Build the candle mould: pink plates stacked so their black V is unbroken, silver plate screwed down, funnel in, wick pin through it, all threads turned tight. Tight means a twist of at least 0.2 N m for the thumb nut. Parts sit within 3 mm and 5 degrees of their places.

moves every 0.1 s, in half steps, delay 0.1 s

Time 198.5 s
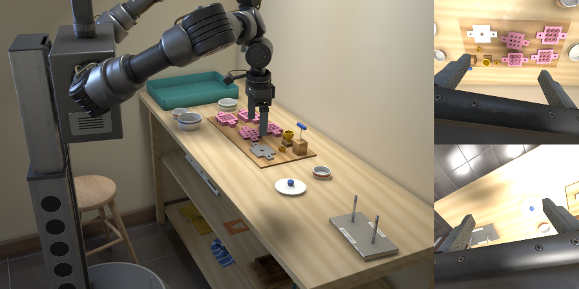C527 R530652574500600500480500598110e497570523 L530633689500600500480500598110e468560704

hold
B500500498
B501500493
B502500484
B503500476
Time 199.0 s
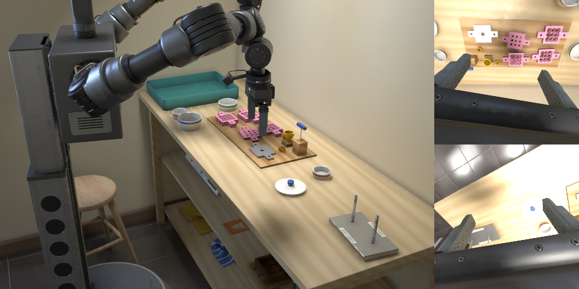C527 R530652573500600500481500598110e497570522 L531633688500600500481500598110e468560703

R500500496 B504500468
L500500496 B506500461
L500500496 B507500453
R500500498 B507500447
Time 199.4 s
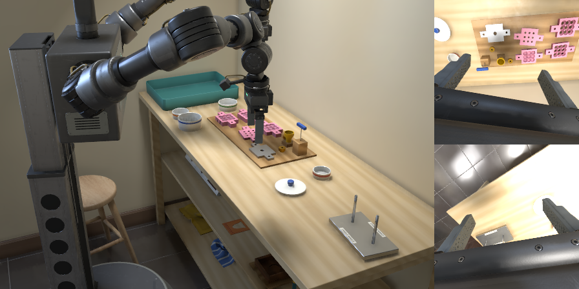C527 R527652559500600500491500600110e490570514 L539633674500600500491500600110e477560697

B507500442
R498500498 B508499435
L498498498 B510499430
R498500498 B510499426
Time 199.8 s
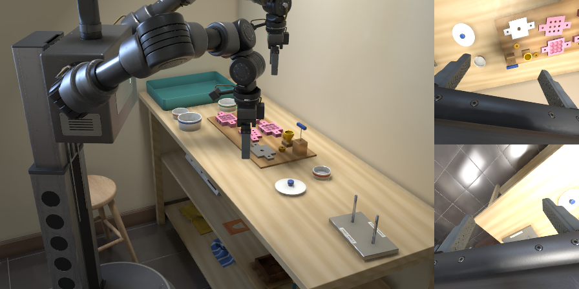C527 R518652536500600500509500600110e475570499 L551633647500600500509500600110e493560681

B511499423
L500500500 B511499417
B511499416
B511499414
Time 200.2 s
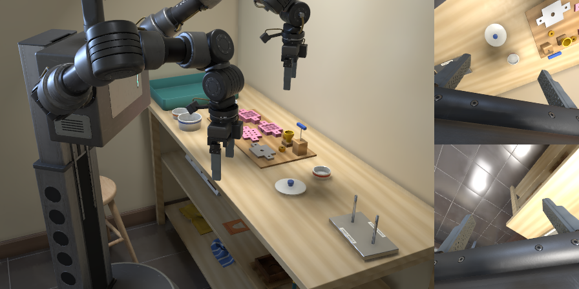C527 R502652509500600500531500595110e452570483 L559633610500600500531500595110e510560657

B512499414
B512499411
B512499413
R498500500 B512499414
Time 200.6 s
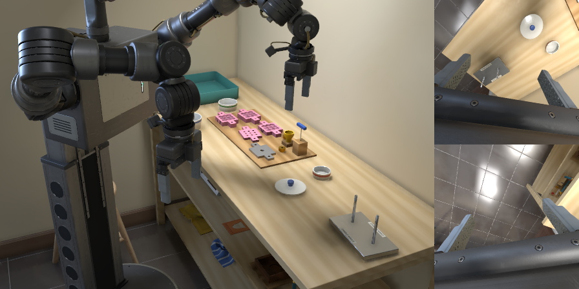C527 R477652485500600500554500584110e422570472 L557633568500600500554500584110e522560626

L498498500 B511499416
B510499419
B510499422
B510499425
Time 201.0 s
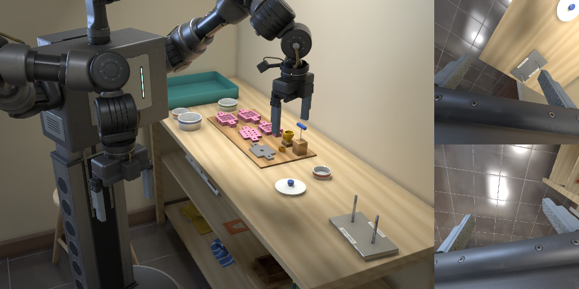C527 R448652468500600500573500569110e391570469 L546633529500600500573500569110e525561594

B510499431
L502500502 B509499435
R502500502 B508499441
B507499447
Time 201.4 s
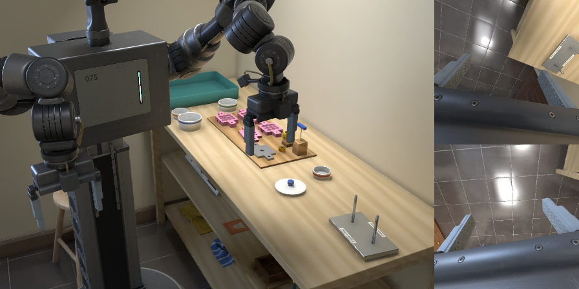C527 R422652460500600500585500553110e366570473 L530633500500600500585500553110e523560567

R502498502 B506499454
B505499461
L502500502 B504499468
B503500476
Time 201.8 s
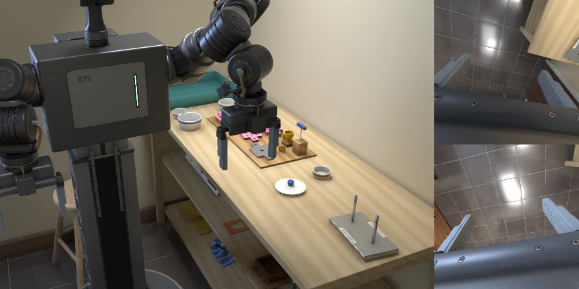C527 R405652458500600500591500542110e349570478 L517633484500600500591500541110e518560549

L504500502 B502500483
R504498502 B501500491
hold
L502500502
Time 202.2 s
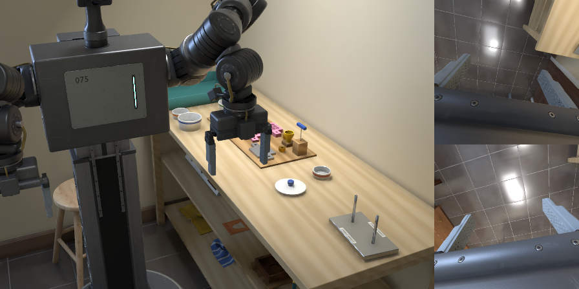C527 R399652458500600500593500538110e343570480 L512633479500600500593500538110e515560543

hold
R500500500
hold
hold
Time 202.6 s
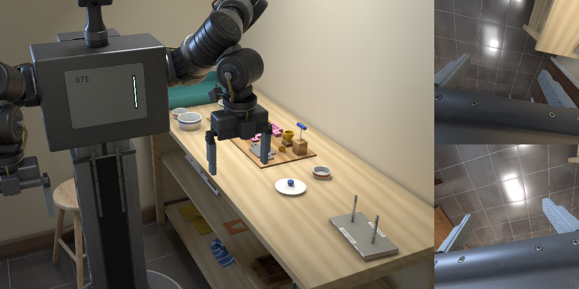C527 R400652458500600500593500538110e343570480 L513633479500600500593500538110e516560543

hold
hold
B504500500
B514500500
B528500501
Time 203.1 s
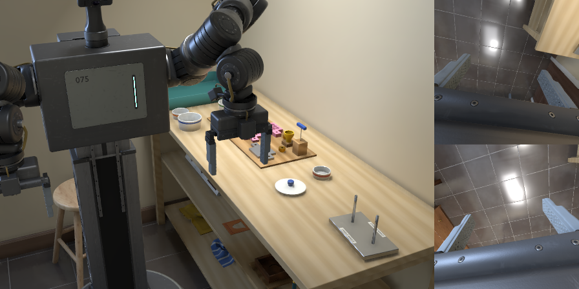C527 R400652458500600500593500538110e343570480 L513633479500600500593500538110e516560543

B541500502
B552500503
B559500503
B561501503
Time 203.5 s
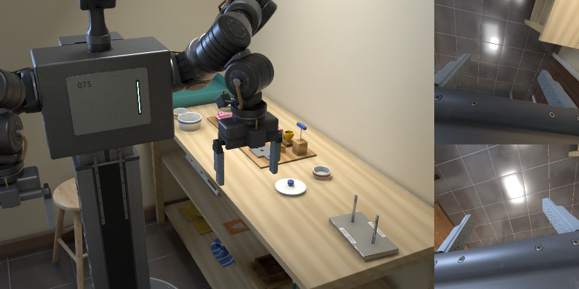C527 R405652443500600500593500538110e349570466 L518633465500600500593500537110e521560528

B561501503
B556500501
B548500499
B537500500
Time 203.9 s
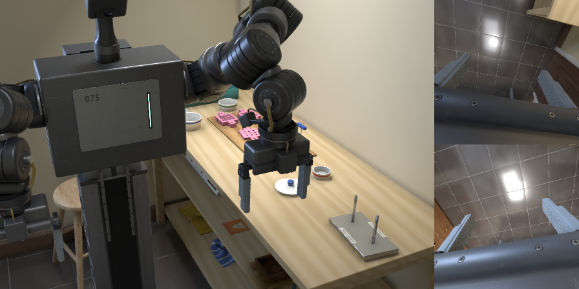C527 R416652420500600500592500538110e359570442 L529633442500600500592500538110e531560506

B524500501
B510500500
B502500505
B501500513
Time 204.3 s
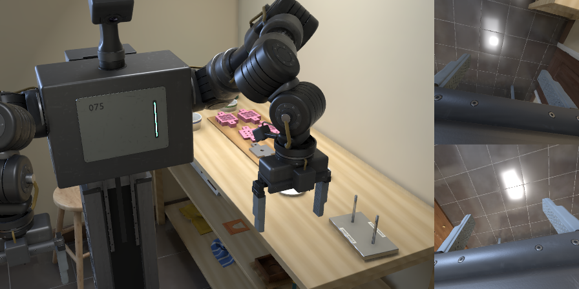C527 R421652409500600501592500538110e364570432 L533634431500600501592500538110e535560496

B504500523
L504504497 B506500532
R507504495 L509506495 B508501542
R506500499 B510501551
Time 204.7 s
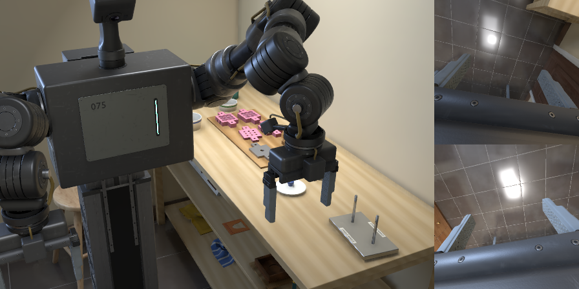C527 R429652408500600500590500544110e372570427 L540633438500600500590500544110e539560501

B511501558
B511501564
B512501570
R502502500 L502500502 B514501575
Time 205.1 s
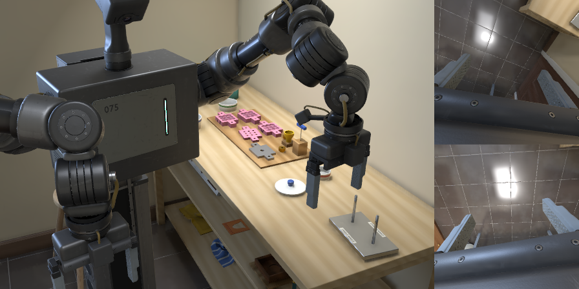C527 R455652406500600500581500558110e396570415 L560633453500600500582500558110e549560516

B515501581
R504500500 B515501583
B515501585
B516502586
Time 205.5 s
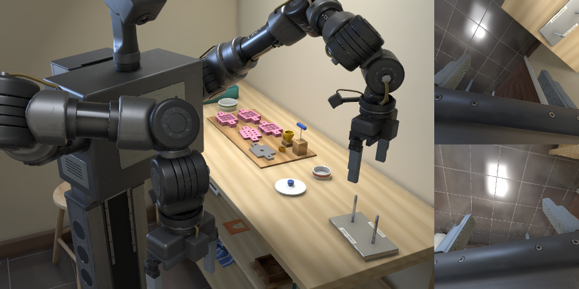C527 R492652410500600500566500575110e431570405 L583634479500600500566500575110e557560538

B516502584
B515501582
B514501579
B514501578
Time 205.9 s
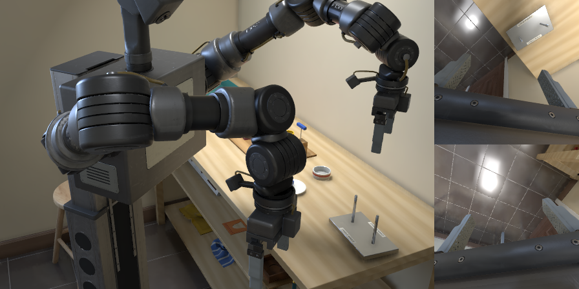C527 R528652423500600500546500589110e471570404 L600633513500600500546500589110e561560564

B514501574
B512501568
B511501561
L498498498 B509501552
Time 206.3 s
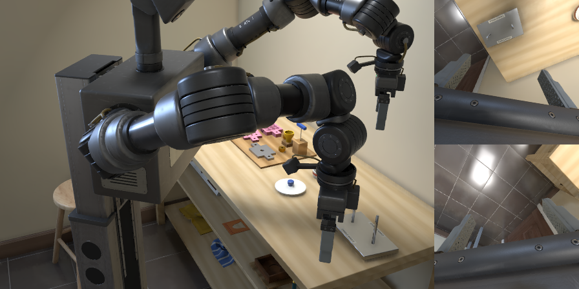C527 R557652442500600500526500597110e505570411 L608633545500600500526500597110e558560586

B508501544
R496500498 L497498496 B506501536
R496500498 B505501526
B503501517
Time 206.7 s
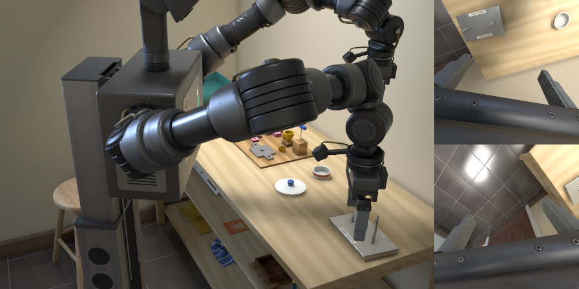C527 R572652457500600500513500599110e525570419 L609633566500600500513500599110e554560600

R498500496 L500500496 B502501508
hold
hold
hold
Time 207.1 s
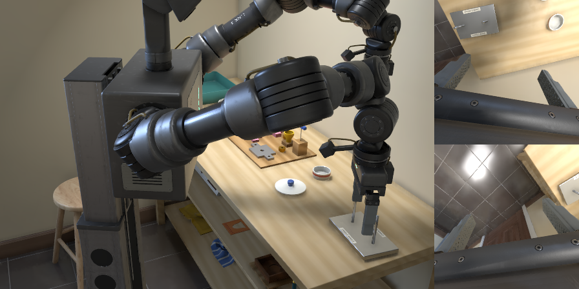C527 R576652460500600500510500600110e529570421 L609633570500600500510500600110e554561602

hold
R500498502
hold
hold
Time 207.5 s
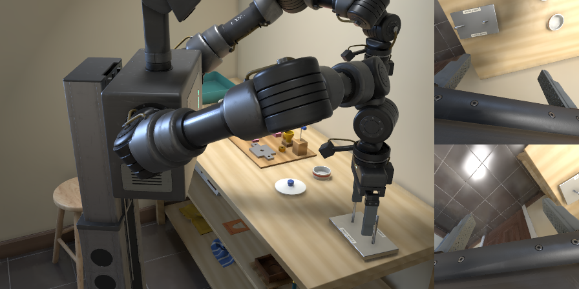C527 R576652460500600500510500600110e529570421 L609633570500600500510500600110e554561602

hold
R500496500 L500496500 B500500500
R500484500e500484500 L500484500e500484500
R500466502e500466500 L500466500e500466500
R500452502e500452500 L498452500e500452500
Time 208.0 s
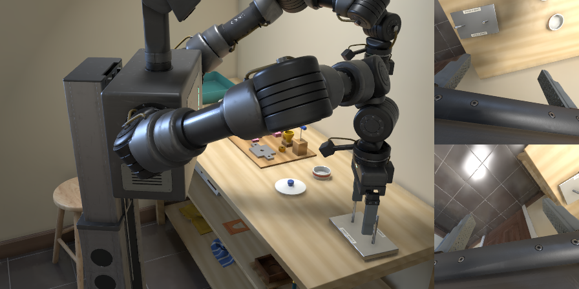C527 R576651460500600500510500600110e529569421 L609632570500600500510500600110e553560602

R498448500e500450500 L498448502e498452498
R498450500e498454500 L498450500e498454498
R500462500e502462498 L500462500e502460502
R500482500e502476498 L500482500e503476504
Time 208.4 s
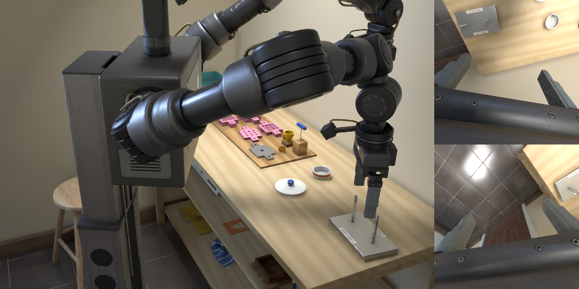C527 R575640460500600500510500600110e529559421 L609622570500600500510500600110e553550602

hold
hold
hold
hold
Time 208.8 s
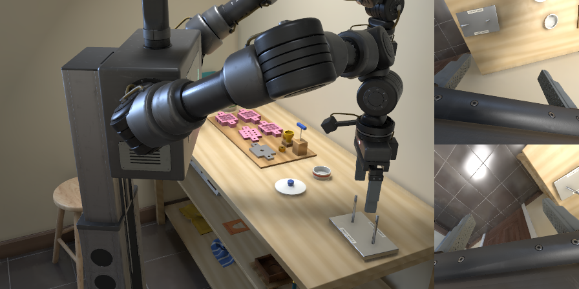C527 R575638460500600500510500600110e529556421 L609620570500600500510500600110e554547602

L491508523500512500482
R500498500 L482520550500526500500
L472536581500542500500
L465548603500552500500
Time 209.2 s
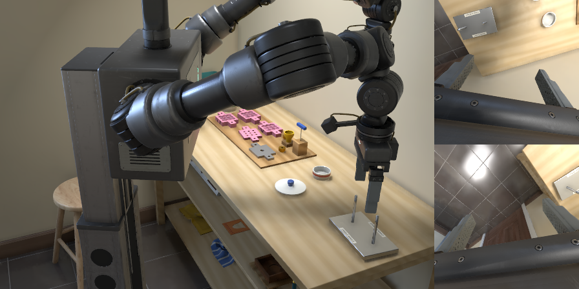C527 R575638459500600500510500600110e529556421 L607622574500600500518500598094e553547608

L460556612500556500500
L458558612500558500500
L461558610500558500500
L461558610500558500500e474542612
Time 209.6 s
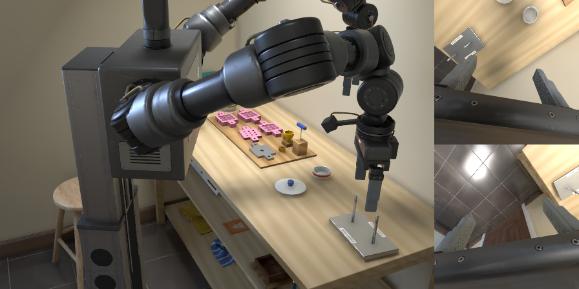C527 R576638460500600500510500600110e529556421 L600632595500600500553499585092e549549631

L461558610500558500500e473550608
L460560612500558502500
L462560612500558502500e463552592
L460560612500558500500e457556590
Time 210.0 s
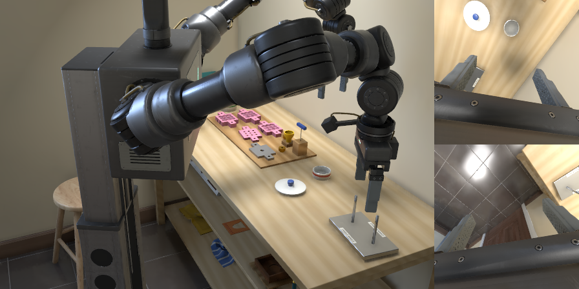C527 R576638460500600500510500600110e529556421 L592645618500600500583500556092e543558653

L461560608502558500500e452554583
L461560608502558498500e450562579
L461560608502558500500
L461562610500558500500
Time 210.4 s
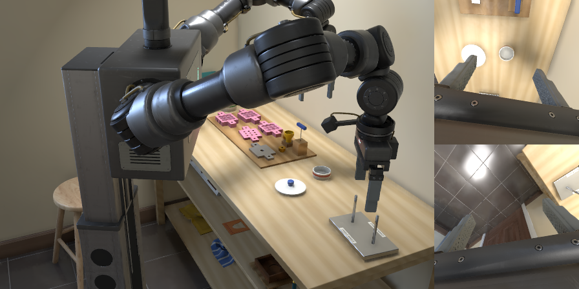C527 R575638460500600500510500600110e529556421 L583657640500600500598500518092e533569670

L463562610500558500500e442566560
L463562608500558498500e441570555
L463562608502558500500e444572548
L461562610502558500500e445564540
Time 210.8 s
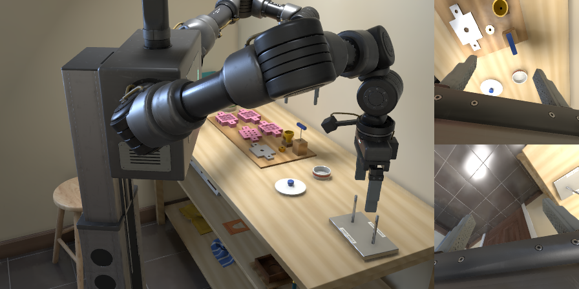C527 R575638460500600500510500600110e529556421 L575670662500600499598500478092e521583683

L463564610502558500500e443564535
L463562606500558498500e448556528
L463564608500558498500e457548521
L463566608502558498500e468540514
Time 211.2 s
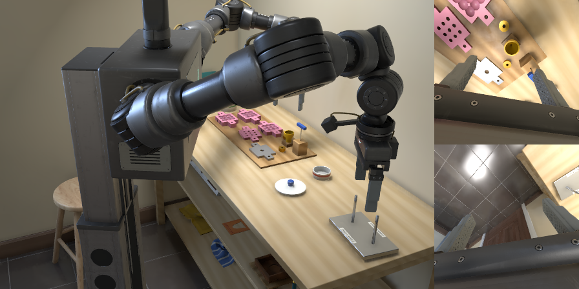C527 R576638460500600500510500600110e529556421 L567683685500600499581500441092e510596690

L465564603502554498500e481534510
L466564599502552500500e494530501
Re502500500 L475556578502542500500e502524500
L483544554502532498500e506520501
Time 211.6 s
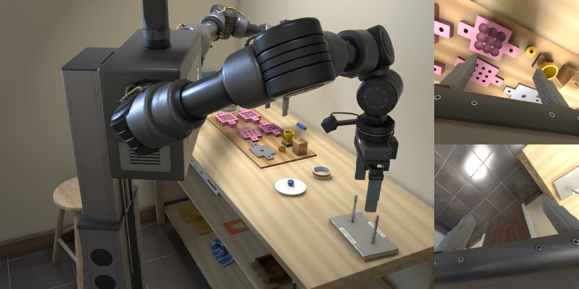C527 R575638460500600500510500600110e529556421 L559696706500600500553500415092e506603692

L493524527500516498500
hold
hold
hold
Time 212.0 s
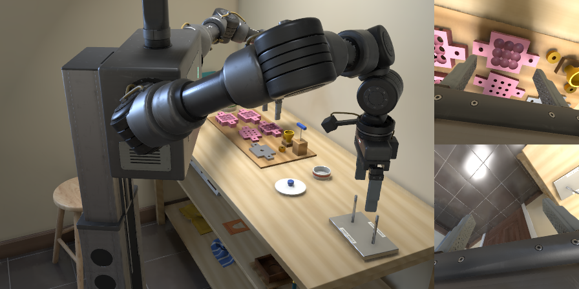C527 R576638460500600500510500600110e529556421 L557703714500600500541500409092e507606692

hold
hold
L483512492
L466526484
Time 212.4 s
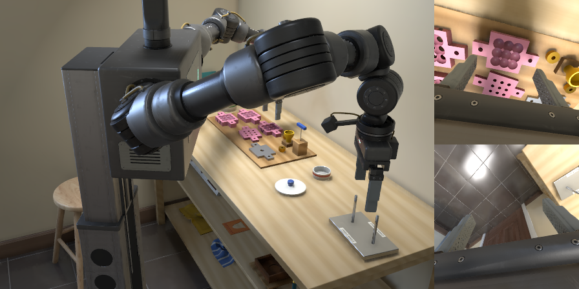C527 R576638460500600500510500600110e529556421 L557702713500600500541500409092e506605692

L458550483500502500500
L467566488
L481566494
L494552497
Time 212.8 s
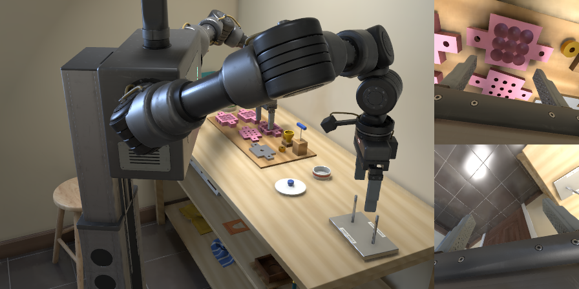C527 R575638460500600500510500600110e529556421 L550713710500600500540500408092e502608693

L500528500
hold
hold
hold
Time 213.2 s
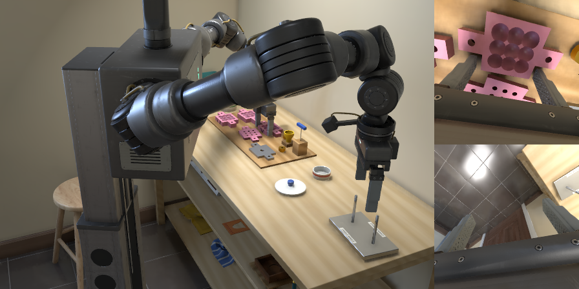C527 R576638460500600500510500600110e529556421 L550719710500600500540500408092e505610692

hold
L502500498500500500460
L502500498500500500460
L500500500500500500460
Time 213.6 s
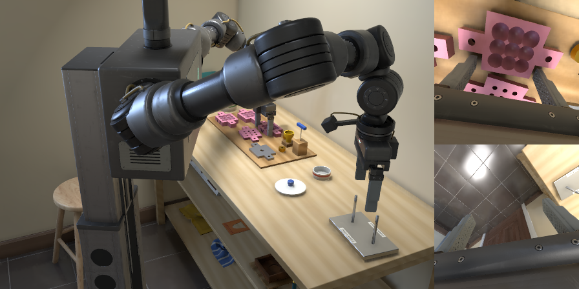C527 R576638460500600500510500600110e529556421 L550718710500600500540500408092e505609692

L498500500500500500460
L498500500500500500460
L500500500500500500490
L500486500500500500490
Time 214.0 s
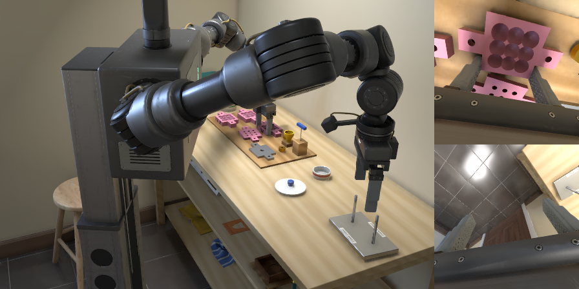C527 R575638460500600500510500600110e529556421 L549718710500600500540500408075e505609692

L500462498500500500490
L503432488
L506408470
L512400447
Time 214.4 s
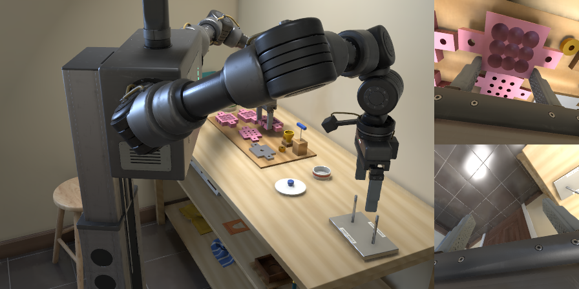C527 R576638460500600500510500600110e529556421 L550709709500600500540500408075e501608693

L517406424500502500500
L524422404
L525436392
L528450385500502502500
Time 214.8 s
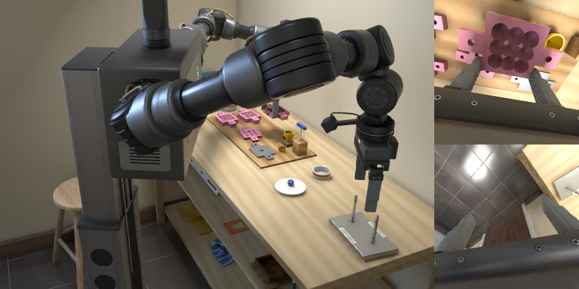C527 R575638460500600500510500600110e529556421 L554692693501600500539500408075e495605695

L528462383
L529470379498504502500
L529476375
L529482373e578470469
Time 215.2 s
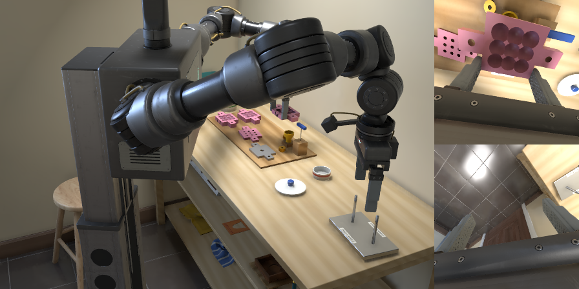C527 R575638460500600500510500600110e529556421 L560684670500600500537500407075e504603692

L527486374500502500500e585458464
L529486377e593450451
L527492376498502500500e594456443
L529494377498502500500e597466431
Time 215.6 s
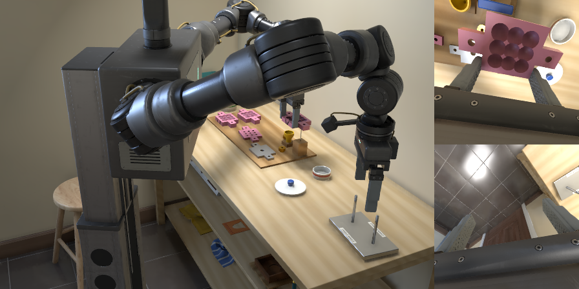C527 R575638460500600500510500600110e529556421 L566681644500600501536501407075e522595685

L529498377e596478425
L529500375500504500500e594482419
L527502376
L529502375
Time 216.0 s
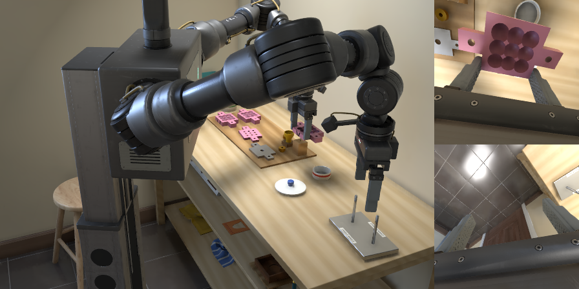C527 R576638460500600500510500600110e529556421 L572681619500600500535500406075e541590670

L529504377498502500500
L529506377
L527508376498502500500e562498391
L529508379500502500500
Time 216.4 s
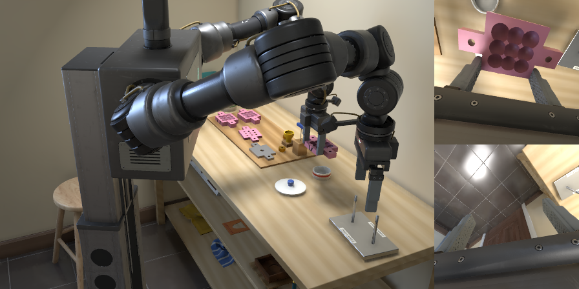C527 R576638460500600500510500600110e529556421 L578682594500600500534500406075e558590650

L528510381
L529512379500502498500
L529514379500504498500
L529514377
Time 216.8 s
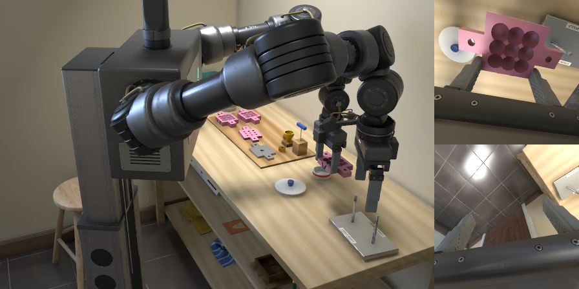C527 R576638460500600500510500600110e529556421 L584685569500600501532501405075e568591626

L527516378498502500500
L526518382498502500500
L528518387e498518381
L524518402500502498500e493514392
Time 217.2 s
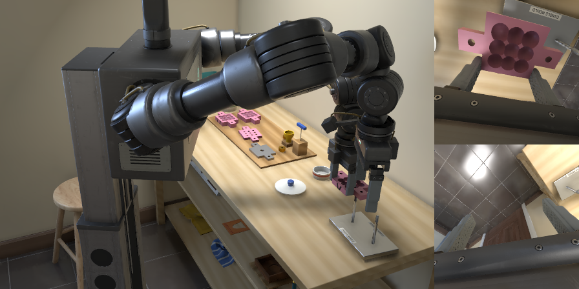C527 R576638460500600500510500600110e529556421 L590689545499600500530500405075e572595601

L519514430e491512422
L511512457e494510453
hold
L500500498
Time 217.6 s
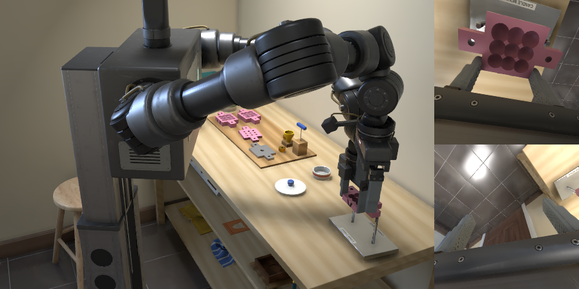C527 R576638459500600500510500600110e529556421 L593691531500600500530500405075e570598583

L500498502
hold
hold
L504500502
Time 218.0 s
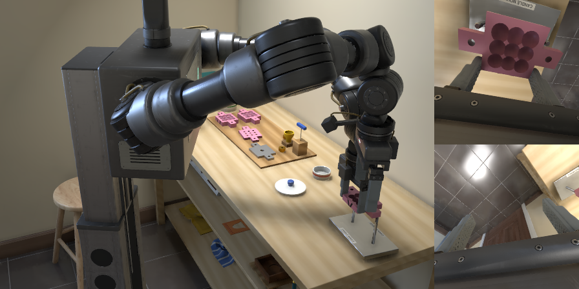C527 R576638460500600500510500600110e529556421 L593691531500600500530500405075e570598583

L509500505498502498500
L513500506
L512498503498502498500
L512500503
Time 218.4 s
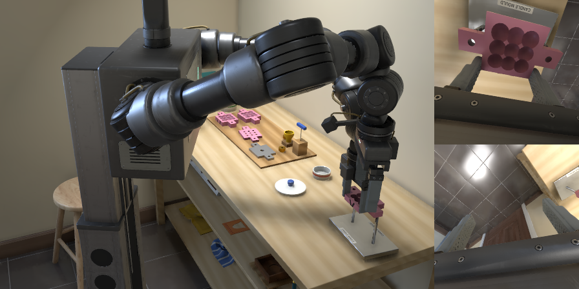C527 R576638460500600500510500600110e529556420 L595692532501600499529499404075e570598583

L512502503498500498500
L508504503498500498500
L506502503
L502504502
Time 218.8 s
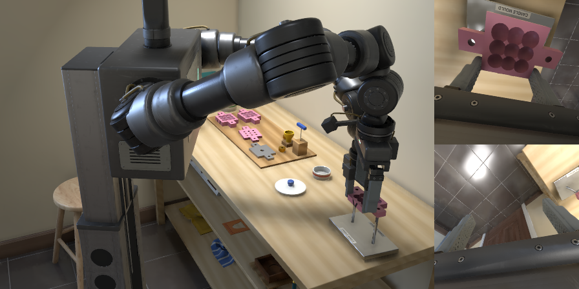C527 R576638459500600500510500600110e529556420 L597692532502600498528498404075e571599584

L500508500498500498500
L498510500
L500510500
L500510500
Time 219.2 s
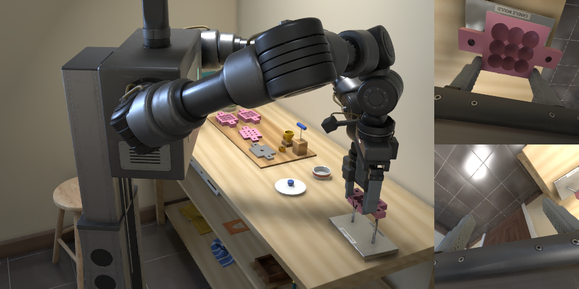C527 R576638460500600500510500600110e529556420 L597694533503600498528497404075e571600585

L498512500
L498510502
L498510502
L500510502
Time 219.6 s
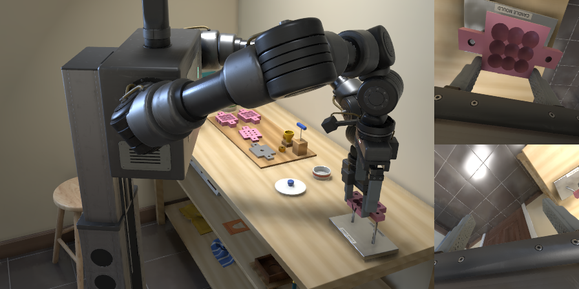C527 R576638460500600500510500600110e529556420 L597696533503600498528497404075e571601585

L500512500
L500512500
L500510500502500500500
L500506500
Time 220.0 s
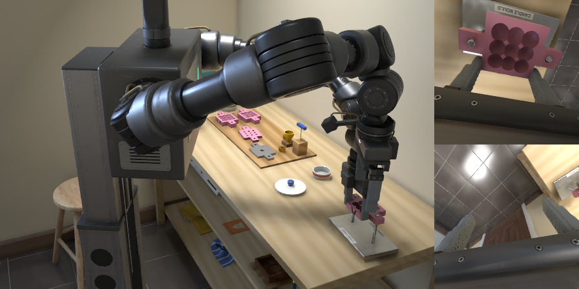C527 R576638460500600500510500600110e529556421 L597699533503600498528497404075e571603584

hold
hold
hold
L500510500502500504500
L502524500503498506500
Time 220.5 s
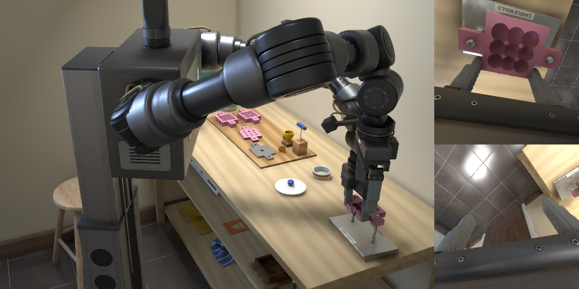C527 R576638460500600500510500600110e529556421 L597699533503600498528498404075e571604583

L500540498
L500550498
L500556500500500500500
L500554502
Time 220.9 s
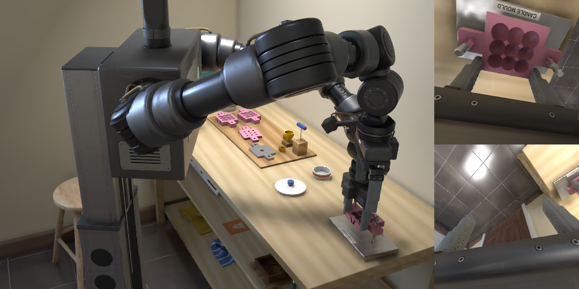C527 R576638459500600500510500600110e529556421 L597708532500600500529500404075e570609580

L500542500
L500530500
L500516500
hold
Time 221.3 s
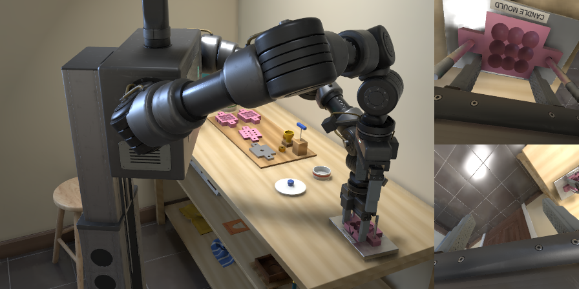C527 R576638460500600500510500600110e529556421 L597716533499600500529500404075e568616578

hold
L500500500500500500517
hold
hold
hold
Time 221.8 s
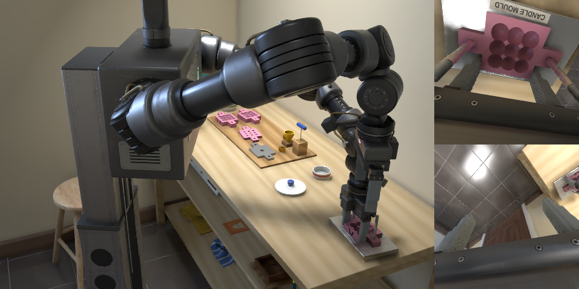C527 R575638460500600500510500600110e529556420 L597716533500600500529500404083e568617577

L500494500
L500472502
L497444508500498500500
L489416527500488500500
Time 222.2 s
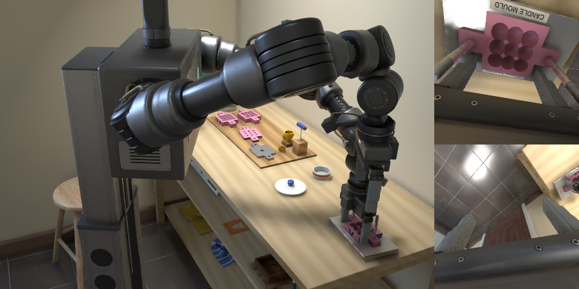C527 R576638460500600500510500600110e529556420 L597715533500600500529500404092e569615578

L480402548500478500500e521428577
L469406575500466500500e518430605
L460422594500458500500e510442620
L454440611500450502500e500444621
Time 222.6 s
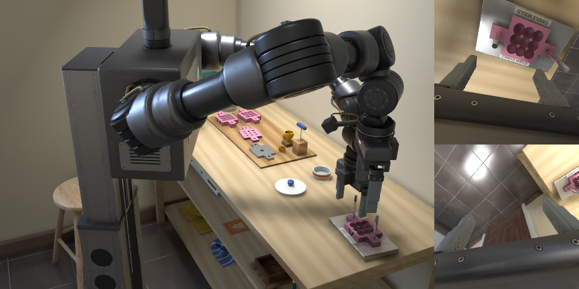C527 R575638459500600500510500600110e529556421 L594697541501600500542499409092e572602592

L452454615500448502500e491454624
L449464621502446502500e483468625
L449472621502444502500e475470624
L447480625500442502500e464464618
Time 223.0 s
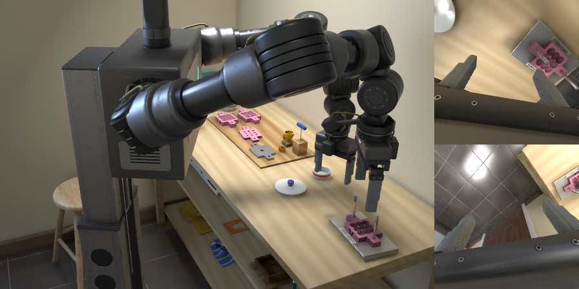C527 R576638460500600500510500600110e529556421 L584686563501600500571499429092e570593618

L447484625500442502500
L445490624500444502500
L447490623500444502500
L447496625502444502500
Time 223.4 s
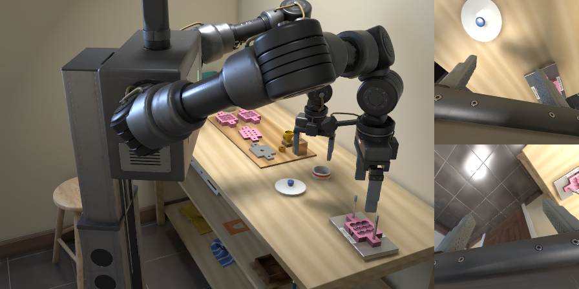C527 R575638460500600500510500600110e529556421 L574683588501600499593499462092e561588643

L447498623502444502500e422504615
L449500623502444502500e412506610
L449502623500444502500e399512607
L447504623500444500500
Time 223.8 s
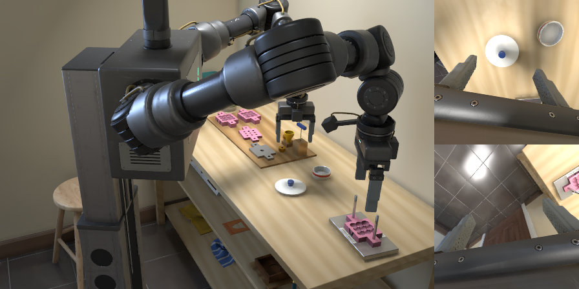C527 R576638460500600500510500600110e529556421 L563682613500600500600500501092e545590666

L447506621500444500500
L449506623502444500500
L449510623502444502500
L449512621502444500500
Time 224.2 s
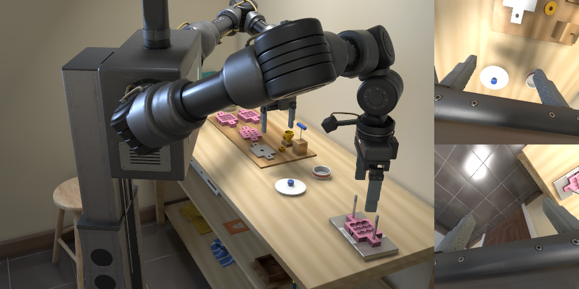C527 R575638460500600500510500600110e529556421 L552683638500600499592500540092e520595686

L452512613500448500500
L466510579500464500500
L483506544502480500500
L493502523502490500500
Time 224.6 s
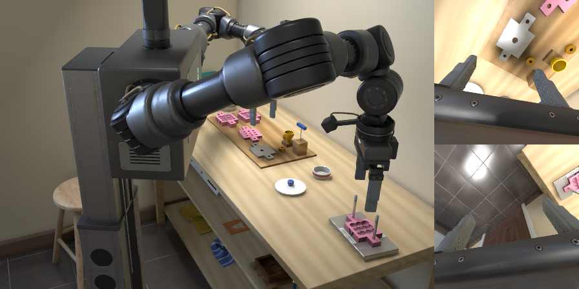C527 R575638460500600500510500600110e529556421 L542685660500600499572501569092e495604695

L496500520502490500500
L493500521502490500500e483500504
Re500498498 L491502521500490500500e484494502
L489502521500492500500
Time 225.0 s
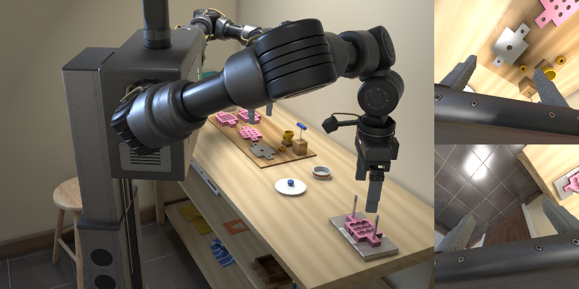C527 R576638459500600500510500600110e529556421 L541686664500600500567500574092e491605695

L489504521500492500500
L494500519500490500500
L492502519500490500500
L491502521500490500500
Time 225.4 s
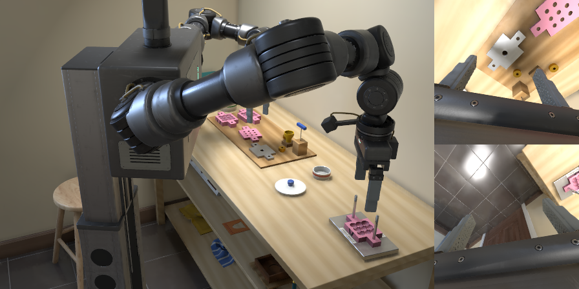C527 R575638460500600500510500600110e529556420 L539686669500600500562500579092e487605696

Re498500500 L484506536500484500500e471494503
Re498502500 L469512571500468500500e449484504
Re500504500 L455518605500452500500e433472502
L449518621502446500500e434468500
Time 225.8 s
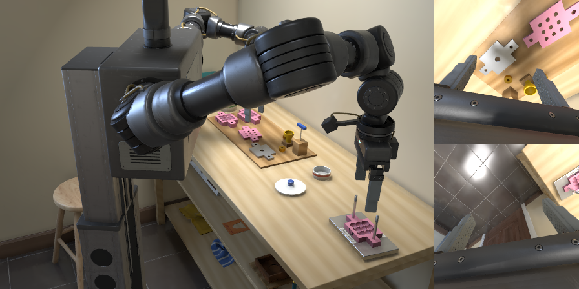C527 R576638460500600500510500600110e529556420 L536688677500600499551501586092e481604696

L449520621502446500500
L451522621500444500500
L451526619500444498500
L452528617502446498500
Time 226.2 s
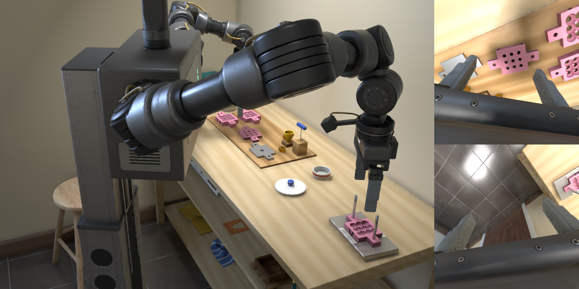C527 R575638460500600500510500600110e529557420 L525692701500600499514501599092e470599696

L450532617502446500500
L452536613500448500500
L458538602500454500500
L469538577502466500500
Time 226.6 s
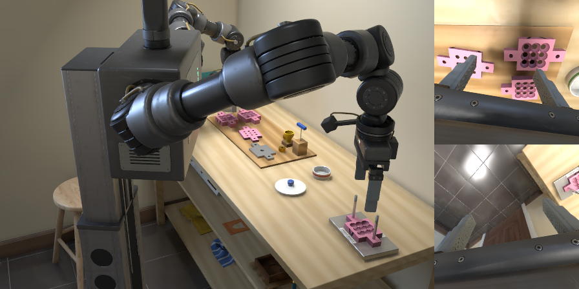C527 R575638460500600500510500600110e529557420 L515698725500600499476501597092e470599696

L482532548502478500500
L491518521502490500500
hold
hold
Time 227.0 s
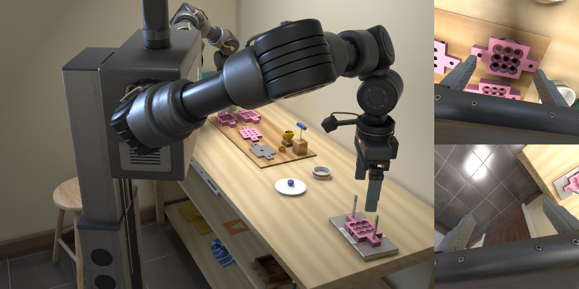C527 R576638460500600500510500600110e529557420 L510705737500600500459500591092e475602696

hold
hold
hold
L523500509
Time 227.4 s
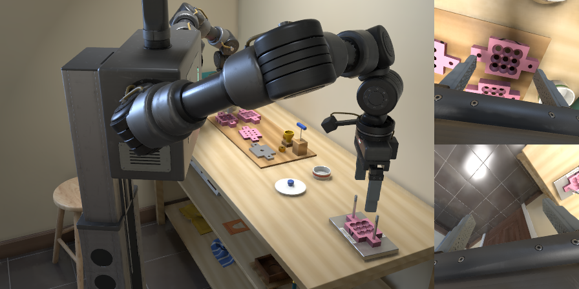C527 R575638460500600500510500600110e529557420 L510704736500600500460500591092e475602696

L544504517
L548536516
L533570512
L515578508
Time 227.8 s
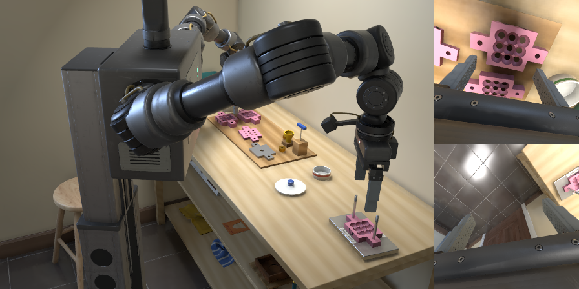C527 R575638460500600500510500600110e529557420 L517709739500600500460500591092e483605696

L504562502
L498534500
hold
hold
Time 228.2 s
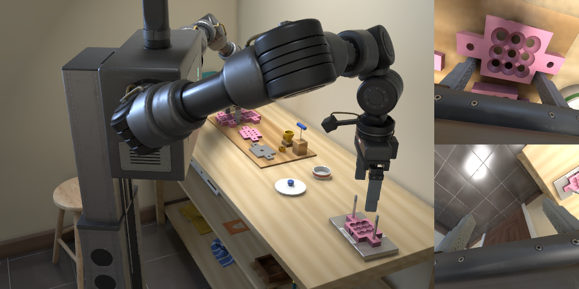C527 R575638460500600500510500600110e529557420 L518720740500600500460500591092e492611695

hold
hold
L500500500500500500460
L500500500500500500460
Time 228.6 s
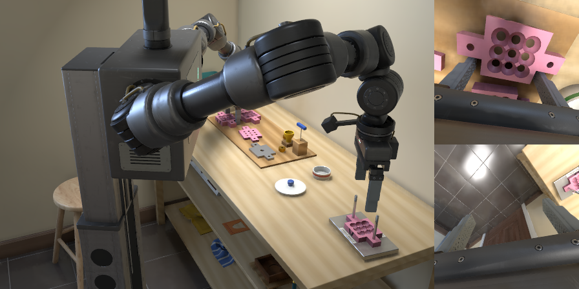C527 R576638460500600500510500600110e529557420 L518720740500600500460500591092e492611695

L500498500500500500460
L500498500500500500460
L500500500500500500490
L498500500500500500490
L500486500500500500490
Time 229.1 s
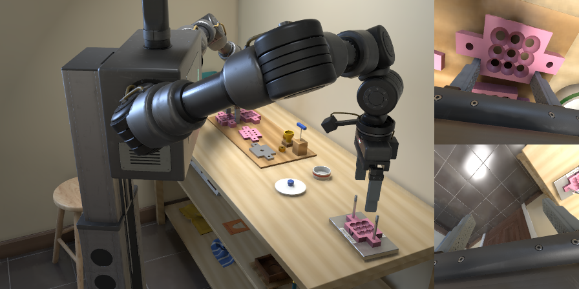C527 R576638460500600500510500600110e529557420 L518720740500600500460500591075e492611695

L502460500
L520434498
L552416490
L578416473500502502500
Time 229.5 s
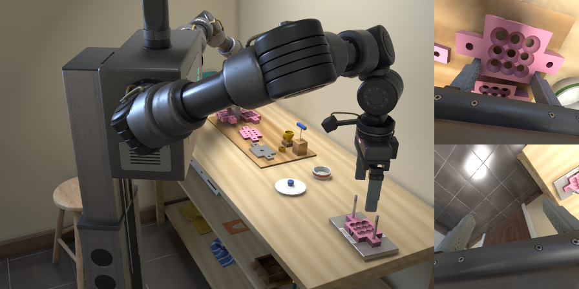C527 R576638460500600500510500600110e529557421 L520713740501600500460500591075e489608695

L589426450
L591438428
L587446414498502500500
L584456405
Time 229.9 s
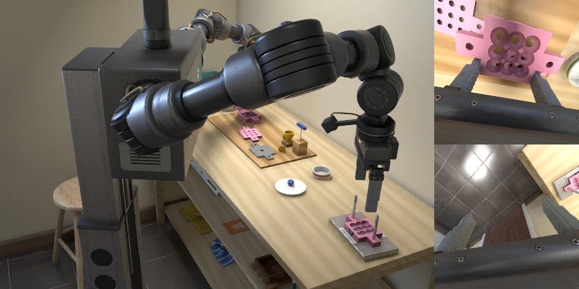C527 R576638460500600500510500600110e529557421 L536698732500600500460499592075e492606695

L581464399498502500500
L577470394500502500500
Re500498500 L573474392500502500500e544492489
R500500500 L572478390
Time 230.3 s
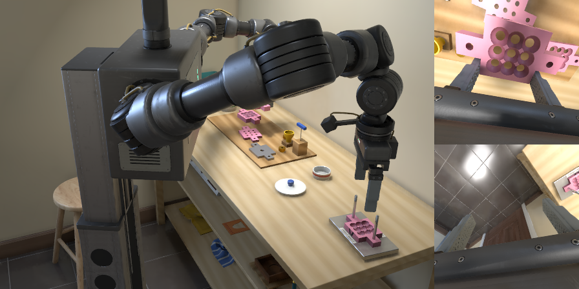C527 R575638460500600500510500600110e529557421 L553690712500600500462500592075e497606694

L572478388498502500500
L564484387
Re500500500 L566486385498504500500e572484472
Re500500500 L564488385e577468467
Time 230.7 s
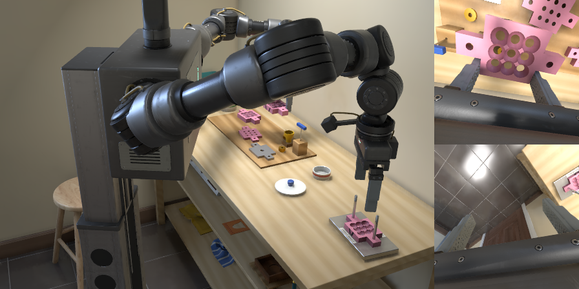C527 R575638460500600500510500600110e529556421 L567685690500600500463500593075e509604691

L562488385500502500500e582454457
L558490384500502500500e580460455
L556490384e583474446
L557492380498502500500e584480440
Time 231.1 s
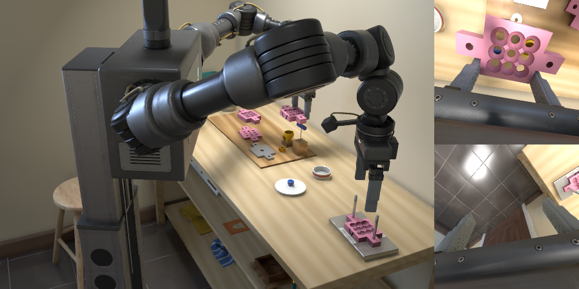C527 R576638460500600500510500600110e529556421 L580683666500600501464500593075e525597683

L557496382e583478433
L555496382500502500500e582478425
L553498379500504500500
L553498377
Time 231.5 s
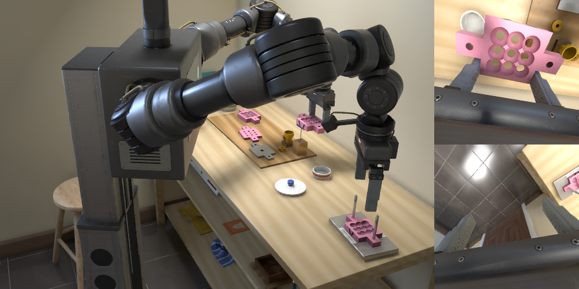C527 R576638460500600500510500600110e529556421 L592682643500600500465500594075e542592670

L551498379
L549502379500502500500
L547502379e561500399
L545504377e555500392
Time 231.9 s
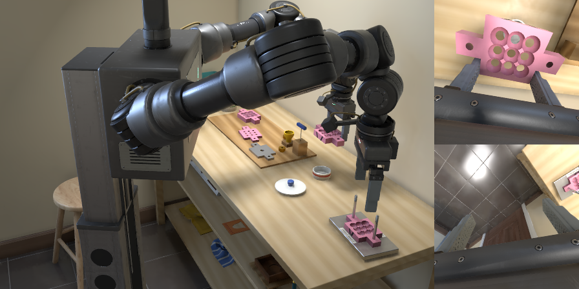C527 R575638460500600500510500600110e529556421 L603682618500600500467499594075e557593652

L543504376498502500500e547502391
L541506376498504500500
L539506376
L535508373500502498500
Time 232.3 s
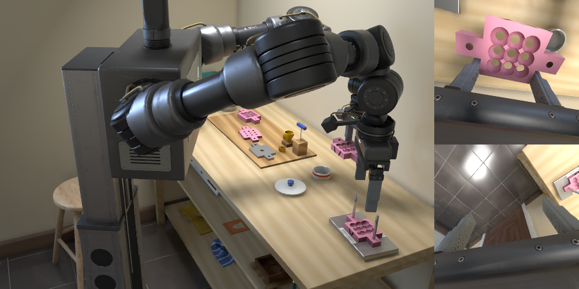C527 R576638460500600500510500600110e529556421 L612684592499600500468500595075e568594629

L531512373
L525514372500502498500
L520516371
L509518374500502500500
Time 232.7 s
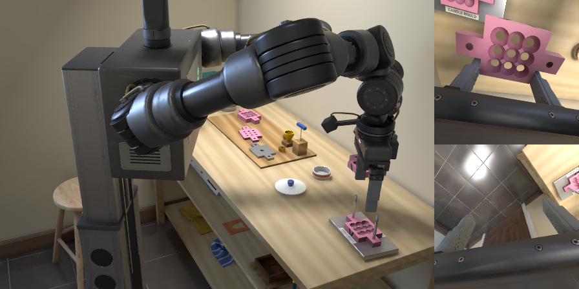C527 R576638460500600500510500600110e529556421 L619686567500600500469500595075e572598602

L494524378500502500500
L480524401
L470522432
L474514467
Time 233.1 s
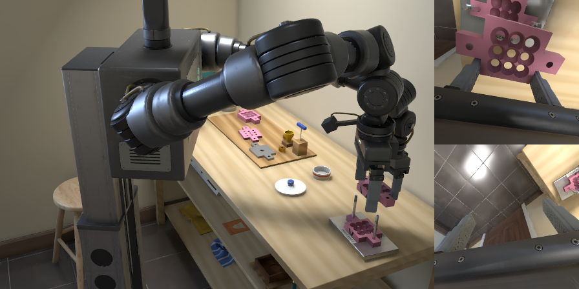C527 R576638459500600500510500600110e529556421 L618691542499600500471500596075e568605574

hold
hold
hold
hold
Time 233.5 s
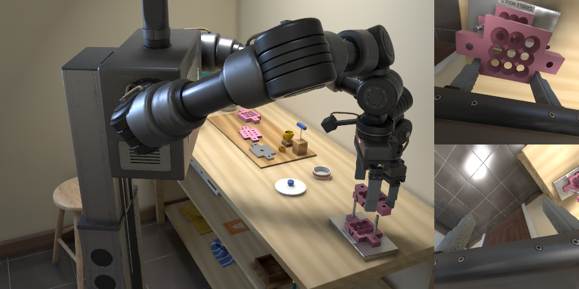C527 R575638460500600500510500600110e529556421 L615693538500600500471500596075e568606574

L498498498
L494500497
L490500499498500500500
L488500499
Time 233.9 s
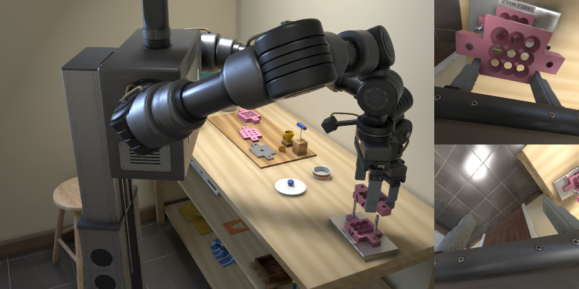C527 R575638460500600500510500600110e529556421 L615693538500600500471500596075e568606574

L488498497
L488500497498498502500
L488502497
L490504499
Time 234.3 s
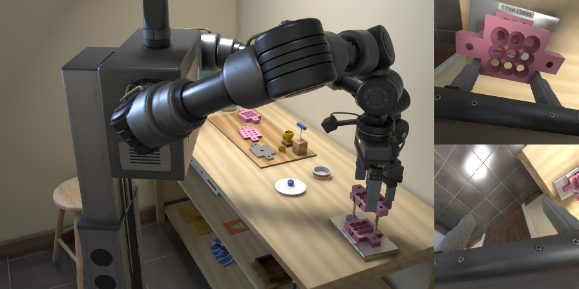C527 R575638460500600500510500600110e529556421 L612693537500600499470501595075e569606577

L494504499
L498506500498500500500
L500508500498500502500
L500510500
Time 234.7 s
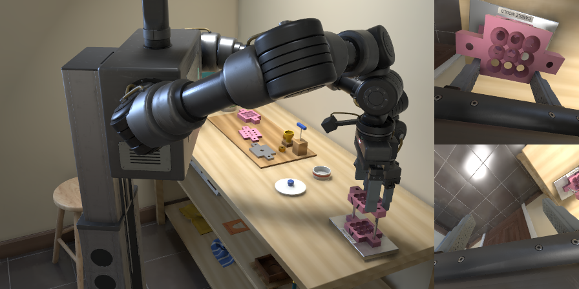C527 R575638460500600500510500600110e529556420 L611694537500600498470502595075e569607578

L500510500
L500510500
L500510502
L500512502
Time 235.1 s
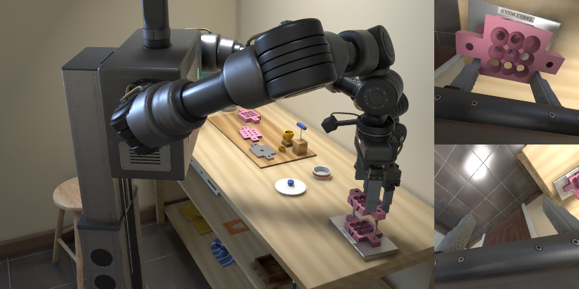C527 R575638460500600500510500600110e529556421 L611696537499600497470502595075e569608578

L500512502
L500512500
L500510500
L500510500500500498500
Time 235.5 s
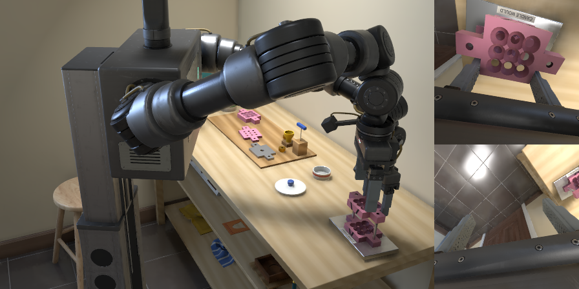C527 R576638460500600500510500600110e529556421 L611699537499600497470502595075e569610577

L500510500
hold
hold
hold
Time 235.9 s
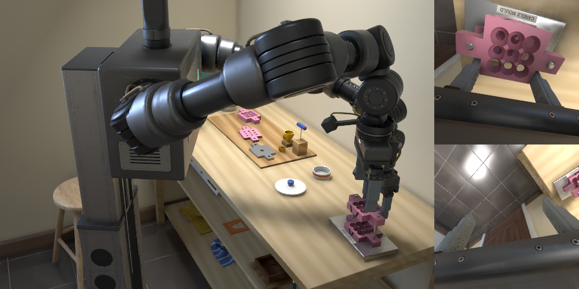C527 R575638460500600500510500600110e529556420 L611701537500600498470502595075e569611577

L498512500504500498500
L498528498506500497500
L498546498
L500554498
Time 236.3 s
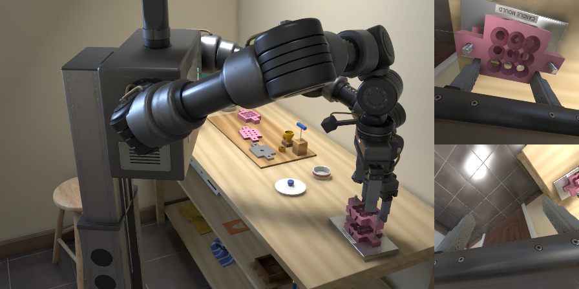C527 R575638460500600500510500600110e529556421 L611704537501600500470500595075e568613575

L500550500
L500536500
L500518500
hold
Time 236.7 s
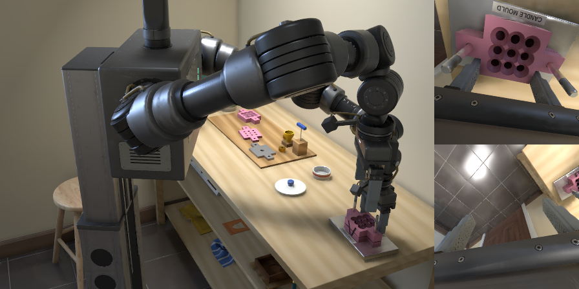C527 R576638460500600500510500600110e529556421 L611713537501600500470500595075e566620571

hold
hold
L500500500500502500517
hold
hold
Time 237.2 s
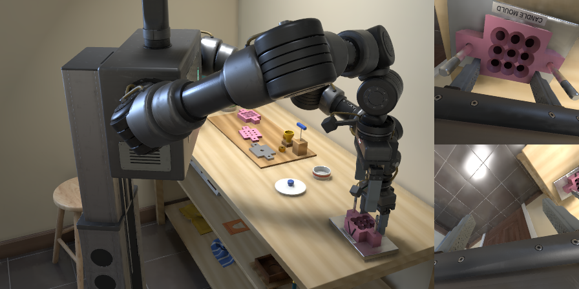C527 R575638460500600500510500600110e529556421 L611714537501600500470500595080e566621571

hold
L500496500
L500474502
L497448506500502502500
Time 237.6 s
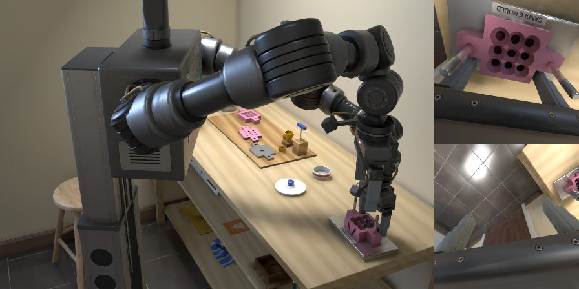C527 R575638460500600500510500600110e529556420 L611713537501600500471500596092e566621571

L491420523500508502500
L483406544500516502500
L476408570500528500500
L467420589500536500500e521422629
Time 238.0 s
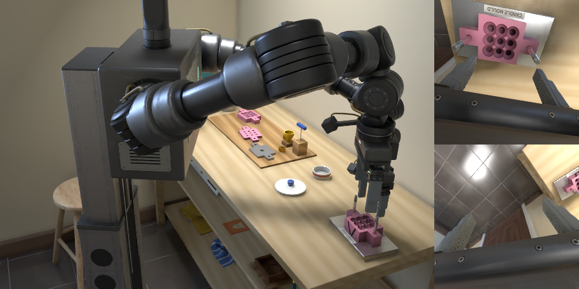C527 R575638459500600500510500600110e529556420 L609697542500600500478500598092e570610583

L461438604500542502500e507426630
L456448614500544502500e495432628
L456462616500546502500
L456470616500548502500e478456616
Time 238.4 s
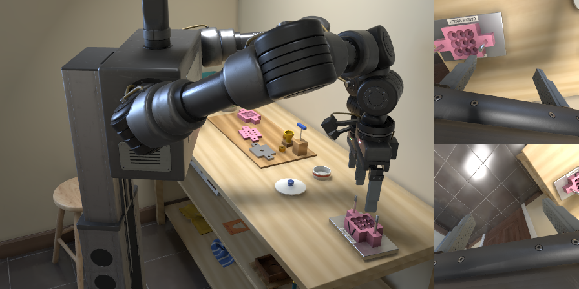C527 R575638460500600500510500600110e529556421 L601685563501600500508500600092e572596609

L455478620502548502500e468450613
L455482622502550502500e463460610
L453488619500548502500e454474611
L455488620500548502500
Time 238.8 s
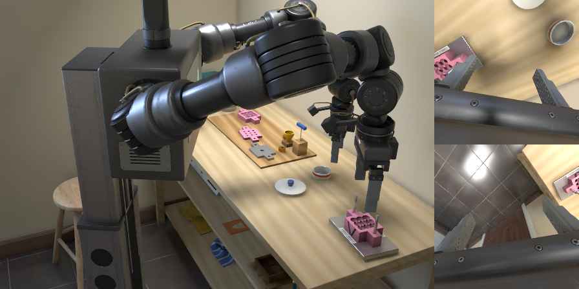C527 R575638460500600500510500600110e529556421 L592680587501600500541500591092e566587632

L455492620500548502500
L456494618502548500500
L453500619502548500500
L455500620500550500500
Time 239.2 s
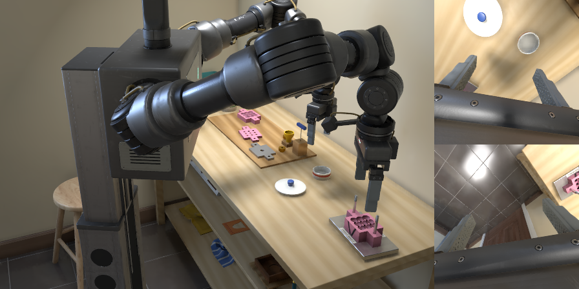C527 R576638460500600500510500600110e529556421 L583679611501600500569500572092e553585655

L455502620500550502500
L456504618500548500500
L456508618502548500500
L458508618502548500500
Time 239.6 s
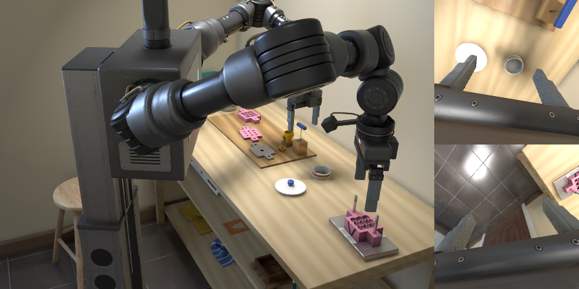C527 R575638460500600500510500600110e529556420 L574679635500600499589500545092e536587674

L455510620502550500500
L456512618500550500500
L456514618500550500500
L458514618502548500500
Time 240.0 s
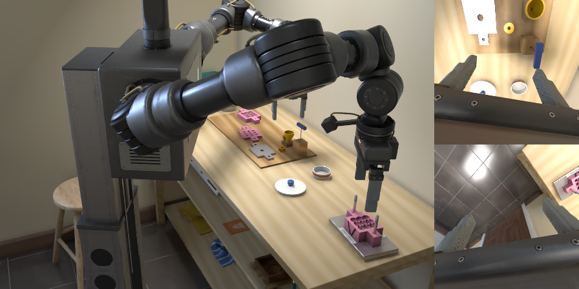C527 R575638460500600500510500600110e529556420 L564682659500600499599500512092e517594687

L458516618502548498500
L458518618502550498500
L458520618502550500500
L458520618502550500500
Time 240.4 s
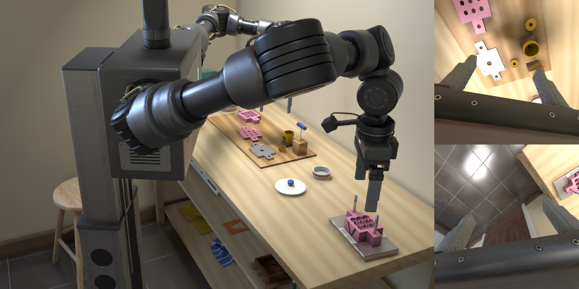C527 R575638460500600500510500600110e529556421 L555685683500600499597500478092e500602694

L458522616502548500500
L458524616502548500500
L458526618502548500500
L460528616502548498500
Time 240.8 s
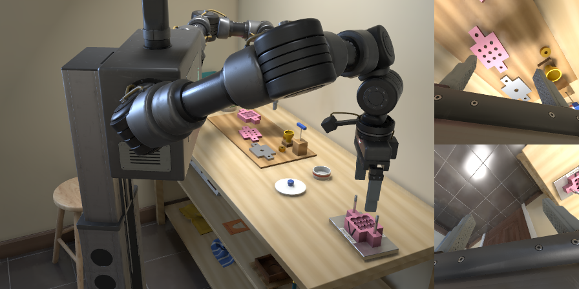C527 R575638460500600500510500600110e529556420 L546690707500600499584500447092e490607695

L462534616502548498500
L462536612502546500500
L465542611502544500500
L468546601502542498500
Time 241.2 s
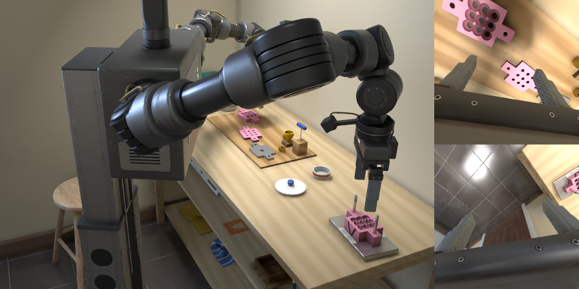C527 R575638460500600500510500600110e529556420 L537697729499600499563499422092e491607695

L479548578502532498500
L488542549502522498500e546532485
L497526522
L497514508502504500500
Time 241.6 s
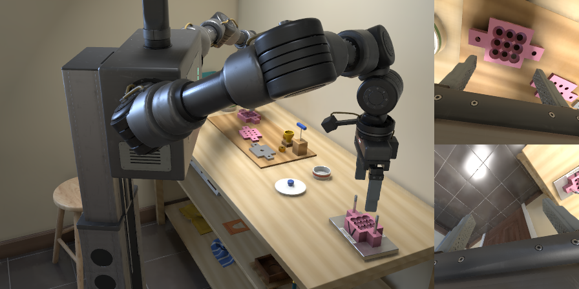C527 R576638460500600500510500600110e529556420 L532706743500600499547499412092e503609693

hold
L502500498
hold
hold
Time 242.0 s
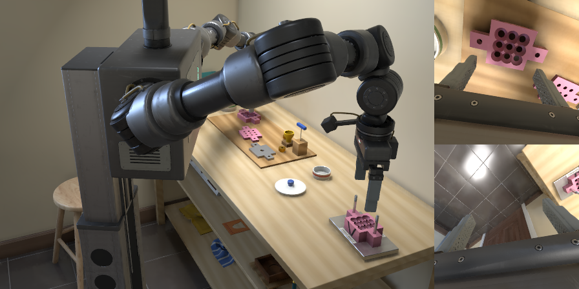C527 R575638460500600500510500600110e529556420 L532707744500600500546500411092e504611692

L495526495
L491552495500502500500
L492564497
L498556498
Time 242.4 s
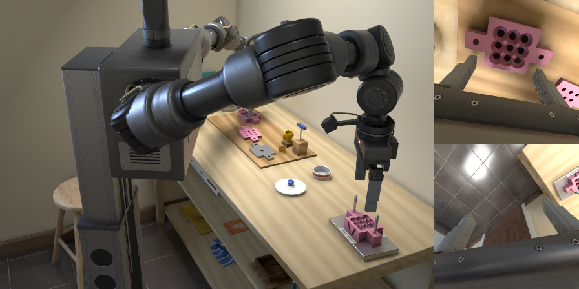C527 R575638460500600500510500600110e529556420 L531714743500600500545500411092e504613692

L500534498
hold
hold
hold
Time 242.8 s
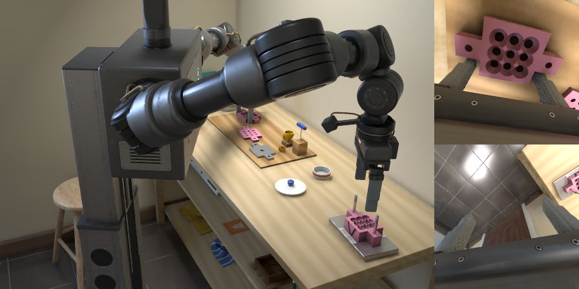C527 R576638460500600500510500600110e529556420 L531720743500600500545500411092e506618691

hold
L500500500500500500460
L500500500500500500460
L500500500500500500460
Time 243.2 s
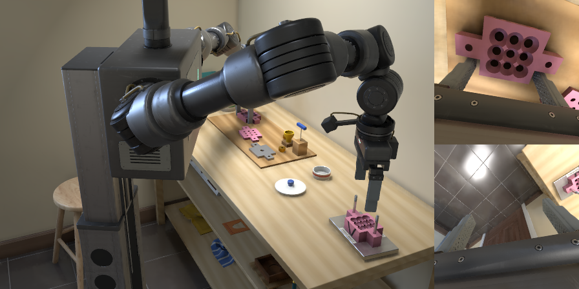C527 R576638460500600500510500600110e529556420 L531720743500600500545500411092e506618691

hold
hold
hold
L500500500500500500460
L500500500500500500490
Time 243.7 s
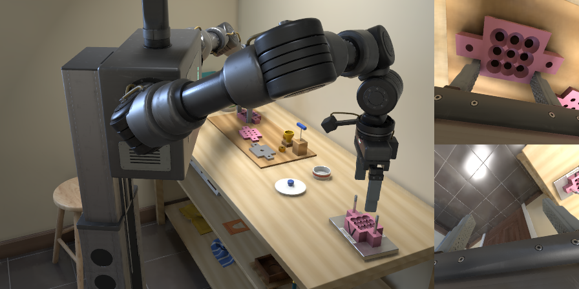C527 R575638460500600500510500600110e529556420 L531720743500600500545500411076e506618691

L500494500500500500490
L506474499500498500490
L517446494500494500500
L533420476500486500500
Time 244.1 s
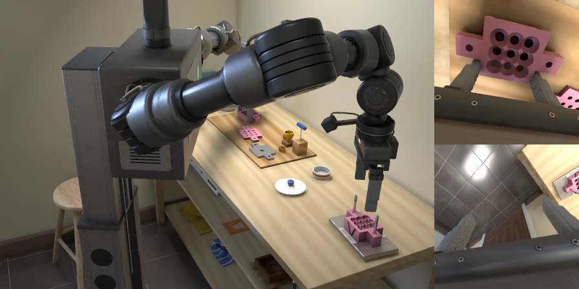C527 R575638460500600500510500600110e529556420 L532716743500600500546500411075e505616691

L544406453500478500500
L553408426500468500500
L557420410498462500500
L558436400498458500500
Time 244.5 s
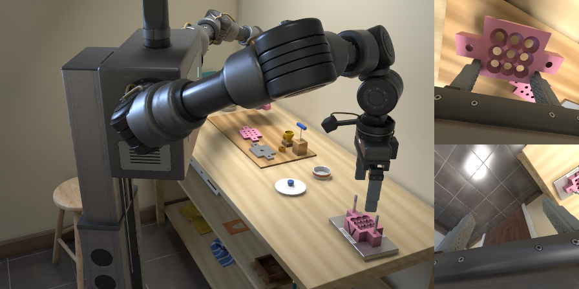C527 R575638460500600500510500600110e529556421 L541699732500600501561500421075e500607694

L561446393498454500500
L560456388498452502500
L558462384498450502500
L559468380500448500500
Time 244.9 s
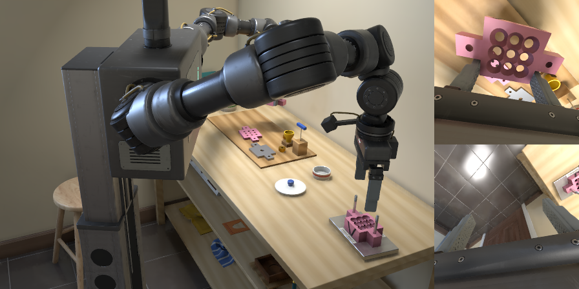C527 R575638460500600500510500600110e529556421 L553688711500600500583500444075e497604694

L557474380500448500500
L555478378498450500500
Re500502500 L555482376498450500500e563480479
L553486377498450500500e568466472
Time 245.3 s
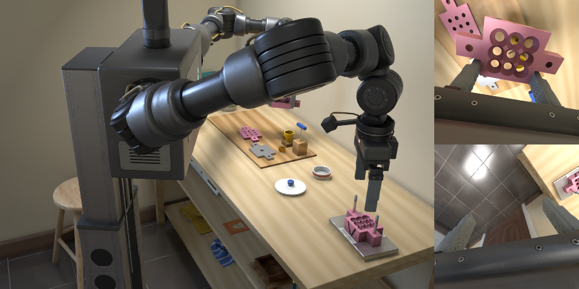C527 R575638460500600500510500600110e529556421 L565683687500600501597500477075e505603692

L553484375498448500500e577456465
L551486375498448500500e582462457
L549490377500450500500e584468452
L551494375500448500500e590472442
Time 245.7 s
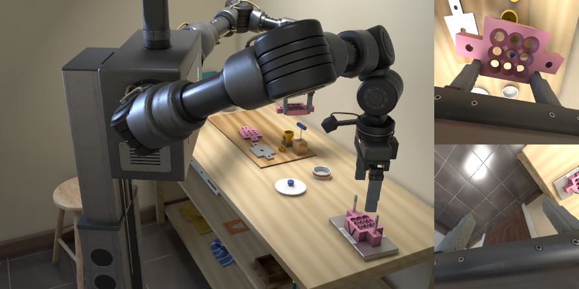C527 R575638460500600500510500600110e529557421 L576681662500600500599500512075e520596686

L551494375498448500500e588478436
L549498377498448500500e583486433
L547498375498448500500e584480421
L545500377500448500500e583480411
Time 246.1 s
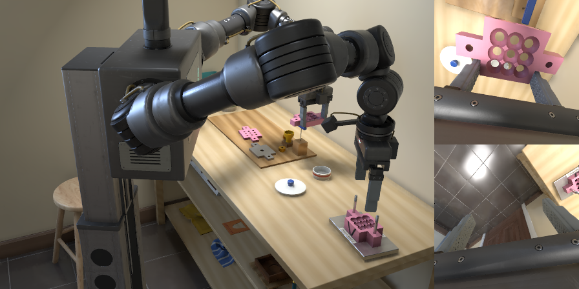C527 R576638460500600500510500600110e529556421 L586680637500600500588499547075e538591673

L547500377500448500500e577490409
L545502375500448500500e572504406
L545504375498448500500e566508401
L543506374498448500500e561506393
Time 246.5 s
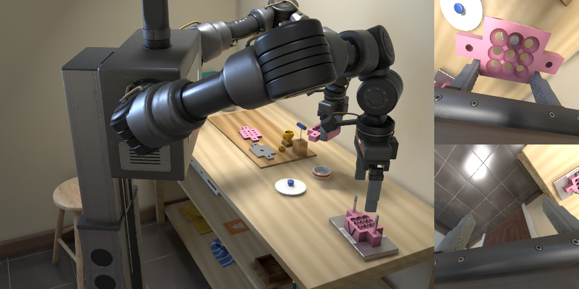C527 R575638460500600500510500600110e529556420 L596680612500600501566500575075e555589655

L543506374498450500500e554498386
L544508372500450500500e549504379
L541510376500450498500e541518380
L539512376500448498500e533528377
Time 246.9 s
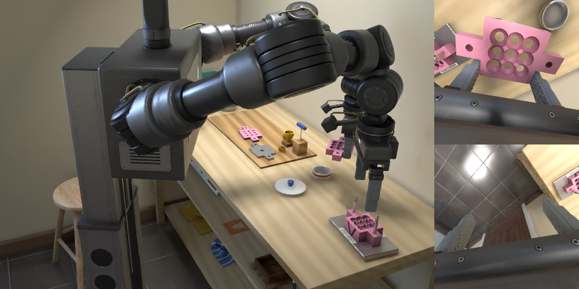C527 R575638460500600500510500600110e529556421 L605682586499600500535500594075e566590632

L537514376500448498500e524526370
L535518373500450500500
L531522375500452500500
L525524376500452498500
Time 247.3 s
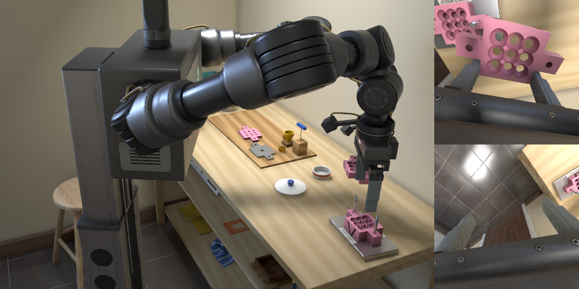C527 R575638460500600500510500600110e529557421 L613685561499600500500500600075e572595605

L516528385500456498500
L503528412500468498500
L493526445500480498500
L493516475
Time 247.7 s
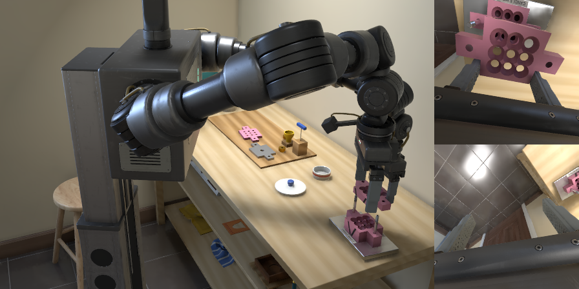C527 R576638459500600500510500600110e529557421 L615691540500600501473499596075e569604577

L497506494498498500500
hold
hold
L500500500
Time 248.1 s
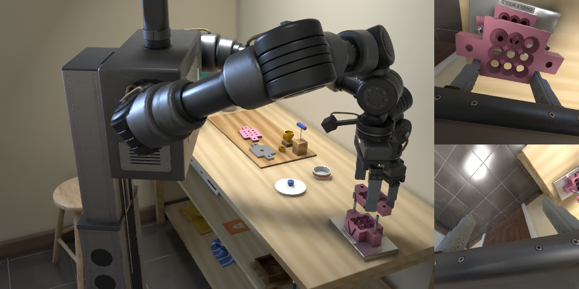C527 R576638460500600500510500600110e529557421 L615693538500600500471500596075e568606574

L498500500
L492498499
L490498499498500500500
L488498499
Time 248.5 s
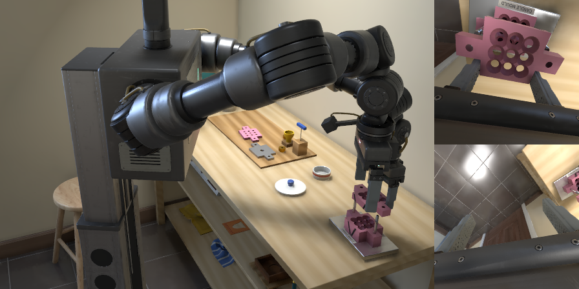C527 R575638460500600500510500600110e529557420 L614693537500600500471500596075e568606575

L488500499498500502500
L488502497498500502500
L490504499
L494504499
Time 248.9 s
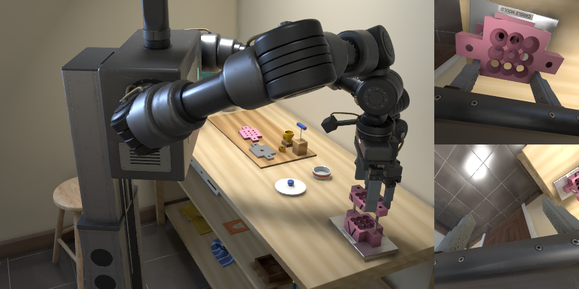C527 R575638460500600500510500600110e529557420 L612693537500600498471502596075e569606578

L496504500
L498506500498500502500
L500508500
L502510500
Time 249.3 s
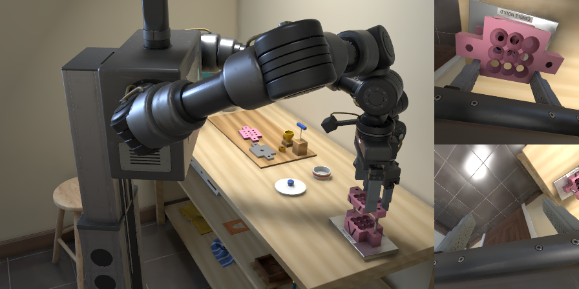C527 R575638460500600500510500600110e529557420 L611694537499600497471502596075e569607579

L500510500
L500512502
L500512502
L500512502
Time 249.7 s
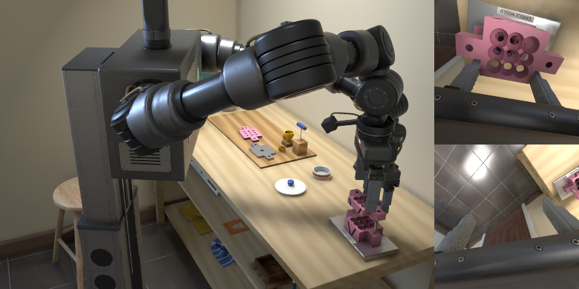C527 R575638460500600500510500600110e529557420 L611697537499600497471502596075e569609579

L500510502
L500510502
L500510500
L500512500502500498500
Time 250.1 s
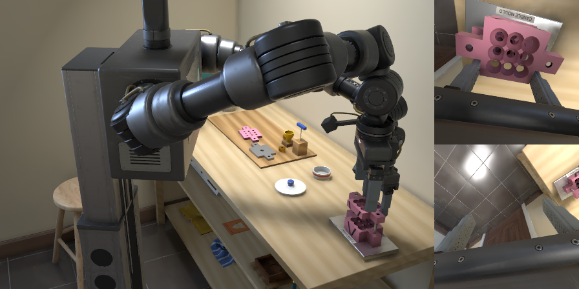C527 R575638460500600500510500600110e529557421 L611699537499600497471502596075e569610578

L500510500
L500510500504500497500
L500510498
L500512498
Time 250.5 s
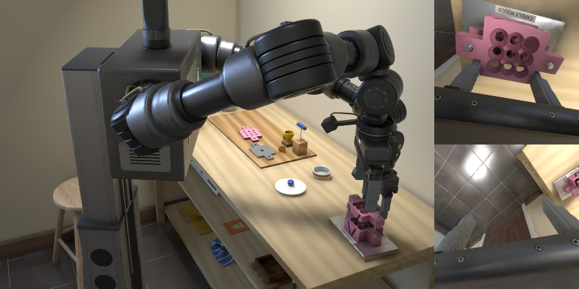C527 R575638460500600500510500600110e529557421 L611701537501600500471501596075e569612577

L500512500502500500500
L500510500
L500510500
L500510500
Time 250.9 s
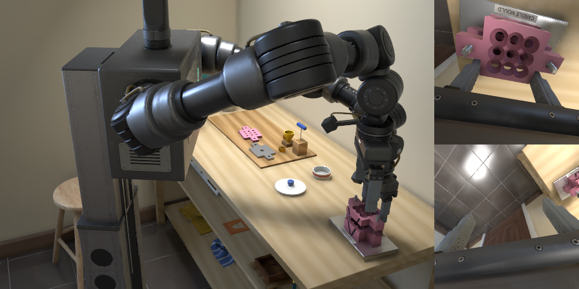C527 R575638460500600500510500600110e529557421 L611704537501600501471500596075e568613575

L500510500
L500512500
L500512500
L500512500
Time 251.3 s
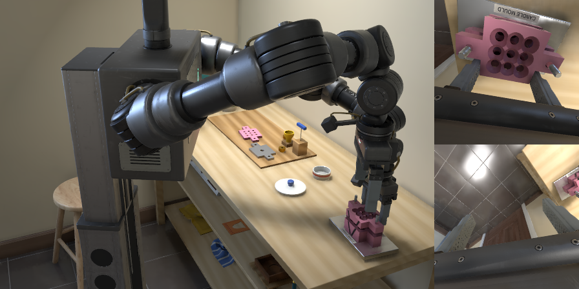C527 R575638460500600500510500600110e529557421 L611706537501600501471500596075e567615574

L500510500
L500510500
L500510500
L500512500
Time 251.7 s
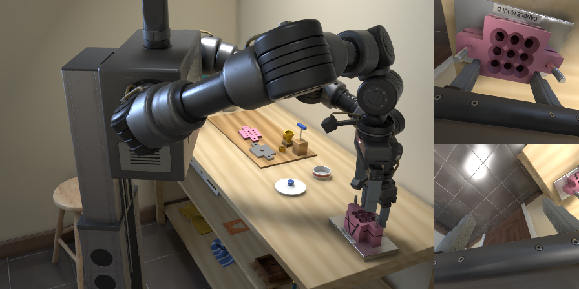C527 R575638460500600500510500600110e529557421 L611708537501600501471500596075e567617573

L500510502
L500500500500500500500
hold
hold
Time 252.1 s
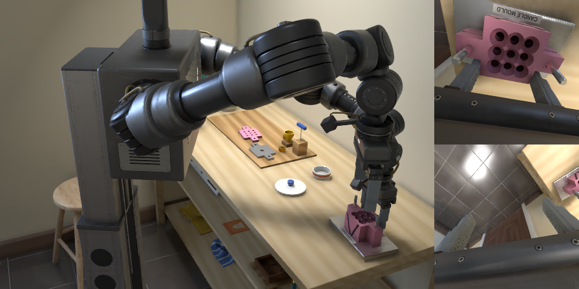C527 R575638460500600500510500600110e529557421 L611709537500600500471500596075e567618573

hold
hold
hold
L500500500500500500517
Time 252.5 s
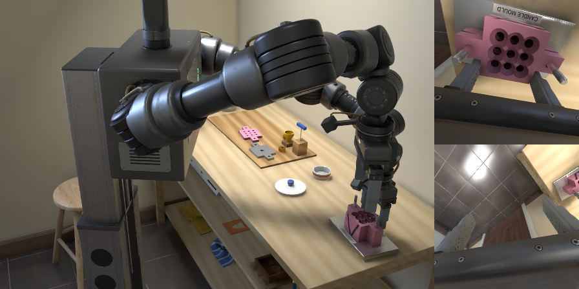C527 R575638460500600500510500600110e529557420 L611709537501600500471500596075e567618573

hold
hold
hold
hold
L500480502
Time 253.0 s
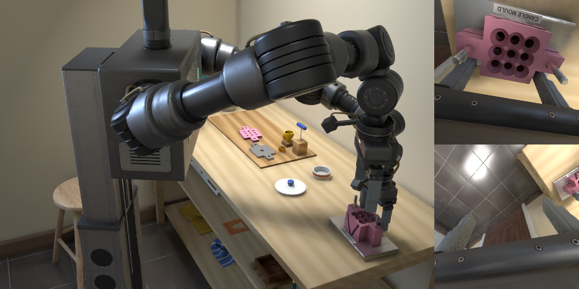C527 R575638460500600500510500600110e529557420 L611709537501600500471500596092e567618573

L502456502
L521432523
L541422547
L543426582
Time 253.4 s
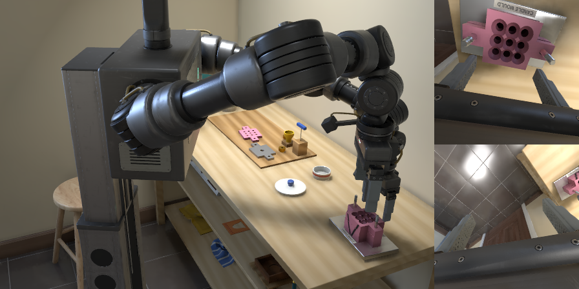C527 R575638460500600500510500600110e529557420 L614699539501600501471500596092e568613575

L526438604500500502500
L504454621e522456634
L489462628e512450649
L475470628e498454647
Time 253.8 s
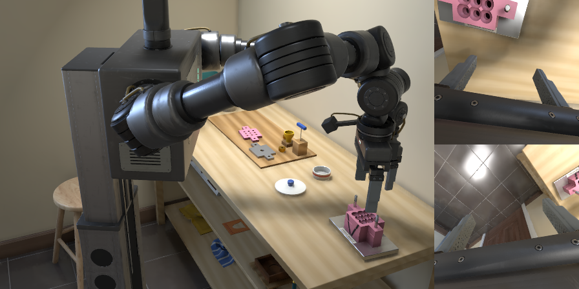C527 R576638460500600500510500600110e529557420 L618688561500600500471500596092e572603593

L467474625e487468641
L463480626e478472632
L461486626e469468623
L459488626e459468620
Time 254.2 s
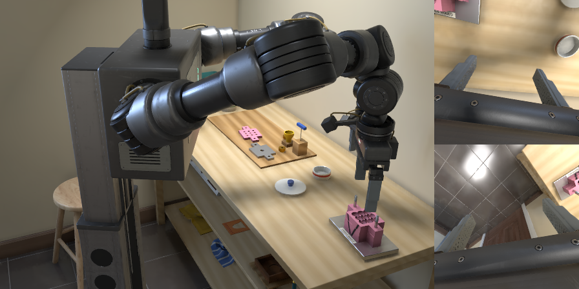C527 R575638460500600500510500600110e529556420 L611683586500600500471500596092e570596622

L455492623
L451492621500502500500
L449496619
L447498619
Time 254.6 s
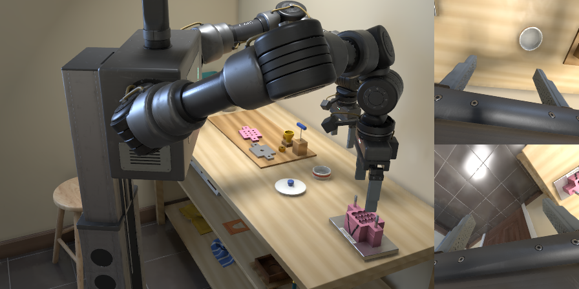C527 R575638460500600500510500600110e529557420 L602681611501600500472500596092e560591647

L445500620e430498594
L443502620e425498588
L441504618e422502581
L440508618
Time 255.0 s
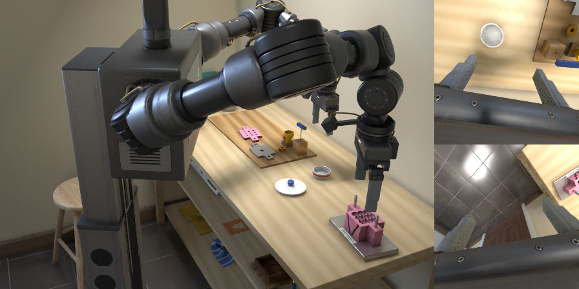C527 R575638460500600500510500600110e529556420 L590681636501600500472500596092e545591666

L438508615
L434512615
L432514611
L433516609
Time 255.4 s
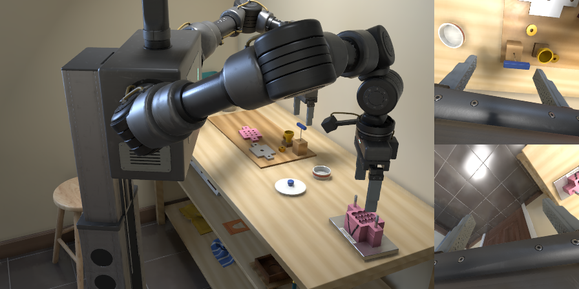C527 R575638460500600500510500600110e529557421 L577683659500600500472500596092e527595682

L429520608
L425524606
L423528604
L418532597
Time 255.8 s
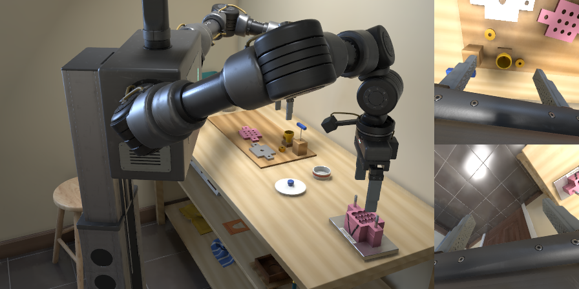C527 R575638460500600500510500600110e529557421 L562688681500600500472500596092e508601691

L415538590
L410548580500502500500
L410552564
L418552543
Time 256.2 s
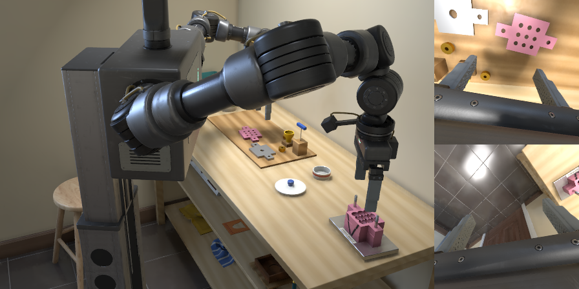C527 R575638460500600500510500600110e529557421 L544696698500600499473501596092e489607695

L437546519
L463530504
hold
hold
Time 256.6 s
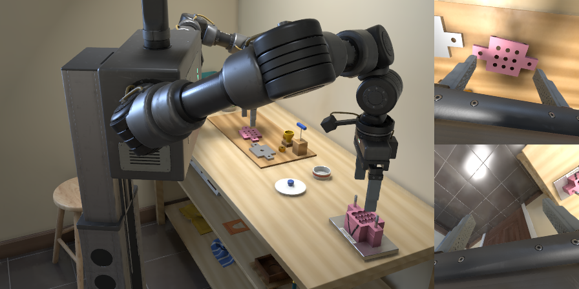C527 R575638460500600500510500600110e529557421 L533704702500600500473500596092e478610696

hold
hold
L516514504
L531530508
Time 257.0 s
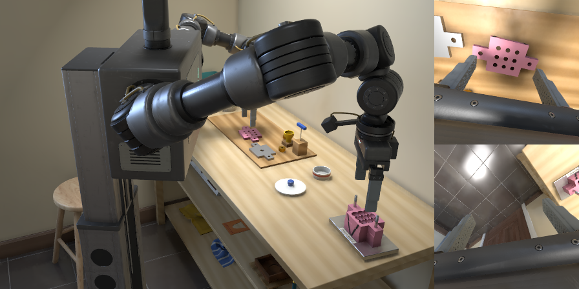C527 R575638460500600500510500600110e529557421 L533704702500600500473500596092e478610696

L541548511
L541560511
L527558507
L512544503
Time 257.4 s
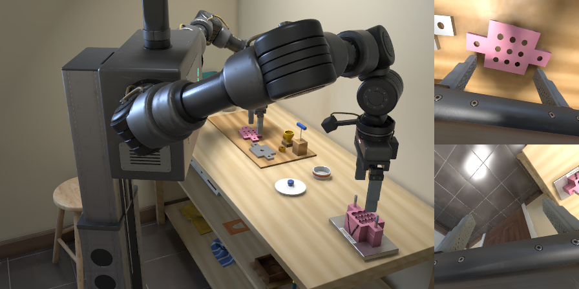C527 R576638460500600500510500600110e529557421 L541715704500600500473500596092e491608695

L500524500
hold
hold
hold
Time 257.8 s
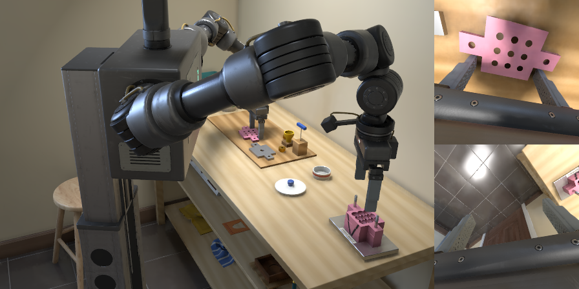C527 R575638460500600500510500600110e529557421 L542719705500600500473500596092e496609694

hold
L500500500502502500460
L500500500502502500460
L500500500500500500460
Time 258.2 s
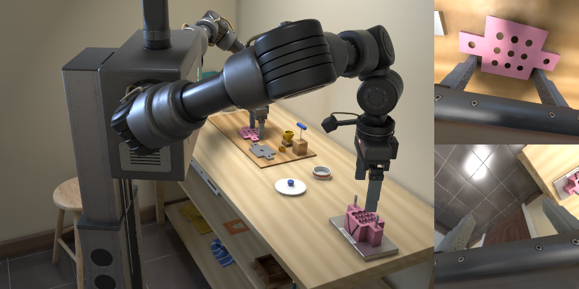C527 R575638460500600500510500600110e529557421 L542719705500600500474500597085e496609694

L500500500500500500460
L500500500500500500490
L500500500500500500490
L504486498500500500490
L513460495
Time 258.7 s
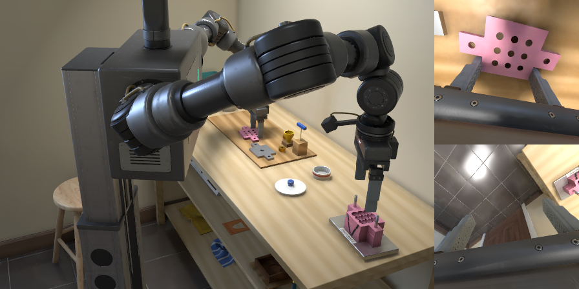C527 R575638460500600500510500600110e529557421 L542719705500600500474500596075e496609694

L526432485
L538410466
L551406444
L560412423500498502500
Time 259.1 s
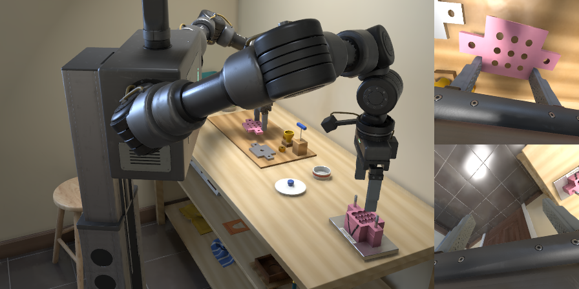C527 R575638460500600500510500600110e529557421 L546707702501600500474500597075e494607695

L564428407
L565440397
L561454393
L560462388
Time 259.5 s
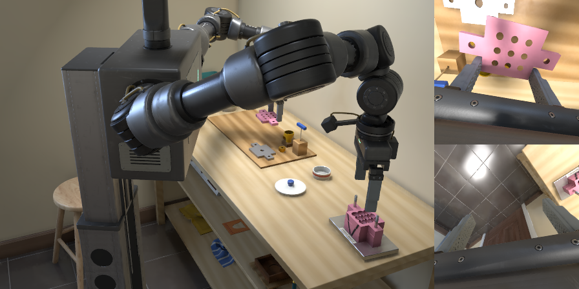C527 R575638460500600500510500600110e529557421 L559692684500600501473499596075e503603693

L560468384498500500500
L559474382e588472458
L557480382e593468447
L557484380e596468437
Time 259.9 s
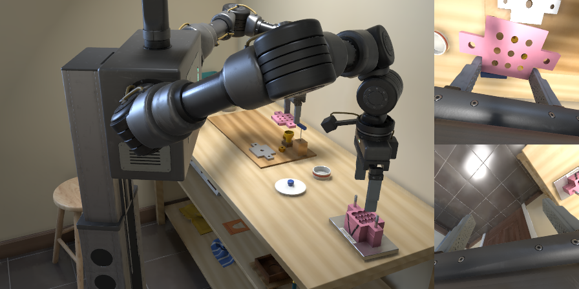C527 R575638460500600500510500600110e529557421 L571685661500600500473500596075e520599686

L557486378e595478431
L555490380e589482426
L553494379498498500500
L553496377
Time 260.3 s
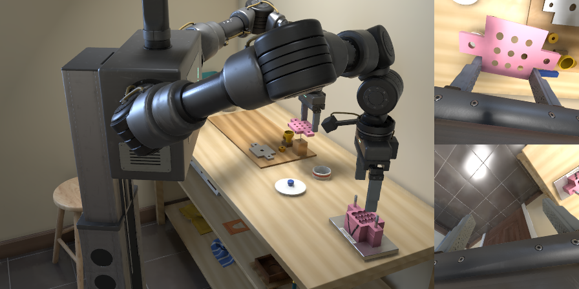C527 R576638460500600500510500600110e529557421 L583682637500600501473499596075e539594673

L551498377
L551502375
L551504377e567500395
L549504377e560498390
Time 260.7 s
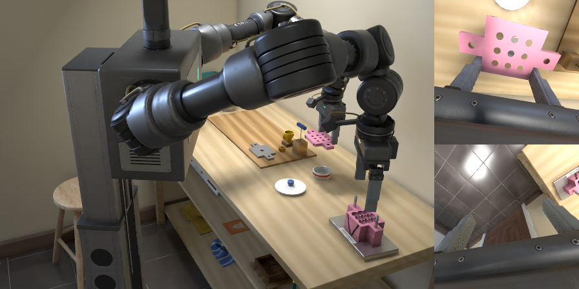C527 R575638460500600500510500600110e529557421 L594682612500600500472500596075e556593654

L547506377e552502385
L545508375
L545512377
L543512376500498498500
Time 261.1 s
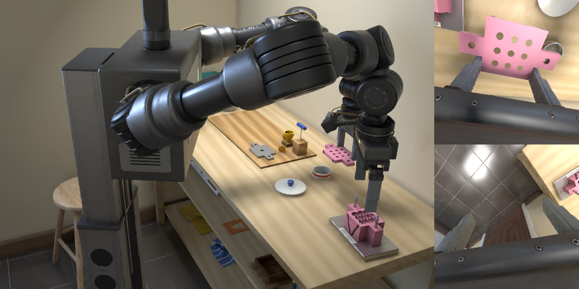C527 R575638460500600500510500600110e529557421 L604684587500600500472500596075e567594630

L541516374
L538516372e510520352
L533520373e498520347
L527524378
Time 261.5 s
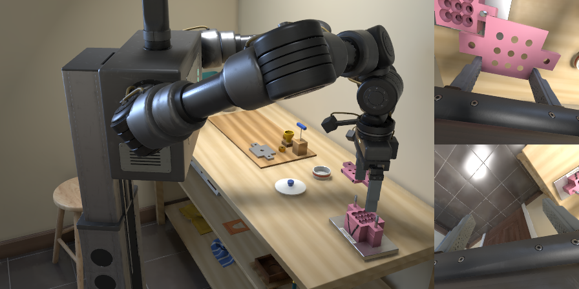C527 R576638460500600500510500600110e529557421 L613687561499600500471500596075e572598602

L512524397
L495524425
L489516458
L494508485500500500500
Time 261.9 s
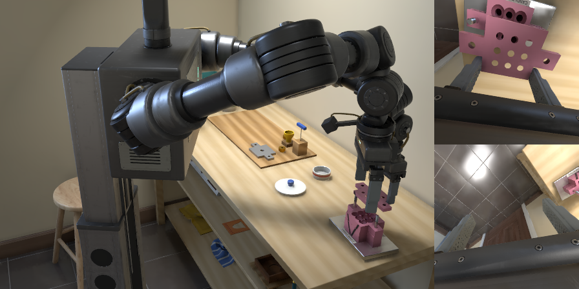C527 R576638459500600500510500600110e529556420 L616692540500600500471500596075e569604576

hold
hold
hold
L498500500
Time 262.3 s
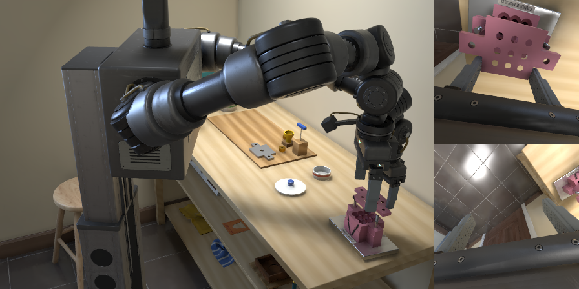C527 R575638460500600500510500600110e529556420 L615693538500600500471500596075e568605573

L494500499498500500500
L490500499496500502500
L488498499
L488498499496500502500
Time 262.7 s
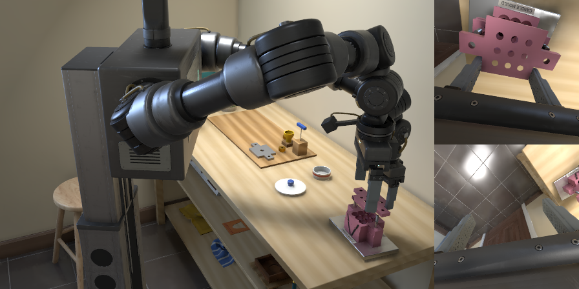C527 R575638460500600500510500600110e529556420 L614693537500600499471501596075e569605575

L488500499
L490500497496500502500
L494502499
L496504500
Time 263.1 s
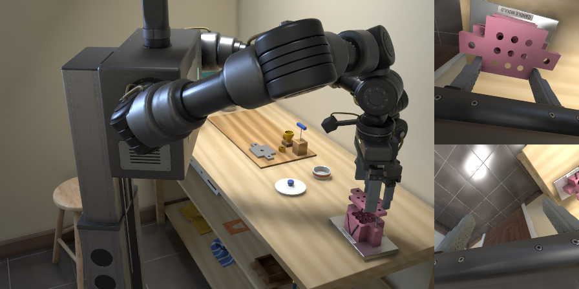C527 R575638460500600500510500600110e529556420 L612693537499600497471503596075e570605579

L496508500498500502500
L498508500496500502500
L500510500
L500510502
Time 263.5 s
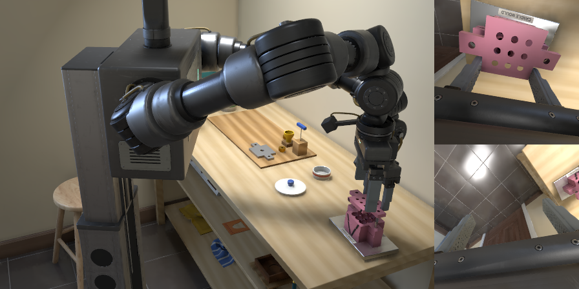C527 R575638460500600500510500600110e529556420 L611694537498600495471504596075e570606581

L500512502
L500510502
L500510500502500500500
L500510500504500498500
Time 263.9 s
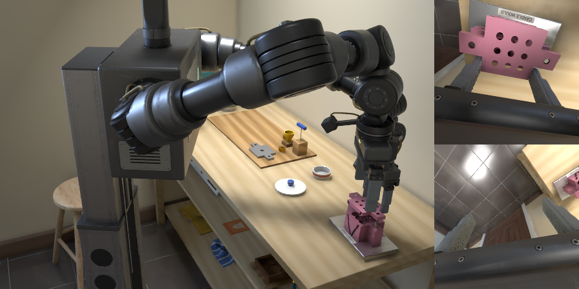C527 R575638460500600500510500600110e529556420 L611697537498600494471505596075e570608581

L500510500506500497500
L500510500506500497500
L500510500506500497500
L500512500506500497500
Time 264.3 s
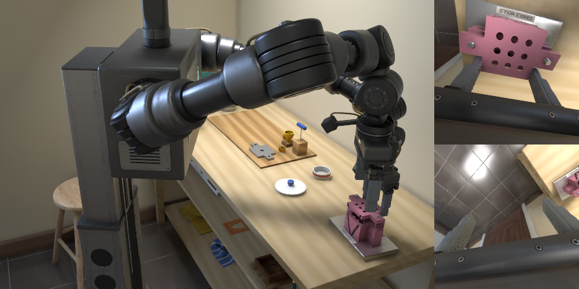C527 R575638460500600500510500600110e529556420 L611699537500600498471502596075e569609578

L500512500
L500500500500500500500
hold
hold
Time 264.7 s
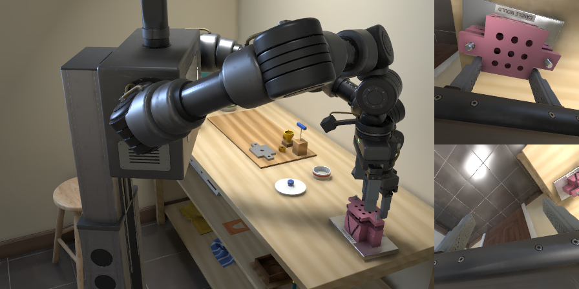C527 R575638460500600500510500600110e529556420 L611700537501600500471500596075e569610576

hold
hold
hold
L500500500502500498500
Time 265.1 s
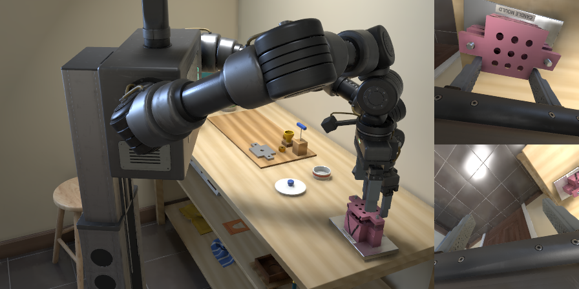C527 R575638460500600500510500600110e529556420 L611699537501600500471501596075e569609577

L500504500505500495500
L498506500505500495500
L498510500502500496500
L500510500
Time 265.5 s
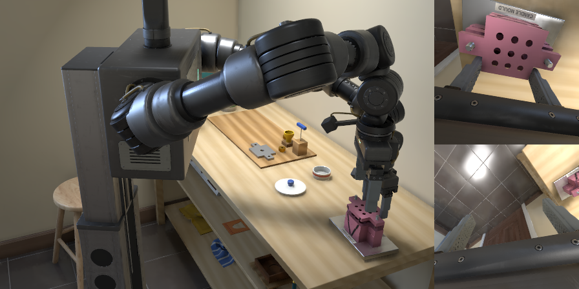C527 R575638460500600500510500600110e529556420 L611700537503600502471499596075e569609577

L502512500
L500512500
L500512500
L500512500
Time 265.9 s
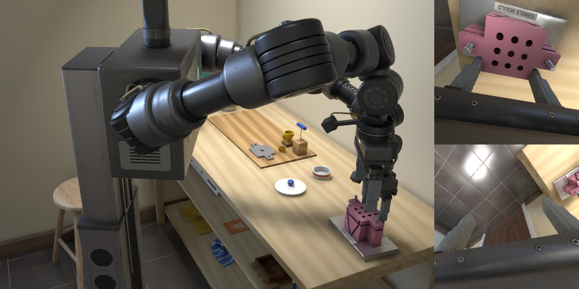C527 R576638460500600500510500600110e529556420 L611702537504600502471499596075e568611576

L500510500
L498508500
L500508502
L500500500500500500500
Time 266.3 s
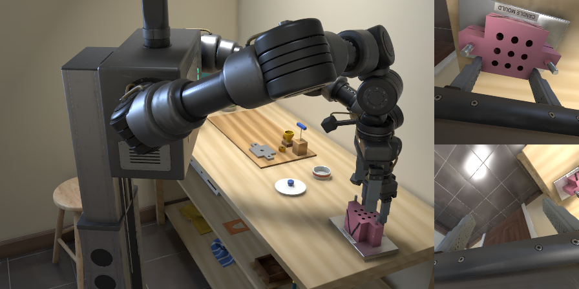C527 R575638460500600500510500600110e529556420 L611704537504600502471499596075e568612575

hold
hold
hold
hold
hold
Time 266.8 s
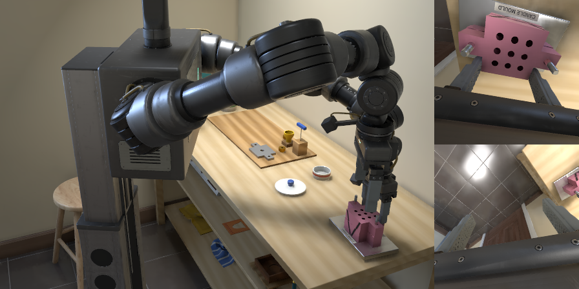C527 R575638460500600500510500600110e529556420 L611704537504600502471499596075e568612575

L500500500500500500517
hold
L498500502
hold
L500498502
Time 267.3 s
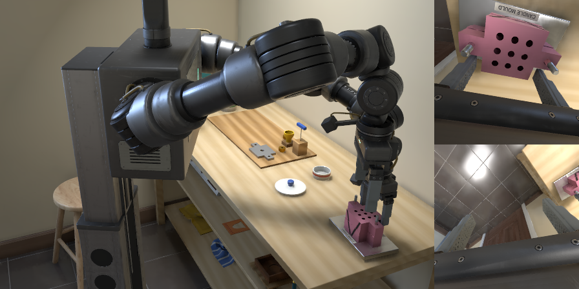C527 R575638460500600500510500600110e529556420 L611704537504600502471499596092e568612576

L510486501500500502500
L524468505499500506500
L539452531
L546446566500498504500
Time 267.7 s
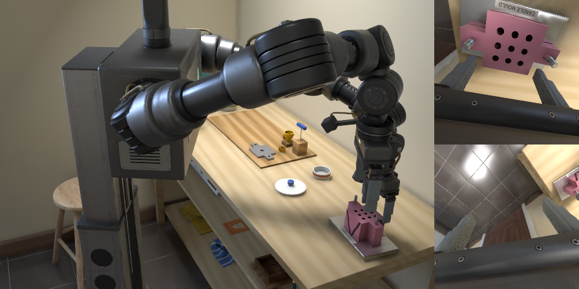C527 R575638460500600500510500600110e529556420 L613701538502600501471499596092e568611573

L534450603
L512456620500496500500
L490462630e525456664
L477466628500496500500e509458658
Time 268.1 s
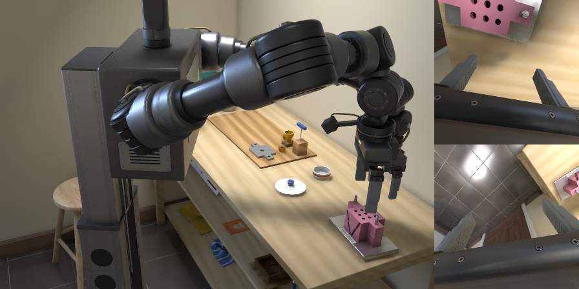C527 R576638459500600500510500600110e529556420 L619691555500600501469499595092e571604588

L465472623500496500500e494468650
L459476620500496500500e483474643
L453482623500496502500e472466634
L451484619e463466624
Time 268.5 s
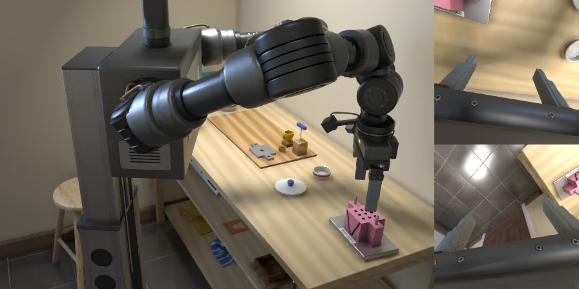C527 R575638460500600500510500600110e529556420 L613685581501600501467499594092e570597619

L447488623500496502500e455480622
L445488620e450490615
L441494618500496502500e442496612
L440498614e435496607
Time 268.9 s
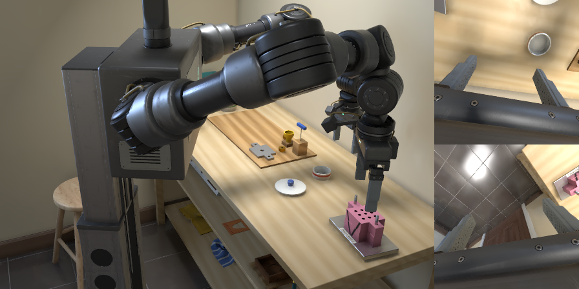C527 R576638460500600500510500600110e529556420 L603682605501600501465499594092e561592644

L436502613500496500500e430498598
L434504613502496500500e422504597
L430510612e416510593
L426514610500498500500
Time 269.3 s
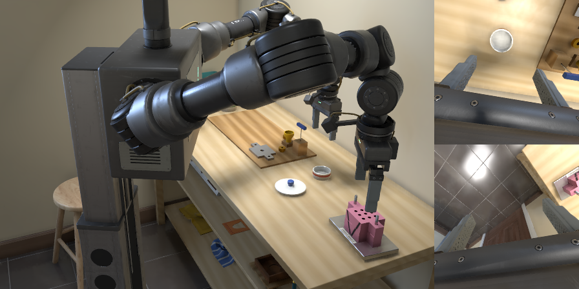C527 R575638460500600500510500600110e529556420 L590683628501600501462500593092e547592665

L423522604500496500500
L422528599
L418538593
L413546584500498502500
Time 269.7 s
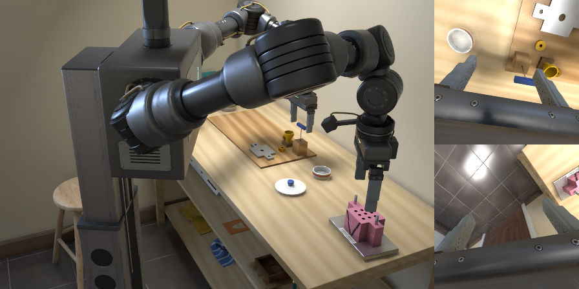C527 R575638460500600500510500600110e529556420 L574687650501600501461500592092e527597682

L411560572
L417568554500498500500
L429564534
L446554518
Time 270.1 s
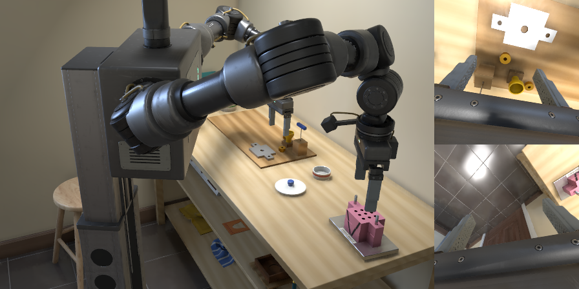C527 R575638460500600500510500600110e529556420 L557698664501600501460500591092e509603691

L471532505
hold
L500502500
hold
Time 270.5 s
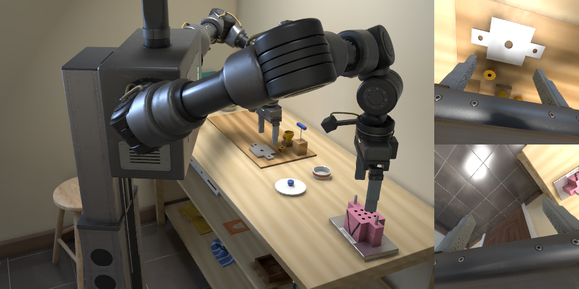C527 R575638460500600500510500600110e529556420 L549706667500600501459500591092e503606693

hold
L502514500
L506530501
L506548501500502500500
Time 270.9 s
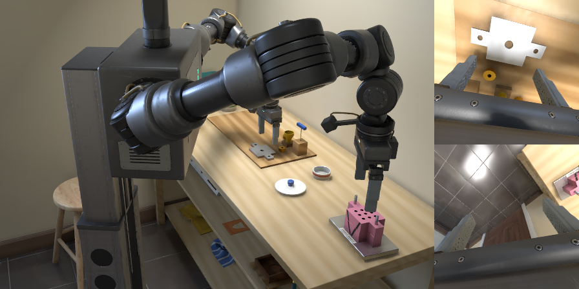C527 R575638460500600500510500600110e529556420 L549708667500600501459499591092e504606692

L506554501
L502548500
L500536500
L498518500
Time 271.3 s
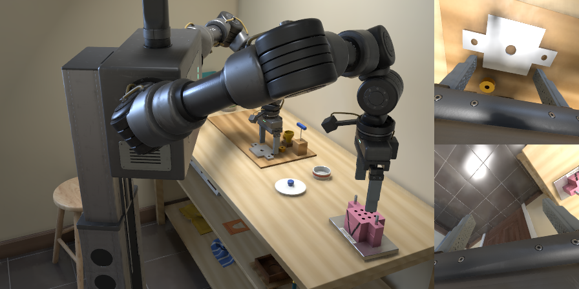C527 R576638460500600500510500600110e529556420 L551718667500600501460500592092e509609691

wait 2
L500500500
hold
L500500500500500500460
L500500500500500500460
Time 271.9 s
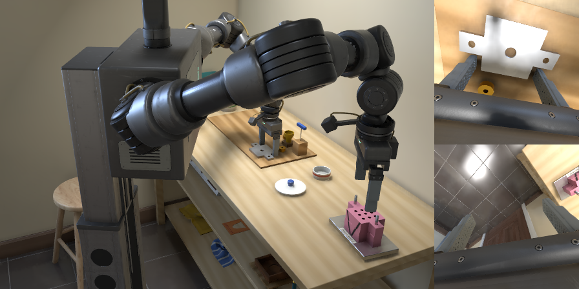C527 R575638460500600500510500600110e529556420 L550719667501600501460500592092e510609690

L500498500500500500460
L500498500500500500460
L500498500500500500490
L500500498500500500490
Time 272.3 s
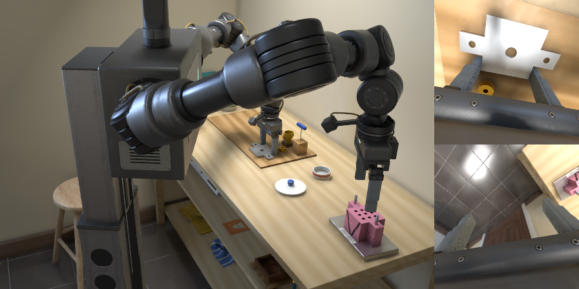C527 R575638460500600500510500600110e529556420 L550719667501600501460500592076e510609690

L501486494500502500490
L504462486500508500500
L510438467500522500500
L518424438500542502500
L527424411500560502500
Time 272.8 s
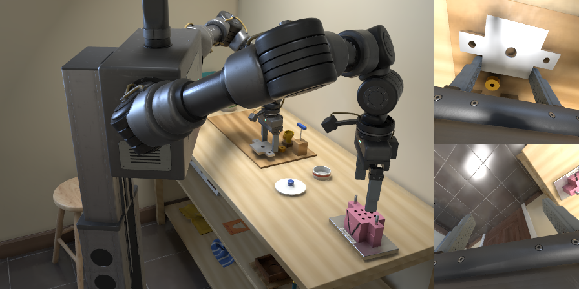C527 R575638460500600500510500600110e529556420 L551713664501600501466500594076e509608691

L535434395500572502500
L538444386500578500500
L536452382502580500500
L536458382502580500500e605474430
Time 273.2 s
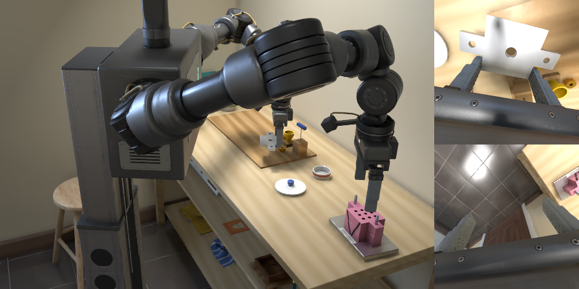C527 R575638460500600500510500600110e529556420 L558699645501600500513500599076e521604685

L536464382500580502500e604470420
L536466382500582502500
L537470380500582502500
L537474380500582500500
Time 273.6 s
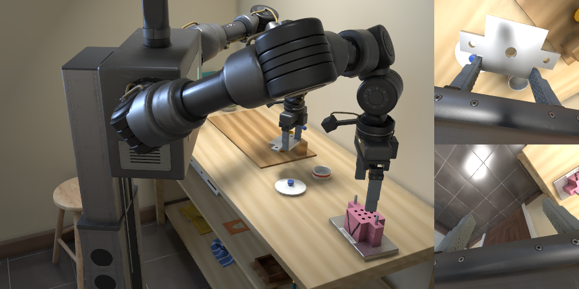C527 R576638460500600500510500600110e529556420 L566691620500600501565499576076e543599670

L537476378500582500500e580462387
L537480376500584500500e573456380
L539482380500584500500e559462380
L539484378500584502500
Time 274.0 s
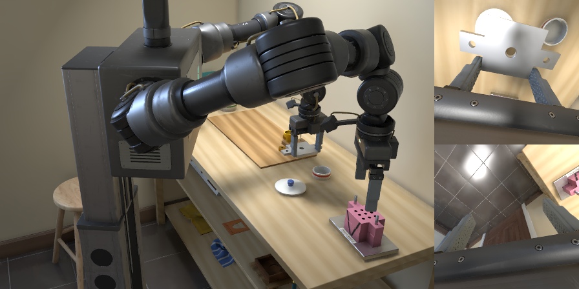C527 R576638460500600500510500600110e529556420 L574687596501600501596499527076e559592648

L539486380500584500500
L539490378500584500500
L537496378500584500500
L537498376498584500500e517492373
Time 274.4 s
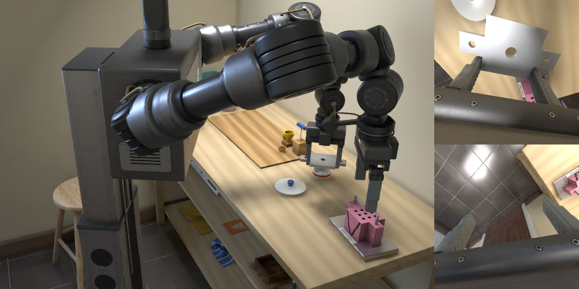C527 R576638460500600500510500600110e529556421 L582685571500600501595500467076e569589623

L539502378498584500500
L538512382500584498500
L536524385500580498500
L529532407500566498500
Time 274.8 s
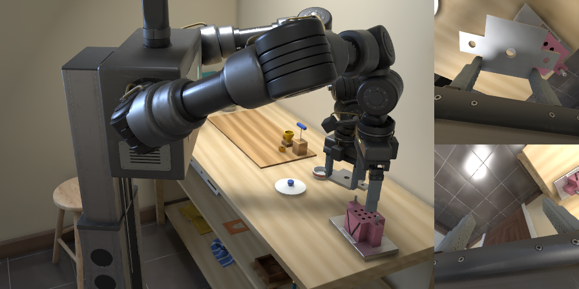C527 R575638460500600500510500600110e529556420 L590685546500600501560501420076e571589597

L521536442500542498500
L511532473498522500500
L505518495
hold
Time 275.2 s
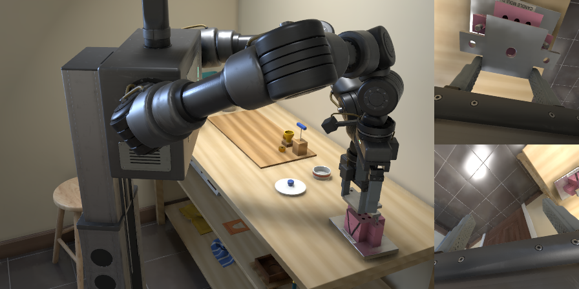C527 R576638459500600500510500600110e529556420 L594692531500600501530501405076e569594580

L500498502500500498500
L498498500
hold
hold
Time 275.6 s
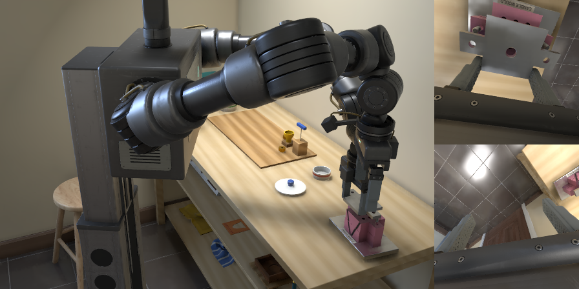C527 R576638460500600500510500600110e529556420 L594693532500600500529500404076e569594580

L506498503
L509498505498500498500
L511498505497500496500
L512498503
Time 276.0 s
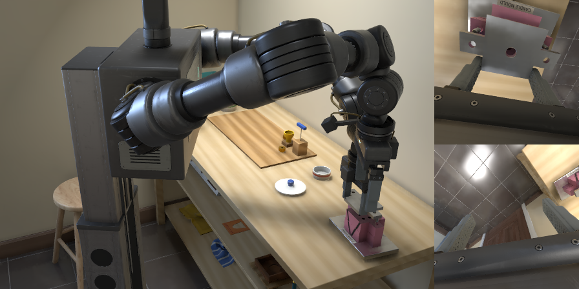C527 R576638460500600500510500600110e529556420 L595693532501600500529500404076e569594580

L510498503498502498500
L508500503498502498500
L506500503
L504502502498500498500
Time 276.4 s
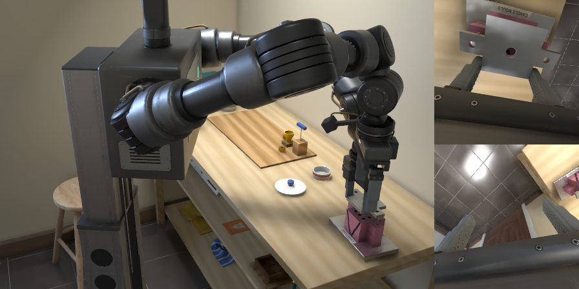C527 R576638460500600500510500600110e529556420 L597693532503600498528498404076e570594582

L502506502498500498500
L500508500498500496500
L500508500498500496500
L498508500
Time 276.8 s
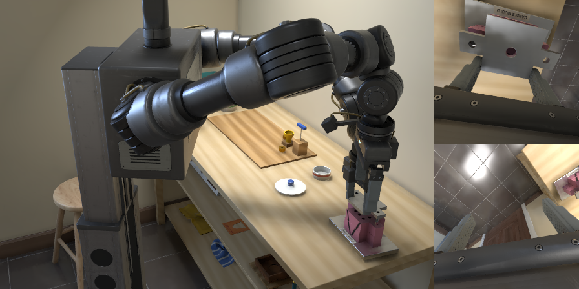C527 R576638460500600500510500600110e529556420 L598694533504600497528496404076e570595583

L498510500
L498510500
L498510500502500502500
L498510500503500504500
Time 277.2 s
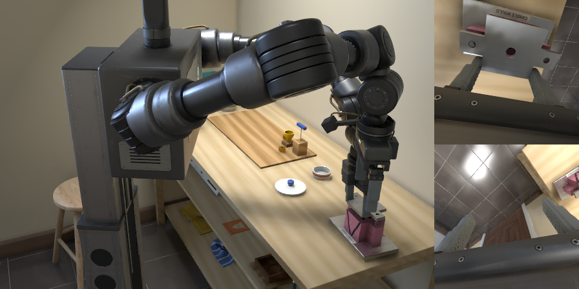C527 R576638460500600500510500600110e529556420 L598696533506600497528495404076e570597583

L500510500503500506500
L500510500503500506500
L500510500503502506500
L500498500500500500500
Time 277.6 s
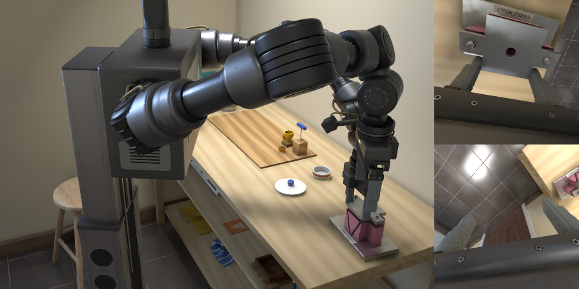C527 R575638460500600500510500600110e529556420 L598699533501600499529498404076e570599581

L500496500500500500500
hold
hold
hold
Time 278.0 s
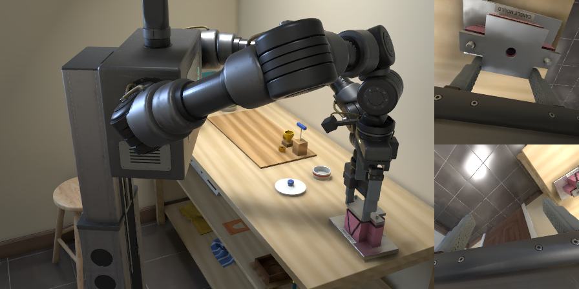C527 R576638460500600500510500600110e529556420 L598699533500600499528499404076e570599580

hold
hold
L500500500502500504500
L500504502501498506500
L500508502501498506500
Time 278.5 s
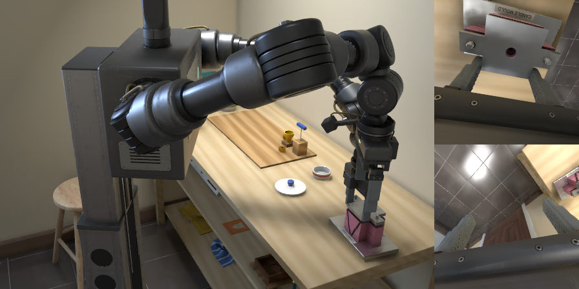C527 R575638460500600500510500600110e529556420 L598699533499600500528500404076e570599579

L500510502
L500512500
L498512500
L498508502
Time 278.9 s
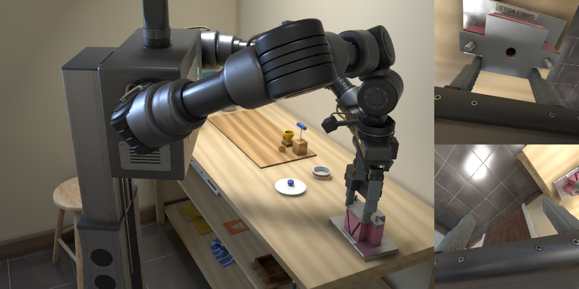C527 R576638460500600500510500600110e529556420 L598701533496600500529501404076e569601578

hold
L500500500
hold
hold
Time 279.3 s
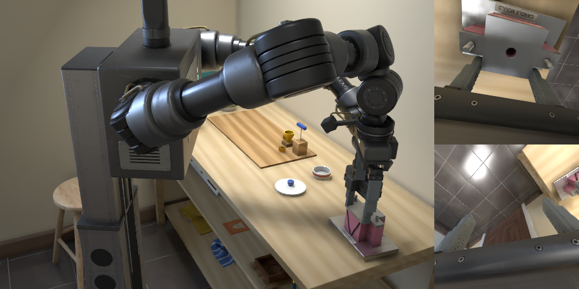C527 R575638460500600500510500600110e529556420 L598701533497600500529501404076e569602578

hold
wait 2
L498500502502500500516
hold
hold
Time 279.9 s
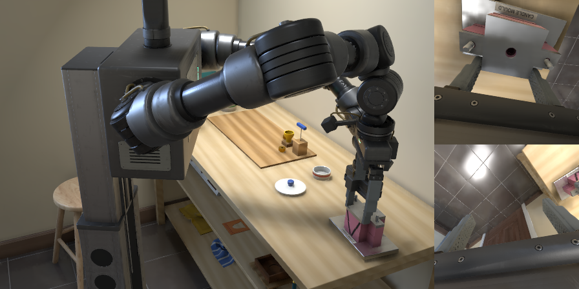C527 R575638460500600500510500600110e529556420 L598701533497600500529501404076e569602578

hold
hold
hold
L500486500
L502464500500500496500
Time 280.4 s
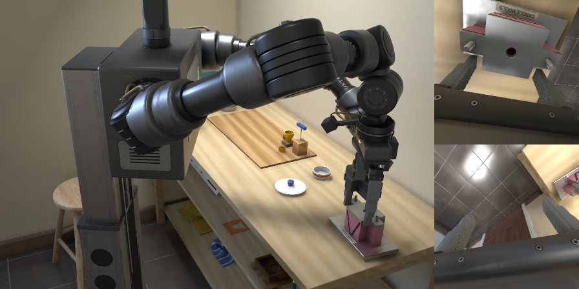C527 R575638460500600500510500600110e529556420 L598701533497600501529502404092e569602577

L498438514501490494500
L489422541500474496500
L481426574502454500500
L476448602502436500500
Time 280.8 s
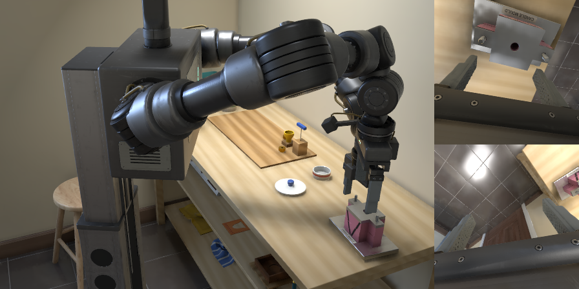C527 R575638459500600500510500600110e529556420 L597691536499600501536501407092e570594584

L470472615500424500500e505482627
L467488621500420500500
L467496621500420500500
L467504621502420500500
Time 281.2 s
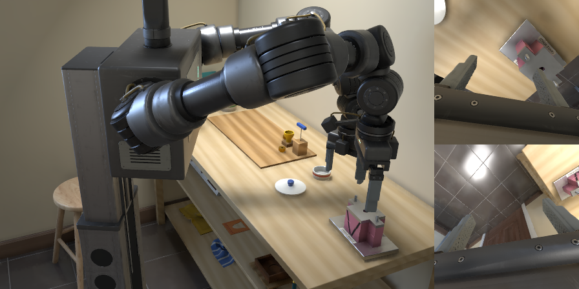C527 R576638460500600500510500600110e529556420 L591683558500600501576501435092e571589609

L467508623502420500500
L467510621502420500500e466492613
L465514623502420500500e459488608
L465514621502420500500e453498607
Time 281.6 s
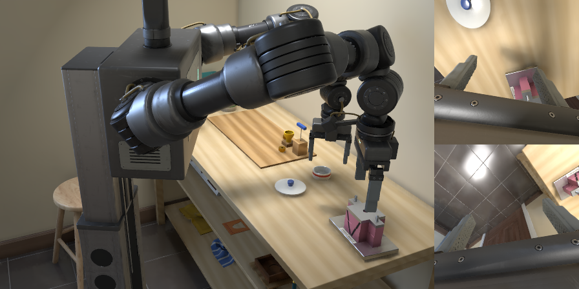C527 R575638460500600500510500600110e529556420 L585684582500600501599501486092e566591634

L466518619500420502500e447516606
L470518619500422500500
L467522621502422500500
L468524619502422500500
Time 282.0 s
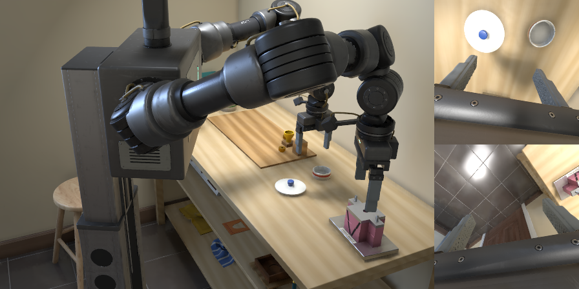C527 R575638460500600500510500600110e529556420 L578687607499600501591501541092e555592655

L468524617502422500500
L468524617502422498500
L468526617502422498500
L468528619500422500500
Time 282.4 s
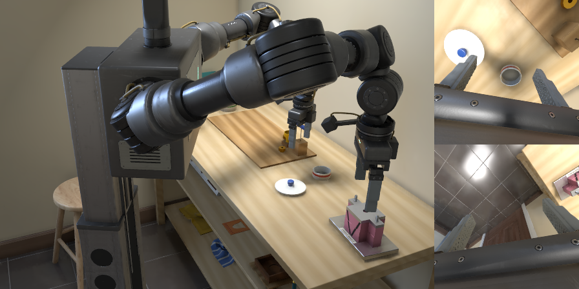C527 R575638460500600500510500600110e529556420 L571692631499600501556500583092e539597673

L470528617500424500500
L470528613502426498500
L474528598502436498500
L479524576502450500500
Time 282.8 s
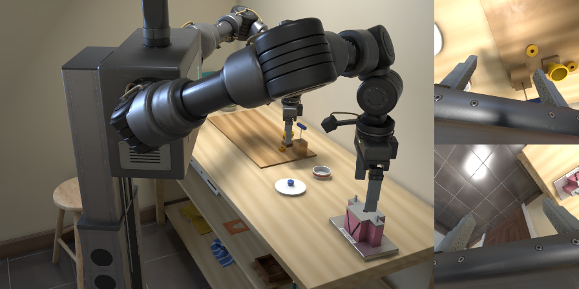C527 R575638460500600500510500600110e529556420 L565698654499600501505499600092e521602685

L486518547502470500500
L496508520502486500500
hold
hold
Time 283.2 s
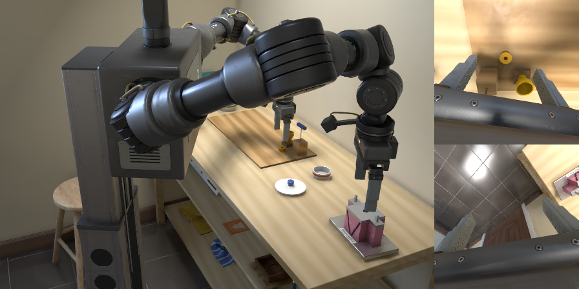C527 R575638460500600500510500600110e529556420 L561702665499600501480499598092e515604689

hold
L504512500498500498460
L508524501498500498460
L506532503498500500460
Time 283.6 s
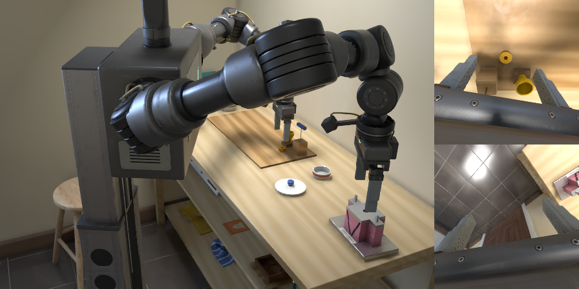C527 R575638460500600500510500600110e529556420 L562703665499600501480499598092e515605689

L506534501500502500464
L504534500
L502534500e513506493
L500532500e513506493
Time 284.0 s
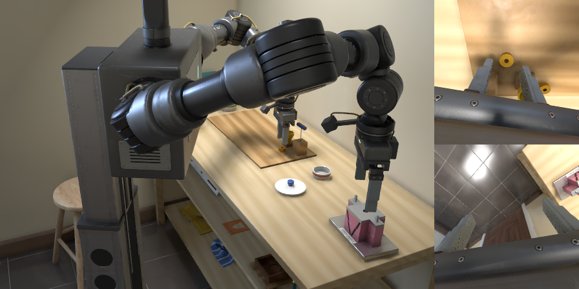C527 R576638460500600500510500600110e529556420 L563710666499600501481499598044e518607687

L500532500e515508492
L500530500
L500528500
L498518500
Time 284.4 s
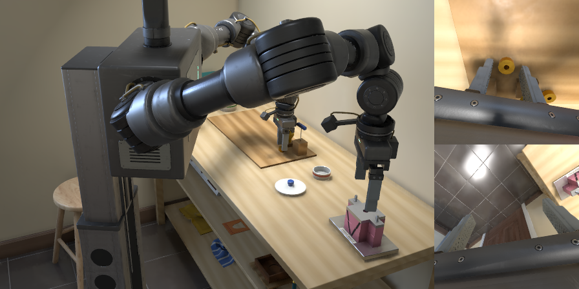C527 R576638460500600500510500600110e529556420 L563716666499600501481499598044e520608686

L500506500
hold
hold
L500500500500500500460
L500500500500500500460
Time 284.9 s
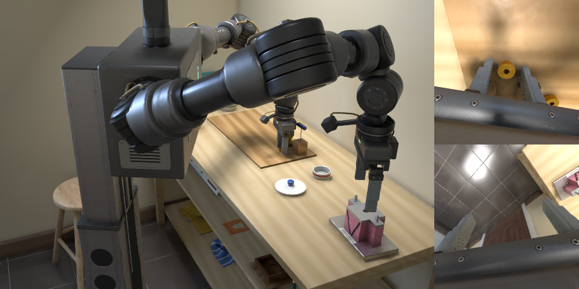C527 R575638460500600500510500600110e529556420 L563719666499600501481499598044e521609685

L500500500500500500460
L498500500500500500464
hold
hold
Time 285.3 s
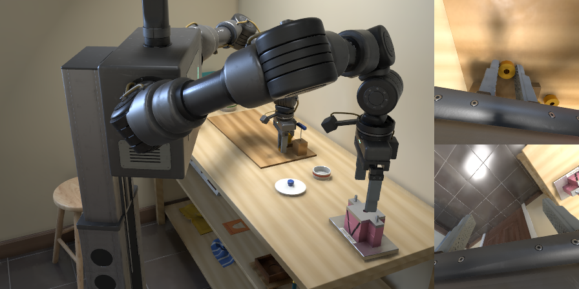C527 R575638460500600500510500600110e529556420 L563719666499600501481499598025e521609685

L500486500
L502462498
L508438483
L516424454500504500500
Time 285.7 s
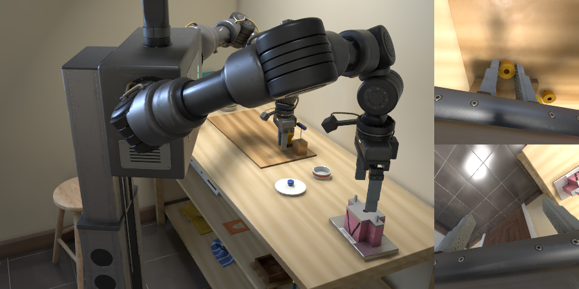C527 R576638460500600500510500600110e529556420 L563714666499600501481499598025e520608686

L525428422500508500500
Re498500500 L532442401500510500500e558476467
L537458390500510500500e574476455
L538468386500510502500
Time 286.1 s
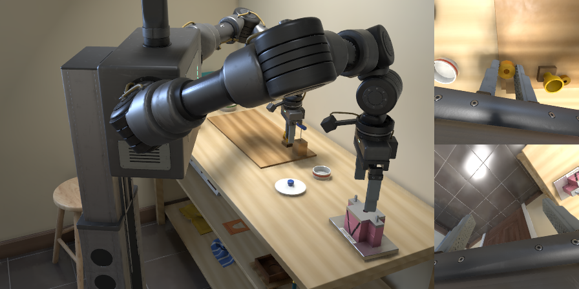C527 R575638460500600500510500600110e529556420 L569701650500600501486499599025e525604683

L538472382500510502500
L538476382498512500500
L538480382498512500500
L538482382500512500500e579486411
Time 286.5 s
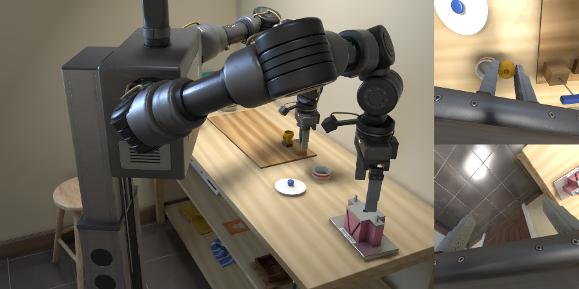C527 R576638460500600500510500600110e529556420 L577695626500600501493499600025e542601671

L541484380500510500500e576482406
L541484380500510500500
L538488382498512500500
L539490380498512500500
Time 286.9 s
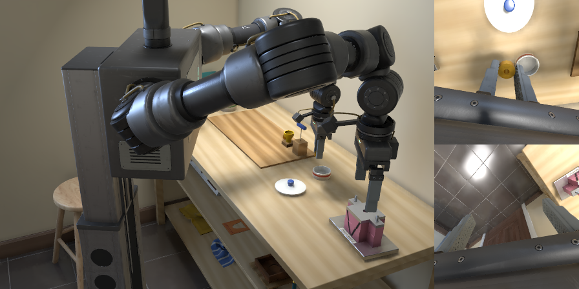C527 R576638460500600500510500600110e529556420 L585692602499600501501499600025e557598652

L538492382500512500500
L540492384500510498500e542494388
L540494382500512498500
L540496382498512498500
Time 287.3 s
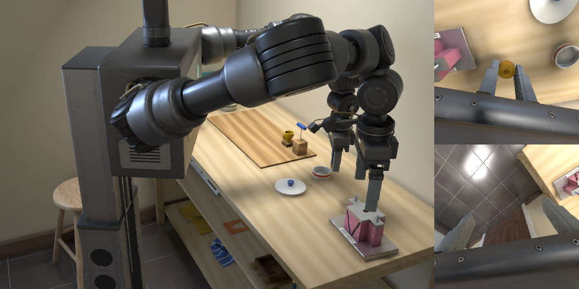C527 R576638460500600500510500600110e529556420 L593691578499600501509499600025e568598630

L536502383500512500500
L535502389500510500500
L532506405500508500500
L523512430498506498500
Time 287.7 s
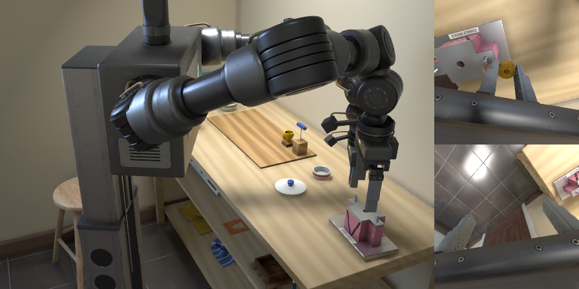C527 R576638460500600500510500600110e530555420 L601691554499600501517500599025e572599605

L513512461498504498500
L506506485
L502500498
hold
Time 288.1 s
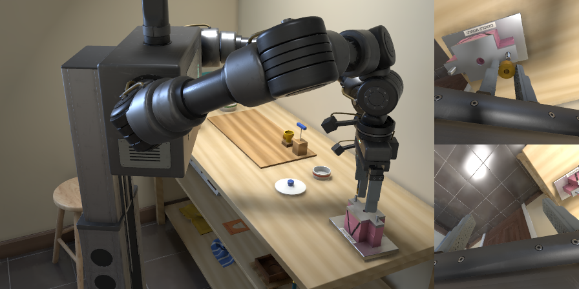C527 R575638460500600500510500600110e530555420 L604693547500600500519500598025e572602594

hold
hold
L496498502
L492498503
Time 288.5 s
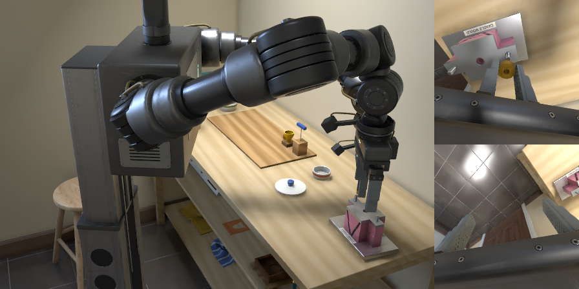C527 R575638460500600500510500600110e530555420 L604693547500600500519500598025e572602594

L488500503
L488500503
L490500503
L494500501
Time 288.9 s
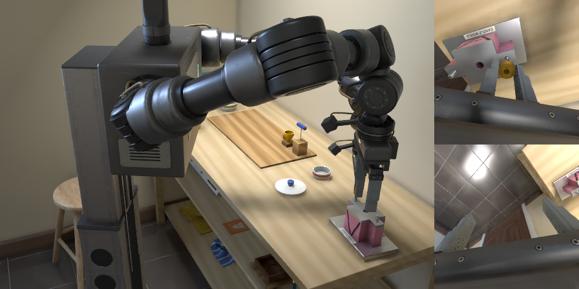C527 R575638460500600500510500600110e530555420 L601693547500600500519500598025e572602595

L496504502
L498508500
L500510500
L500510500
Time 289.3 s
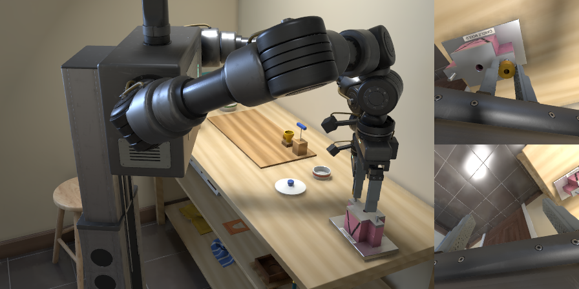C527 R575638460500600500510500600110e530555420 L601694548500600500519500598025e572602596

L500510500
L500512500
L500512500
L500512500
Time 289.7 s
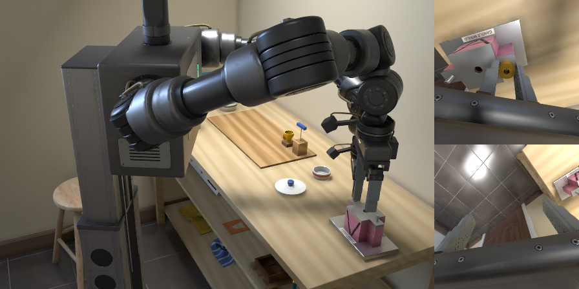C527 R575638460500600500510500600110e530555420 L601696548500600500519500598025e572604596

L500510500
L500500500
hold
hold
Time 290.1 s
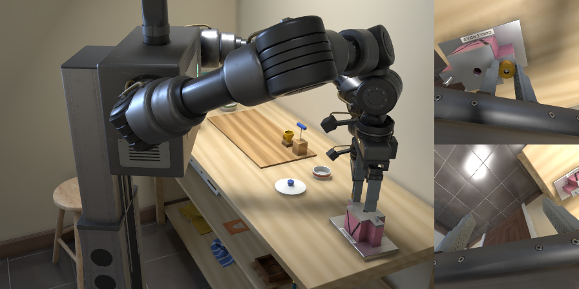C527 R575638460500600500510500600110e530555420 L601697548500600500519500598025e572605595

hold
hold
hold
L500500500500510500500
L500500500500522500500
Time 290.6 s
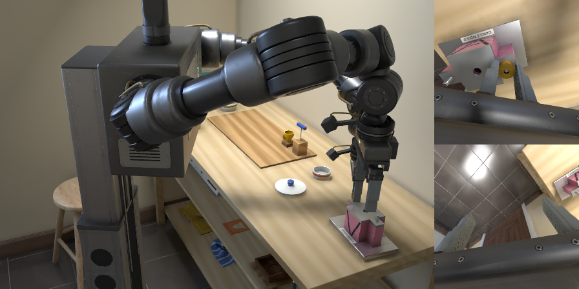C527 R575638460500600500510500600110e530555420 L601697548500600500520500598025e572605596

L500500500500546500500
L500500500500568500500
L500500500500594500500
L498500500500616500500e499468488
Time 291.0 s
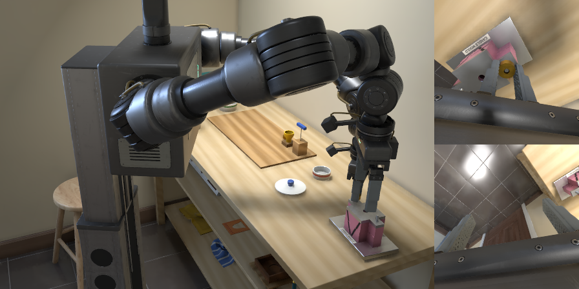C527 R575638460500600500510500600110e530555420 L601697548500600500554500584024e572603595

L498500500500626500500
L498500500500626500500
L498500500500626500500
L498500500500628502500
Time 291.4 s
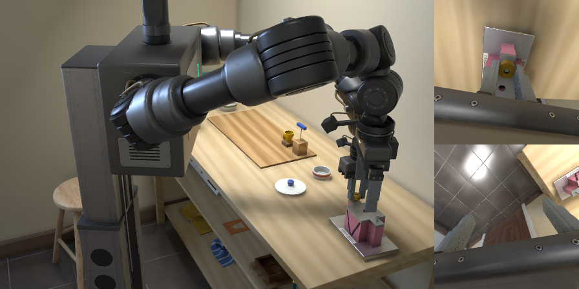C527 R575638460500600500510500600110e530555420 L601697547500600500599500514024e572597593

L498500500500628502500e499490494
L498500500500628502500e502502504
L498500500500628502500
L498500500500628502500e500496500
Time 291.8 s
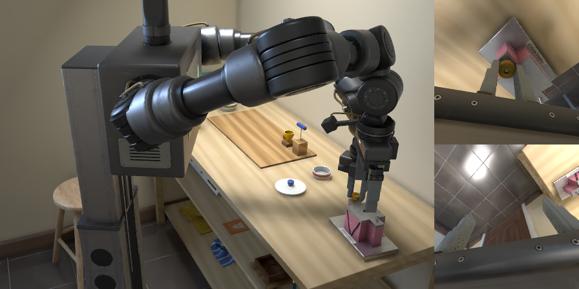C527 R576638460500600500510500600110e530555420 L601697548500600501572500431024e571595591

L498500500500626502500e502502504
L498500500500626502500e502506504
L498500500500628502500e500500498
L498500500500628502500e500500498
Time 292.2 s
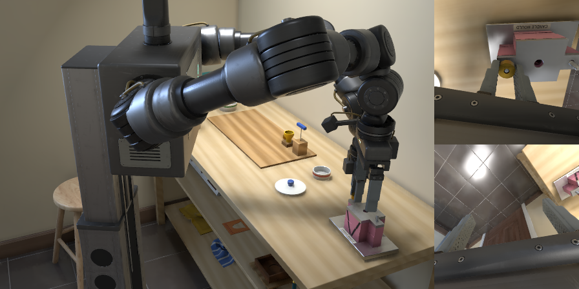C527 R576638460500600500510500600110e530555420 L601697548500600500492500400024e571594591

L498500502500626500500e500500502
L498500502500626502500e501502506
L498500502500626502500e500498500
L498500500500628502500e500498498
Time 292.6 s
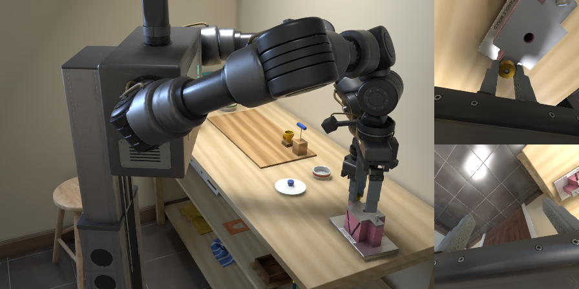C527 R576638459500600500510500600110e530556420 L601697548500600501417500444024e571594591

L498500500500626502500e500504498
L498500500500626502500e502504504
L498500500500626502500e500500500
L500500500500624502500e500498500
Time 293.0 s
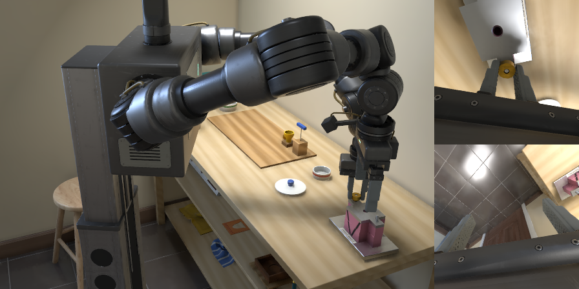C527 R576638460500600500510500600110e530555420 L601697548500600501408500540024e571594591

L498500500500600502500
L498500500500572502500
L498500500500540502500
L498500502500516502500
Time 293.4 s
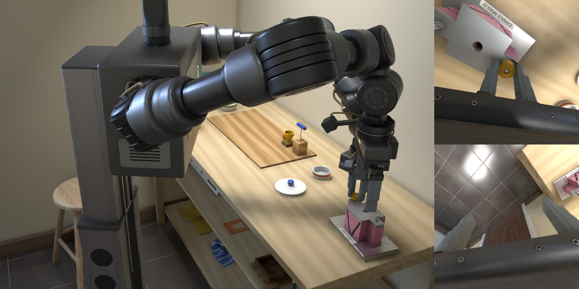C527 R575638460500600500510500600110e530555420 L601697548500600500440500580024e571593590

hold
hold
L498500500500490502510
L498500500500476502500
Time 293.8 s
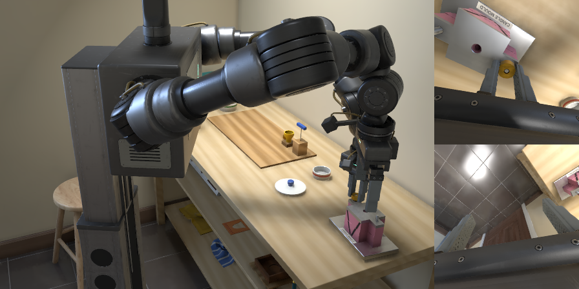C527 R576638460500600500510500600110e530555420 L601697548500600500443500582024e571592590

L498500500500454500500
L500500500502430500500
L500500500502404500500
L500500500500386500500
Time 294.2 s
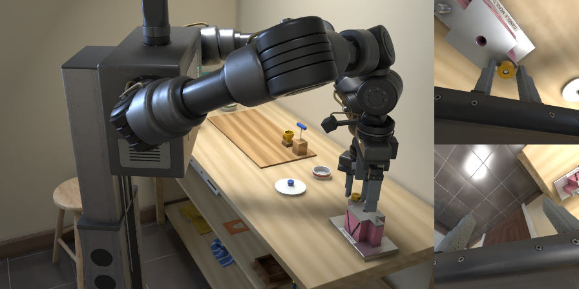C527 R575638460500600500510500600110e530555420 L600697547499600501417499555034e571595591

L500500502500376498500
L500500502500372500500
L500498500500374500500
L500500500500374500500
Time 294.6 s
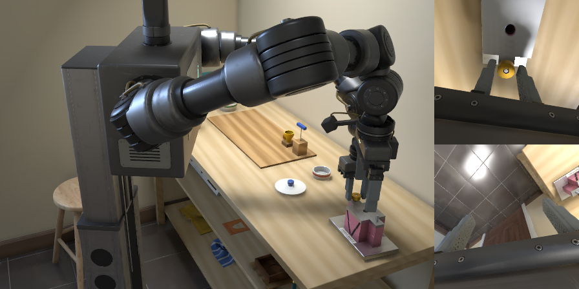C527 R575638460500600500510500600110e530555420 L601697548499600500404499471034e572601594

L500500500502374500500e500512500
L500500500502374500500e498502498
L500498498502374498500e498498496
L498500500500372498500e502500502
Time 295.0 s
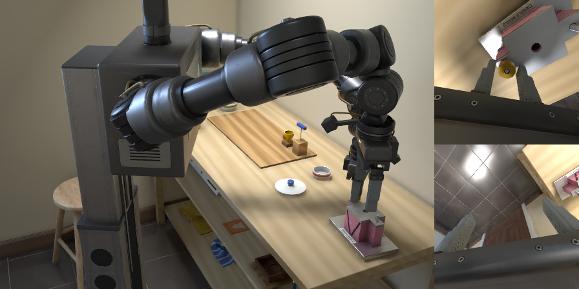C527 R576638460500600500510500600110e530555420 L601697548499600500462500408034e572604595

L500500500500374500500e500496500
L500500502500374500500e502500500
L502498500500372500500e500498500
L498502500500374500500e500502502
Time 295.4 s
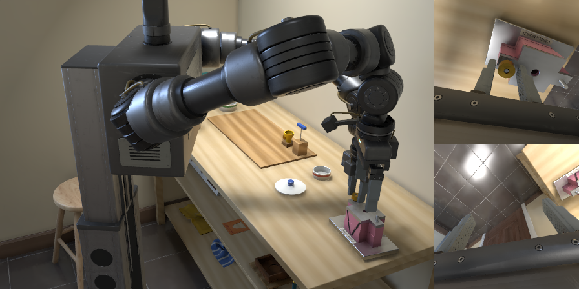C527 R576638460500600500510500600110e530555420 L601697548500600500547500412034e572604595

L500498500500372500500e502500500
L500500500502372500500e498500496
L500500500502372500500e499496494
L500500500500372500500
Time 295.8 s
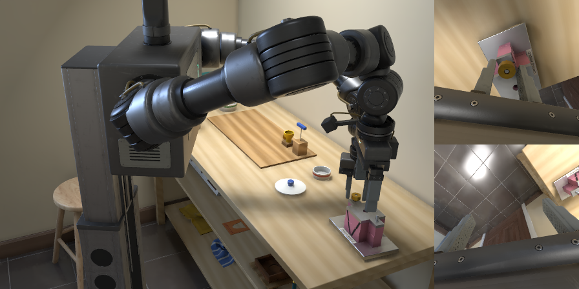C527 R575638460500600500510500600110e530555420 L601697548500600501598500482034e572604595

L500500500500374500500e502502500
L500502502500372500500e502498500
L498498500502374500500e498496498
L498498500500376500500e502496500
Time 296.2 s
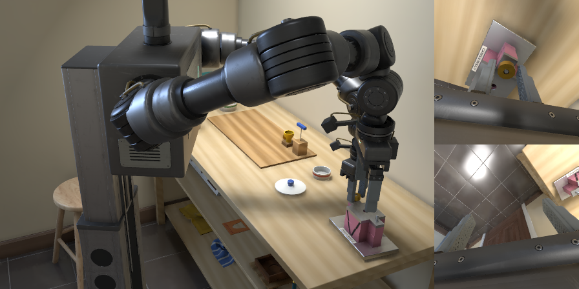C527 R576638460500600500510500600110e530555420 L601698548500600500576500565034e572604595

L500500500500400500500
L500500500500428500500
L500500500500460500500
hold
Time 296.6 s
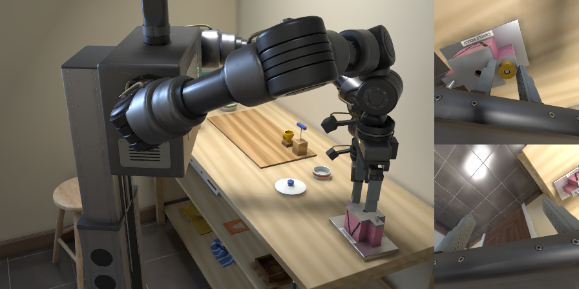C527 R575638460500600500510500600110e530555420 L601697547499600500522500598034e572605596

hold
hold
L498500500500510500466
L500500500500524500500
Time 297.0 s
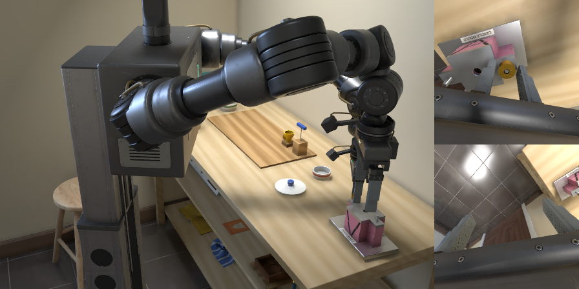C527 R575638460500600500510500600110e530555420 L601697548500600500519500598034e572606596

L500500500500546500500
L500500500500570500500
L500500500500596500500e497474492
L500500500500614500500
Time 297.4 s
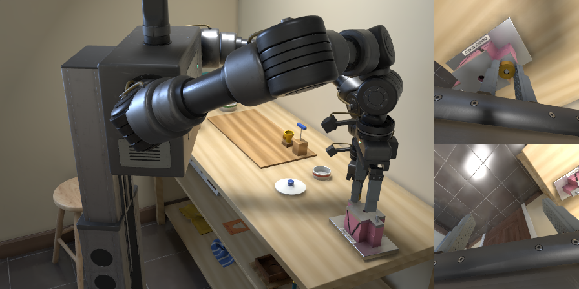C527 R575638460500600500510500600110e530555420 L601697548500600500554500584025e572604595

L500500500500624500500
L500500500500628500500e499466488
L498500500500628500500
L498500500500626500500
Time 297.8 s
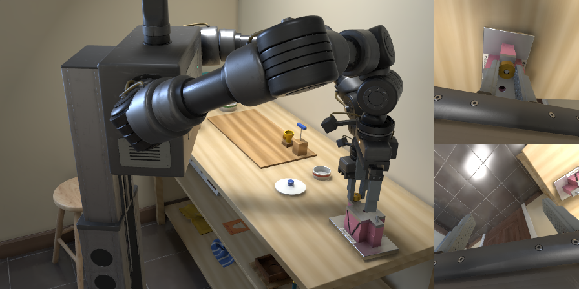C527 R575638460500600500510500600110e530555420 L601697548500600500599500513024e572598593

L498500500500626502500e499488494
L498500500500626502500e500494500
L498500500500626500500e500502500
L498500500500628500500e500498500
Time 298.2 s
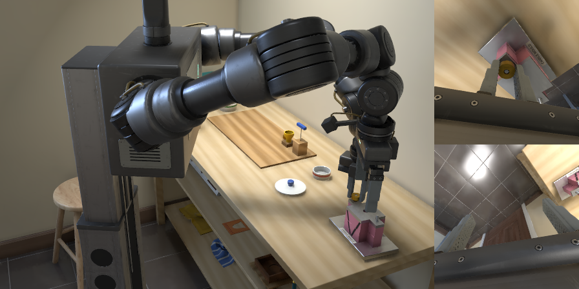C527 R576638460500600500510500600110e530556420 L601698548500600500573500431024e571594591

L498500500500628502500e502502504
L498500500500628502500e500502498
L498500500500626502500e502500504
L498500500500628500500e500504500
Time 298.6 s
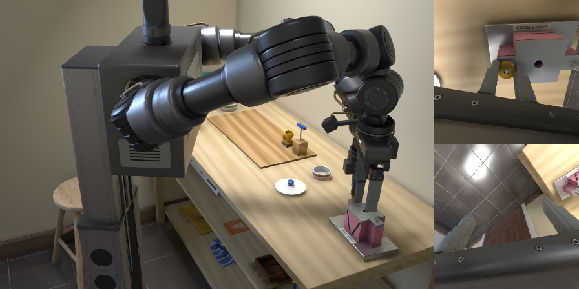C527 R576638460500600500510500600110e530555420 L601698548500600501492501400024e571595591

L498500500500626500500e500502500
L498500500500628502500e502500504
L498500500500626502500e502500504
L498500502500626502500e500500500
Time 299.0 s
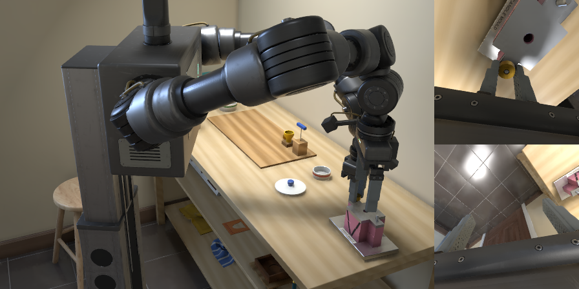C527 R576638460500600500510500600110e530555420 L601698548500600501417501444024e571595591

L498500502500626502500e500498500
L498500502500628502500e500502500
L498500502500626502500e500498500
L498500502500624502500
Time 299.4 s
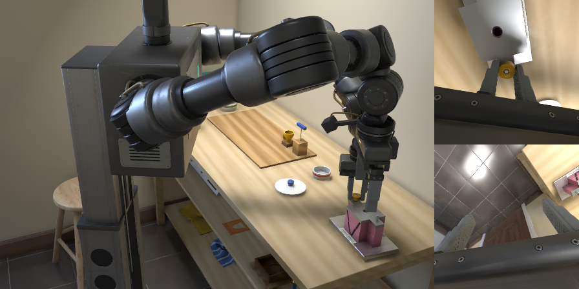C527 R576638460500600500510500600110e530555420 L601698547500600500404500529024e571594591

L498500502500602502500
L498500502500572502500
L498500502502540500500
hold
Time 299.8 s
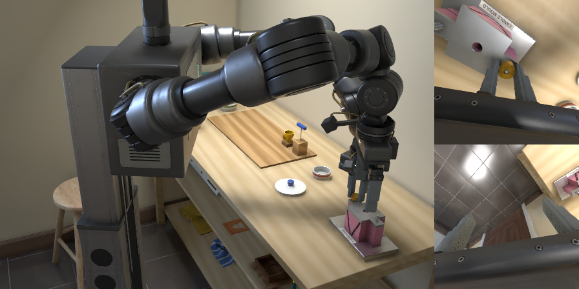C527 R575638459500600500510500600110e530555420 L601698548500600500441500581024e571592590

hold
hold
L500500500500490502510
L500500500500476502500
L500500500500454500500
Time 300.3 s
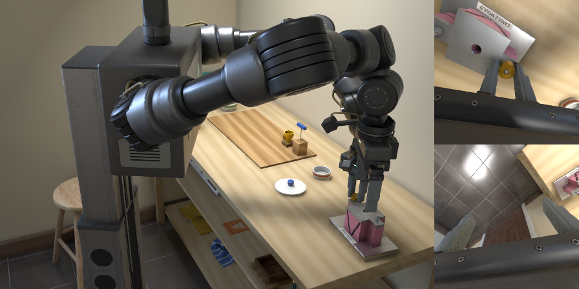C527 R576638460500600500510500600110e530555420 L601698548500600500441500581024e571591589

L500500500502430500500
L500498502502404500500
L500498500502384500500
L500500500500376498500
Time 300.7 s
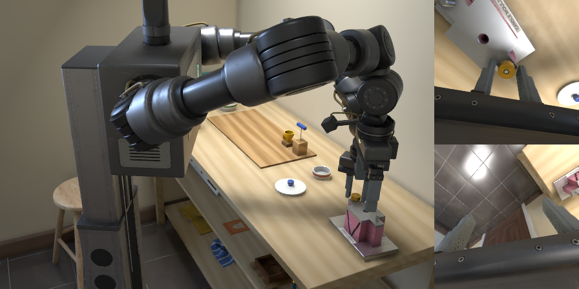C527 R575638460500600500510500600110e530555420 L601698548499600500412499547034e571595591

L500500500500372498500
L500500502500372500500
L500500500500372500500
L500500500502374500500
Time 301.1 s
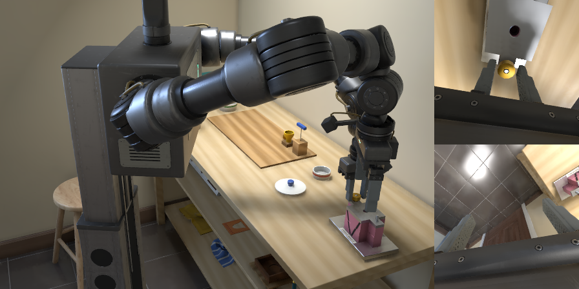C527 R575638460500600500510500600110e530555420 L601697548500600500408500461034e572601595

L500500500502374500500e500514500
L500500500500372500500e502502500
L500500500500372498500e502498500
L498500500500372498500e502500500
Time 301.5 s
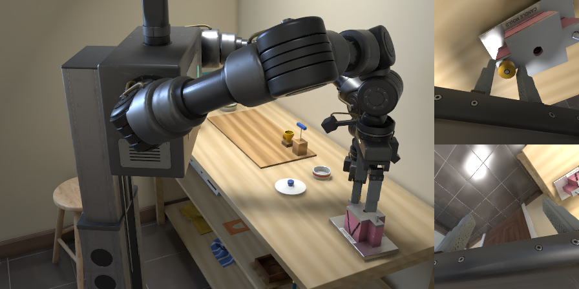C527 R576638460500600500510500600110e530555420 L601698548499600500472500404034e572605595

L498500500500372500500e502498498
L500498500500374500500e500498500
L500500500500372500500e502500498
L500500500502372500500e498500496
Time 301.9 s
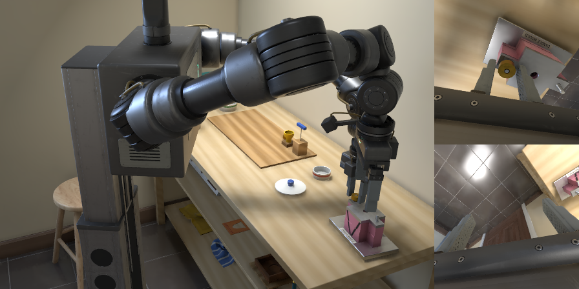C527 R575638460500600500510500600110e530555420 L601698548500600500557500418034e572604596

L500500500500372500500e500500500
L500498500500372500500e502500498
L500500502500372500500e500502502
L500500502500372500500e502502500
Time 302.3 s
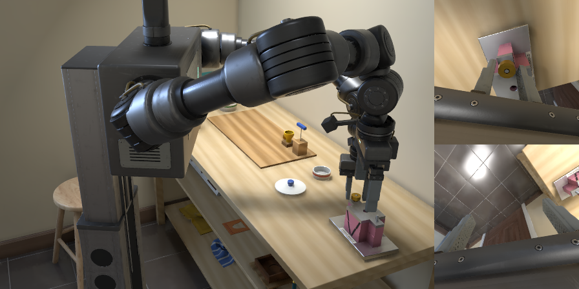C527 R576638460500600500510500600110e530555420 L601697547500600500600500493034e572604596

L500500500500374500500e502500498
L500500500500374500500e502498498
L498500500500376500500
L498500500500400500500e502512502
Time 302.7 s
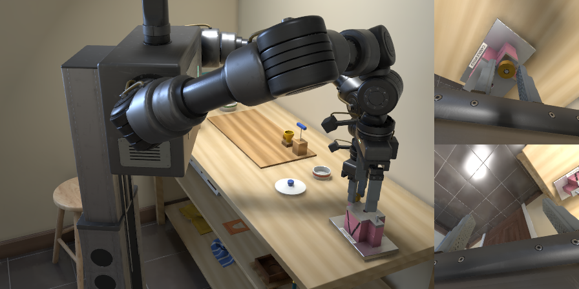C527 R576638460500600500510500600110e530555420 L601698548500600500568500574034e572604595

L500498500500428500500
L500500500500462500500
L500500502500486500500
hold
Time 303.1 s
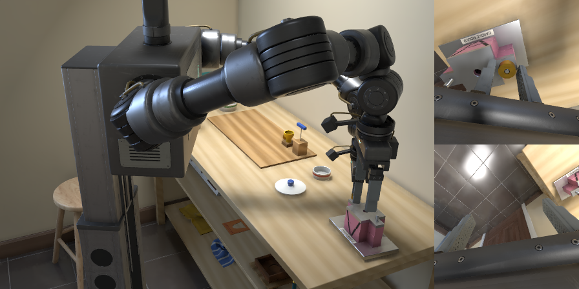C527 R575638460500600500510500600110e530555420 L601698548500600500520500598034e572607596

hold
hold
L500500500500510500466
L500500498500524500500
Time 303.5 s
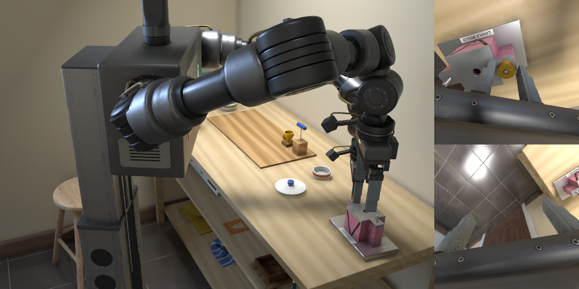C527 R575638460500600500510500600110e530555420 L601698548500600500520500598034e572607596

L498500498500546500500
L498500500500568500500
L498500500500596500500e501474492
L498500500500616500500
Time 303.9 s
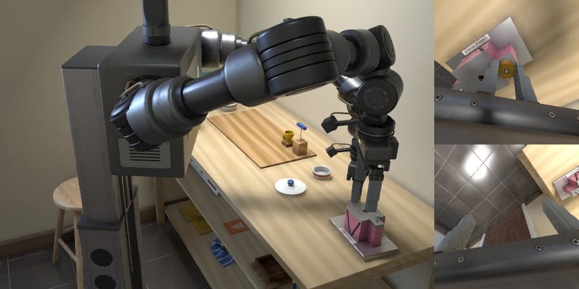C527 R576638460500600500510500600110e530555420 L601698548500600500554500584026e572605596

L498500500500624500500
L498500500500626500500e498466486
L498500500500628500500
L498500500500628500500
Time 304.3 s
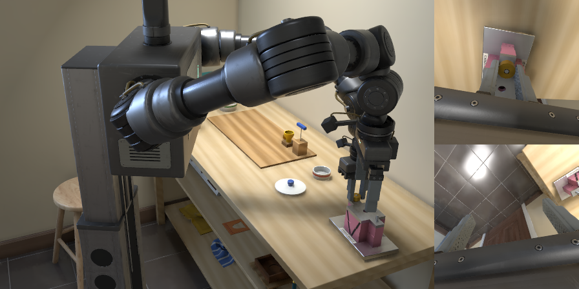C527 R575638460500600500510500600110e530555420 L601698548500600500599500513026e572599593

L498500500500626500500e497482488
L500500500500626500500e499496494
L500500500500628500500e500502500
L500500500500628500500e499500494
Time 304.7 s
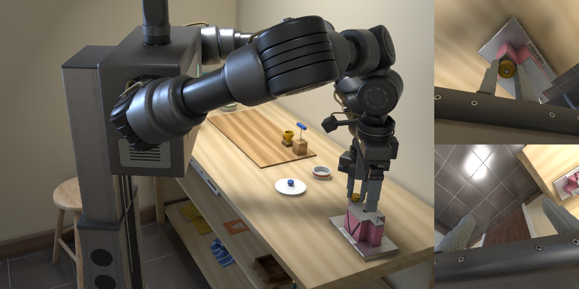C527 R575638460500600500510500600110e530555420 L601698548500600500572500431026e571595591

L500500500500626500500e500496500
L500500500500628500500e500504500
L500500500500628500500e500504500
L500500500500626500500e500504500
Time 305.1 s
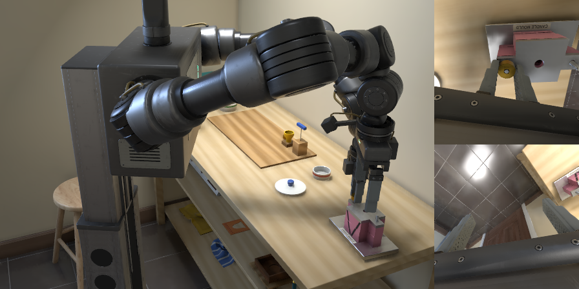C527 R575638460500600500510500600110e530556420 L601698548500600500492500400026e571595591

L500500500500628500500e500496500
L500500500500626500500e500502500
L500500500500628500500e500504500
L498500500500628502500e500498498
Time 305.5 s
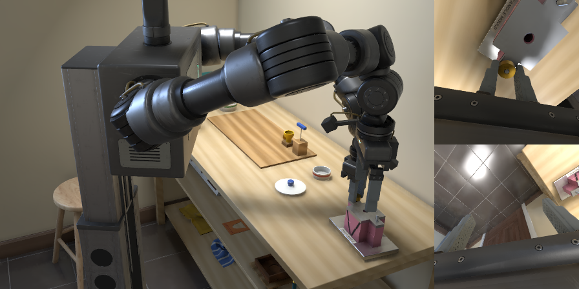C527 R575638460500600500510500600110e530555420 L601698548500600500417500444026e571595591

L498500500500626502500e500496498
L498500500500626502500e500504500
L498500500500628502500e500502500
L498500500500622502500
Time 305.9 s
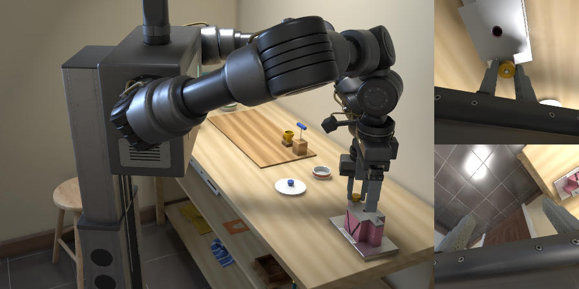C527 R575638460500600500510500600110e530555420 L601698548500600501404500529026e571595591

L498500500500600502500e499488494
L498500500500574502500
L498500500500540500500
hold
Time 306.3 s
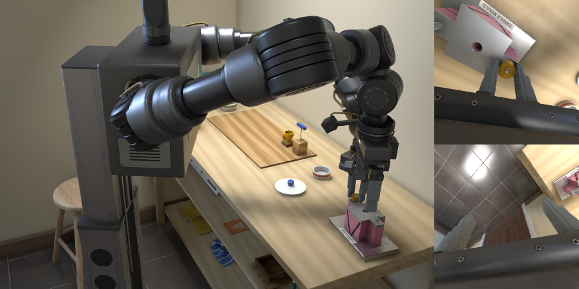C527 R576638460500600500510500600110e530555420 L601698548500600500441500580026e571593590

L498500500500502500500
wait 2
L498500500500490500510
L498500500500476500508
L498500500500454500500
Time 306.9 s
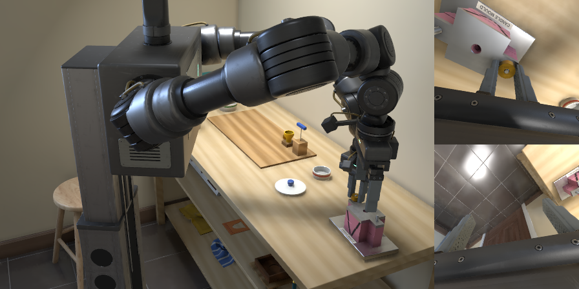C527 R576638460500600500510500600110e530555420 L601698548500600500441500581026e571593590

L498500500500430500500
L500500500500404500500
L502500500500384500500
L500500500500376500500
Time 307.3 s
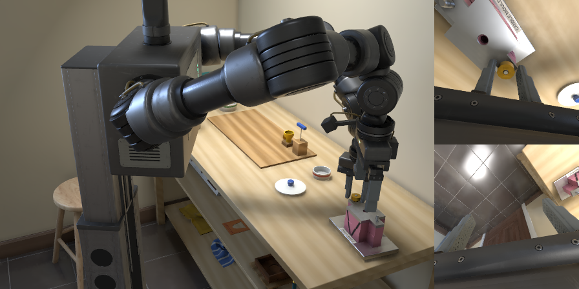C527 R575638460500600500510500600110e530555420 L600698547500600500411500547034e572596592

L500500500500374500500
L500500500500372500500
L500500500500374500500
L500500500502372500500e498514502
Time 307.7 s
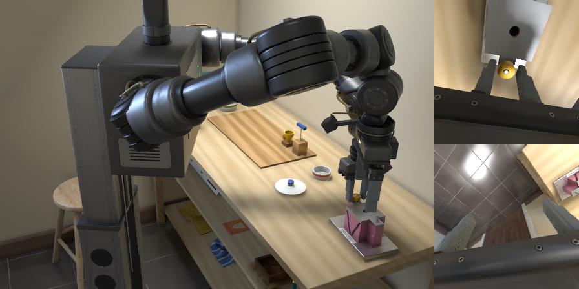C527 R575638460500600500510500600110e530555420 L601698547500600500408500462034e572603595

L500500502502372500500e500504498
L500498500500374498500e502496500
L500500500500374498500e500498502
L500500500500374500500e502502498
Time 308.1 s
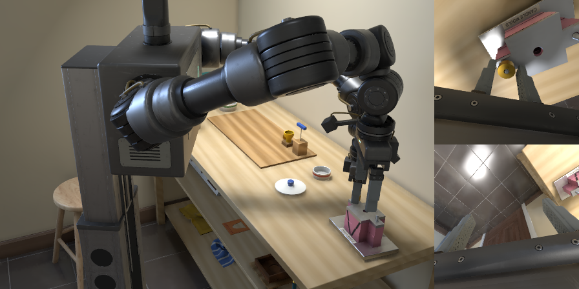C527 R576638460500600500510500600110e530555420 L601698548500600500472500404034e572605595

L500500500500372500500e500502500
L500498500500372500500e502498498
L500500500502374500500e498498496
L500498500500372500500e502500498
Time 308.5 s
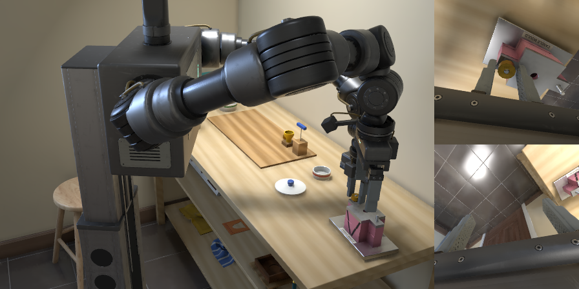C527 R576638460500600500510500600110e530555420 L601698548500600500557500418034e572605595

L498500500500372500500e500502502
L500498500500372500500e500504502
L498502502502374500500e498502498
L500500500502372500500e498496496
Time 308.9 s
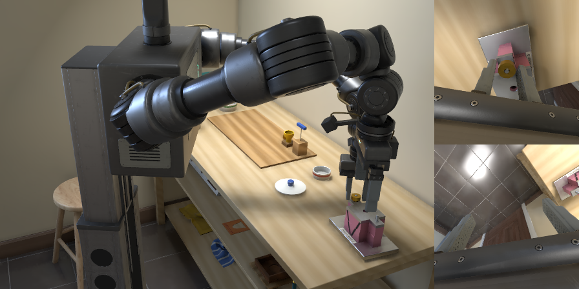C527 R575638460500600500510500600110e530555420 L601698547500600500600500493034e572605595

L500500500500374500500e502498498
L500500500500372500500e500504502
L500498500500378500500e500498500
L498502502500400500500
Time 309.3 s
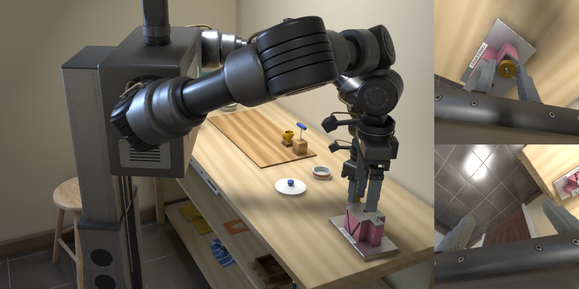C527 R576638460500600500510500600110e530555420 L601698547500600500568500574034e572605595

L500498500500428500500e502502500
L500500500500460500500
hold
hold
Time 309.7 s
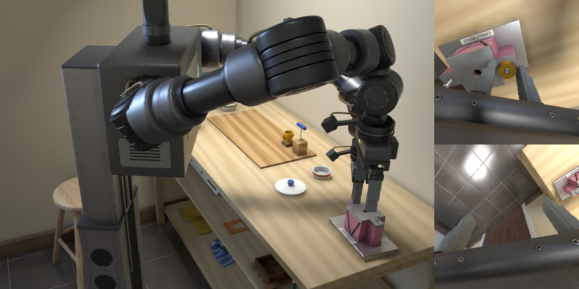C527 R576638460500600500510500600110e530555420 L601698547499600500520500598034e572605595

hold
L500500502500510500466
L500500502500524500500
L498500500500546500500
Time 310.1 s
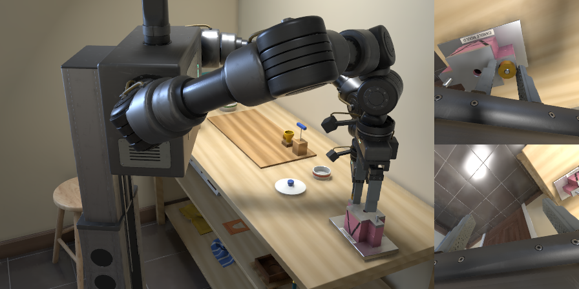C527 R575638460500600500510500600110e530555420 L601698547499600500521500598034e572605595

L498500500500570500500
L498500500500596500500
L498500500500614500500e499470488
L498500500500624500500
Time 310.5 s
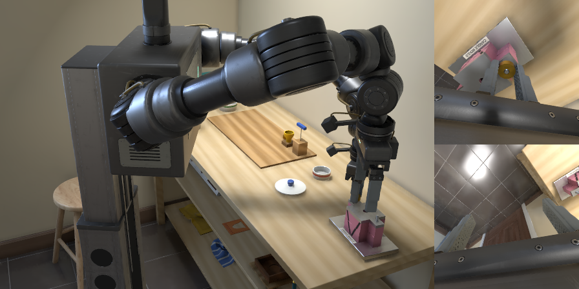C527 R576638460500600500510500600110e530555420 L601698548500600500562500578026e572603595

L498500500500626500500
L498500500500628500500e496466481
L498500500500628500500e497474488
L498500500500628500500e499490494
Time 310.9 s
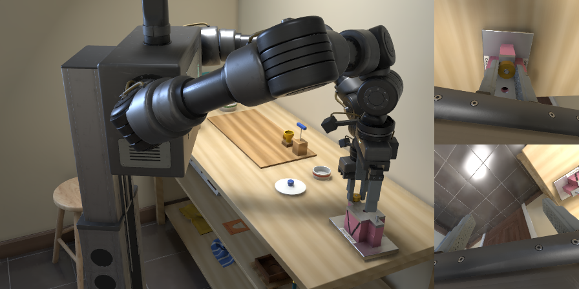C527 R576638460500600500510500600110e530555420 L601698548500600500600500502026e572596592

L498500500500626500500e500500500
L498500500500628500500e500498500
L498500500500628500500e500500500
L498500500500626502500e500506500
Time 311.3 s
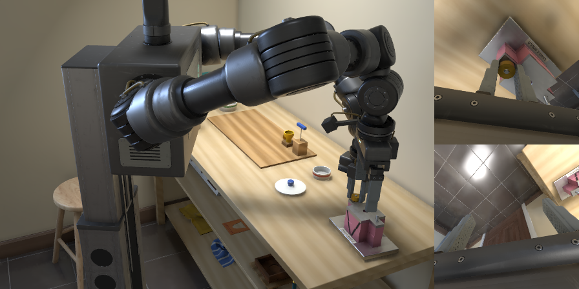C527 R576638460500600500510500600110e530555420 L601698548500600501564500423026e571595591

L498500500500626502500e502506504
L498500500500628500500e500498500
L498500500500626500500e500498500
L498500500500626500500e500500500
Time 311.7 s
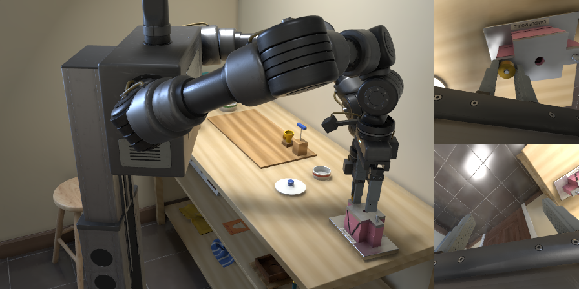C527 R576638460500600500510500600110e530555420 L601698548500600501480501402026e571595591

L498500500500626502500e502504504
L498500500500626502500e500500500
L498500500500626502500e500500500
L498500500500628502500e502502504
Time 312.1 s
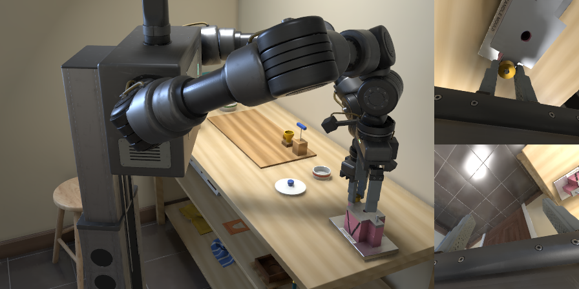C527 R576638460500600500510500600110e530555420 L601698548500600500412500453026e571595591

L498500500500628502500e502504504
L498500500500626502500
L498500500500624502500
L498500500500600502500
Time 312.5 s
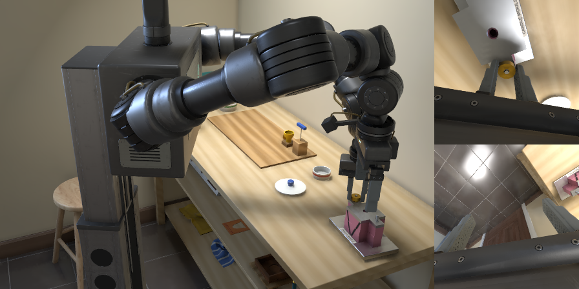C527 R576638460500600500510500600110e530555420 L601698548500600500408500540026e571594591

L498500500500572502500
L498500500500540500500
hold
hold
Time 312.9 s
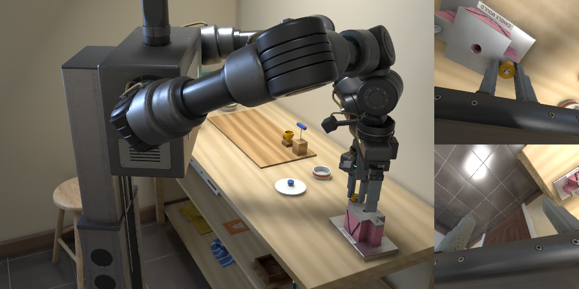C527 R576638460500600500510500600110e530555420 L601698548500600500442500582026e571591589

hold
L498500500500490500510
L498500500500476500508
L498500500500454500500
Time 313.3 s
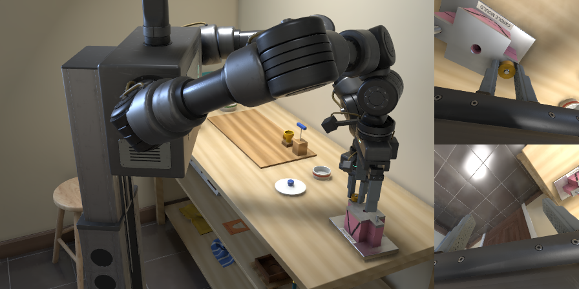C527 R576638460500600500510500600110e530555420 L601698548500600500440500580032e571591588

L502498500500432500500
L502500500500404500500
L502500500500386500500
L500500502500376500500
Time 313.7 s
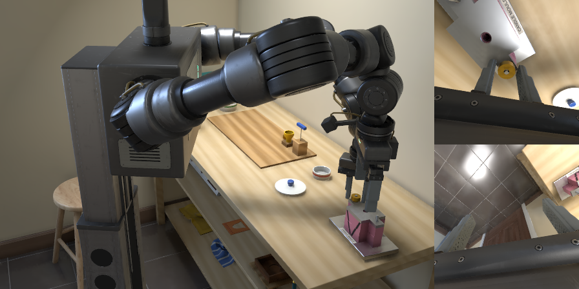C527 R575638460500600500510500600110e530555420 L601698547500600500407500538034e571594591

L500498502500376500500
L498500500502374500500
L500500500502376500500
L500500500500376500500
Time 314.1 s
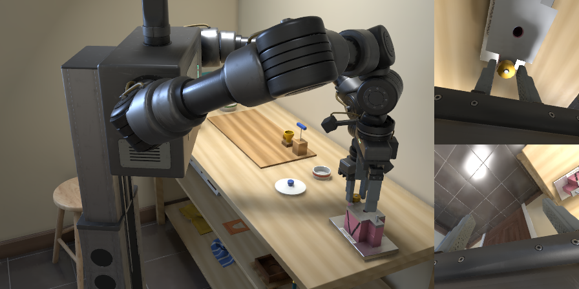C527 R575638460500600500510500600110e530555420 L601698548500600500411500454034e572601594

L500500500500374498500e501522508
L500500500500374498500e500510504
L500500500500374500500e500498498
L500500500500374500500e500494496
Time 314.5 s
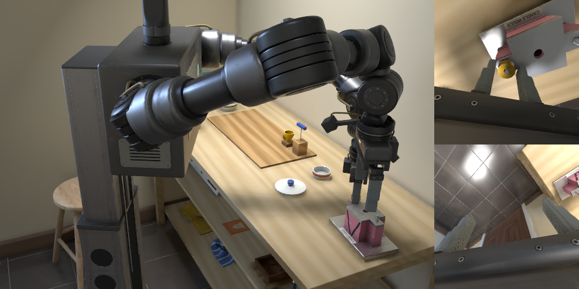C527 R576638460500600500510500600110e530555420 L601698548500600500479500402034e572605596

L500500500500376500500
L500500500500376500500e500504502
L500500502500374500500e502500498
L498498500502374500500e499496494
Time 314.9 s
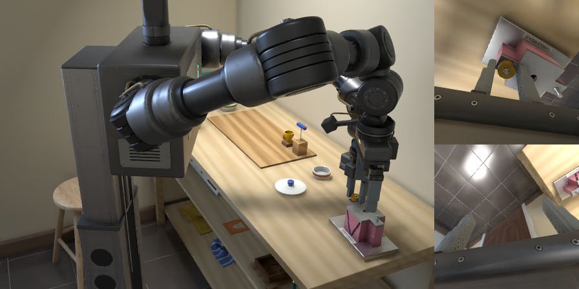C527 R575638460500600500510500600110e530555420 L601698548500600500562500421034e572606596

L498498500500374500500e502496496
L498500500500374500500e500498500
L500500500500376500500e502502498
L500500500500376500500e502504498
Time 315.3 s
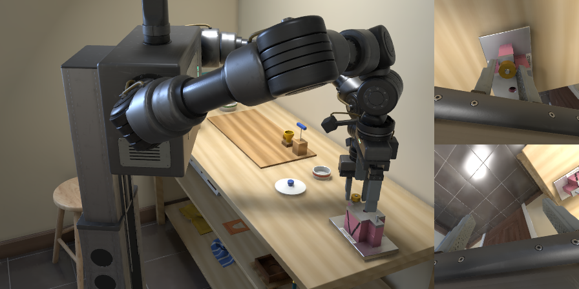C527 R575638460500600500510500600110e530555420 L600698548500600500600500498034e572605595

L500500500500378500500e500500500
L500500500500400500500e500494498
L500500500500428500500
L500498500500462500500
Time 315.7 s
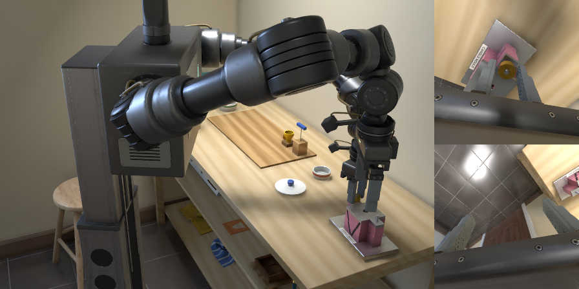C527 R575638460500600500510500600110e530555420 L601698548500600500574500568034e572605595

L500500502500486500500
hold
hold
hold
L500498500500510500466
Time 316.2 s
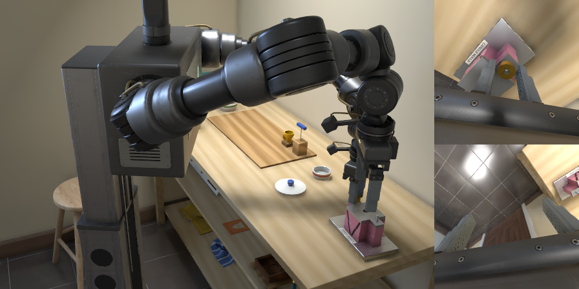C527 R576638460500600500510500600110e530555420 L601698548500600500566500575034e572605595

L500498500500522500500
L500500500500546500500
L500500500500568500500
L500500500500596500500
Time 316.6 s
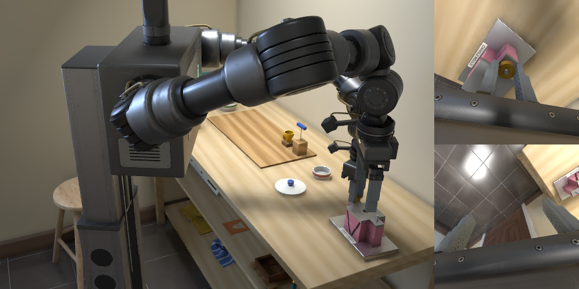C527 R575638460500600500510500600110e530555420 L601698548500600500577500564025e572604595

L500500498500616500500e500468486
L500500498500624500500
L500500498500628500500
L500500500500626500500
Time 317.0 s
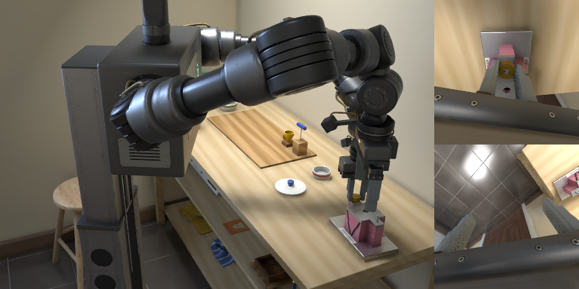C527 R575638460500600500510500600110e530555420 L601698548500600500600500494025e572599593

L498500500500628500500
L498500500500626500500e498496496
L498500500500628500500e500506502
L498500500500628500500e500508502
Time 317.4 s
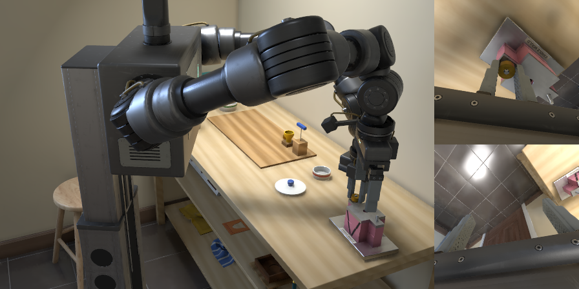C527 R576638460500600500510500600110e530555420 L601698548500600501559500419025e571595591

L498500500500628500500
L498500500500626502500e500498498
L498500500500626502500e502504504
L498500500500626500500e502504504
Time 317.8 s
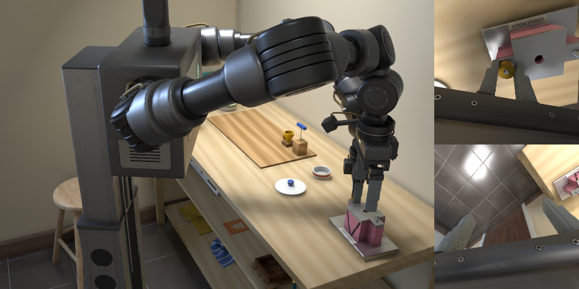C527 R576638460500600500510500600110e530555420 L601698548500600500474500404025e571595591

L498500500500624500500e500502500
L498500500500600500500
L498500500500574502500e502502504
L498500500500562502500
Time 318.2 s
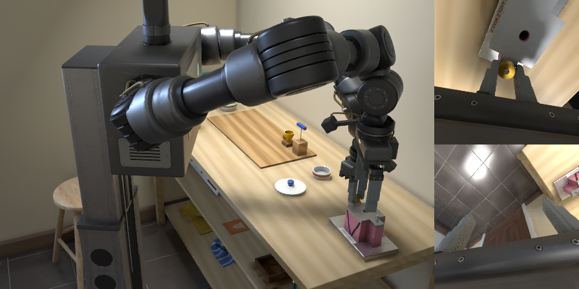C527 R575638460500600500510500600110e530555420 L601698547500600500412501453025e571595591

L498500500500558502500e502502504
L500500500500492500500e500502500
hold
hold
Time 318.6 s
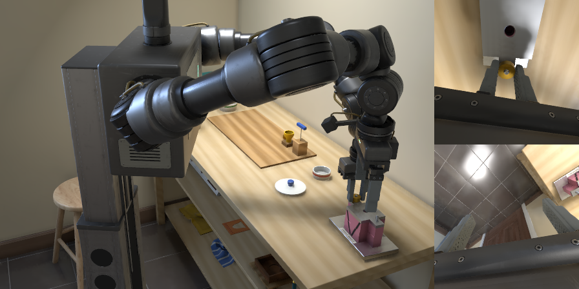C527 R576638460500600500510500600110e530555420 L601698547500600500402500479025e571595591

hold
hold
L500500502500514500500
L500500502500528500500e500498500
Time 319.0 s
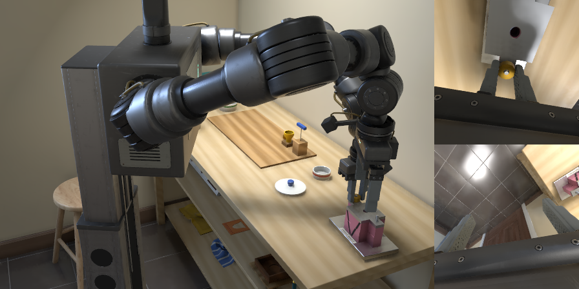C527 R575638460500600500510500600110e530555420 L601698547500600500404500471024e571595591

L500500502500536500500e501506506
L500500502500532500500
L500500502500522500500
hold
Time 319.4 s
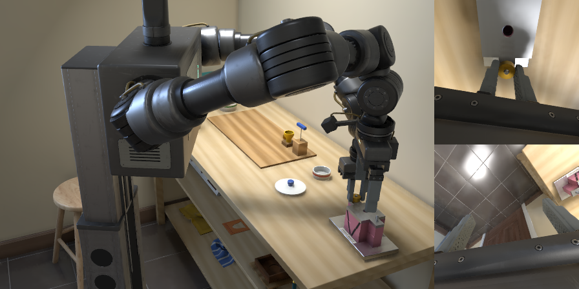C527 R575638460500600500510500600110e530555420 L601698547500600500400500491025e572596592

L500500500
hold
hold
L500500500500502500519
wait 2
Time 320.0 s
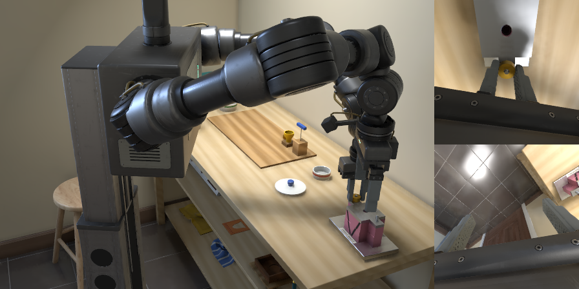C527 R575638460500600500510500600110e530555420 L601698548500600500400500493025e572596591

hold
hold
hold
L497488508500496500500
L496468520500486500500
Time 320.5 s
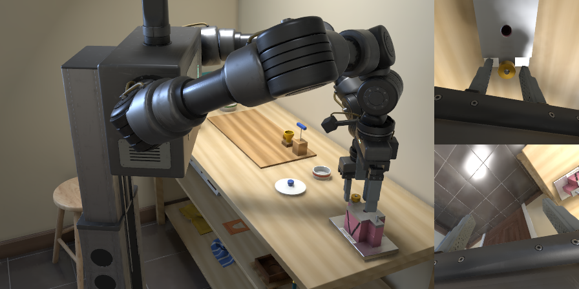C527 R575638460500600500510500600110e530555420 L601698548500600500400500494044e572596591

L490450547500468500500
L482446578500448500500
L477450606500432500500
L476458618500422500500
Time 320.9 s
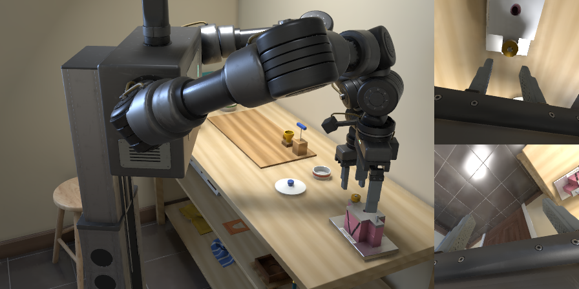C527 R575638459500600500510500600110e530555420 L599690556500600500404501474044e572590603

L477464622500418502500
L475472620500418502500
L475476622500416500500
L473480624500416500500e454492615
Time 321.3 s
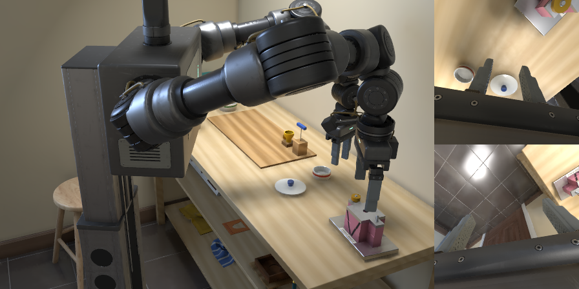C527 R576638460500600500510500600110e530555420 L594683581500600500433500426044e567586629

L473482628500414502500e446492612
L473486626500414502500
L475490624500416500500
L475494624502416500500
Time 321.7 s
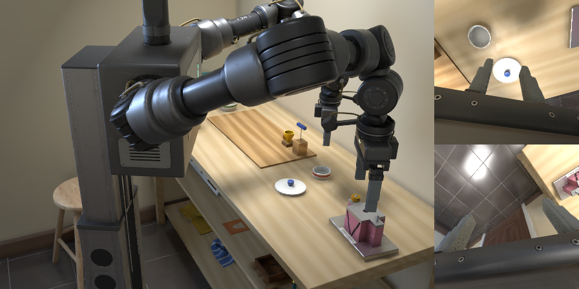C527 R575638460500600500510500600110e530555420 L588679606500600499487499401044e556585652

L475496626502414500500
L475498624500416502500
L475500628500416500500e423512573
L475504626500416500500e426510562
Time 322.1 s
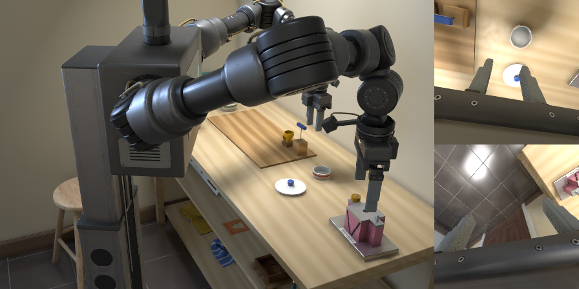C527 R575638460500600500510500600110e530555420 L583678631500600500545500411044e541589671

L473510626502414500500
L473516624502416502500
L475522622502418500500
L477528622500418500500
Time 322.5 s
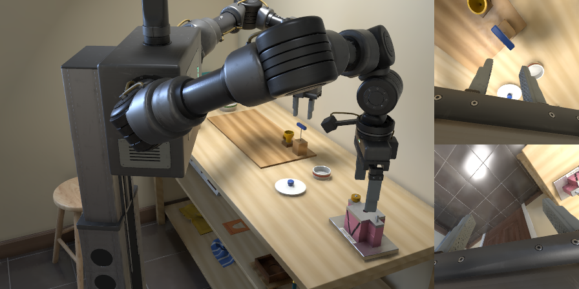C527 R575638460500600500510500600110e530555420 L577680657500600500588500452044e526592682

L475536620500420500500
L476548616500422500500
L480564602502432500500
L484582585502442500500
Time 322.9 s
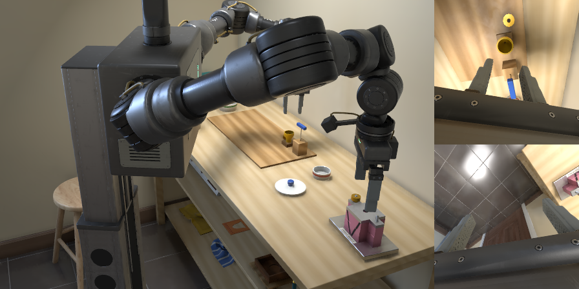C527 R575638460500600500510500600110e530555420 L572687681500600499600500507044e516598688

L489586557502460500500e513522495
L494576530502480498500
L501552508
L500524500
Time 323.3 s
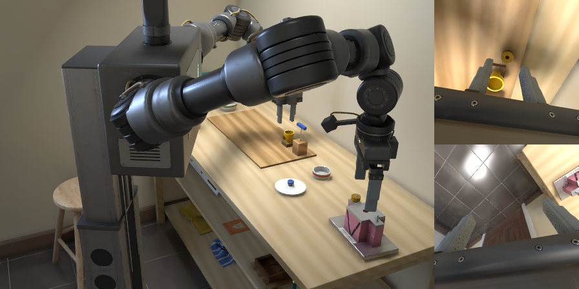C527 R576638460500600500510500600110e530555420 L570703694500600500593500537044e517603688

L500504498
hold
L500500498500500500500
Re496506503 L502504498e498512500
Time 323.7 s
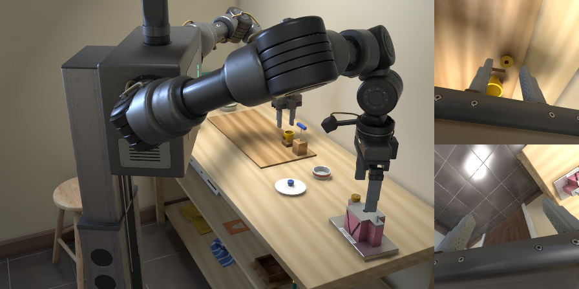C527 R575638460500600500510500600110e530555420 L569706695500600500593500537044e517604687

L505526493
L507550489
L505560491
L502556496
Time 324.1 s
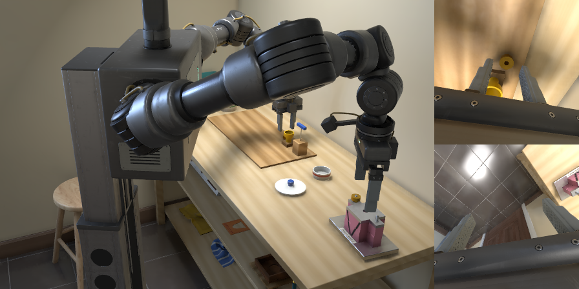C527 R575638460500600500510500600110e529556421 L570711693500600500593500537044e519607686

L500534498
hold
hold
hold
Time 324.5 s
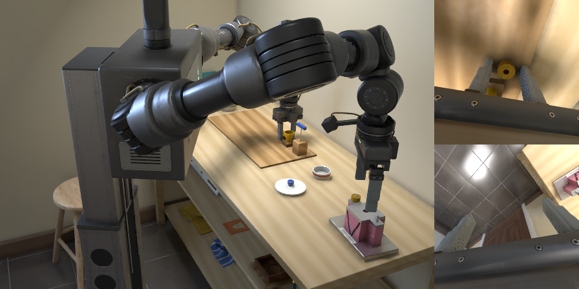C527 R576638460500600500510500600110e529556421 L571719693500600500593500537044e522611685

hold
L500500500500500500460
L500500500500500500460
L500500500500500500460
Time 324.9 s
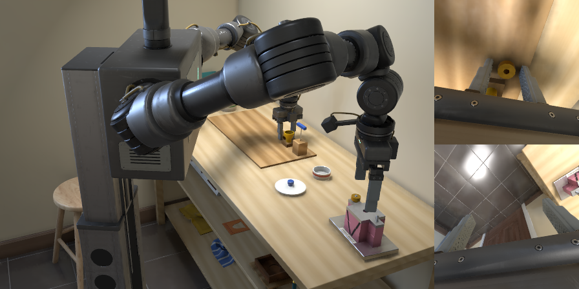C527 R576638460500600500510500600110e529556421 L571719693500600500593500537044e522611685

L498500500500500500460
L498500500500500500473
hold
L500496500
L500474500
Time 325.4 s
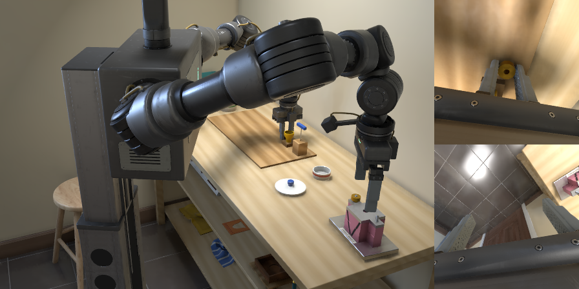C527 R575638460500600500510500600110e529556421 L571719693500600500593500537026e522611685

L500446500
L500414498
L501394494500502500500
L505386474500510502500
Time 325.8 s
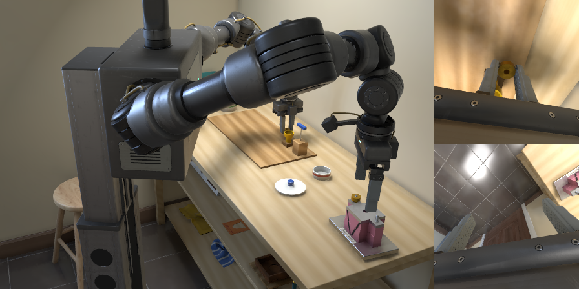C527 R576638460500600500510500600110e529556421 L571709693501600500593499537026e518607687

L510392451500518502500
L518412420500526502500
L520436400500532502500
L524454384500538502500e541470479
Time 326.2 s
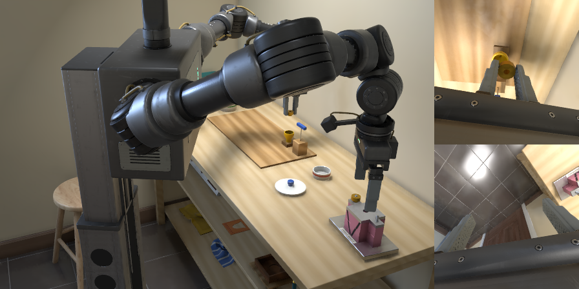C527 R575638460500600500510500600110e529556421 L572688684500600500596500527026e515600688

L523466378498542500500e550470472
L523476378498542500500e557470465
L523484376498542500500e561474461
L523490376500542500500e571468448
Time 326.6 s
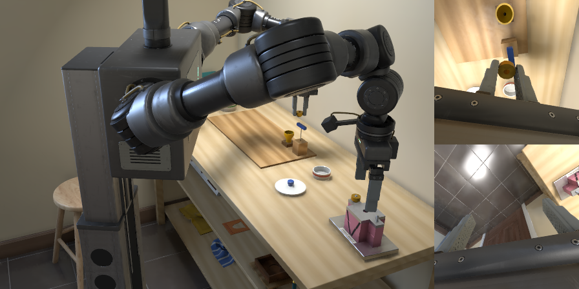C527 R576638460500600500510500600110e529556421 L577681660500600500600500499026e524594683

L525492376500540500500e574466440
L525496376500542500500
L523496378498542502500
L523500378498542502500
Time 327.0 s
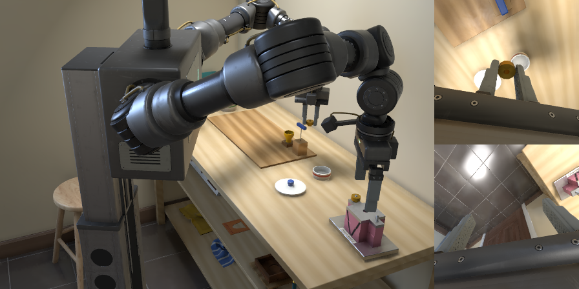C527 R575638460500600500510500600110e529556421 L583679635500600501595500470026e539589672

L523504378498540500500
L525506376500540498500e567492409
L523506376500540500500e564494401
L523506378500542500500e556494400
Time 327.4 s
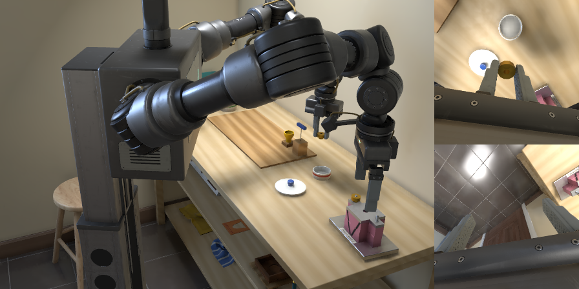C527 R575638460500600500510500600110e529556421 L588680610500600500582500443026e554587655

L523510378498542500500
L525512378498542500500
L525512380500540500500
L523512378500540498500
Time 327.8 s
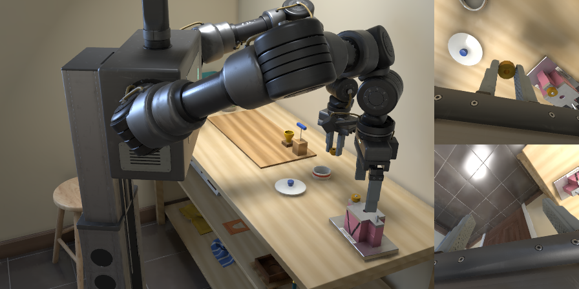C527 R575638460500600500510500600110e529556421 L593682585499600500562500422026e565588633

L523514376498540498500
L525516378498540500500
L523518380500542500500
L525518380500542498500
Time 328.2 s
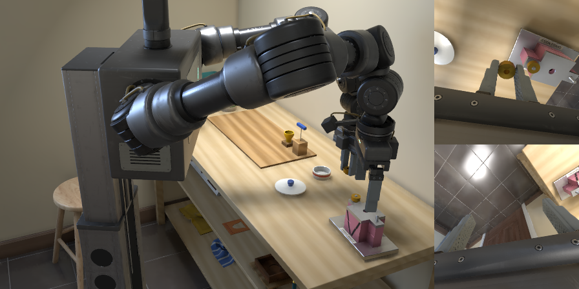C527 R575638460500600500510500600110e529556421 L598685560499600500538500407026e571591609

L523518378500540498500
L522520384498538498500
L521520392498536498500
L516518415500530500500
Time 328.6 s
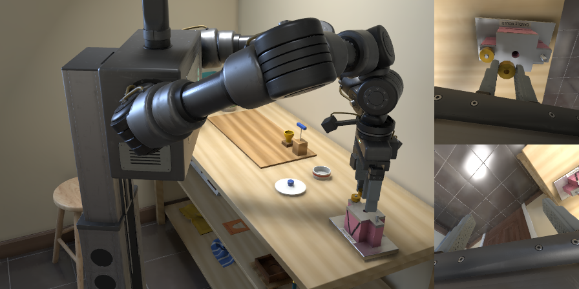C527 R576638460500600500510500600110e529556421 L603689536500600500510500400026e570595582

L513514441500520500500
L507508473500510498500
L503504492
hold
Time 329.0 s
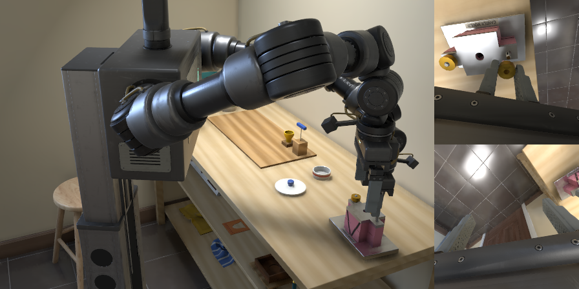C527 R575638459500600500510500600110e529556421 L605692522500600500494500400026e565600564

hold
hold
L502498500
L508498501
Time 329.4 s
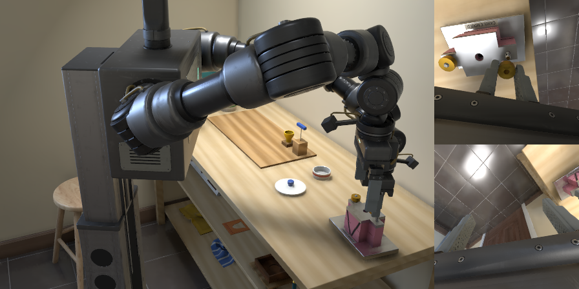C527 R575638460500600500510500600110e529556421 L605692522500600500494500400026e565600564

L512500501
L510502501
L510504501
L508504501
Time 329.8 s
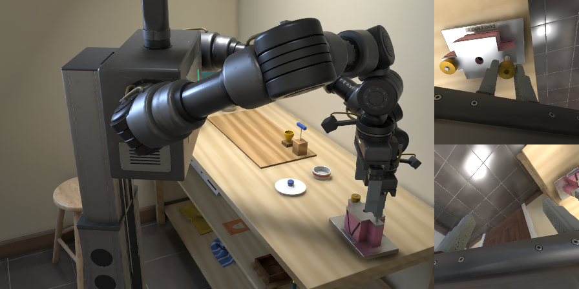C527 R575638460500600500510500600110e529556421 L607692522500600500494500400026e564601563

L504504500
L502506500
L500508500
L498510500
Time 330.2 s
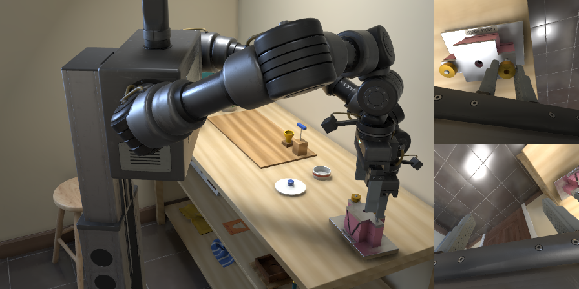C527 R575638460500600500510500600110e529556421 L609693522500600500494500400026e563603562

L498512500
L500512500
L500510502
L500510500
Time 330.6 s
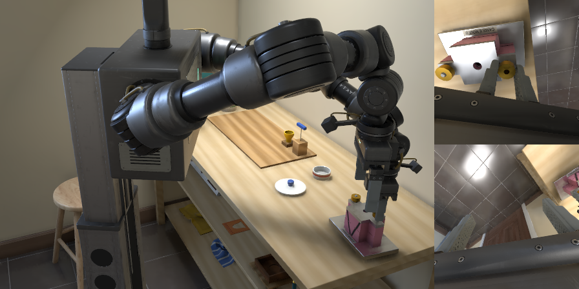C527 R575638460500600500510500600110e529556421 L608696522500600500494500400026e563604561

L500512500
L500512500
L500510502
L500512502
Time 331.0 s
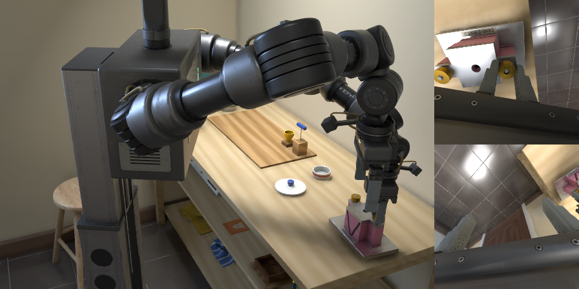C527 R575638460500600500510500600110e529556421 L609697522500600500494500400026e563606561

L500500500
hold
hold
hold
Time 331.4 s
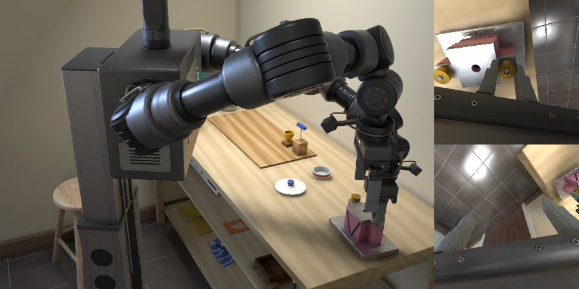C527 R575638460500600500510500600110e529556421 L609697522500600500494500400026e563606561

hold
hold
L500500502500508500500
L500500502500520500500
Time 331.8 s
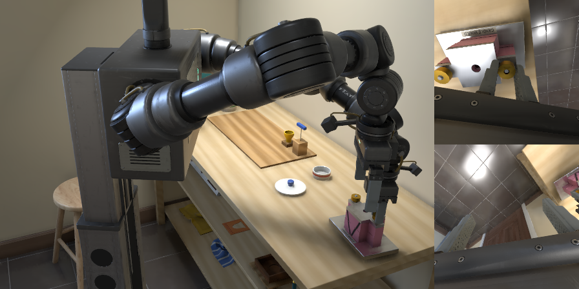C527 R575638460500600500510500600110e529556421 L609697522500600500494500400026e563606560

L500500502500540500500e502498502
L500500502500562500500e500502502
L500500502500584500500e500504500
L500500502500600500500
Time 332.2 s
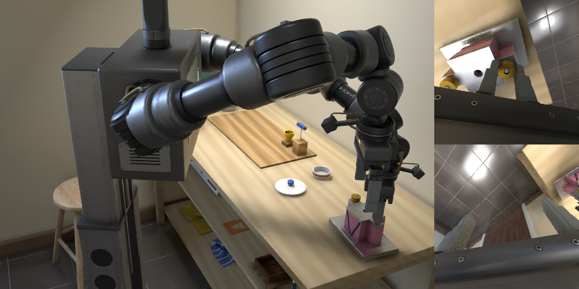C527 R575638459500600500510500600110e529556421 L609697522500600500468500405026e563606561

L500500502500610500500e502496500
L500500502500614500500e500500502
L500500502500612500500e500502502
L500500502500610500500e500500500
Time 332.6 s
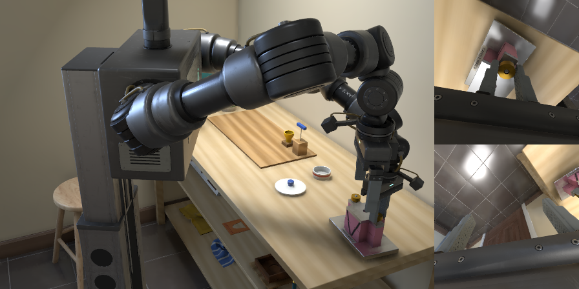C527 R575638459500600500510500600110e529556421 L609697522500600500412500452026e563605561

L500500502500612500500e500500500
L500500502500612500500e500500500
L500500502500612500500e502496500
L500500502500610500500
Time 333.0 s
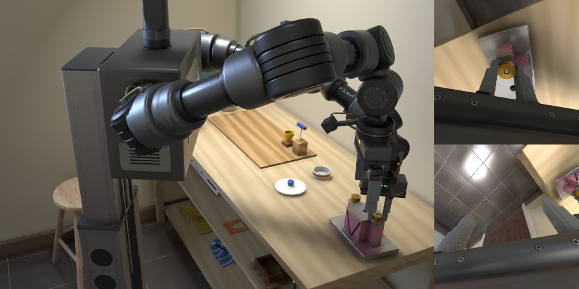C527 R575638460500600500510500600110e529556421 L608697522500600500404500528026e563605561

L500500502500612500500
L500500502500608500500
L500500502500590500500
L500500502500566500500
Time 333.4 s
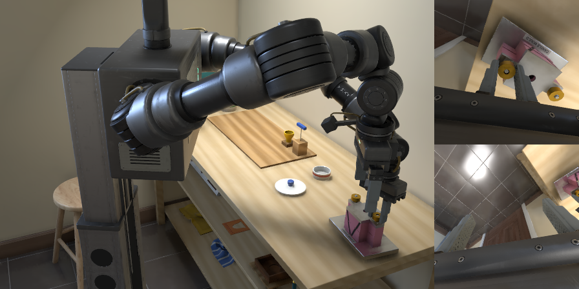C527 R575638460500600500510500600110e529556421 L608697522500600500450500587026e563601561

L500500502500536500500
hold
hold
L500500502500490500510
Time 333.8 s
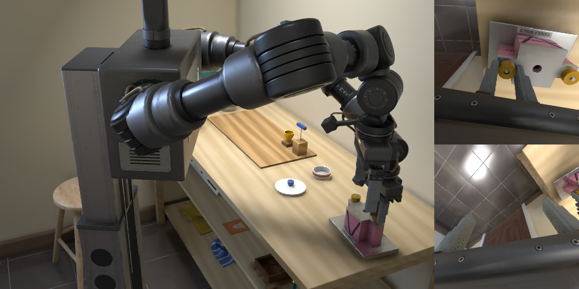C527 R575638460500600500510500600110e529556421 L609697522500600500479500598026e563599560

L500500502500478500508
L500500502500458500500
L500500500500440500500
L500500500500416500500
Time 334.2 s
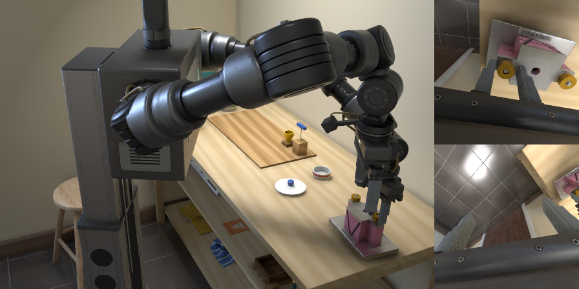C527 R575638460500600500510500600110e529556421 L608698523500600500465500594034e563600561

L498500498500400500500
L500500500500390500500
L500500500500388500500e496534498
L500500500500388500500
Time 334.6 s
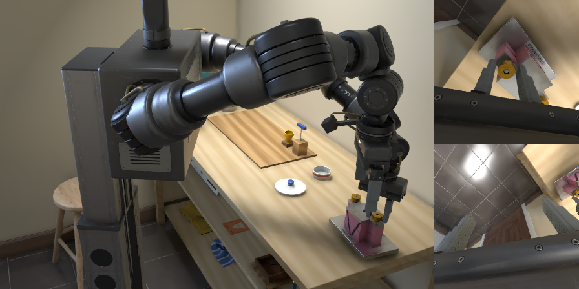C527 R575638460500600500510500600110e529556421 L608698522500600500415500552034e563604561

L498500500500390500500
L498500500500390500500
L500500500500388500500e495516491
L500500500500388502500e495506491
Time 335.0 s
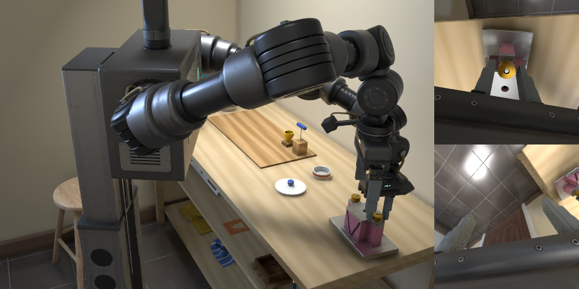C527 R575638460500600500510500600110e529556421 L608697522500600500403500477034e563610560

L500500500500388500500e498502496
L500500500502390500500e498496500
L500500502502394500500
L500498502500412500500e502500500
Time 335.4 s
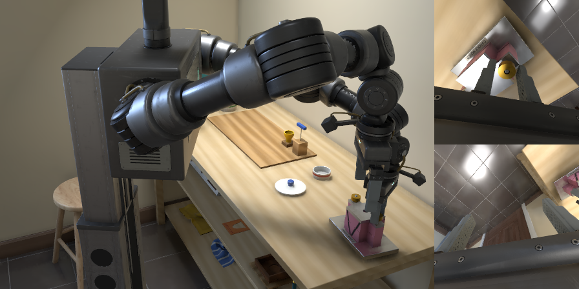C527 R575638460500600500510500600110e529556421 L608698522500600500448500414034e562611559

L500498500500436500500e500496502
L500500500500466500500
hold
hold
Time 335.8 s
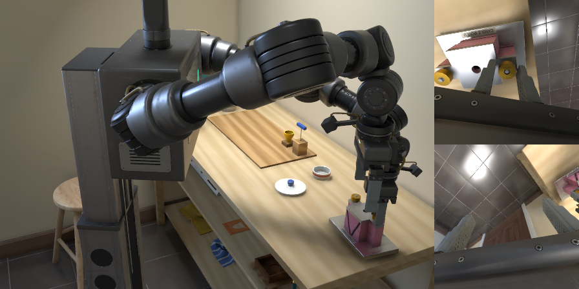C527 R575638460500600500510500600110e529557421 L608698522500600500493500400034e562611559

hold
L500500502500508500466
L500500502500520500500
L500500500500540500500
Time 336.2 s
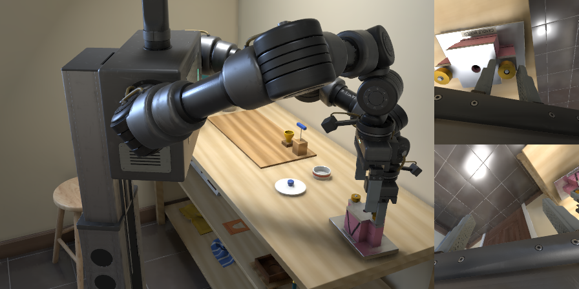C527 R575638460500600500510500600110e529556421 L608698522500600500492500400034e562610559

L500500502500560500500
L500500500500584500500
L500500500500602500500
L500500502500610500500e502482502
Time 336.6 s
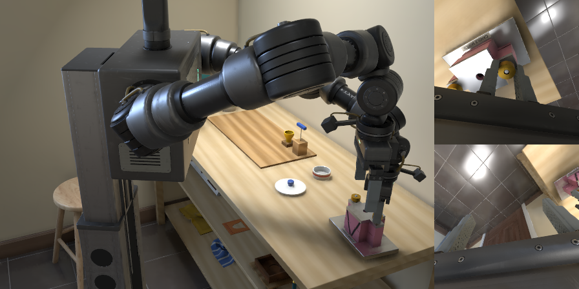C527 R575638460500600500510500600110e529556421 L609698522500600500454500411025e563608560

L500500502500612500500e500490502
L500500502500612500500e500498500
L500500500500612500500e500500500
L500500500498610500500e502500504
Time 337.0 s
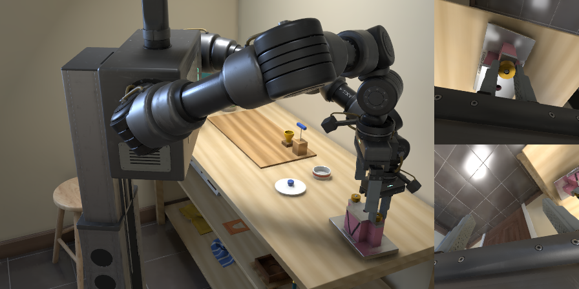C527 R575638460500600500510500600110e529556421 L608698522500600500405500470024e563606560

L500500500498612500500e502500502
L500500500500612500500
L500500500500612500500
L500500500500610500500e500480502
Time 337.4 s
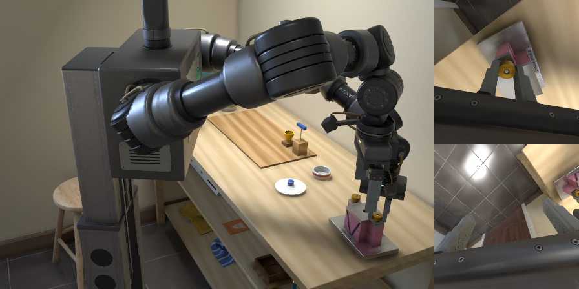C527 R575638460500600500510500600110e529556421 L609698522500600500411500546024e563605560

L500500500500606500500
L500500502500588500500
L500500502500564500500
L500500502500534500500
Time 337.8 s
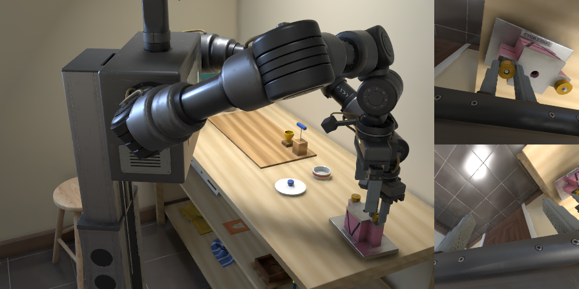C527 R575638460500600500510500600110e529557421 L609698522500600500464500593024e563600561

hold
hold
L500500500500490500510
L500500500500480500500
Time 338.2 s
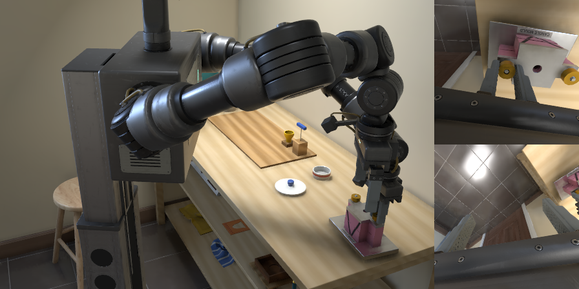C527 R575638460500600500510500600110e529557421 L609698522500600500479500598024e563599560

L500500500500460500500
L500500500500440500500
L500500500500414500500
L500500500500398500500
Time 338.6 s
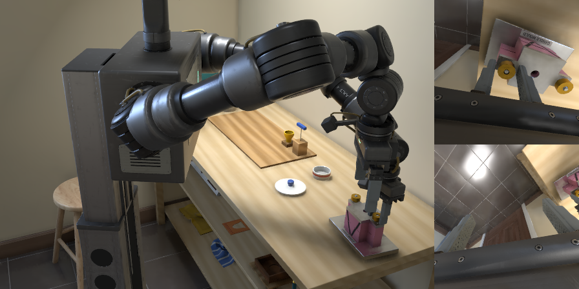C527 R575638460500600500510500600110e529557421 L609698522500600500454500589034e563601560

L500500500500390500500
L500500500500390500500
L498500500500390500500
L500500500500390500500
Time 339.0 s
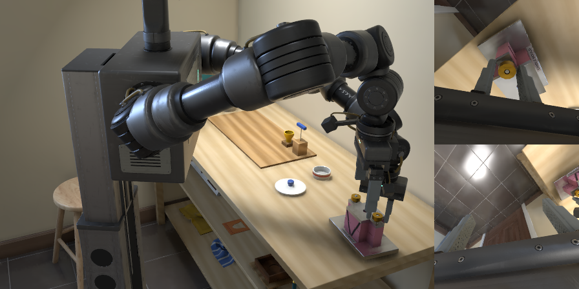C527 R575638460500600500510500600110e529557421 L609698522500600500406500534034e563606561

L500500500500390500500
L498500500500388500500
L498500502502388500500e497508494
L500500502502388500500
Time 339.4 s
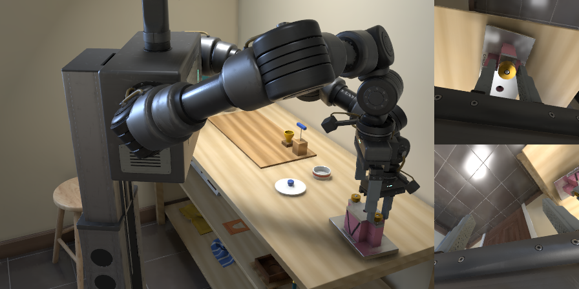C527 R575638460500600500510500600110e529557421 L608698522500600500409500458034e563611560

L500498500500388500500e500502498
L500500500500392500500e500498504
L502498502500412500500
L500500500500436500500e500500500
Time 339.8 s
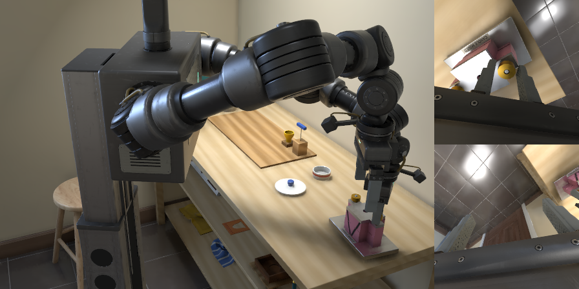C527 R575638460500600500510500600110e529557421 L609698522500600500465500406034e562611560

L500500500500466500500
L498500500500488500500
L498500500
hold
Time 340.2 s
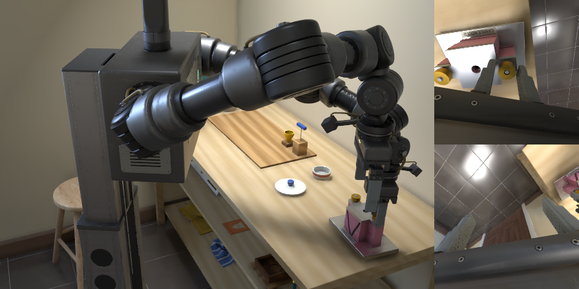C527 R575638460500600500510500600110e529557421 L608698522500600500494500400034e562611560

hold
L500500500500508500466
L500500500500520500500
L500500500500542500500
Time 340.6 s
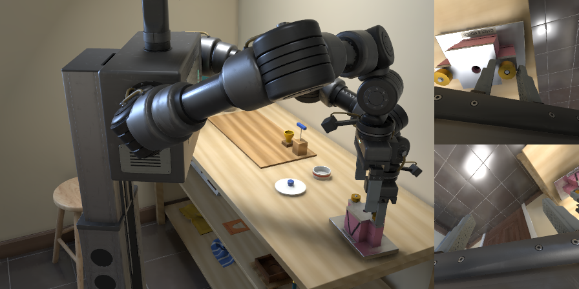C527 R575638460500600500510500600110e529557421 L609698522500600500490500400034e562611560

L500498500500560500500
L500500500500584500500
L500500500500602498500
L500500500500610500500
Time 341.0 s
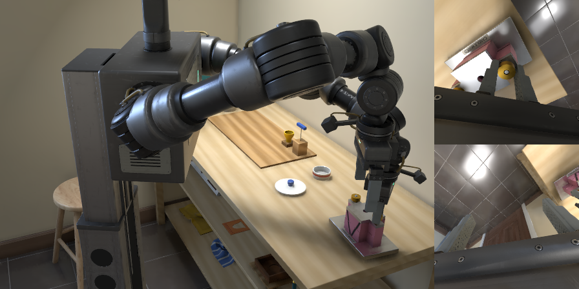C527 R575638460500600500510500600110e529557421 L609698522500600500446500416026e563609560

L500500502500610500500e504488502
L500500502500610500500e502498500
L500500502500610500500e500504500
L500500502500614500500e500502498
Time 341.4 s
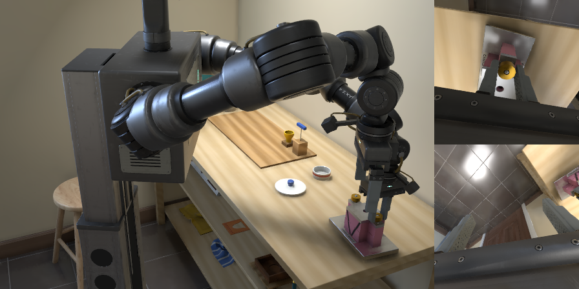C527 R575638459500600500510500600110e529557421 L609698522500600500402500479026e563606561

L500500500500612500500e498502498
L502500500500612500500
L502500500500610500500
L502500500500612500500
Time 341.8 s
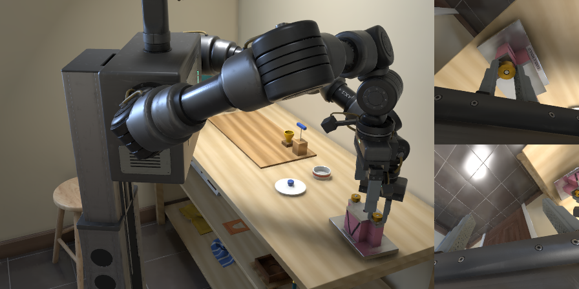C527 R575638460500600500510500600110e528557421 L608698522500600500416500554026e563606560

L502500500500608500500
L502500500500588500500
L502500500500564500500
L502500500500534500500
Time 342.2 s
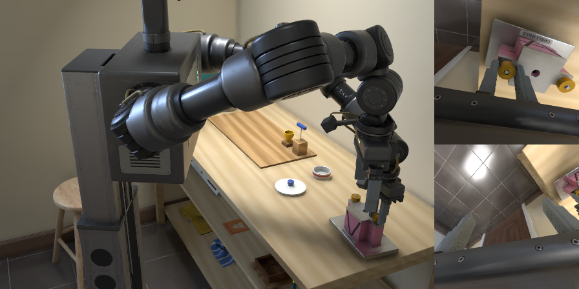C527 R575638460500600500510500600110e529557421 L608698522500600500469499595026e563601560

hold
hold
L502500500500490500510
L502500500500480500508
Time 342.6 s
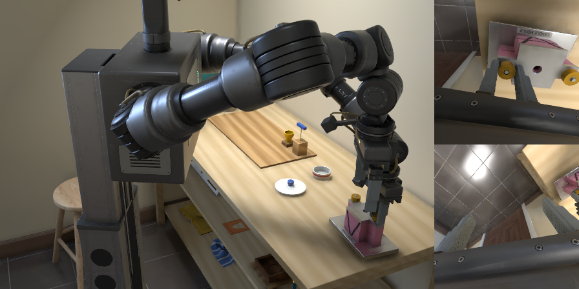C527 R575638460500600500510500600110e529557421 L608698522500600500478500598026e562599560

L502500500500458500500
L500500500500438500500
L498500500500416500500e502524504
L500498500500400498500
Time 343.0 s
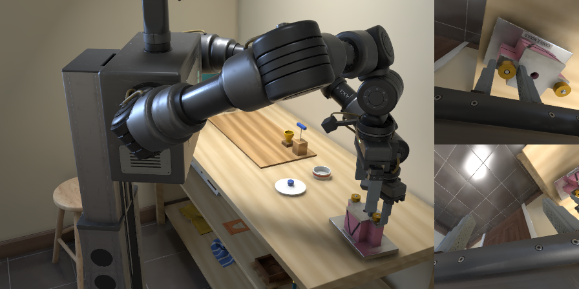C527 R576638460500600500510500600110e529557421 L609698522500600500448500585034e563601560

L500500502500390500500
L500500500500388500500
L500500500500388500500
L500500500500390500500
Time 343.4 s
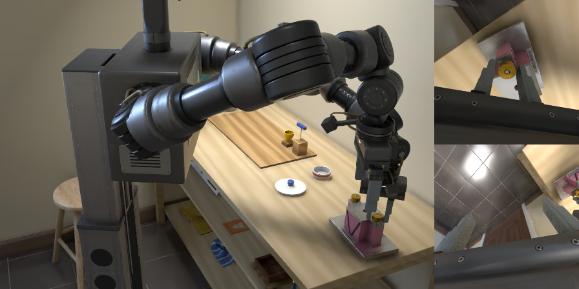C527 R575638460500600500510500600110e529557421 L609698522500600500403500525034e563606561

L500500500500388500500
L500500500500390500500
L498500500500390500500e499510494
L498500502502390500500e498496500
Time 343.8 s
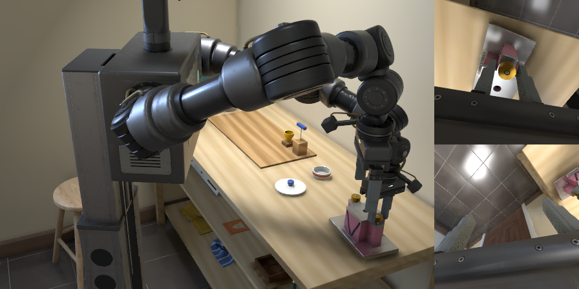C527 R575638460500600500510500600110e529557421 L609698522500600500414500449034e562611559

L500500500502390500500
L500500500500392500500e500500502
L500500500500410500500e503494504
L500498502500436500500
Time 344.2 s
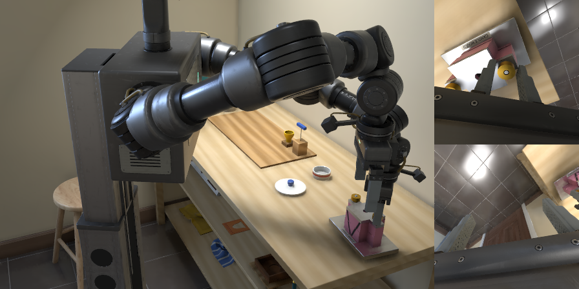C527 R575638459500600500510500600110e529557421 L609698522500600500473500404034e562612558

L498500500500466500500
hold
L500500500
hold
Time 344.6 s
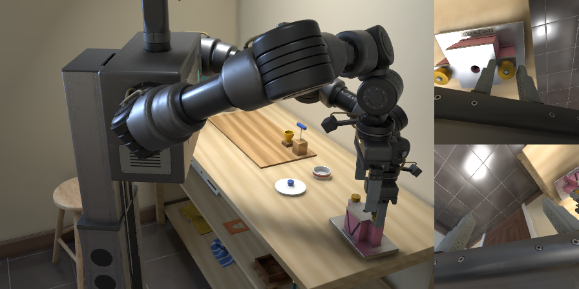C527 R575638460500600500510500600110e529557421 L609698522500600500494500400034e562611559

L500500502500500500500
hold
hold
L500498500500508500466
L500498500500520500500
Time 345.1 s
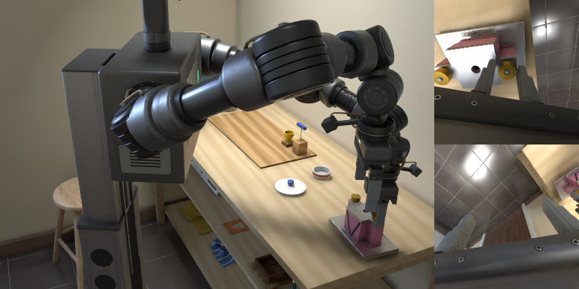C527 R575638460500600500510500600110e529557421 L609698522500600500494500400034e562611559

L500500500500540500500
L500500500500560500500
L500500500500584500500
L500500500500602500500
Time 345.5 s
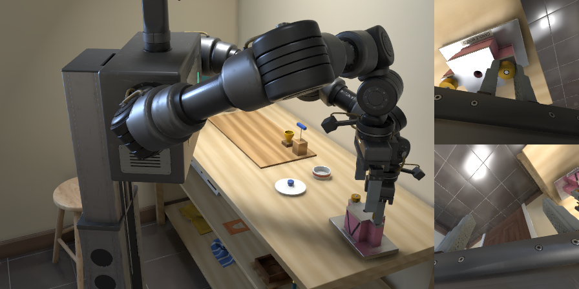C527 R575638460500600500510500600110e529557421 L609698522500600500468500405024e563610560

L500500502500610500500e503482504
L500500502500610500500e504490502
L500500502500612500500e502496502
L500500502500612500500e502498500
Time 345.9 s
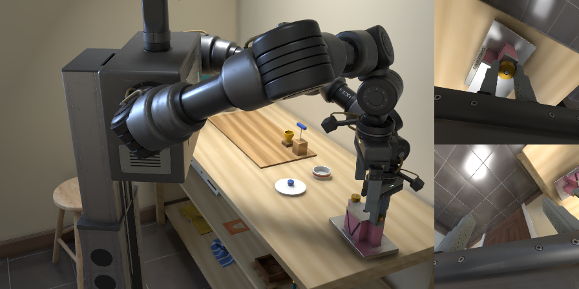C527 R575638459500600500510500600110e529557421 L609698522500600500413500451024e563606560

L500500502500612500500e500502500
L500500502500612500500e502502500
L500500502500612500500
L500500502500610500500
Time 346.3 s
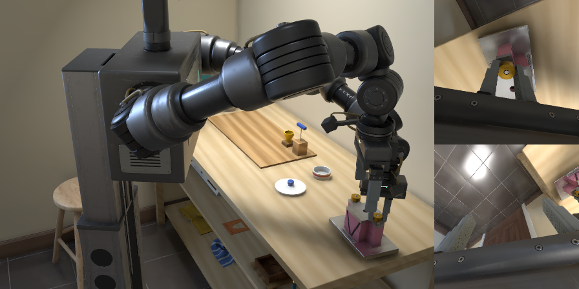C527 R575638460500600500510500600110e529557421 L608698522500600500404500528024e563606561

L502500502500612500500
L502500502500608500500
L502500502500590500500
L502500502500566500500
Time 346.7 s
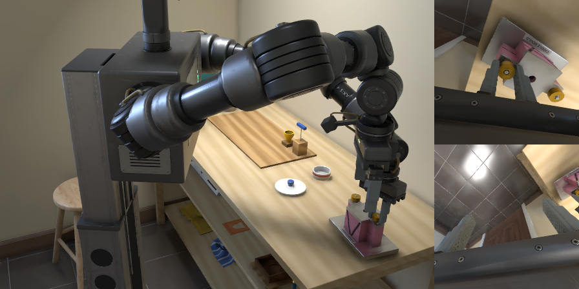C527 R575638460500600500510500600110e529557421 L608698522500600500450500587024e563601561

L502500502500536500500
hold
hold
L502500500500490500510
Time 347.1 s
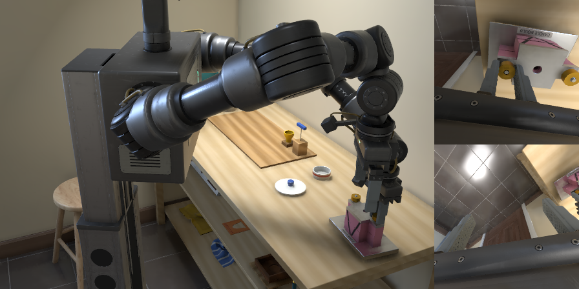C527 R575638459500600500510500600110e529557421 L608698522500600500479500598024e563599560

L502500500500478500500
L500500500500458500500
L498500500500438500500
L498500500500416500500
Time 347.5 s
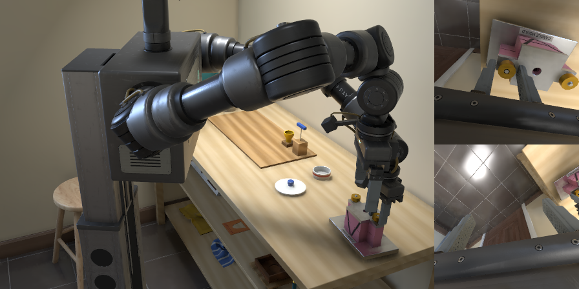C527 R576638460500600500510500600110e529557421 L609698522500600500465500594034e563600561

L500500500500398500500e504534500
L500500500500390500500
L500500502500390500500
L500500500500390500500
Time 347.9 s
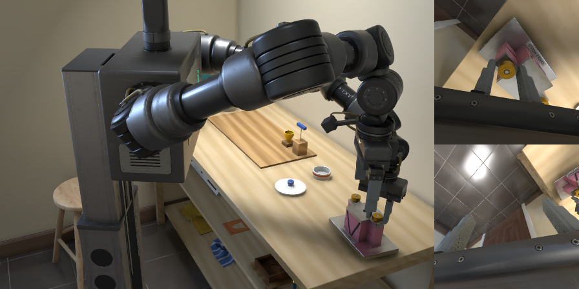C527 R575638460500600500510500600110e529557421 L609698522500600500414500552034e563605561

L500500500500388500500
L500500498500388500500
L498500500500388500500
L498500500500390500500e498508498
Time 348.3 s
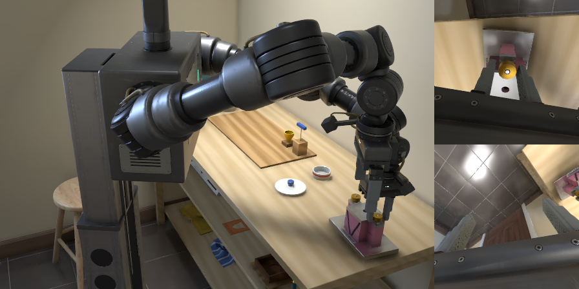C527 R575638460500600500510500600110e529557421 L609698522500600500403500476034e562610560

L500500502500388500500e502500498
L500498500500388500500e500498498
L500500500500392500500e500498498
L500500500500412500500
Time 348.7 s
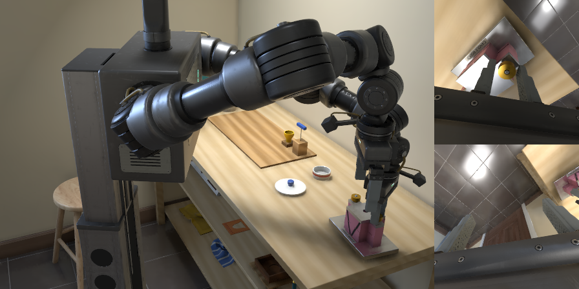C527 R576638460500600500510500600110e529557421 L609698522500600500448500415034e562611559

L500498500500436500500e502496502
L500500500500466500500
L500500502500488500500
hold
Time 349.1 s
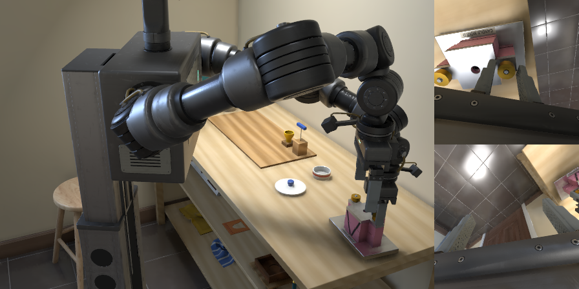C527 R575638460500600500510500600110e529557421 L609698522500600500493500400034e562611559

hold
L500500500
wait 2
L500500500500508500466
L500500500500520500500
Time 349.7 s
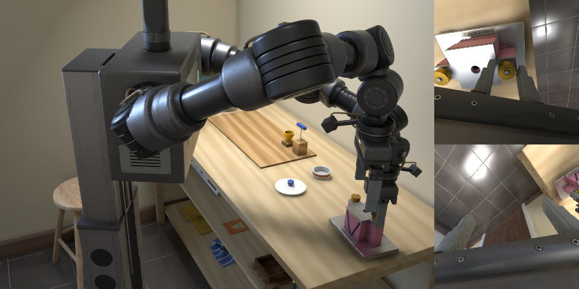C527 R575638460500600500510500600110e529557421 L609698522500600500494500400034e562611559

L500498500500540500500
L500498502500560500500
L500498500500584500500
L500498500500602500500
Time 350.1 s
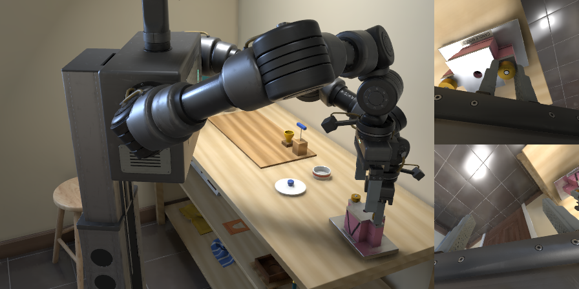C527 R575638460500600500510500600110e529557421 L609698522500600500469500405026e563610560

L500498500500610500500
L500498502500612500500e502488502
L500498502500610500500e500500502
L500498502500612500500e500500502
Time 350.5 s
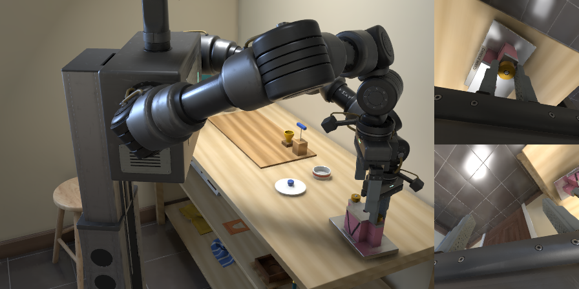C527 R575638460500600500510500600110e529557421 L609698522500600500413500451026e563606561

L500500502500612500500e500498500
L500500502500612500500e502498498
L500500500500612500500
L500500500500612500500
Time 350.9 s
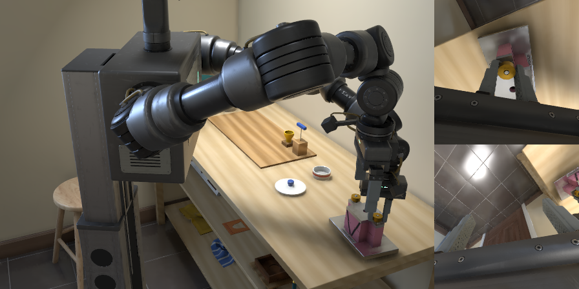C527 R575638460500600500510500600110e529557421 L608698522500600500404500527026e563606561

L500500500500612500500
L500500500500610500500
L500500502500588500500
L500498502500564500500
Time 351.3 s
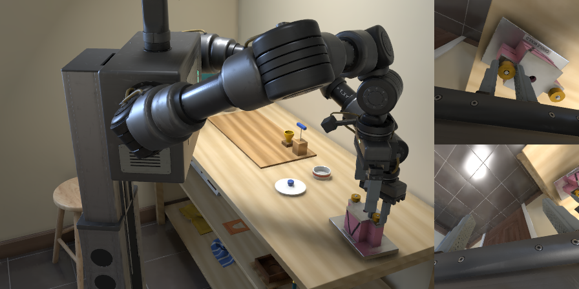C527 R575638460500600500510500600110e529557421 L608698522500600500451500587026e563601560

L500498502500534500500
hold
hold
L502498500500490500510
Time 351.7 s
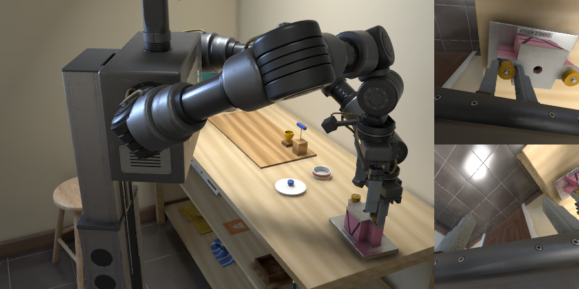C527 R576638460500600500510500600110e529557421 L608698522500600500479500598026e563599560

L502498500500480500508
L502498500500460500500
L498502500500440500500e502520504
L498502500500414500500
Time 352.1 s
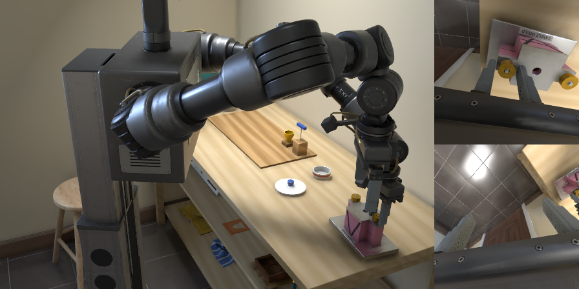C527 R575638460500600500510500600110e529557421 L609698522500600500465500594034e563600560

L500500500500398500500
L500500502500390500500
L500500500500390500500
L500500500500390500500
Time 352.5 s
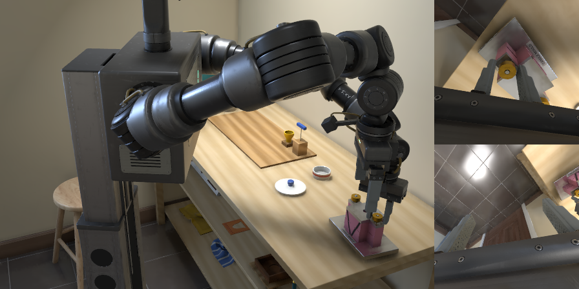C527 R575638460500600500510500600110e529557421 L609698522500600500414500552034e563605561

L500498500500388500500
L498500500500388500500
L498500500500390500500
L498500500500390500500e497514492
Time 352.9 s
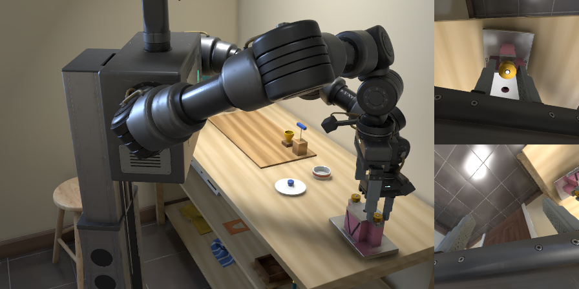C527 R575638460500600500510500600110e529557421 L609698522500600500403500476034e563610560

L500500500500390500500e499504494
L500500500500388500500e500500498
L500500500500392500500e502500500
L500498502500410500500e502500500
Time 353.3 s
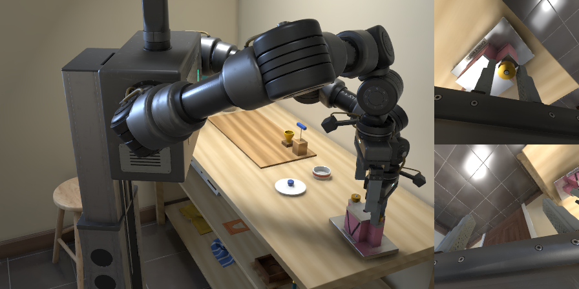C527 R575638460500600500510500600110e529557421 L608698522500600500447500415034e562612559

L502498502500436500500e502496500
L500500500500466500500
hold
hold
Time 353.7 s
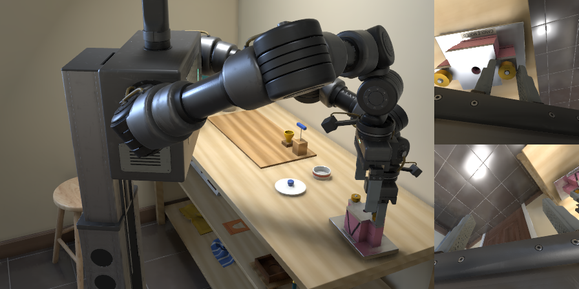C527 R575638460500600500510500600110e529557421 L609698522500600500493500400034e562611559

hold
L500500502500508500466
L500500502500520500500
L500498500500540500500
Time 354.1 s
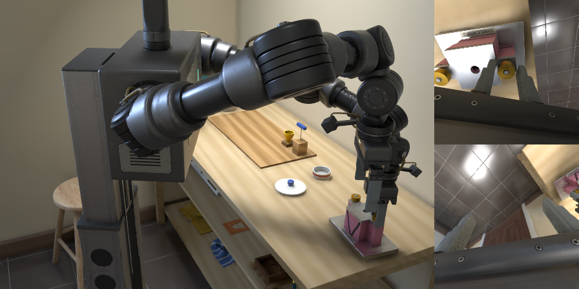C527 R575638460500600500510500600110e529557421 L608698522500600500492500400029e562611559

L500498500500560500500
L500498500500584500500
L500500500500602500500
L500500502500610500500
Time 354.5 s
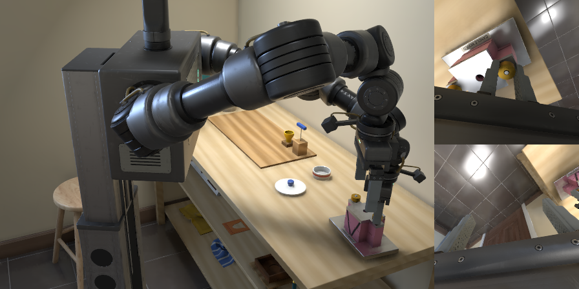C527 R576638460500600500510500600110e529557421 L609698522500600500454500411024e563609560

L500500502500612500500e504492502
L500500502500612500500e502500502
L500500502500612500500e500502500
L500500502500610500500e500500498
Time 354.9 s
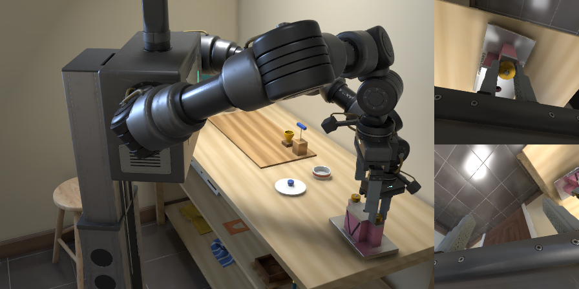C527 R575638459500600500510500600110e529557421 L609698522500600500405500470024e563606561

L500500502500612500500e502498498
L500500502500612500500
L500500500500610500500
L500500500500612500500
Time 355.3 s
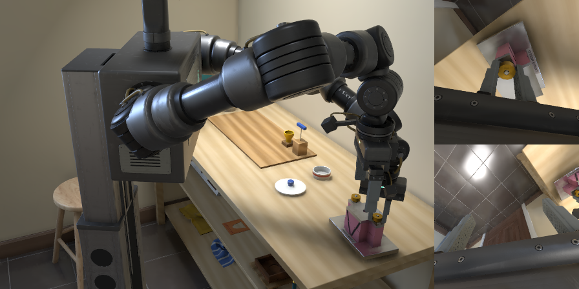C527 R575638460500600500510500600110e529557421 L608698522500600500411500546024e563605561

L500500500500608500500
L500500502500588500500
L502500502500564500500
L502500502500536500500
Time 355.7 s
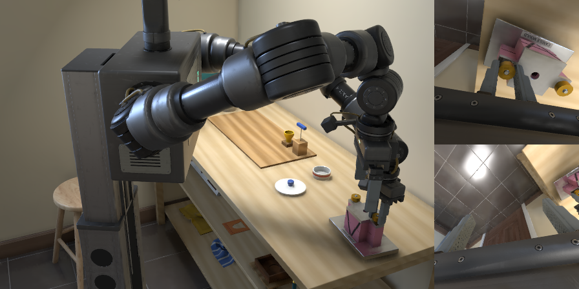C527 R575638460500600500510500600110e529557421 L608698522500600500463500593024e563600560

hold
hold
hold
L502500500500490500510
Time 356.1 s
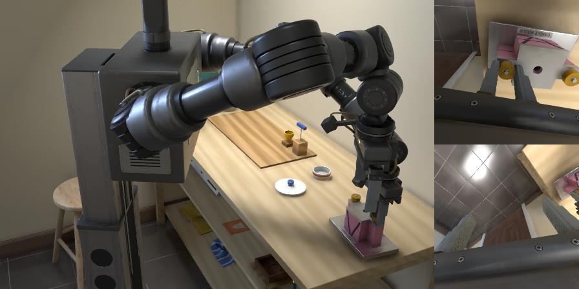C527 R575638460500600500510500600110e529557421 L608698522500600500479500598024e563599560

L502500500500478500500
L502500500500458500500
L500500500500438500500
L498498500500414500500
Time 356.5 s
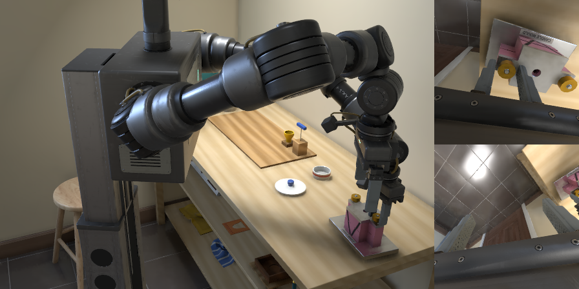C527 R576638460500600500510500600110e529557421 L609699522500600500460500592034e563600560

L498498500500398500500e503528504
L500500500500392500500
L500502502500388500500
L500500500502390500500
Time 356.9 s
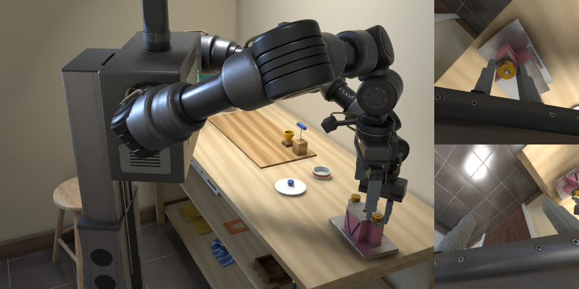C527 R575638460500600500510500600110e529557421 L609698522500600500410500543034e563605561

L500500500502390500500
L498500498500390500500
L498500502500388500500
L500500502500388500500e498510498
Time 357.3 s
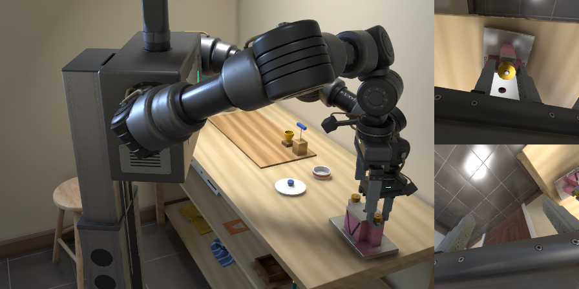C527 R575638459500600500510500600110e529557421 L608698522500600500406500467034e562610559

L500500500500390500500e498502500
L500498500500390500500e502498502
L500498500500392500500e500498502
L500500500500412500500
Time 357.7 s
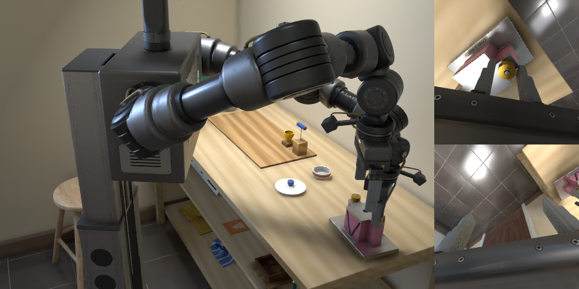C527 R575638460500600500510500600110e529557421 L609698522500600500456500410034e562612559

L500500500500436500500e500500500
L498500500500466500500
hold
L500500500500498500500
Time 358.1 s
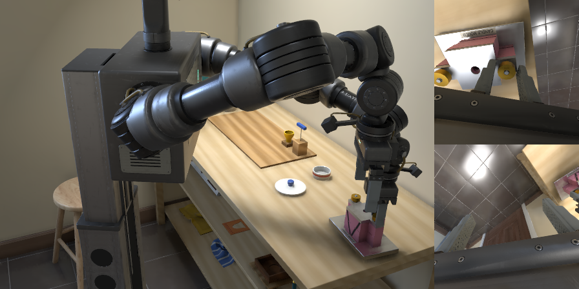C527 R575638460500600500510500600110e529557421 L609698522500600500494500400034e562612559

hold
hold
hold
L498500500500508500466
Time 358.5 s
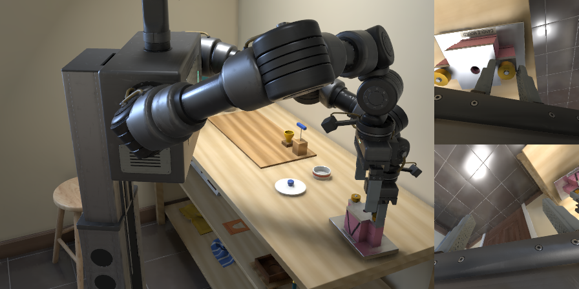C527 R575638460500600500510500600110e529557421 L609698522500600500494500400034e562612559

L498500500500520500500
L500498502500540500500
L500498500500562500500
L500498500500584500500
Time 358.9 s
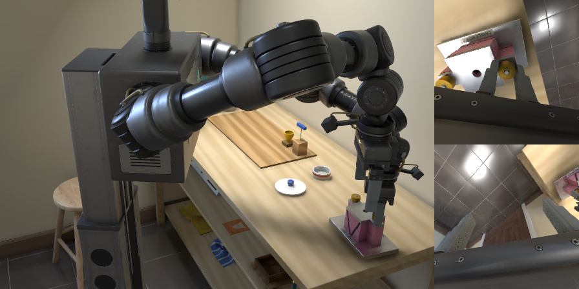C527 R575638460500600500510500600110e529557421 L608699522500600500475500403026e562611560

L500498500500602500500
L500498500500610500500
L500498500500610500500e502488500
L500498500500610500500e498500500
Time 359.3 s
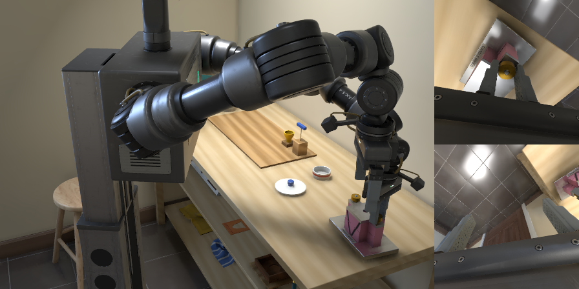C527 R575638460500600500510500600110e529557421 L608699522500600500418500443026e563607561

L500498500500612500500e500502498
L500498500500612500500e500498498
L500498500500612500500e500500498
L500498500500612500500
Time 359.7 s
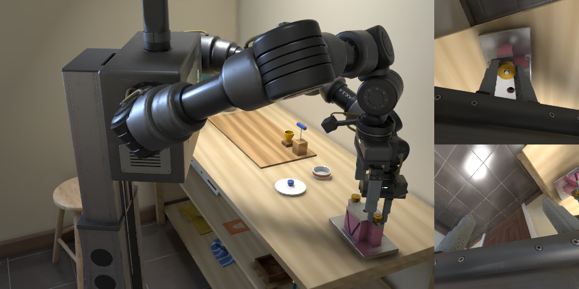C527 R575638460500600500510500600110e529557421 L608699522500600500402500518026e563606560

L500498500500610500500
L500498500500610500500
L500498500500608500500
L500498500500590500500
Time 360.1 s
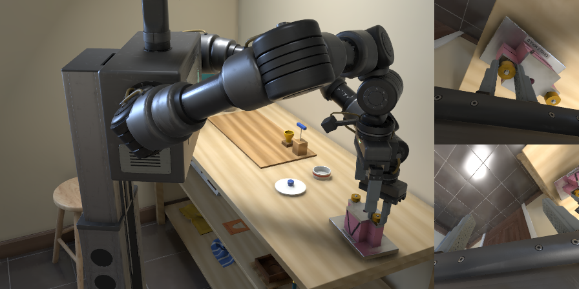C527 R575638460500600500510500600110e529557421 L609699522500600500443500582026e563603561

L500498500500564500500
L500498500500534500500
hold
hold
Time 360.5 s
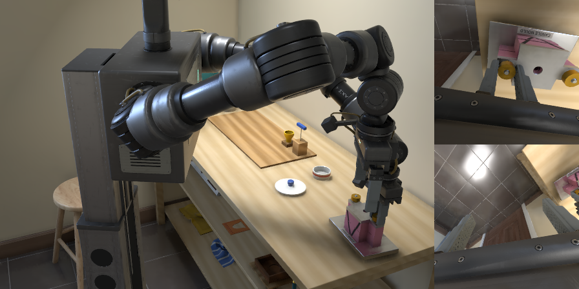C527 R575638460500600500510500600110e529557421 L609699522500600500479500598026e563600560

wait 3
L500496500
hold
hold
L500496500500492500510
L500496500500480500508
L500496500500460500500
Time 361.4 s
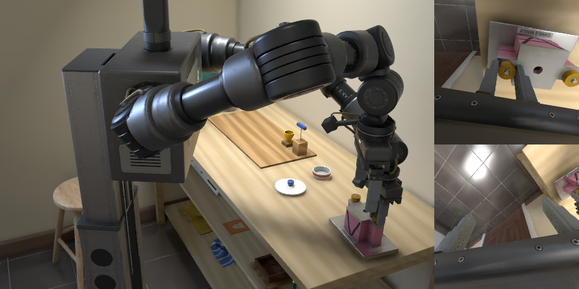C527 R576638460500600500510500600110e529557421 L609699522500600500477500597026e563600560

L500496500500438500500
L498502502500416500500
L500502502500398500500e502530504
L500502502500390500500
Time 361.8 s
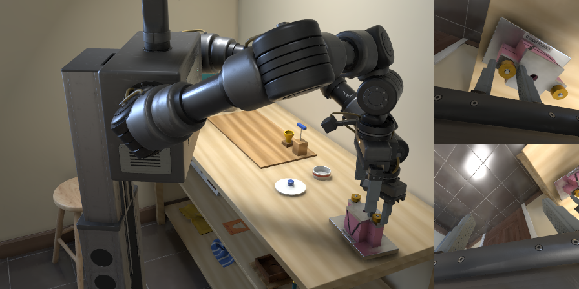C527 R575638460500600500510500600110e529557421 L609698522500600500440500580034e563602561

L500500500500390500500
L498500500500390500500
L498500500500388500500
L500500500500388500500
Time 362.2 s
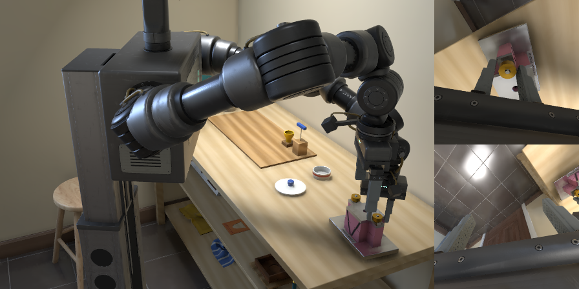C527 R575638460500600500510500600110e529557421 L609698522500600500401500515034e563608561

L500500500500390500500
L500500500500390500500e496508498
L498500500500388500500e502502498
L500498500500390500500e500498500
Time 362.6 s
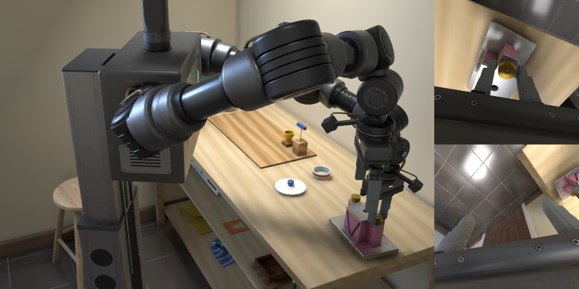C527 R576638460500600500510500600110e529557421 L608698522500600500419500441034e562612559

L500498500500392500500e500498500
L500500502500410500500
L500500500500436500500e500498502
L500500500500466500500
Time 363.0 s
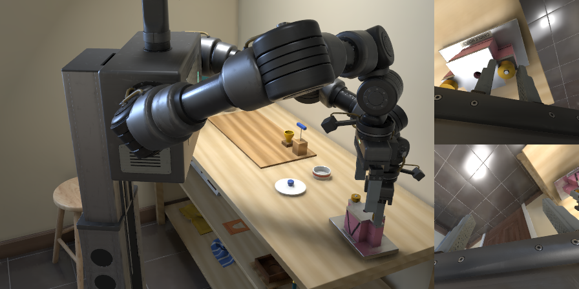C527 R575638460500600500510500600110e529557421 L608698522500600500479500402034e562612559

L500498500500488500500
hold
hold
hold
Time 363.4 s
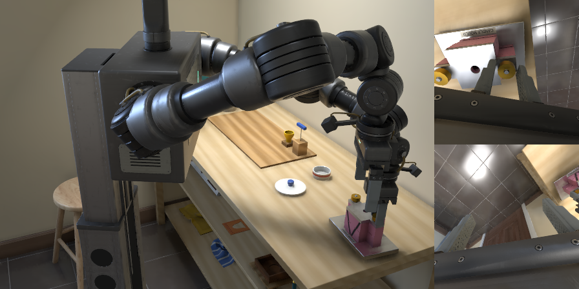C527 R575638460500600500510500600110e529557421 L609698522500600500494500400034e562611560

hold
hold
hold
L498502500
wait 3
L500498500500508500466
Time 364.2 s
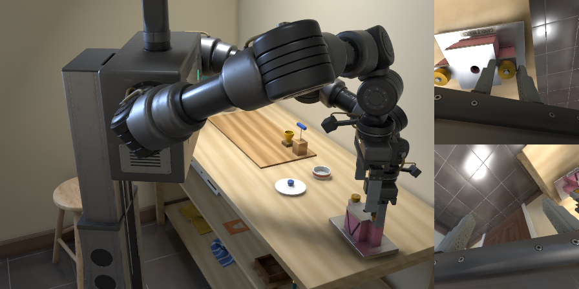C527 R575638460500600500510500600110e529557421 L608699522500600500494500400034e562611560

L500498500500520500500
L500500500500540500500
L500500500500560500500
L500500500500584500500
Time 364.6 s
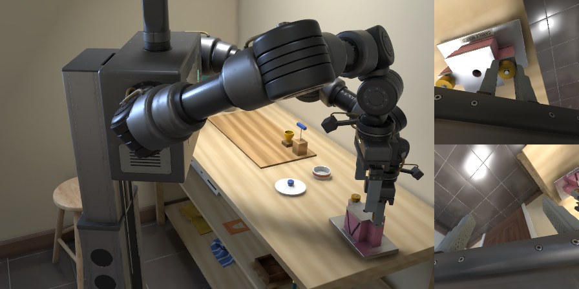C527 R575638460500600500510500600110e529557421 L608698522500600500475500403025e563611560

L500500500500602500500
L500500500500610500500
L500500500500610500500e502488500
L500500500500612500500e498500500
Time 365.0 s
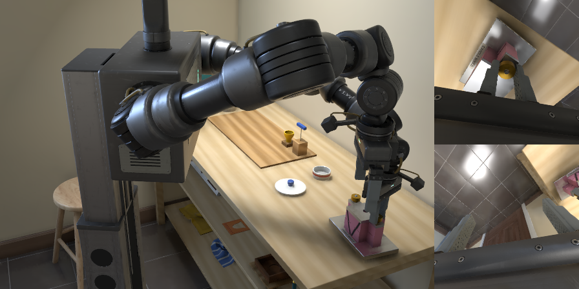C527 R575638460500600500510500600110e529557421 L608698522500600500418500443024e563606561

L500500500500612500500e500502498
L500500500500612500500e498502498
L500500500500612500500e500500498
L500500500500612500500
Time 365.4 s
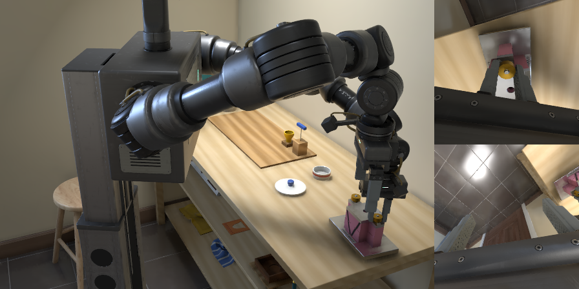C527 R575638460500600500510500600110e529557421 L609699522500600500402500518024e563606560

L500500500500610500500
L500500500500610500500
L500500500500608500500
L500500500500590500500e500484498
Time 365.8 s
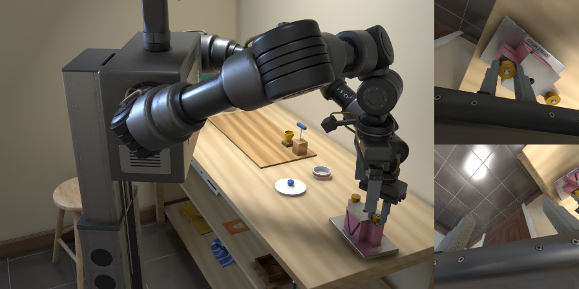C527 R575638460500600500510500600110e529557421 L609699522500600500443500582024e563603560

L500500500500564500500
L500500500500534500500
L500500500500512500500
hold
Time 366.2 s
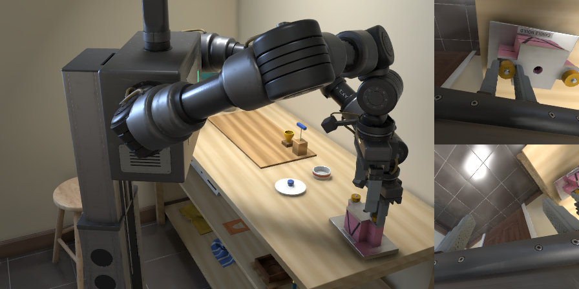C527 R575638460500600500510500600110e529557421 L609699522500600500478500598024e563600560

hold
L500500500500490500510
L500500500500478500500
L500500500500454500500
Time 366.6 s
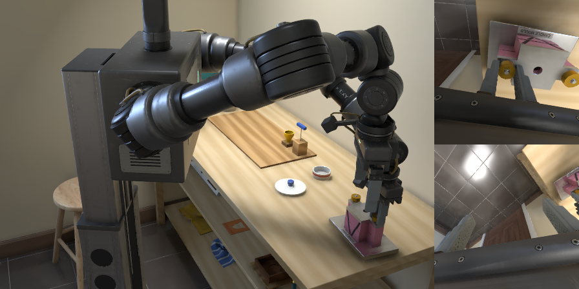C527 R575638460500600500510500600110e529557421 L609699522500600500474500597029e563600560

L500500500500432500500
L500500500500406500500
L500500502500388500500
L500500502500376500500
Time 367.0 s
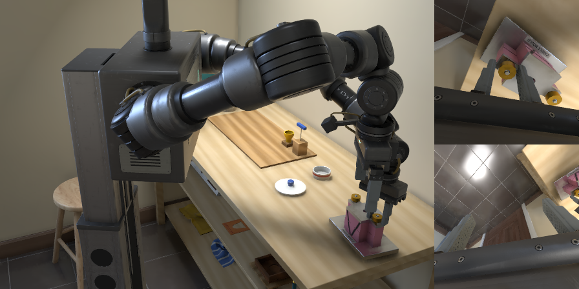C527 R575638460500600500510500600110e529557421 L609699522500600500429500570034e563603560

L500500502500374500500
L500500500500374500500
L500500500500376500500
L498500500500376500500
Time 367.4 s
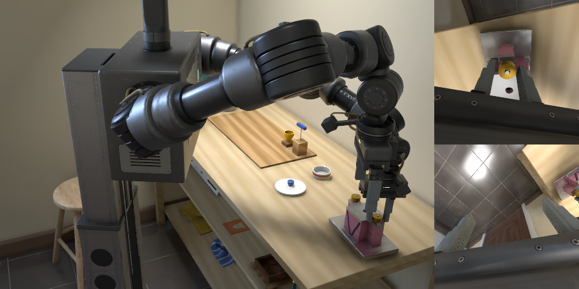C527 R575638460500600500510500600110e529557421 L609699522500600500401500489034e563609560

L498500500500378500500e498514496
L498500500500400500500e502504498
L500498500500428500500
L500498500500460500500
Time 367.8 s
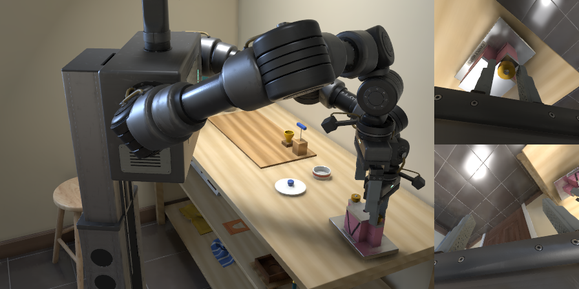C527 R575638460500600500510500600110e529557421 L608699522500600500436500423034e562612559

hold
L500500500
hold
hold
L500500500500510500466
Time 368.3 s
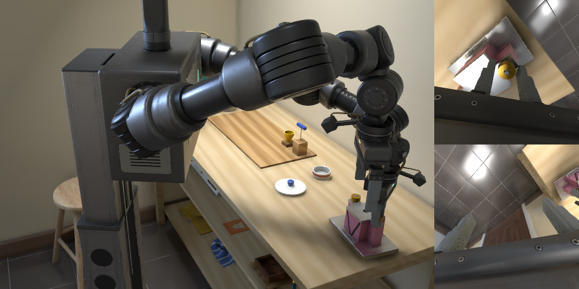C527 R575638460500600500510500600110e529557421 L609699522500600500445500417034e562612559

L500500500500522500500
L500500500500546500500
L500498500500568500500
L500498500500596500500
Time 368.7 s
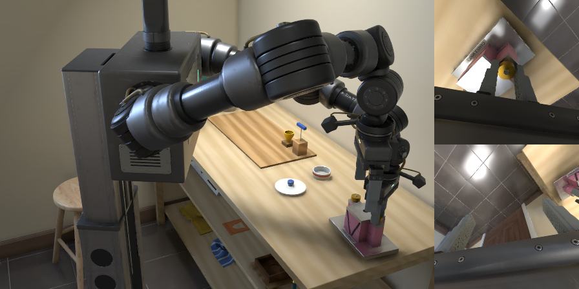C527 R575638460500600500510500600110e529557421 L609699522500600500432500426025e562612559

L500500500500614500500
L500500502500624500500e503476506
L500500502500626500500e504484502
L500500500500626500500e500490500
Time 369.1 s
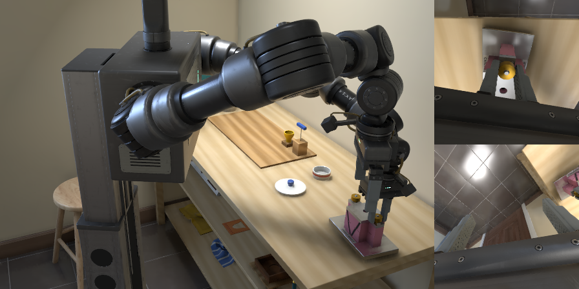C527 R575638460500600500510500600110e529557421 L608699522500600500400500492025e563607560

L500500500500626500500
L500500500500626500500
L500500500500622500500
L500500500500600500500
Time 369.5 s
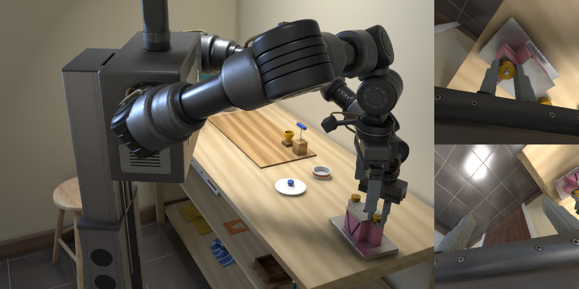C527 R575638460500600500510500600110e529557421 L608699522500600500430500572025e563603560

L500498500500572500500
L500498500500538500500
L500498500500514500500
hold
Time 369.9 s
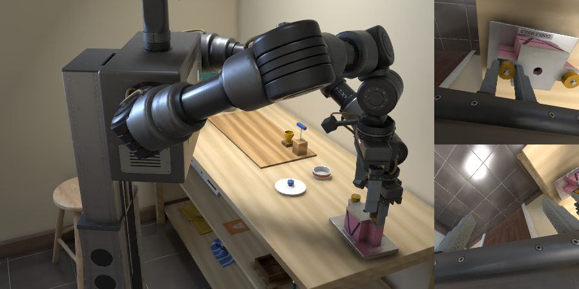C527 R576638460500600500510500600110e529557421 L608699522500600500478500597024e562600560

hold
hold
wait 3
L500498500500490500510
L500498500500478500500
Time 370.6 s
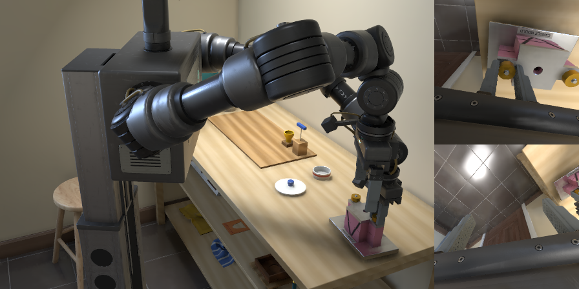C527 R575638460500600500510500600110e529557421 L608699522500600500478500598024e562600560

L500498500500456500500
L500498500500432500500e502520504
L498500500500404500500
L500500502500386500500
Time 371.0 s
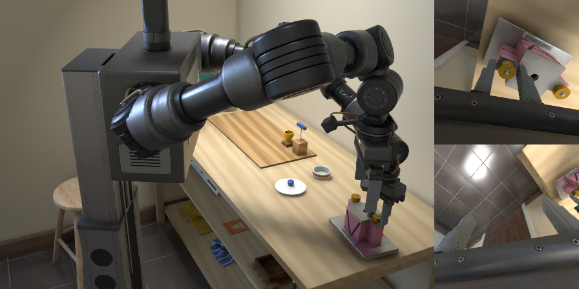C527 R575638460500600500510500600110e529557421 L609698522500600500444500583034e563602560

L500500502500378500500
L500500500500374500500
L500500500500376500500
L498500500500376500500
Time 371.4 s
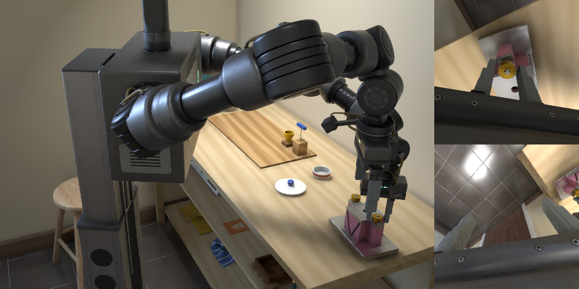C527 R575638460500600500510500600110e529557421 L609699522500600500401500511034e563607561

L500500500502374500500
L500500500502378500500e491512489
L498500500500402500500
L500498502500428500500
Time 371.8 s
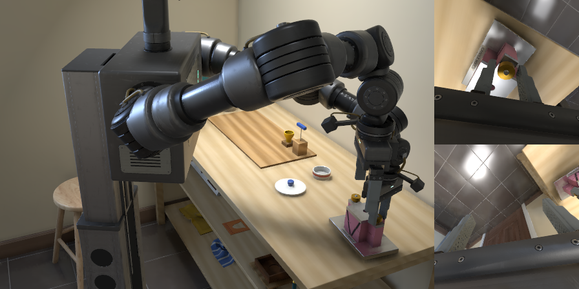C527 R575638460500600500510500600110e529557421 L609699522500600500426500433034e562612558

L500500502500460500500
hold
hold
hold
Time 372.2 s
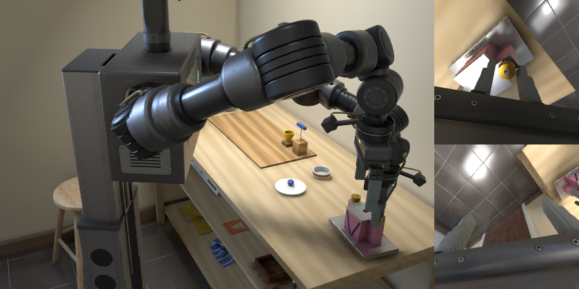C527 R575638460500600500510500600110e529557421 L609699522500600500445500416034e562613558

L500500500500510500466
L500500500500522500500
L498498500500542500500
L498498500498564500500
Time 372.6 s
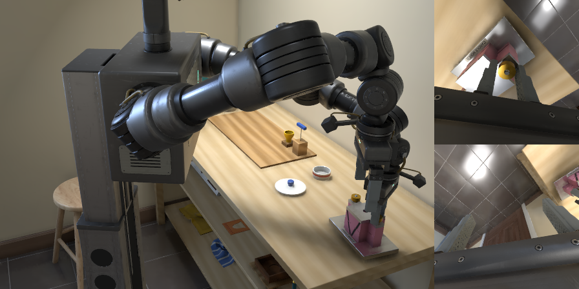C527 R575638460500600500510500600110e529557421 L608699522500600500437500422026e562612558

L498498500500590500500
L498498500500608500500
L498498500500616500500
L498498500500612500500e504482502
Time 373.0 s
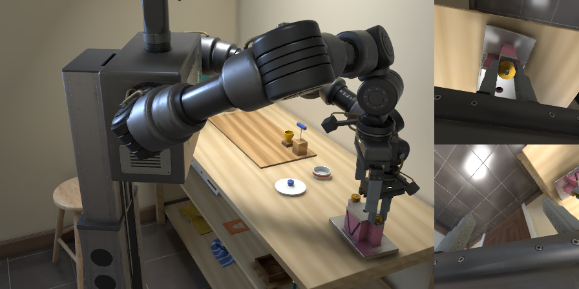C527 R576638460500600500510500600110e529557421 L608699522500600500403500477026e563608560

L498498500500578500500
L500500500500474500500e500502498
hold
hold
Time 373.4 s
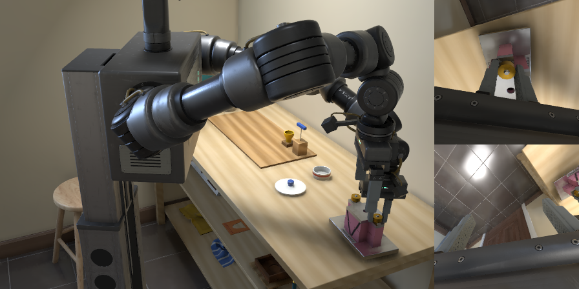C527 R575638460500600500510500600110e529557421 L608699522500600500400500497025e563606561

L500500502500500500500
hold
L500500502500504500500
L500500502500514500500
L500500502500526500500e500504500
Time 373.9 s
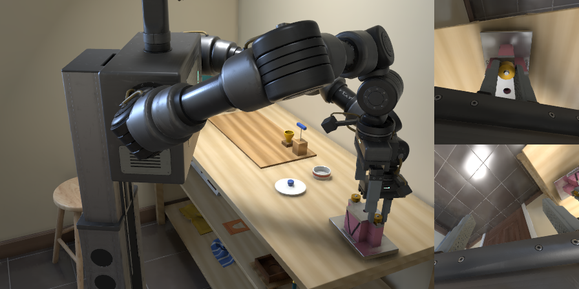C527 R575638460500600500510500600110e528557421 L608699522500600500400500495024e563606561

L500500500500532500500
L500500500500534500500
L500500500500532500500e500502498
L500498502500524500500
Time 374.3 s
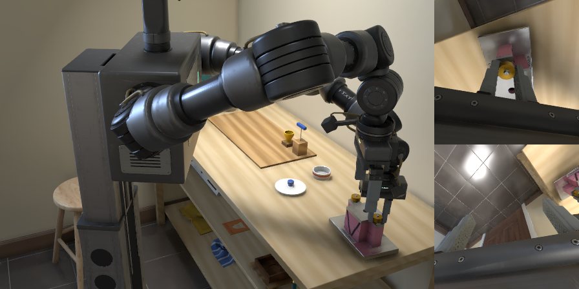C527 R575638460500600500510500600110e529557421 L608699522500600500401500516025e563606561

L500500500500514500500
hold
hold
hold
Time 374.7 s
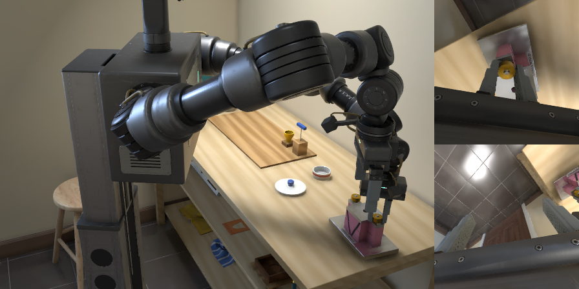C527 R575638460500600500510500600110e528557421 L608699522500600500403500523025e563607561

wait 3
L498502500500510500500
L498502500500518500500
L498502500500522500500
L498500500500520500500e498506502
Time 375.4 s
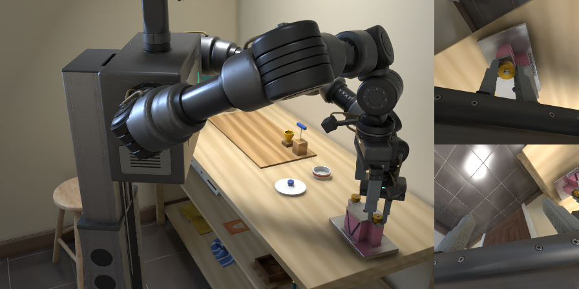C527 R575638460500600500510500600110e528557421 L608699522500600500404500529026e563606561

hold
hold
hold
L500500500500512500500
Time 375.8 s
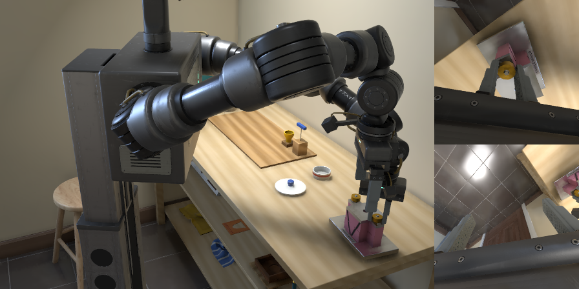C527 R576638460500600500510500600110e529557421 L608699522500600500407500536026e563607561

L500500500500520500500
L500500500500522500500
L500500500500520500500
L500500502500514500500
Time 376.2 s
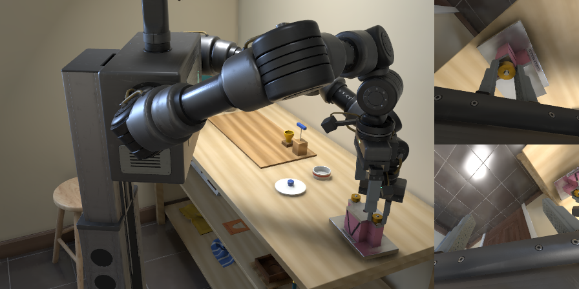C527 R575638460500600500510500600110e529557421 L608699522500600500411500545026e563607561

hold
hold
L500500500500514500500
L500500500500526500500
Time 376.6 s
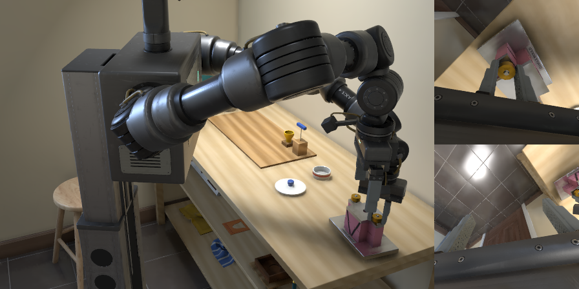C527 R575638460500600500510500600110e529557421 L608699522500600500414500550026e563606561

L500500500500530500500
L500500500500526500500
L500500500500516500500
hold
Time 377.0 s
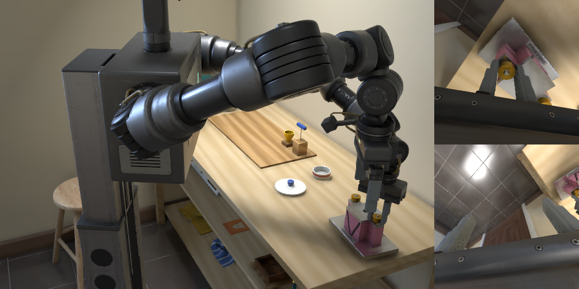C527 R575638460500600500510500600110e529557421 L608699522500600500424500565026e563605561

hold
L500500502500508500500
L500500502500518500500
L500500500500536500500
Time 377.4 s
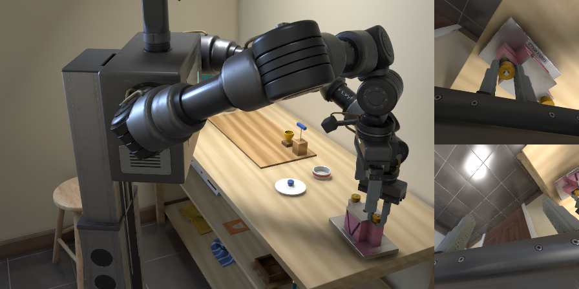C527 R575638460500600500510500600110e529557421 L608699522500600500427500568025e563604561

L500500500500552500500
L498500500500556500500
L500500500500490500500
hold
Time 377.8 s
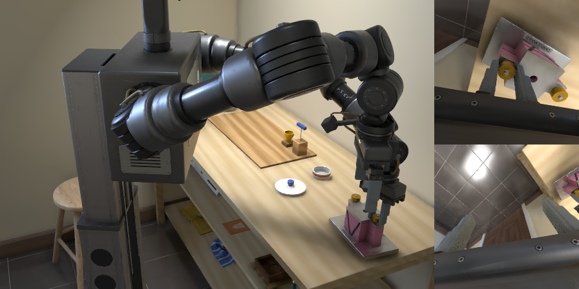C527 R575638460500600500510500600110e529557421 L608699522501600500450500587026e563602561

hold
hold
hold
L502500502500512500500
L502500502500524500500
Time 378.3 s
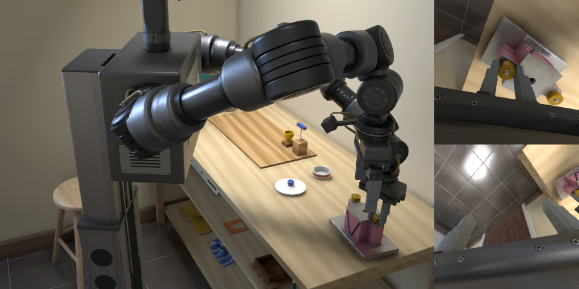C527 R575638460500600500510500600110e529557421 L608699522500600500439500579024e563603561

L502500500500532500500
L500500500500534500500
L500500500500530500500
L500500500500524500500
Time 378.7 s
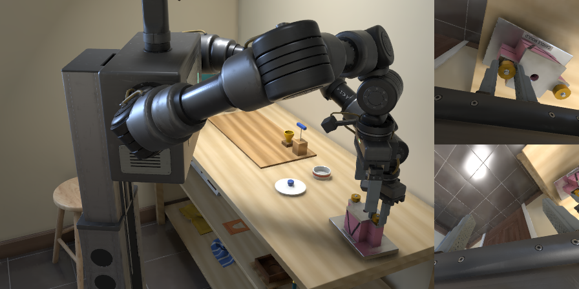C527 R575638460500600500510500600110e529557421 L609699522500600500454500589026e563602561

L498500500500516500500
hold
hold
L500500500500508500500
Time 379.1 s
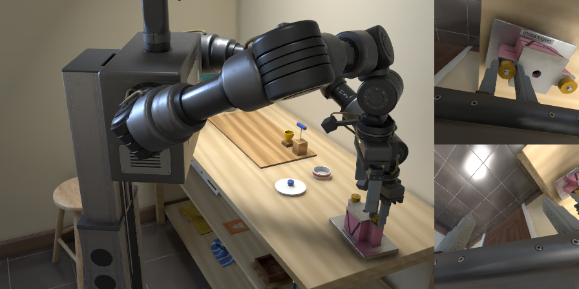C527 R575638460500600500510500600110e529557421 L609699522500600500465500593026e563601561

L500500500500516500500
L500500500500522500500
L498500500500520500500
hold
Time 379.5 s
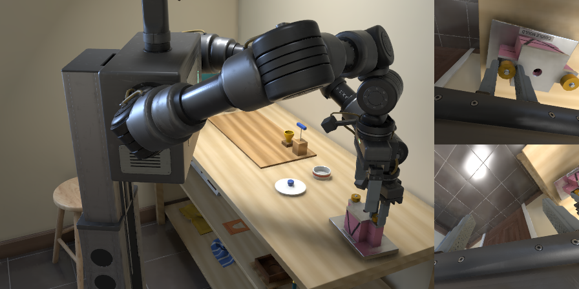C527 R575638460500600500510500600110e529557421 L609699522500600500473500596026e563601560

hold
L500500500500494500510
L500500500500482500508
L500500500500460500500
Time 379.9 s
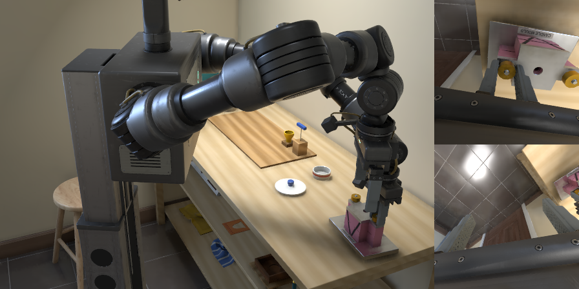C527 R575638460500600500510500600110e529557421 L609699522500600500476500597026e563600560

L500500500500438500500
L502498500500416500500
L502498502500398500500
L500500502500392500500
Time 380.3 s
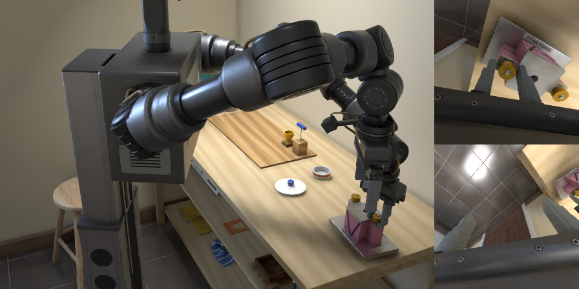C527 R575638460500600500510500600110e529557421 L609699522500600500440500580034e563603560

L500500500500394500500
L498500500500412500500
L500500500500436500500
L500500500500464500500
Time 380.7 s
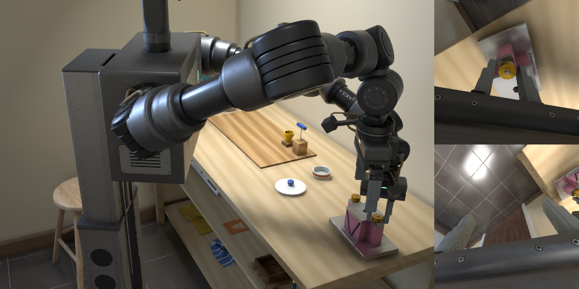C527 R575638460500600500510500600110e529557421 L609699522500600500402500521034e563608560

L500500500
hold
hold
hold
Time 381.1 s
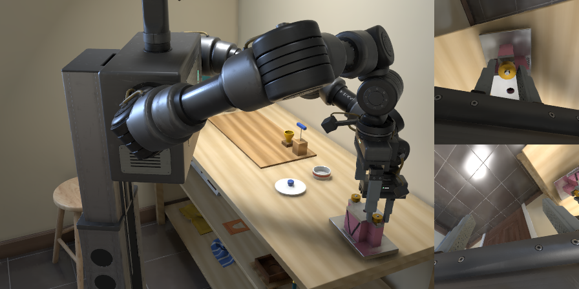C527 R575638460500600500510500600110e529557421 L609699522500600500400500505034e563609560

L500500500500510500466
L498500500500522500500
L498498500500542500500
L500498500500560500500
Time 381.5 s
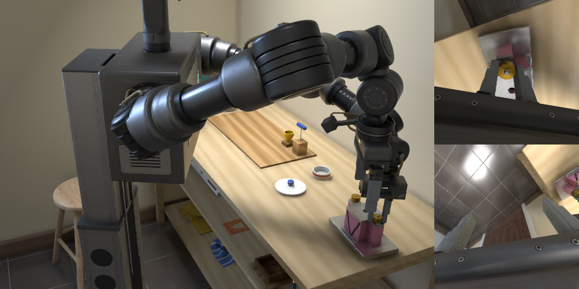C527 R575638460500600500510500600110e529557421 L608699522500600500401500515025e563608560

L500500500500484500500
hold
hold
hold
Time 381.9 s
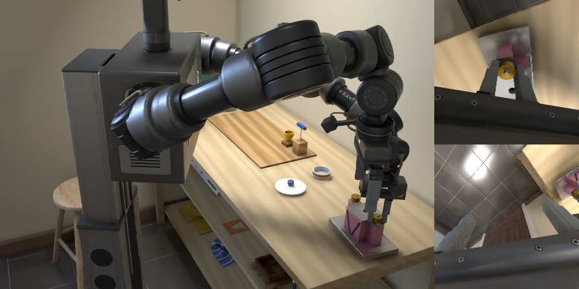C527 R575638460500600500510500600110e529557421 L608699522500600500401500513025e563608561

hold
L500500502500512500500
L500500502500522500500
L500500502500532500500
L500500500500534500500
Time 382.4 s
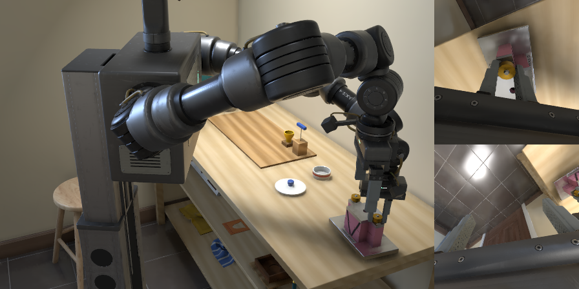C527 R575638460500600500510500600110e529557421 L608699522500600500402500519025e563607561

L500500500500532500500
L500500500500524500500e498504500
L500500500500514500500
hold
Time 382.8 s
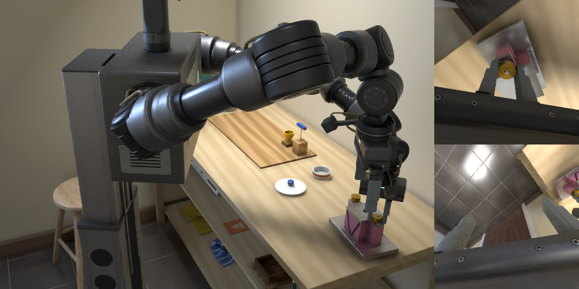C527 R575638460500600500510500600110e529557421 L609699522500600500408500539026e563607561

hold
L500500500500510500500
L500500500500518500500
L500500500500522500500
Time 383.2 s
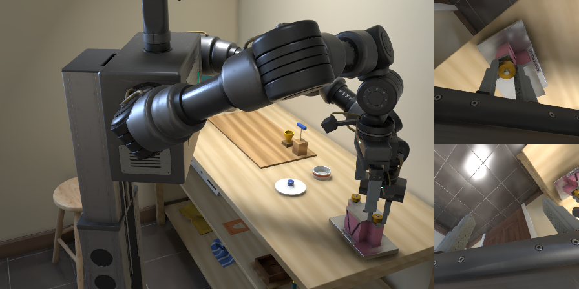C527 R575638460500600500510500600110e529557421 L609699522500600500409500542026e563607561

L500500500500520500500
hold
hold
L500500500500502500500
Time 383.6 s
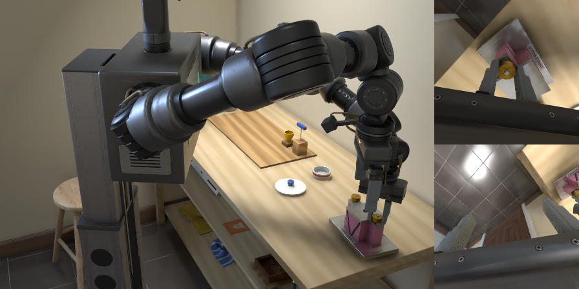C527 R575638460500600500510500600110e529557421 L609699522500600500415500553026e563606561

hold
hold
L500500500500514500500
L500500500500526500500
L500500500500530500500
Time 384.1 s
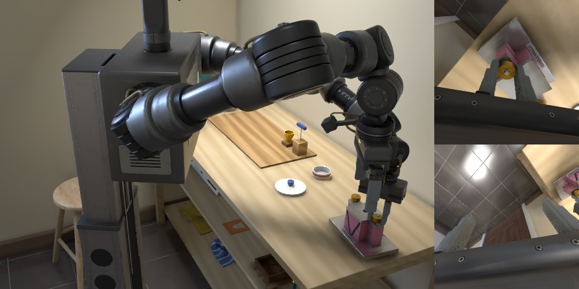C527 R575638460500600500510500600110e529557421 L609699522500600500419500558026e563606560

L500500502500526500500
L500500502500516500500
hold
hold
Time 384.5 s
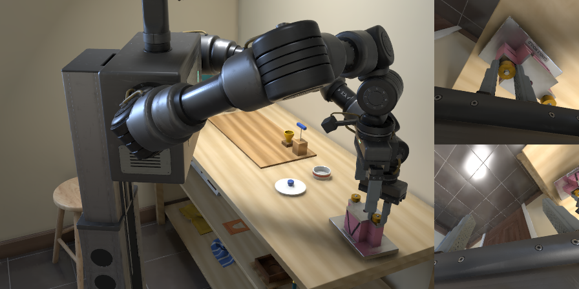C527 R575638460500600500510500600110e529557421 L609699522500600500428500570025e563605561

hold
hold
L498500502500500500500
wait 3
L498500502500510500500
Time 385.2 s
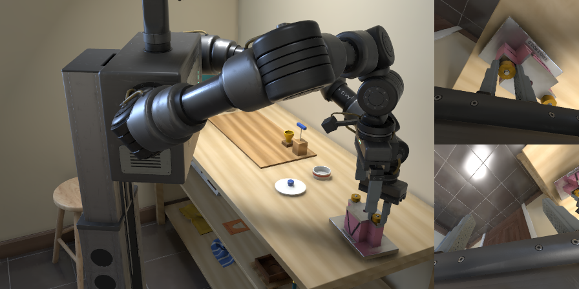C527 R576638460500600500510500600110e528557421 L609699522500600500428500570025e563604561

L498500502500522500500
L498500502500546500500
L498500502500564502500
L500500500500498500500
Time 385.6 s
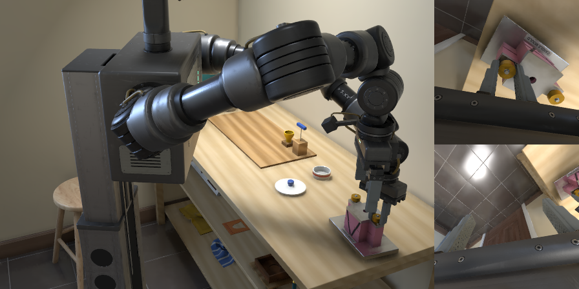C527 R576638460500600500510500600110e529557421 L609699522500600500444500583026e563603561

hold
hold
L500498502
hold
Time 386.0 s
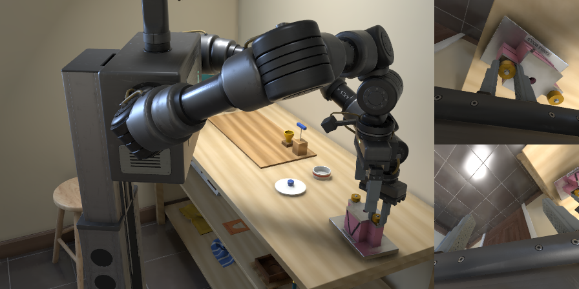C527 R575638460500600500510500600110e529557421 L609699522500600500438500579024e563603561

hold
L500498502500508500500
L500498502500520500500
L500498502500528500500
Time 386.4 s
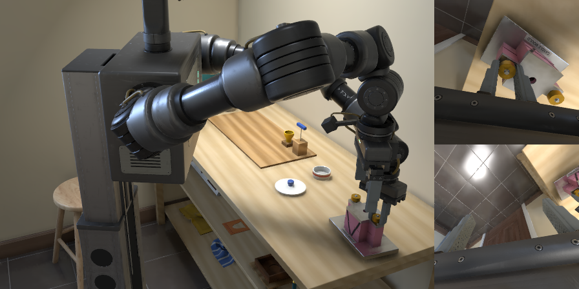C527 R575638460500600500510500600110e528557421 L609699522500600500440500580025e563603561

L498498500500528500500
L498498500500520500500
hold
hold
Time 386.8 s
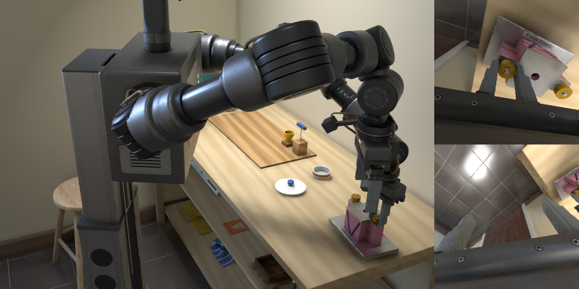C527 R576638460500600500510500600110e529557421 L609699522501600500453500588026e563602561

L498498500500502500532
hold
hold
L498500502500502500500
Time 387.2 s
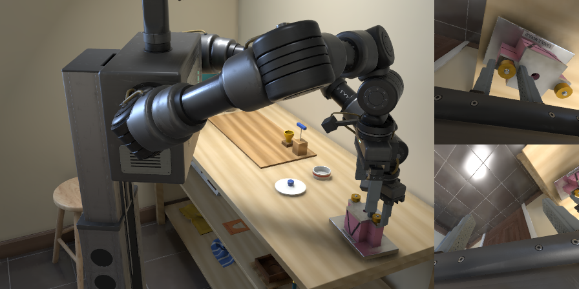C527 R576638460500600500510500600110e529557421 L609699522501600500454500589043e563602561

hold
hold
L502498500
L500480500
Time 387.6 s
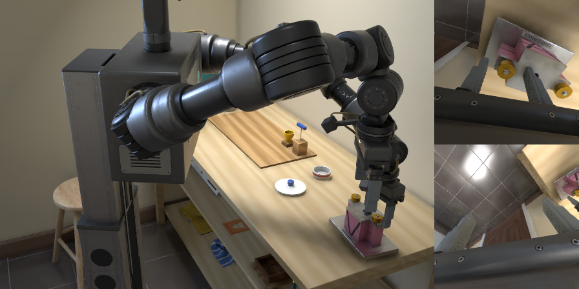C527 R576638460500600500510500600110e529557421 L609699523500600500454500589058e563602561

L500456500
L495434524500490500500
L487424555500478502500
L482424586500468502500
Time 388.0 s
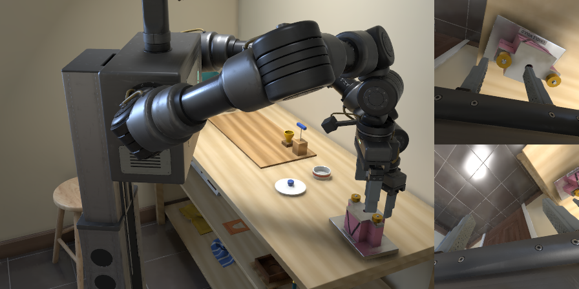C527 R575638459500600500510500600110e529557421 L608690525501600500450500587058e564595564

L477434604500462500500
L474446616500456500500
L474454618500454502500
L472460619500454502500
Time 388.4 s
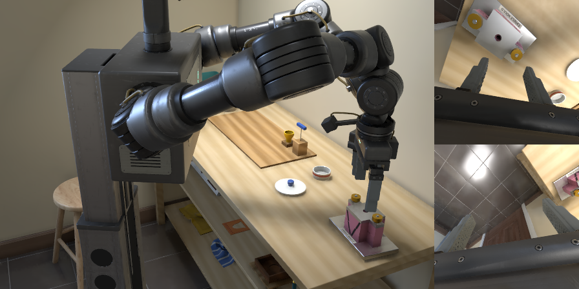C527 R575638460500600500510500600110e529557421 L603677546501600500429501570058e568580587

L472466617500454502500
L473470622502452502500
L473472622502452502500
L473474624500452500500
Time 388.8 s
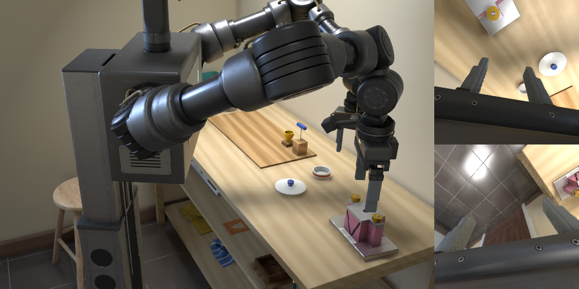C527 R575638460500600500510500600110e528557421 L598670570500600500410500543058e566573613

L473478624500452500500
L473480624500452500500
L471484623502452502500
L471488623502452502500
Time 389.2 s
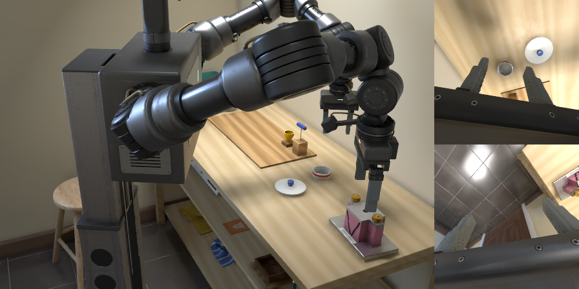C527 R575638460500600500510500600110e529557421 L592665595501600499401501511058e558571637

L473490624502452500500
L473494622500452500500e439506589
L473496624500452500500
L473502622500452500500
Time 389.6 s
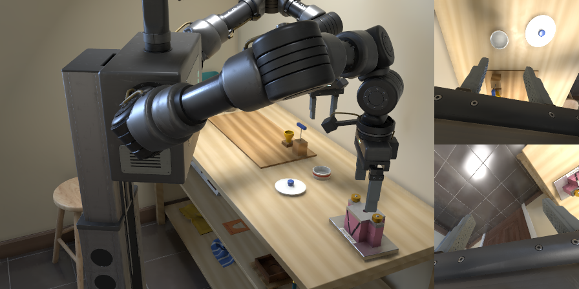C527 R576638460500600500510500600110e529557421 L586664620500600500403500476058e546572658

L473506622502452500500
L473514622502452502500
L473520622500454500500
L474530620500454500500e439536555
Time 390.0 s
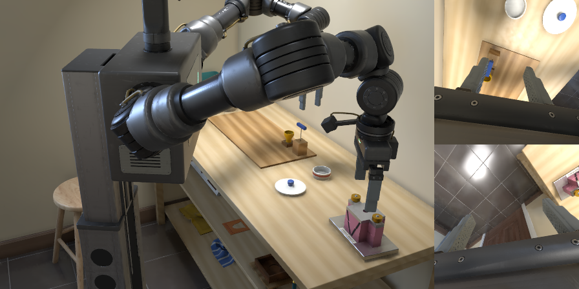C527 R575638460500600500510500600110e529557421 L581666645500600500416500445058e532577673

L474538618502454500500
L477552608502458500500
L478568600502462500500e459562535
L484586581502468500500e473568527
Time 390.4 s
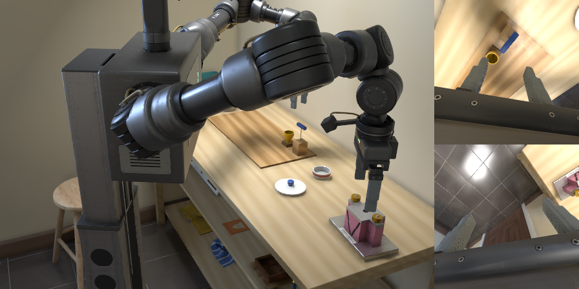C527 R575638460500600500510500600110e529557421 L575675668500600500437500422058e521586683

L486600563502476500500e490568515
L491592537502486500500e501556506
L496574516e502542504
L500544502500498498500
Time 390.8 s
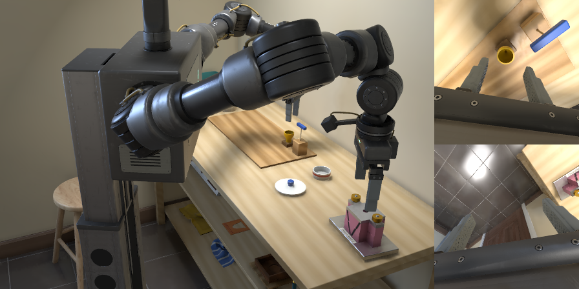C527 R576638460500600500510500600110e529557421 L573693680499600500449500414058e518599687

L500518498
L502502498
hold
hold
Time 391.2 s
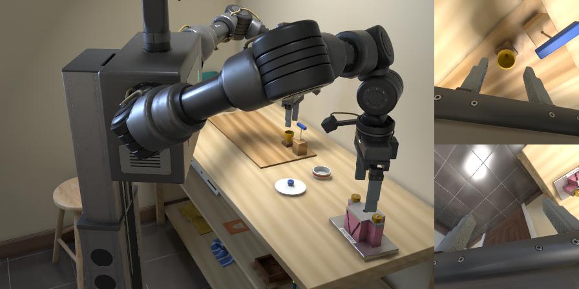C527 R575638460500600500510500600110e529557421 L573697680500600500450500413058e518602687

hold
hold
L500498498
L500498496
hold
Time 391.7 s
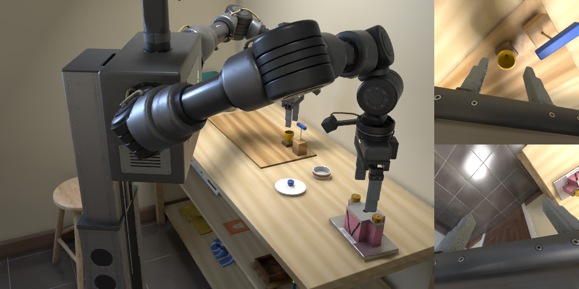C527 R575638460500600500510500600110e529557421 L573697680500600500450500413058e518602687

hold
hold
Re504492497 L495526505
L489554507e506518497
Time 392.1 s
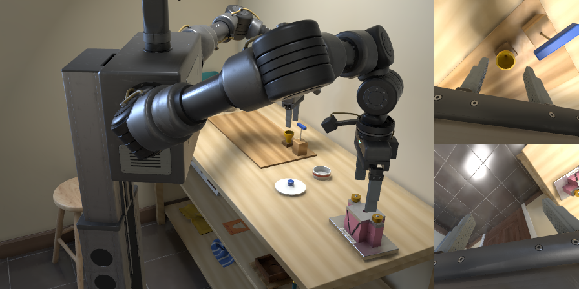C527 R575638460500600500510500600110e529557421 L573697679500600500450500414058e519602687

L489566507
L494560503
L500532502
hold
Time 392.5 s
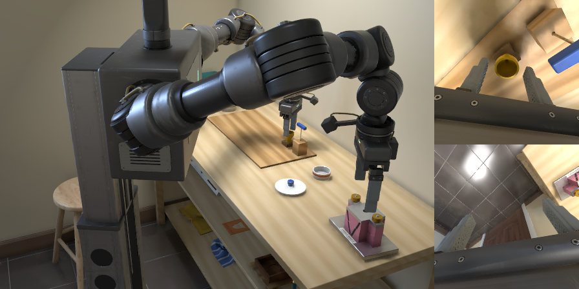C527 R575638460500600500510500600110e529556421 L572708680500600500450500414058e521606686

hold
L500498498
hold
L500500500500500500460
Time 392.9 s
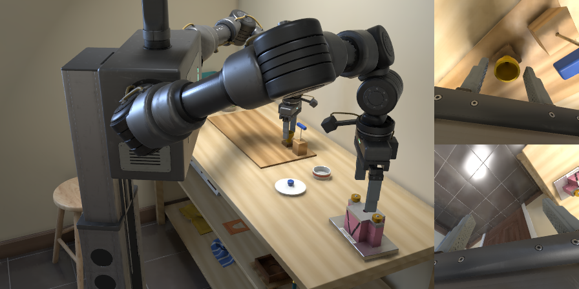C527 R575638460500600500510500600110e529556421 L571710680500600500450500414058e521606686

L500500500500500500460
L500500500500500500460
L500500500500500500460
L500500500500500500461
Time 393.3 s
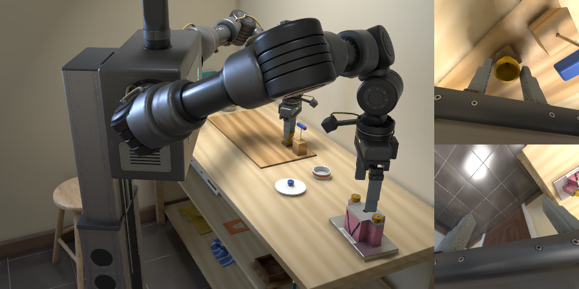C527 R575638460500600500510500600110e529556421 L572710680500600500450500414039e521606686

hold
L500486500
L500462500
L500430500
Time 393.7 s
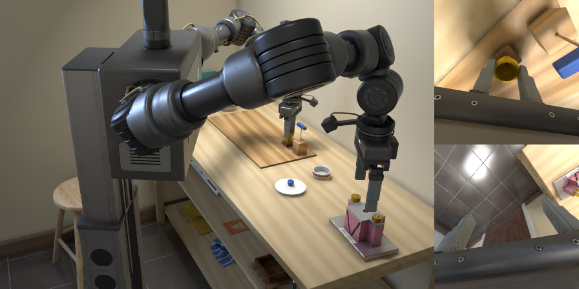C527 R576638460500600500510500600110e529556421 L572708680500600500450500414037e521606686

L500402500
L501386492
L503382478
L509392455500502502500e507460495
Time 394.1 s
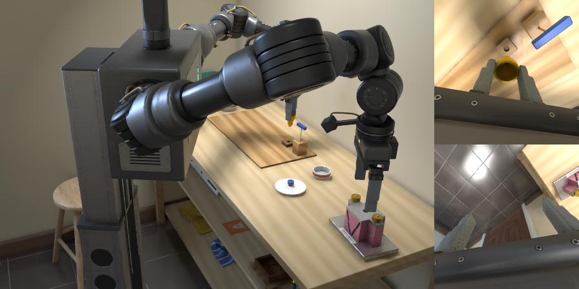C527 R575638460500600500510500600110e529556421 L572688680501600500450500414037e515601688

L517408427e524448485
L522428404500502502500e542440473
L523446390500502502500e551438464
L524458382e558442457
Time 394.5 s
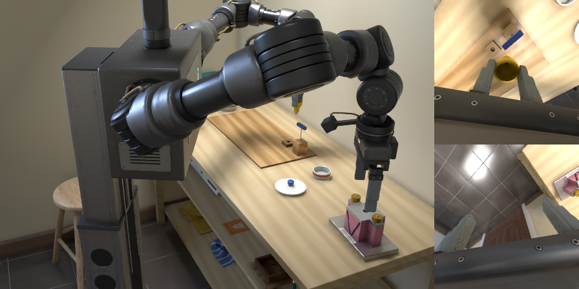C527 R575638460500600500510500600110e529556421 L575671664500600500449500414037e519591686

L524472382500504500500e562456451
L525480380e567468446
L527488378498504500500e570472438
L527492376
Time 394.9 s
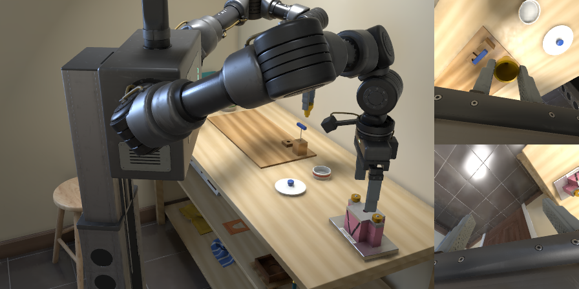C527 R575638460500600500510500600110e529556421 L581665640500600501447501415037e532581676

L527496376498502500500
L527498376498504500500
L527502378
L527506378500502500500
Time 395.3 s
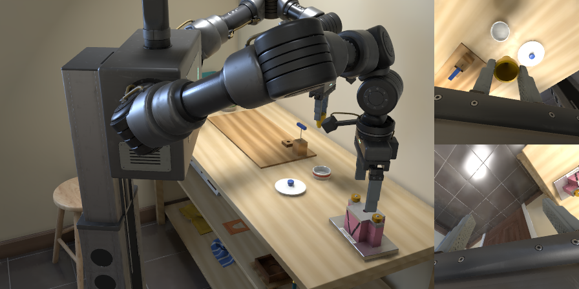C527 R575638460500600500510500600110e529556421 L586665615500600500445500416037e546578661

L527508378500502500500e560494400
L525512378500504500500e555496398
L527514378e549502397
L526518380498502500500
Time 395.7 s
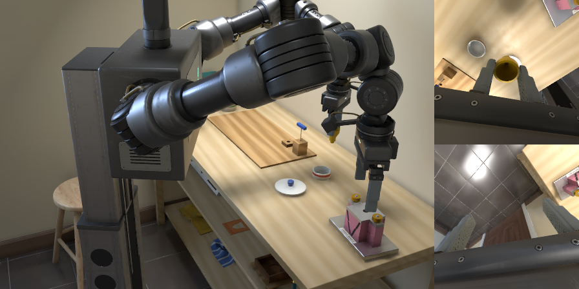C527 R576638460500600500510500600110e529556421 L592667590500600500443500418037e559577641

L526520380498504500500
L526524380
L526528382500502498500
L524532382500502498500
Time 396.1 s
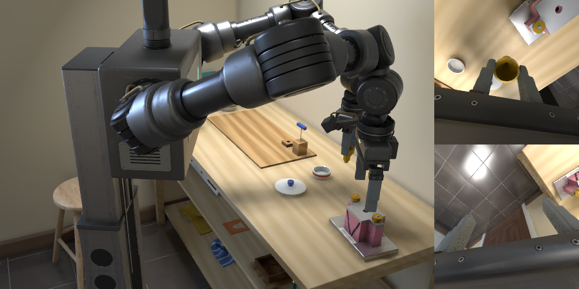C527 R575638460500600500510500600110e529556421 L598671566499600500442499419037e568580618

L524536384500504498500
L523544392
L522554402
L517558426498502498500
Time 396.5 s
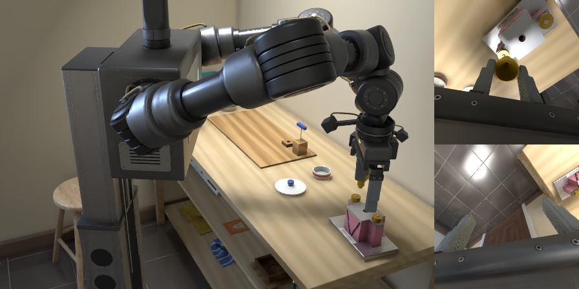C527 R575638460500600500510500600110e529556421 L603679543500600500441500420037e571587593

L511556459
L506540487
L502520502500500500500
hold
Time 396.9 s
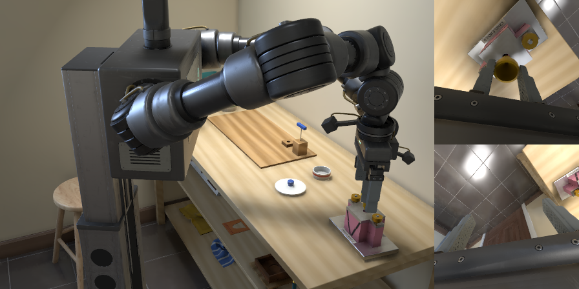C527 R576638459500600500510500600110e529556421 L605689535500600500440500420037e570596581

hold
hold
hold
L500502500
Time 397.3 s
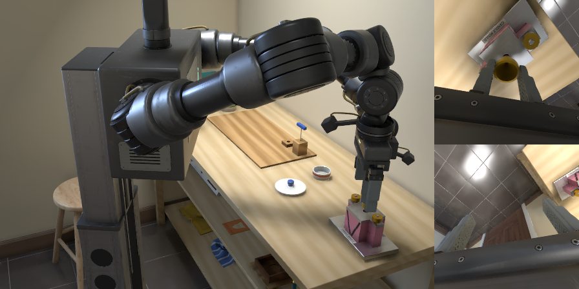C527 R575638460500600500510500600110e529556421 L605690535500600500440500420037e570597580

L500506500
L498508500
L498510500
L500510500
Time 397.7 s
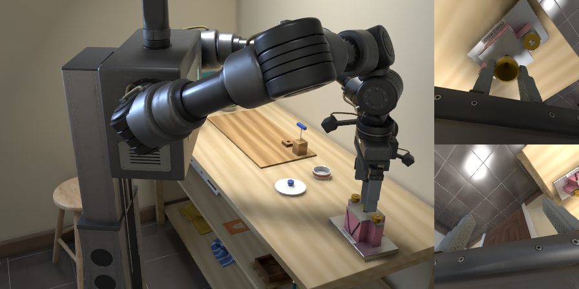C527 R575638460500600500510500600110e529556421 L605691535500600500440500420037e570598580

L500512500
L500512500
L500510500
L500506500
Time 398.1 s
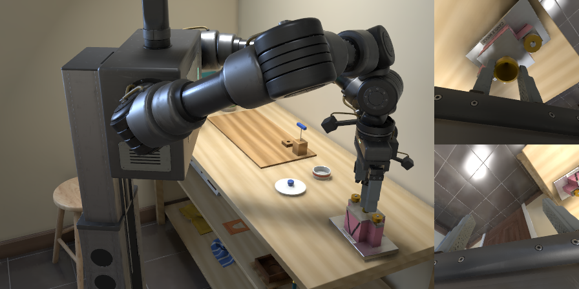C527 R575638460500600500510500600110e529556421 L605693535500600500440500420037e570599580

hold
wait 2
L502500500
hold
hold
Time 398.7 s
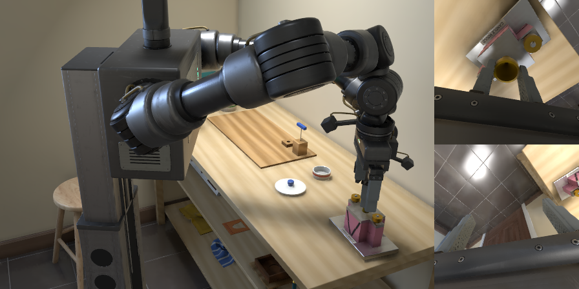C527 R575638460500600500510500600110e529556421 L605693535500600500440500420037e570600580

hold
L500500500500500500517
hold
hold
hold
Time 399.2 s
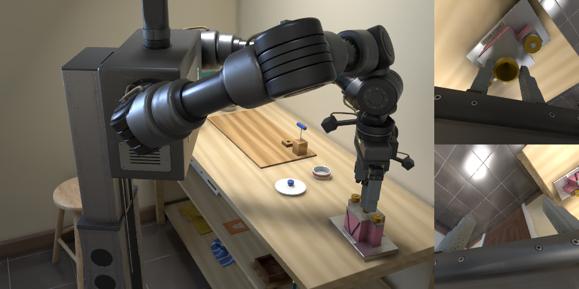C527 R575638460500600500510500600110e529556421 L605693535500600500440500420049e570600579

hold
L498484502
L498464502
L492454531500504500500
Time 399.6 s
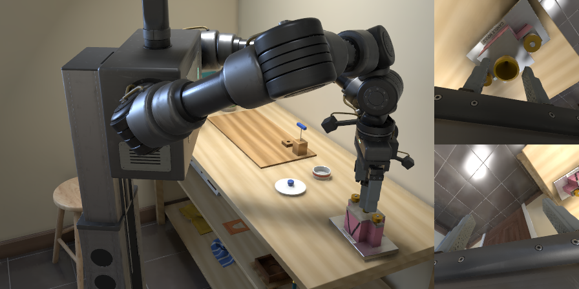C527 R576638460500600500510500600110e529556421 L605691535500600500440500420054e570599580

L485460573500508500500
L481470608500512500500
L479480620500514500500
L477486622500514500500
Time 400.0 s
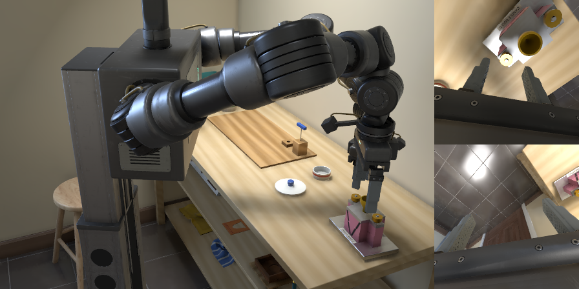C527 R575638459500600500510500600110e529556421 L602684550501600500435500424054e571591595

L477488622500514502500
L477490620500514502500
L477492620500516500500e475482610
L477494622500516500500e467478609
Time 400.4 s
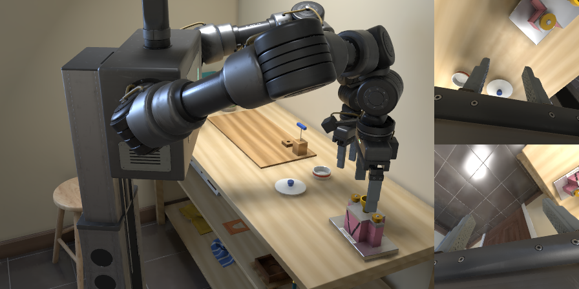C527 R575638459500600500510500600110e529556421 L597682574500600500428500431054e569587620

L477494622500514502500e461484604
L477494622502514502500
L477494620502514500500
L478494618500514500500
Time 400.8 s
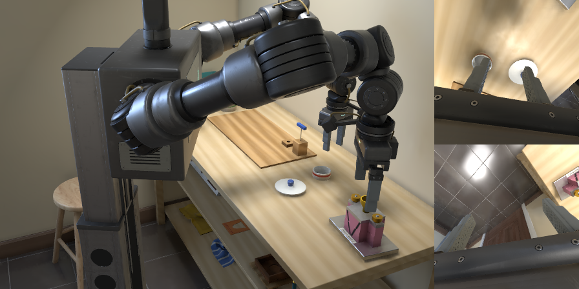C527 R575638460500600500510500600110e529556421 L592680599500600500421500439054e561584641

L477496620500514500500
L477496622500514500500
L477496620502514500500e439498575
L477496620502514500500e435498571
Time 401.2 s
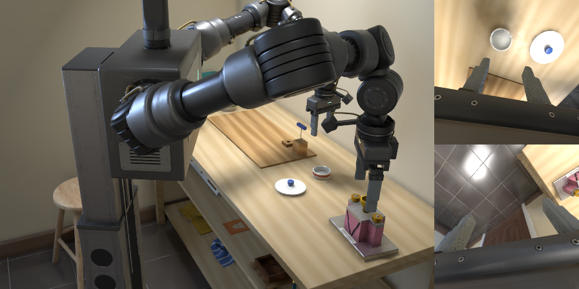C527 R575638460500600500510500600110e529556421 L588679624500600499415500447054e549584660

L477498620502514500500e434504567
L478500618500514500500e434524565
L478500614500514500500e437526557
L482502597500512500500
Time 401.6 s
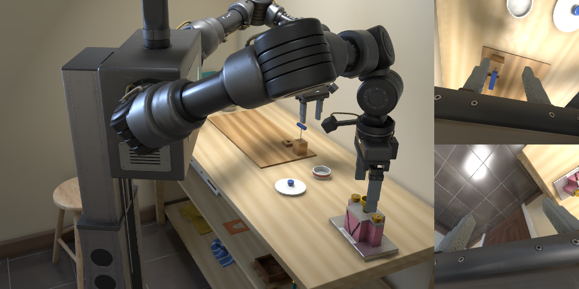C527 R575638460500600500510500600110e529556421 L583679648500600499410500456054e535586675

L487504575502508500500
L493504541502504500500
L498502516
hold
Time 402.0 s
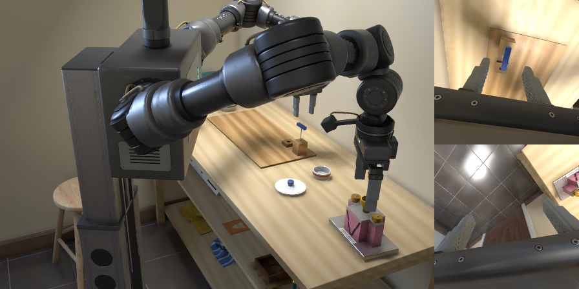C527 R575638460500600500510500600110e529556421 L580680661500600500408500461054e527589681

hold
hold
L498526504
L495552507500498500500
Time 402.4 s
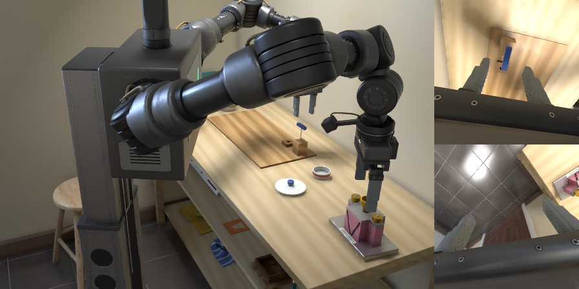C527 R575638460500600500510500600110e529556421 L580680661500600500408500461054e527589681

L495562507e504536502
L500552504e504536502
L500532502e502522502
Le502504498
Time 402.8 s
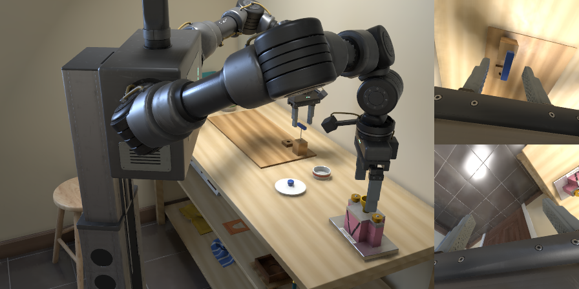C527 R576638460500600500510500600110e529556421 L580692662500600500408500460054e528595681

hold
hold
hold
L500502500
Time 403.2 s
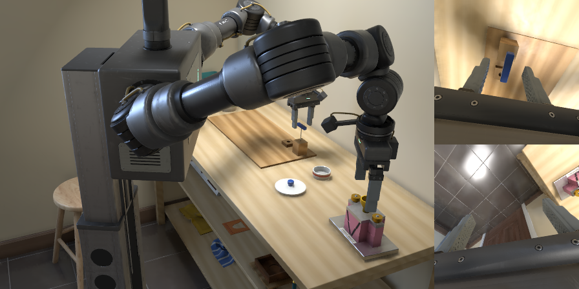C527 R575638460500600500510500600110e529556421 L580692662500600500408500460054e528596681

L500502500500500500460
L500500500500500500460
L500498500500500500460
L500498500500500500460
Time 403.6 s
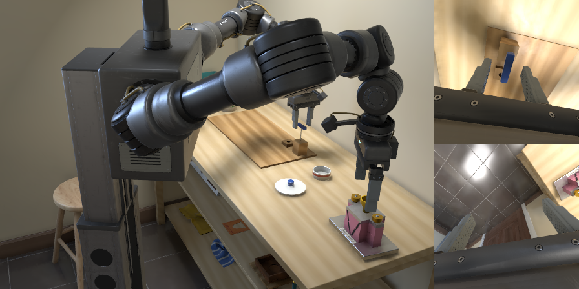C527 R575638460500600500510500600110e529556421 L580692662500600500408500460042e528596681

L500500500500500500466
hold
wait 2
L498496500
L500474500
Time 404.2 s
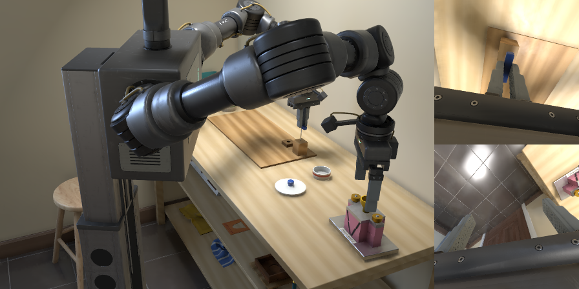C527 R575638460500600500510500600110e529556421 L580692662500600500408500460011e528596681

L500444500
L500410500
L499388494
L505382472e499446492
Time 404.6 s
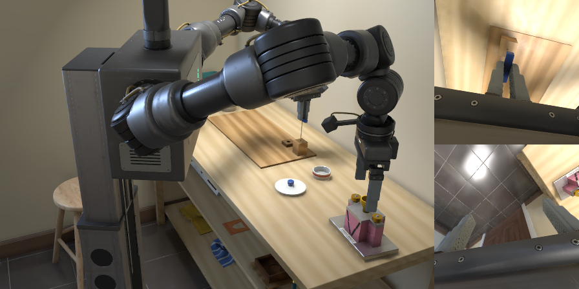C527 R576638460500600500510500600110e529556421 L580682663500600500408500460011e526592682

L511394445500502502500e517432476
L517418411e538426456
L519444392500502502500e547434445
L523462378500504500500e558450436
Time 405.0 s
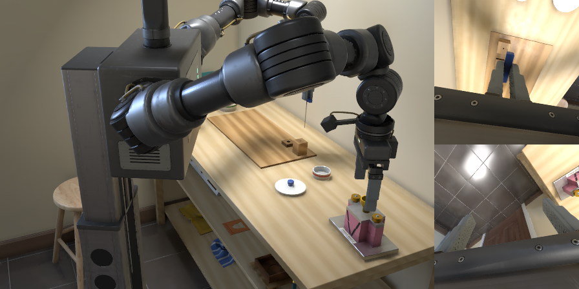C527 R575638460500600500510500600110e529556421 L582661653500600500408500461011e528580678

L523474374500504500500e560462433
L523482372500504500500
L523488372
L523492372498504500500
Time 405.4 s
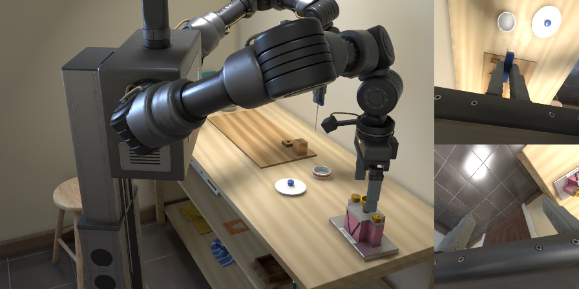C527 R575638460500600500510500600110e529556421 L587655627500600501407500463011e541571664

L524496370
L523500372498504500500e556488404
L523502372500504500500
L523504372
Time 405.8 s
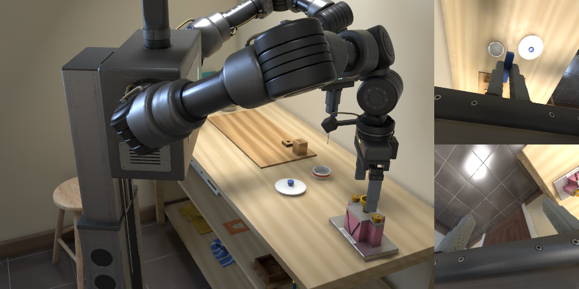C527 R576638460500600500510500600110e529556421 L592654601500600500406500465011e553568646

L523504374500504500500
L523508374
L523508374498504498500
L523510372498504498500
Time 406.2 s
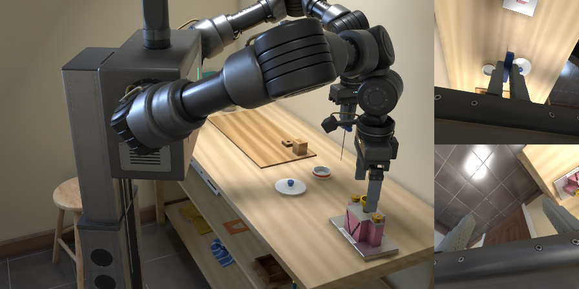C527 R575638460500600500510500600110e529556421 L597655575499600501405499468011e563568623

L523512374
L523516376500502500500
L522516384500504500500
L517514407
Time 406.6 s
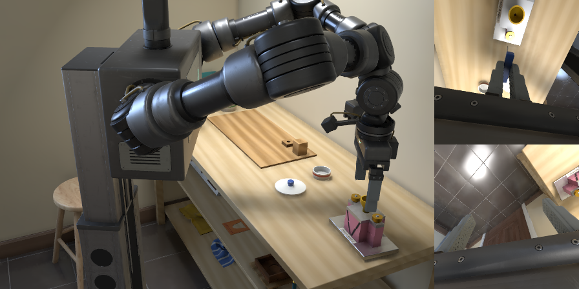C527 R575638460500600500510500600110e529556421 L602658549499600500405500469011e567572598

L512512437498502498500
L506508468
hold
hold
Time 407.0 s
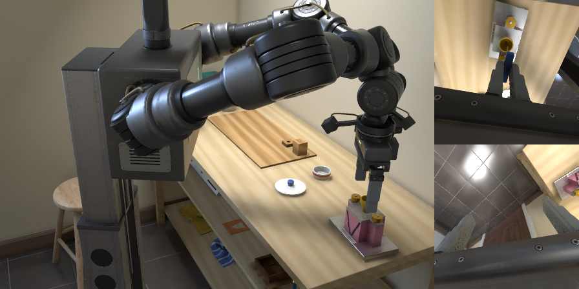C527 R575638459500600500510500600110e529556421 L604660535500600500404500471011e566576582

hold
hold
L500508500
L500518500
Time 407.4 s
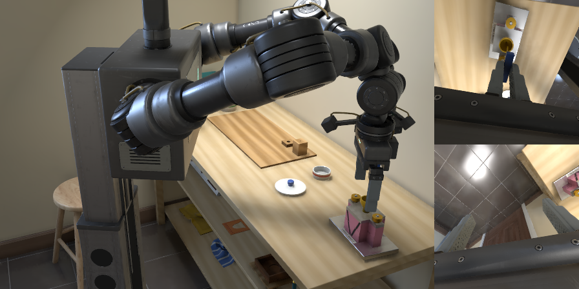C527 R575638460500600500510500600110e529556421 L605660535500600500404500471011e566576582

L502528500500498500500
L502536500
L502544500500498500500
L500550500
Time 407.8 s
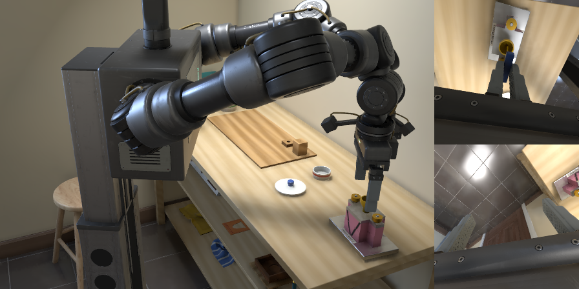C527 R575638460500600500510500600110e529556421 L605666535500600500404500470011e567580581

L500554500
L498556500
L498554500
L498550500
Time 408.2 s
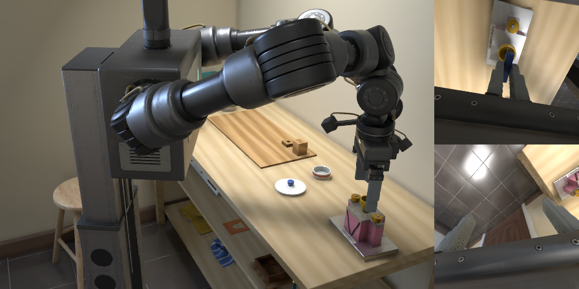C527 R575638460500600500510500600110e529556421 L605676535500600500405500470011e569587581

L500544500
L500536500
L500526500
L498518500
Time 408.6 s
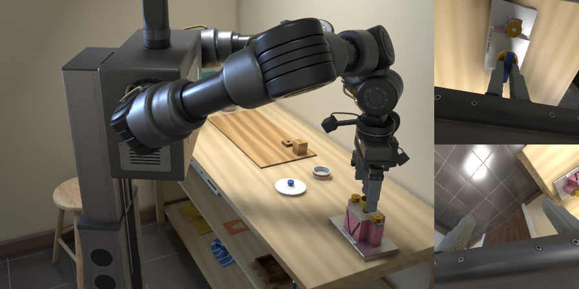C527 R575638460500600500510500600110e529556421 L605686535500600500405500470011e569593580

L500510500
hold
hold
hold
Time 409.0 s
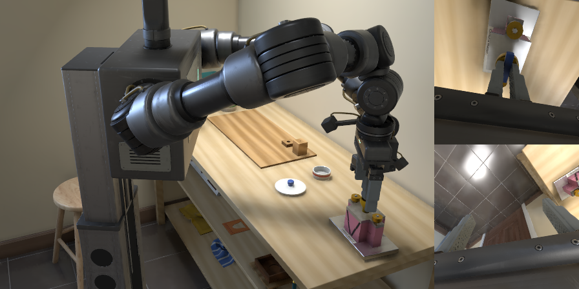C527 R575638460500600500510500600110e529556421 L605688535500600500405500470011e569595580

hold
hold
L498500502
hold
hold
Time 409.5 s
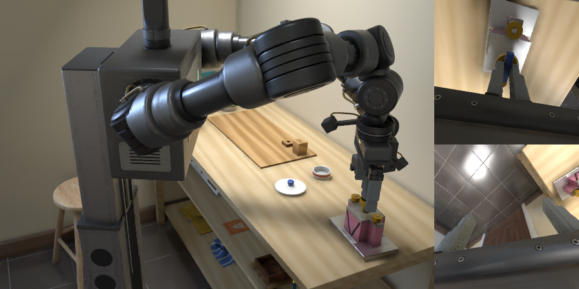C527 R575638460500600500510500600110e529556421 L605688535500600500405500470011e569595580

hold
L500500500500500500539
hold
hold
hold
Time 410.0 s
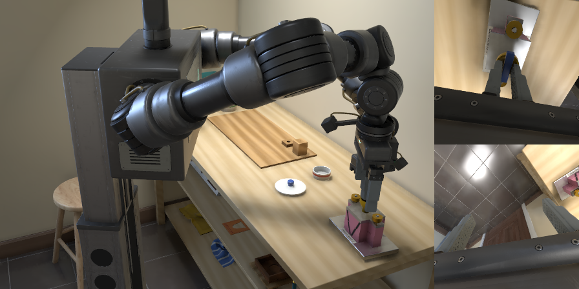C527 R575638460500600500510500600110e529556421 L605688535500600500405500470023e569595580

hold
hold
L498486500
L498458498
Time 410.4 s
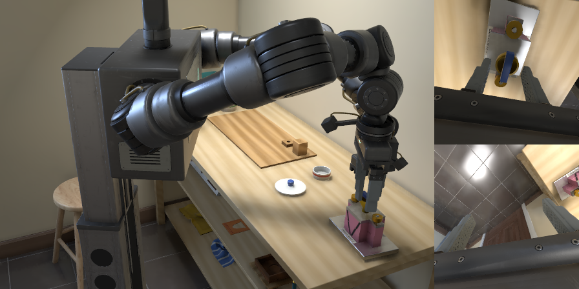C527 R575638460500600500510500600110e529556421 L605688535500600500405500470050e569595580

L486428486
L464408465e485428488
L440410446e481430476
L426422433e478444465
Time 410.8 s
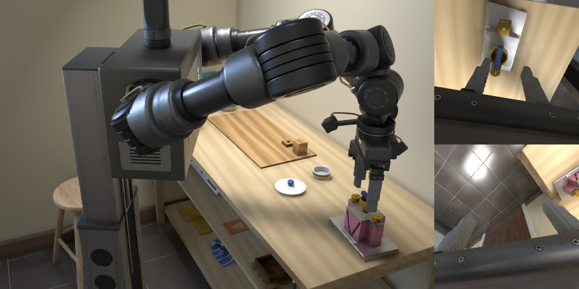C527 R576638460500600500510500600110e529556421 L600673530500600499405500470050e568586580

L429452435
L448482449
L467502470
L485506488
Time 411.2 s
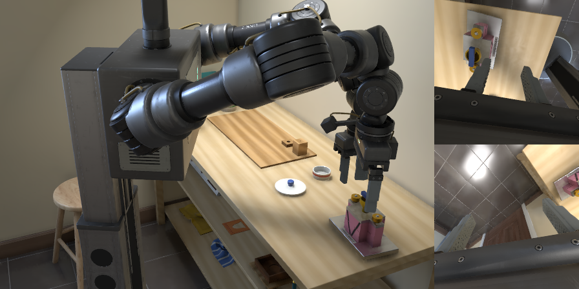C527 R575638459500600500510500600110e529556421 L587665518500600500405500470050e564578574

hold
hold
hold
hold
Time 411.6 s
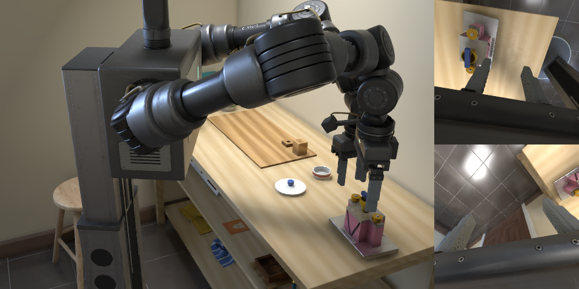C527 R575638460500600500510500600110e529556421 L586666518500600500405500470050e564578573

hold
hold
hold
hold
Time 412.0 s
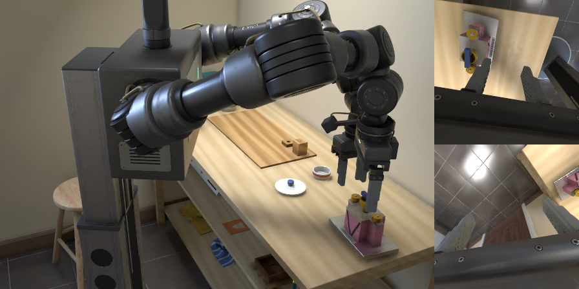C527 R575638460500600500510500600110e529556421 L586666518500600500405500470050e564578573

hold
hold
hold
hold
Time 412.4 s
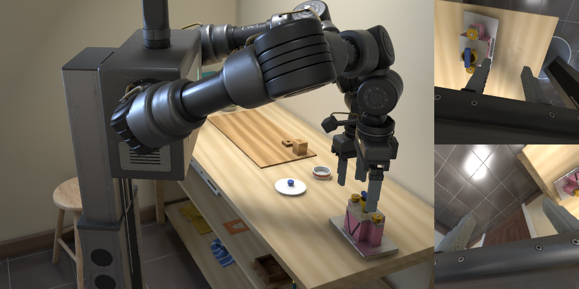C527 R575638460500600500510500600110e529556421 L586666518500600500405500470050e564578573

done
